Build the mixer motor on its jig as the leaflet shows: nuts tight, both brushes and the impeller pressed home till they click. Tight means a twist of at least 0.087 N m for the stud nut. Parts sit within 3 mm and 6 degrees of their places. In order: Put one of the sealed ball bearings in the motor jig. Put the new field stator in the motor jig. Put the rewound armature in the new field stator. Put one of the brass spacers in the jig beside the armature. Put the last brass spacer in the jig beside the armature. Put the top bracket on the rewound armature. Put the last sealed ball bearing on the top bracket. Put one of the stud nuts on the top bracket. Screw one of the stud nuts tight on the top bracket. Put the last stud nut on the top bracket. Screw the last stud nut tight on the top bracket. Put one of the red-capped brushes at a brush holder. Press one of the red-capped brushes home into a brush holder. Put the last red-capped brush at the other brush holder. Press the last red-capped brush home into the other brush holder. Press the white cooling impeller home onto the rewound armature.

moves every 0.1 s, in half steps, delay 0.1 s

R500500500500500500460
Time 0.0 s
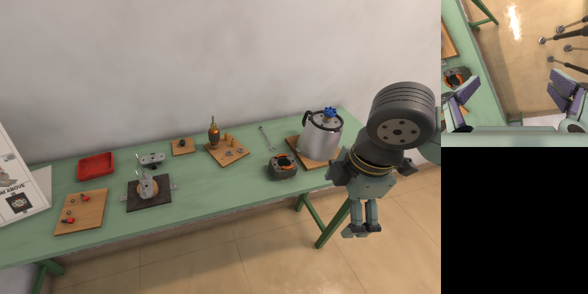C545 R561606312505600505502505400120e629564257

R495498504502494501460
R488498508507486502460
R479496512509478504460
R473494516513470502460
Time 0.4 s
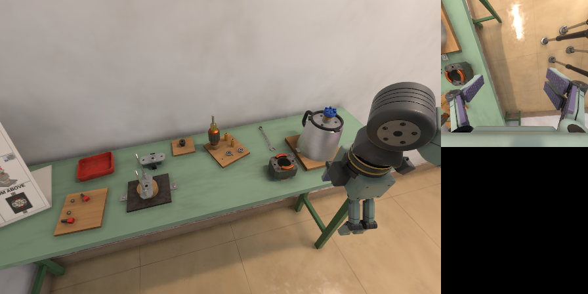C545 R558605314503599510514510401098e630566259

R468492518515466502460e500514521
R468492518515464502460e499514519
R466492518517464501466e500516521
R468492520516464499500e499518525
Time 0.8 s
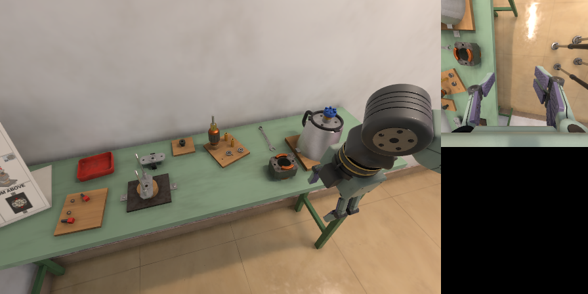C545 R552604317498598520535520409066e629569263

R466492520516464499500e497516526
R466492520518464497500e497516526
R466492520517464495500e495512526
R466492520517464495500e493512527
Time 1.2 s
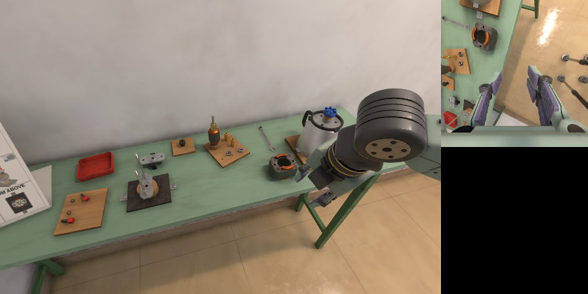C545 R545602321494595531558529424051e628571269

R466492520515464494500e491508527
R466492520514464492500e489504528
R464492521514464490500
R464492519516464489500
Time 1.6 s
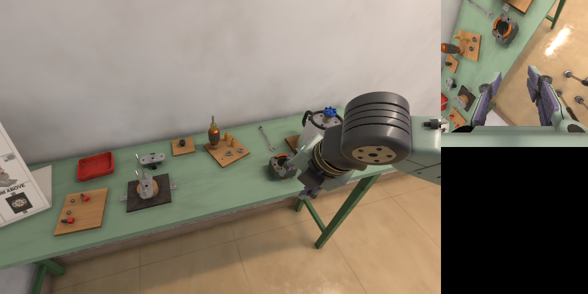C545 R536600326490591540579532448050e626572276

R464492521513464488500
R466492520513464488500
R464492521511464487500e479492529
R466492518510466485500
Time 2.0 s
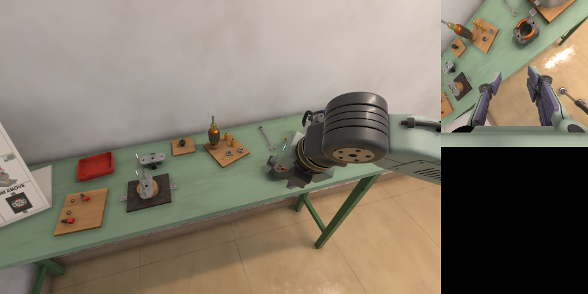C545 R530599329487589544591528470051e621572282

R466490518508466483500
R464492519506466484500
R462492521506464484500
R464492521506464484500e471488529
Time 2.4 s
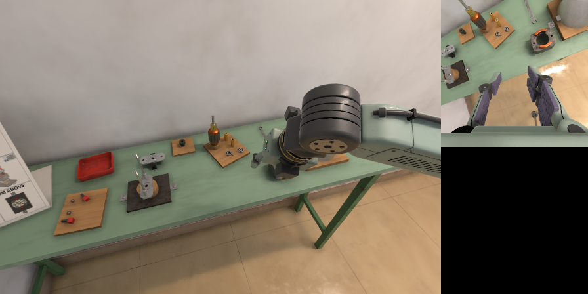C545 R522597333487588545599517496051e615570290

R466490518506466484500e472484525
R468492518506468484500
R471494515506470484500
R477494513505476488500
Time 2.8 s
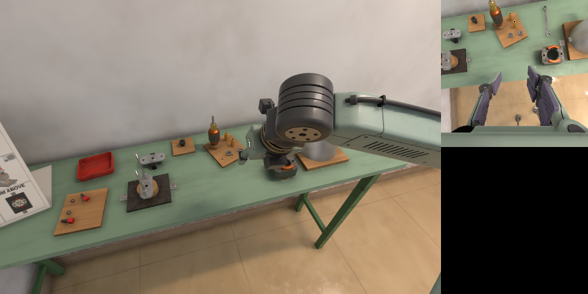C545 R515595337487588545598503522051e609567295

R486496508502486493500
R495498504501494498500
R498500501
hold
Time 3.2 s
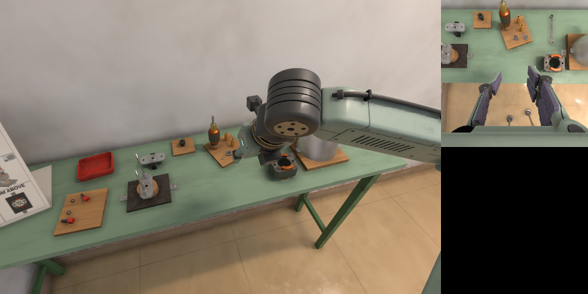C545 R514595338487588545596501526051e607567297

R500500500500500500482
R499500513498500501500
R501496533494500500500
R501502560493500498500e482502518
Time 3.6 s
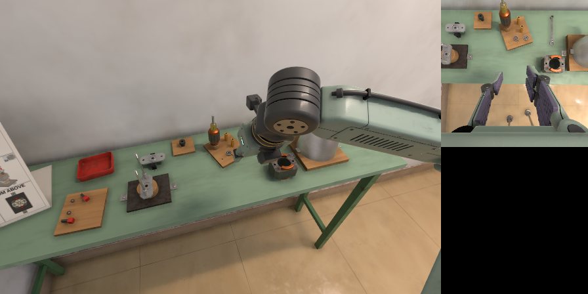C545 R513595341487589544596501527038e606567298

R500514585e478506523
R497526599498500499500e475518530
R499536604e472524533
R500546602499502498500e470526534
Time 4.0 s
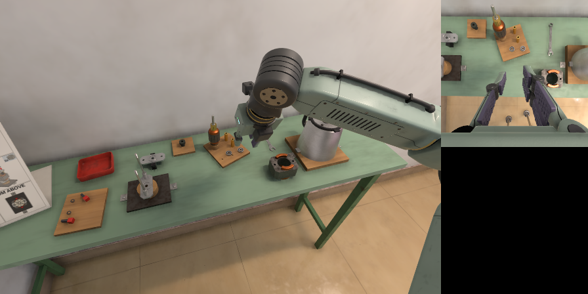C545 R513599361488591541596501527032e601570304

R500552600497502497500e468526534
R499560590493500496500e460528536
R500568579486500494500e455530538
R499570561475500493500e446528538
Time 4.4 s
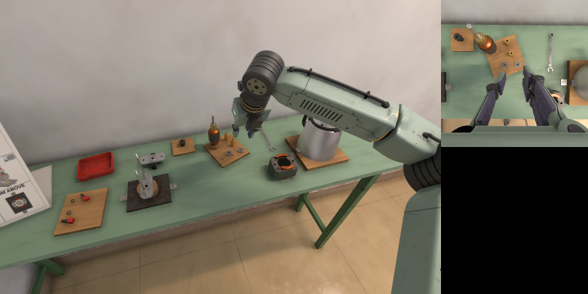C545 R513612379491594534597499526032e592576312

R500564542469500492500
R499554525466500491500
R500546515469500492500
R500538506473500493500
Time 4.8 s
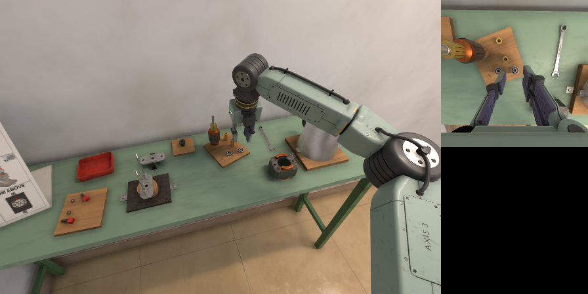C545 R513625386498600508597500526033e579581319

R501530502477500494500
R500516500486500496500
R500506500
hold
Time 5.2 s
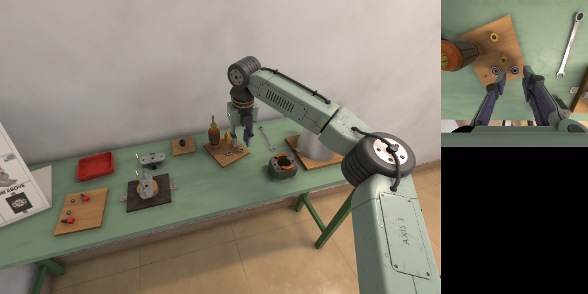C545 R513628386500600499596500526033e573583321

hold
R500502500
R502518499
R502536499e508510500
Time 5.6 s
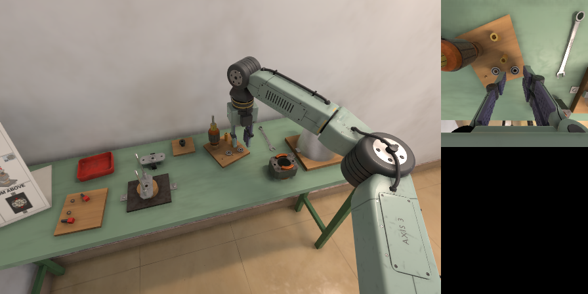C545 R513629386500600500596500526032e574584321

R502542499
R500532500
R500518500
hold
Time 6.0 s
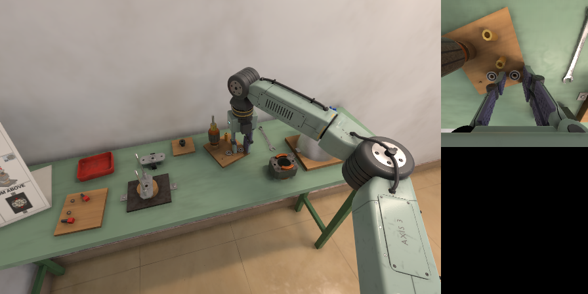C545 R513636386500600500596500526032e575587321

hold
hold
R500500500500500500477
hold
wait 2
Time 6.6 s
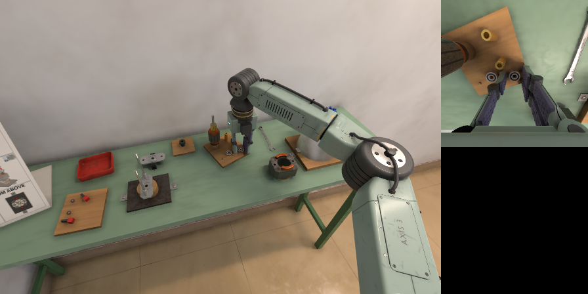C545 R513636386500600500596500526022e575587321

hold
hold
hold
hold
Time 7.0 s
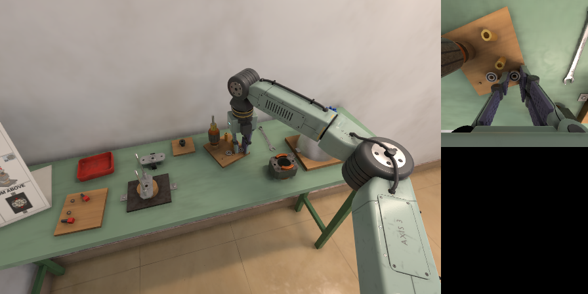C545 R513636386500600500596500526020e575587321

R500486500
R498460499
R485432492
R468414482e473458499
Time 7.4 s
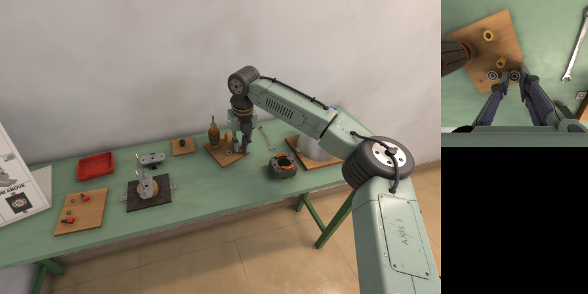C545 R512628386500600500597500526019e574583321

R448414471e466452497
R431420462e454456501
R418432455e448462500
R414444454e444470501
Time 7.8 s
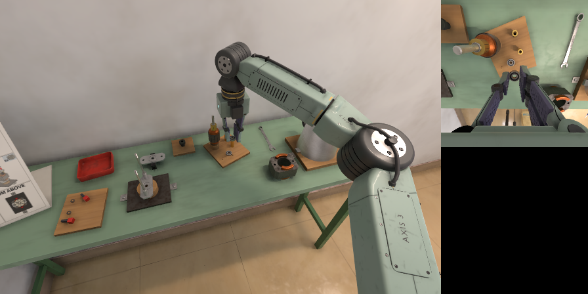C545 R501613379500600500596500526019e565574321

R408452449e442472500
R406460448e439476499
R404466449e435480498
R402470447e430480495
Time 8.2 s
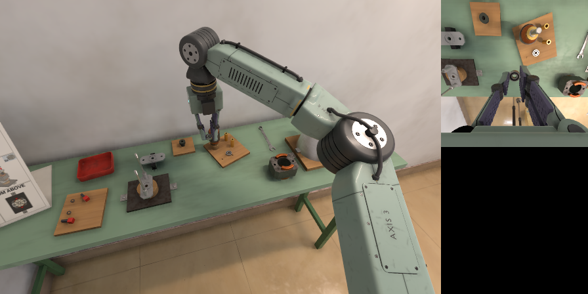C545 R482604368500600500596500526019e552569321

R402476447
R401480445
R401484445e423488487
R401488445
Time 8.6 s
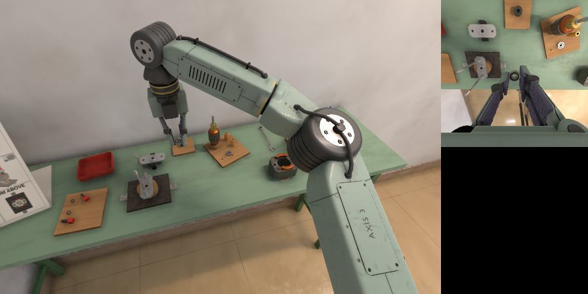C545 R461599357501600500596499526019e536566319

R407494450
R419502457
R438512466
R463524479e480508495
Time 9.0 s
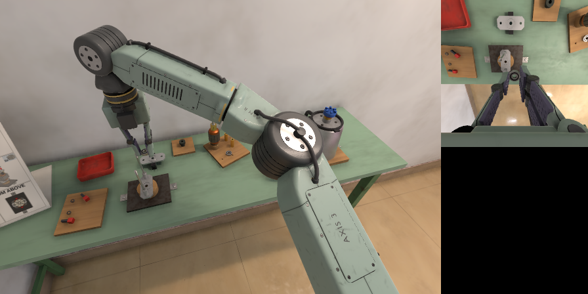C545 R441599346501600500596499526019e521567315

R483546492e504518507
R495572497e520532517
R500590500e523542522
R501596502e524546520
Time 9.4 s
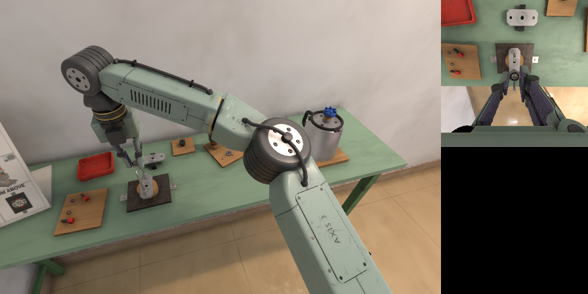C545 R439612345500600500596500526019e523572318

R500588500e517542516
R500570500e513530511
R499544498e508518506
R500518500e505508503
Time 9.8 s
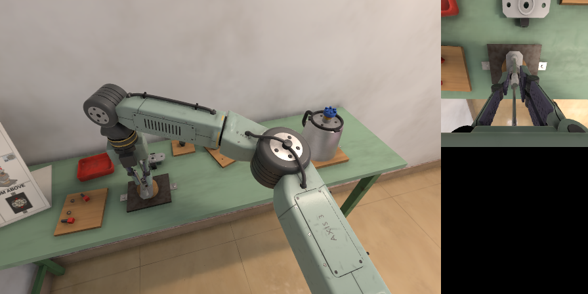C545 R439627345500600500596500526019e525579321

Re502506501
hold
hold
hold
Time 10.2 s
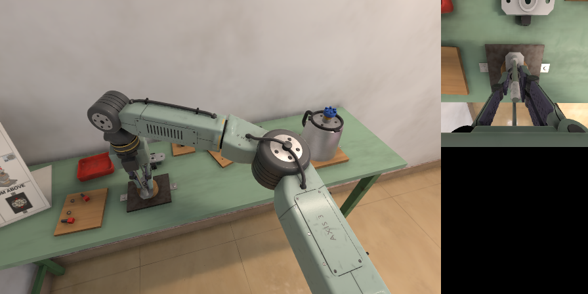C545 R439628345500600500596500526019e525580321

R501502502
R501506502
R501510502
R500512500
R500510500
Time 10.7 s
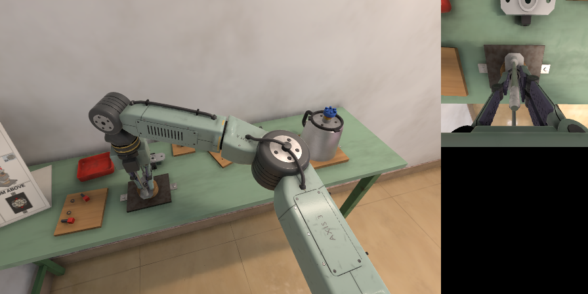C545 R439629345500600500596500526019e525581321

hold
R500500500
hold
hold
hold
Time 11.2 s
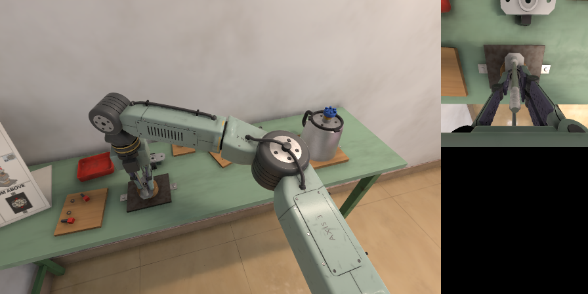C545 R439629345500600500596500526019e525581321

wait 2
R499504502
hold
R501506502
R502502501
hold
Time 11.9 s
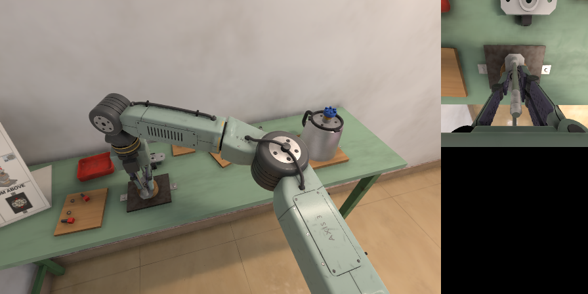C545 R439630345500600500596500526019e526581321

R504502499
R501502498
hold
R499502498
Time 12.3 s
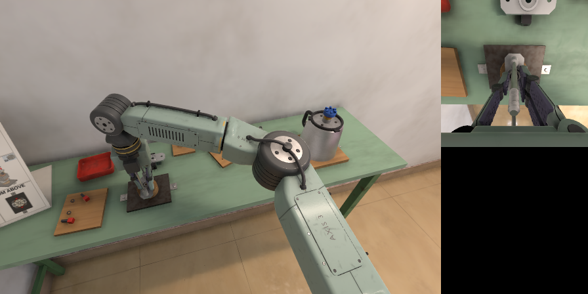C545 R439630345500600500597500526019e526581321

hold
R498502499
R498502501
hold
R502504501
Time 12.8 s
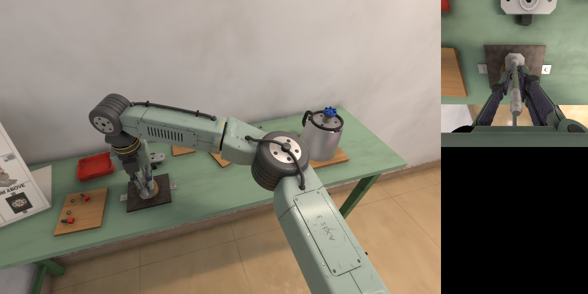C545 R439630345500600500596500526019e525581321

hold
hold
R500504500
hold
R500500500
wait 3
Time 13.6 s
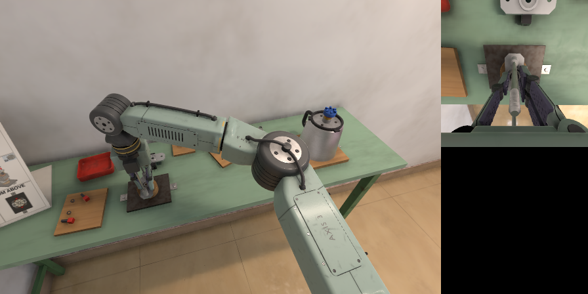C545 R439630345500600500596500526019e526581321

R500500500500500500540
R500502500500500500540
R500502500500500500540
R500504500500500500540
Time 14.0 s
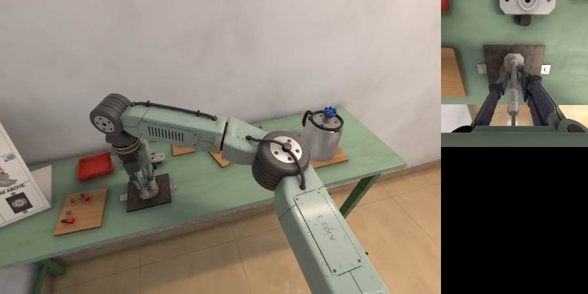C545 R440630345500600500597500526038e526581321

R500502500500500500540
R500500500500502500540
R500498500500500500540
R500500500500500500535
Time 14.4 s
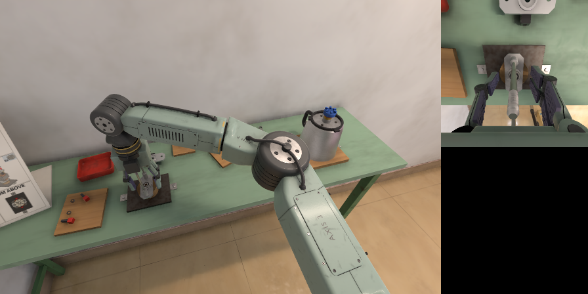C545 R440630345500600500597500526070e526581321

hold
hold
hold
hold
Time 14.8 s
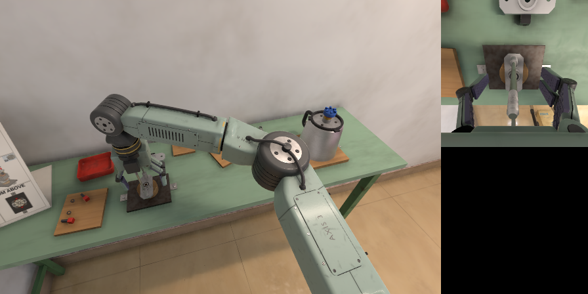C545 R440630345500600500597500526096e526581321

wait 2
R500498500
R500478500
R500452500
R500424500
R500402500e484450482
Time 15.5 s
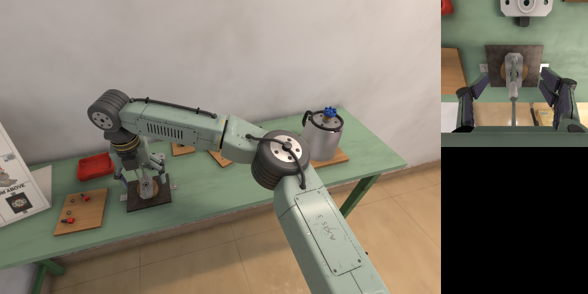C545 R440623345500600500597500526096e525578320

R500394500e479444477
R499400498e478450475
R509426502506500505500e509460487
R520452505516500512500e551472504
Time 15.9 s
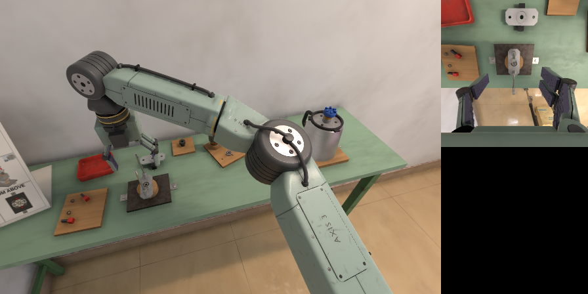C545 R440603345500600500597500526096e522567316

R543472511524500518500e594482517
R556482513527500521500e619486516
R567488514529500523500
R577492513531500522500e636512509
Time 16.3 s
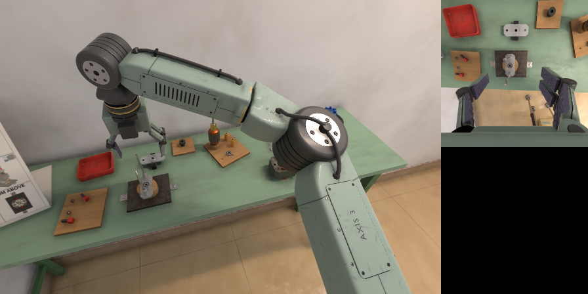C545 R451597348484597521596510527096e545564319

R587494514531502522500e633536506
R597496518530502518500e632540495
R607500519526502509500e626530482
R611500518516502499500e609516473
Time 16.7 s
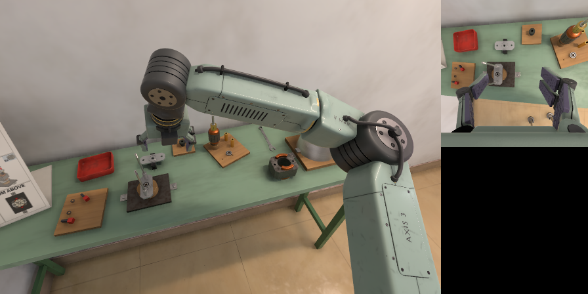C545 R471596351473587541594516529096e573571318

R613506517509504493500e593514469
R614510519504504491500e584510466
R613512517502504487500e577510463
R611514518502504487500e572510461
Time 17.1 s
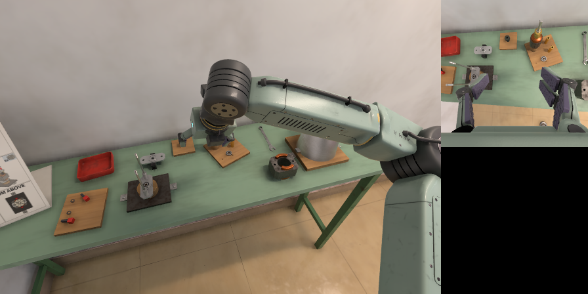C545 R491597355477586546596511528096e592574311

R611518518502504487500
R613520517501504487500
R611524516498504486500
R611530516498504486500e558520454
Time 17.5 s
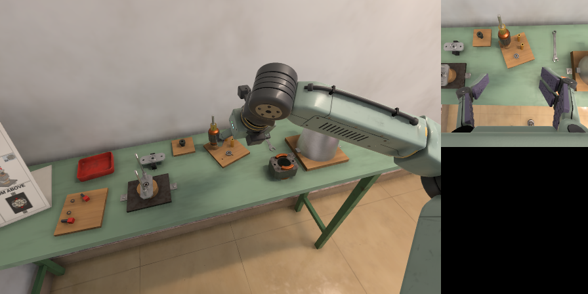C545 R518601359487587548597501525096e606578302

R609538517497504488500e558522450
R602544514496502493500e558532448
R592556515498502499500
R574562512501500504500
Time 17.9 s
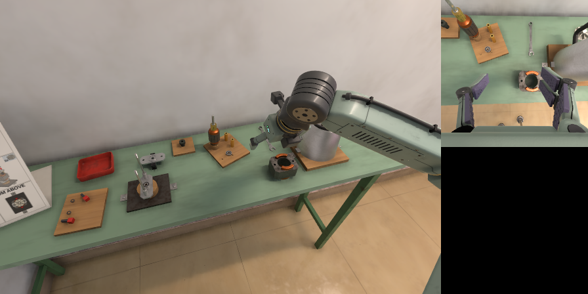C545 R537609362492588547597496524096e619586292

R550560507502500506500
R528554502504500505500
R509532502
hold
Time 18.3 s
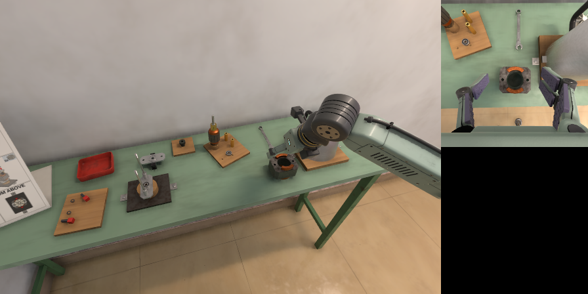C545 R546621363488587548597500524096e624596285

hold
R500500500
hold
R500516500
R498536501500502500500e503516497
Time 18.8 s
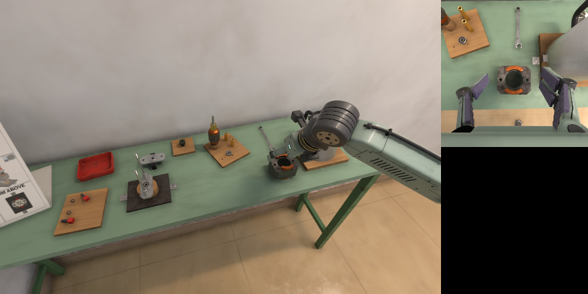C545 R546622363489587549597500523096e625597285

R498548501500504500500e505520496
R500552500
R502546499
R500536500
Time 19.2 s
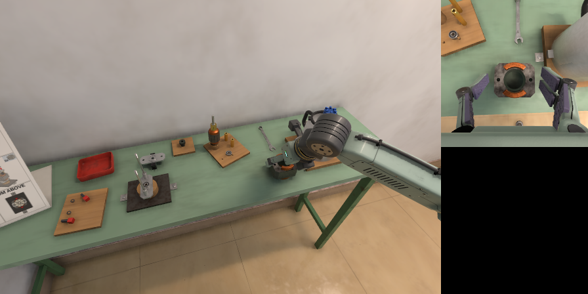C545 R546633364490587549598500522096e625602285

R499522498
hold
hold
hold
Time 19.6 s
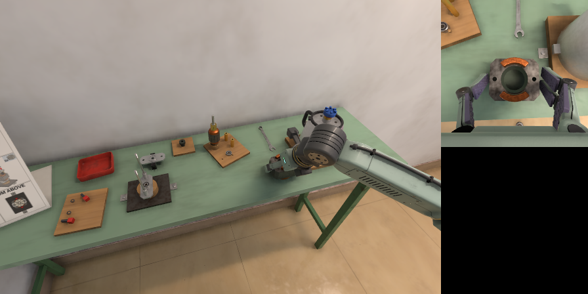C545 R546635363490587549598500522096e625603284

R500500500494500500500
R500500500487500498500
R499500498485500498500
R499500498489500497500
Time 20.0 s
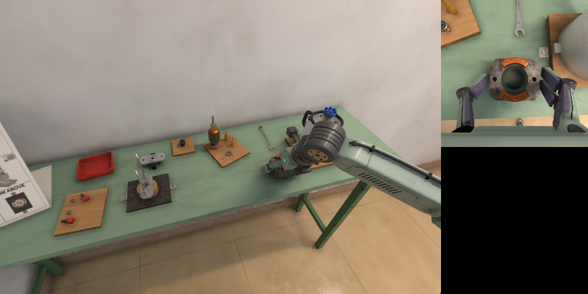C545 R546635363490589544598500522096e624602286

R501500498493500498500
hold
hold
hold
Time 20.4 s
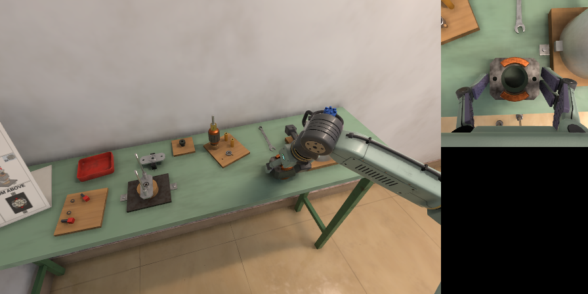C545 R546635363491591540598500522096e623601288

R500500500500500500466
hold
hold
hold
hold
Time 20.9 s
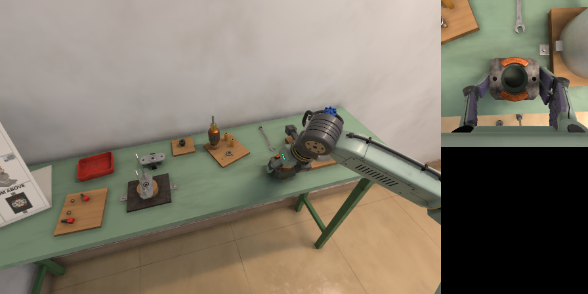C545 R546635363491591540598500522078e623601288

hold
hold
hold
hold
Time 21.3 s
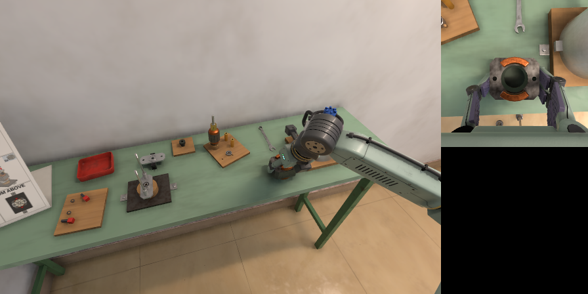C545 R546635363491591540598500522078e623601288

hold
R498488501500504500500
R498464501500508500500
R487434499500516500500e487452518
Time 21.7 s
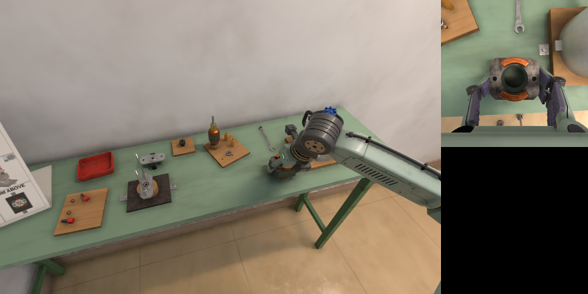C545 R546631363493592540598500518078e622599288

R472410496500526500500e472432533
R450406492502534499500e453418547
R432418488502536499500e439424555
R419432486500536500500e427430558
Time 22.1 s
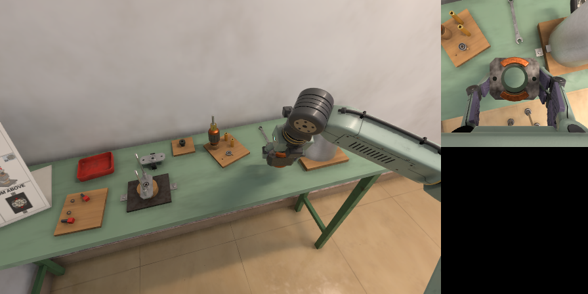C545 R537616361502591540600500497078e614584297

R409440487500538500500e413432560
R404448486502538499500e404436557
R402454484502538499500e398442550
R402460484502536499500e394452545
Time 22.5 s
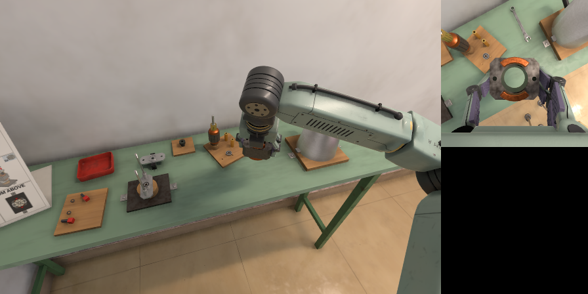C545 R517605358513591538595499469078e593571309

R399464483501536502500e388456538
R398468484501536502500e382460532
R397472482502536499500e378466525
R395476482502538499500e374474518
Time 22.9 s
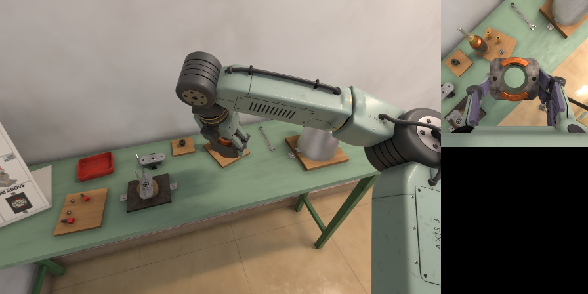C545 R493599354524591533582499442078e569563316

R393478483502538501500e372480510
R396480484502536501500e375484500
R395482482502536501500e373478486
R397486482502536499500e373472472
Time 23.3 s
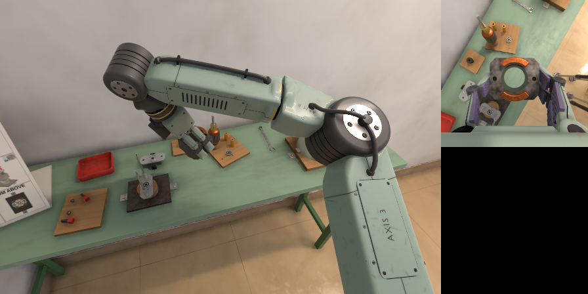C545 R474596351531591526565500424078e541559316

R393490481500536500500e368474459
R393494481501536502500e363480450
R395498482502536501500e359492436
R408500485502532501500e367504434
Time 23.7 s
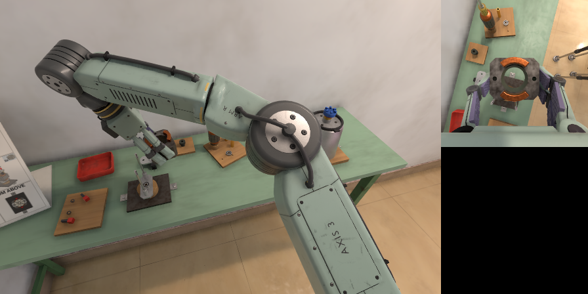C545 R449595347538591515539499408078e512556306

R426504490502526501500e386516435
R444510493502520501500e402522441
R465518495502512499500e441526463
R482520497502506499500
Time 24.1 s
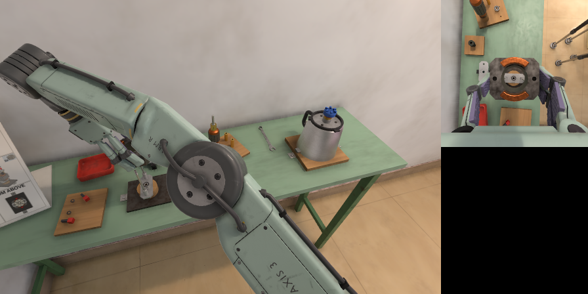C545 R439598345539591511527500404078e492560294

R496514501502504499500
hold
hold
hold
hold
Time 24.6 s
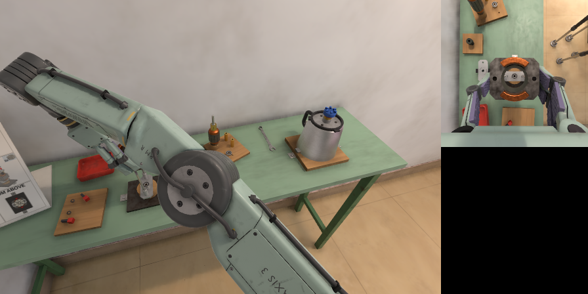C545 R439600345539591511526500403078e491562294

hold
R501496498
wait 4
R501500498
R499504498
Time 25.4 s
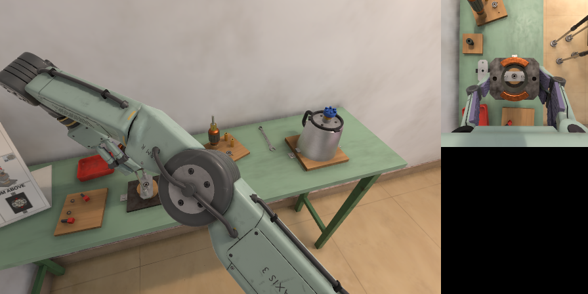C545 R439600345539591511526500403078e492561295

R500506500
R500508500
R502508499
R502508499e510506512
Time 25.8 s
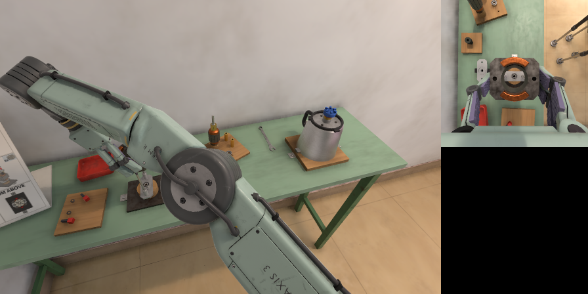C545 R439602345539591511526500403078e493561296

Re509506508
hold
R501496498
hold
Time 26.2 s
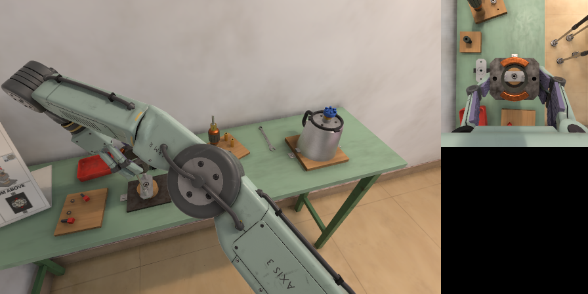C545 R439604345539591511526500403078e494562297

hold
R500510500
R500530500
R500546500
R502552499
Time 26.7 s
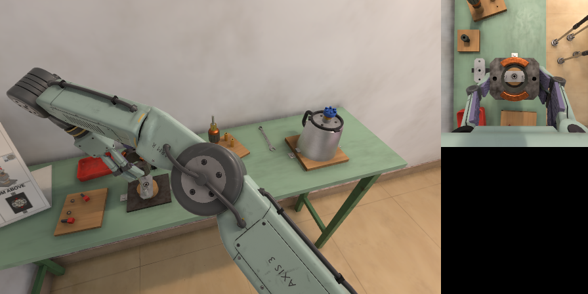C545 R439611345539591511526500403078e495563299

R502552499e513508515
R502550499e508510512
R500544500e505512509
R500532500e504512507
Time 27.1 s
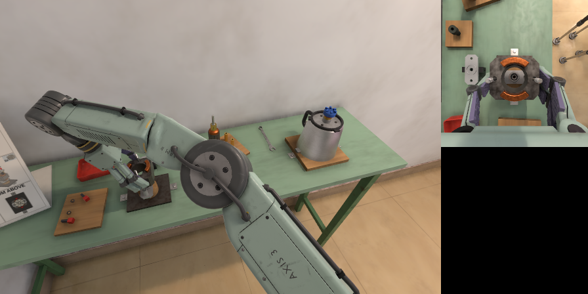C545 R439622345539591511526500403078e497566302

R499516498e503504503
Re499498498
hold
hold
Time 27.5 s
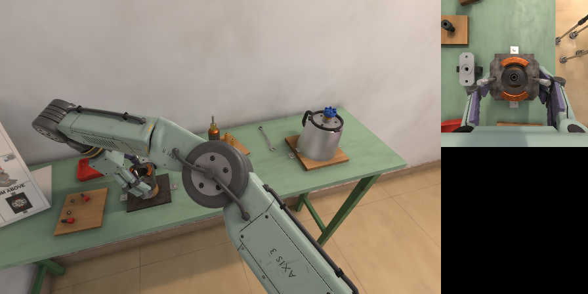C545 R439623345539591511526500403078e497566302

R502500499500500500514
hold
hold
hold
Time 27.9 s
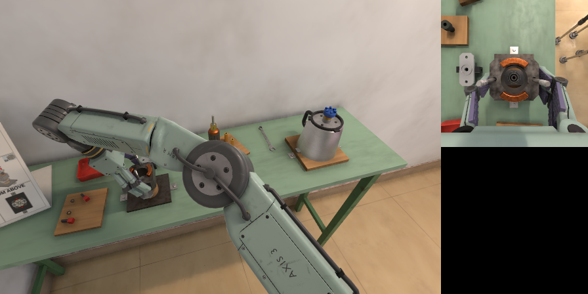C545 R439623345539591510526500403092e498566302

hold
hold
hold
R500482500
R500456500
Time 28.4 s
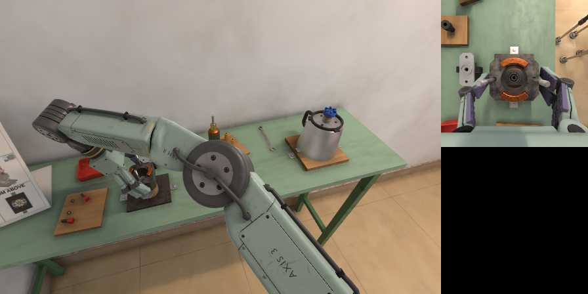C545 R439622345539591510526500403092e498566302

R498424501
R500404500
R502414501501496510500e515458485
R504446501505490524500e565436510
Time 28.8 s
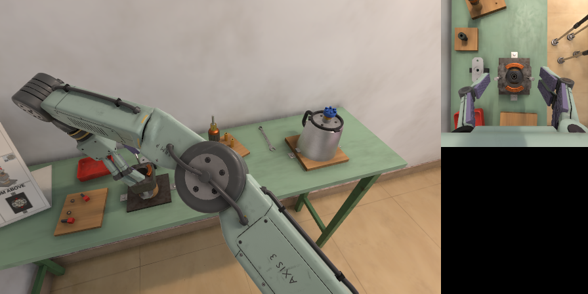C545 R439604345534593512528502404092e497561299

R513472502507486531500e605438532
R517478501508484535500e623458544
R521482500510484537500e628476547
R525484501510484535500e624494541
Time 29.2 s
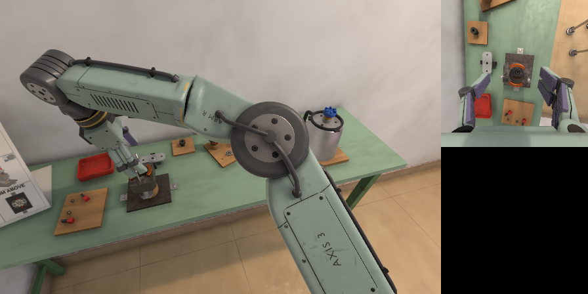C545 R442600345509597521536517408092e520551307

R530484502512484534500e624508539
R534486503514482533500e621524538
R542486500514480527500e614538534
R552488500514478521500e606550530
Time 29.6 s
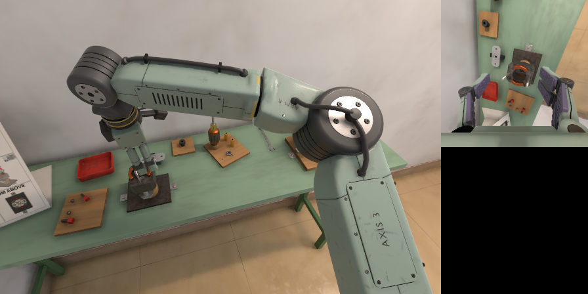C545 R449597345487595530542533415092e545555314

R571488500513472509500e598564528
R590490501511468495500e583564522
R601494502508466485500
R605498503507466481500
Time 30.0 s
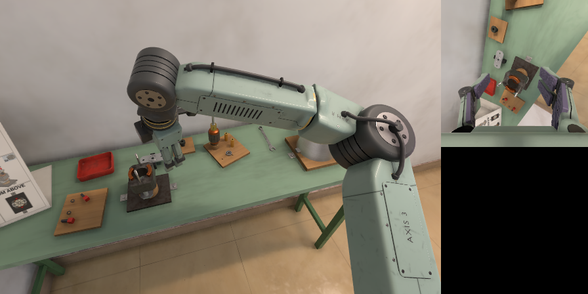C545 R469594346479592534562540432092e565567318

R592502501498470478500
R575506499486476473500e532494489
R558508498478480473500e508484491
R553510497474482474500e501488496
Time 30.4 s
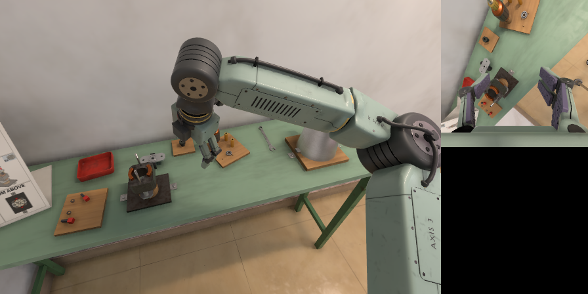C545 R483595346488596525577525441092e574567316

R551510498471482479500e496500501
R545512497470484484500e495510506
R532514497474486489500e497506503
R522514498481490491500e498498501
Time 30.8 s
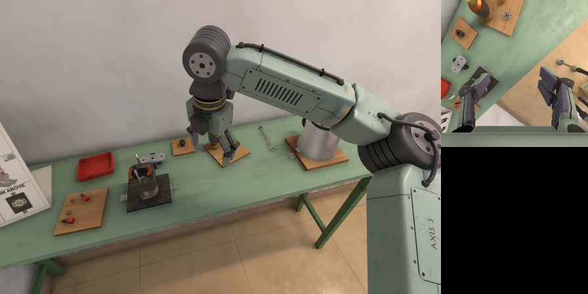C545 R492597345498600505585504448092e574568317

R512510499488494495500e498496499
Re498500501
hold
hold
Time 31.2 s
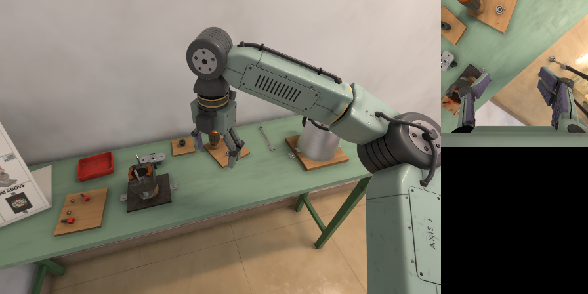C545 R494598345500600500587500450092e574568317

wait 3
R499500502
hold
R500502500
hold
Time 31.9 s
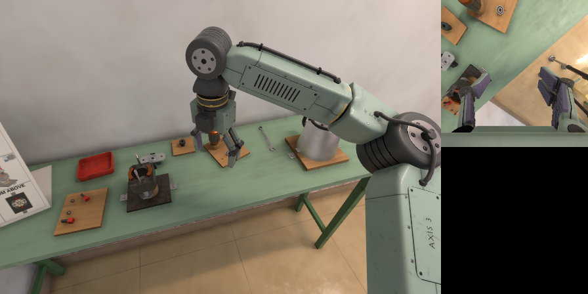C545 R493599345500600500587500450092e574568317

R500500500
B502499500
B509495500
B521488500
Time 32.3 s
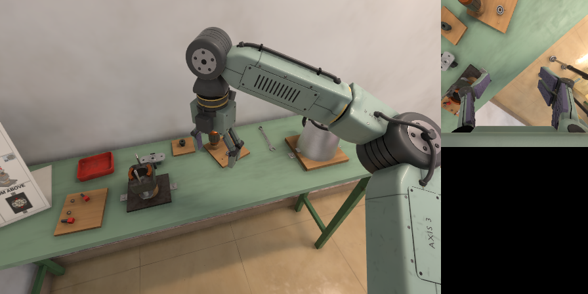C545 R493598346500600500587500450092e574568318

B534481500
B544475500
B551471500
B553469500
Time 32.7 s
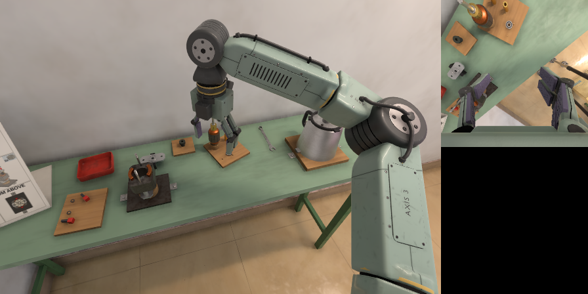C545 R492598363500600500587500450092e572568338

B550471500
B544475500
B537479500
B525486499
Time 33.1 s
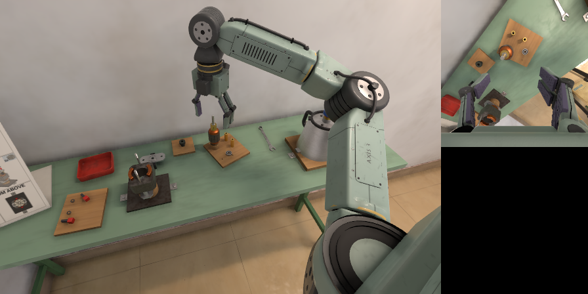C545 R490599389500600499587500450092e570568360

B512493500
hold
hold
hold
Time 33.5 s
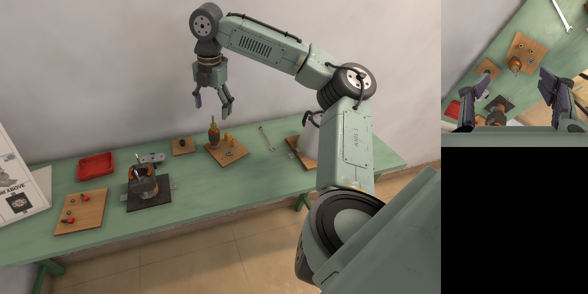C545 R490598392500600500587500450092e570568363

hold
hold
hold
R500512500500500500460
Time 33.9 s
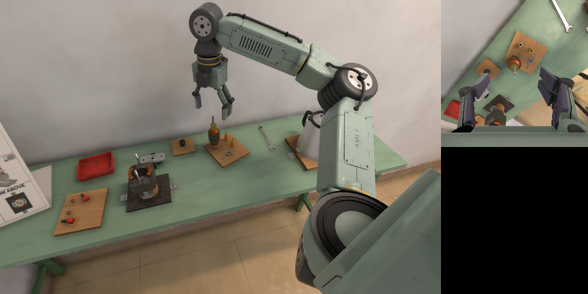C545 R490599392500600500587500450092e570568363

R500524500500500500460
R500530500500500500460
R500530500500500500460
R500528500500500500460
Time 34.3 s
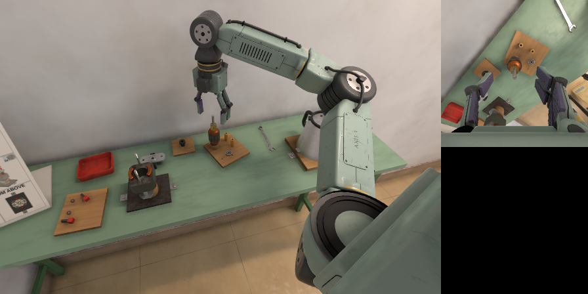C545 R490604392500600500587500450073e571571364

R501530502500500500467
R501528502e506508500
R500528500
R499528498
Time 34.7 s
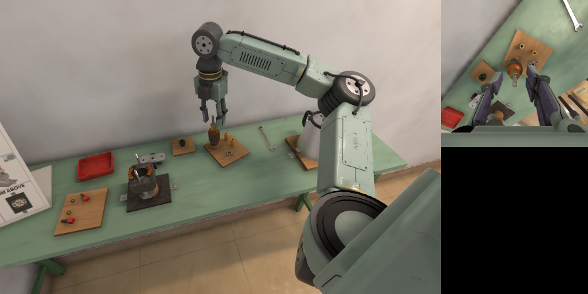C545 R490610392500600500587500450040e572573365

R500528500
R500518500
hold
R500500500
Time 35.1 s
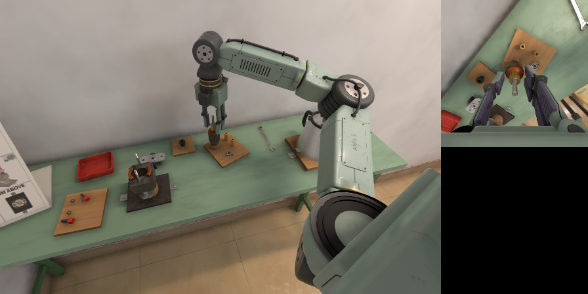C545 R490614392500600500587500450040e573576365

hold
R500500500500500500469
hold
hold
hold
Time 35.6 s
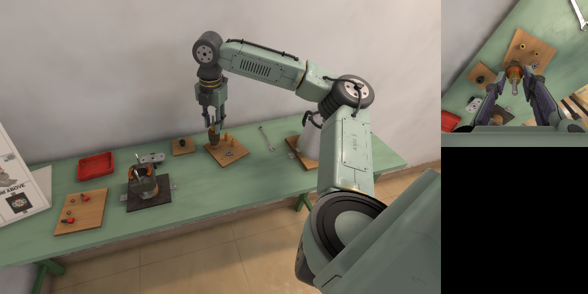C545 R490614392500600500587500450022e573576365

hold
hold
hold
hold
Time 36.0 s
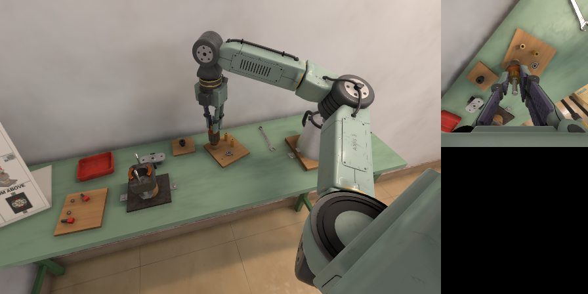C545 R490614392500600500587500450020e573576365

R500496500
R500480500
R498456499500498500500
R489430491500490500500e480464495
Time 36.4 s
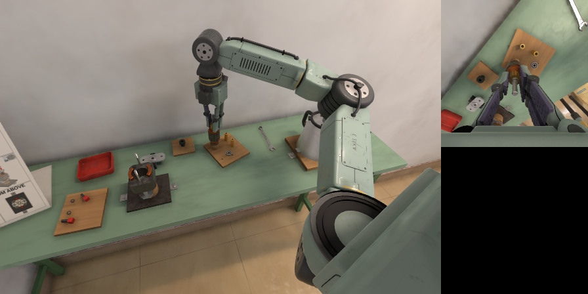C545 R490610392500600500587500451019e572574365

R478412481500480500500e469454494
R460414462502472499500e455456496
R441424446502468499500e443458498
R430442437500468500500e437468499
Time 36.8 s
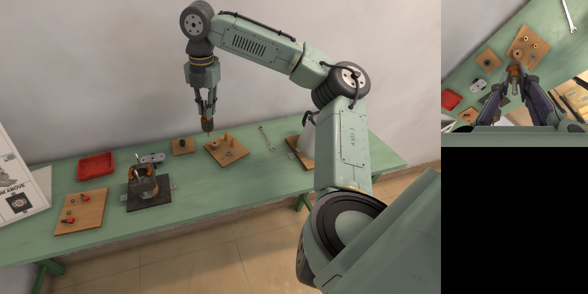C545 R482593385500600500594500467019e563565364

R424452432498468501500e432474501
R421462429500468500500e429478500
R418468426500468500500e424478497
R418476424500468500500e423484493
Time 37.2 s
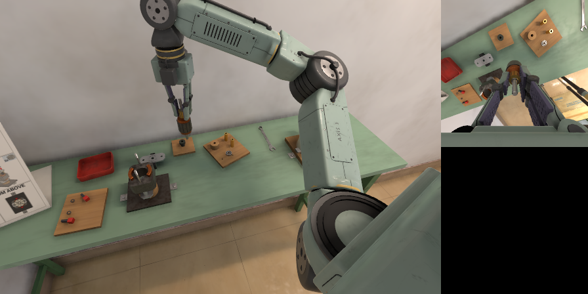C545 R466585370501600500599499490019e548560364

R418480426501468502500e423486491
R418486426501468502500e419490488
R418490426501470502500e419492486
R427498434500472500500e427496484
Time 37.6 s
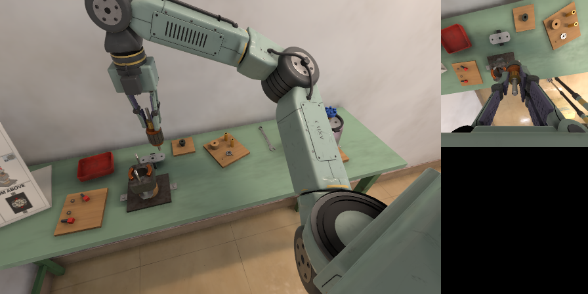C545 R446582352500600500599499516019e530557361

R441504448500478500500e442498486
R463516465498484501500e465508495
R480530481499492502500e487516506
R494554493501496502500e504528515
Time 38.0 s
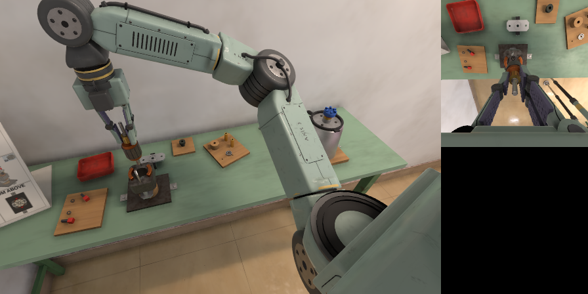C545 R439586345500600500597500525019e522559360

R499570498500498500500e509534518
R500568500e509530516
R500552500
R502526499
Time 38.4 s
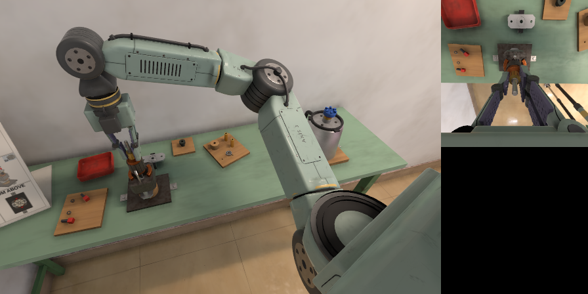C545 R439599345500600500597500526019e523565363

hold
R500496500
hold
hold
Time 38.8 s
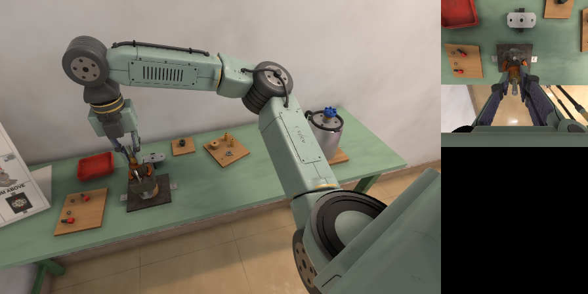C545 R439600345500600500597500526019e524566363

R500500500
R500504500
R500506500
R502508499
R502510499
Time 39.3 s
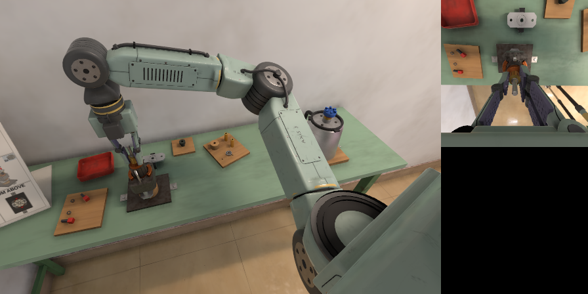C545 R439602345500600500597500526019e524566364

R500510500
R499510498
R499510498
R500510500
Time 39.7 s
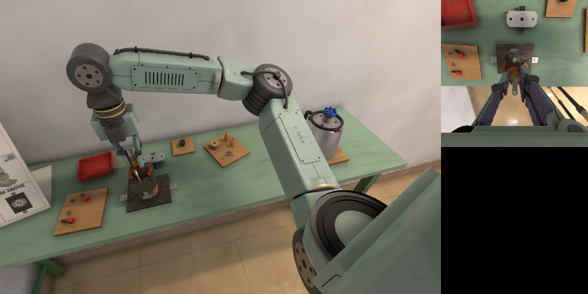C545 R439605345500600500597500526019e524568364

R501508502
R500508500
R500510500
R500510500
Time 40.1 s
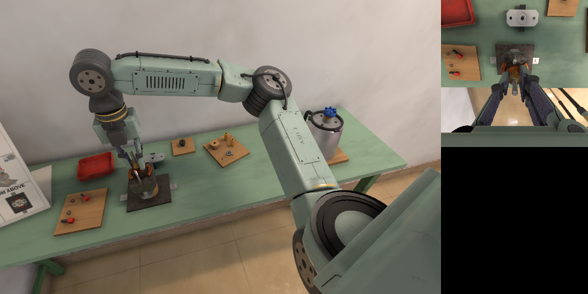C545 R439607345500600500597500526019e524569365

R502510499e504500501
R502510499e504498501
R500510500
R500508500
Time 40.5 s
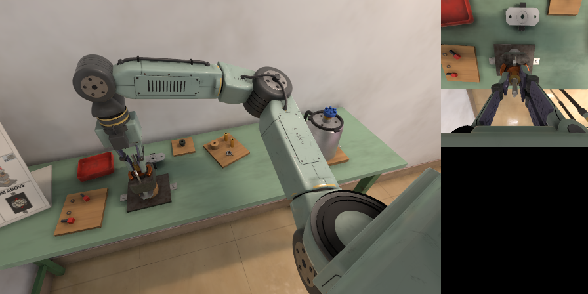C545 R439610345500600500597500526019e525570365

R500510500
R500508500
R500504500
hold
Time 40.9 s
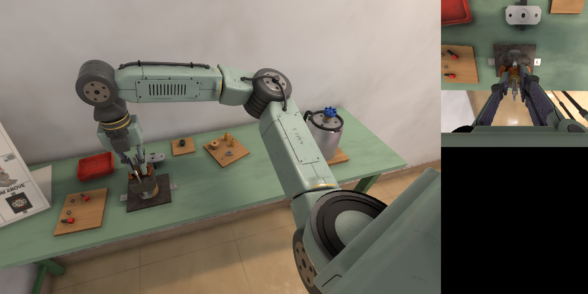C545 R439611345500600500597500526019e525571366

hold
R500502500500500500513
hold
hold
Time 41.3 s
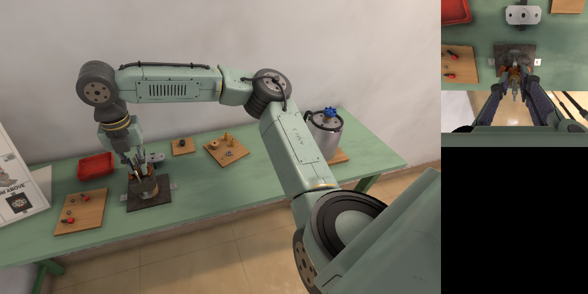C545 R439612345500600500597500526027e525571366

hold
hold
hold
R500484500
R500460500
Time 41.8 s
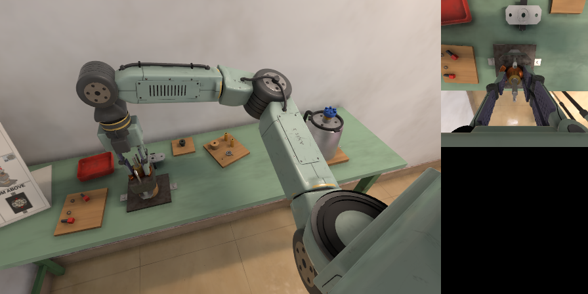C545 R439612345500600500597500526032e525571366

R500434500e494466485
R500414500e492454479
R502420501502502501500e499460482
R508438506504502507500e514470490
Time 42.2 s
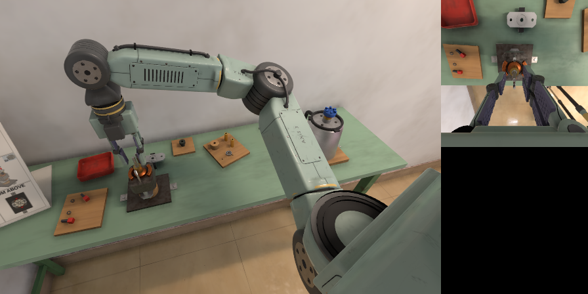C545 R439595345500600500597500526032e524563362

R521466515508506514500
R534482525515508523500
R546494537521512529500
R551500541521512531500
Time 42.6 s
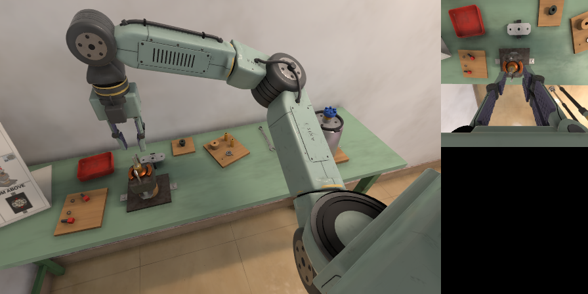C545 R444590349487599509597510522032e537562364

R556502542523512529500e610512506
R560504543522514527500e610516500
R568508549521516521500e607524496
R577514557517518514500e602528492
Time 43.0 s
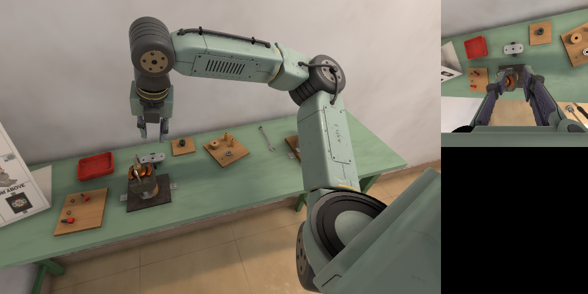C545 R459591360468590529595529514032e561566365

R584520561510520505500e594528486
R592526565506522500500e588528481
R592530565503522497500e581528479
R592536565501522496500e576528476
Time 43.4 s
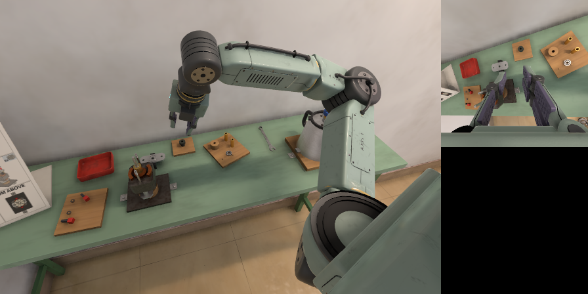C545 R477596373470587539595531502032e580572361

R588540560498522494500
R585546557494522493500
R575550551487520489500
R564552542475518486500e519516493
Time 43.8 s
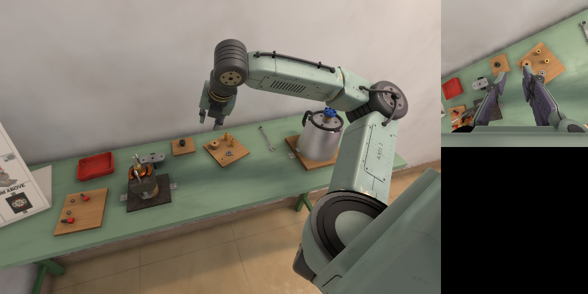C545 R492604384479589539595528488032e592579357

R553552533468516484500
R543552525466514485500
R532554518467512487500e488510510
R524556512467510487500e487492506
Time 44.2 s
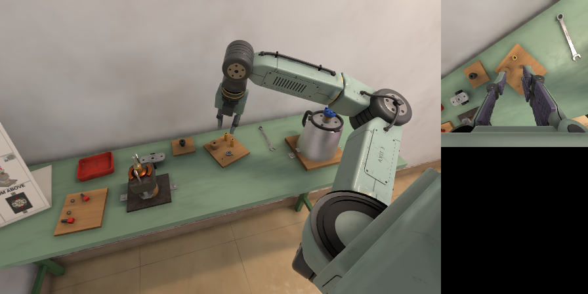C545 R503615391492598519595513473032e591582358

R514546506472508489500e485488506
R507536504479508492500e484496509
R502524501486506496500e488502508
Re495502504
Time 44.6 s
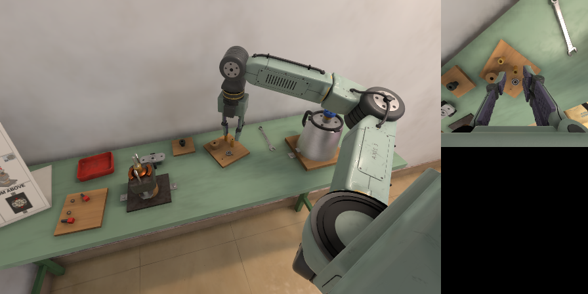C545 R506625392500600500594500466032e588581360

hold
hold
hold
R500514500500500500492
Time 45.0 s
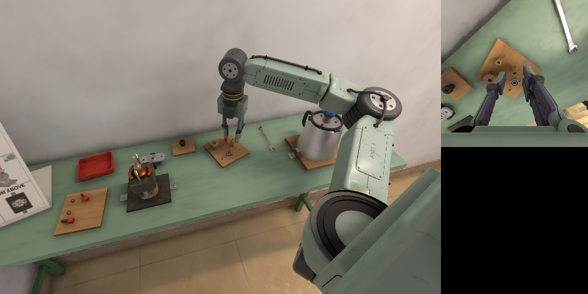C545 R506625392500600500594500465032e588581360

R500528500
R501532502
R500526500
R500516500
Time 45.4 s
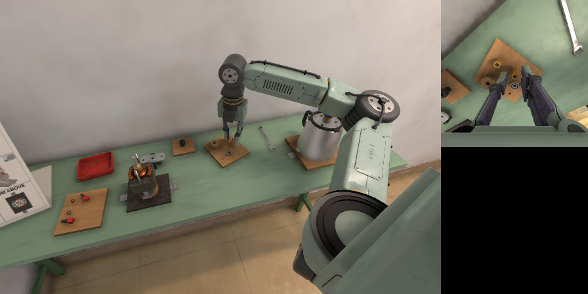C545 R506631392500600500594500466024e589584360

hold
hold
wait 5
R499500498500500500476
hold
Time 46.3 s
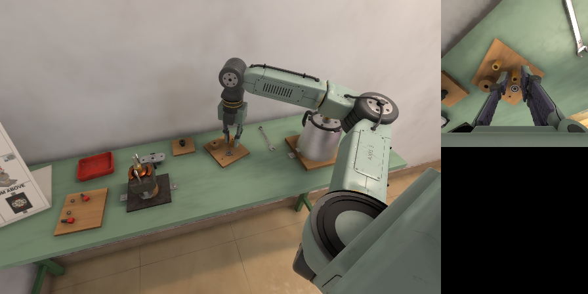C545 R506632392500600500594500465024e589585360

hold
hold
hold
hold
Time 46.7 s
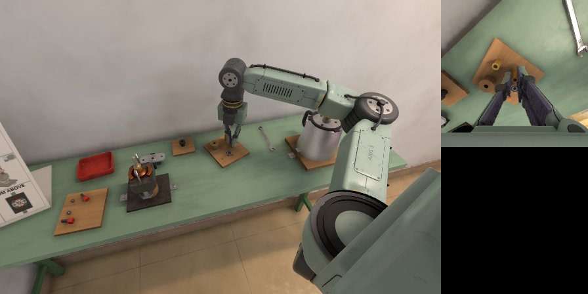C545 R506632392500600500594500465009e589585360

hold
hold
R500488500500498500500
R500466500
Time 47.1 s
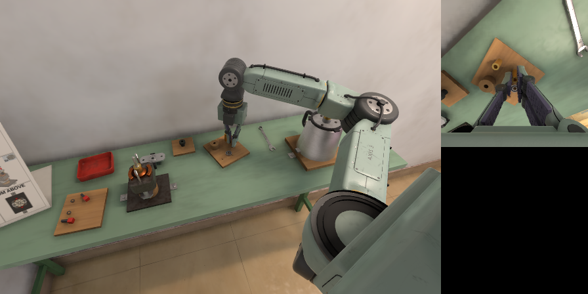C545 R506631392500600500594500466009e589585360

R493440496500490500500e489460497
R480420489500478500500e481426491
R462412478500468500500e464428498
R443418467500466500500e450448508
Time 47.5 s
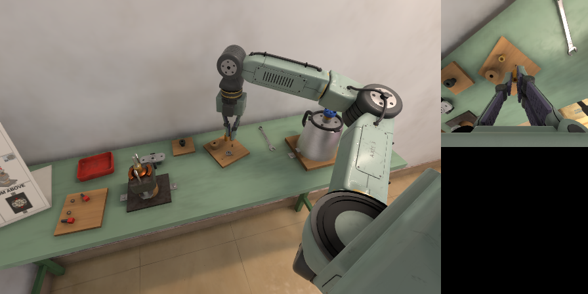C545 R503618391500600500597500476008e585573359

R426428459500464500500e436462516
R418440455500464500500e428466517
R415450452500464500500e424476518
R410456449500464500500e417478516
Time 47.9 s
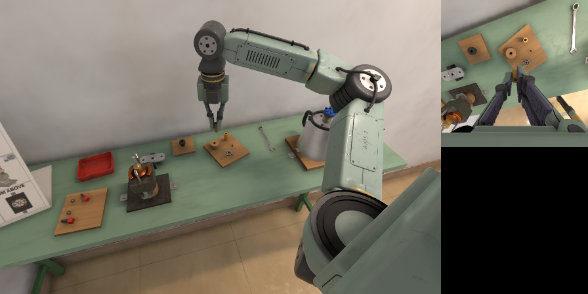C545 R485602380500600500600500505008e570566362

R405462446500464500500e414478512
R405468446500464500500e411480509
R405474446500464500500e410484505
R405478446501464502500e407490502
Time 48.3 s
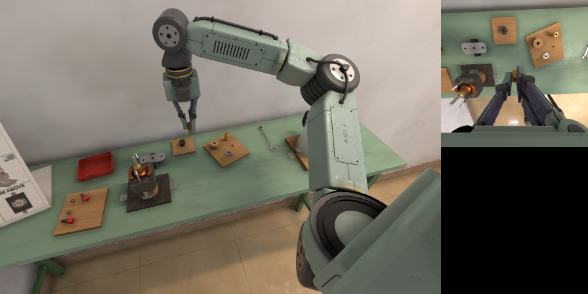C545 R468596370501600500596499528008e551561364

R403484447501464502500e406494498
R405488446499464502500e407496494
R408494447498466501500e409496489
R423500456501472502500e423500487
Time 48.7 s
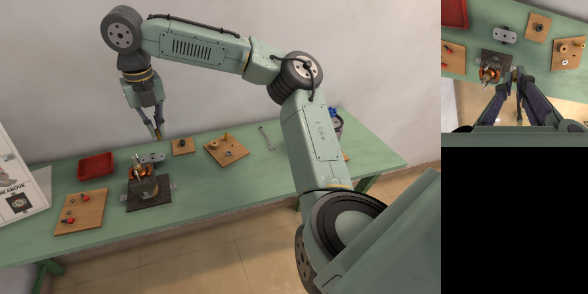C545 R448592359501600499585500552008e531560363

R443508468501478502500e445506491
R465518481501486502500
R485520492501494502500
R495512497
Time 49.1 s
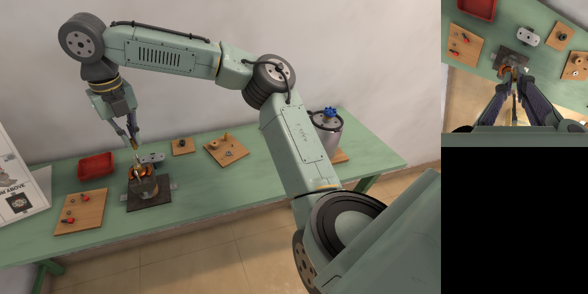C545 R438595352500600500577500564008e523562361

hold
R500500500500500500500
hold
R501502502
R501504502
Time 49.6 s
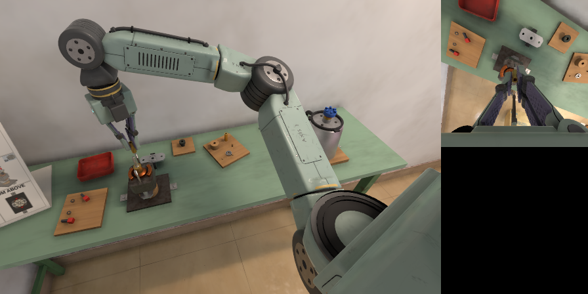C545 R437596352500600500577500564008e523562362

R501506502
R500508500
R500510500
R500512500
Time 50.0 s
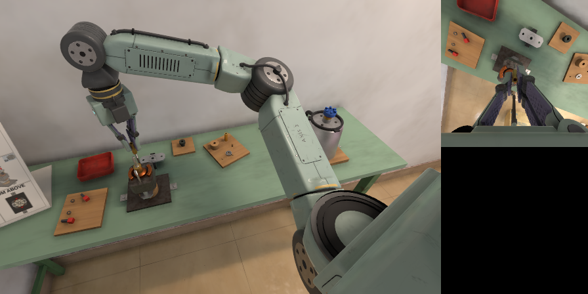C545 R437597352500600500577500564008e523563362

R500512500
R500508500
hold
hold
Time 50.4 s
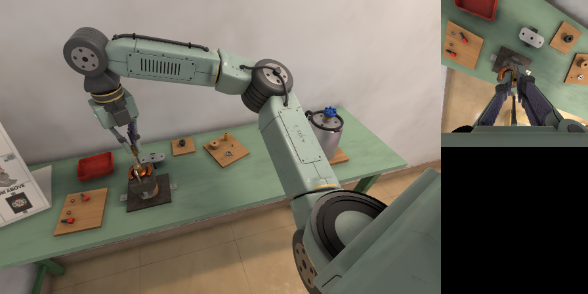C545 R437599352500600500577500564008e523564363

R500516500
R500532500e504514507
R500544500e507516509
R500542500e506514507
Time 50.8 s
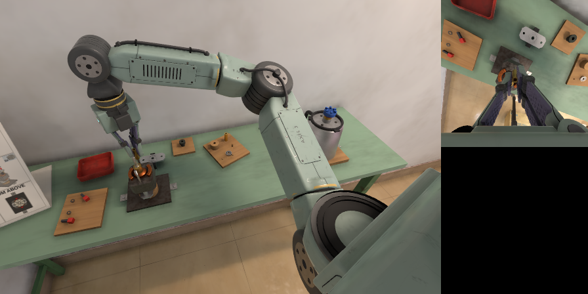C545 R437605352500600500577500564008e524566364

R500534500
R500524500
R500512500
hold
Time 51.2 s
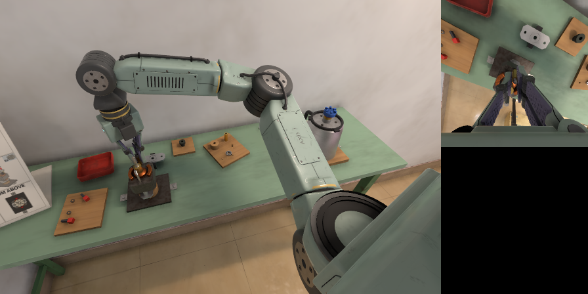C545 R437610352500600500577500564008e525569365

hold
R500500500500500500515
hold
hold
hold
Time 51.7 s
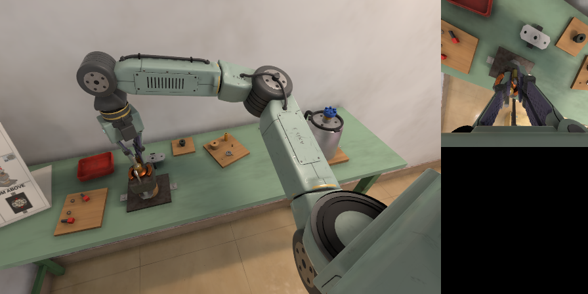C545 R437610352500600500577500564017e525569365

hold
hold
R500486500
R500462500
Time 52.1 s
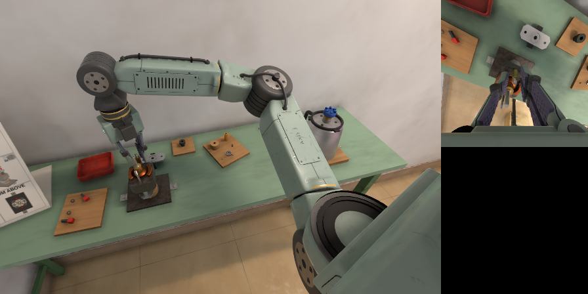C545 R437610352500600500577500564024e525568365

R502448501501500502500
R505450503504502505500e510472491
R514462513510506512500
R525476522514510519500
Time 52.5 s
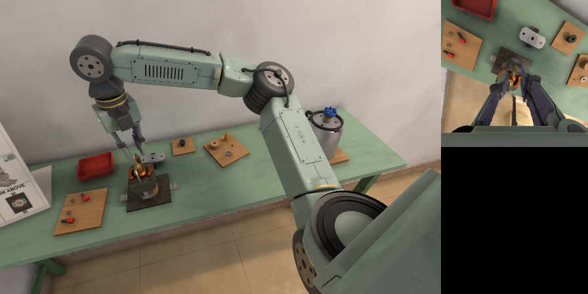C545 R438599354496600503578501563024e527563363

R536488531517514524500
R542494536518516528500e596498510
R543496535520516527500
R548500536520516527500e588528510
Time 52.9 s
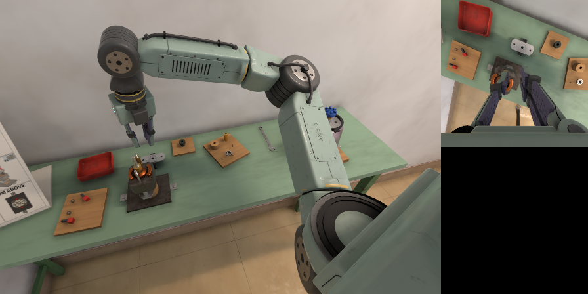C545 R445598360480597516583508556024e546563365

R551502539520518526500e585550513
R554504545520520526500e587542504
R562506551516522518500e585524492
R577510559507526509500e583518486
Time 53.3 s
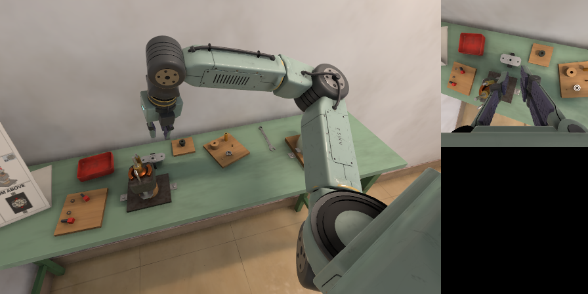C545 R456598368466588533587517546024e564571366

R585518563499528502500e575522485
R588522566498530501500e572520481
R587526564498530501500e565520479
R585530563498530501500e566516475
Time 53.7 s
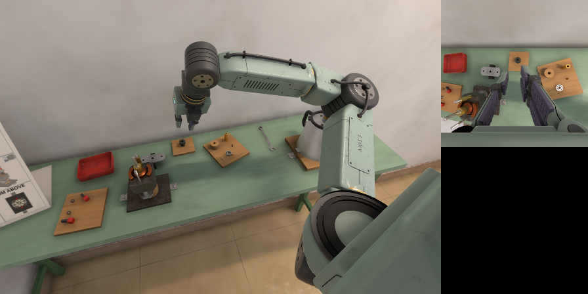C545 R474602382471587540594519528024e580576363

R579534558493528498500e557504473
R568536549484524494500e532500482
R557534540476522490500
R547536532471520487500
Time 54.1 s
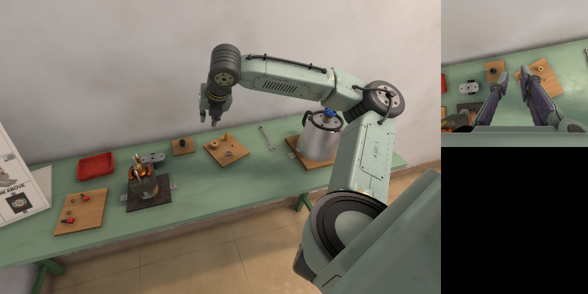C545 R491610394482592536598517505024e588577359

R541538528469518486500
R536542523467516487500
R528544517468514489500
R520544511470514490500
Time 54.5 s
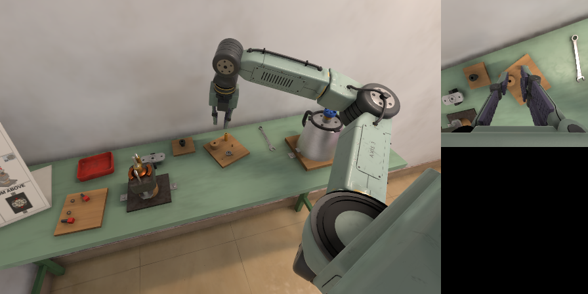C545 R498618399494599515599508490024e585580361

R512540507474512491500e477508513
R507530502481510491500
R502518501488506495500
R500508500495502497500
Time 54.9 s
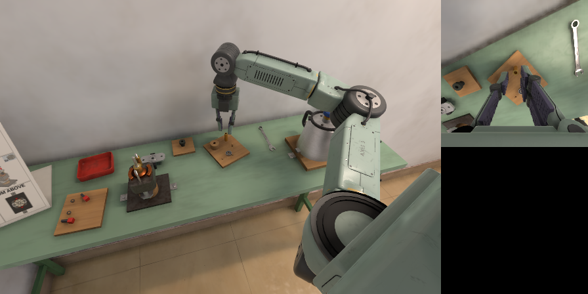C545 R500625400500600501599500483024e581582364

R500502500
hold
hold
R501516502
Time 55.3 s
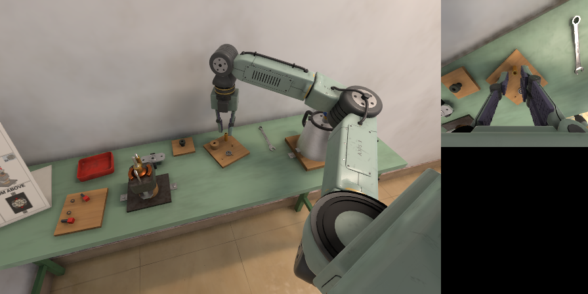C545 R500625400500600500598500483024e580582364

R501530502
R500534500
R500524500
R502514499
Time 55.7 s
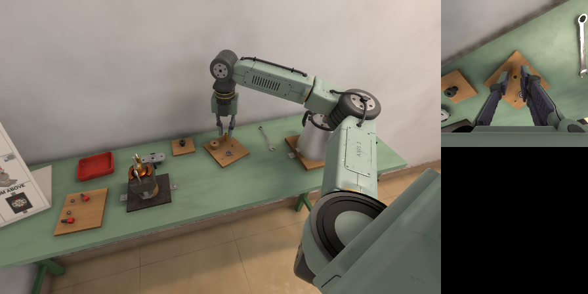C545 R500631400500600500598500483024e581586364

hold
hold
hold
R500500500500500500476
hold
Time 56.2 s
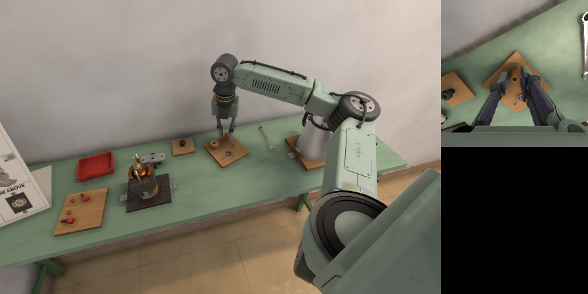C545 R500632400500600500598500483021e581586364

hold
hold
hold
hold
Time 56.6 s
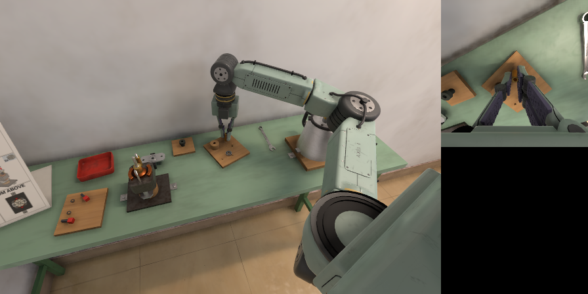C545 R500632400500600500598500483010e581586364

hold
hold
R500486500
R500460500e499476496
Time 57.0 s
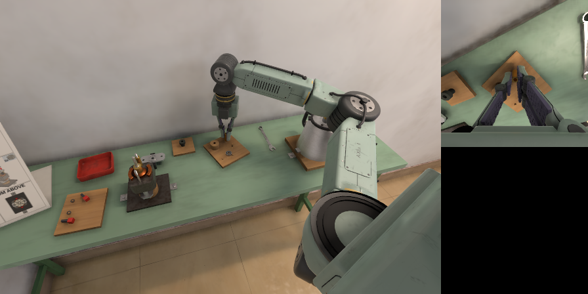C545 R500630400500600500598500483009e581586364

R500430500e493442491
R500406500e489418484
R500398500e485428485
R498398501e482444488
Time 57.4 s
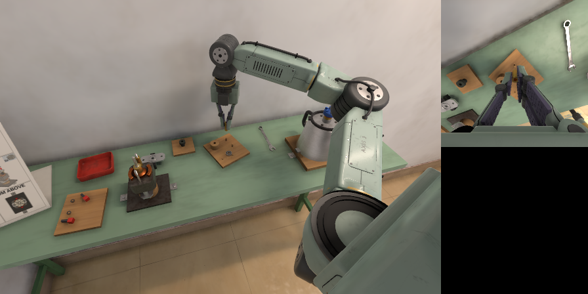C545 R500611400500600500598500483009e579572362

R490406493e477454492
R476420476e473458493
R458438456e469462494
R441452438e462466498
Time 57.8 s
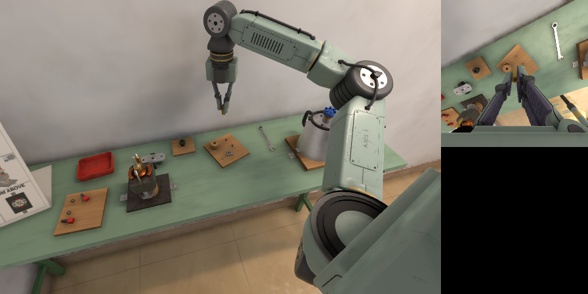C545 R494595394500600500598500483009e574563360

R428464425
R425474420
R423480420
R424486422
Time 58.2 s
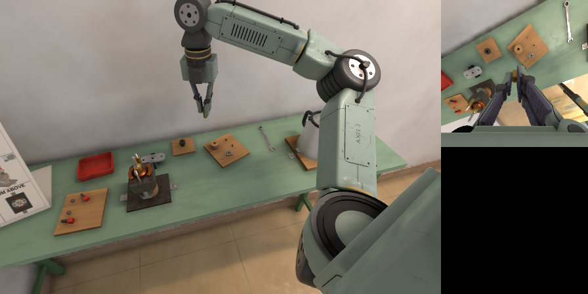C545 R480590379501600500598499483009e563558361

R423490420e442484502
R422494418e441480496
R422498418e436480495
R423502420e432494501
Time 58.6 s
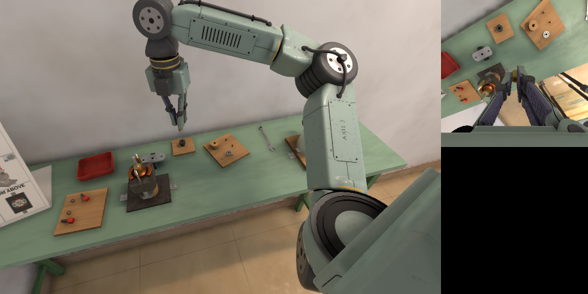C545 R464588362501600500598499483009e550554361

R423504420
R422508418e418514503
R428512425e420522502
R435520431e429518498
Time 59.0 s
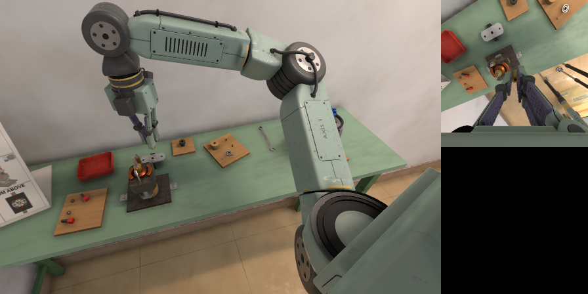C545 R447590343501600500598499483009e532556361

R453526451e451508495
R473528470
R488524487
R495514497
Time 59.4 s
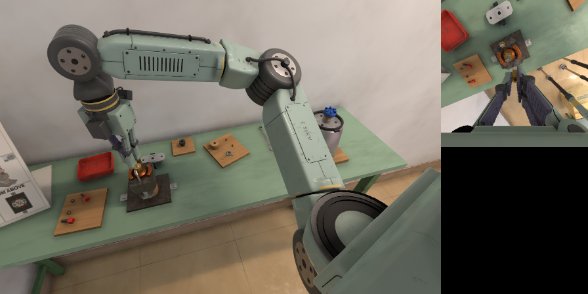C545 R441595337501600500598499483009e525558360

hold
hold
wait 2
R500502500
R500506500
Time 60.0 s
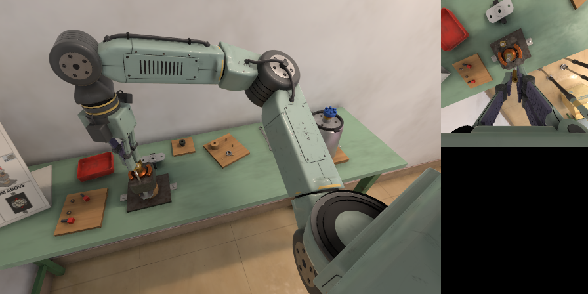C545 R441596337500600500598500483009e525559360

R500510500
R500512500
R500512500
R500512500
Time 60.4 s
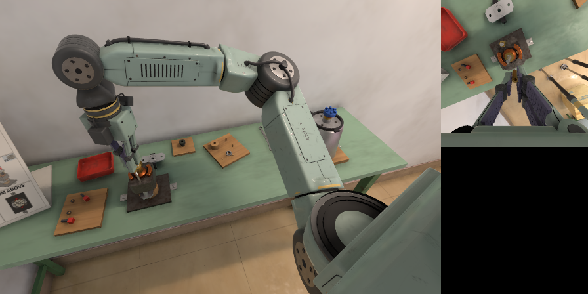C545 R441599338500600500598500483009e525560361

hold
hold
hold
R500516500
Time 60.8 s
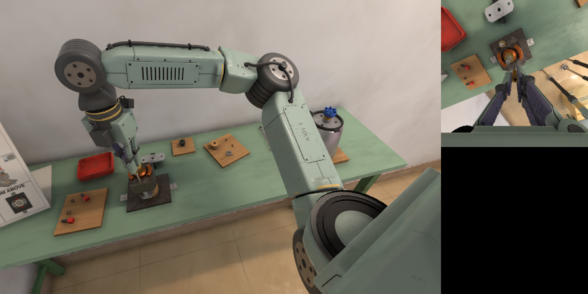C545 R441599338500600500598500483009e525560361

R500532500e506512507
R500542500e507514509
R500542500e507516509
R500534500
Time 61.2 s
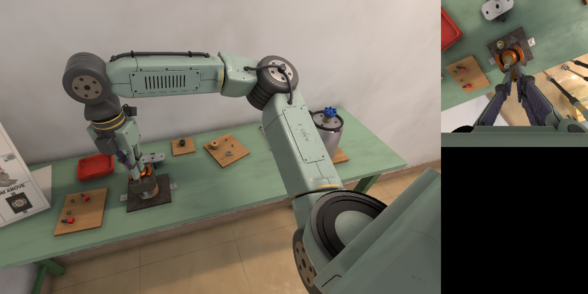C545 R441607338501600500598499483009e526563363

R500524500
R500510500
R500504500
hold
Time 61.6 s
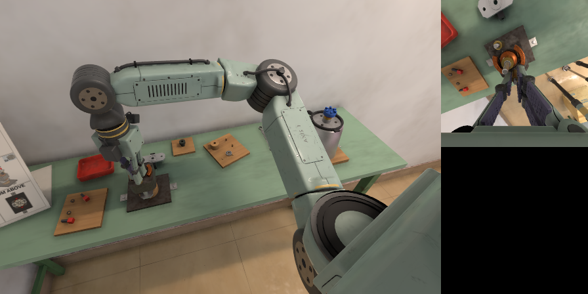C545 R441610338500600500598500483009e526565364

hold
R500500500500500500540
R500500500500500500540
R500498500500500500540
R500498500500500500540
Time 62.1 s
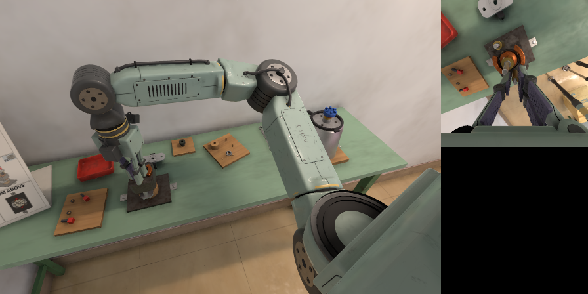C545 R441610338500600500598500483025e526565364

R500500500500500500540
R500500500500500500540
R500500500500500500540
R500500500500500500540
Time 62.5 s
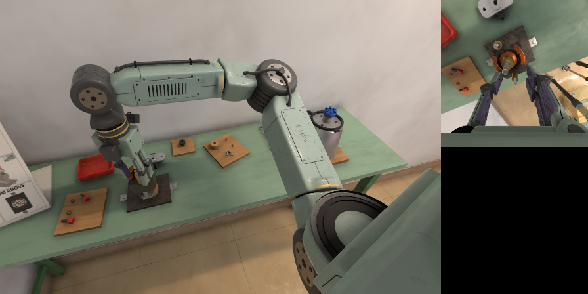C545 R441610338500600500598500483056e526565364

R500500500500500500540
hold
hold
hold
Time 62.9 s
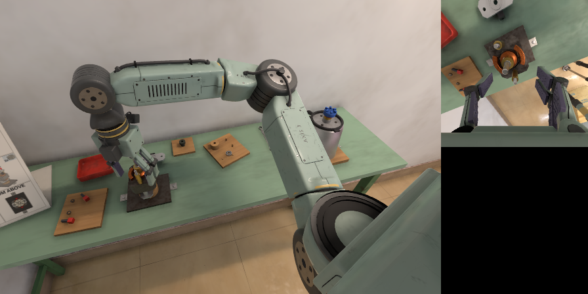C545 R441610338500600500598500483096e526565364

hold
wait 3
R500496500
R500476500
R500454500
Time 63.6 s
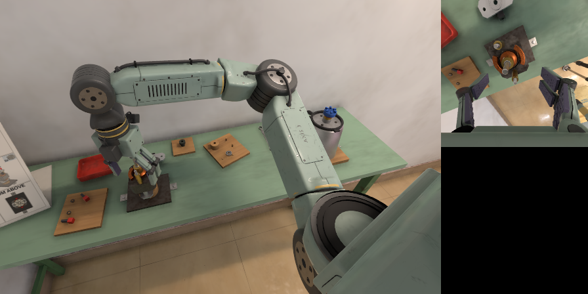C545 R441609338501600500598499483096e526564363

R501450502501500502500e501476489
R500460508503498503500e508478491
R496478524509494510500e518490499
R493498541513490517500e529504508
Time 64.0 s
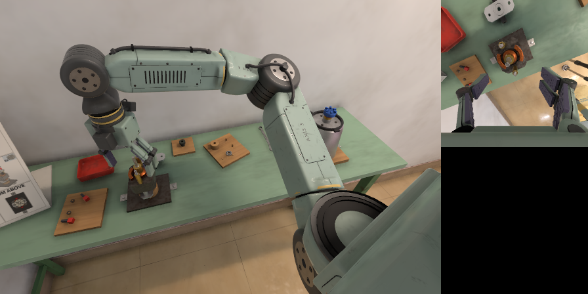C545 R441600340497600503599504485096e527560362

R492514560518486520500e542514515
R491524576521482521500e545522518
R489536586520478513500e534530517
R488550595518476505500e521536517
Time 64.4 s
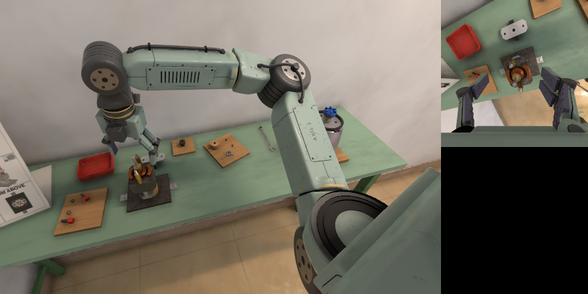C545 R439603352484598513598517496096e535565365

R489562593514474498500e511538516
R493572583512476492500e502538514
R495578564506478484500e486536510
R496578543500480479500e466530506
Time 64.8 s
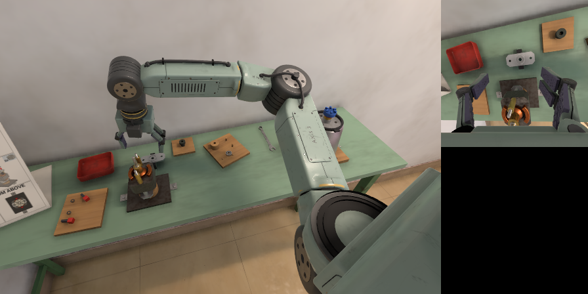C545 R437619372485597519598511517096e535573368

R496566524498484480500
R501546510498490484500
R501524504499496490500
R500508500
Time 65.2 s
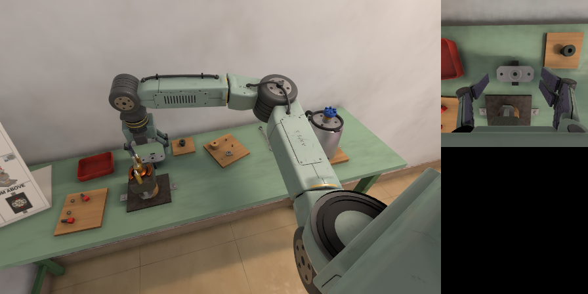C545 R437629375496599516597500525096e529577368

hold
hold
R500518500
R499536498
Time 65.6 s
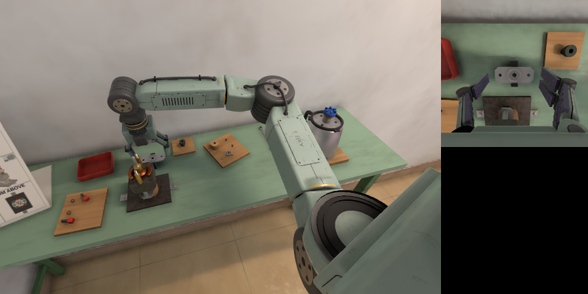C545 R437630375496598517597500525096e529577369

R499540498
R500530500
hold
R500506500
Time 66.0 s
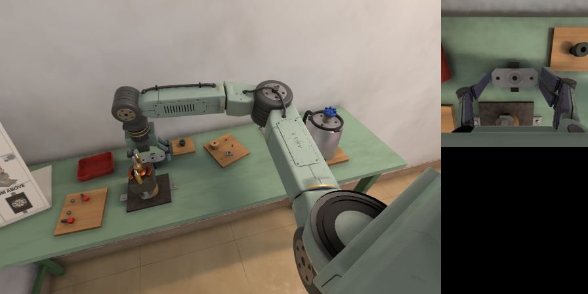C545 R436637375496598517597500525096e529581369

R500500500
hold
R500500500500500500474
hold
hold
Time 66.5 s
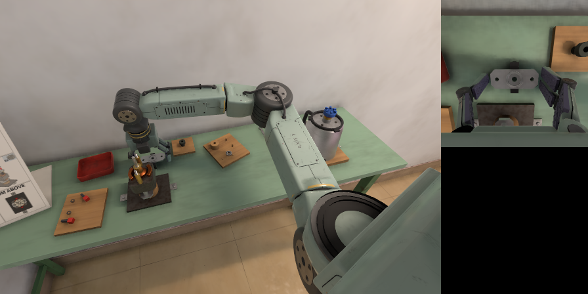C545 R436637375496598517597500525089e529581369

hold
hold
hold
hold
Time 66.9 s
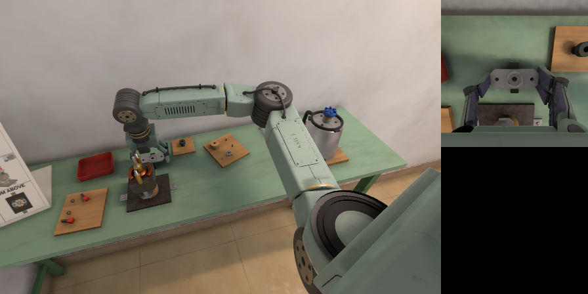C545 R436637375496598517597500525083e529581369

hold
R500494500
R500474500e501480496
R500450500e498468492
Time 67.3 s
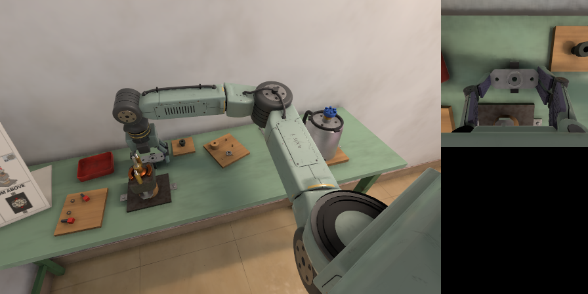C545 R436635375496598517597500525083e529580369

R500432500500506500500e497464490
R501430498500516500500e495466489
R501438498500526500500e488466487
R501450496500534500500
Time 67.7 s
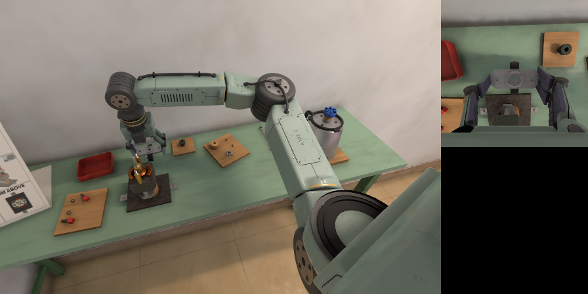C545 R437621375497598517599500515083e528572367

R500458492500536500500
R501460489500538500500
R500460485500538500500
R501464483499538498500e483474486
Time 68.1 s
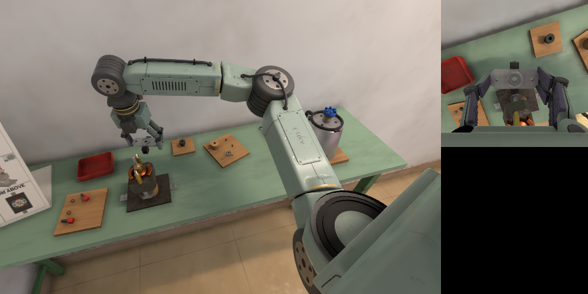C545 R437613373502599517599500488083e525567364

R503464480499538498500e485470484
R502464479500538500500e487472485
R502466477500538500500e487476485
R501466475500538500500
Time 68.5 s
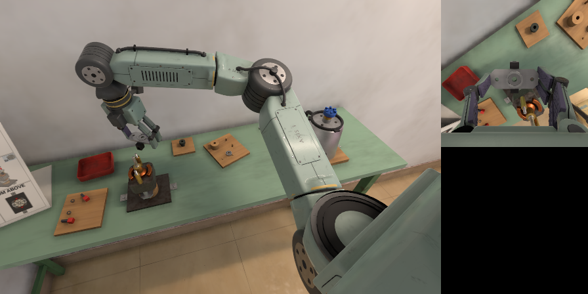C545 R437606369506598516593500464083e522562361

R502468472500538500500
R502470470500536500500
R502472470500536500500
R501472468500538500500e489476482
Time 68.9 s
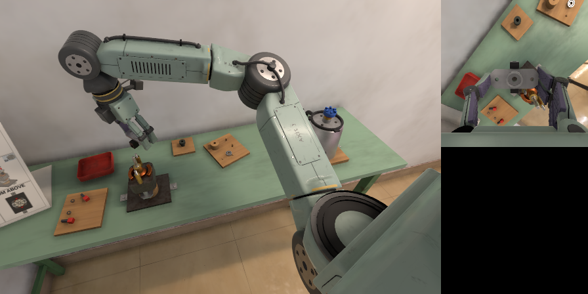C545 R438599362511599513578500437083e520558358

R503474468499538498500e491476482
R505476465499538498500e491478484
R503478466500538500500
R502478462500538500500
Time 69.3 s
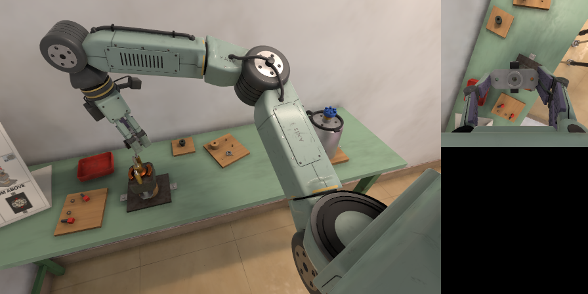C545 R439594355514598510557500418083e518553355

R502480462500538500500
R502482464500536500500
R503486466498532501500e492506500
R502494472498526501500e491512505
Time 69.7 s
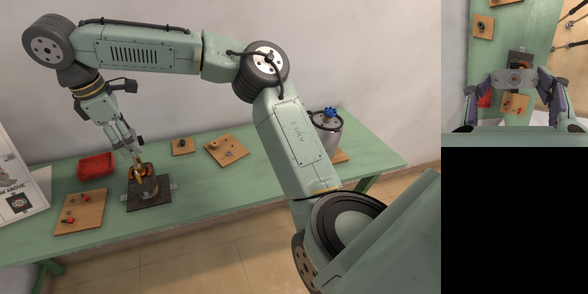C545 R439590348516598507536501407083e516551353

R501518483499516498500e498512507
R500536492499508498500
R499546496
R500544500
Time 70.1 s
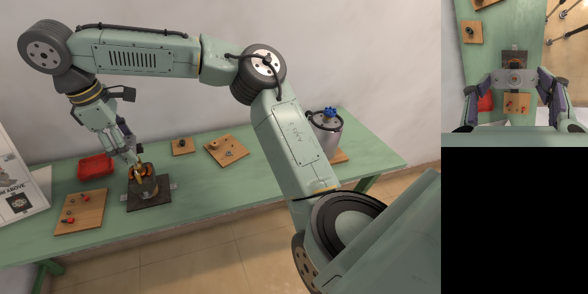C545 R439596345517598504526500403083e516555355

R500528500
hold
hold
hold
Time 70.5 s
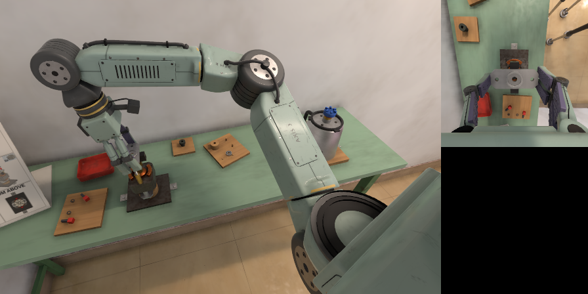C545 R439599345517598504526500404083e516556356

R501502502501502502500
R501504502
R500508500
R499510498
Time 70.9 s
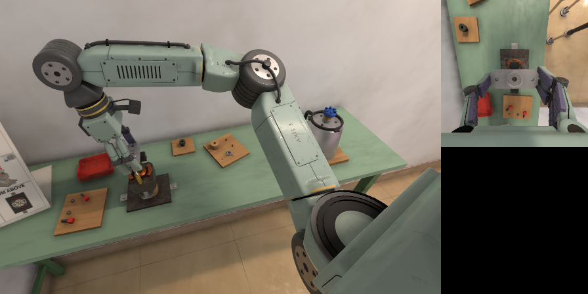C545 R439600345516599504525500403083e517557357

R500512500
R500512500
R500512500
R500512500e502498499
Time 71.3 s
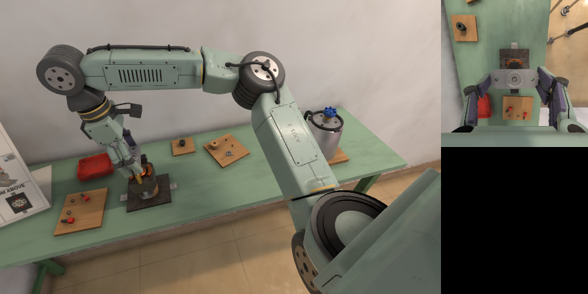C545 R439603345516599504525500403083e517558358

R500512500
R500510500
R500510500
R500512500
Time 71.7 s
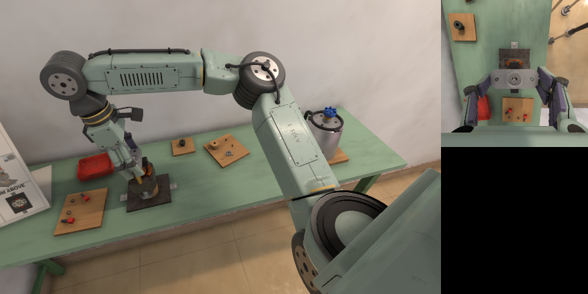C545 R439605345516599504525500403083e517558358

R500512500
R500512500
R500512500
R500512500
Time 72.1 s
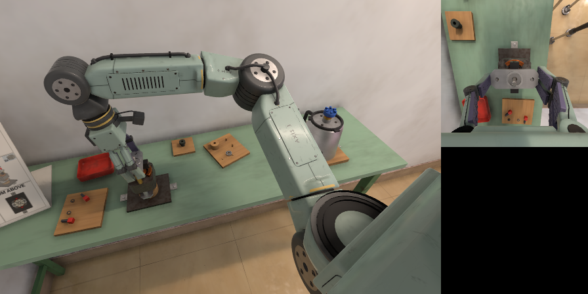C545 R439608345516599504526500403083e517560358

R500510500
R500506500
hold
R500502500
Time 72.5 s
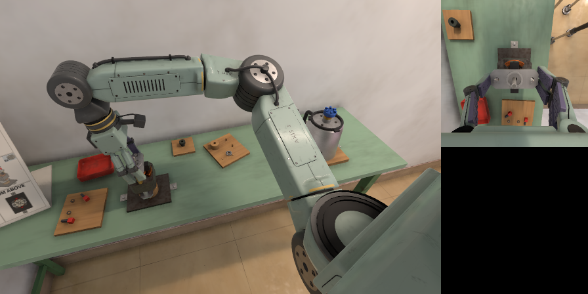C545 R439609345517599504525500403083e517560359

hold
R500502500500500500511
hold
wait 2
R500498500
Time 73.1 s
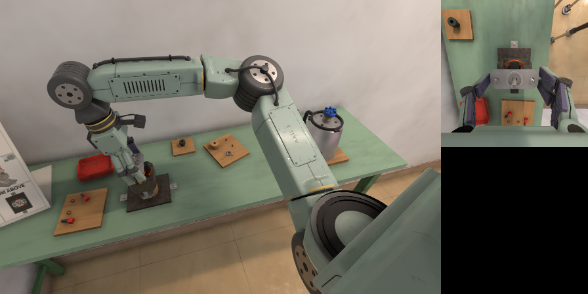C545 R439610345517599504526500403094e517560359

R500478500
R500452500e499476488
R502440501501500504500e509470487
R507446504505498509500
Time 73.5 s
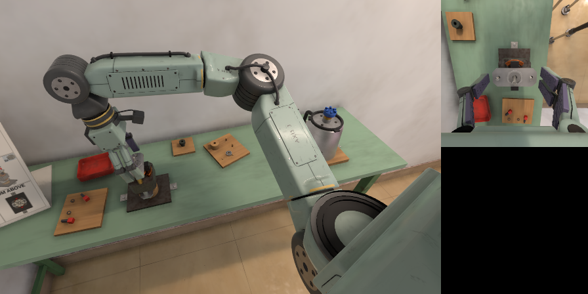C545 R439601345515599505526500403094e518557357

R518464512508498521500e548500513
R528480519511498530500e577518530
R536492525514500535500e596520531
R539496526516498535500e605514524
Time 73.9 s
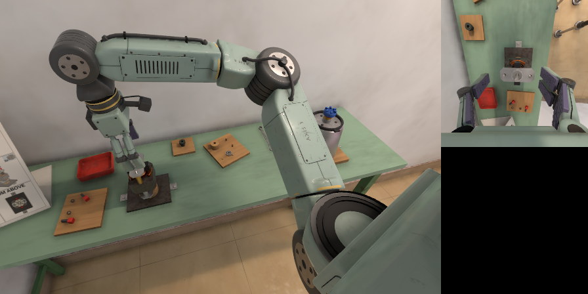C545 R445596349496599512525513404094e532558362

R543500527518498534500e607518517
R546504530518498534500e612524512
R554506536520498532500e614530505
R561506539522500527500e614536498
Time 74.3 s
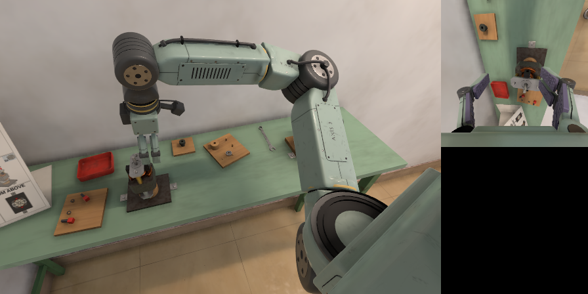C545 R454597355471592525521532408094e556563364

R576512547519502515500e605536490
R588518554512502499500e596532485
R596526558507502490500e590528480
R598532557507504488500e585528476
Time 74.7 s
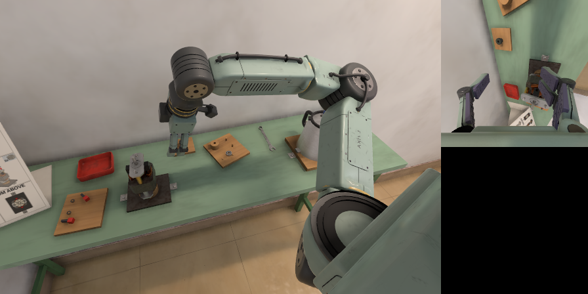C545 R469599364467588535518542411094e577570362

R597538555506504486500e580530473
R592542553504504484500e569532474
R579546544493502481500e551508473
R566546535479502477500e524496483
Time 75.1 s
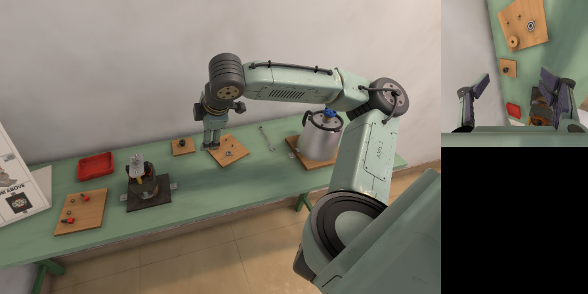C545 R490609377478590537521542412094e592575356

R554546528470502475500e502502499
R544550523466502476500e491514511
R534552515467502480500e485516515
R524550510468500484500e484518515
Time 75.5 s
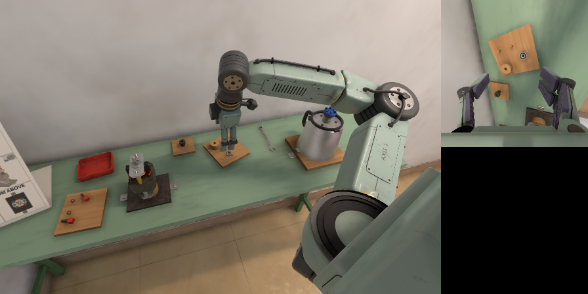C545 R500619382494599515525516405094e591578357

R514542506474500489500
R507534502479500492500
R502518499488500495500
hold
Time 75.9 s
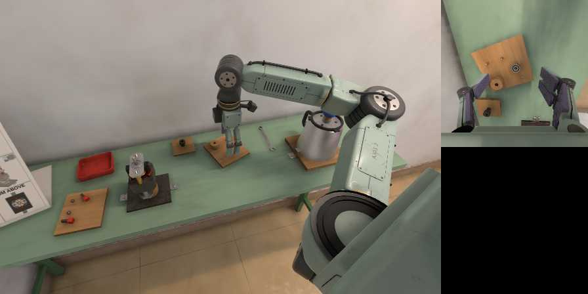C545 R502626383500600500526500403094e588581360

R500500500
hold
R500502500500500500460
R500506500500500500460
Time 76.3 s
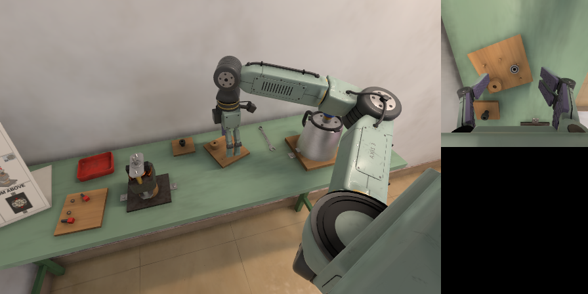C545 R502626383500600500526500403094e588581360

R500510500500500500460
R500512500500500500460
R500512500500500500460
R500512500500500500460
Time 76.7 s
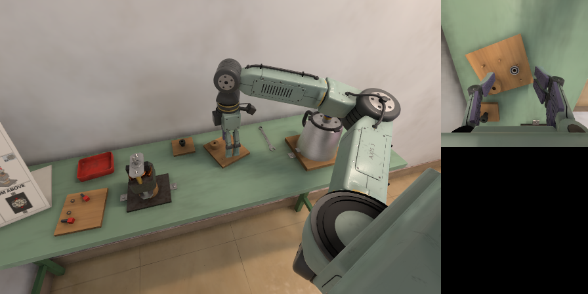C545 R502629383500600500526499403062e588582360

R502512499500500500466
R502514499
R500514500
R500514500
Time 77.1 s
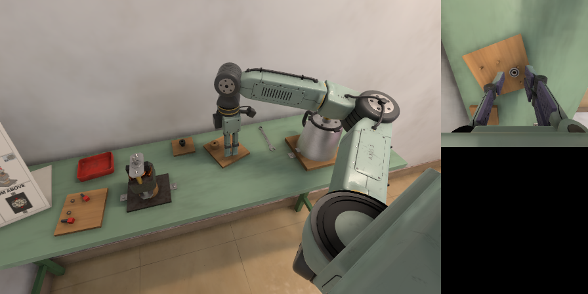C545 R502632383500600500526499403032e589584360

R500512500
R500516500
R500520500
R500518500
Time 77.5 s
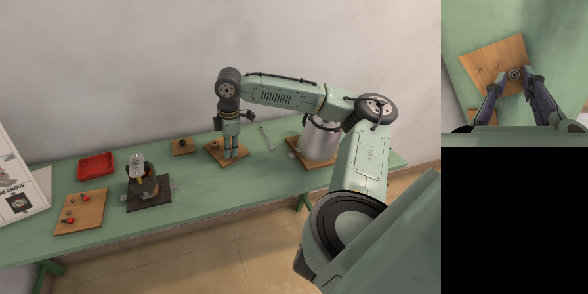C545 R502635383500600499526499404032e589586360

hold
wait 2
R500500500500500500478
hold
hold
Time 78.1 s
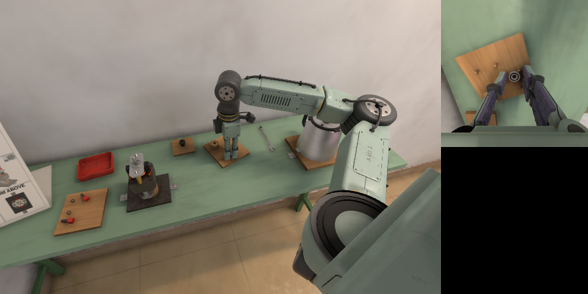C545 R502636383500600500526500404030e589587360

hold
hold
hold
hold
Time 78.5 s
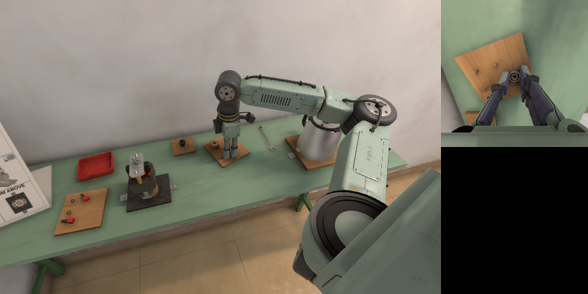C545 R502636383500600500526499404020e589587360

hold
R500492500
R498474501500494500500e499482498
R496454499500486500500e497470497
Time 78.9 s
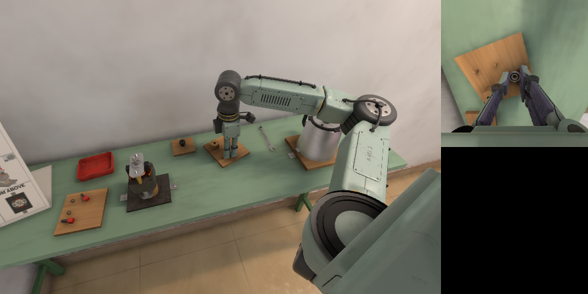C545 R502634383500600499528499404019e589585360

R490440495500474500500
R482436488500468500500e480468504
R470434484500464500500e475444499
R463440479500462500500e467444501
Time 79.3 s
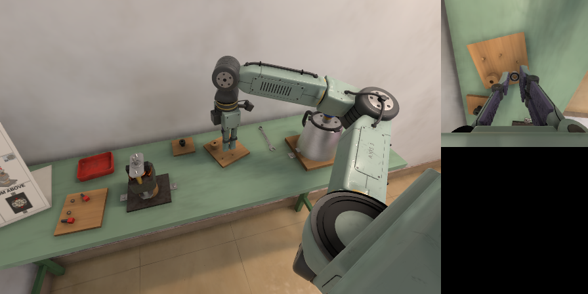C545 R500622381500600500544500410019e585577360

R457446475500462500500e460462507
R452450472500462500500e456478513
R449456469500464500500e450482514
R445460468500464500500e448486515
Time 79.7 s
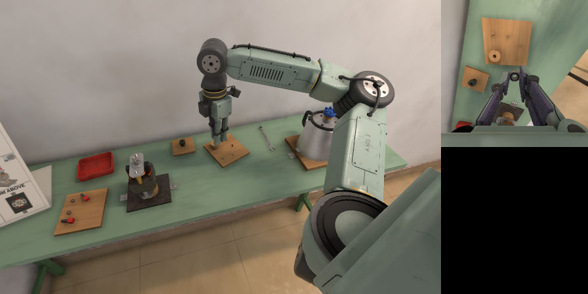C545 R489610375500600500570500428019e576570362

R445464468500464500500e446486514
R443466467500462500500e443486512
R443470467500462500500e441486511
R440472465500462500500e438488509
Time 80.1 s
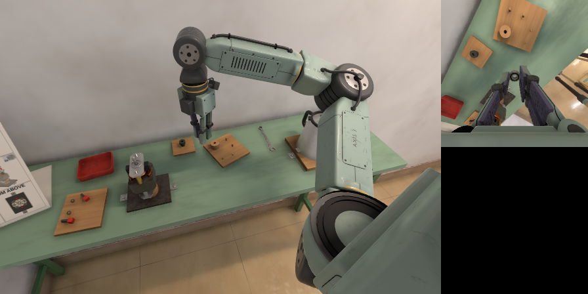C545 R479603368501600500585500447019e564567365

R438476466500464500500e438490508
R438476464501464502500e435492506
R438478464499464502500e437494504
R438482464500462500500e434494500
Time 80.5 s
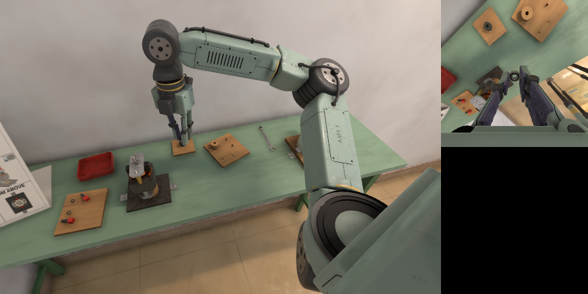C545 R466598361500600500596500471019e550565366

R438484464500462500500e433494498
R438486464500464500500e432496497
R438488464500464500500e434498494
R438492464501464502500e433500492
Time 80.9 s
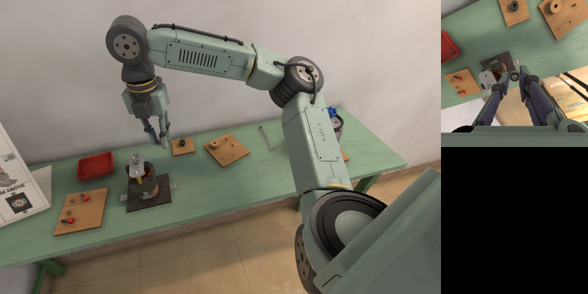C545 R451595352501600500600499501019e535564365

R443496467501466502500e441500490
R450502471501470502500e449502490
R462506478500478500500
R475508484500484500500
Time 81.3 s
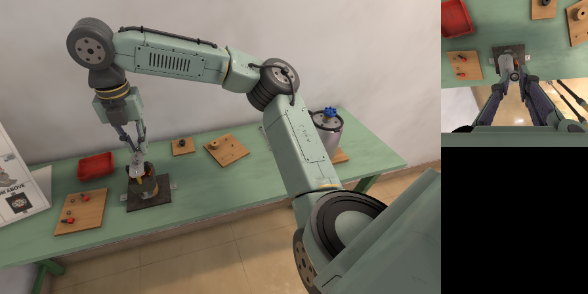C545 R441595346501600500597499523019e524564363

hold
hold
R500500500
hold
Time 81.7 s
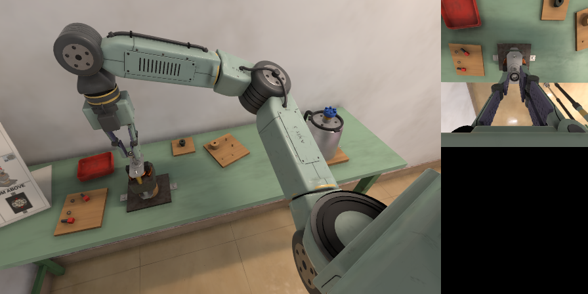C545 R439595345500600500597499526019e522565363

hold
hold
R500502500
R500504500
R500508500
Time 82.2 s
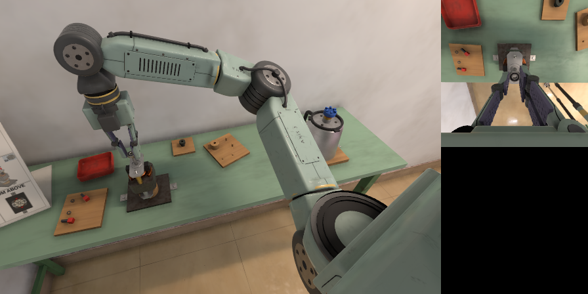C545 R439596345501600500597499526019e522565363

R500510500
R500512500
R500512500
R500512500
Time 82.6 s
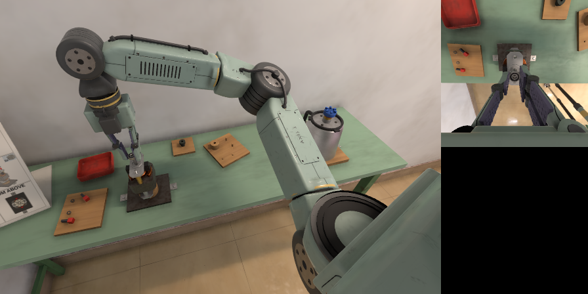C545 R439598345501600500597499526019e522567363

R500512500
R501512502
R501512502
R500512500
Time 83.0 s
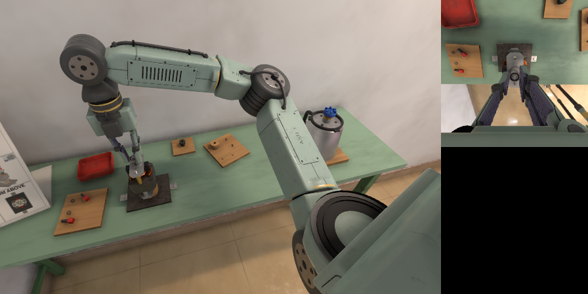C545 R439600345501600500597499526019e523568364

R500512500
R500512500
R500512500
R500512500e507500502
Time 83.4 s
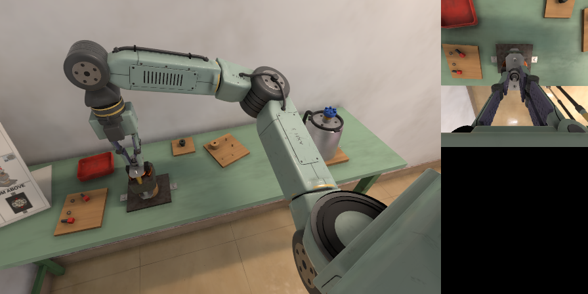C545 R439603345501600500597499526019e523570365

R500510500
R500500500
hold
hold
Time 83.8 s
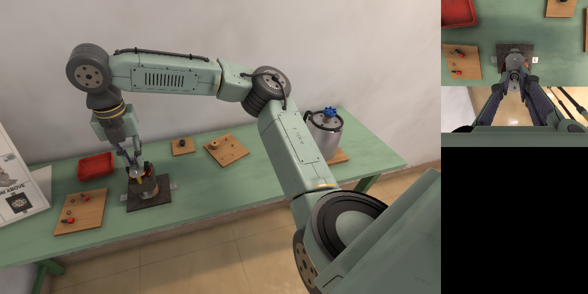C545 R439603345500600500597500526019e523569365

hold
hold
hold
hold
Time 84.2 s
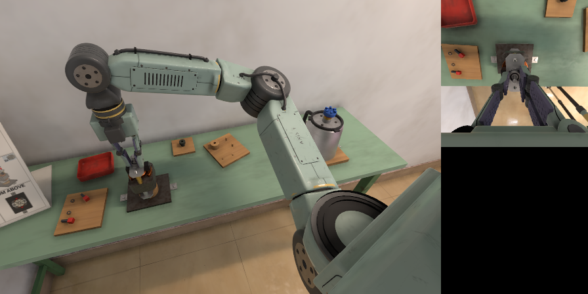C545 R439604345500600500597499526019e523569365

R502502499
R504504499
R503504497
R499502498
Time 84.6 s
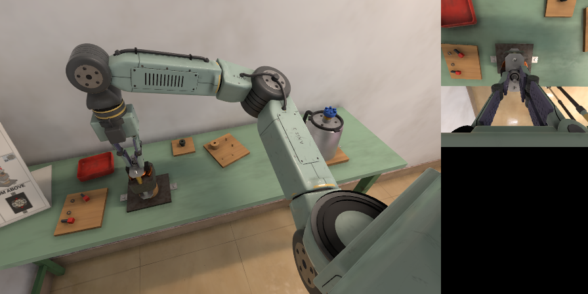C545 R440604345500600501597500526019e524569365

hold
R498500499
R498500499
R498500501
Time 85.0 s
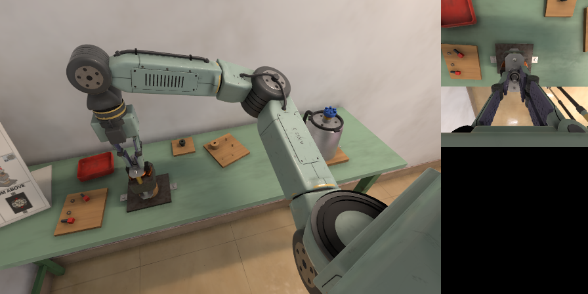C545 R439604345501600500597499526019e523569365

R499500502
R501500502
R502500501
hold
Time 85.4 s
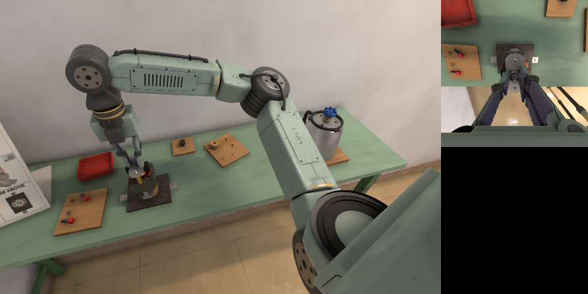C545 R439604345501600500597499526019e523569365

R502502499
R499504498
hold
hold
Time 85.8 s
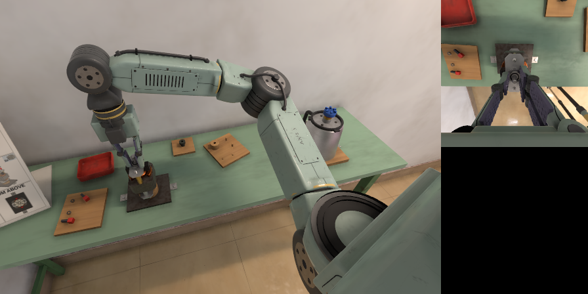C545 R439604345500600500597500526019e523569365

R500500500
hold
hold
hold
R500500500500500500511
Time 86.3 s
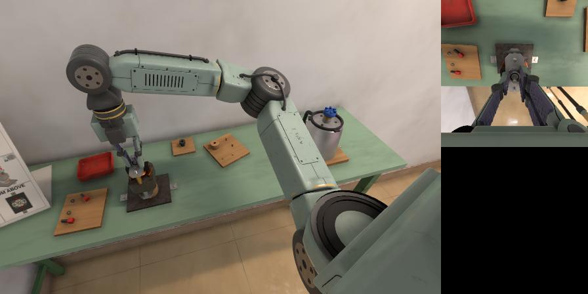C545 R439604345500600500597499526019e523569365

hold
hold
hold
R500492500
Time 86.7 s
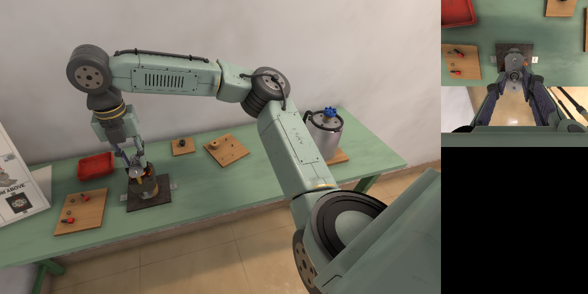C545 R439604345501600500597499526030e523569365

R500470500
R500452500
R499444498501500502500
R493452498502500506500e497472488
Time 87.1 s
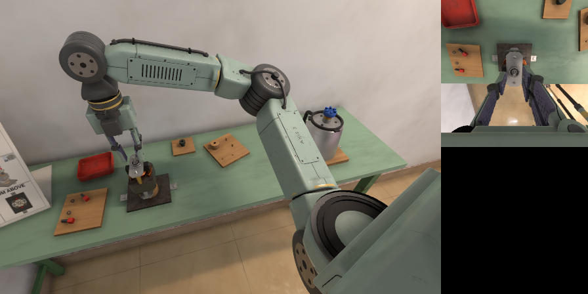C545 R439594345499600500597500526030e522566363

R480470495506500513500
R464490490512500519500
R450504485514502527500
R439510484515502531500
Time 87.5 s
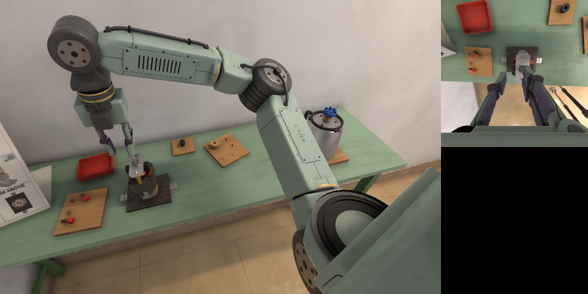C545 R431592342484598508596513526030e522564362

R435514483514502535500e499506502
R427520479512500534500e492508500
R419528478508500527500
R411536473504500520500
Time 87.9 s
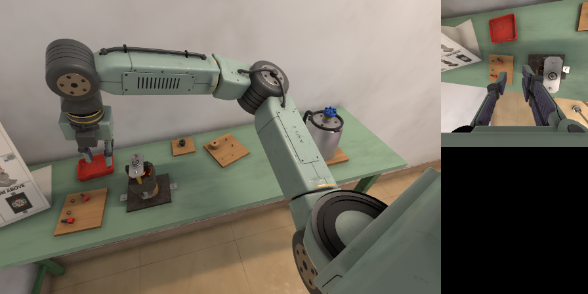C545 R418596339466593515592529527030e518566362

R407544473499502513500
R409552472496502507500e434526481
R413560473495502506500e436528479
R422566476494500500500e435532477
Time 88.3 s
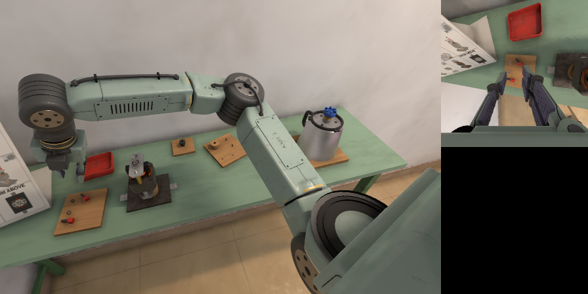C545 R397608332461591514590535525030e504571358

R436570479492500486500
R450568485488502474500
R465562487489502468500
R477558492488502466500
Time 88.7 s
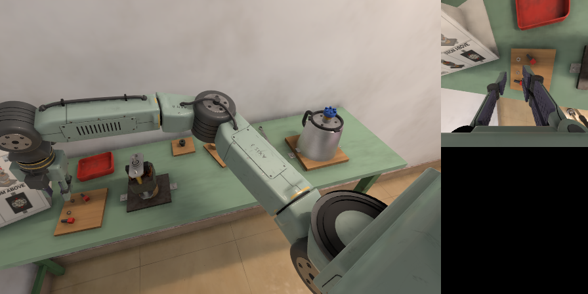C545 R388620329476597507595522522030e488578349

R486552494489502468500
R493546496492500471500
R499534496494500479500
R501524498496500485500
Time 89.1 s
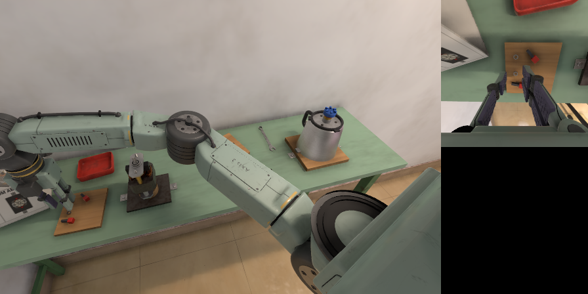C545 R386630328498600500598502521030e476583339

R500510500
R500502500501500498500
hold
R500500500
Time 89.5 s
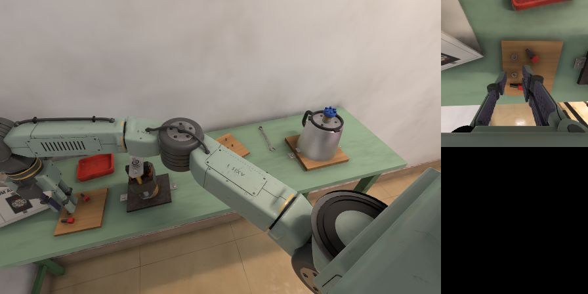C545 R386631328500600500598500521030e475584337

R500502500500500500487
R500506500
R500510500
R500514500500502500500
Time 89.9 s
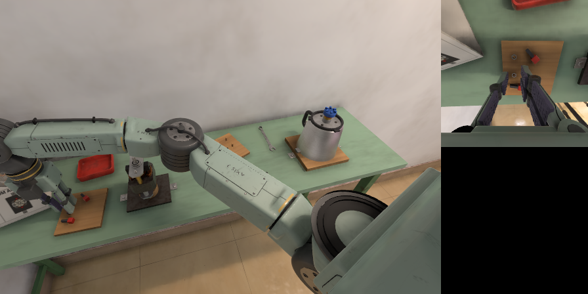C545 R386632328500600500598500521017e475584337

R500516500e503502503
R500520500e503502503
R500520500
hold
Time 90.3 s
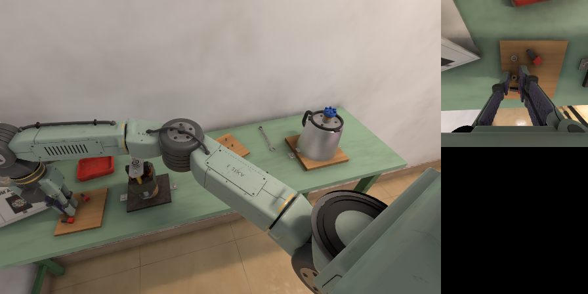C545 R386636328500600500598500520017e475585338

hold
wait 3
R499500502
hold
hold
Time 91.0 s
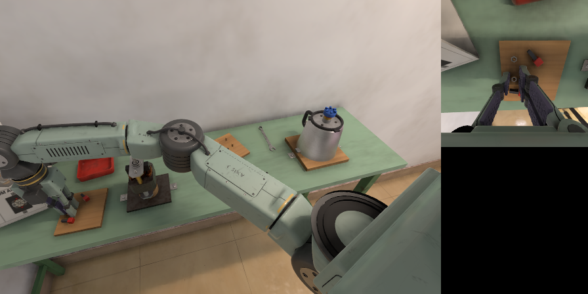C545 R386636328500600500598500520017e475586338

hold
R500500500500500500483
hold
hold
hold
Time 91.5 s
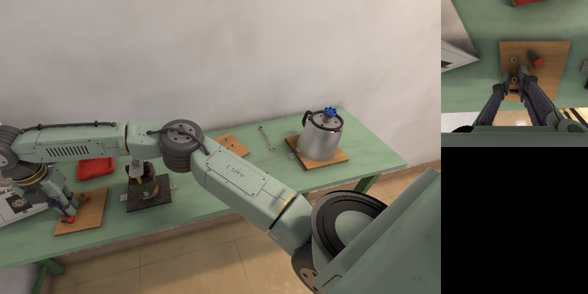C545 R386636328500600500598500520010e475586338

hold
hold
hold
hold
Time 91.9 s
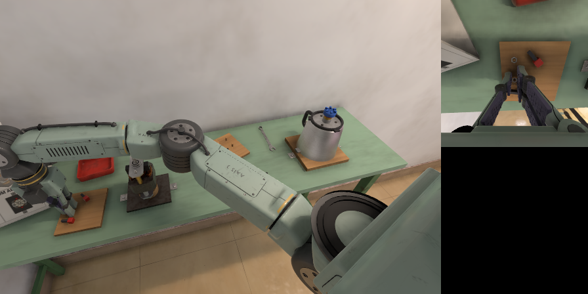C545 R386636328500600500598500520009e475586338

R500494500500498500500
R500480500500494500500
R502462501500488500500
R509446502500476500500
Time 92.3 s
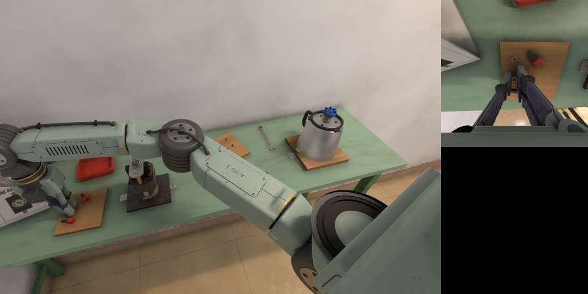C545 R386634328500600500597500523009e475584337

R516438506500468500500
R524436512500464500500
R532440516500462500500e524466518
R539446520500462500500e532470526
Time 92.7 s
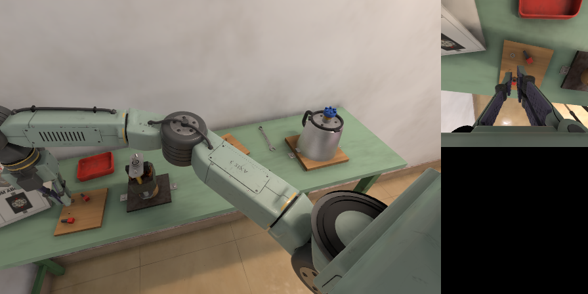C545 R390621330500600500590500545009e479578340

R546448522499462498500e539472528
R548454524499462498500
R551458525499462498500
R553462524499462498500
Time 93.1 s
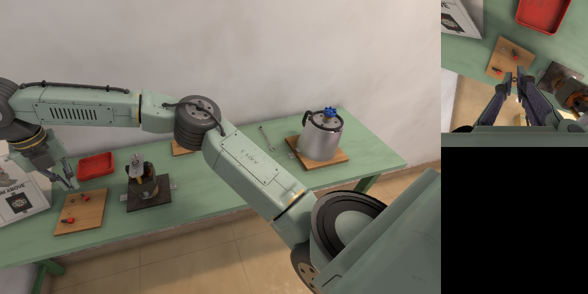C545 R401609336500600501571500570009e487573346

R553466526499462498500
R558468527499462498500e549486532
R558470529498464499500e553486531
R558474529499464498500
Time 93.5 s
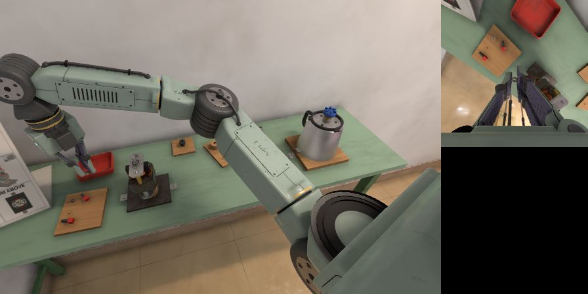C545 R411603341500600501552500585009e497570353

R561476530500462500500
R560480528500462500500
R563482530499462498500e553498526
R561486530499462498500e553498524
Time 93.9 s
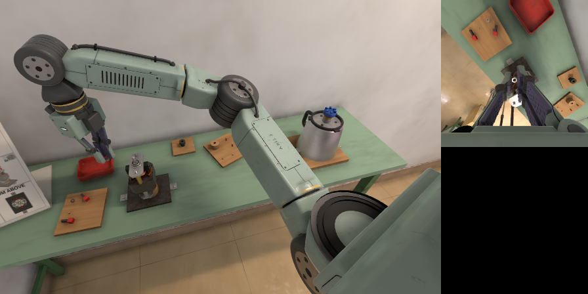C545 R425598348500600500524500597009e509570360

R556490528499466498500e550502521
R546498522499474498500e542504517
R532508516499482498500e536494510
R515522508500490500500e526490505
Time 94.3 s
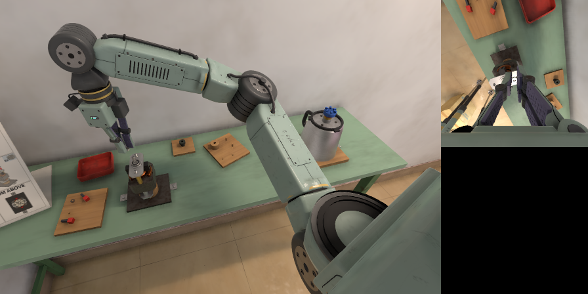C545 R434597352500600500505500600009e518570363

R505526503500496500500e516498504
R500518500
hold
hold
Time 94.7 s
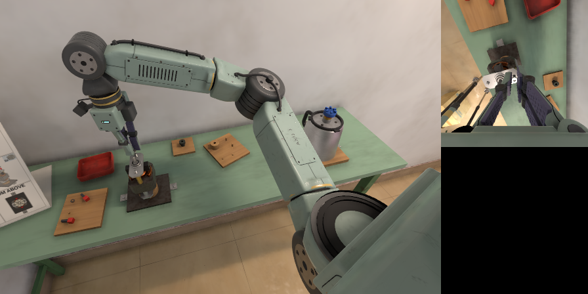C545 R435601353500600500502500600009e520570364

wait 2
R500502500
R502506499
R502510499
R500512500
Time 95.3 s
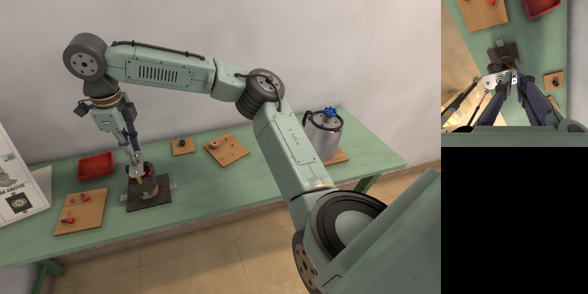C545 R436602353500600500502500600009e520571364

R500512500
hold
R500500500
hold
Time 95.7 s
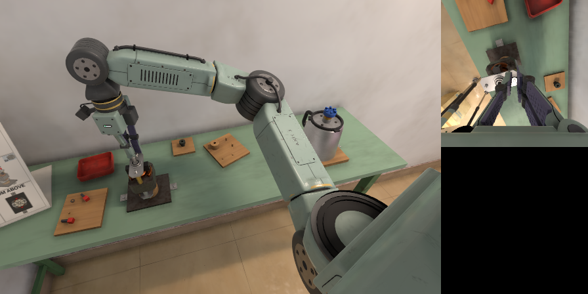C545 R435604353500600500502500600009e520571365

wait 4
R500500500500508500500
R501500502500548500500
R502500506500592500500e507482496
R504500505500614500500
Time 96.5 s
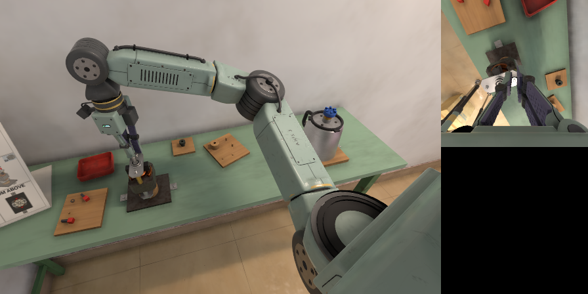C545 R436604353500600500535500594009e521570364

R504500505500620500500e515472494
R506500505500620500500
R507500504500620500500e514466490
R507500502500622500500
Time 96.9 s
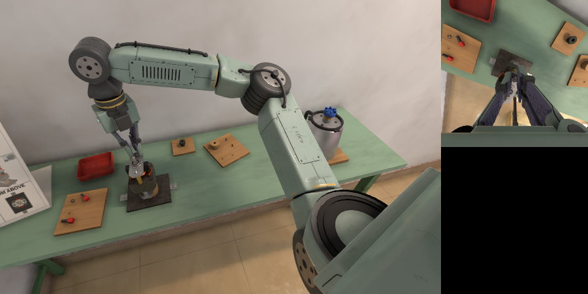C545 R437604354500600500590500544009e524564363

R506500500500612500500e513468488
R504500501500574500500
R502500499
R500500500499504498500
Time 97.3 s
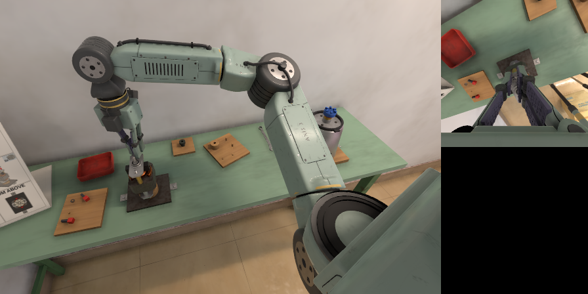C545 R438604354500600500598500481009e526560362

hold
hold
R500500500500500500510
R500500500500500500505
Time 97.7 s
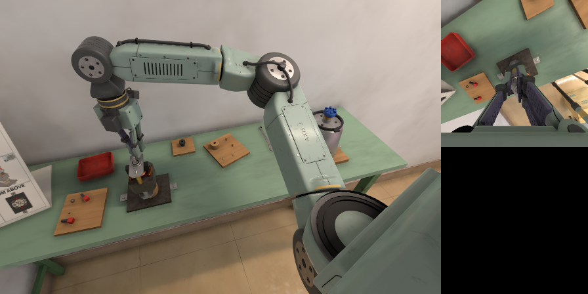C545 R438604354500600500598500481009e526560361

hold
hold
R500500500500492500500
R498500499500452500500
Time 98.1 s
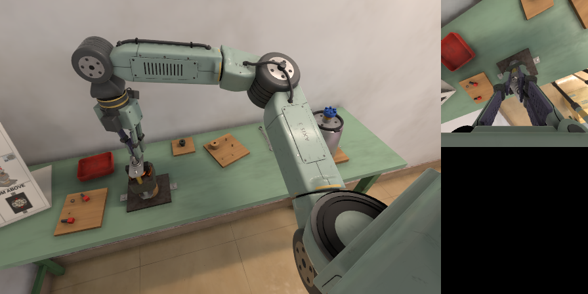C545 R438604354500600500598500481014e526560362

R493502498500408500500e488522508
R493502498500384500500
R495500497500380500500e486528508
R495500497500380500500
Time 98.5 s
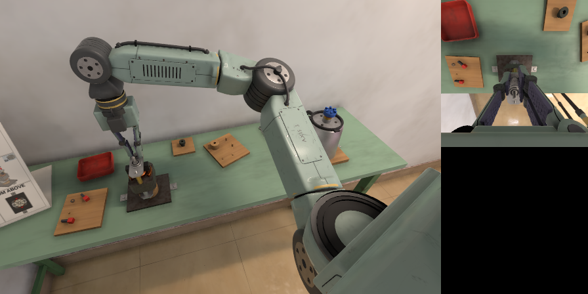C545 R437604354500600500584500555014e523566364

R494500495500380500500e487524506
R496502495500382500500
R498500494500388500500e491520505
R499500496500428500500
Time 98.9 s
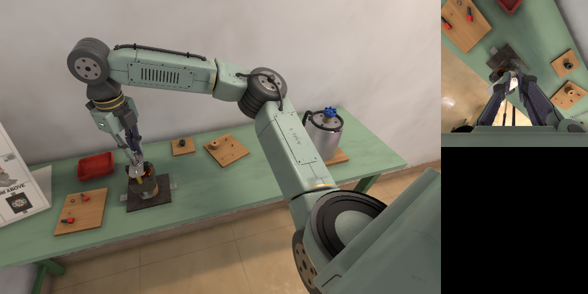C545 R436604353500600500524500597014e521572365

hold
hold
R500502500500500500500
hold
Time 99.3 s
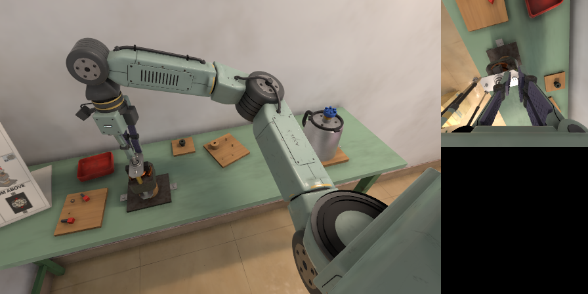C545 R436604353500600500502500600014e520572365

R500500500500500500492
hold
hold
hold
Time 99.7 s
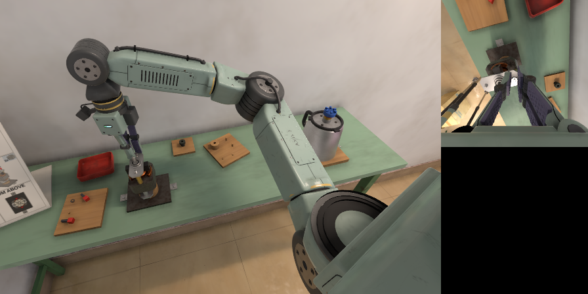C545 R436604353500600500502500600011e520572365

hold
hold
R500500500500508500500
R501500502500548500500e503488497
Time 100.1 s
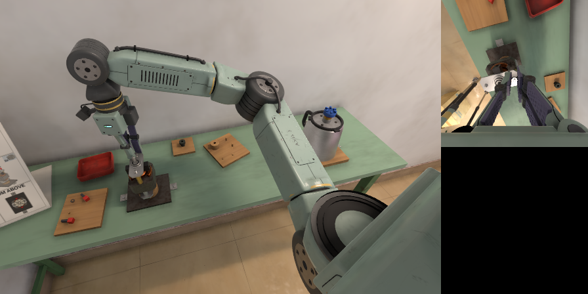C545 R436604353500600500502500600010e520572365

R501500504500592500500
R504500505500616500500e513476494
R506500505500620500500
R506500505499620498500e514470492
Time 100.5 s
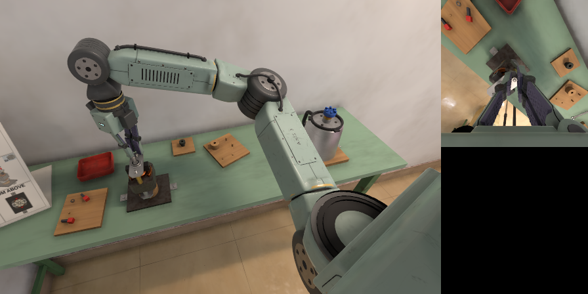C545 R436604354500600500562500578010e523568364

R507500502499622498500
R506500500499620498500e514468490
R506500500499614498500
R504500499499570498500
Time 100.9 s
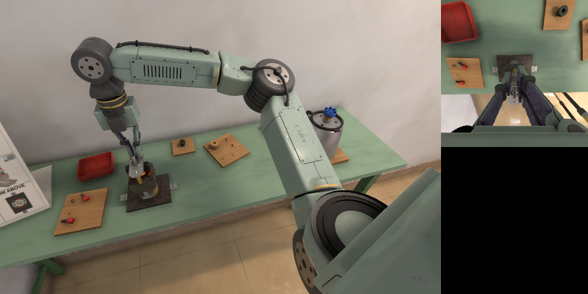C545 R437604354500600499600500503010e525562362

R502500499500530500500
hold
hold
R500500500500500500510
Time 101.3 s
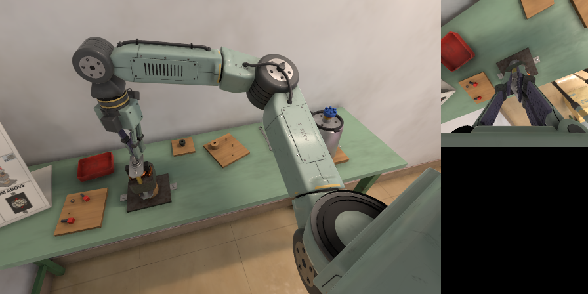C545 R438604354500600499598500481010e526561362

R500500500500500500504
R500500500500492500500e499496498
R498500501500450500500e494508502
R496500499500406500500
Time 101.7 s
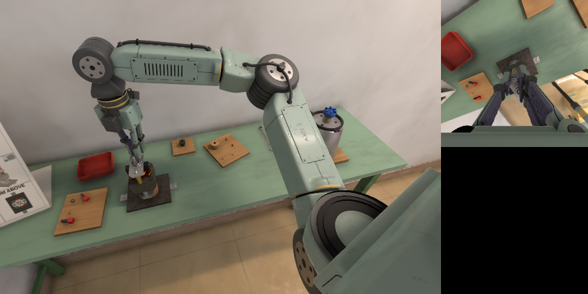C545 R438604354500600499600500495014e525562362

R493500498498384501500e484532511
R493500498498378501500
R494500495501378502500e490524507
R494502495501380502500
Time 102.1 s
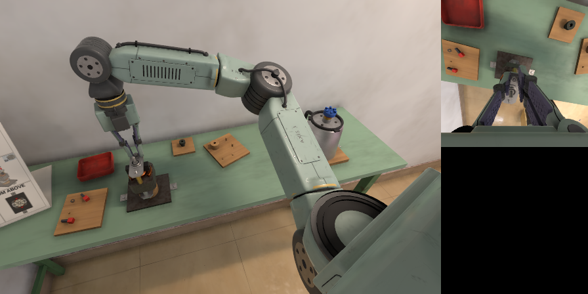C545 R436604354501600499578500563014e522568364

R496500495501378502500e489522505
R498500494500386500500
R499500496500426500500
hold
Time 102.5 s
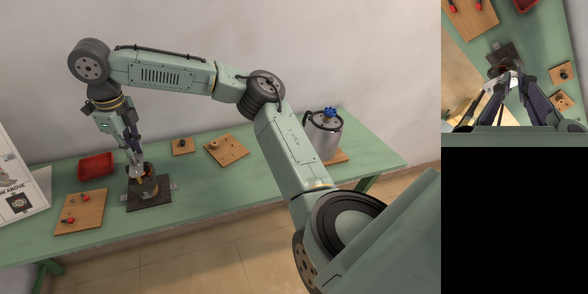C545 R436604353501600499504501600014e520573365

R500500500500496500500
hold
R500500500500500500492
hold
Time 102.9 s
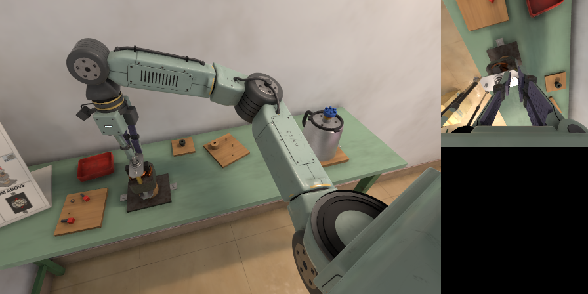C545 R436604353501600499502501600012e520573365

hold
hold
hold
hold
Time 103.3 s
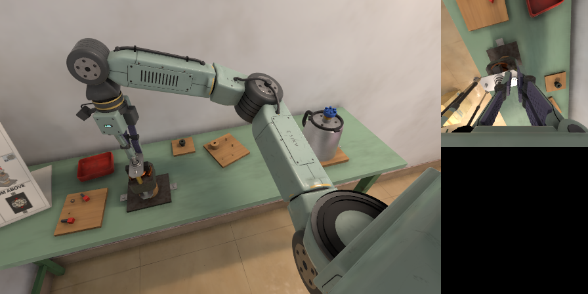C545 R436604353501600499502501600010e520573365

R500500500500508500500
R501500502500548500500e508486498
R501500504500592500500
R504500505499616498500e513474494
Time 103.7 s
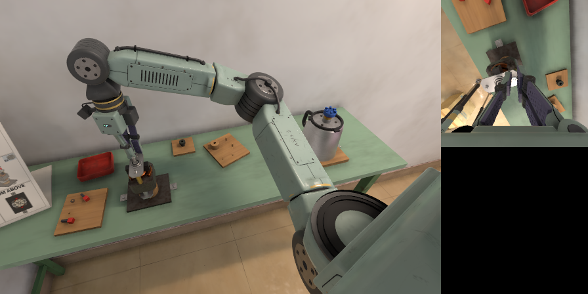C545 R436604353500600499524501597010e521571365

R504500505499620498500
R506500505499620498500e514470492
R505500503499620496500
R507500502501620496500e513466488
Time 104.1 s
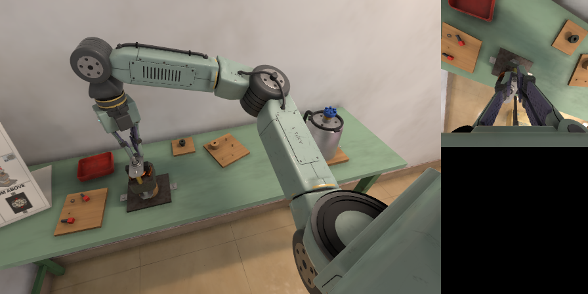C545 R437604354500600498590501544010e524566363

R506500500501612496500
R504500499501572498500
R502500499499530498500
hold
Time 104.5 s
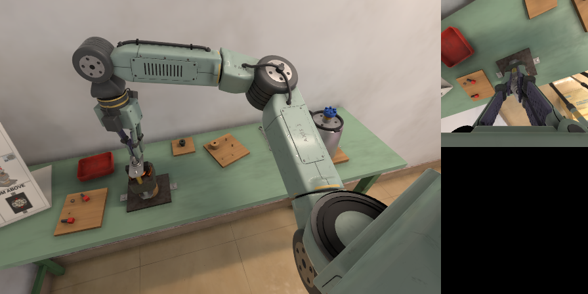C545 R438604354501600498598499482010e525562362

hold
R500500500500500500510
R500500500500500500504e501492498
R500500500500492500500
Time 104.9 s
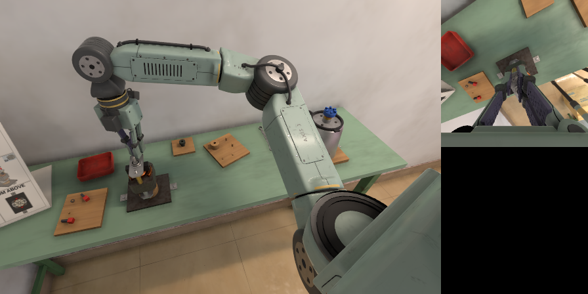C545 R438604354501600498598499481014e525561362

R498500501501450502500
R496500499499406502500e490526509
R494500500499386502500
R493500498499382502500e486528508
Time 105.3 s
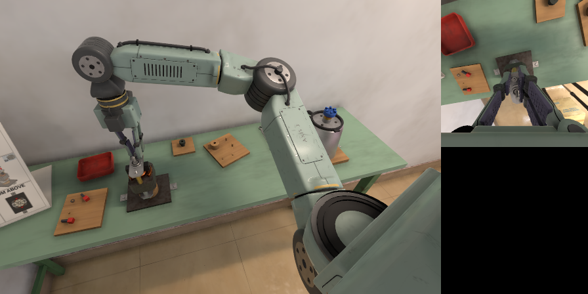C545 R437604354501600497594500535014e524566363

R494502495499380502500
R496500495501380502500e489524505
R496500495501380504500
R496500495499388504500e488518503
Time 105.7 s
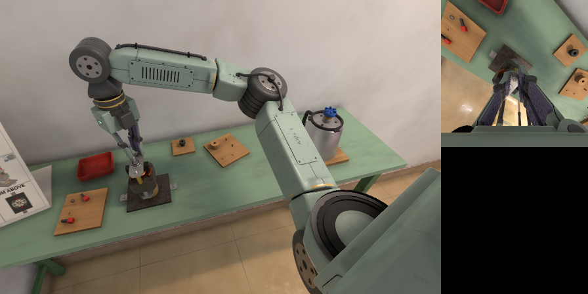C545 R436604353501600498543502590014e521571365

R499500496498428501500
hold
R500500500
hold
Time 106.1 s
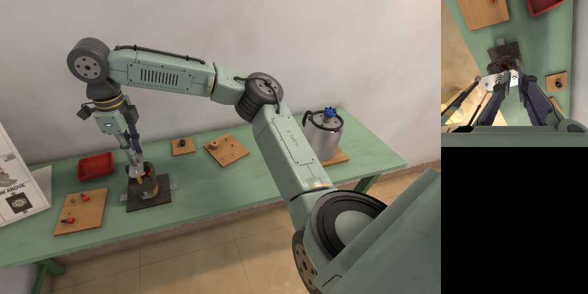C545 R436604353501600497502503600014e520573365

R500500500501500502492
hold
R500500500500500500500
hold
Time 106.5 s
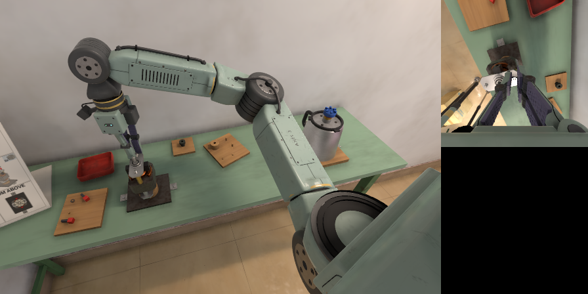C545 R436604353500600498501502600010e520573365

hold
hold
R500500500500508500504
R501500502499548498500
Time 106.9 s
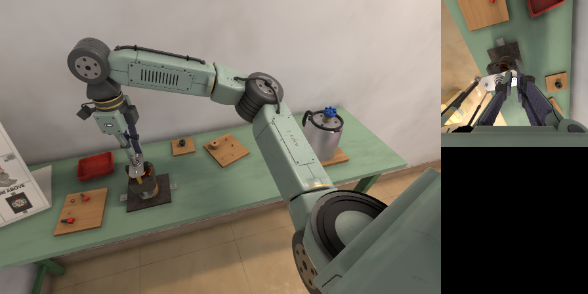C545 R436604353501600498504502600009e520573365

R501500504501592498500e507482496
R504500505501616496500e513474494
R504500505501622496500
R506500505501620496500e512472492
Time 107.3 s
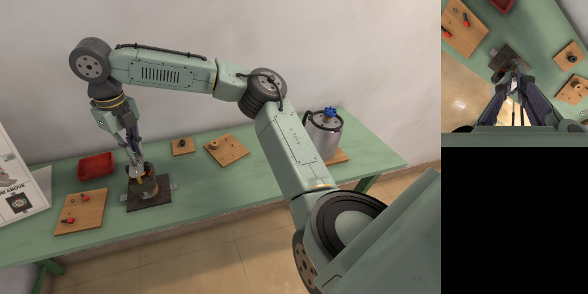C545 R436604354501600497578501563009e522569364

R505500503501620496500
R507500502501622496500e516466489
R506500500501614496500
R504500499501572496500
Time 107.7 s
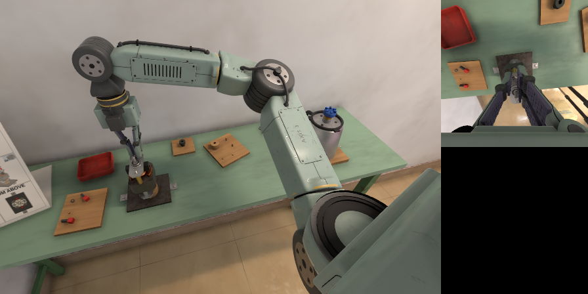C545 R437604354501600497600499492009e525563362

R502500499499526498500
hold
hold
R500500500500500500510
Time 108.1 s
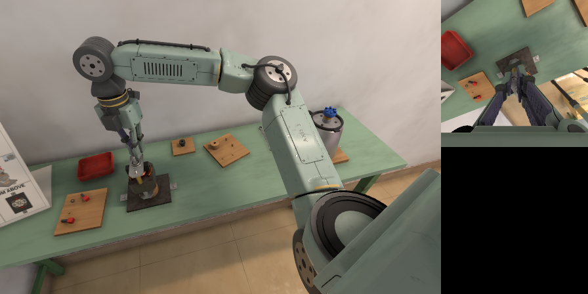C545 R438604354501600496598498481009e525562362

R500500500500500500505
hold
hold
R500500500500492500500e499496498
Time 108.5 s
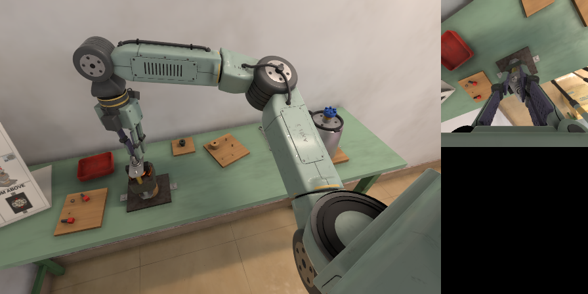C545 R438604354501600496598498481019e525562362

R498500501501452502500e495508504
R496500499499408502500e490522507
R493502498499384502500
R493502498499380504500e484530509
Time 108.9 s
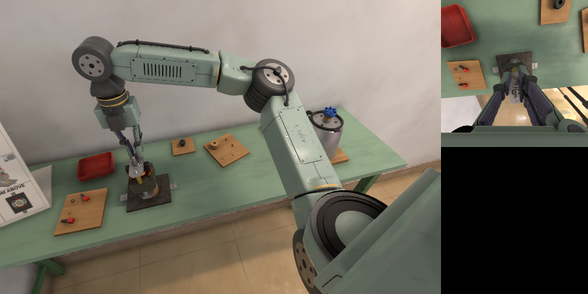C545 R437604354501600496589500545014e523566363

R493500498499380504500
R496498495499378504500e487524506
R496500495499382504500
R498500494499386504500e493520504
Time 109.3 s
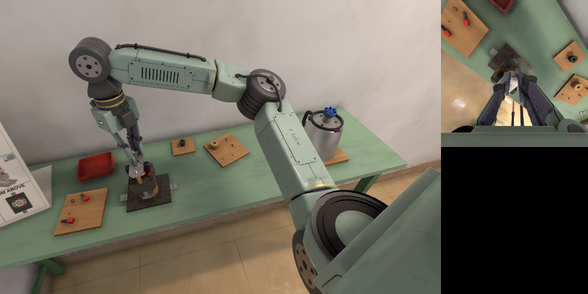C545 R436604353501600497533503594014e520572365

R499502496499430502500
R499500498500472500500
hold
hold
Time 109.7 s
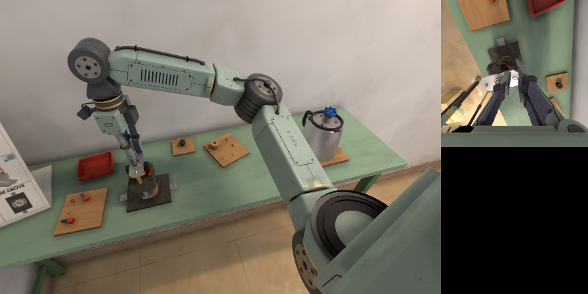C545 R436604353501600497501503600014e519573365

R500500500500502500492
hold
hold
hold
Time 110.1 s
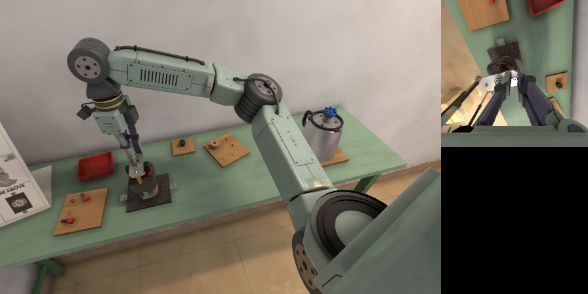C545 R436604353501600497502503600011e519573365

hold
R500500500500500500495
R500500500500508500500
R501500502499548498500
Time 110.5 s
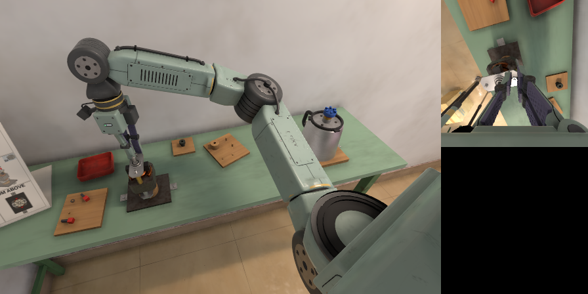C545 R436604353501600497504503600010e520573365

R502500506499592496500e512482497
R504500505499616496500
R504500505501620496500e515472494
R506500505502620493500
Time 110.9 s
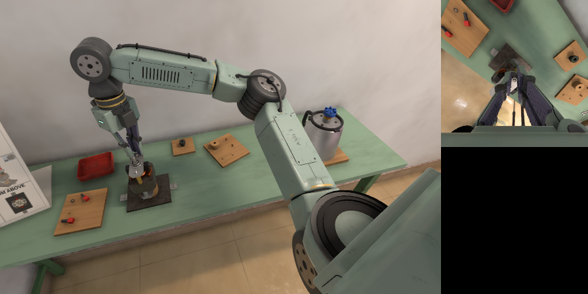C545 R436604354501600496571503570010e522569364

R505500503500618494500e512468490
R507500502500620494500
R506500500500614494504e514468490
R504500501501572496500
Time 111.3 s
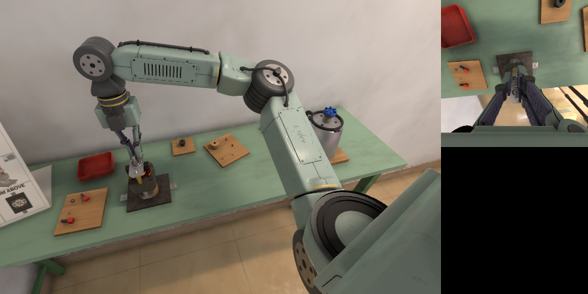C545 R437604354501600495599498486009e525563363

R502500499501528498500
hold
hold
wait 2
R500500500500500500510
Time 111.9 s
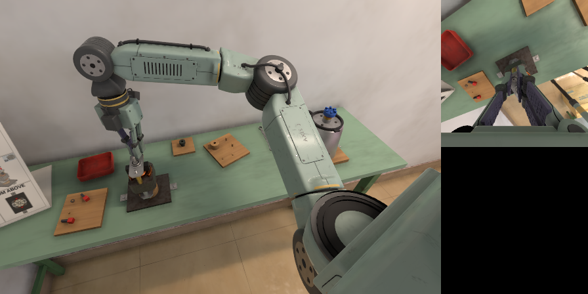C545 R438604354501600495598498481009e525562362

R500500500500500500505
hold
hold
R498500501498474501500
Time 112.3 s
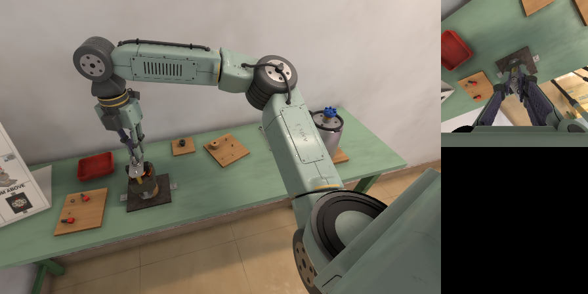C545 R438604354501600495598498481014e525562362

R496500501499426502500e491520507
R494500500499392504500
R493500498498380507500e486530508
R494500495498378507500
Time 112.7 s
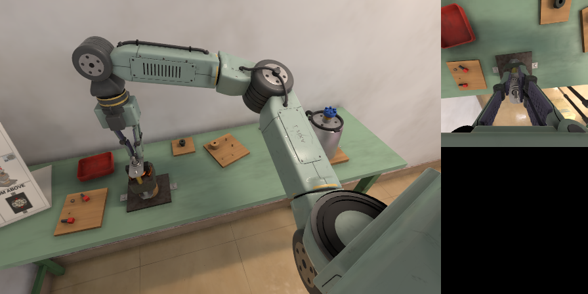C545 R437604354502600495593500536014e522567364

R496500495500380506500e485526506
R496500493500380506500e489522505
R496500495499382504500e488522503
R499500496499406504500
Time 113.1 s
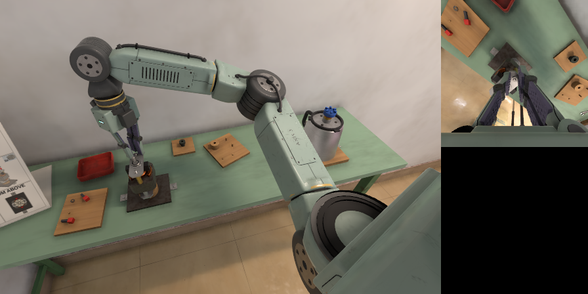C545 R436604353501600496523504597014e520573365

R499500498499450502500
hold
hold
hold
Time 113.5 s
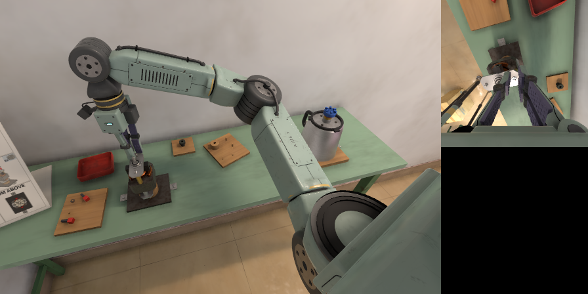C545 R436604353501600495501505600014e519575365

R500502500500502500492
hold
R500500500
hold
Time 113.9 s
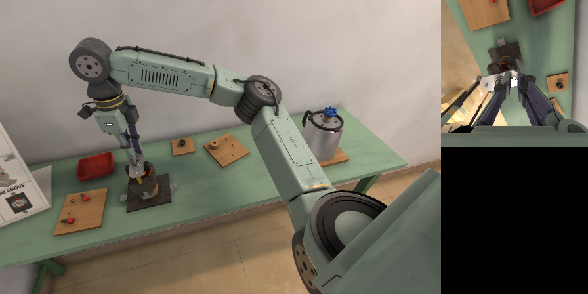C545 R436604353501600495502505600011e519575365

hold
hold
hold
hold
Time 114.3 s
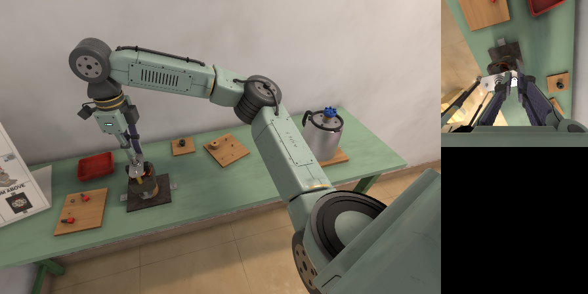C545 R436604353501600495502505600010e519575365

R501500502499526498500e499490498
R501500504501572496500
R502500506500606494500e511476495
R504500505500618494500
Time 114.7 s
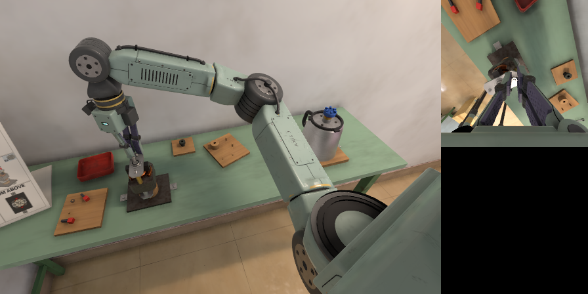C545 R436605354501600495544504590010e520572365

R506500505502622493500e515470494
R505500503502618493500e514466492
R507500502502618491500
R507500502500620492504e512470490
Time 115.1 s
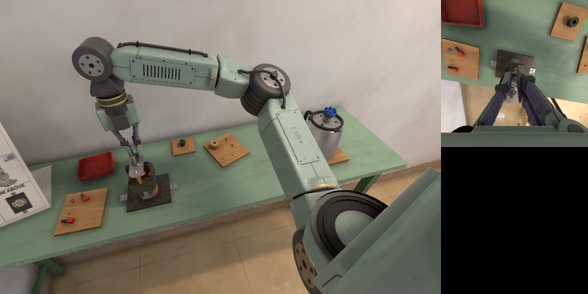C545 R437605354501600494597500524009e523566364

R506500500500596494500
R502498499501548496500
hold
hold
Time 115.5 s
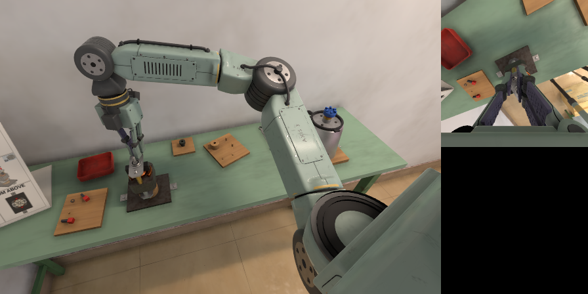C545 R438605354502600494598497481009e525563362

hold
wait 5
R499498498500500500510
R499498498500500500505
hold
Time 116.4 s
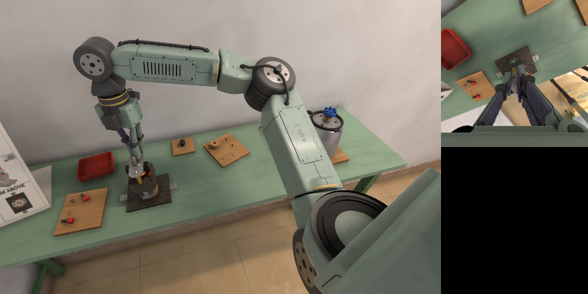C545 R437605354502600494598497481010e524563362

hold
R501500502499474502500
R498500501499428504500e496520507
R494500500498394507500e488524508
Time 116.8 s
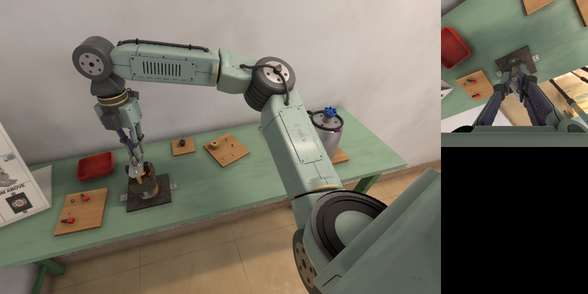C545 R437604354502600494600498495014e524565363

R493500498498384507500
R495500497498380507500e483530507
R494502495498378509500e487526506
R496500495498378509500
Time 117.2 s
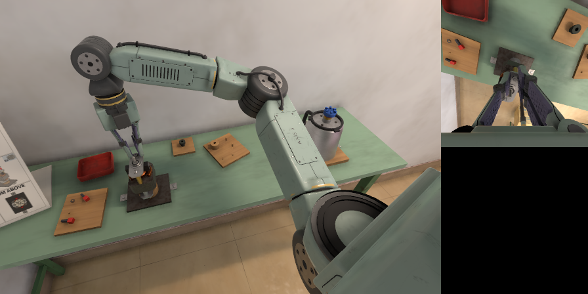C545 R436604354502600494562504579014e521571365

R498500494498380507500e487522504
R498502494499404504500
R499500496501452502500
hold
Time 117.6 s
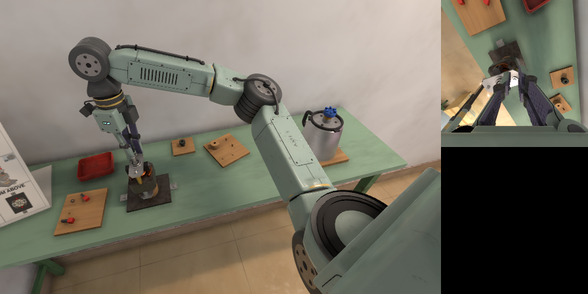C545 R436604353502600494502506600014e519574365

hold
hold
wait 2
R501502502
hold
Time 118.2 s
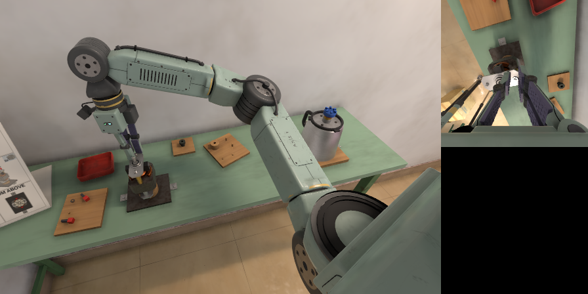C545 R436604353502600494502506600014e519574365

hold
hold
R500500500500500500492
hold
hold
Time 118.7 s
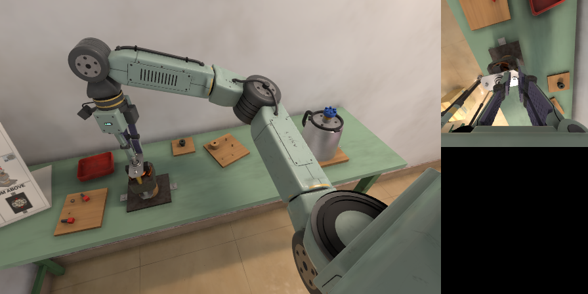C545 R436604353502600494502506600011e519574365

hold
hold
R499500498500500500495
R500500500500508500500
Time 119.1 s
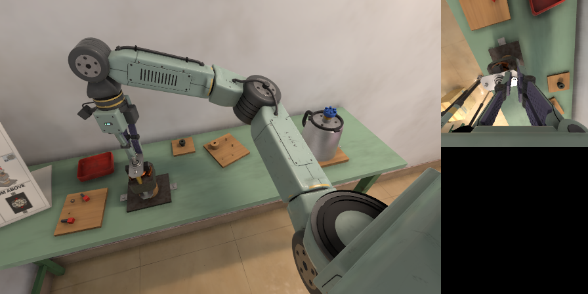C545 R436605353502600494502506600010e519574365

R501500502499548498500
R501500504501592496500e510480497
R502500506500616494500
R504500505502618491500e512470492
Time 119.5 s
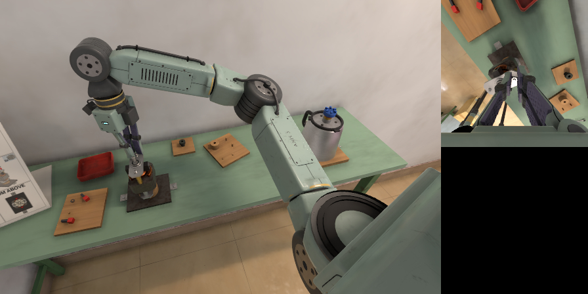C545 R436605354501600494544505589010e521572365

R506500505502620491500
R505500503502618491500e514468492
R506500500502620491500
R506500500502612491504e512468490
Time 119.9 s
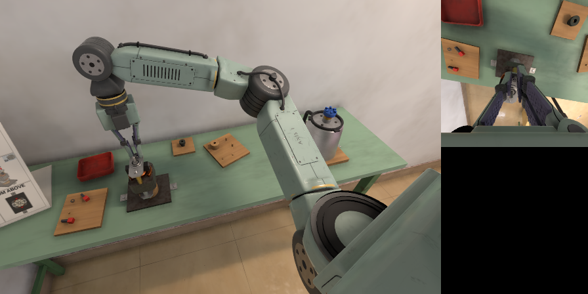C545 R437605354501600493599500513009e524566364

R504500501500572494500
hold
hold
hold
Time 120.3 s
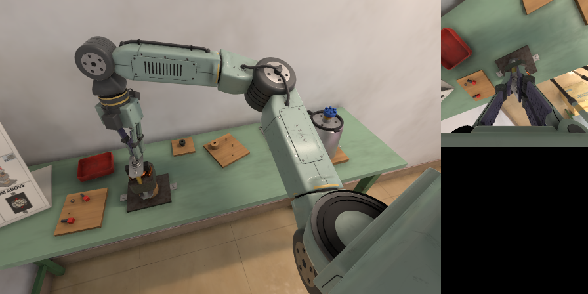C545 R438605354502600493598497481009e525563363

hold
hold
R500500500500500500510
R500500500500500500505
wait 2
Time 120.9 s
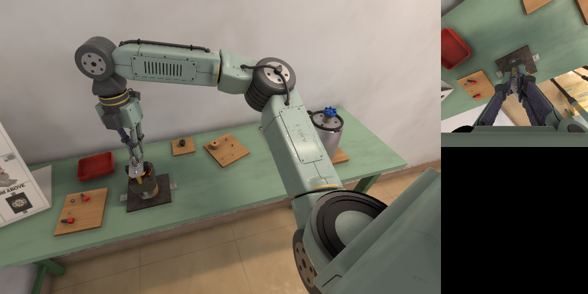C545 R438605355502600493598497481014e525563363

R498500499500474500500
R496500499499428504500e489518505
R494500500498394507500
R495500497498382509500e488528508
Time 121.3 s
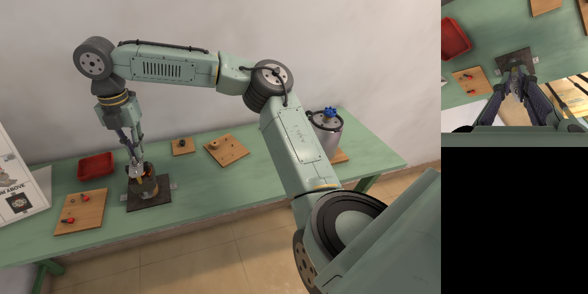C545 R437604354502600493597500525014e523567364

R495500497498382509500
R494500495498378509500e489526505
R496502495496378509500
R498500494498378509500e491524505
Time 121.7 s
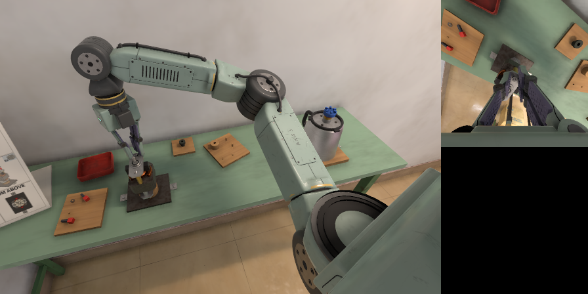C545 R436604354502600493553505584014e520573365

R499500496498406507500
R499500496499454502500
hold
hold
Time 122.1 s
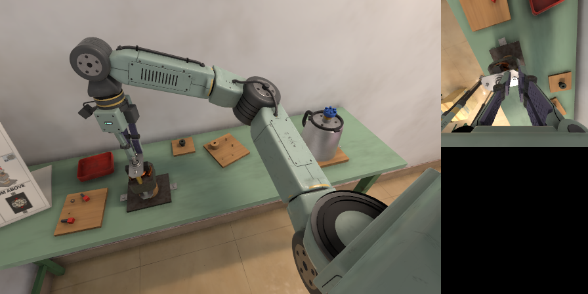C545 R436605353502600492502508600014e519576365

R500500500500500500492
hold
hold
hold
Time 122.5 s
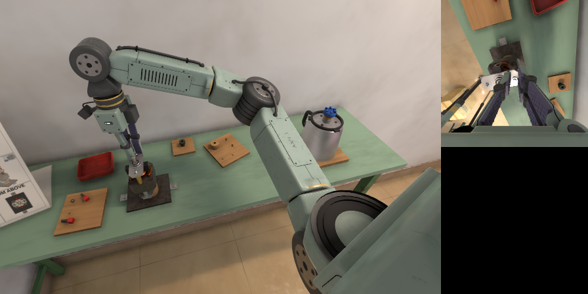C545 R436605353502600493502507600011e519576365

hold
hold
hold
hold
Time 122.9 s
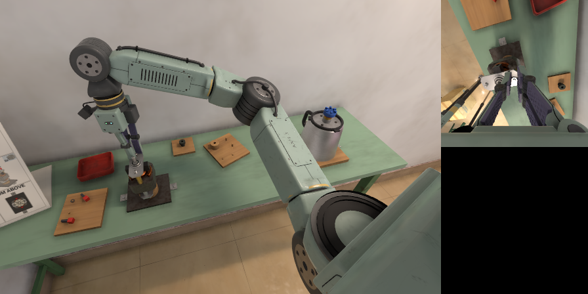C545 R436605353502600493502507600010e519576365

R500500500500508500500e506488498
R501500502501548496500e516458491
R501500504502592493500e518452489
R504500505502618491500e516458489
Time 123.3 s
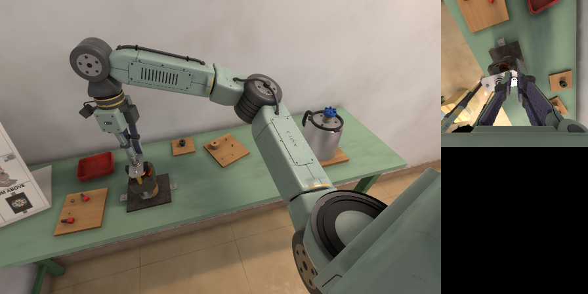C545 R436605353502600493535506594010e521569364

R504500505501618489500
R504500505501620489500
R505498503502618491500
R507498502504620491500e514472492
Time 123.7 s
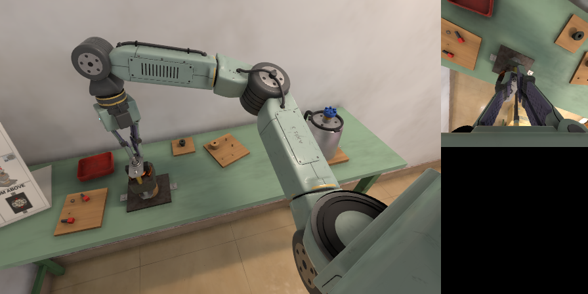C545 R437605354502600492590502544009e523565363

R506498500503612489500
R504498501502570491500e505476490
R502498499499528496500
R500500500500506500500
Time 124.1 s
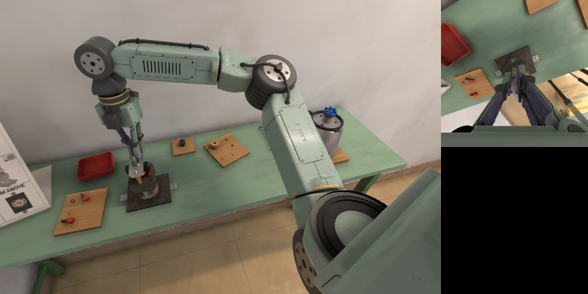C545 R437605355502600491598496482009e525560361

hold
hold
R500500500500498500505
hold
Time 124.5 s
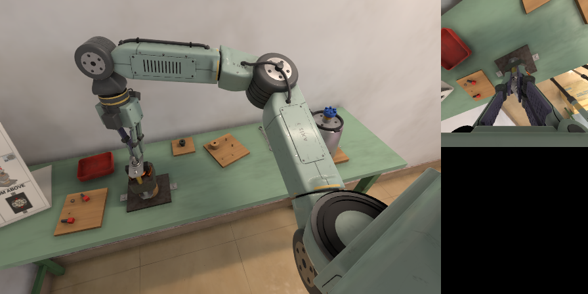C545 R437605355502600492598496481009e525560361

hold
hold
R500500500500492500500
R498500499499452502500
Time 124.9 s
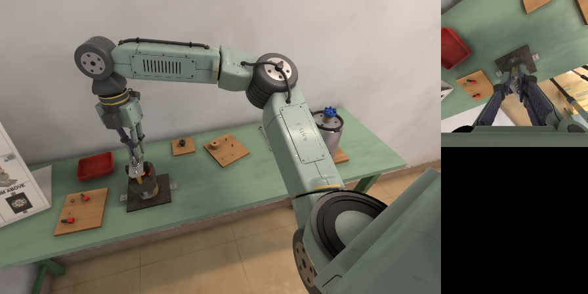C545 R438605355502600492598496482014e525561362

R496500499498410507500e488526510
R494500500496386509500e488530510
R493500498497382511500e486528508
R494500495497378511500
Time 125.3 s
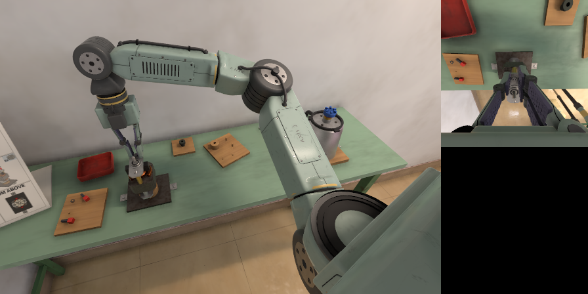C545 R436605354502600491584503555014e522567364

R496500495499380511500e488530508
R496500495499382511500e489524505
R498500494498388509500
R499500496497430505500
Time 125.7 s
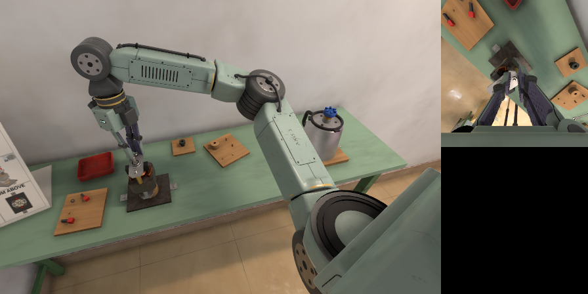C545 R436604353502600492514508599014e520573365

R499500498499472502500
R500500500500496500500
hold
R500500500500500500492
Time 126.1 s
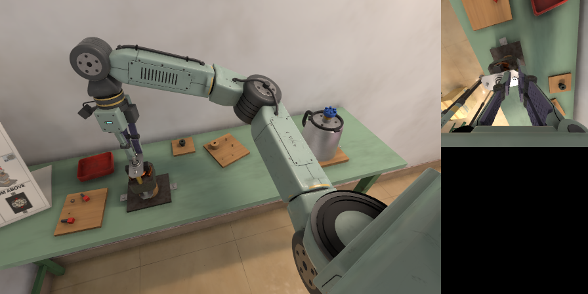C545 R436604353502600492502508600014e519574365

hold
R500500500
hold
hold
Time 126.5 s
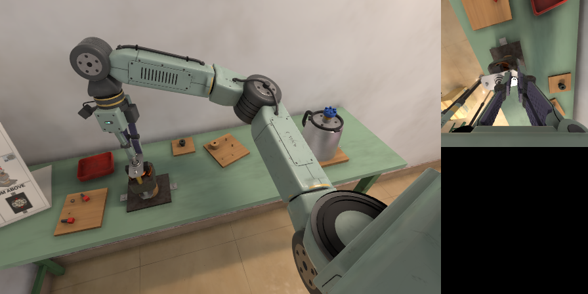C545 R436604353502600492501508600011e519574365

hold
hold
hold
R500500500499508498500e501492498
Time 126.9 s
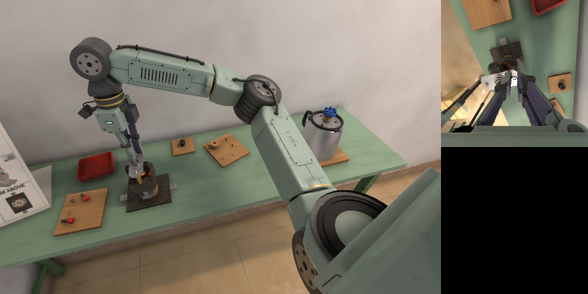C545 R436605353502600492502508600010e519574365

R501500502501548496500e505484496
R501500504502592491500e509478495
R504500505502614491500e513476496
R504500505503620489500e512470492
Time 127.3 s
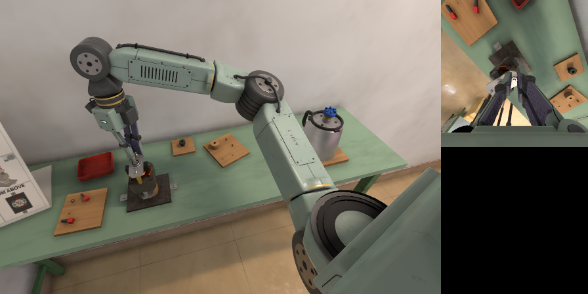C545 R436605354502600491553506584010e521570364

R506500505503620489500
R505500503503622489500e514466490
R507500502503618489504
R506500500503610489500e509464487
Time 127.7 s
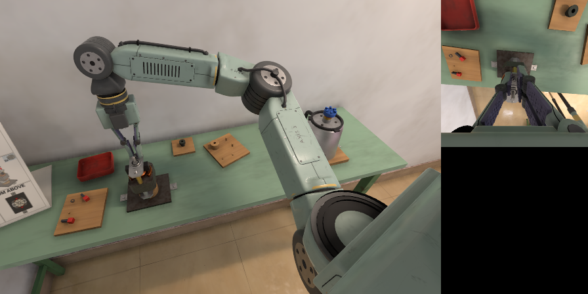C545 R437605354502600491600498504009e524564363

R504500501502572493500
R502500499501530496500
hold
hold
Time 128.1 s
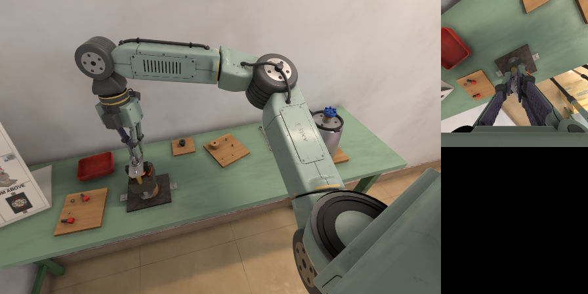C545 R437605354503600491598496481009e525561362

hold
hold
R500500500500500500510
R500500500500500500505
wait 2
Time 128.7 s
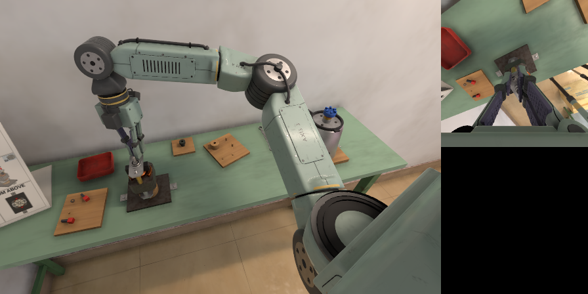C545 R437605354503600491598496481014e525561362

R498500501499474502500
R496500501498428507500e494520508
R494500500499392511500
R493500498499382511500e486532510
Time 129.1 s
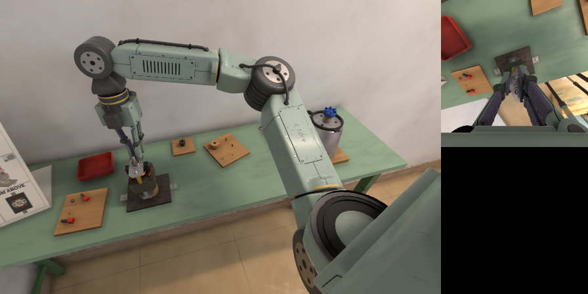C545 R437605355502600491597500525014e523565363

R494500495496380509500e485528506
R497500497496382509500
R496500495497382511500e490530507
R496500493497378511500
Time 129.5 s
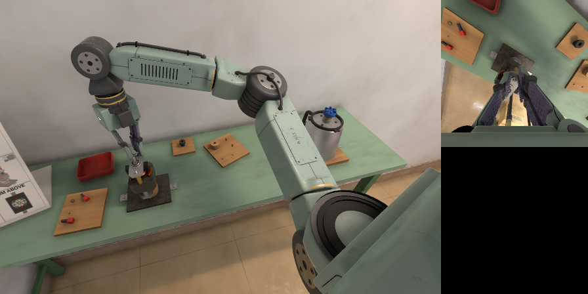C545 R436605354503600491553506584014e520571365

R498500494498404509500e488518503
R499502498499450504500
hold
hold
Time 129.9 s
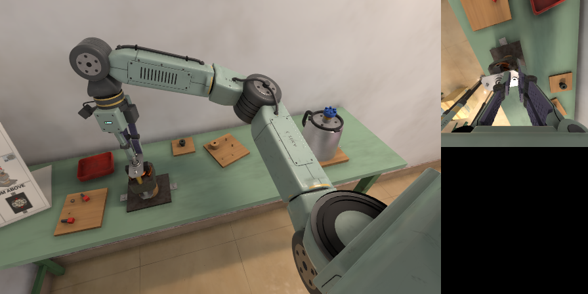C545 R436605353502600491501509600014e519574365

R500500500500500500492
hold
hold
hold
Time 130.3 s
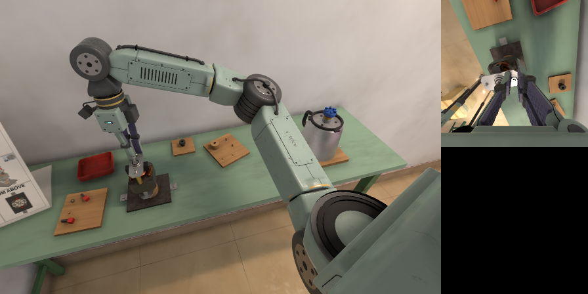C545 R436605353502600491501509600011e519574365

hold
R500500500500502500495
R500500500500510500500
R501500502501548496500
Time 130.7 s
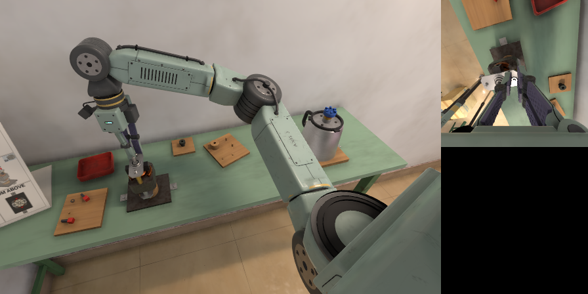C545 R436605353502600491502509600010e519574365

R501500504502592491500e509478495
R504500505503616489500
R506500505503618489500e514466492
R506498505503620489500
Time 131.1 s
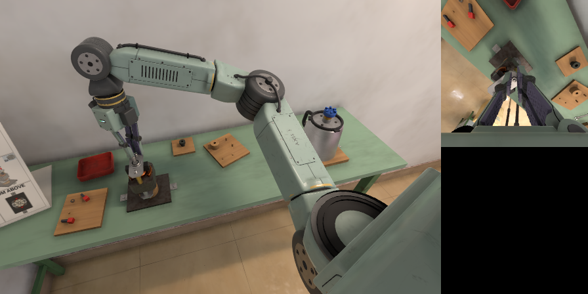C545 R436605354502600491570505571009e522569364

R505498503503622489504e514466490
R507498502503622489500e513462488
R506498500503612489500
R504498501502574491500
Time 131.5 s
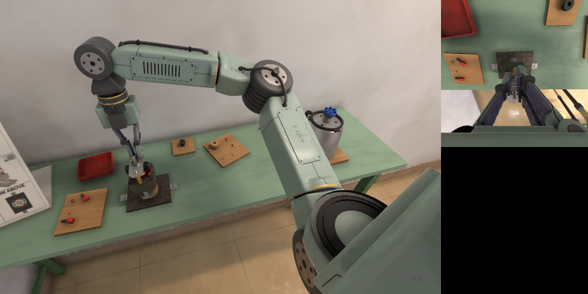C545 R437605355502600491600497493009e525562362

R502498499
hold
R500498500500500500500
R500498500500500500510
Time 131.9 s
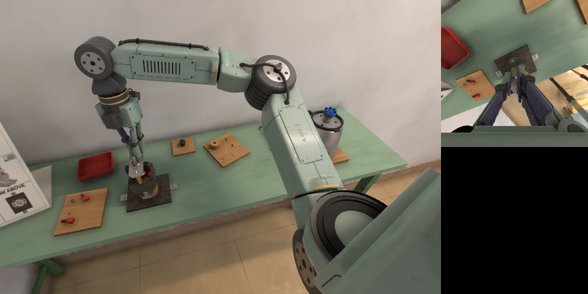C545 R437605355503600491598496481009e525562362

R500498500500500500505
hold
hold
R500502500501492502500
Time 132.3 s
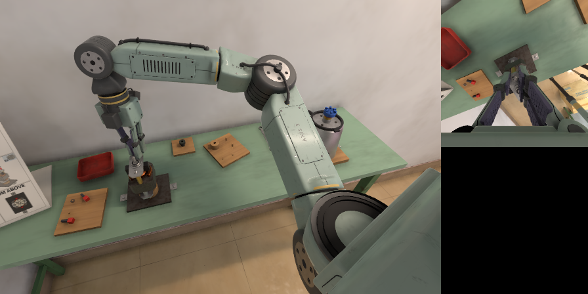C545 R437605355503600491598496482014e524562362

R498502499499452504500e497508503
R496500499498408509500
R493500498496384509500e486528508
R493502498496380509500
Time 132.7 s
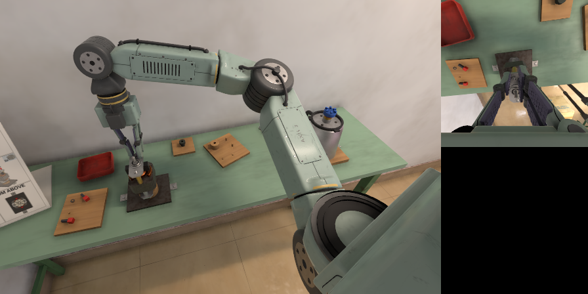C545 R437605354502600491594501535014e523566363

R495500497497380511500e486530508
R497500497497380511500
R496500495497378511500e487526506
R496502493499388511500
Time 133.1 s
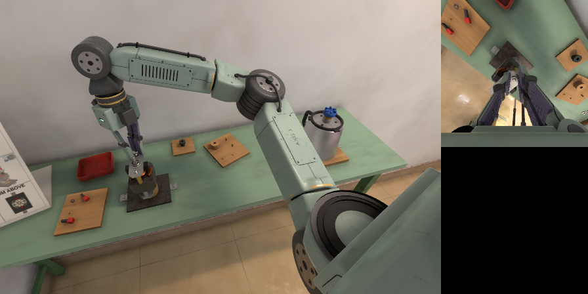C545 R436605353502600491532508594014e520572365

R499500496500430506500
hold
hold
R500500500500500500500
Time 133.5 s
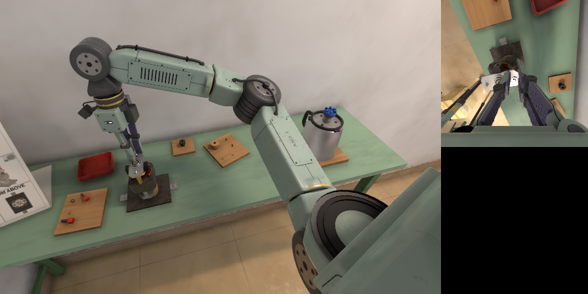C545 R436605353502600491502509600014e519574365

hold
hold
R500500500500500500492
hold
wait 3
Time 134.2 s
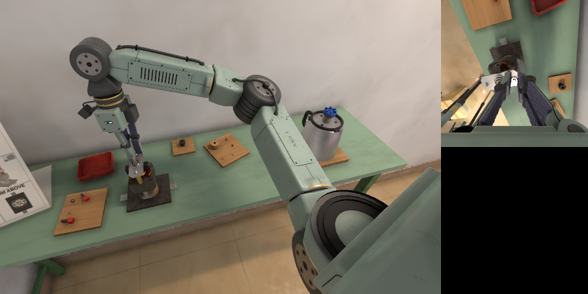C545 R436605353502600491501509600011e519574365

hold
hold
hold
R500500500499508498500
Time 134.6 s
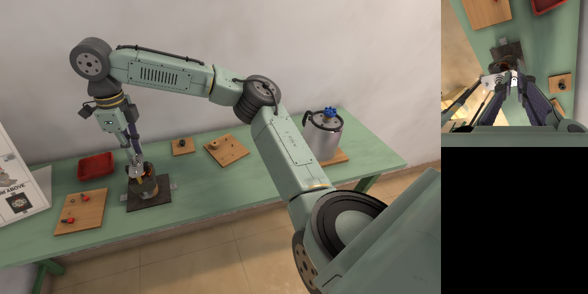C545 R436605353502600491501509600010e519574365

R501500502501548496500e505484496
R501500504502592491500
R504500505504616491500e515470494
R506500505503618489500
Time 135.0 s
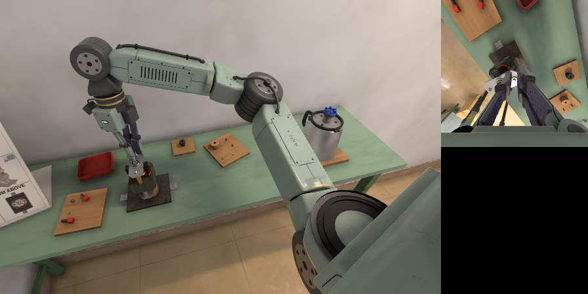C545 R436605354502600491545507589010e521571364

R506500505503618489500e514468492
R507500502503620489500
R506500500503618489497e514464490
R506500500503612489497
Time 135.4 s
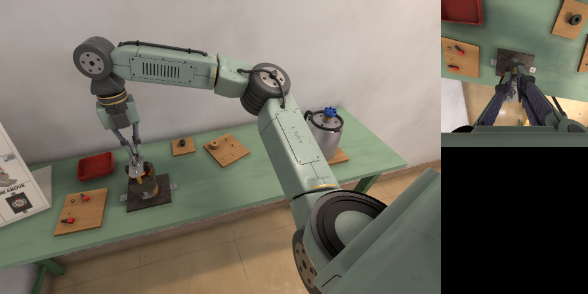C545 R437605355502600491599499512009e524564363

R504498499502570493500
R502498499501528496500
hold
hold
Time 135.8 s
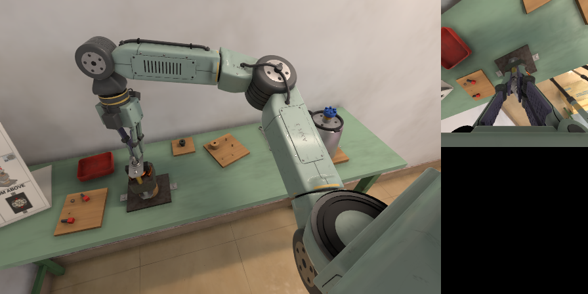C545 R437605355503600491598496481009e524562362

hold
hold
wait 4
R502498499500500500505
hold
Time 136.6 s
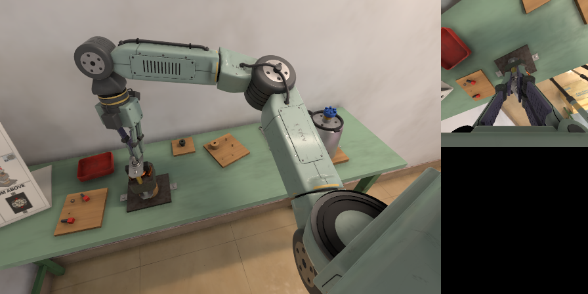C545 R438605354503600491598496481014e525562362

hold
hold
R498500501499474502500e498504501
R496500499498428507500e493516504
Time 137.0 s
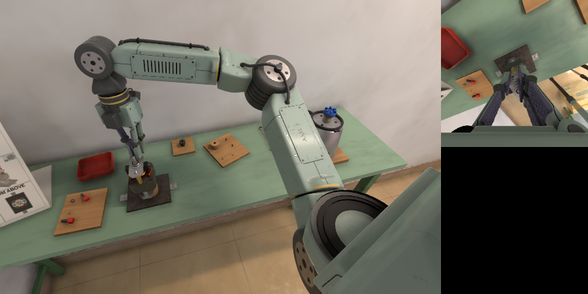C545 R438604354503600491599496487014e525562362

R494500500496394509500
R493500498497380511500e484532511
R493500498497380511500
R494500495499380511500e487526506
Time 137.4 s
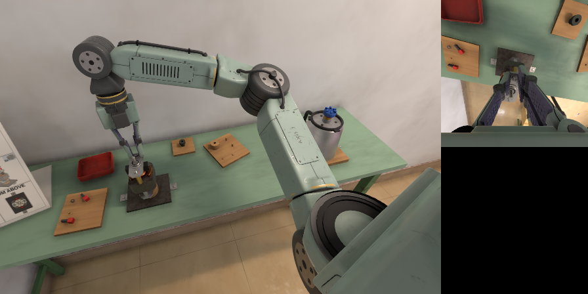C545 R436604354502600491571505571014e522568364

R496502495497380511500
R498500492497378511500e489526505
R498500494498406509500e490516503
R499500498499452504500
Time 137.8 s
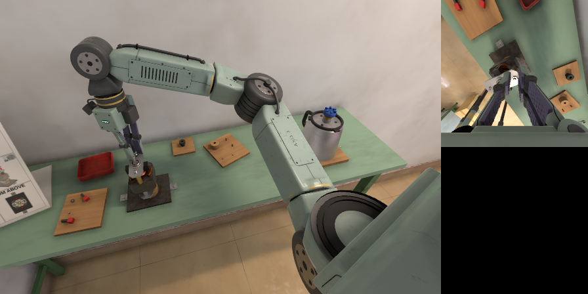C545 R436604353502600491507509599014e519574365

R500500500
hold
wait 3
R500502500
hold
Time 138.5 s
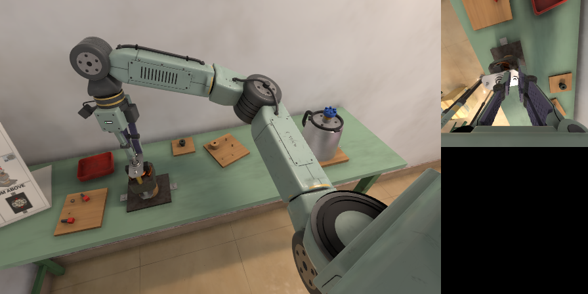C545 R436604353502600491502509600014e519574365

hold
hold
R500500500500500500492
hold
hold
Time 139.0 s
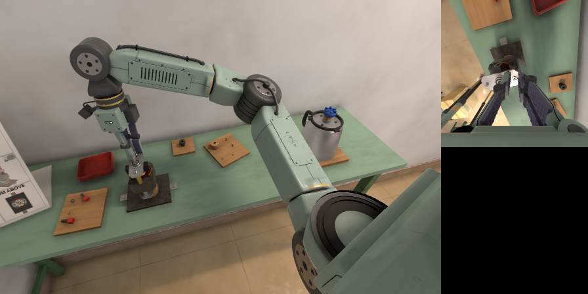C545 R436605353502600491502509600011e519574365

hold
hold
hold
hold
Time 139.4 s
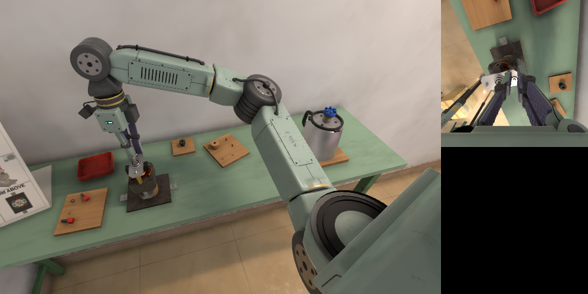C545 R436605353502600491502509600010e519574365

hold
R500500500501526498500
R501500504502572493500e505484496
R502500506502606491500
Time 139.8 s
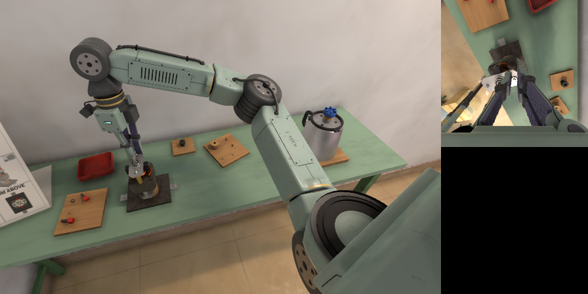C545 R436605353503600491524508597010e520573365

R504500505503620489500e513470494
R504500505503622489500
R506500505503622489500e514462490
R505498503503618489500
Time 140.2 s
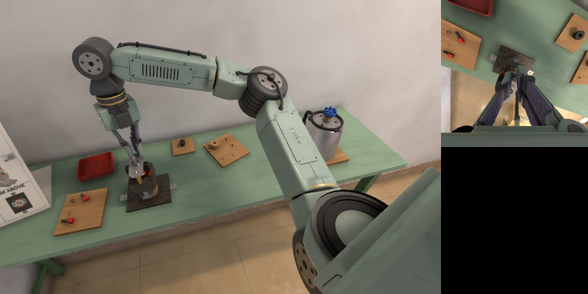C545 R437605354502600491590502544009e523567364

R507498502503620489500e513464488
R504498501504594491500
R502498501503548495500
hold
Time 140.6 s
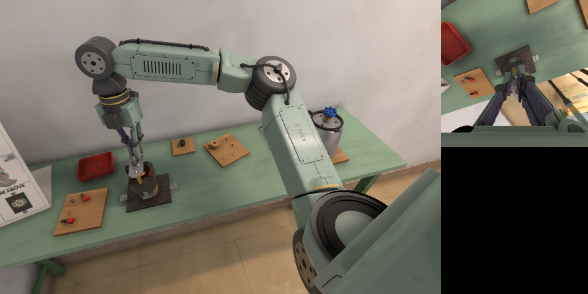C545 R437605354503600491598496481009e524562362

R500500500500502500500
hold
R500500500500500500510
R500500500500500500505
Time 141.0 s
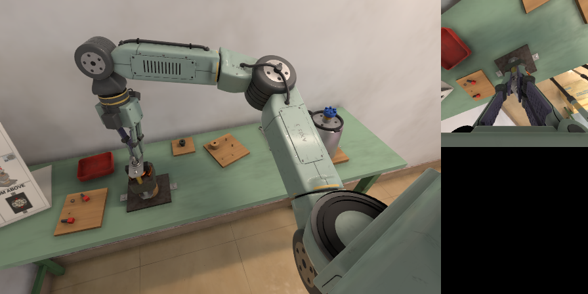C545 R437605355502600491598496481012e525562362

hold
hold
R500500500499472502500e501504502
R496500501498426507500
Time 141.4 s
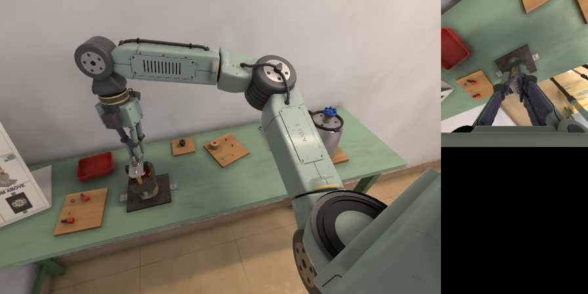C545 R437605355502600491600497494014e525562362

R494500500498394509500e486532510
R493502498499380511500e484530509
R494500495497380511500
R494500495497382511500e485528506
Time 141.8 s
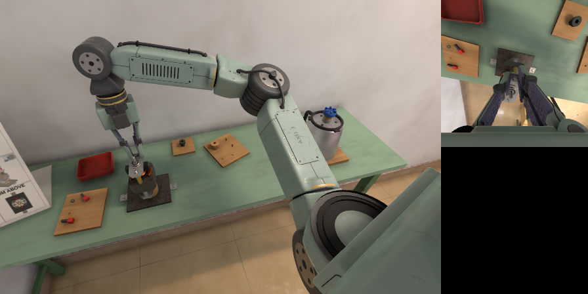C545 R436605354502600491577504564014e522569364

R494500495497380511500
R496500495499378511500e487524504
R499500496498408507500
R501500498499454504500
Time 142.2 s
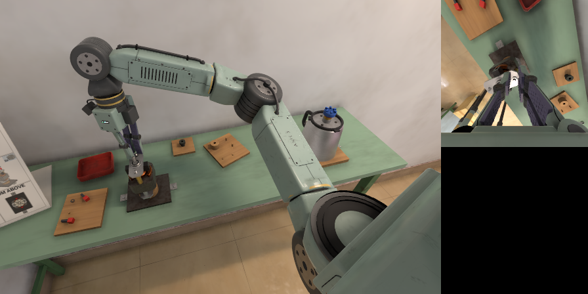C545 R436605353502600491508509599014e519574365

hold
R500500500
hold
R500500500499500498492
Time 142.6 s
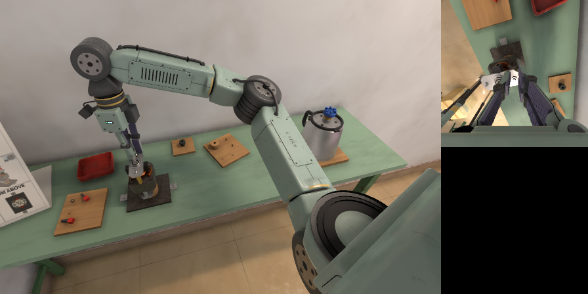C545 R436605353502600491502509600014e519575365

hold
hold
hold
hold
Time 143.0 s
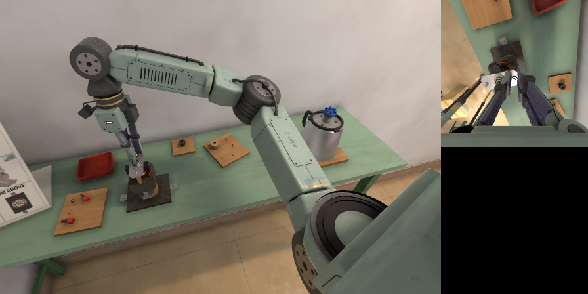C545 R436605353503600491501509600010e519575365

R500500500500500500496
R500500500501526498500e504490499
R501502504502572493500
R502502506504608491497e515474496
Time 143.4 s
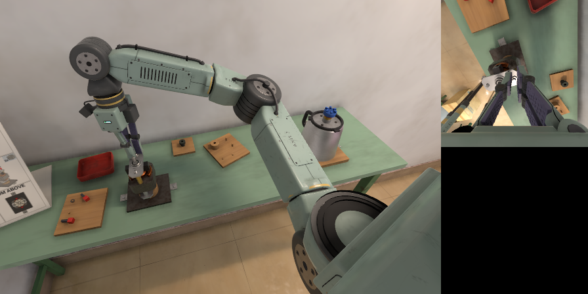C545 R436604354503600491534508594009e519573365

R504502505504620491500
R504502505503622489500e514470492
R505502503503620489500
R505502503503618489500e514466490
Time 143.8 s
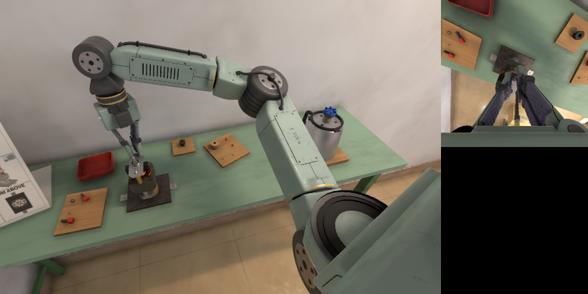C545 R437604354502600491594501535009e522567364

R507502502503618489500
R504502501502596491500e512470490
R502506499501550496500
R500506500501514498500
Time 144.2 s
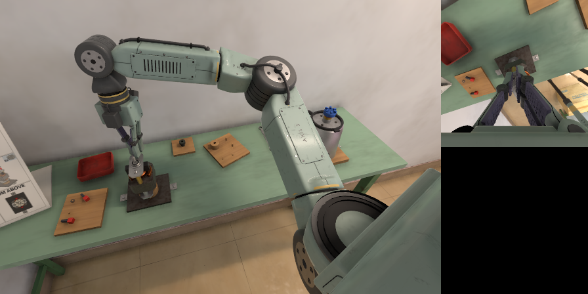C545 R438604355502600491598497481005e525561362

hold
hold
R500502500500498500510
R500500500500492500509
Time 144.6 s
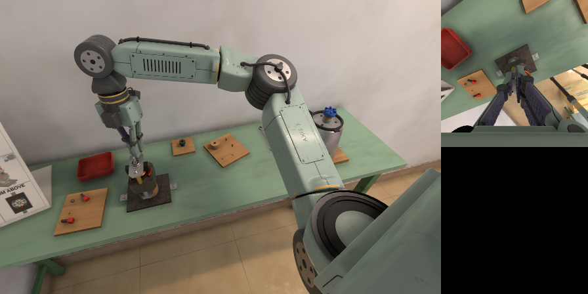C545 R438604355502600491598496481006e525561362

R498500501499464502500
R496502499500434506500e491518507
R494502500500416508500
R495500497502414508500e489518505
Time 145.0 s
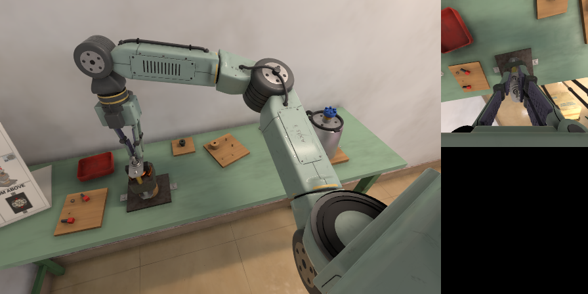C545 R437604354502600492596500528015e523565363

R495500497502414508500
R497500497504414507500e495516506
R497502497504414505500
R496502495506412505500e495514504
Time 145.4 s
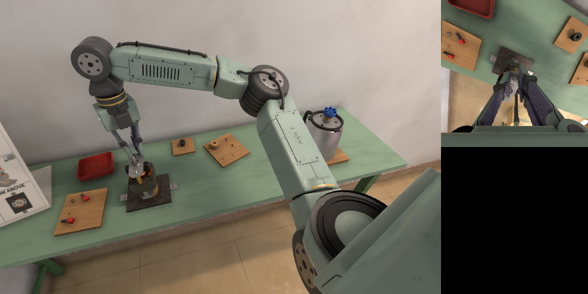C545 R436604354501600495567503574015e522569364

R496504495507412504500
R498502494507418504500e499510502
R499502496505450503500
R500500500502482501500
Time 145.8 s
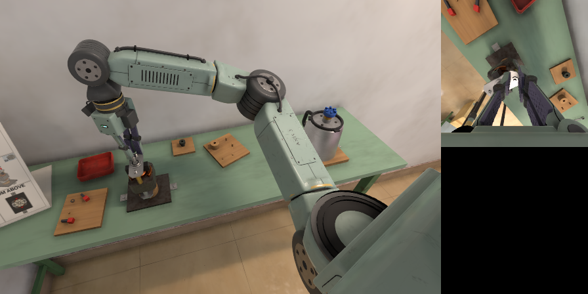C545 R436605353500600500519500598015e521571365

hold
hold
R500502500500500500485
hold
hold
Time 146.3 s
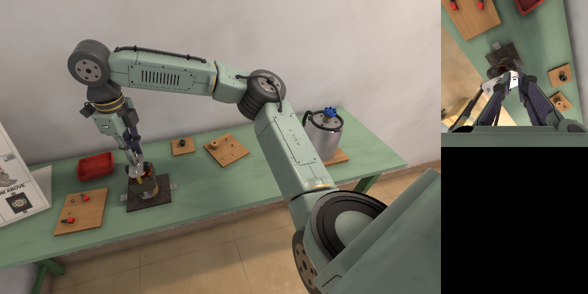C545 R436605353500600500519500598011e521571365

hold
hold
hold
hold
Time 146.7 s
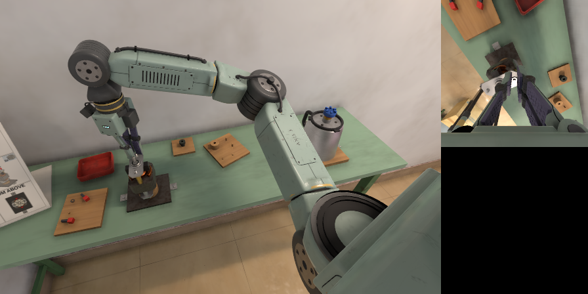C545 R436605353500600500519500598009e521571365

hold
R500500500500510500500
R501500502500528500500
R501500502500542500500
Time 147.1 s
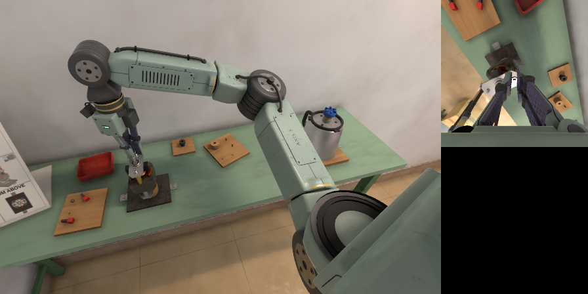C545 R436605353500600500524500597009e521571365

R501500502500548500500e508488498
R502500501500550500500
R502500501500550500500
R502500501500538500500
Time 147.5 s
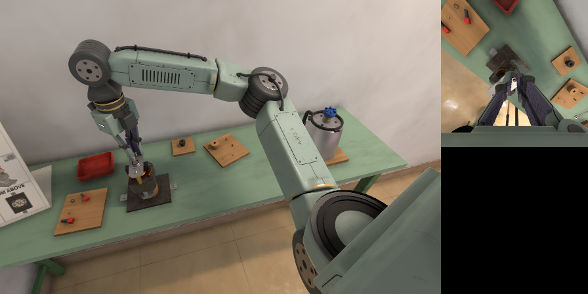C545 R436605354500600501555500584009e522569364

R500500500500520500500
hold
hold
R500500500498502501510
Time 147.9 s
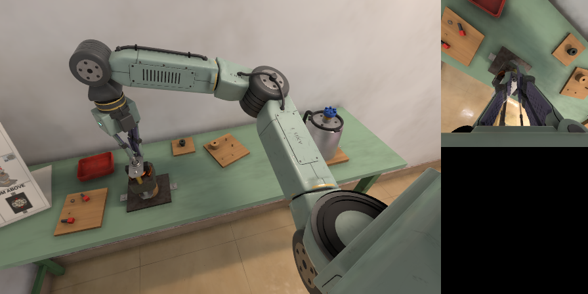C545 R436605354500600501565500576009e522569364

R500500500500502500508e501494498
Re501492498
hold
R500496500
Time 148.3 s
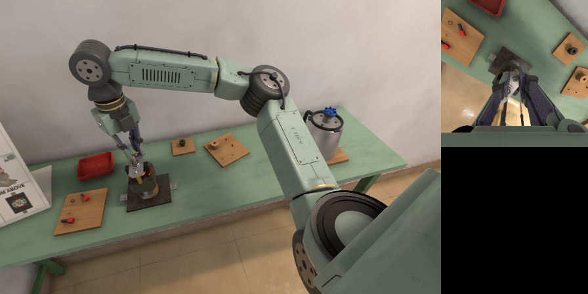C545 R436605354500600501566500576017e523568364

R500478500
R500456500
R491458498502506506500
R482474495505514511500
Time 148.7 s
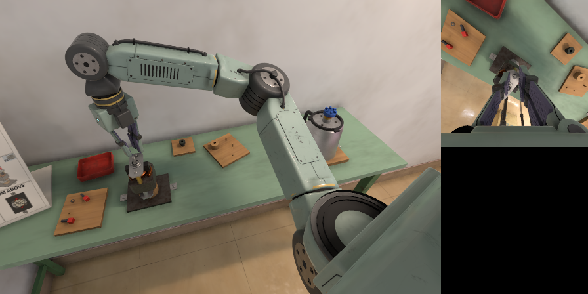C545 R435598354498600501567500574017e522565363

R471490492509522518500e507484494
R463496488510524522500e509484495
R461502488509526524500
R459506489507528525500
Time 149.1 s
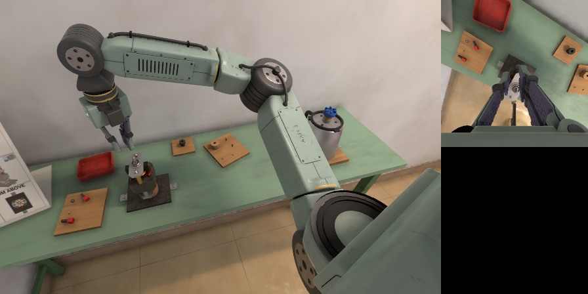C545 R430597352487599508576505564017e523563362

R459508489505528526500e500516506
R459506487504526528500e495528510
R459508487502526529500e495526510
R459510487499528525500
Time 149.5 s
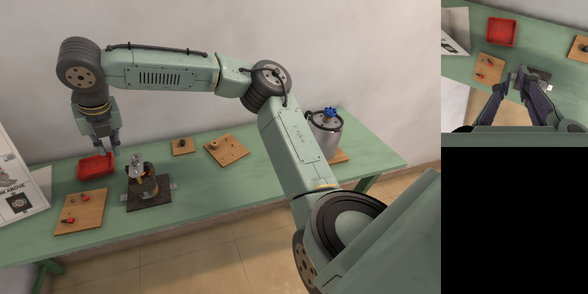C545 R421598349471594515586518548017e522567363

R456514486493530521500
R454516484490530515500
R452516485487532512500
R452518485484532511500
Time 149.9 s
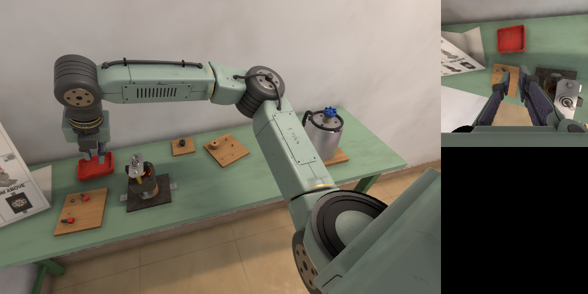C545 R410602346462591518591533524017e516569362

R451520483484532509500e461508488
R452522485484534509500e463506486
R454524484484534509500e465510487
R456526484484532509500e466516489
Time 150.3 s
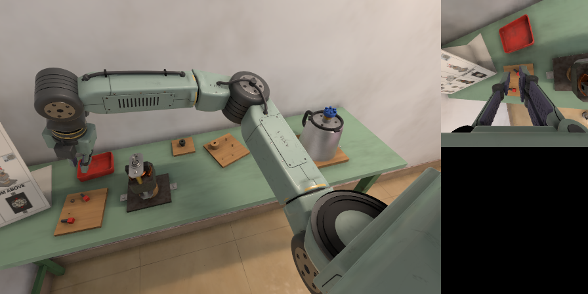C545 R401605343461590517592540501017e508571360

R456528486484532509500e468518490
R456530486484532509500e466520489
R461532486482532503500e462518484
R465532487482532497500e454516478
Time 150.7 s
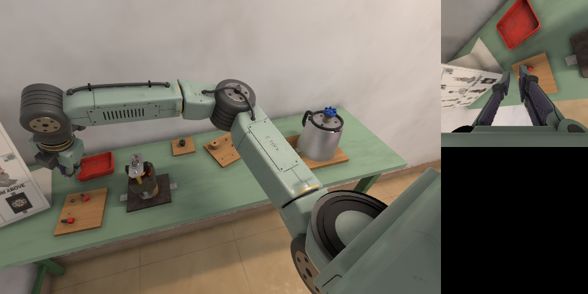C545 R391612339461591515586542471017e500575357

R469532488483530490500e451514473
R474534489481526485500e447514467
R477536492482526480500
R481534493484526480500
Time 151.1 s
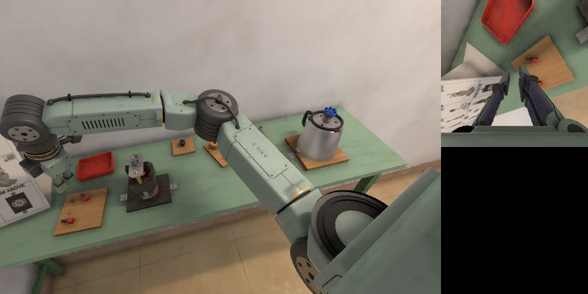C545 R386620337473596509582528449017e489578350

R485534492486526479500
R490536495488526479500
R493536496489524476500e452508449
R495532497491522477500e452504447
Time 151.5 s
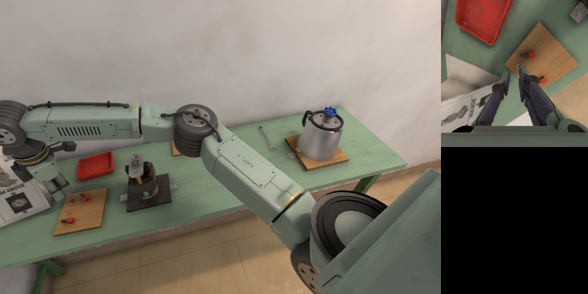C545 R383626336488599503575511434017e478581340

R498522499495518483500
R499518498497514488500
R500510500498506494500
R500504500499502498500
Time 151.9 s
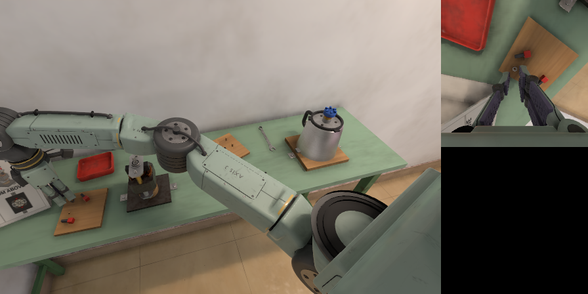C545 R383631335500600500567500426017e472582333

hold
hold
R500514500500498500500
R500526500500496500500
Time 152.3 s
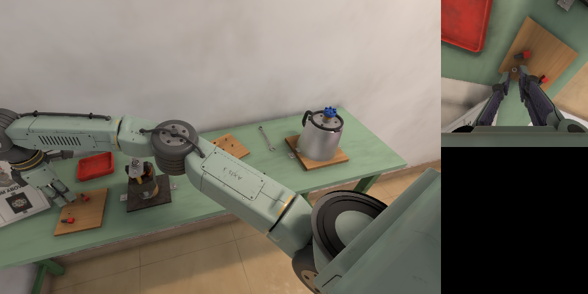C545 R383632335500600500567500426017e472583333

R498530501500496500500
R498520501
R499512498
hold
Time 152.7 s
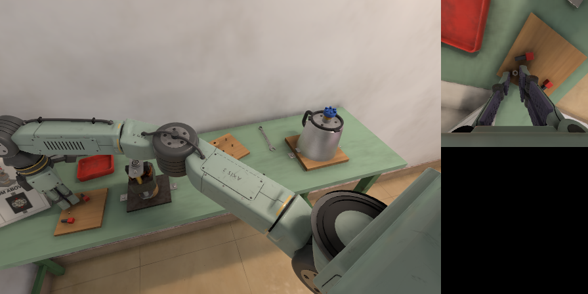C545 R383636335500600500568500427017e473585334

hold
hold
R500500500500500500483
hold
hold
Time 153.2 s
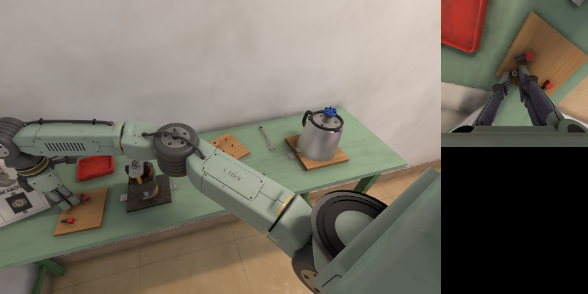C545 R383637335500600500568500427010e473586334

hold
hold
hold
hold
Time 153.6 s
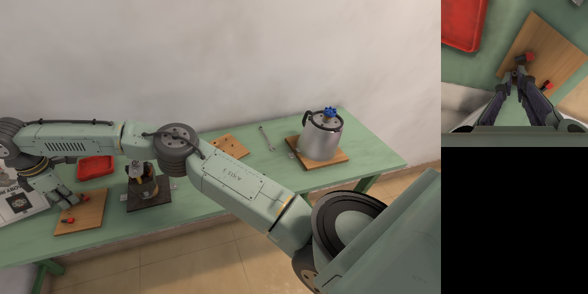C545 R383637335500600500568500427009e473586334

hold
R500490500500498500500
R502472499500492500500
R504454499500484500500
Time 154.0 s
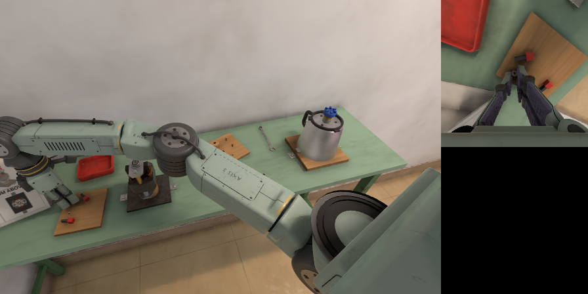C545 R383633335500600500571500430009e473584334

R510440499500474500500
R519432501500464500500e512462505
R530432502500460500500e523460516
R537438500499462498500e531466522
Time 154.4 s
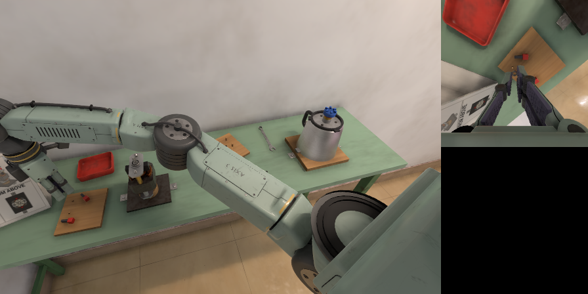C545 R387621335499600500585501447009e475577335

R544442502499462498500e535470529
R550444500499460498500e540470532
R556450500499460498500
R558454500499460498500
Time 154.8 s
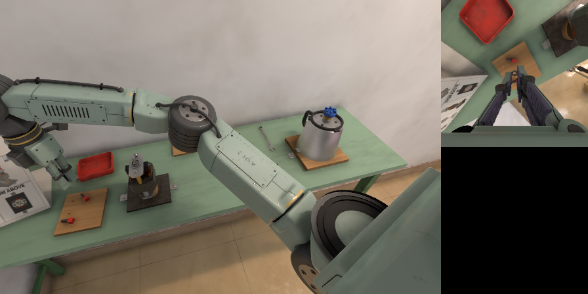C545 R398608336500600501597500477009e484571343

R561458501499462498500
R563462501498460499500
R567464502498460499500
R567466502499460498500e557484532
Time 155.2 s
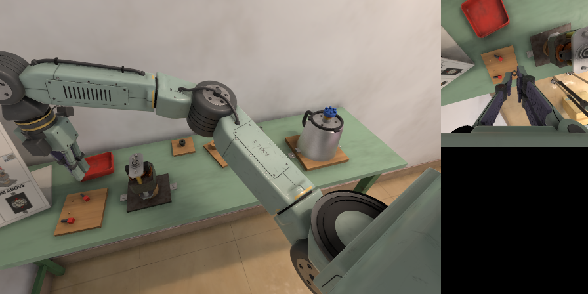C545 R410601336500600500600500502009e495568351

R568470499499462498500e556484530
R571472500499460498500e556490530
R571476500498460499500e556498530
R571480502498460499500
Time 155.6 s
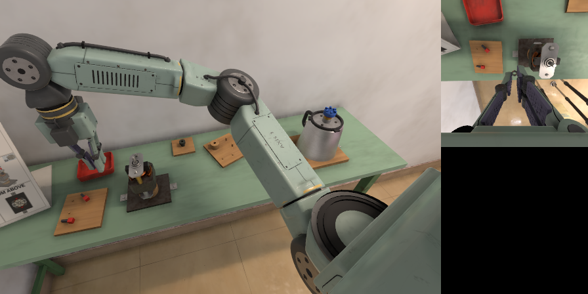C545 R425595336499600500595500531009e507566357

R571482500499462498500
R567488502499464498500e554498520
R561494501499468498500e558486514
R544506500499476498500e546488510
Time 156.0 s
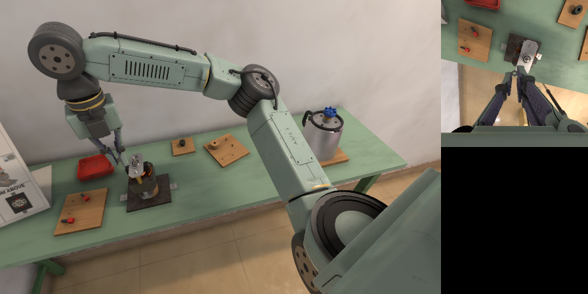C545 R440592336500600501583500556009e519565362

R525522499499484498500e528504511
R511538501e516518512
R504546501498498501500e510524512
R500538500e507518509
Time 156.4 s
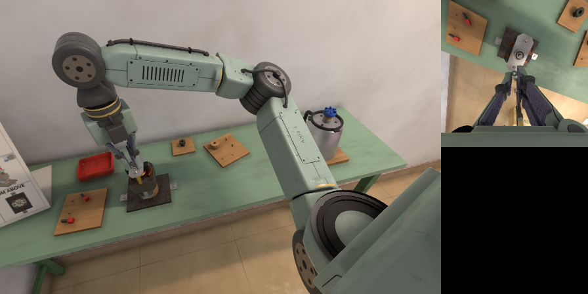C545 R442599336500600500580500560009e523567364

R500520500500500500500e501510504
hold
hold
hold
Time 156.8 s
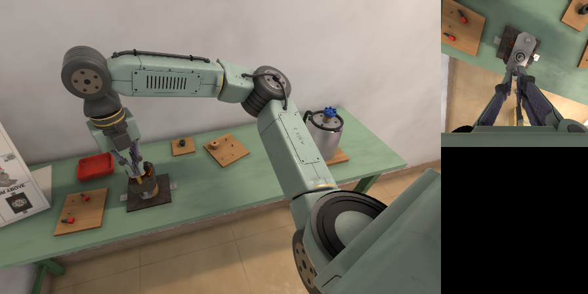C545 R442601336500600500580500560009e523569364

hold
R500502500
R500506500
R500510500
R500512500
R500512500
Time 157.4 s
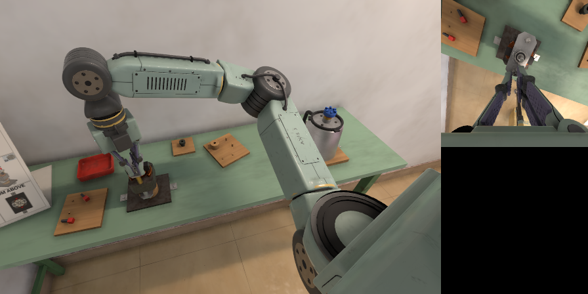C545 R442603336500600500580500560009e523570365

hold
hold
R500500500
hold
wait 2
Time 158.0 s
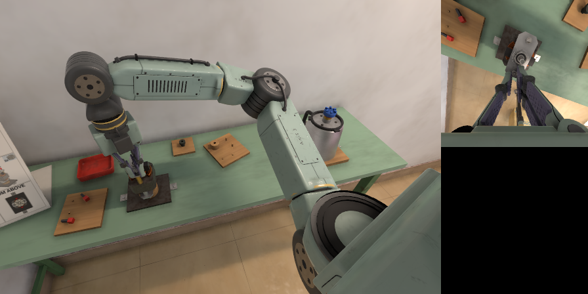C545 R442604336500600500580500560009e523570365

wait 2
R498500499500546500500
R495500497500592500500e508472491
R493500498500614500500
R494500500500614500500e510460485
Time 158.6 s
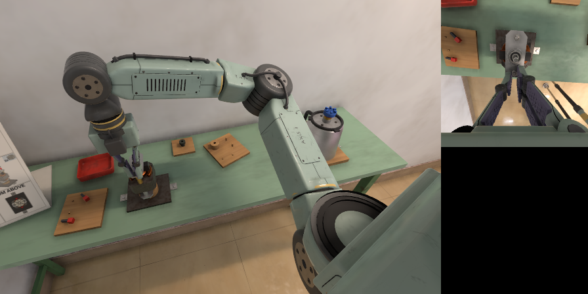C545 R441604336500600500600500502009e524566364

R494500502500616500500
R494500502500616500500e502482493
R495500504500614500500
R497500505500616500500e498502501
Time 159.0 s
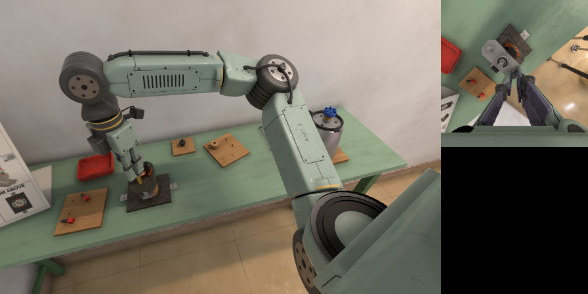C545 R440604336500600500576500435009e525561362

R497500505500618500500
R499500504500608500500e497508503
R501500502500568500500
R501500502
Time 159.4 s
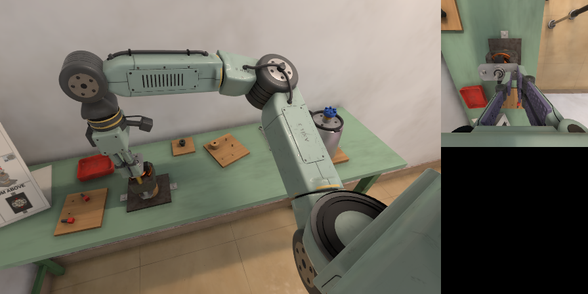C545 R440604337500600500513500401009e525562362

R502500499500504500500
hold
hold
R502500499499500498510
R500500500500500500505
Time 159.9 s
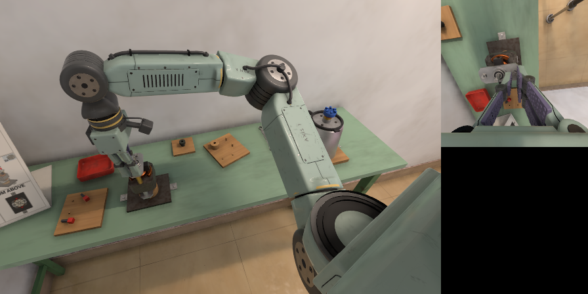C545 R440604338499600500512500401009e525562362

hold
R500500500
R500500500501492498500
R501500498502454499500
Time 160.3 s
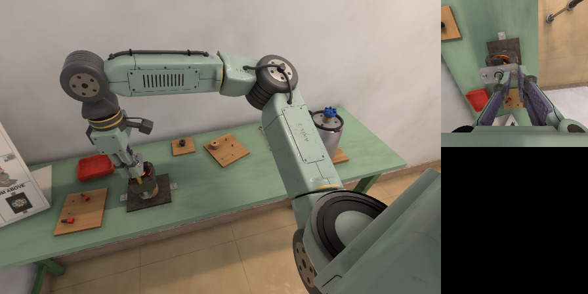C545 R440604337500600500512500401014e525562362

R503500495500410500500
R504500493500386500500e487540514
R503500495500384500500
R505500496500386500500e495514504
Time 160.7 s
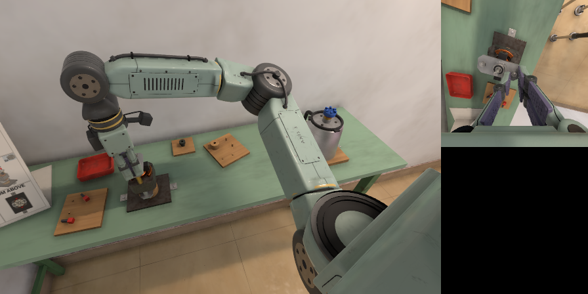C545 R440604336500600500576500435014e522569365

R506502498500386500500e502500499
R506500498502384499500e504500501
R506500498500384500500e504498501
R506500500500386500500e504500501
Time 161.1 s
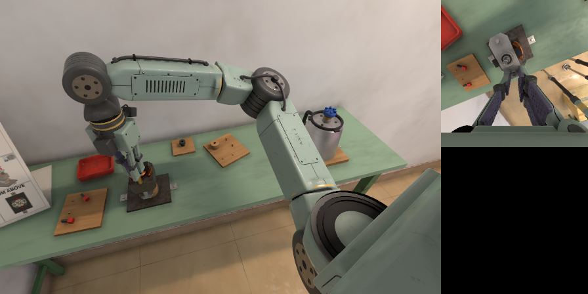C545 R441604336500600500599500513014e523570365

R507500502500394500500e508492500
R505500503500428500500
hold
hold
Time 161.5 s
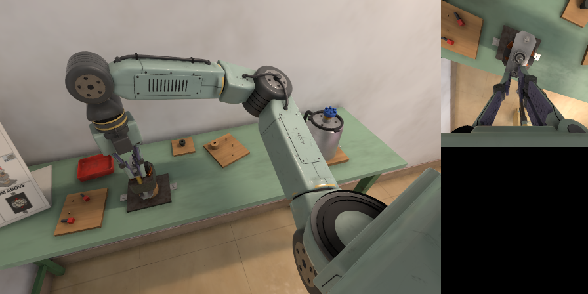C545 R443604336500600500580500560014e524569365

hold
R499500498500500500492
hold
hold
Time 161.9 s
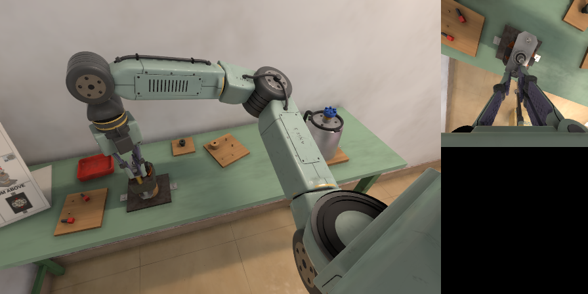C545 R442604336500600500580500560010e524569365

hold
hold
hold
R498500501500508500500
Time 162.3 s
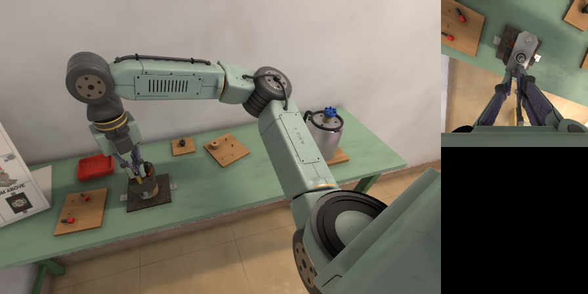C545 R442604336500600500580500560009e524569365

R496500499500546500504e504478493
R493500498502588499500
R494500500502610501500e508458483
R494500500501616502500
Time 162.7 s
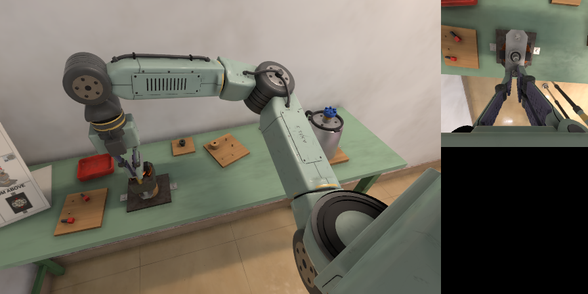C545 R441604336500600501599500511009e525564363

R494500502501614502500e504482493
R495500504501618502500
R495500504501614502500e496500499
R497500505501616502500
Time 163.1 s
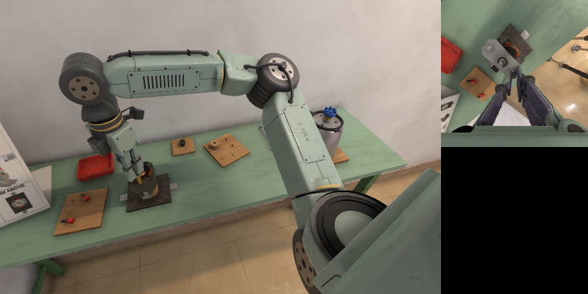C545 R440604336499600501568501426009e525561362

R497500505501614502500e496506501
R499500504500606500500
R501500504500570500500
R502500501500528500500
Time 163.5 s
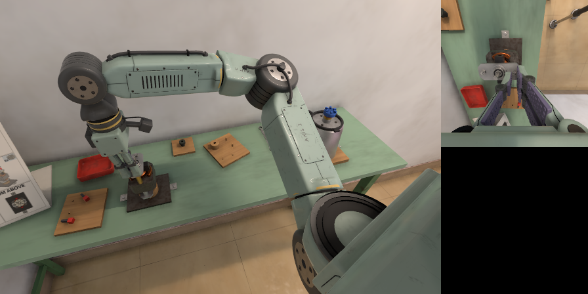C545 R439604337499600501514501401009e525560361

R502500499
hold
R502500499500498500510
R502500499500498500505
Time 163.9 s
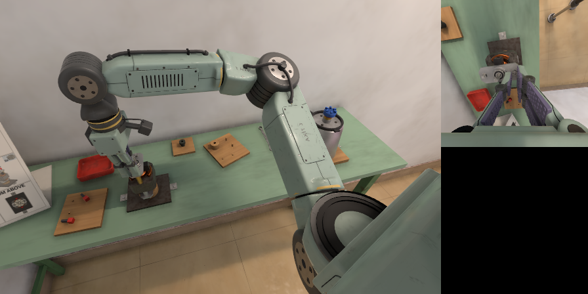C545 R439604337499600502511502401010e525560361

hold
hold
R500500500500492500500
R501500498499452498500
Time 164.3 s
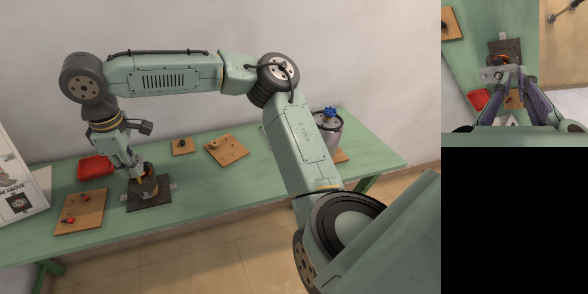C545 R440604337499600502514502401014e525560361

R503500495501410498500e489530512
R502500493501388498500
R502500493501384498500e489534512
R505500496499386498500
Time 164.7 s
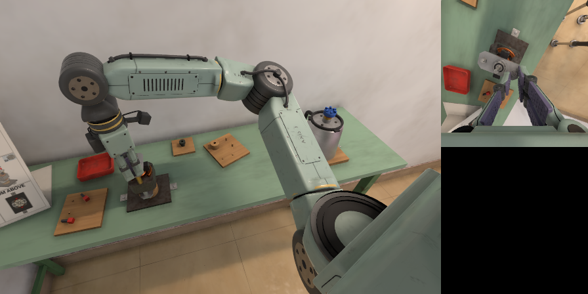C545 R440604336499600502576502435014e523567364

R506500498499384498500e500514506
R506502498501384498500e504500501
R506500498501384498500e504500501
R506500500501384498500e504500501
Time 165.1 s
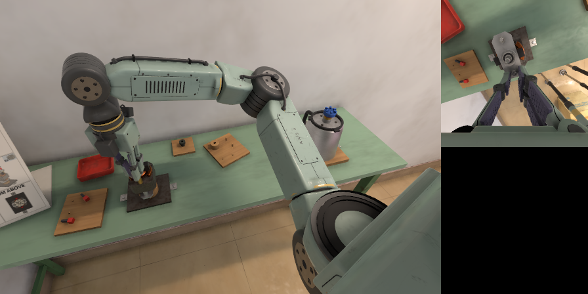C545 R442604336500600501597500523014e523570365

R506500505499392498500e505504503
R505500503500430500500
R502500499500474500500
hold
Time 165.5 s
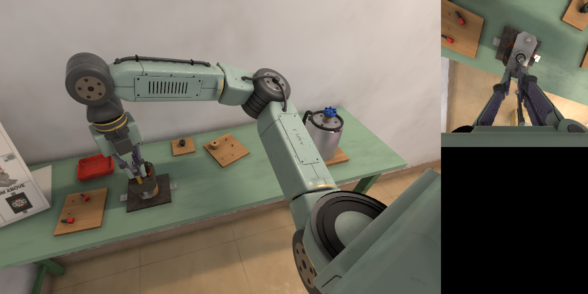C545 R442604336499600502580499560014e523571365

hold
R500500500500500500492
hold
hold
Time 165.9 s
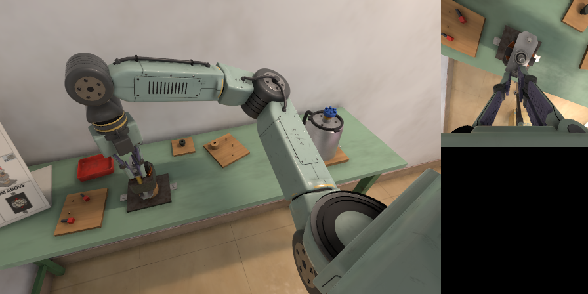C545 R442604336500600502580499560010e523571365

hold
hold
R498500501500500500497
R498500501500508500497
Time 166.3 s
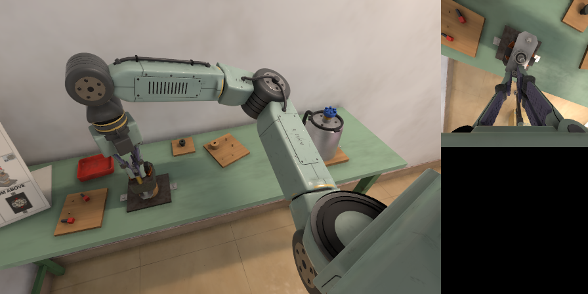C545 R442604336500600502580499560009e523571365

R496500499500546500497
R496500499501588502497e508470491
R494500500501610504497
R494500500501616504500e513458486
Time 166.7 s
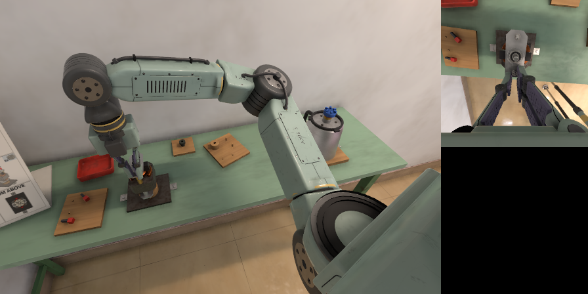C545 R441604336499600502600500502009e524566364

R494500502501618502500
R495500504501616502500e502484493
R495500504501618504500
R497500505501616504500e501496498
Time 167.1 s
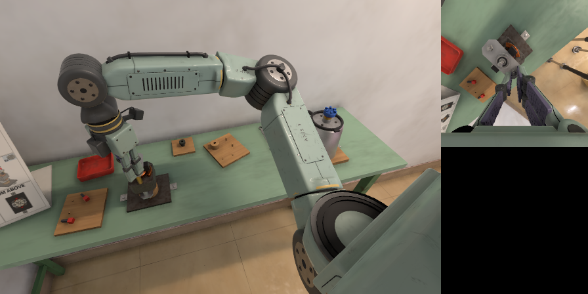C545 R440604336500600503575502434009e525561362

R497500505499616504500
R500500506499606504500e502498499
R501500504501568502500
hold
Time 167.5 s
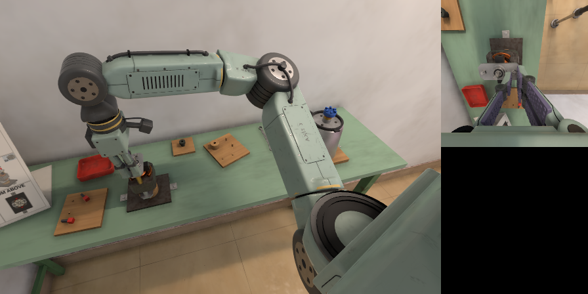C545 R439604337499600503512503401009e525560361

hold
hold
R502500499500500500505
hold
hold
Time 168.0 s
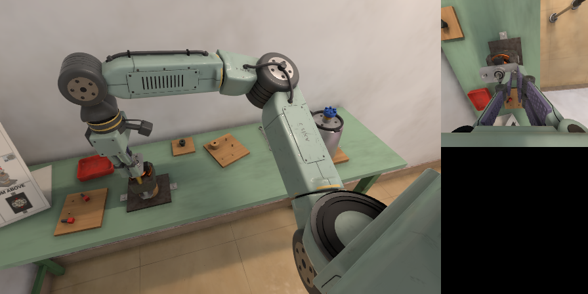C545 R440604337499600503511503401014e525560361

hold
R501500498499474498500
R501500496501430498500
R501500496501396498500e485536513
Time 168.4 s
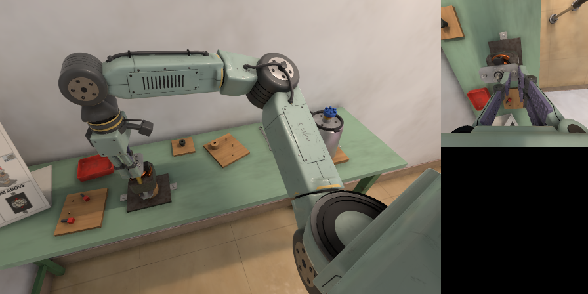C545 R440604337499600503524503403014e524563362

R503502495501384496500
R505502494501382496500e486534510
R505502496501384496500e495518506
R506500498501386498500e504500501
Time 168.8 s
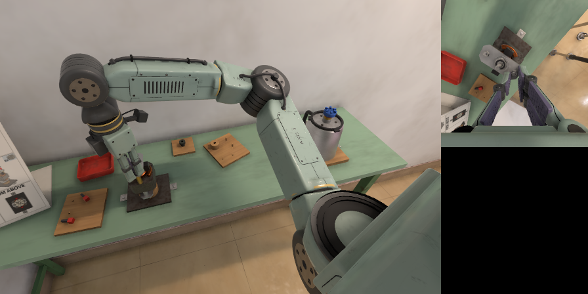C545 R440604336499600503588502452014e522569364

R508500498501384496500e505504503
R506500500501384496500e506496500
R507500502501382496500e505504503
R505498503501408498500
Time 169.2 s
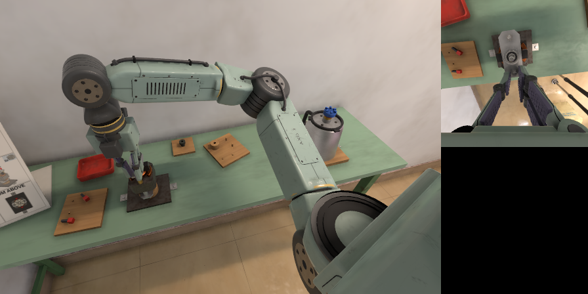C545 R442604336500600503590499543014e523569365

R502500501500454500500
R500500500500486500500
hold
hold
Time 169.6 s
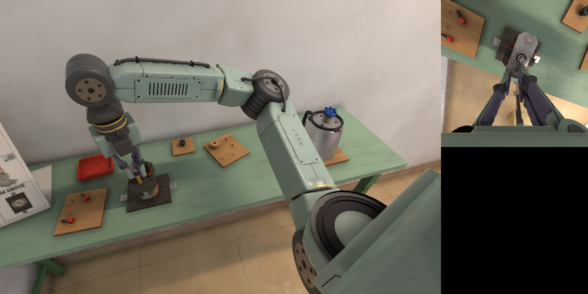C545 R442604336499600503579499561014e523571365

R500500500500502500492
hold
hold
hold
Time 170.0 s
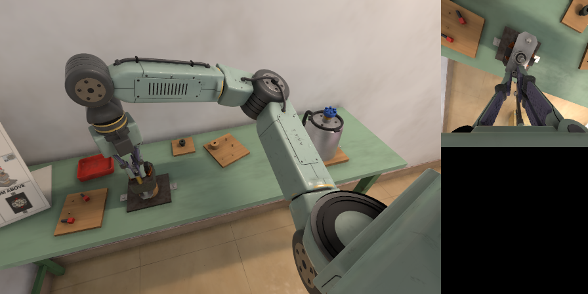C545 R442604336499600503580499560010e523571365

hold
hold
R498500499500524500504
R495500497501568502500e506474492
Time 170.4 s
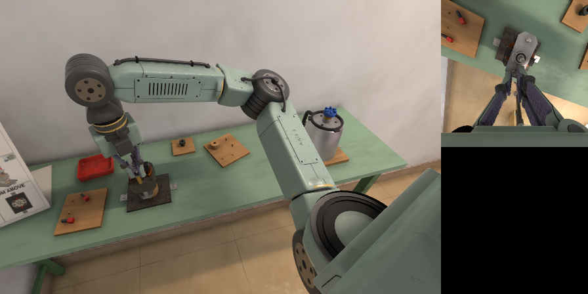C545 R442604336500600503587499550009e523571365

R495500497501602504500
R493500498500616506500e511460487
R494500500499616504500
R494500502499614504500e508464485
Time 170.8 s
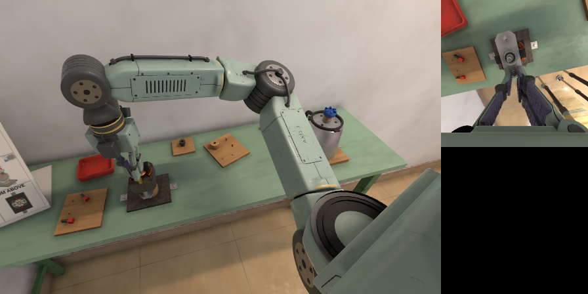C545 R441604336499600504598501481009e525563363

R495500504499618504500e500486494
R497500503500618506500
R497500505500616506500e499506502
R499500504500616506500
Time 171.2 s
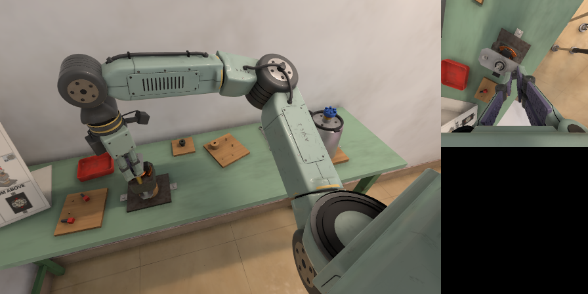C545 R440604337499600504551504414009e525561362

R499500504499590504500
R501500502501546502500
hold
hold
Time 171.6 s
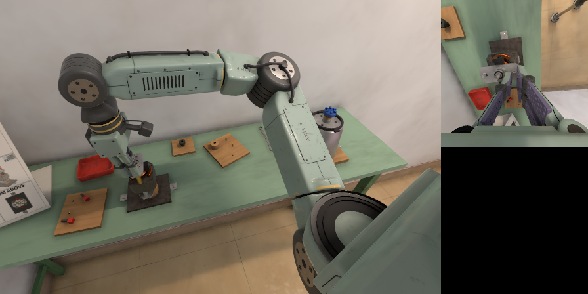C545 R440604337498600505512505401009e526559361

hold
R502500499499498498510
R502500499499498498505
hold
R500500500500500500500
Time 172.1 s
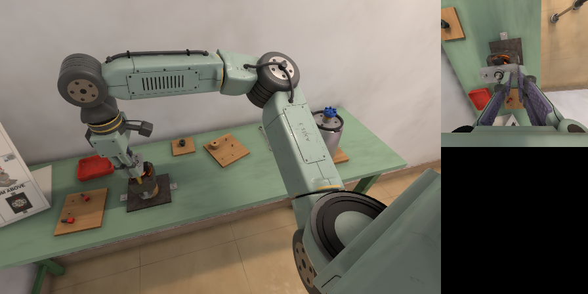C545 R440604337499600504512505401014e525560361

R499500498500476500500
R501500496501430498500e492520509
R503502495501398496500
R503500495500388494500e489532512
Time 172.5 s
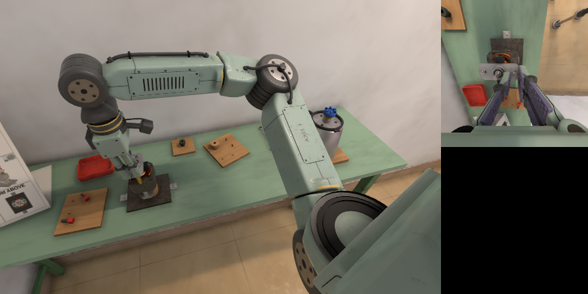C545 R440604337499600505543505410014e524564363

R503502495503384495500
R505500496503386495500e490530509
R508500498502386493500e495518506
R506500500502384493500e504500501
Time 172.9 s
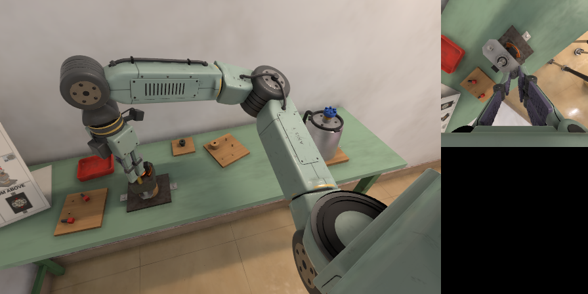C545 R441604336499600505598502482014e522570364

R506500500501386496500e505504503
R507500502501384496500e509496502
R505500503501410496500e506494500
R502500501501454498500
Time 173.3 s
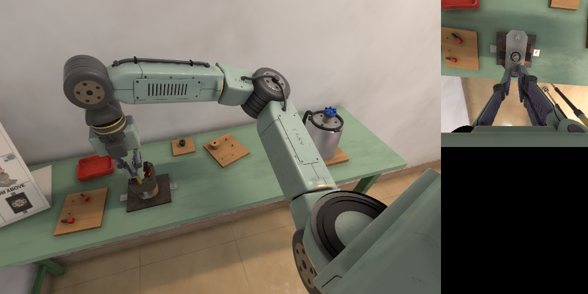C545 R442604336499600505583498556014e524569365

hold
hold
hold
R499500498500500500492
hold
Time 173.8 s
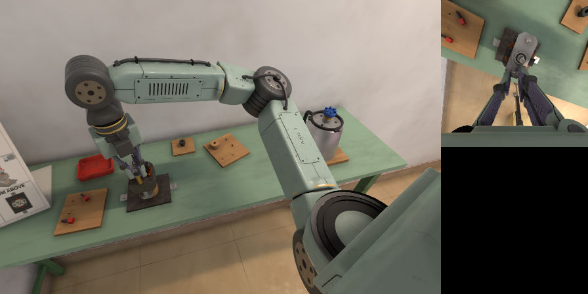C545 R442604336499600505580498560014e524569365

R500500500
hold
hold
R500500500500500500497
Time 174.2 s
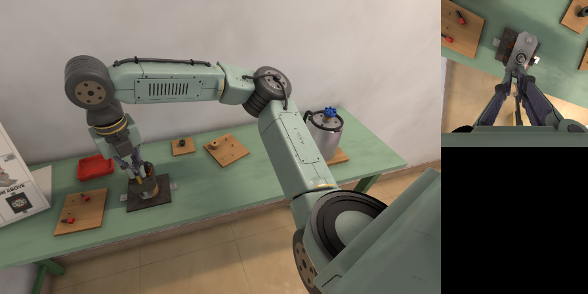C545 R442604336499600505580498560010e524569365

R500500500500500500497
R498500501500500500497
R498500499501526502497
R496500499499570504497e506476492
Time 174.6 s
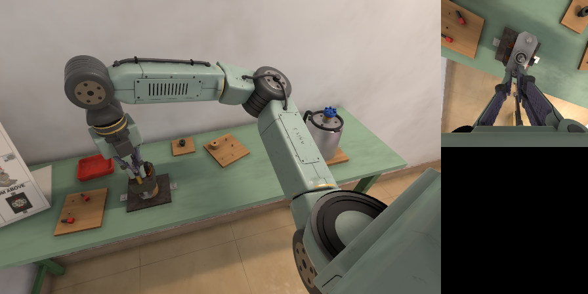C545 R442604336499600505583498555009e524569365

R493500498499602504500
R494500500500614506500e508460485
R494500500500616506500
R494500502500618508500e504482493
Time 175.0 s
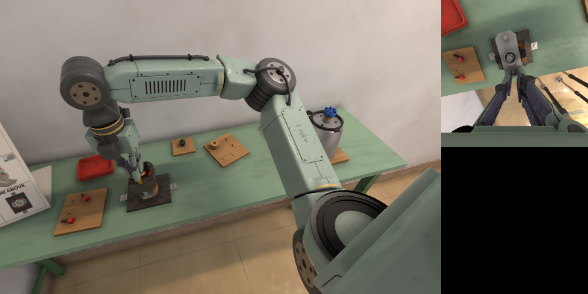C545 R441604336499600505598502481009e525562362

R495498504500616506500
R497498505498614507500e498502501
R497498505500614508500
R499498504500618508500e502498499
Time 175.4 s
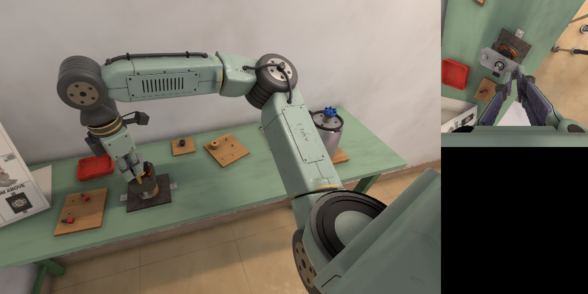C545 R440604336498600505552505415009e525561361

R501498504500594506500e497510503
R502498501499548502500
hold
hold
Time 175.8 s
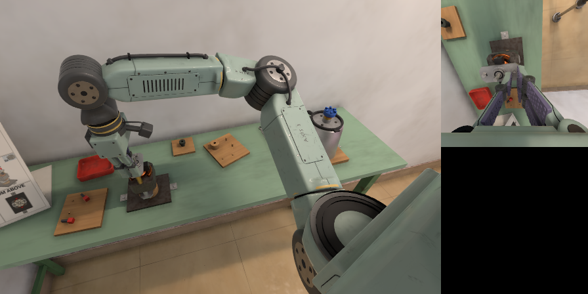C545 R439604337498600506512506401009e525562362

R500500500500500500500
hold
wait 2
R502500499500500500505
hold
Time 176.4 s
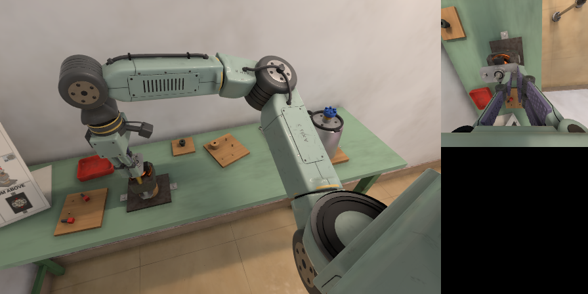C545 R440604337498600506511506401013e525562362

hold
hold
R500500500500496500500
R501500498501462498500
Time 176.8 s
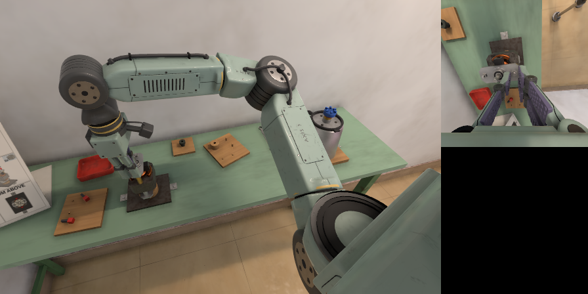C545 R440604337498600506515506401014e525562362

R503500495502418493500e490522507
R502500493502390491500
R503500495502384493500e488532510
R505502496502386493500e494526508
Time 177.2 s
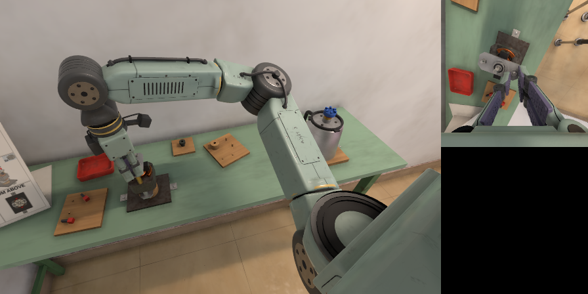C545 R440604336498600506573505432014e522568364

R505500496502384493500e502502501
R505500496502382491500e502502501
R508500500502384493500e505502503
R507502502502382493500e507500502
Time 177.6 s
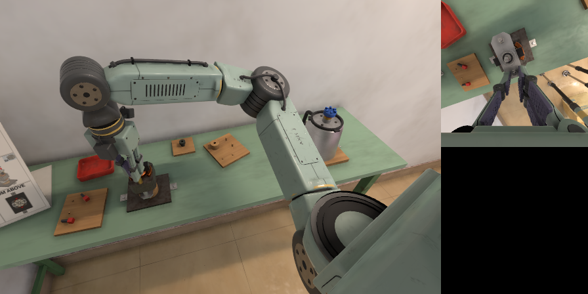C545 R442604336498600506600501509014e523569365

R507500502502390493500e503506503
R504500501501422496500
R500500500499466498500
hold
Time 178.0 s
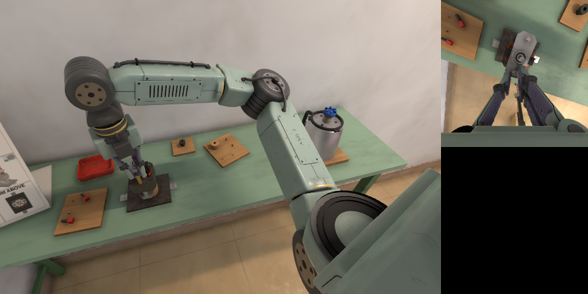C545 R442604336498600506580498561014e523571365

R500500500
R500500500500502500492
hold
R500500500
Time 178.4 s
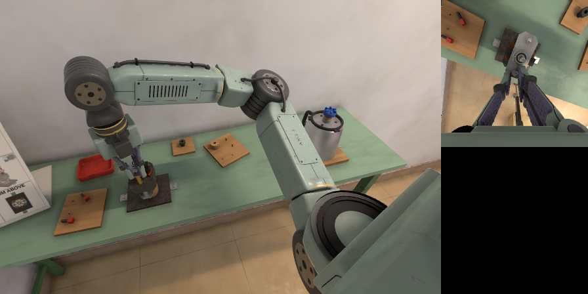C545 R442604336498600506580498560010e523571365

hold
hold
hold
R500500500500502500500
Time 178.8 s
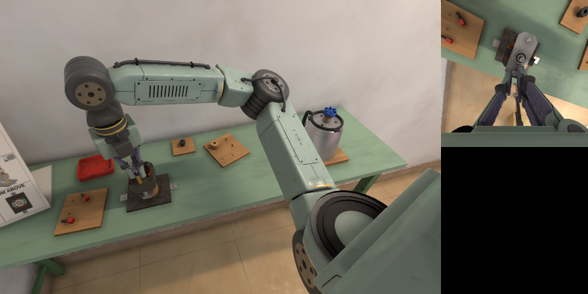C545 R442604336498600506580498560009e523571365

R498500499501536502500e505482494
R495500497500582506500
R493500498500610508500e509466489
R494500500498616509500
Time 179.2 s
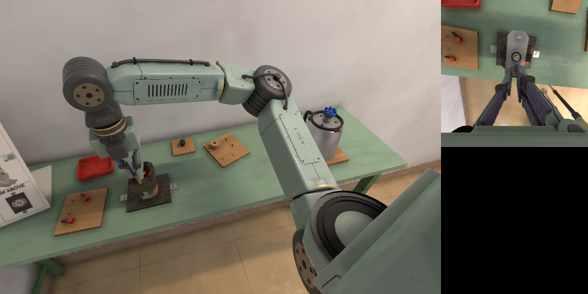C545 R442604336498600507599501516009e524567364

R494500502498616509500e508462485
R494500502498614509500
R495500504498616509500e500488494
R497500505498616509500
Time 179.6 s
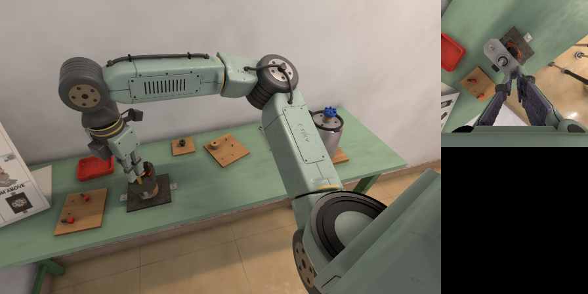C545 R440604336498600507571506430009e525561362

R499500504498616509500e498500501
R499500504498614509500
R501500504499578504500
R502500501501534502500
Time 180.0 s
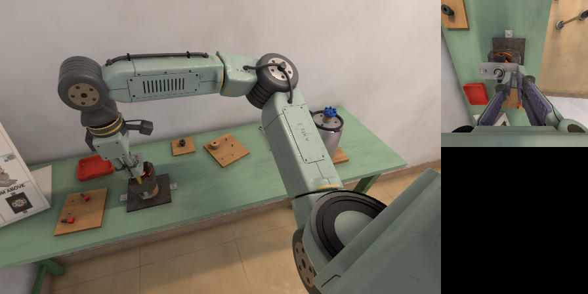C545 R439604337498600507513508401009e525560361

hold
R504500499500500500500
hold
R500500500500500500500
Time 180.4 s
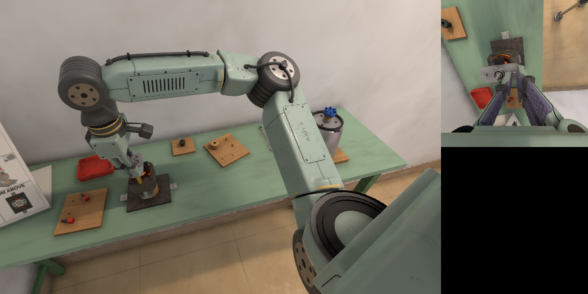C545 R440604337497600508511508401009e526559361

hold
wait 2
R500500500500498500510
R500500500500500500505
hold
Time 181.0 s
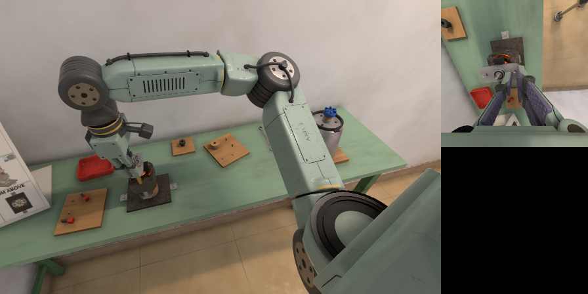C545 R439604337497600507512508401014e525560361

hold
hold
R501500498501470496500
R505500494502424493500e492522509
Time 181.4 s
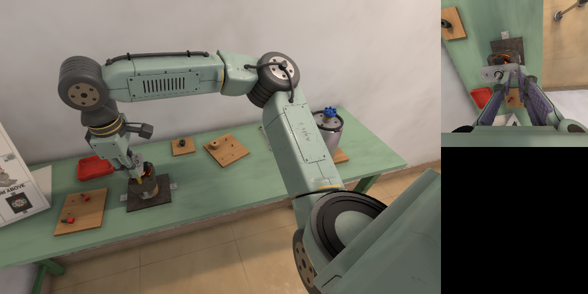C545 R440604337498600508518508402014e525560361

R505500494502394491500
R505500494502386491500e491530511
R503502495502386491500
R505502494504384491500e490530509
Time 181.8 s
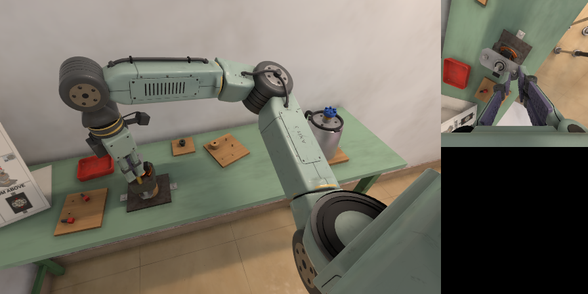C545 R441604336498600507583506445014e523567364

R506500498504384491500e499512504
R506500500502384491500e506496500
R506500500502384491500
R507500502502384491500e507500502
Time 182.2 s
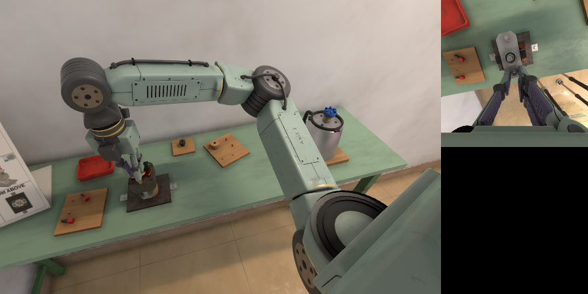C545 R442604336498600507597500525014e523570365

R504500501502412493500e510488497
R502498501501458498500
hold
hold
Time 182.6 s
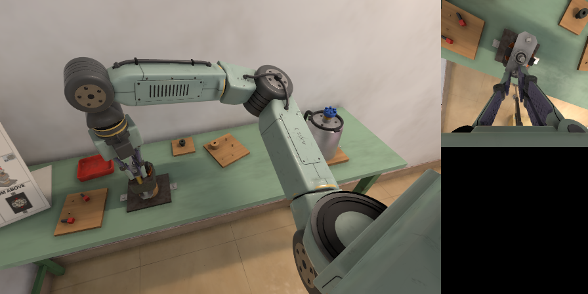C545 R442604336498600507580497561014e524568364

R500500500500502500492
hold
hold
hold
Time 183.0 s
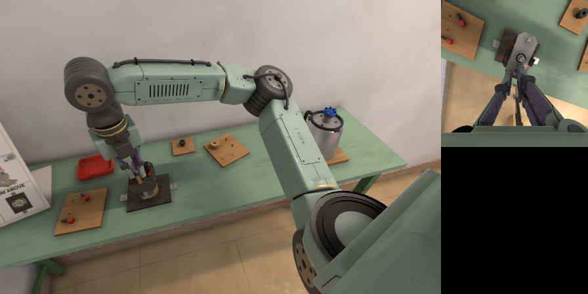C545 R442604336498600507580497560010e524568364

hold
R500500500500500500497
R500500500500500500497
R499500498501528502497
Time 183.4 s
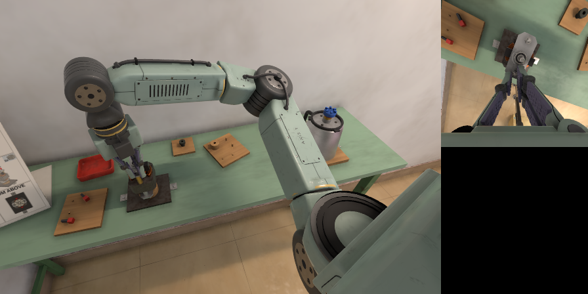C545 R442604336498600507580497560009e524568364

R497500497500572506497e504476493
R495500497498604509497
R494500500498614509497e508462485
R494500500498618509497
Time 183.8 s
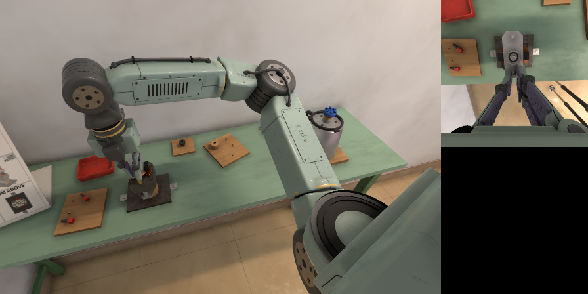C545 R441604336498600508600502499009e525563362

R494500502498614509500e501490496
R497500503497616511500
R497500503497616511500e499506502
R497500505499616511500
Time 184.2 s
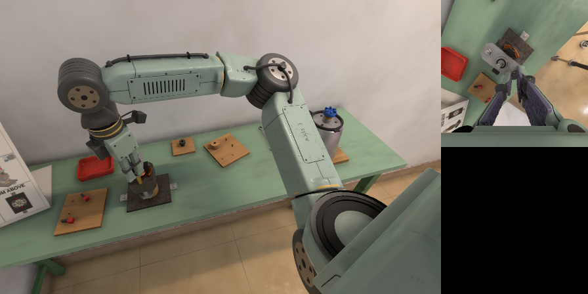C545 R440604336497600508567508426009e525561361

R499500504499616511500e498502501
R501500504498586509500e497512505
R502500501499542504500
R502500499
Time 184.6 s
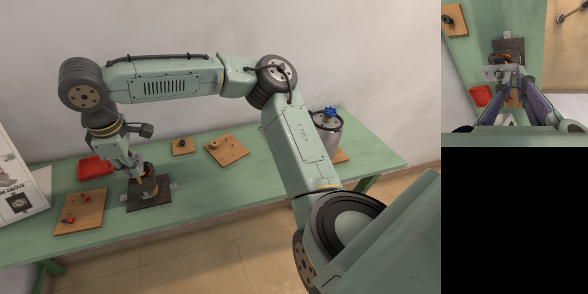C545 R440604337497600509512509401009e525562362

hold
R502500499499500498510
R502500499499500498505
hold
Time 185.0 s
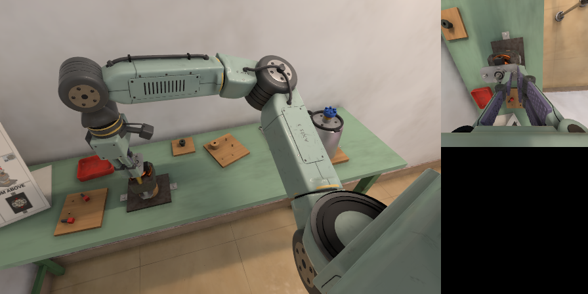C545 R440604337498600509512509401014e525562362

R501500498501470498500
R501500496502426493500
R502502493502394491500e488530510
R503502495503384489500
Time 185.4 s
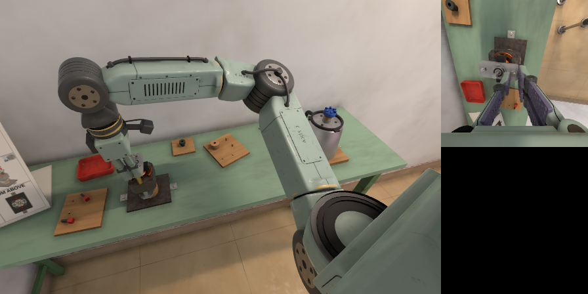C545 R440604336498600508554508416014e523566363

R505500496504386491500e490528509
R505500496503384489500e501504502
R506502498503386489500e506496500
R506500500503386489500e505504503
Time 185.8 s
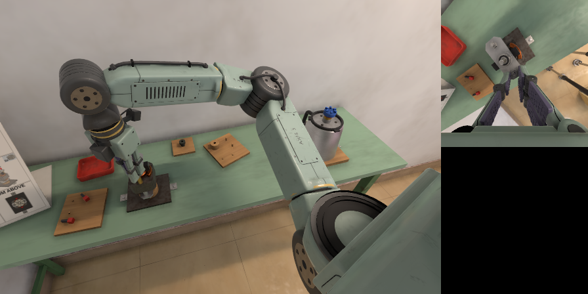C545 R441605336498600509599504484014e523568364

R506500500503386489500e507498502
R507500502503386489500e505502503
R504500501502412493500
R502500501499456496500
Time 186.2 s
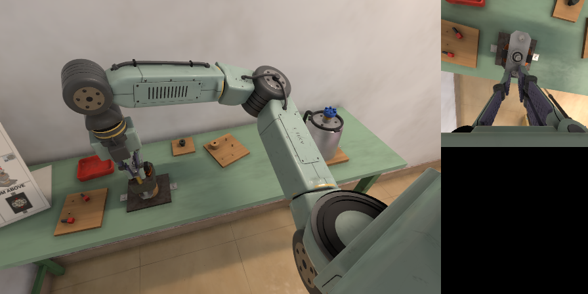C545 R443605336498600509583497556014e523570365

hold
R500500500500500500500
R500500500500502500492
hold
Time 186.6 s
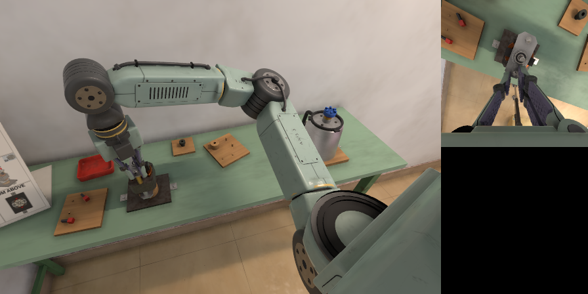C545 R443605336498600508580497560011e523571365

R500500500500500500500
R500500500
hold
R500500500500500500497
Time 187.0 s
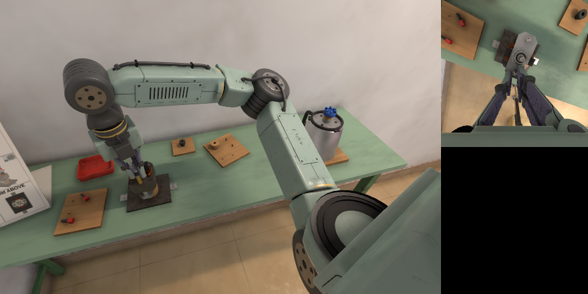C545 R443605336498600509580497560009e523571365

R500500500500500500497
R498500499501530502497e503486495
R496500499500574506497
R493500498499604511497e509468489
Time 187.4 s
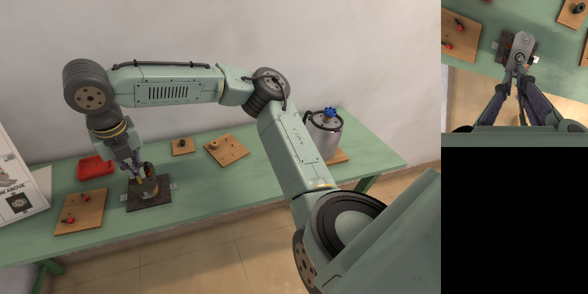C545 R442605336498600509592498540009e523568364

R494500500497614511497
R494500502497616511497e509464487
R494500502497616511500
R495500504497618511500e503486495
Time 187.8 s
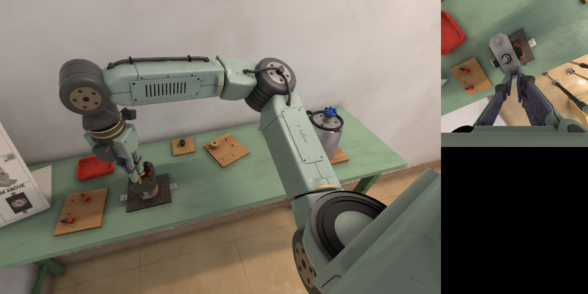C545 R441605336498600509591506458009e525561362

R497500505496614509500
R497500505496616509500e500500500
R500498506499616511500e501504502
R501500504500588508500
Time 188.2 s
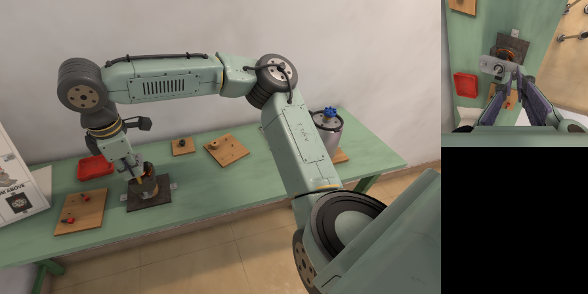C545 R440605337497600509522509403009e525561362

R502500501499540502500
R502500499500510500500
hold
R504500499500498500510
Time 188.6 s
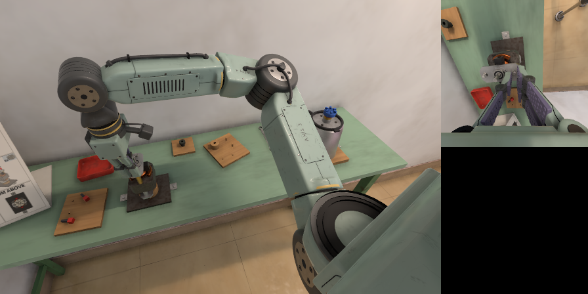C545 R439605337497600509512509401009e525561362

R504500499500498500505
hold
R500500500
hold
R499500498501472496500
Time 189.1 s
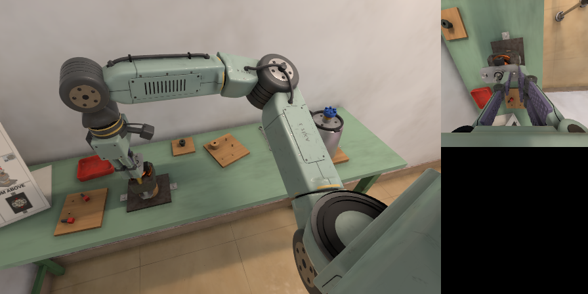C545 R440605337497600509512509401014e525561362

R501500496502426493500e490520507
R503500495502394491500
R503502495503388489500e490530509
R505502494503384489500
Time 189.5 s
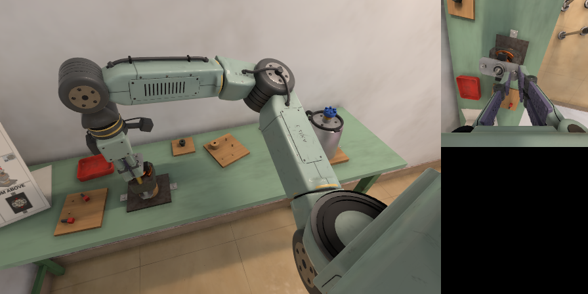C545 R440604336497600508563508422014e523567364

R505500496503386489500e493522506
R506500498504384491500e504498501
R506500500504384491500e504498501
R506500500503386489500e507500502
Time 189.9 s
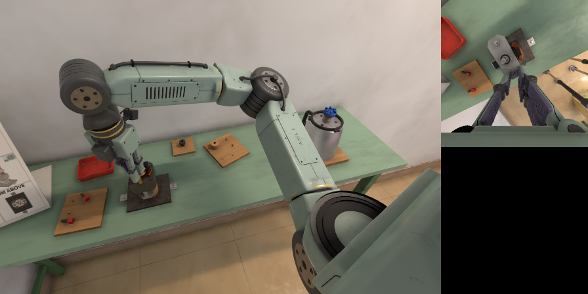C545 R441605336497600509600503494014e523569364

R505502503503386489500e506496500
R505500503502414491500
R502500501501458496500
R500500500
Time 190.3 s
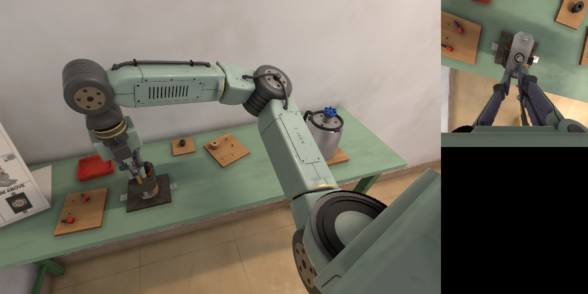C545 R443605336498600509581496559014e523569365

hold
R500500500500502500492
hold
hold
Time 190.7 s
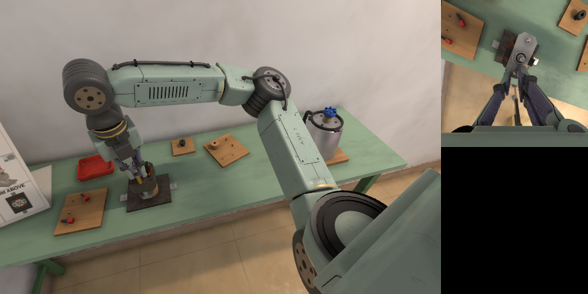C545 R442605336498600509580496560012e523569365

hold
hold
R500500500500500500497
R500500500500500500497
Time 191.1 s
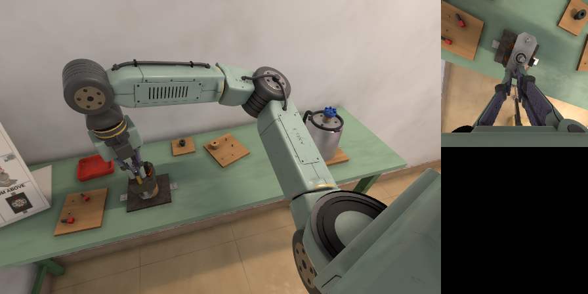C545 R442605336498600509580496560009e523569365

R499500498499528504497e505488496
R497500497498574507497
R495500497496604509497e507468490
R493500498496614509497
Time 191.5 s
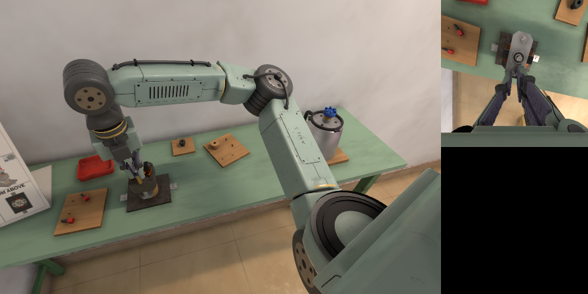C545 R442605336498600509595499530009e524565363

R494498500499616511497e508462485
R494498502497616511497e504478491
R497498503497616511500e501494498
R497498503497614511500
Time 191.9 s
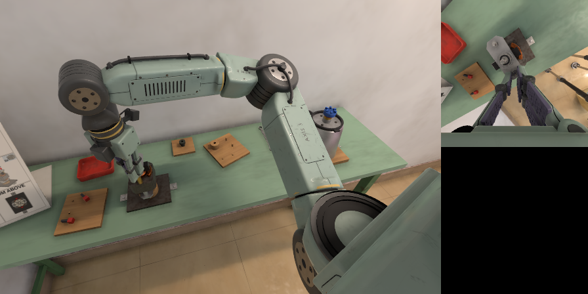C545 R440605336498600509581507441009e525561362

R497498505499616511500e498502501
R499498504497616511500
R501498504498588507500
R502498501499542502500
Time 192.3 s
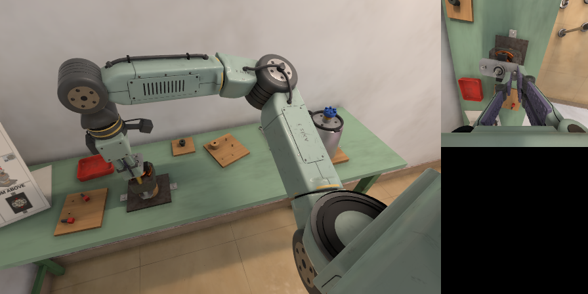C545 R440605337497600509516509402009e525560361

R502498499
R501498498500500500500
R501498498500498500510
R501498498500498500505
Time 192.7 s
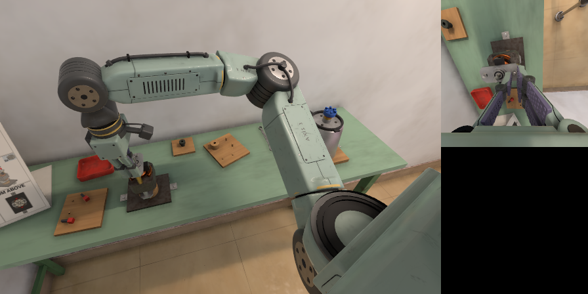C545 R440605337497600509512509401009e525560361

hold
hold
hold
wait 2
R502500499501470498500e498504501
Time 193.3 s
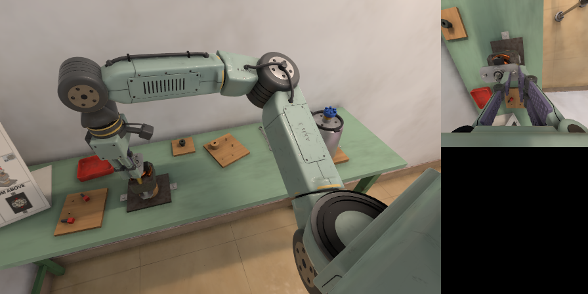C545 R440604337497600509512509401014e525560361

R501502498502426493500
R503502495504396491500e489530512
R503502495503386489500
R505500494503386489500e488530510
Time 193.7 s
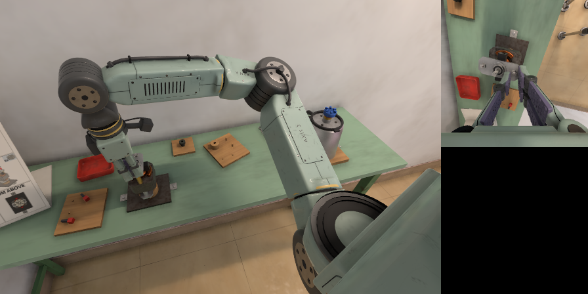C545 R440605336498600509570508429014e523565363

R505500496503386489500
R506500498503386489500e496522507
R506500500503384489500e506498500
R506500500503384489500e509498502
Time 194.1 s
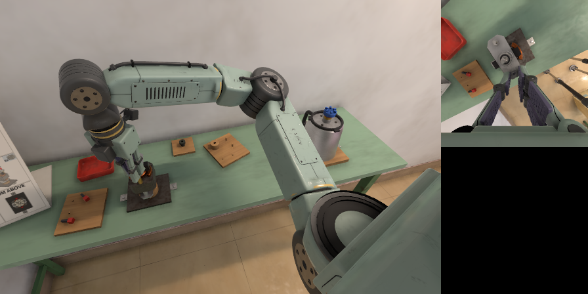C545 R442605336498600509600502505014e523569364

R507500502502386491500e510492499
R503500503500414494500e510490499
R502500501501460496500
hold
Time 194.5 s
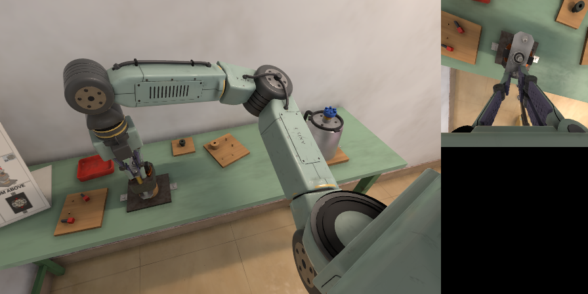C545 R442605336497600509581497559014e524568364

hold
R500500500500500500492
hold
hold
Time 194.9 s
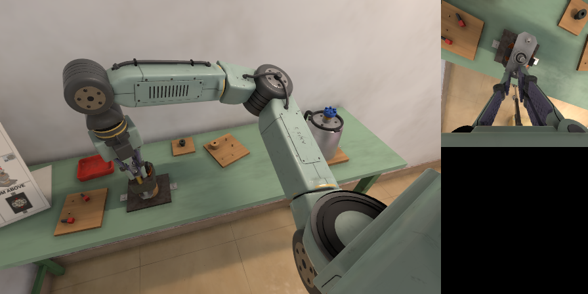C545 R443605336498600509580496560012e524568364

hold
hold
R500500500500500500497
R500500500500500500497
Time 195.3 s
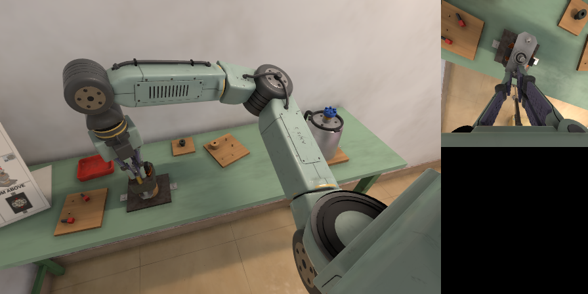C545 R443605336498600509580496560009e524568364

R498500499499528502497
R496500499498574507497e506476492
R493500498499604511497
R494500500499614511497e508464485
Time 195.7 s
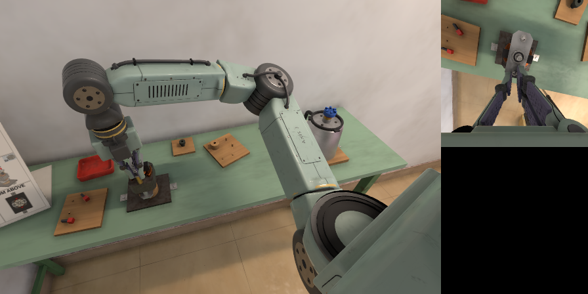C545 R442605336498600509595499530009e525564363

R494500502497616511497
R494498502497614511497e501492496
R495498504497614511500
R497498505497614511500e496504501
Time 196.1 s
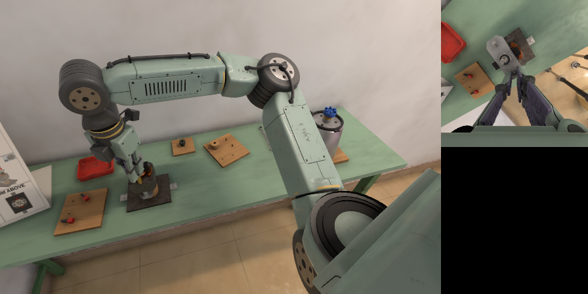C545 R440605336498600509580507440009e525560361

R497498505499614511500
R500498506498614509500e498500501
R501498504498586507500e497510505
R502498501499540504500
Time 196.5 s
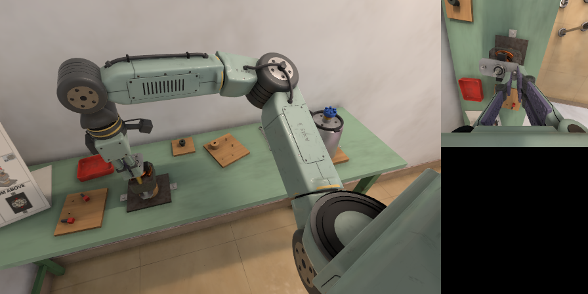C545 R439605337498600509521509403009e525561362

hold
hold
R500500500500500500500
hold
hold
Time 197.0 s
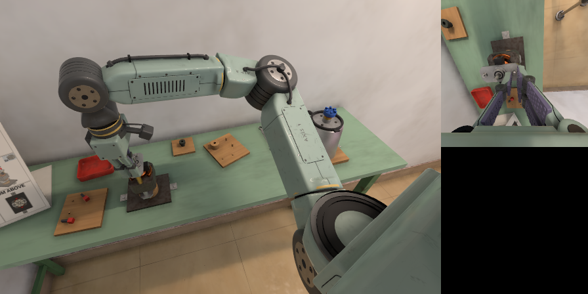C545 R439605337497600509511509401009e525562362

hold
hold
R500500500500500500510
R500500500500500500505
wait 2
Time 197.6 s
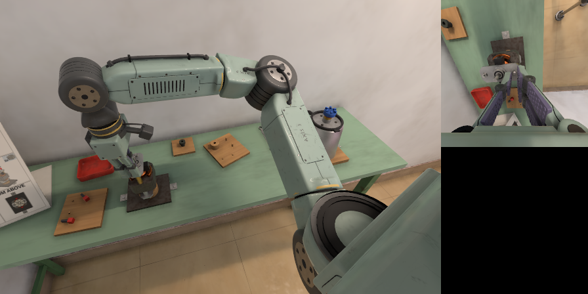C545 R439604337497600509511509401014e525562362

R502500499501478498500
R503500495502434493500e493516506
R504500493503400489500
R504500493503386489500e488530510
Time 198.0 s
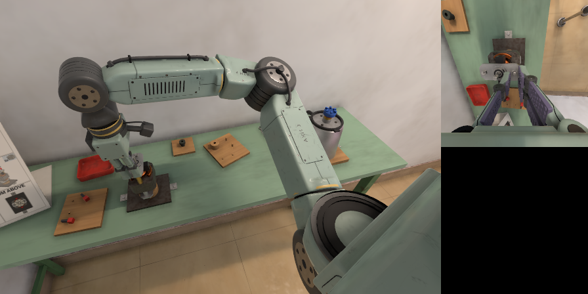C545 R440604336498600509549509413014e523565363

R505502496503382489500
R506502498503384489500e498520507
R506500498503384489500e506498500
R506500498503388489500e504500501
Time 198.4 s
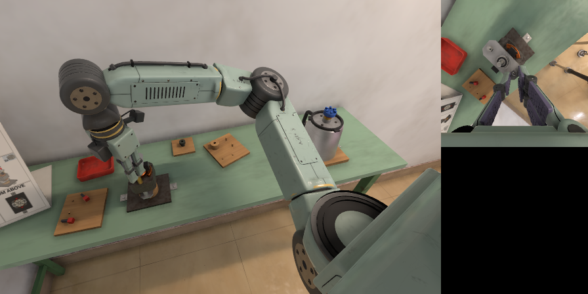C545 R441605336498600509595505470014e522569364

R506500500501386489500e506496500
R505500503501384489500e507498502
R505500503502404491500
R502500499501450496500
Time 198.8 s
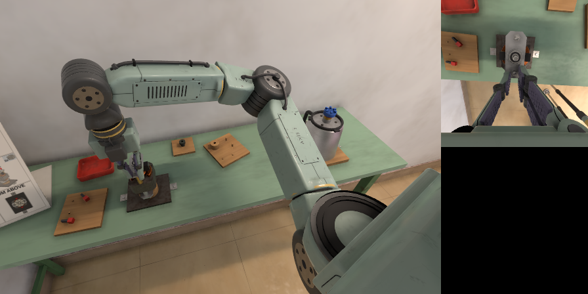C545 R442604336498600509587498549014e523569365

hold
R500500500
hold
R500500500500500500492
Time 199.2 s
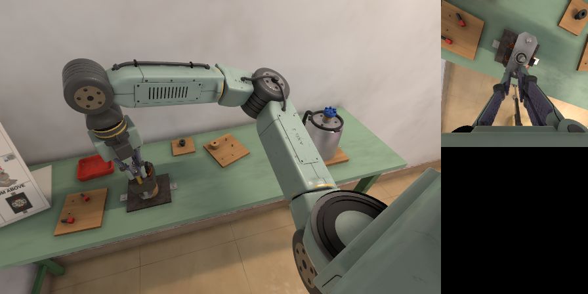C545 R442605336498600509580496560014e523570365

hold
hold
hold
hold
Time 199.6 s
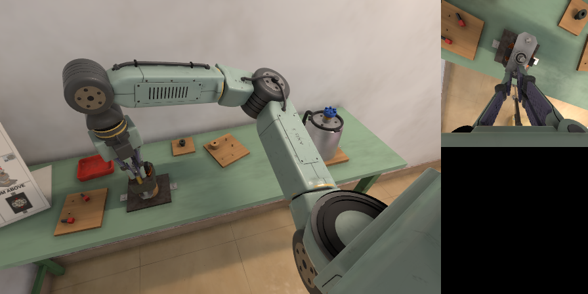C545 R442605336498600509580496560010e523570365

R500500500501500502496
R500500500501522502500e505488496
R498500499500564506504
R495500497498600509500e507470490
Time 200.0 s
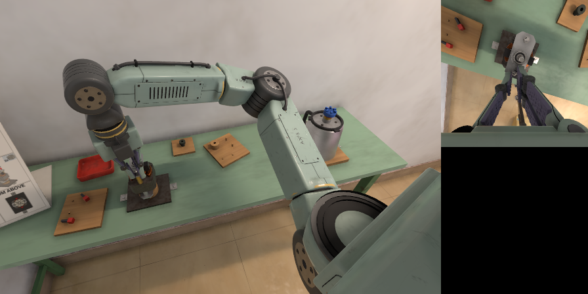C545 R442605336498600509594499534009e524568364

R494500500497614511500
R494498500497616511500e509464487
R494498502497614511500
R497498503498600509500e503486495
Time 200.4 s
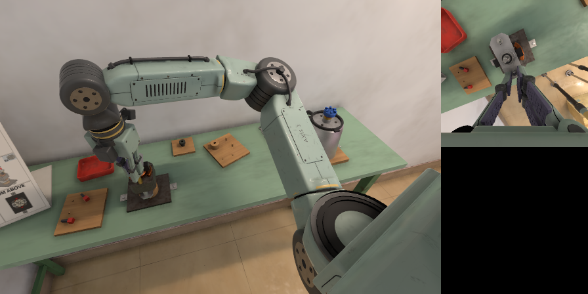C545 R441605336497600509588506454009e525561362

R499498502498574507500e496504501
R501498502499548504500
R501498502499540504500
R501498502499538502500
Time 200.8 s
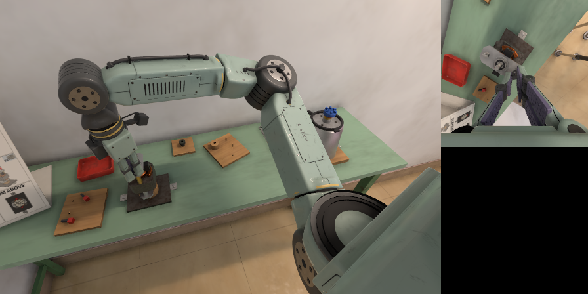C545 R440605336497600509569508428009e525561362

R501498502499538502500
R501498502499552504500e500502500
R501498504500580506500
R501498504498584507500
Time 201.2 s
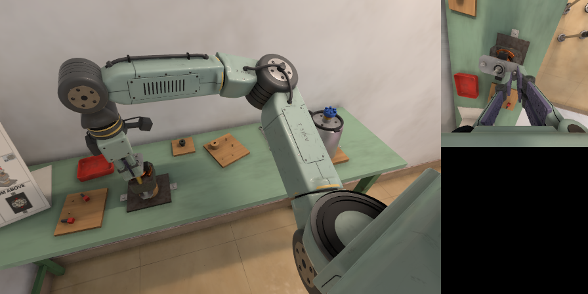C545 R440605337497600509533509406009e525561361

R502498501499548504500
hold
hold
R502498499499500498510
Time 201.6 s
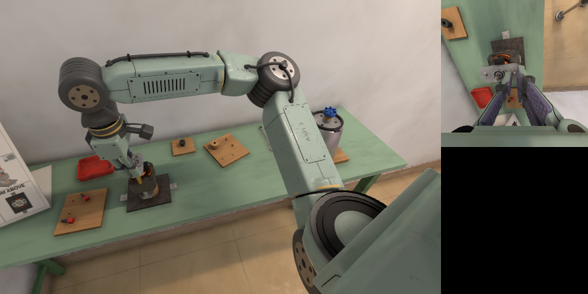C545 R440605337497600509512509401009e526559361

R502498499499500498505
hold
hold
hold
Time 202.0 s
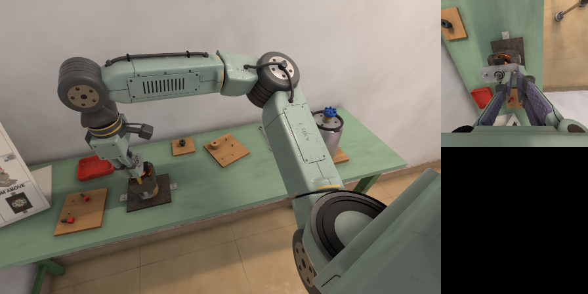C545 R440604337498600508512509401015e525559361

R502500499
R500502500500494500500
R501502498501458498500
R503500495502414493500
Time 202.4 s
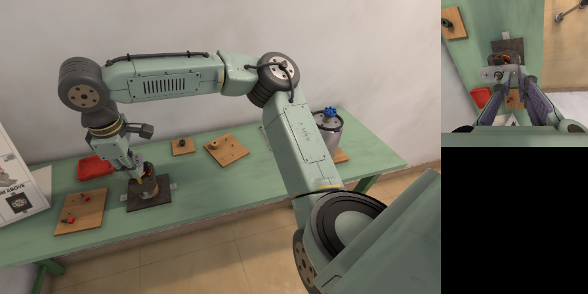C545 R440605337497600509523509403014e525561362

R502500493503390489500e487534512
R503502495503386489500
R505500494503384489500e490528509
R506500498504386491500e496522507
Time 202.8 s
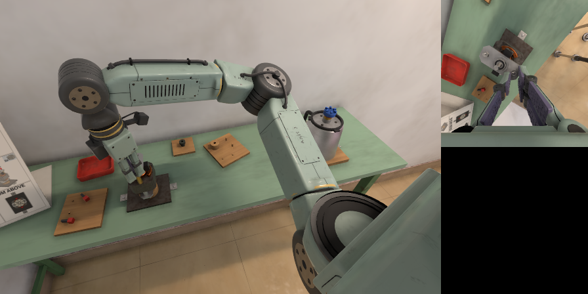C545 R441604336498600509591506460014e523568364

R506500498504384491500e504498501
R506502500503384489500e502502501
R506500500503382489500e504498501
R505500503501390489500e506496500
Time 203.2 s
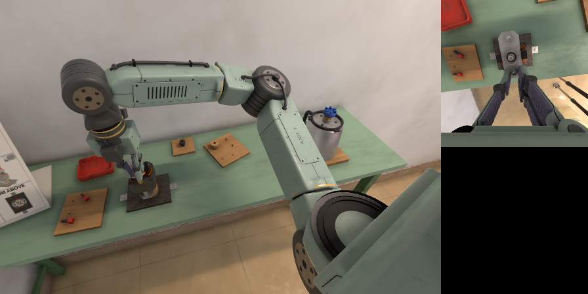C545 R442605336498600509595499531014e523569365

R505500503502426493500
R502500499501472498500
hold
hold
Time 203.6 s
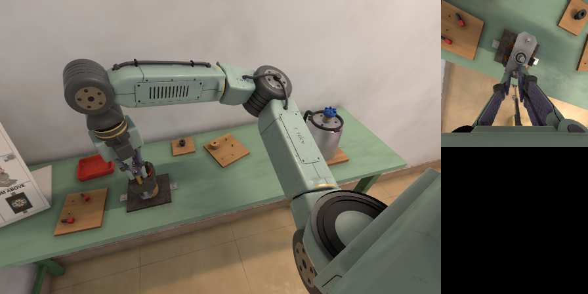C545 R442605336498600509580496560014e524569365

R500500500500500500492
hold
hold
hold
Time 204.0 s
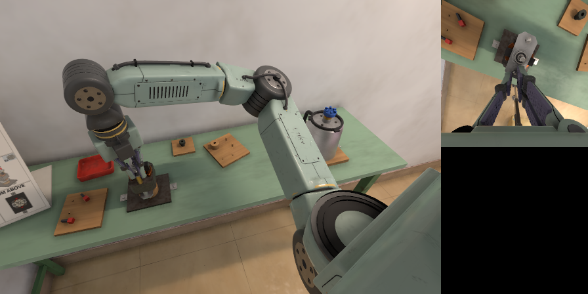C545 R443605336498600509580496560010e524569365

hold
R500500500500500500497
R500500500500506500497
R498500501499542504497e505484494
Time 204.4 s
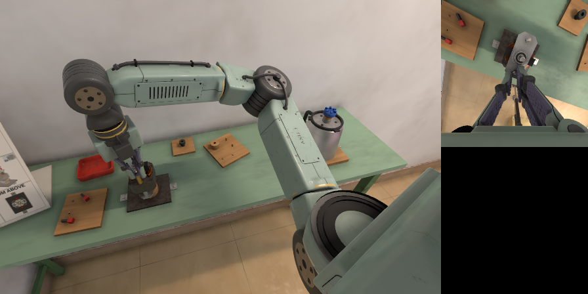C545 R443605336498600509581496559009e524569365

R496500499498586509497
R494500500497608511497e507468488
R494500500497616511497
R494500502497614511500e507468488
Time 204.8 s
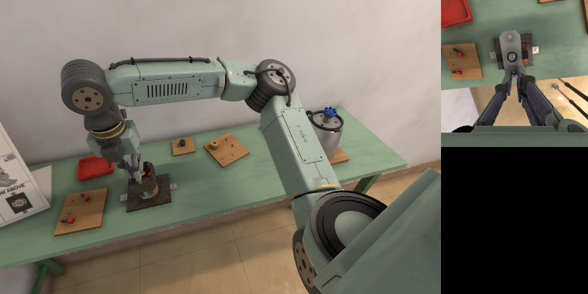C545 R441605335497600509599504484009e525563362

R495500504497618511500e498488494
R495498506496618509500
R497498505496616509500e496504501
R500498506499616511500
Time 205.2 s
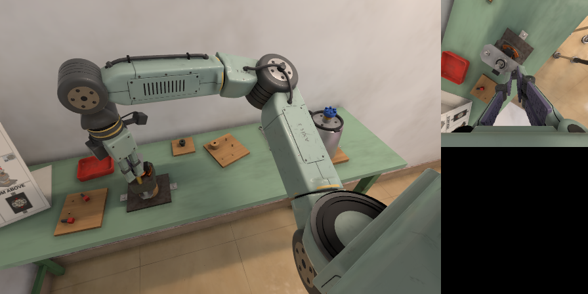C545 R440605336498600508562508422009e525561362

R500498506499612511500e504496499
R501498504500576506500
hold
R504500499500506500500
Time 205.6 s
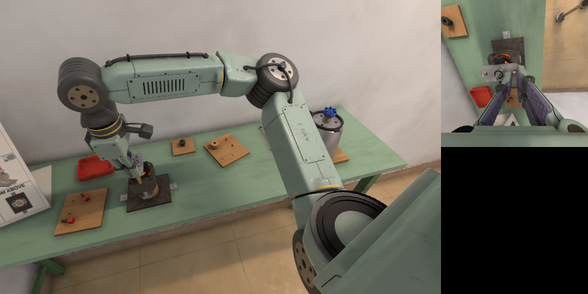C545 R439605337497600509512509401009e525560361

hold
hold
R500500500500500500500
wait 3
R500500500500500500505
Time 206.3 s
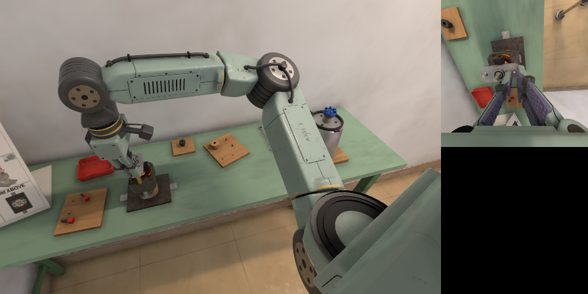C545 R439604337497600509511509401009e525560361

hold
hold
hold
R500500500500498500500
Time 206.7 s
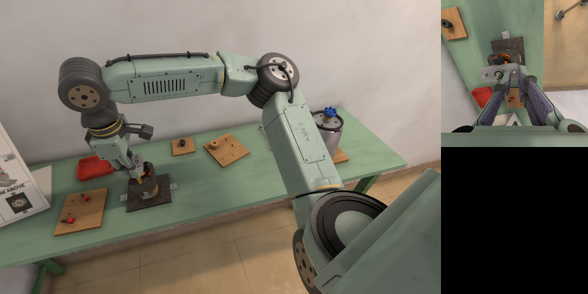C545 R439604337497600509511509401014e525560361

R501500498499470496500
R503500497500434492500e492522509
R503500495497410490500
R503502497495402491500e491532511
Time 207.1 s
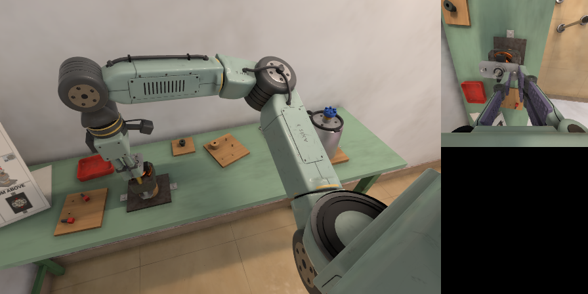C545 R440604337498600507549507413014e524564363

R503502497492404494500
R504502499490406495500
R504502499493432496500e490526507
R502502499497468497500
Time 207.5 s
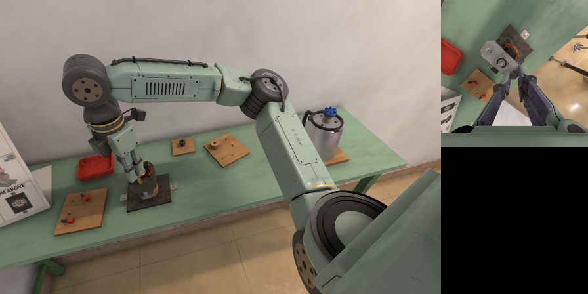C545 R441605336500600500591500458014e522572365

hold
hold
R498500501500502500486
hold
R500500500
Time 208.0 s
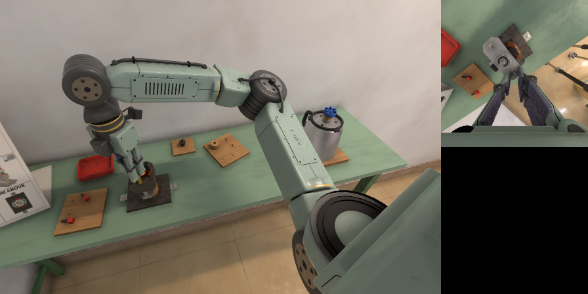C545 R441605336500600500592500461013e522571365

hold
hold
hold
hold
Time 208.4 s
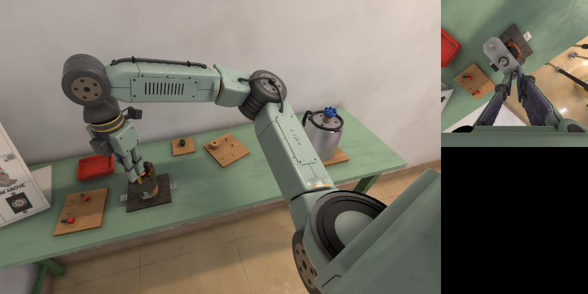C545 R441605336500600500592500461009e522571365

hold
hold
R500500500500514500500
R500500500500532500500
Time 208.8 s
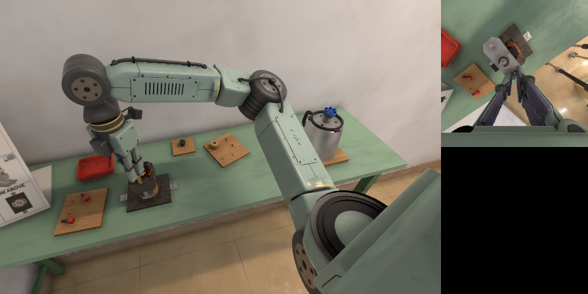C545 R441605336500600500592500460009e522571365

R498500501500544500500
R498500501500548500500e505484496
R499500502500550500500
R499500502500548500500
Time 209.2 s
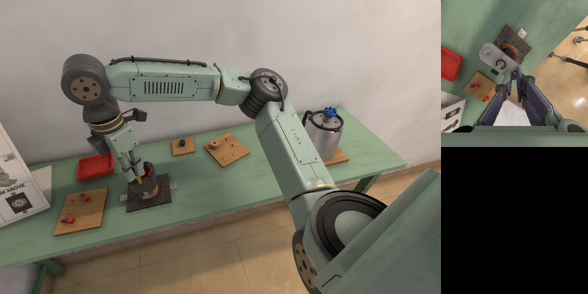C545 R440605336500600500575500434009e522569364

R500500500500536500500
R500500500
hold
hold
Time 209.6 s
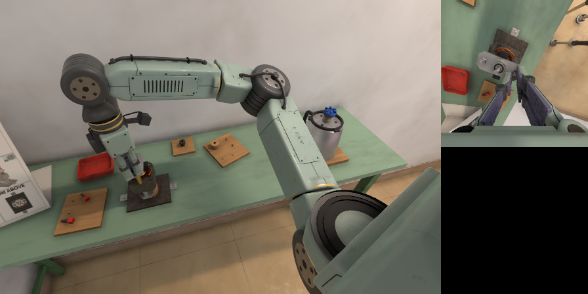C545 R440605337500600500561500420009e523568364

R500500500498512501500e505490496
R500500500500524500500
R500500500500528500500
R500500500500526500500
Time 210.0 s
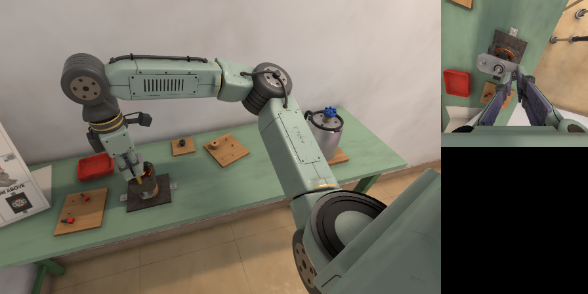C545 R440605337500600500552500415009e524566363

R500500500500516500500
hold
R502500499498502499500
hold
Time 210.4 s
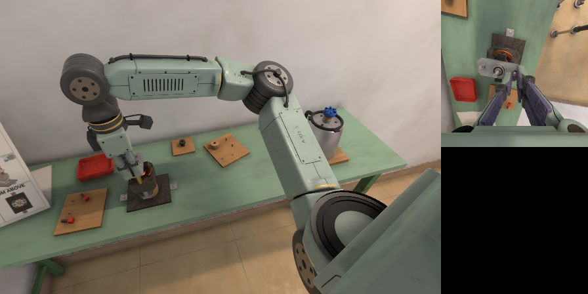C545 R440605337500600501544501410009e524565363

hold
R500500500500518500500
R500500500500532500500
R500500500500526500500
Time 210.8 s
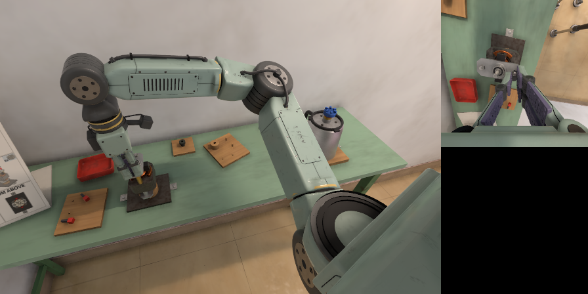C545 R440605337500600500537500407009e524565363

hold
hold
R502500499498502499515
hold
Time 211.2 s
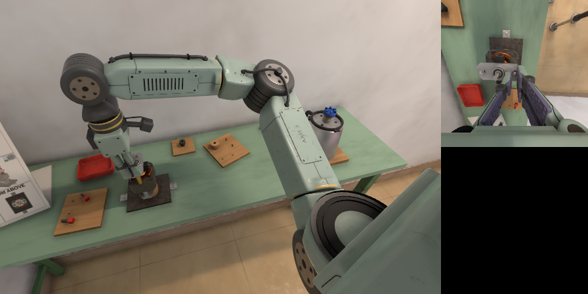C545 R440605337500600501530501405009e524564363

hold
R499504502500500500500
hold
R499504502
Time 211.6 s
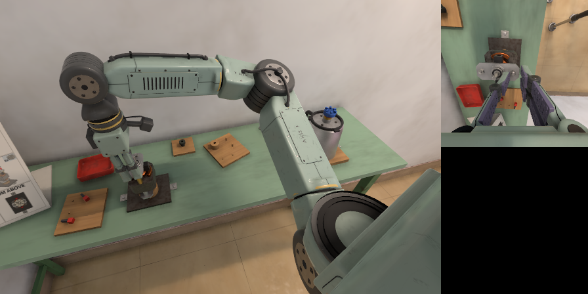C545 R440604337500600500529500404023e524564363

R500500500
R500482500e500486494
R498462501e499478490
R493460498503500503500
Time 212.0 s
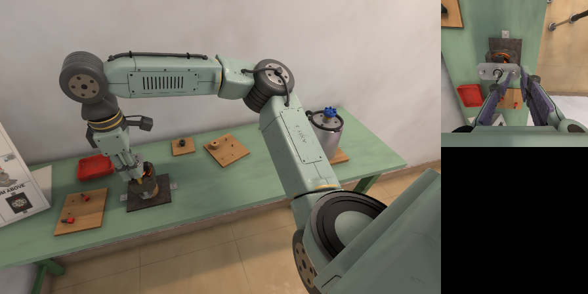C545 R440601337500600500529500404024e524562362

R484472494505502509500
R466490491507504519500
R452500485512504526500
R440510480513506532500e485520506
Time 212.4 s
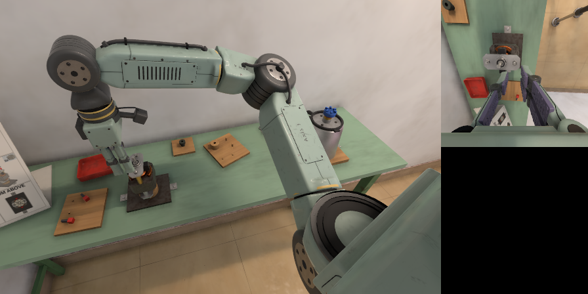C545 R435597336491600504527506404024e523560361

R431516476512506534500e477532509
R420526475506508527500e463528500
R413532471500508521500e447520490
R407542466496508514500e435522483
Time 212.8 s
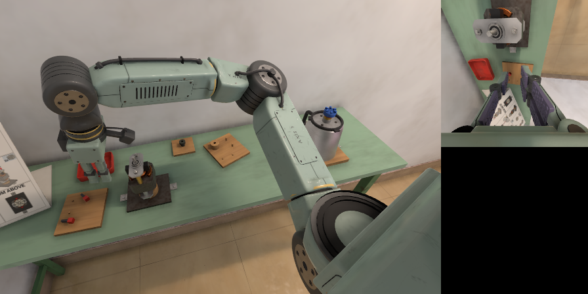C545 R420601331471595511519517403024e515566361

R410550468494510508500e427526479
R415562470492510500500e424530474
R426566473492510494500
R444568479491508482500
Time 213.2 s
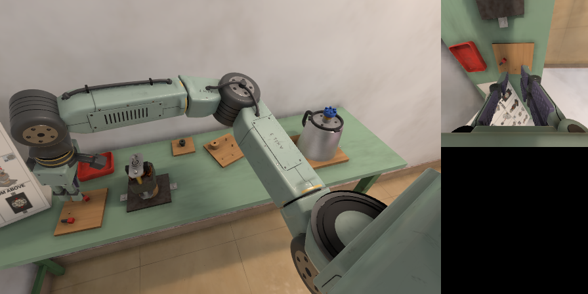C545 R402612324469595509513513402024e499571355

R460564484488506472500
R474558491489506468500
R484554494491506469500
R494542495493504477500e457514467
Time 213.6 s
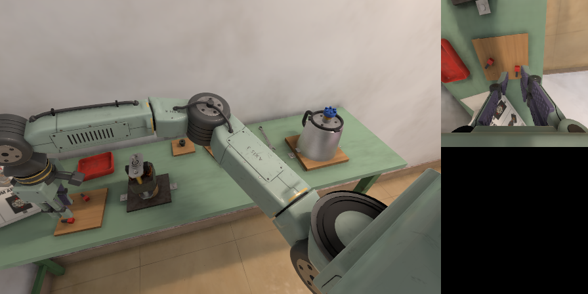C545 R394625321490599502509503400024e484579346

R499528496496502485500e474500476
R500512500500502492500e490494486
R500504500
R500500500500500500500
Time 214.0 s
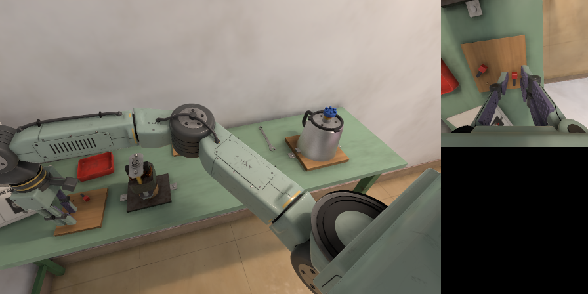C545 R394630320500600500507500400024e481578342

hold
hold
R500514500500504500500
R499528498500506500500
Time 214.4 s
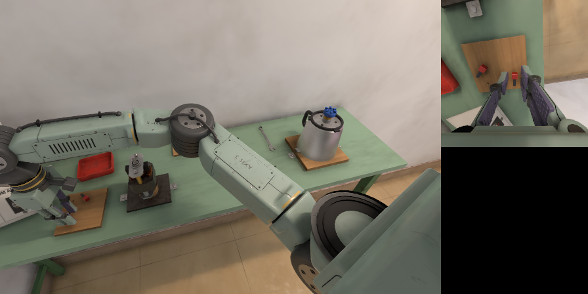C545 R394631320500600500507500400024e481579342

R500532500
R498524501
R500512500
hold
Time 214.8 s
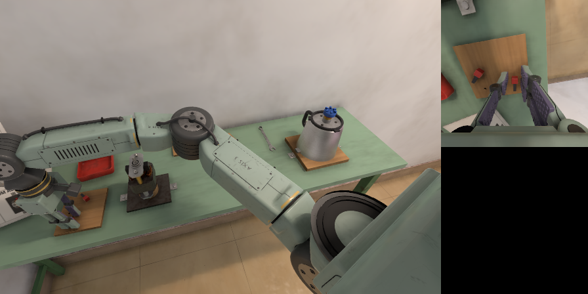C545 R393636320500600500505500400024e481582343

R500500500
hold
R500500500500500500482
hold
hold
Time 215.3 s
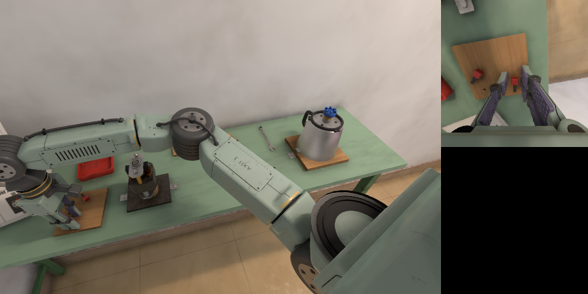C545 R393636320500600500505500400022e481582343

hold
hold
hold
hold
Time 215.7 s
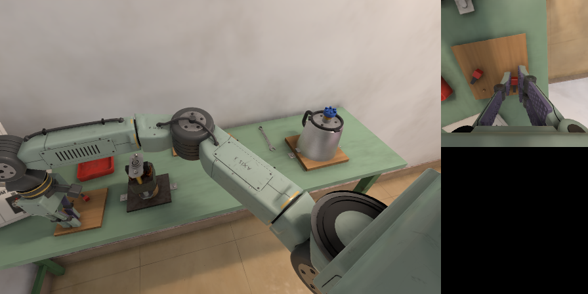C545 R394636320500600500505500400012e481582343

hold
R500496500
R500476500
R500450500
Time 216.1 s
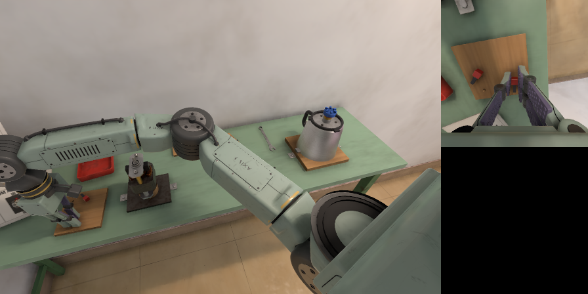C545 R394634320500600500505500400012e481581343

R502422501e498458486
R509406504500498500500e504450486
R526400511500494500500e521450500
R548410522500492500500e534456517
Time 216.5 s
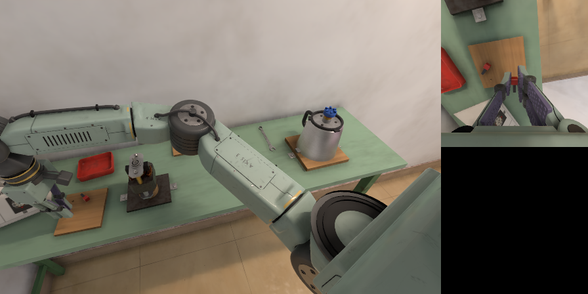C545 R395619321499600500506500400012e483572342

R565424531499492498500e555460532
R577438536499492498500e565466539
R586448540499492498500e575472545
R593456542499492498500e582478545
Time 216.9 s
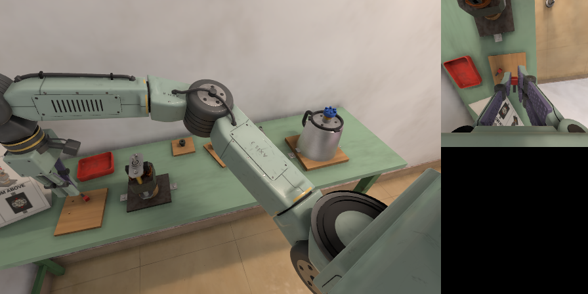C545 R409603327499600500512500401012e496564350

R593464542499492498500e583484543
R593470542499492498500e586488540
R596476543499492498500e588494537
R598480545499492498500e590498532
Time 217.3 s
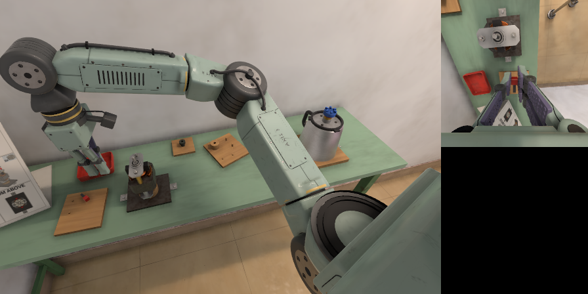C545 R431595337499600501519501402012e515561359

R596486545499492498500e589504528
R596492545499492498500e591508526
R586498540499494498500e581512520
R567506531499494498500e563514515
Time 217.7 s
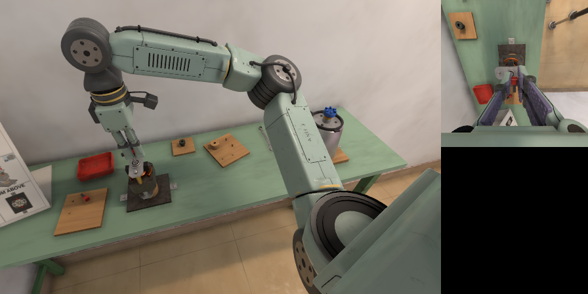C545 R450593347499600501524501403012e534563364

R543520519e541516511
R522536510e526520511
R507556504e513526511
R502570501e510536514
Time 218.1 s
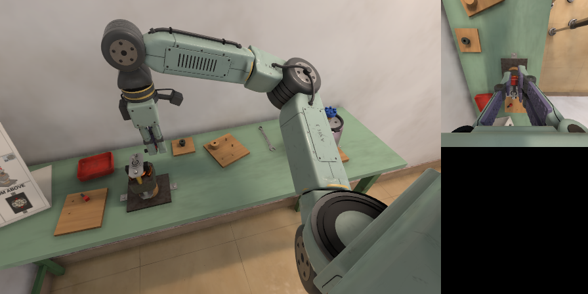C545 R456598349500600500525500403012e540567367

R500566500e508534512
R500552500e507526509
R500528500e506514505
Re502504501
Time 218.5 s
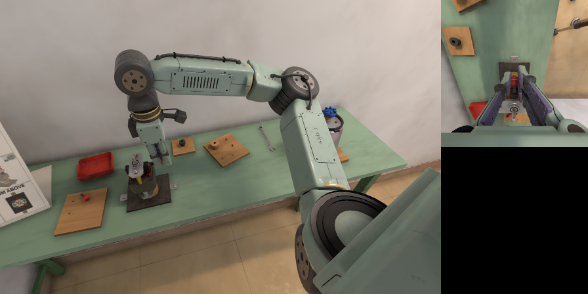C545 R456611349500600500525500403012e541573369

hold
hold
hold
R498500499
R495500497
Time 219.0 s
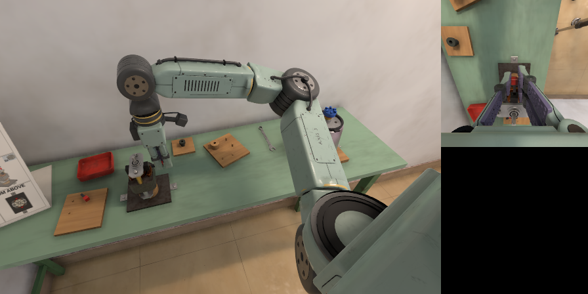C545 R456611349500600500525500403012e541572369

R491500498
R489500499
R489500497
R489500497
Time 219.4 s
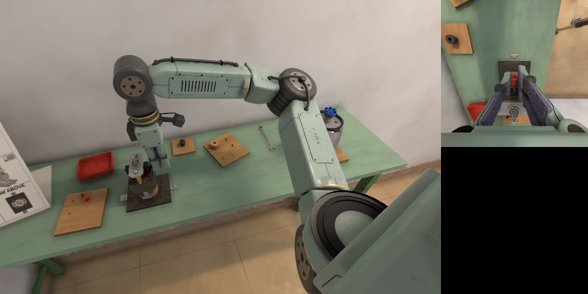C545 R454611349500600500525500403012e539572368

R489500497
R489500497
hold
R498500499
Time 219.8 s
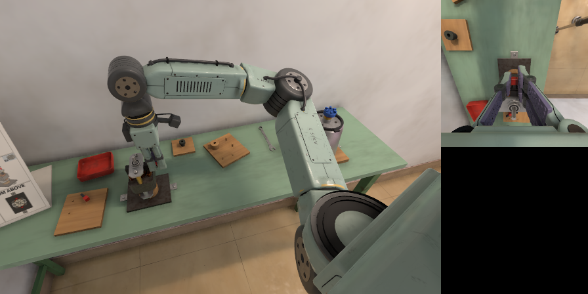C545 R452611348500600500525500403012e537572368

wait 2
R500500500498498501510
R500500500498498501507
R500500500500500500500
hold
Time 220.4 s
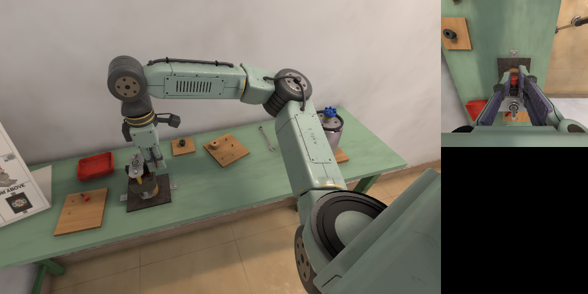C545 R452611348499600500526500403019e537573368

R506500500
R518500503
R525500507
R526500509
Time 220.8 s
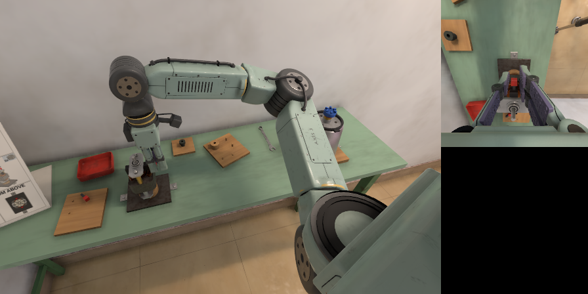C545 R454611349500600500526500403019e540573369

R518500512
R509500516
R499500519
R492500517e493494498
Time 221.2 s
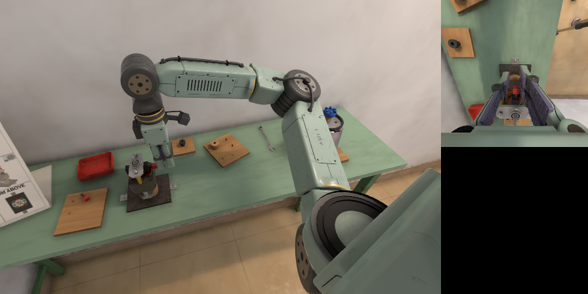C545 R457611352499600500526500403019e543574369

R488500510
R488500501
R487500498
R489500497
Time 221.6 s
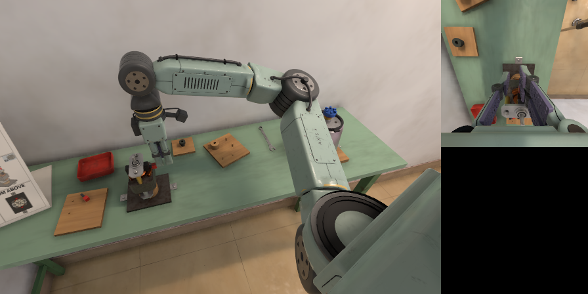C545 R455611353500600500526500403019e541573369

R491500498
R493500498
R495500497500500500500
hold
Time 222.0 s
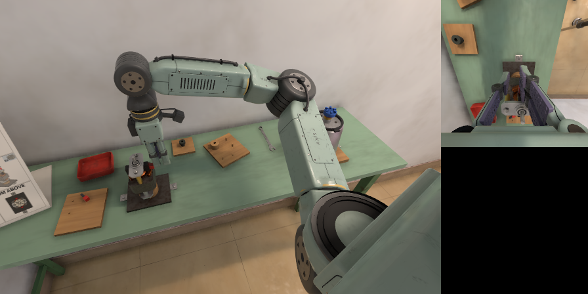C545 R454611353500600500526500403019e540573369

hold
R502488501500500500505
R509472502
R509442502
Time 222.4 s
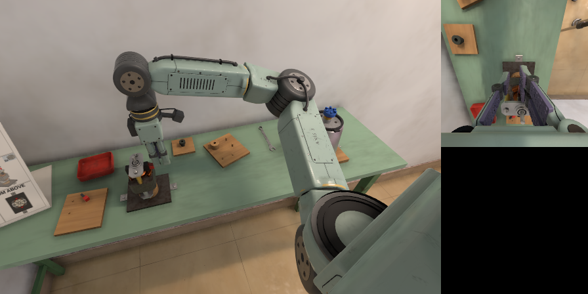C545 R454609353501600500526500403021e540572368

R504420501e496462487
R500408500e490450480
R498412499501498502500e488454481
R489440497504490507500
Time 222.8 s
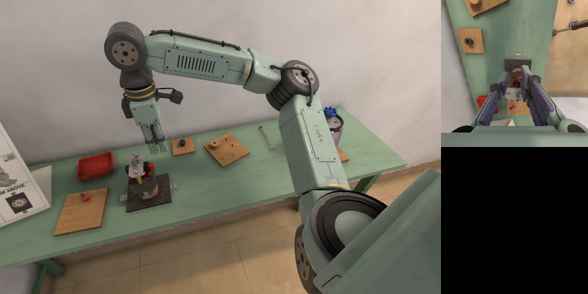C545 R455593353500600500526500403024e538563365

R478472496510480512500
R469496494515474515500
R462502492517470516500
R462506490517468516500
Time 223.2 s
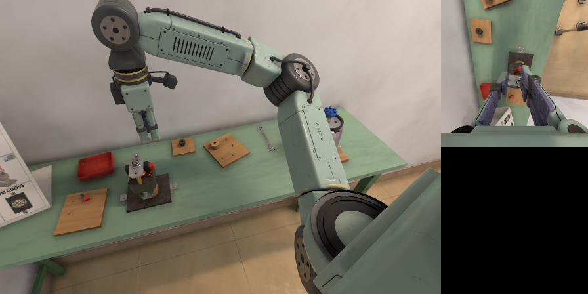C545 R450587352491599507539510409024e536563365

R460508491517468516500
R460508491517468516500e499510504
R462508490517468516500e501510504
R462510490519468515500e499512504
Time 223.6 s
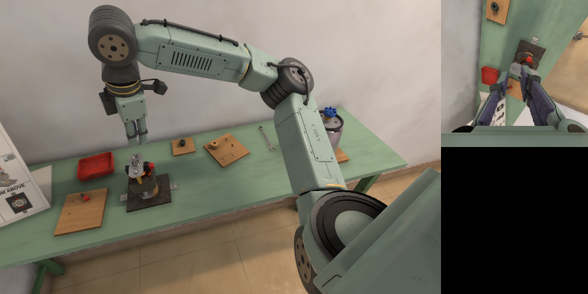C545 R441589350476596516559528424024e535565365

R460512491519468515500
R460512491518468512500
R460512491517468510500
R459516489516466504500
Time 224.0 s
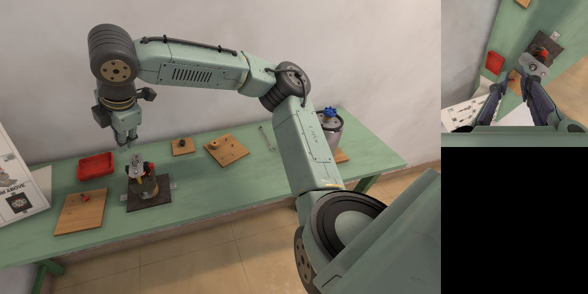C545 R433591348464591521570541442024e533568366

R457518487516466498500
R457518487515464496500
R457520487515464496500e470506496
R459522489513466494500e472506496
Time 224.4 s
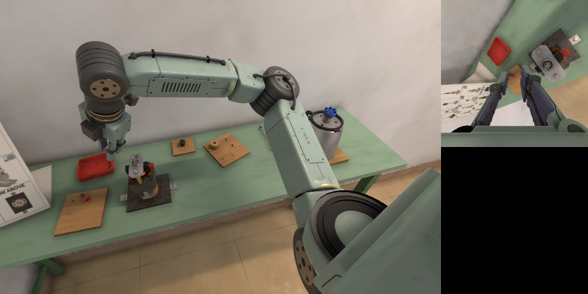C545 R423595345460589521584545470024e526571366

R457522489513464494500e467508495
R457524489513464496500e470512496
R459524489515464496500e472512496
R462526490515464496500e472512496
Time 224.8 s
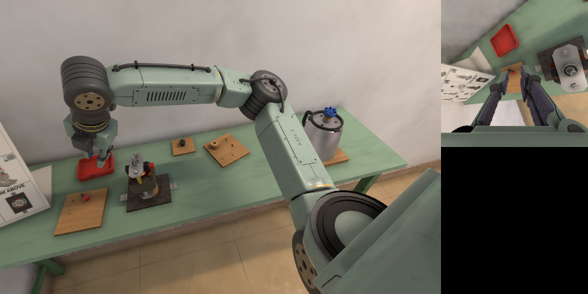C545 R416600343458589519590544494024e520572365

R462528490515464496500e474512495
R464530490515464496500
R464530490515464494500
R466532489514466492500
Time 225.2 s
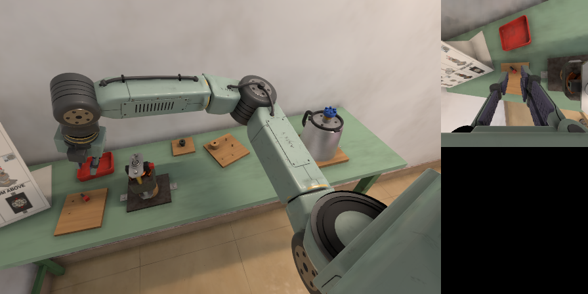C545 R408605341457588518589539522024e514575363

R470534490511466488500
R474534491508468483500
R477532492504470478500
R479534493504470476500
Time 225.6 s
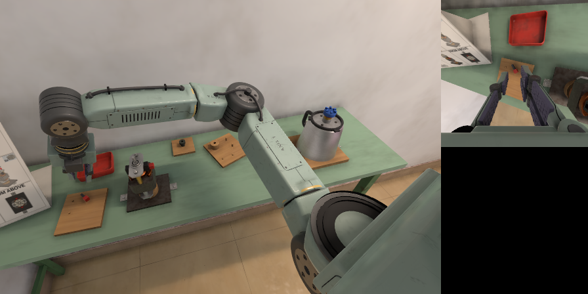C545 R402612339462591515584528546024e506578361

R482534495502468477500e454504478
R484534496499470475500
R486534496499472475500
R490538495497470476500
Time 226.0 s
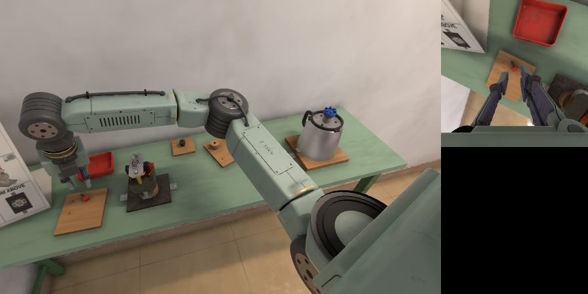C545 R397621337479597508574511566024e496580355

R493536496497470476500
R495532497496472478500
R497532497496474478500
R500524500495480483500
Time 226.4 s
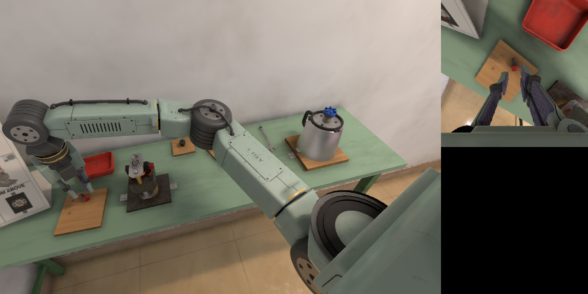C545 R396628337495600502560502580024e487583350

R500516500497486488500
R500510500498492494500
hold
hold
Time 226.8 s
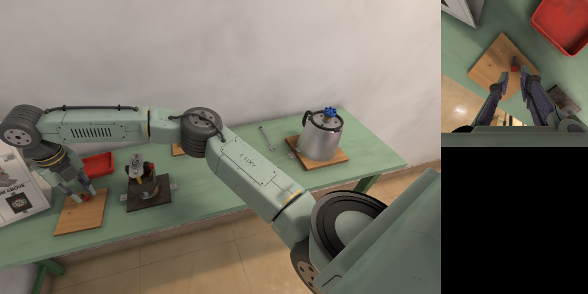C545 R396630337500600500554500584024e485585348

hold
R500514500
R500528500500498500500e501510504
R500532500e501510504
R500522500
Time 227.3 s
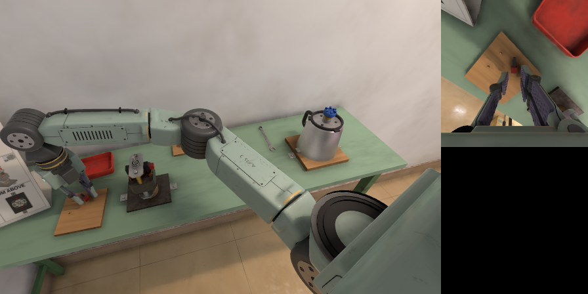C545 R396634337500600500553500585024e485586348

R502512499
hold
hold
hold
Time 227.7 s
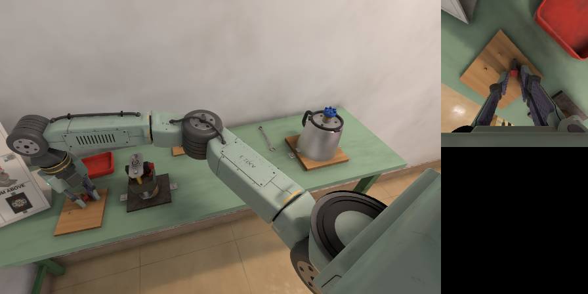C545 R396636336500600500553500585024e485587349

R498500501500500500483
hold
hold
hold
hold
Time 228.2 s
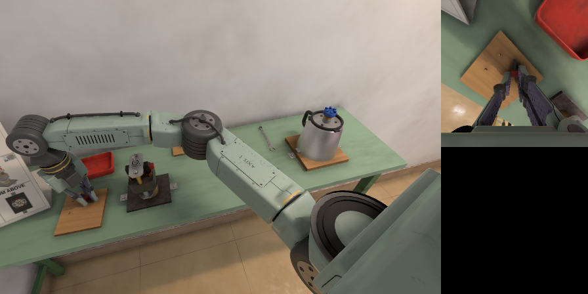C545 R396636337500600500553500585012e485587349

hold
hold
hold
R500494500500504500500
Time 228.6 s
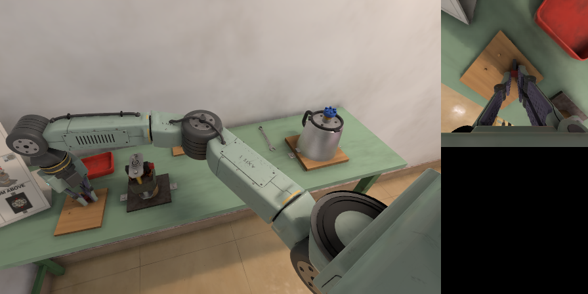C545 R396636337500600500553500585012e485587349

R500480500500508500500
R502472499500518500500
R502472499500528500500
R502476499500534500500
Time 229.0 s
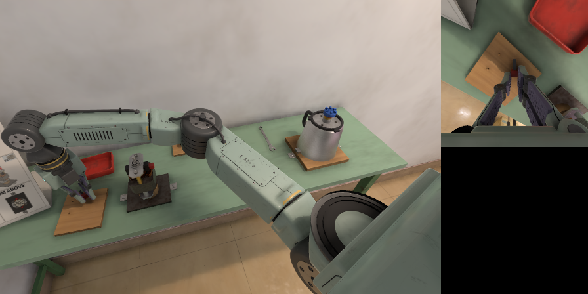C545 R396631337500600500566500575012e485585348

R502476499500536500500e501484498
R504478501500538500500e504480499
R507476502500538500500
R509476502500538500500
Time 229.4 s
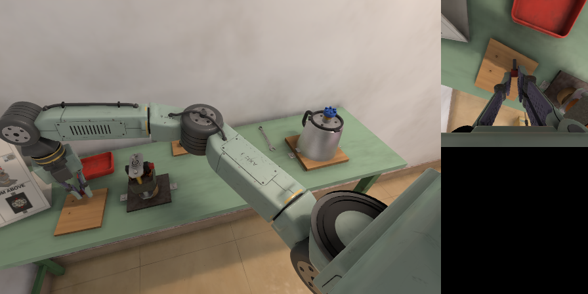C545 R397627337500600500582500557012e486582348

R508478500499536498500
R509478502499538498500
R511478501500538500500
R513480501500538500500e512484505
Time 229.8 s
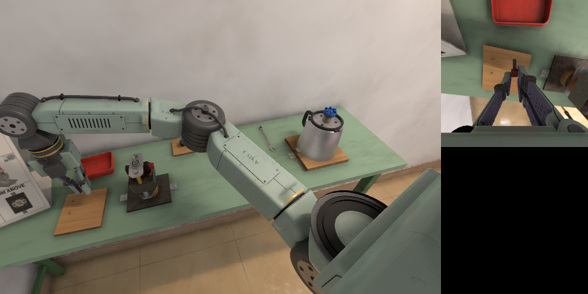C545 R400621337500600500596500529012e487580348

R513480501500538500500e514480504
R513480502500538500500
R514480504500538500500
R515480502500538500500
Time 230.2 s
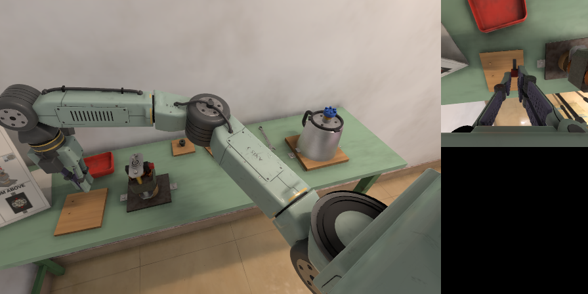C545 R402617338500600500600500502012e490576350

R515482502499538498500
R515482502499538498500
R515482502500538500500
R517482501500538500500e519482507
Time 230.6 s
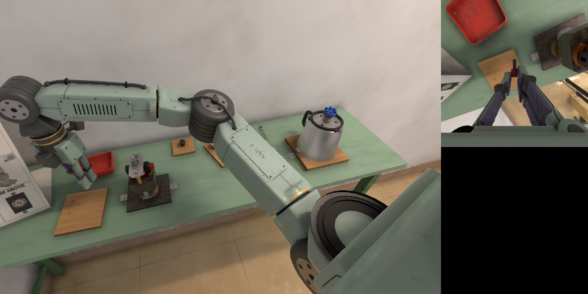C545 R405614338500600500597500478012e492574351

R520484503500538500500
R520484503500538500500
R518486503500538500500
R518484503500538500500
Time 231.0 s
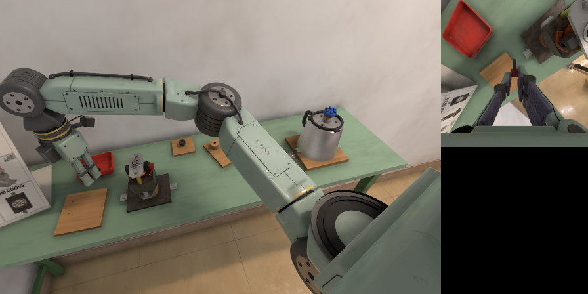C545 R409610338500600500587500451012e496571353

R520486503499538498500
R520486503499538498500e520484505
R520488503500538500500e523482506
R521488502500538500500e523484506
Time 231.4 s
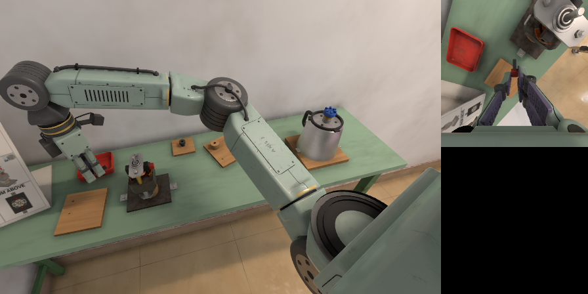C545 R413608339500600500571500429012e500568354

R521488502500538500500
R522490504500538500500
R521490502498536501500
R521490502499536498500
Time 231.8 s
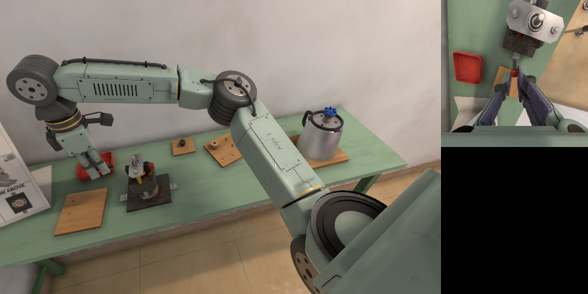C545 R418605340500600500549500413012e504566356

R521492502499536498500e520484503
R518498503500530500500
R513508502500522500500
R507520502500514500500
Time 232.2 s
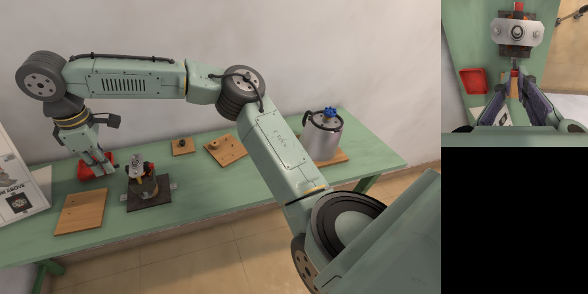C545 R422605340500600500528500404012e508564357

R502536501
R500534500
R500518500
hold
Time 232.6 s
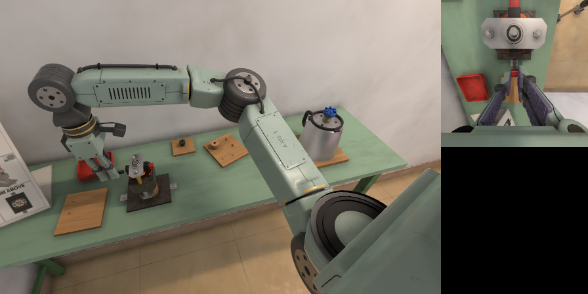C545 R422611340500600500526500403012e509567358

hold
hold
R502500499
R504500501
R507500502
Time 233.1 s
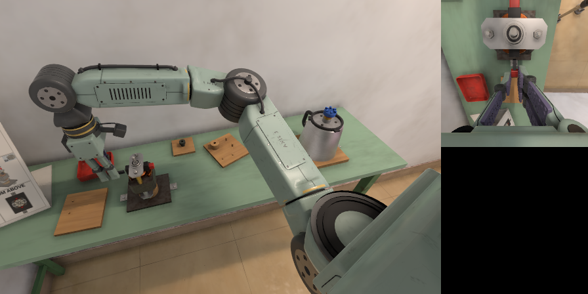C545 R423611340500600500526500403012e509567359

R509502504
R511502503
R511500503
R511500503
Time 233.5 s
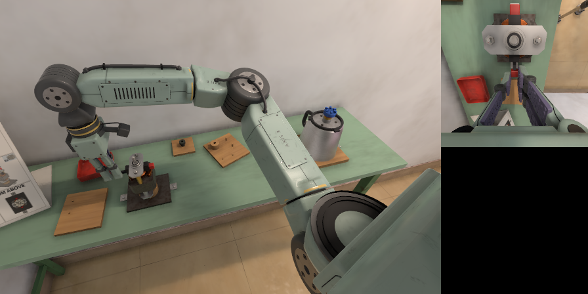C545 R425611341500600500526500403012e511567360

R511500503
R509500502
hold
hold
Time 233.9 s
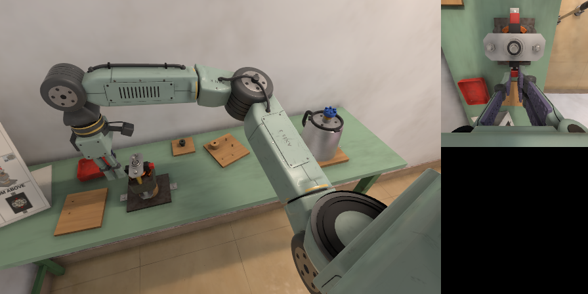C545 R426611341500600500526500403012e513567360

R500500500
hold
R500500500500502500510
R500500500500502500507e501492498
R500500500500500500500
hold
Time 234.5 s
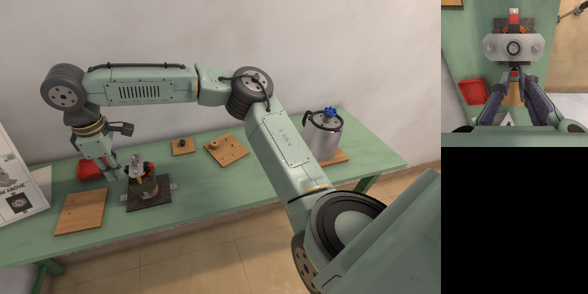C545 R426611341500600500526500403019e513566360

R494500500
R484500496
R477500494
R474500495
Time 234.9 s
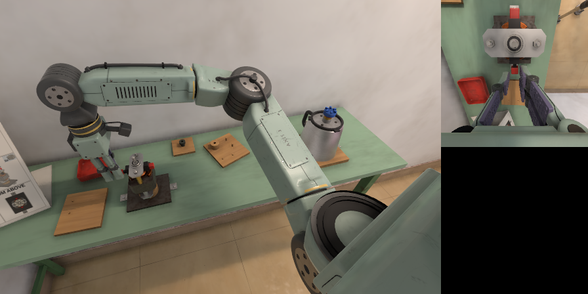C545 R423611341500600500526500403019e510567359

R477500500
R484500509
R492500517
R499500519
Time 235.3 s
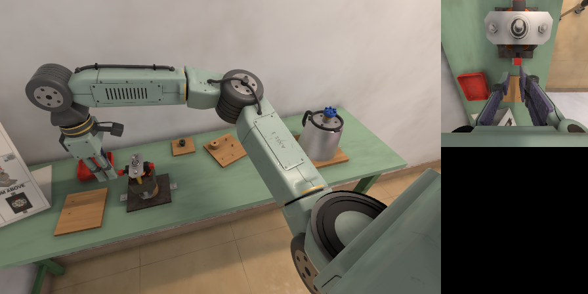C545 R420611343500600500526500403019e507567358

R506500515
R510500507
R511500503
R511500503
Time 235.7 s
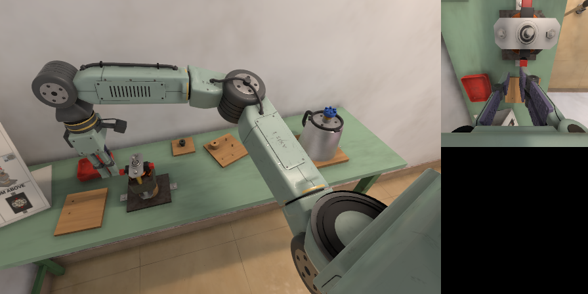C545 R422611344500600500526500403019e509568359

R509500504
R507500502
hold
hold
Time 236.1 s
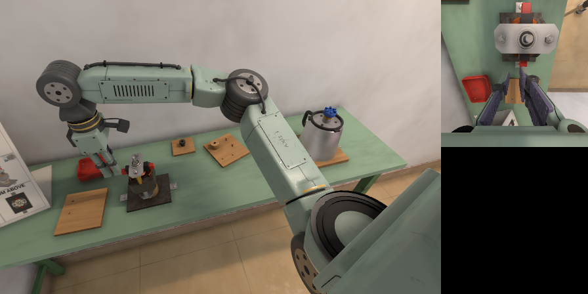C545 R422611345499600500526500403019e510568359

R498488499499500498540e496488493
R491472498499500498540
R491446496500500500540
R498432499501500502540
R517430510505498509537e527462494
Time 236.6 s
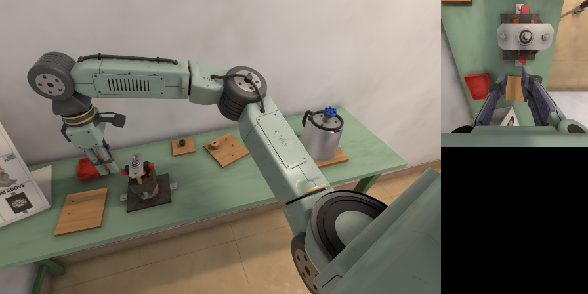C545 R421603344500600500525500403035e508563356

R542440521511496518500
R568452535517494522500
R587464542519492524500e621504536
R597472549521492523500e628524538
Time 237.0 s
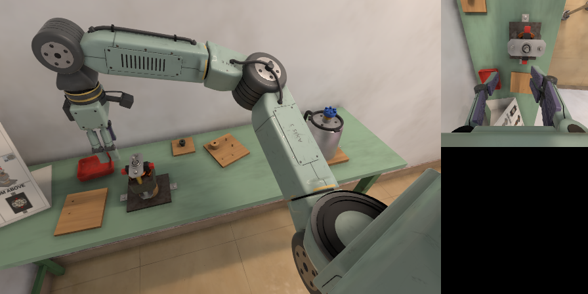C545 R431591349487599509528512405068e528559361

R600476550523494521500
R602480552523494516500
R600486550524494512500e621518501
R600490550523496508500e616518492
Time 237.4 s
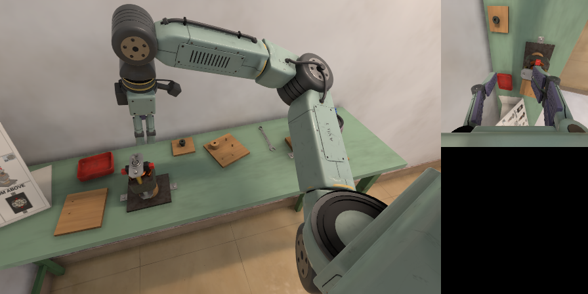C545 R453586360472593524529532410068e555564365

R604490551523496502500e612516483
R604492551519496494500e605508474
R604496549514498490500e591506470
R604498549511498487500e577512472
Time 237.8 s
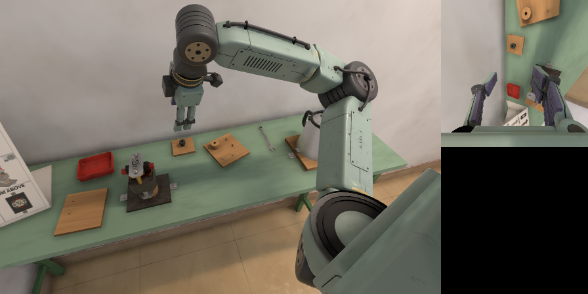C545 R474584371469588537532546417068e577567360

R606500551510498483500e571518473
R604498549508498483500e566518471
R606502551507498481500e569506459
R606504551507498481500e568506455
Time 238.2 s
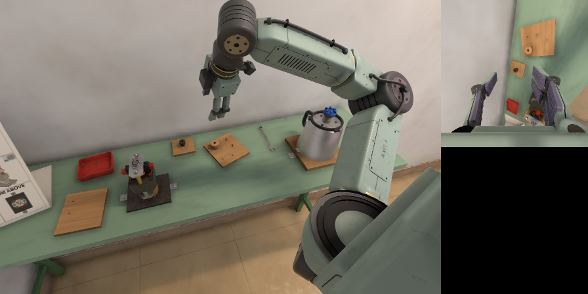C545 R496584381478588543538548421068e593570354

R606504551507498481500e567494445
R604506549505498482500e564488440
R606506549505498482500e557498446
R606508549506496484500e550516457
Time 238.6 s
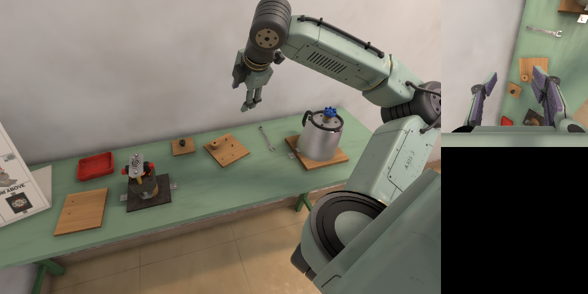C545 R518585392488588546546546424068e606570343

R606512549503496482500e543522463
R603514547501498483500e536520467
R606516549499498484500e532520468
R603518547492498486500e525500466
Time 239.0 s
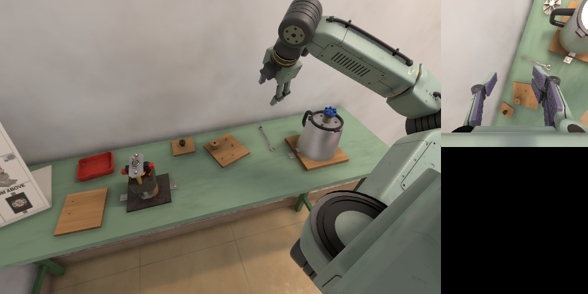C545 R543588404498588548554541427068e614575335

R603522547483496486500e516482468
R603524545478496488500e508488483
R600528544474496491500e500500500
R600536544472494496500e494510514
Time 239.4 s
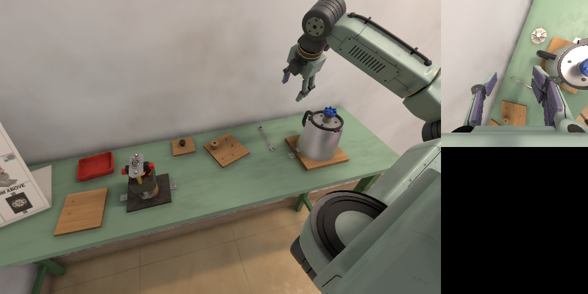C545 R562592412504593536559527424068e616573332

R593542542470494498500e488498516
R591552541467494501500e483492520
R579560536470494503500e480504531
R560580528470494504500e481524535
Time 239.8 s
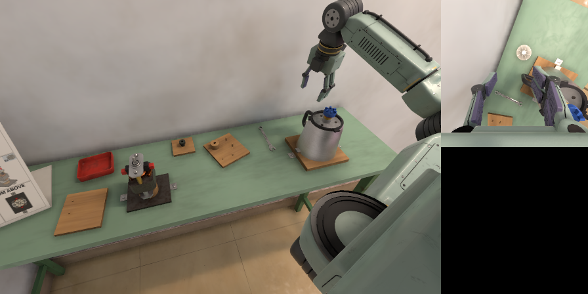C545 R583604422503599511563507423068e613574336

R534594517476494505500e487522527
R514598506487496504500e501526510
R504594501e513536496
R500580500e516538491
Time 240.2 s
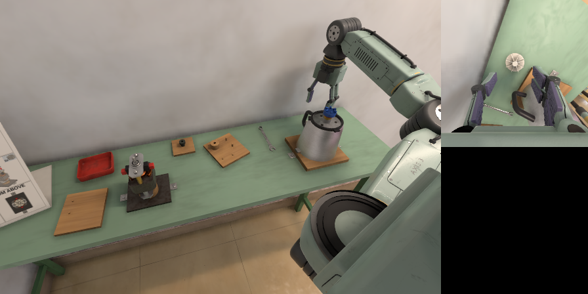C545 R588621424499600499565500424068e613580339

R498558501
R498532501
hold
R500500500
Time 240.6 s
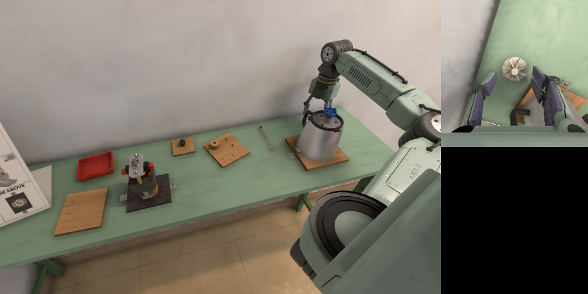C545 R588632424500600500565500424068e614584339

hold
R500502500500500500497
R500516500500502500500
R502530501
R502532501
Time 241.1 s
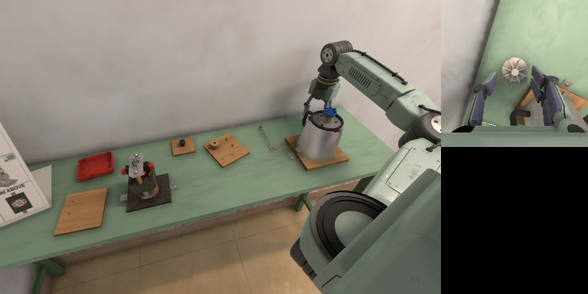C545 R588634424500600500565500424065e615586339

R501524502
R500514500
hold
hold
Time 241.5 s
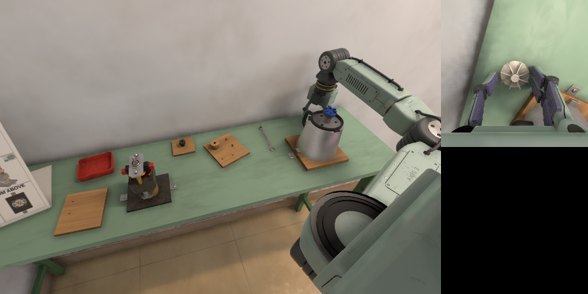C545 R588638425500600500565500424065e615588339

hold
R500500500500500500473
hold
hold
hold
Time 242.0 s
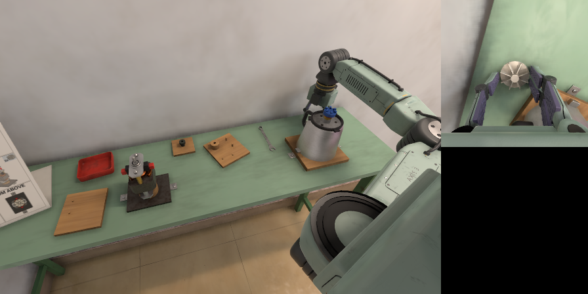C545 R588638425500600500565500424052e615588339

hold
hold
hold
hold
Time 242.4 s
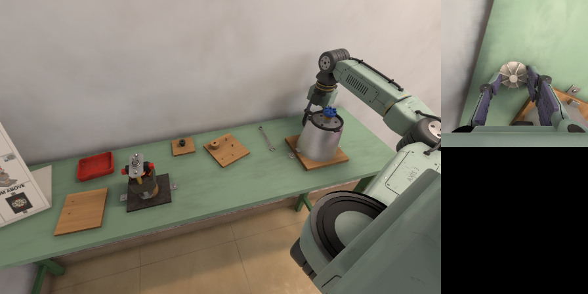C545 R588638425500600500565500424049e615588339

hold
hold
R500486500
R500462500e496474499
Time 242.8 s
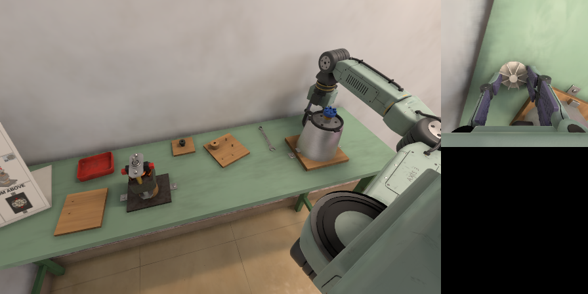C545 R588637425500600500565500424048e615588339

R500432500e490460503
R500406500e485450504
R498394499e481448506
R498390499500498500500e477446507
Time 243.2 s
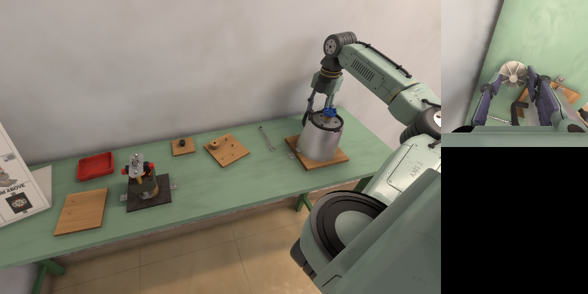C545 R588617424500600500565500424048e612578339

R485398492499494498500e476450505
R462408482500490500500e480452502
R437422470500488500500
R424436459500488500500
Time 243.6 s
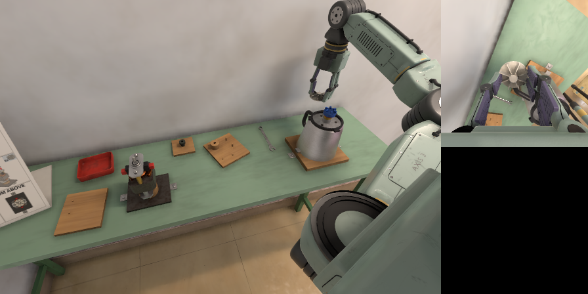C545 R581600421500600501569500428048e608568339

R414450454498488501500e488470495
R407458452498486501500e486472496
R405466450498486501500e485476500
R404472449498486501500e486492510
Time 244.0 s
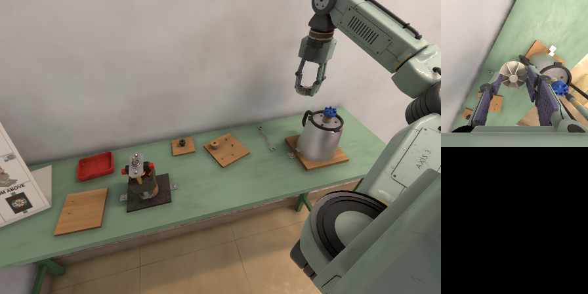C545 R563591411501600500576500435048e606563338

R402476449498486501500e484496515
R402482449499488502500e480492516
R400484450498488501500
R400484448498486501500
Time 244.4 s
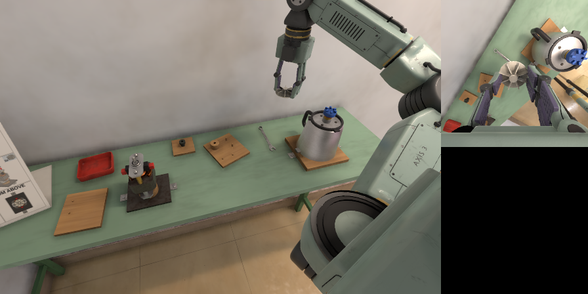C545 R542586400501600500581500442048e601560342

R400488448498486501500
R400490448501486502500
R402492449501488502500e459486524
R402492449499488502500e452480522
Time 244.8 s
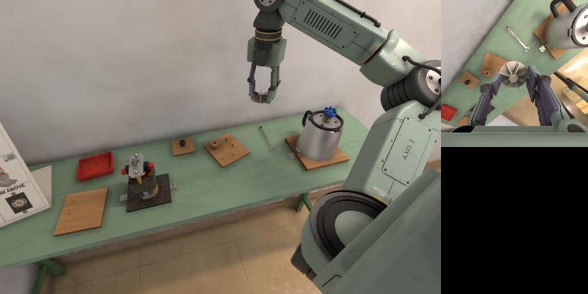C545 R519584387501600500587500451048e593558347

R400494448498486501500e446480524
R400496448498486501500e443482525
R400498448501486502500e438480522
R400500448501486502500e435482521
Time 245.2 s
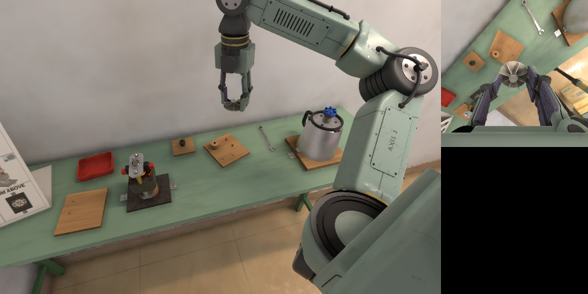C545 R501583378501600500591499459048e581554352

R400500448501488502500
R403502451498488501500e421508537
R400504448498486501500e412512536
R400506450501486502500e413502523
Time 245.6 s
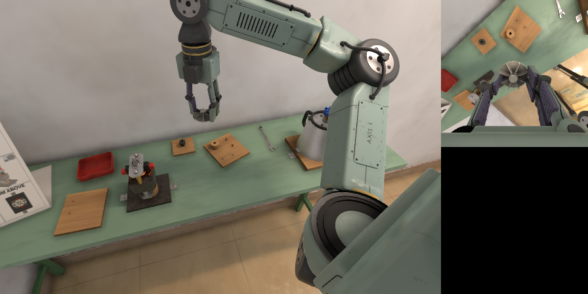C545 R480583366501600499595499468048e564553358

R402508449501488502500e415492510
R404510449501488502500e409508516
R402514449501488502500e401522518
R400518450501486502500e401518510
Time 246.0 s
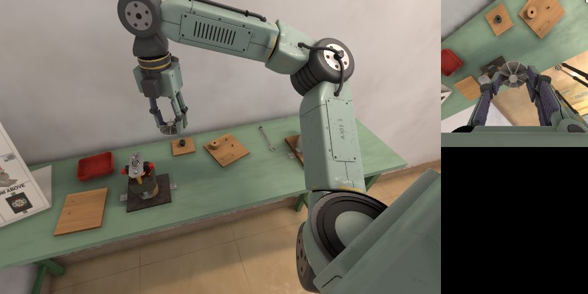C545 R457586354501600500598499478048e544555361

R407522452500486500500e410510499
R416528455501488502500e421508494
R436534466501492502500e443512496
R461538480501494502500e467516501
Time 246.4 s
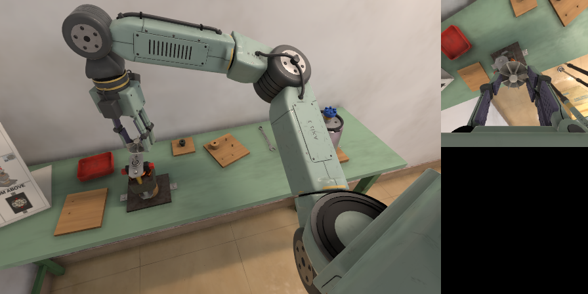C545 R441592345501600500599499486048e527557360

R481530493501496502500e489514505
R495516497e499506504
hold
hold
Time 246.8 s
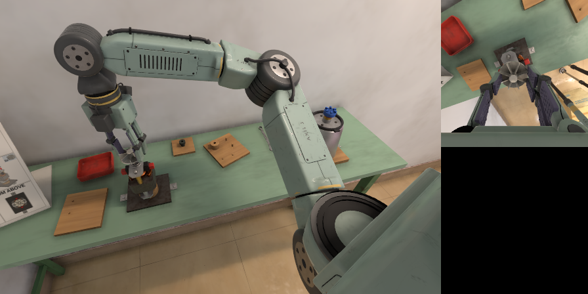C545 R440595344500600500599500487048e525558360

hold
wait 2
R499502502
R499506502
R499508502
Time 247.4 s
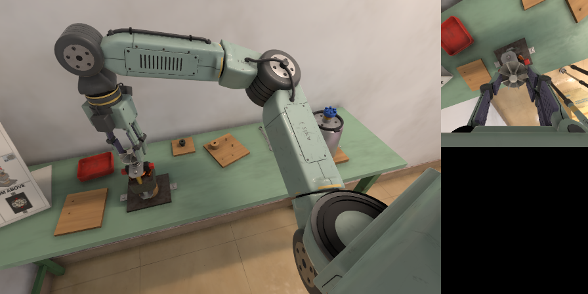C545 R440596345500600500599500487048e525559361

R500510500
R500512500
R500512500
R500512500
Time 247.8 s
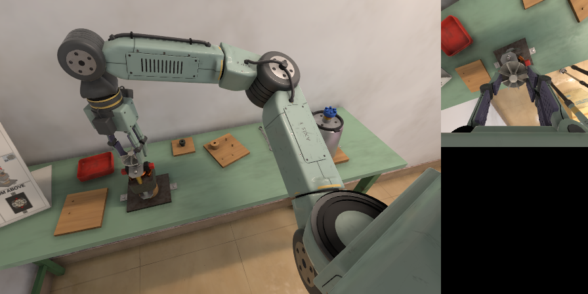C545 R440598345500600500599500487048e525560361

hold
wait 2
R500500500
R500506500
R500510500
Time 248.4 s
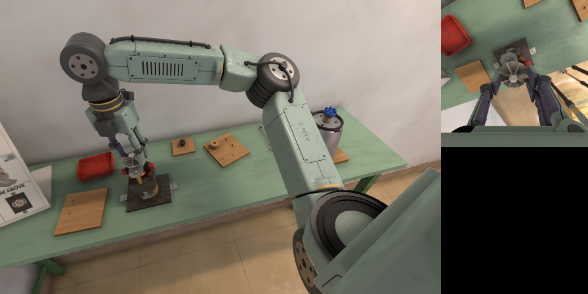C545 R440599345500600500599500487048e525560362

R500512500
R500512500
R501516502
R501520502
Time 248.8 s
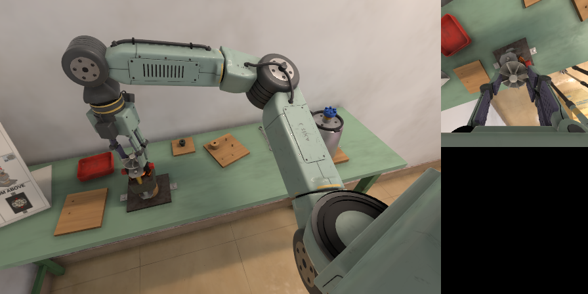C545 R440600345500600501599500487048e526561362

R501522502
hold
hold
R498502501500500500500
hold
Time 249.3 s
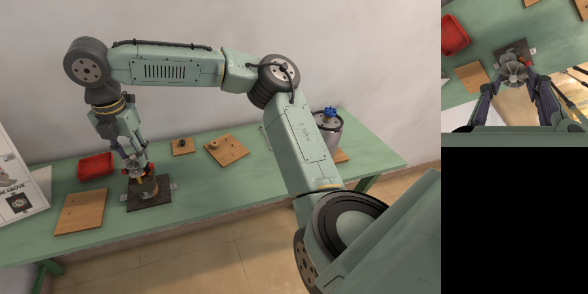C545 R440601345500600501599501487048e526561362

hold
hold
R500500500500500500500
hold
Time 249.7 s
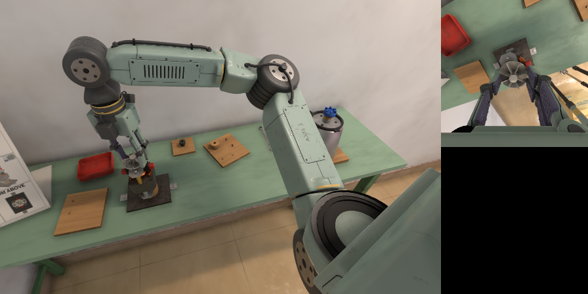C545 R440601345500600501599500487048e526561362

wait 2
R500500500500500500524
R500506500
R501516502
R499518502498500499500
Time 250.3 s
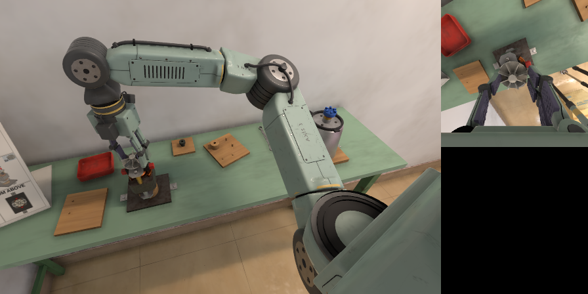C545 R440601345499600501599501487059e526562362

hold
hold
R500502500
hold
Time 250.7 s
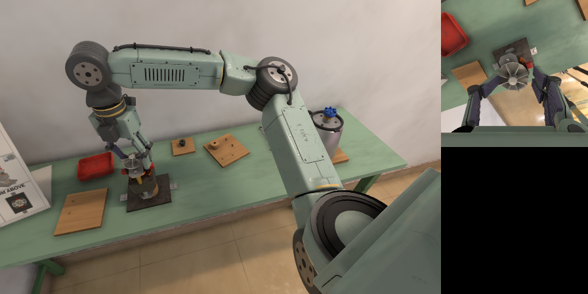C545 R440603345500600500599500487070e526563363

hold
R500488500503500503500
R500470500504500507500
R504454499509500516500
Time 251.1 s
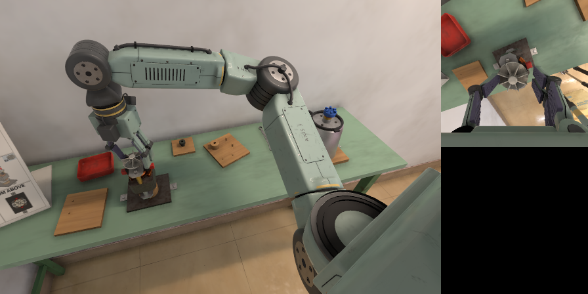C545 R440599345496600502599504487071e527562362

R507450496515500525500
R512452492519500530500e548500507
R519454488520500532500e555506509
R525462485518500532500
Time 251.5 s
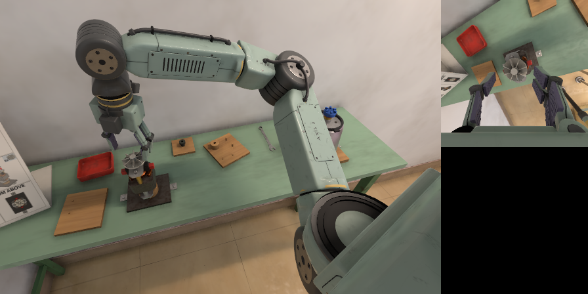C545 R442590343478597513596524489072e536561363

R529466483517500530500
R525476485515500523500
R519488488511500518500
R512496492505500511500
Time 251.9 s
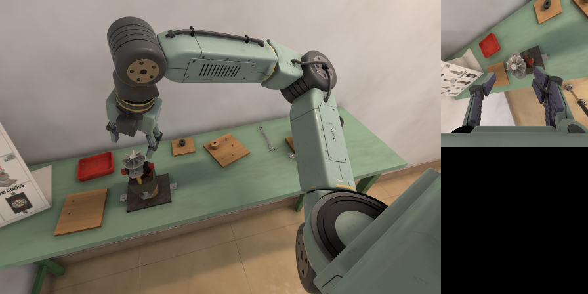C545 R447585340460589524590542492072e548561364

hold
R499500498500500500500
hold
hold
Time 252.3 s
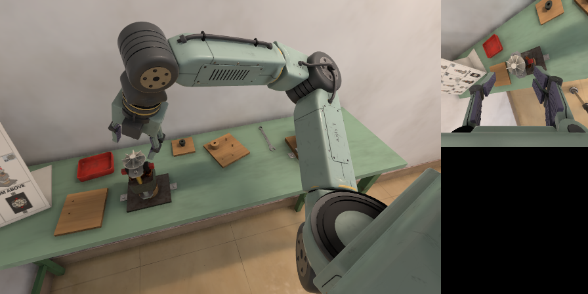C545 R448584340459588525589544493072e549561364

hold
hold
hold
hold
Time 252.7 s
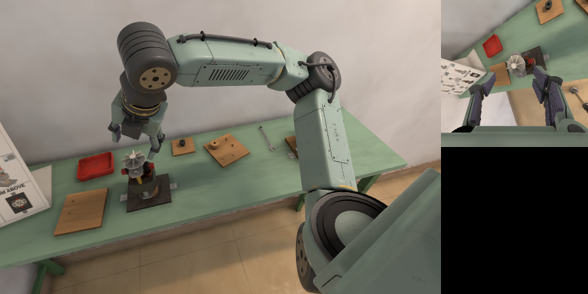C545 R448584340459588525589544493072e549561364

hold
hold
hold
hold
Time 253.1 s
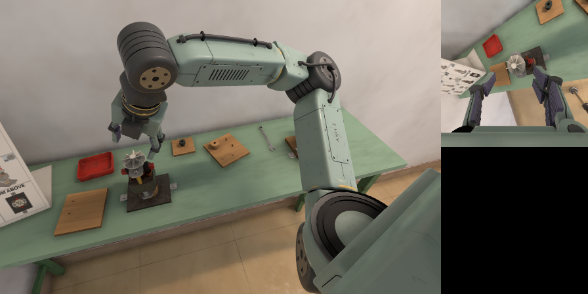C545 R448584340459588524589544493072e549561364

done
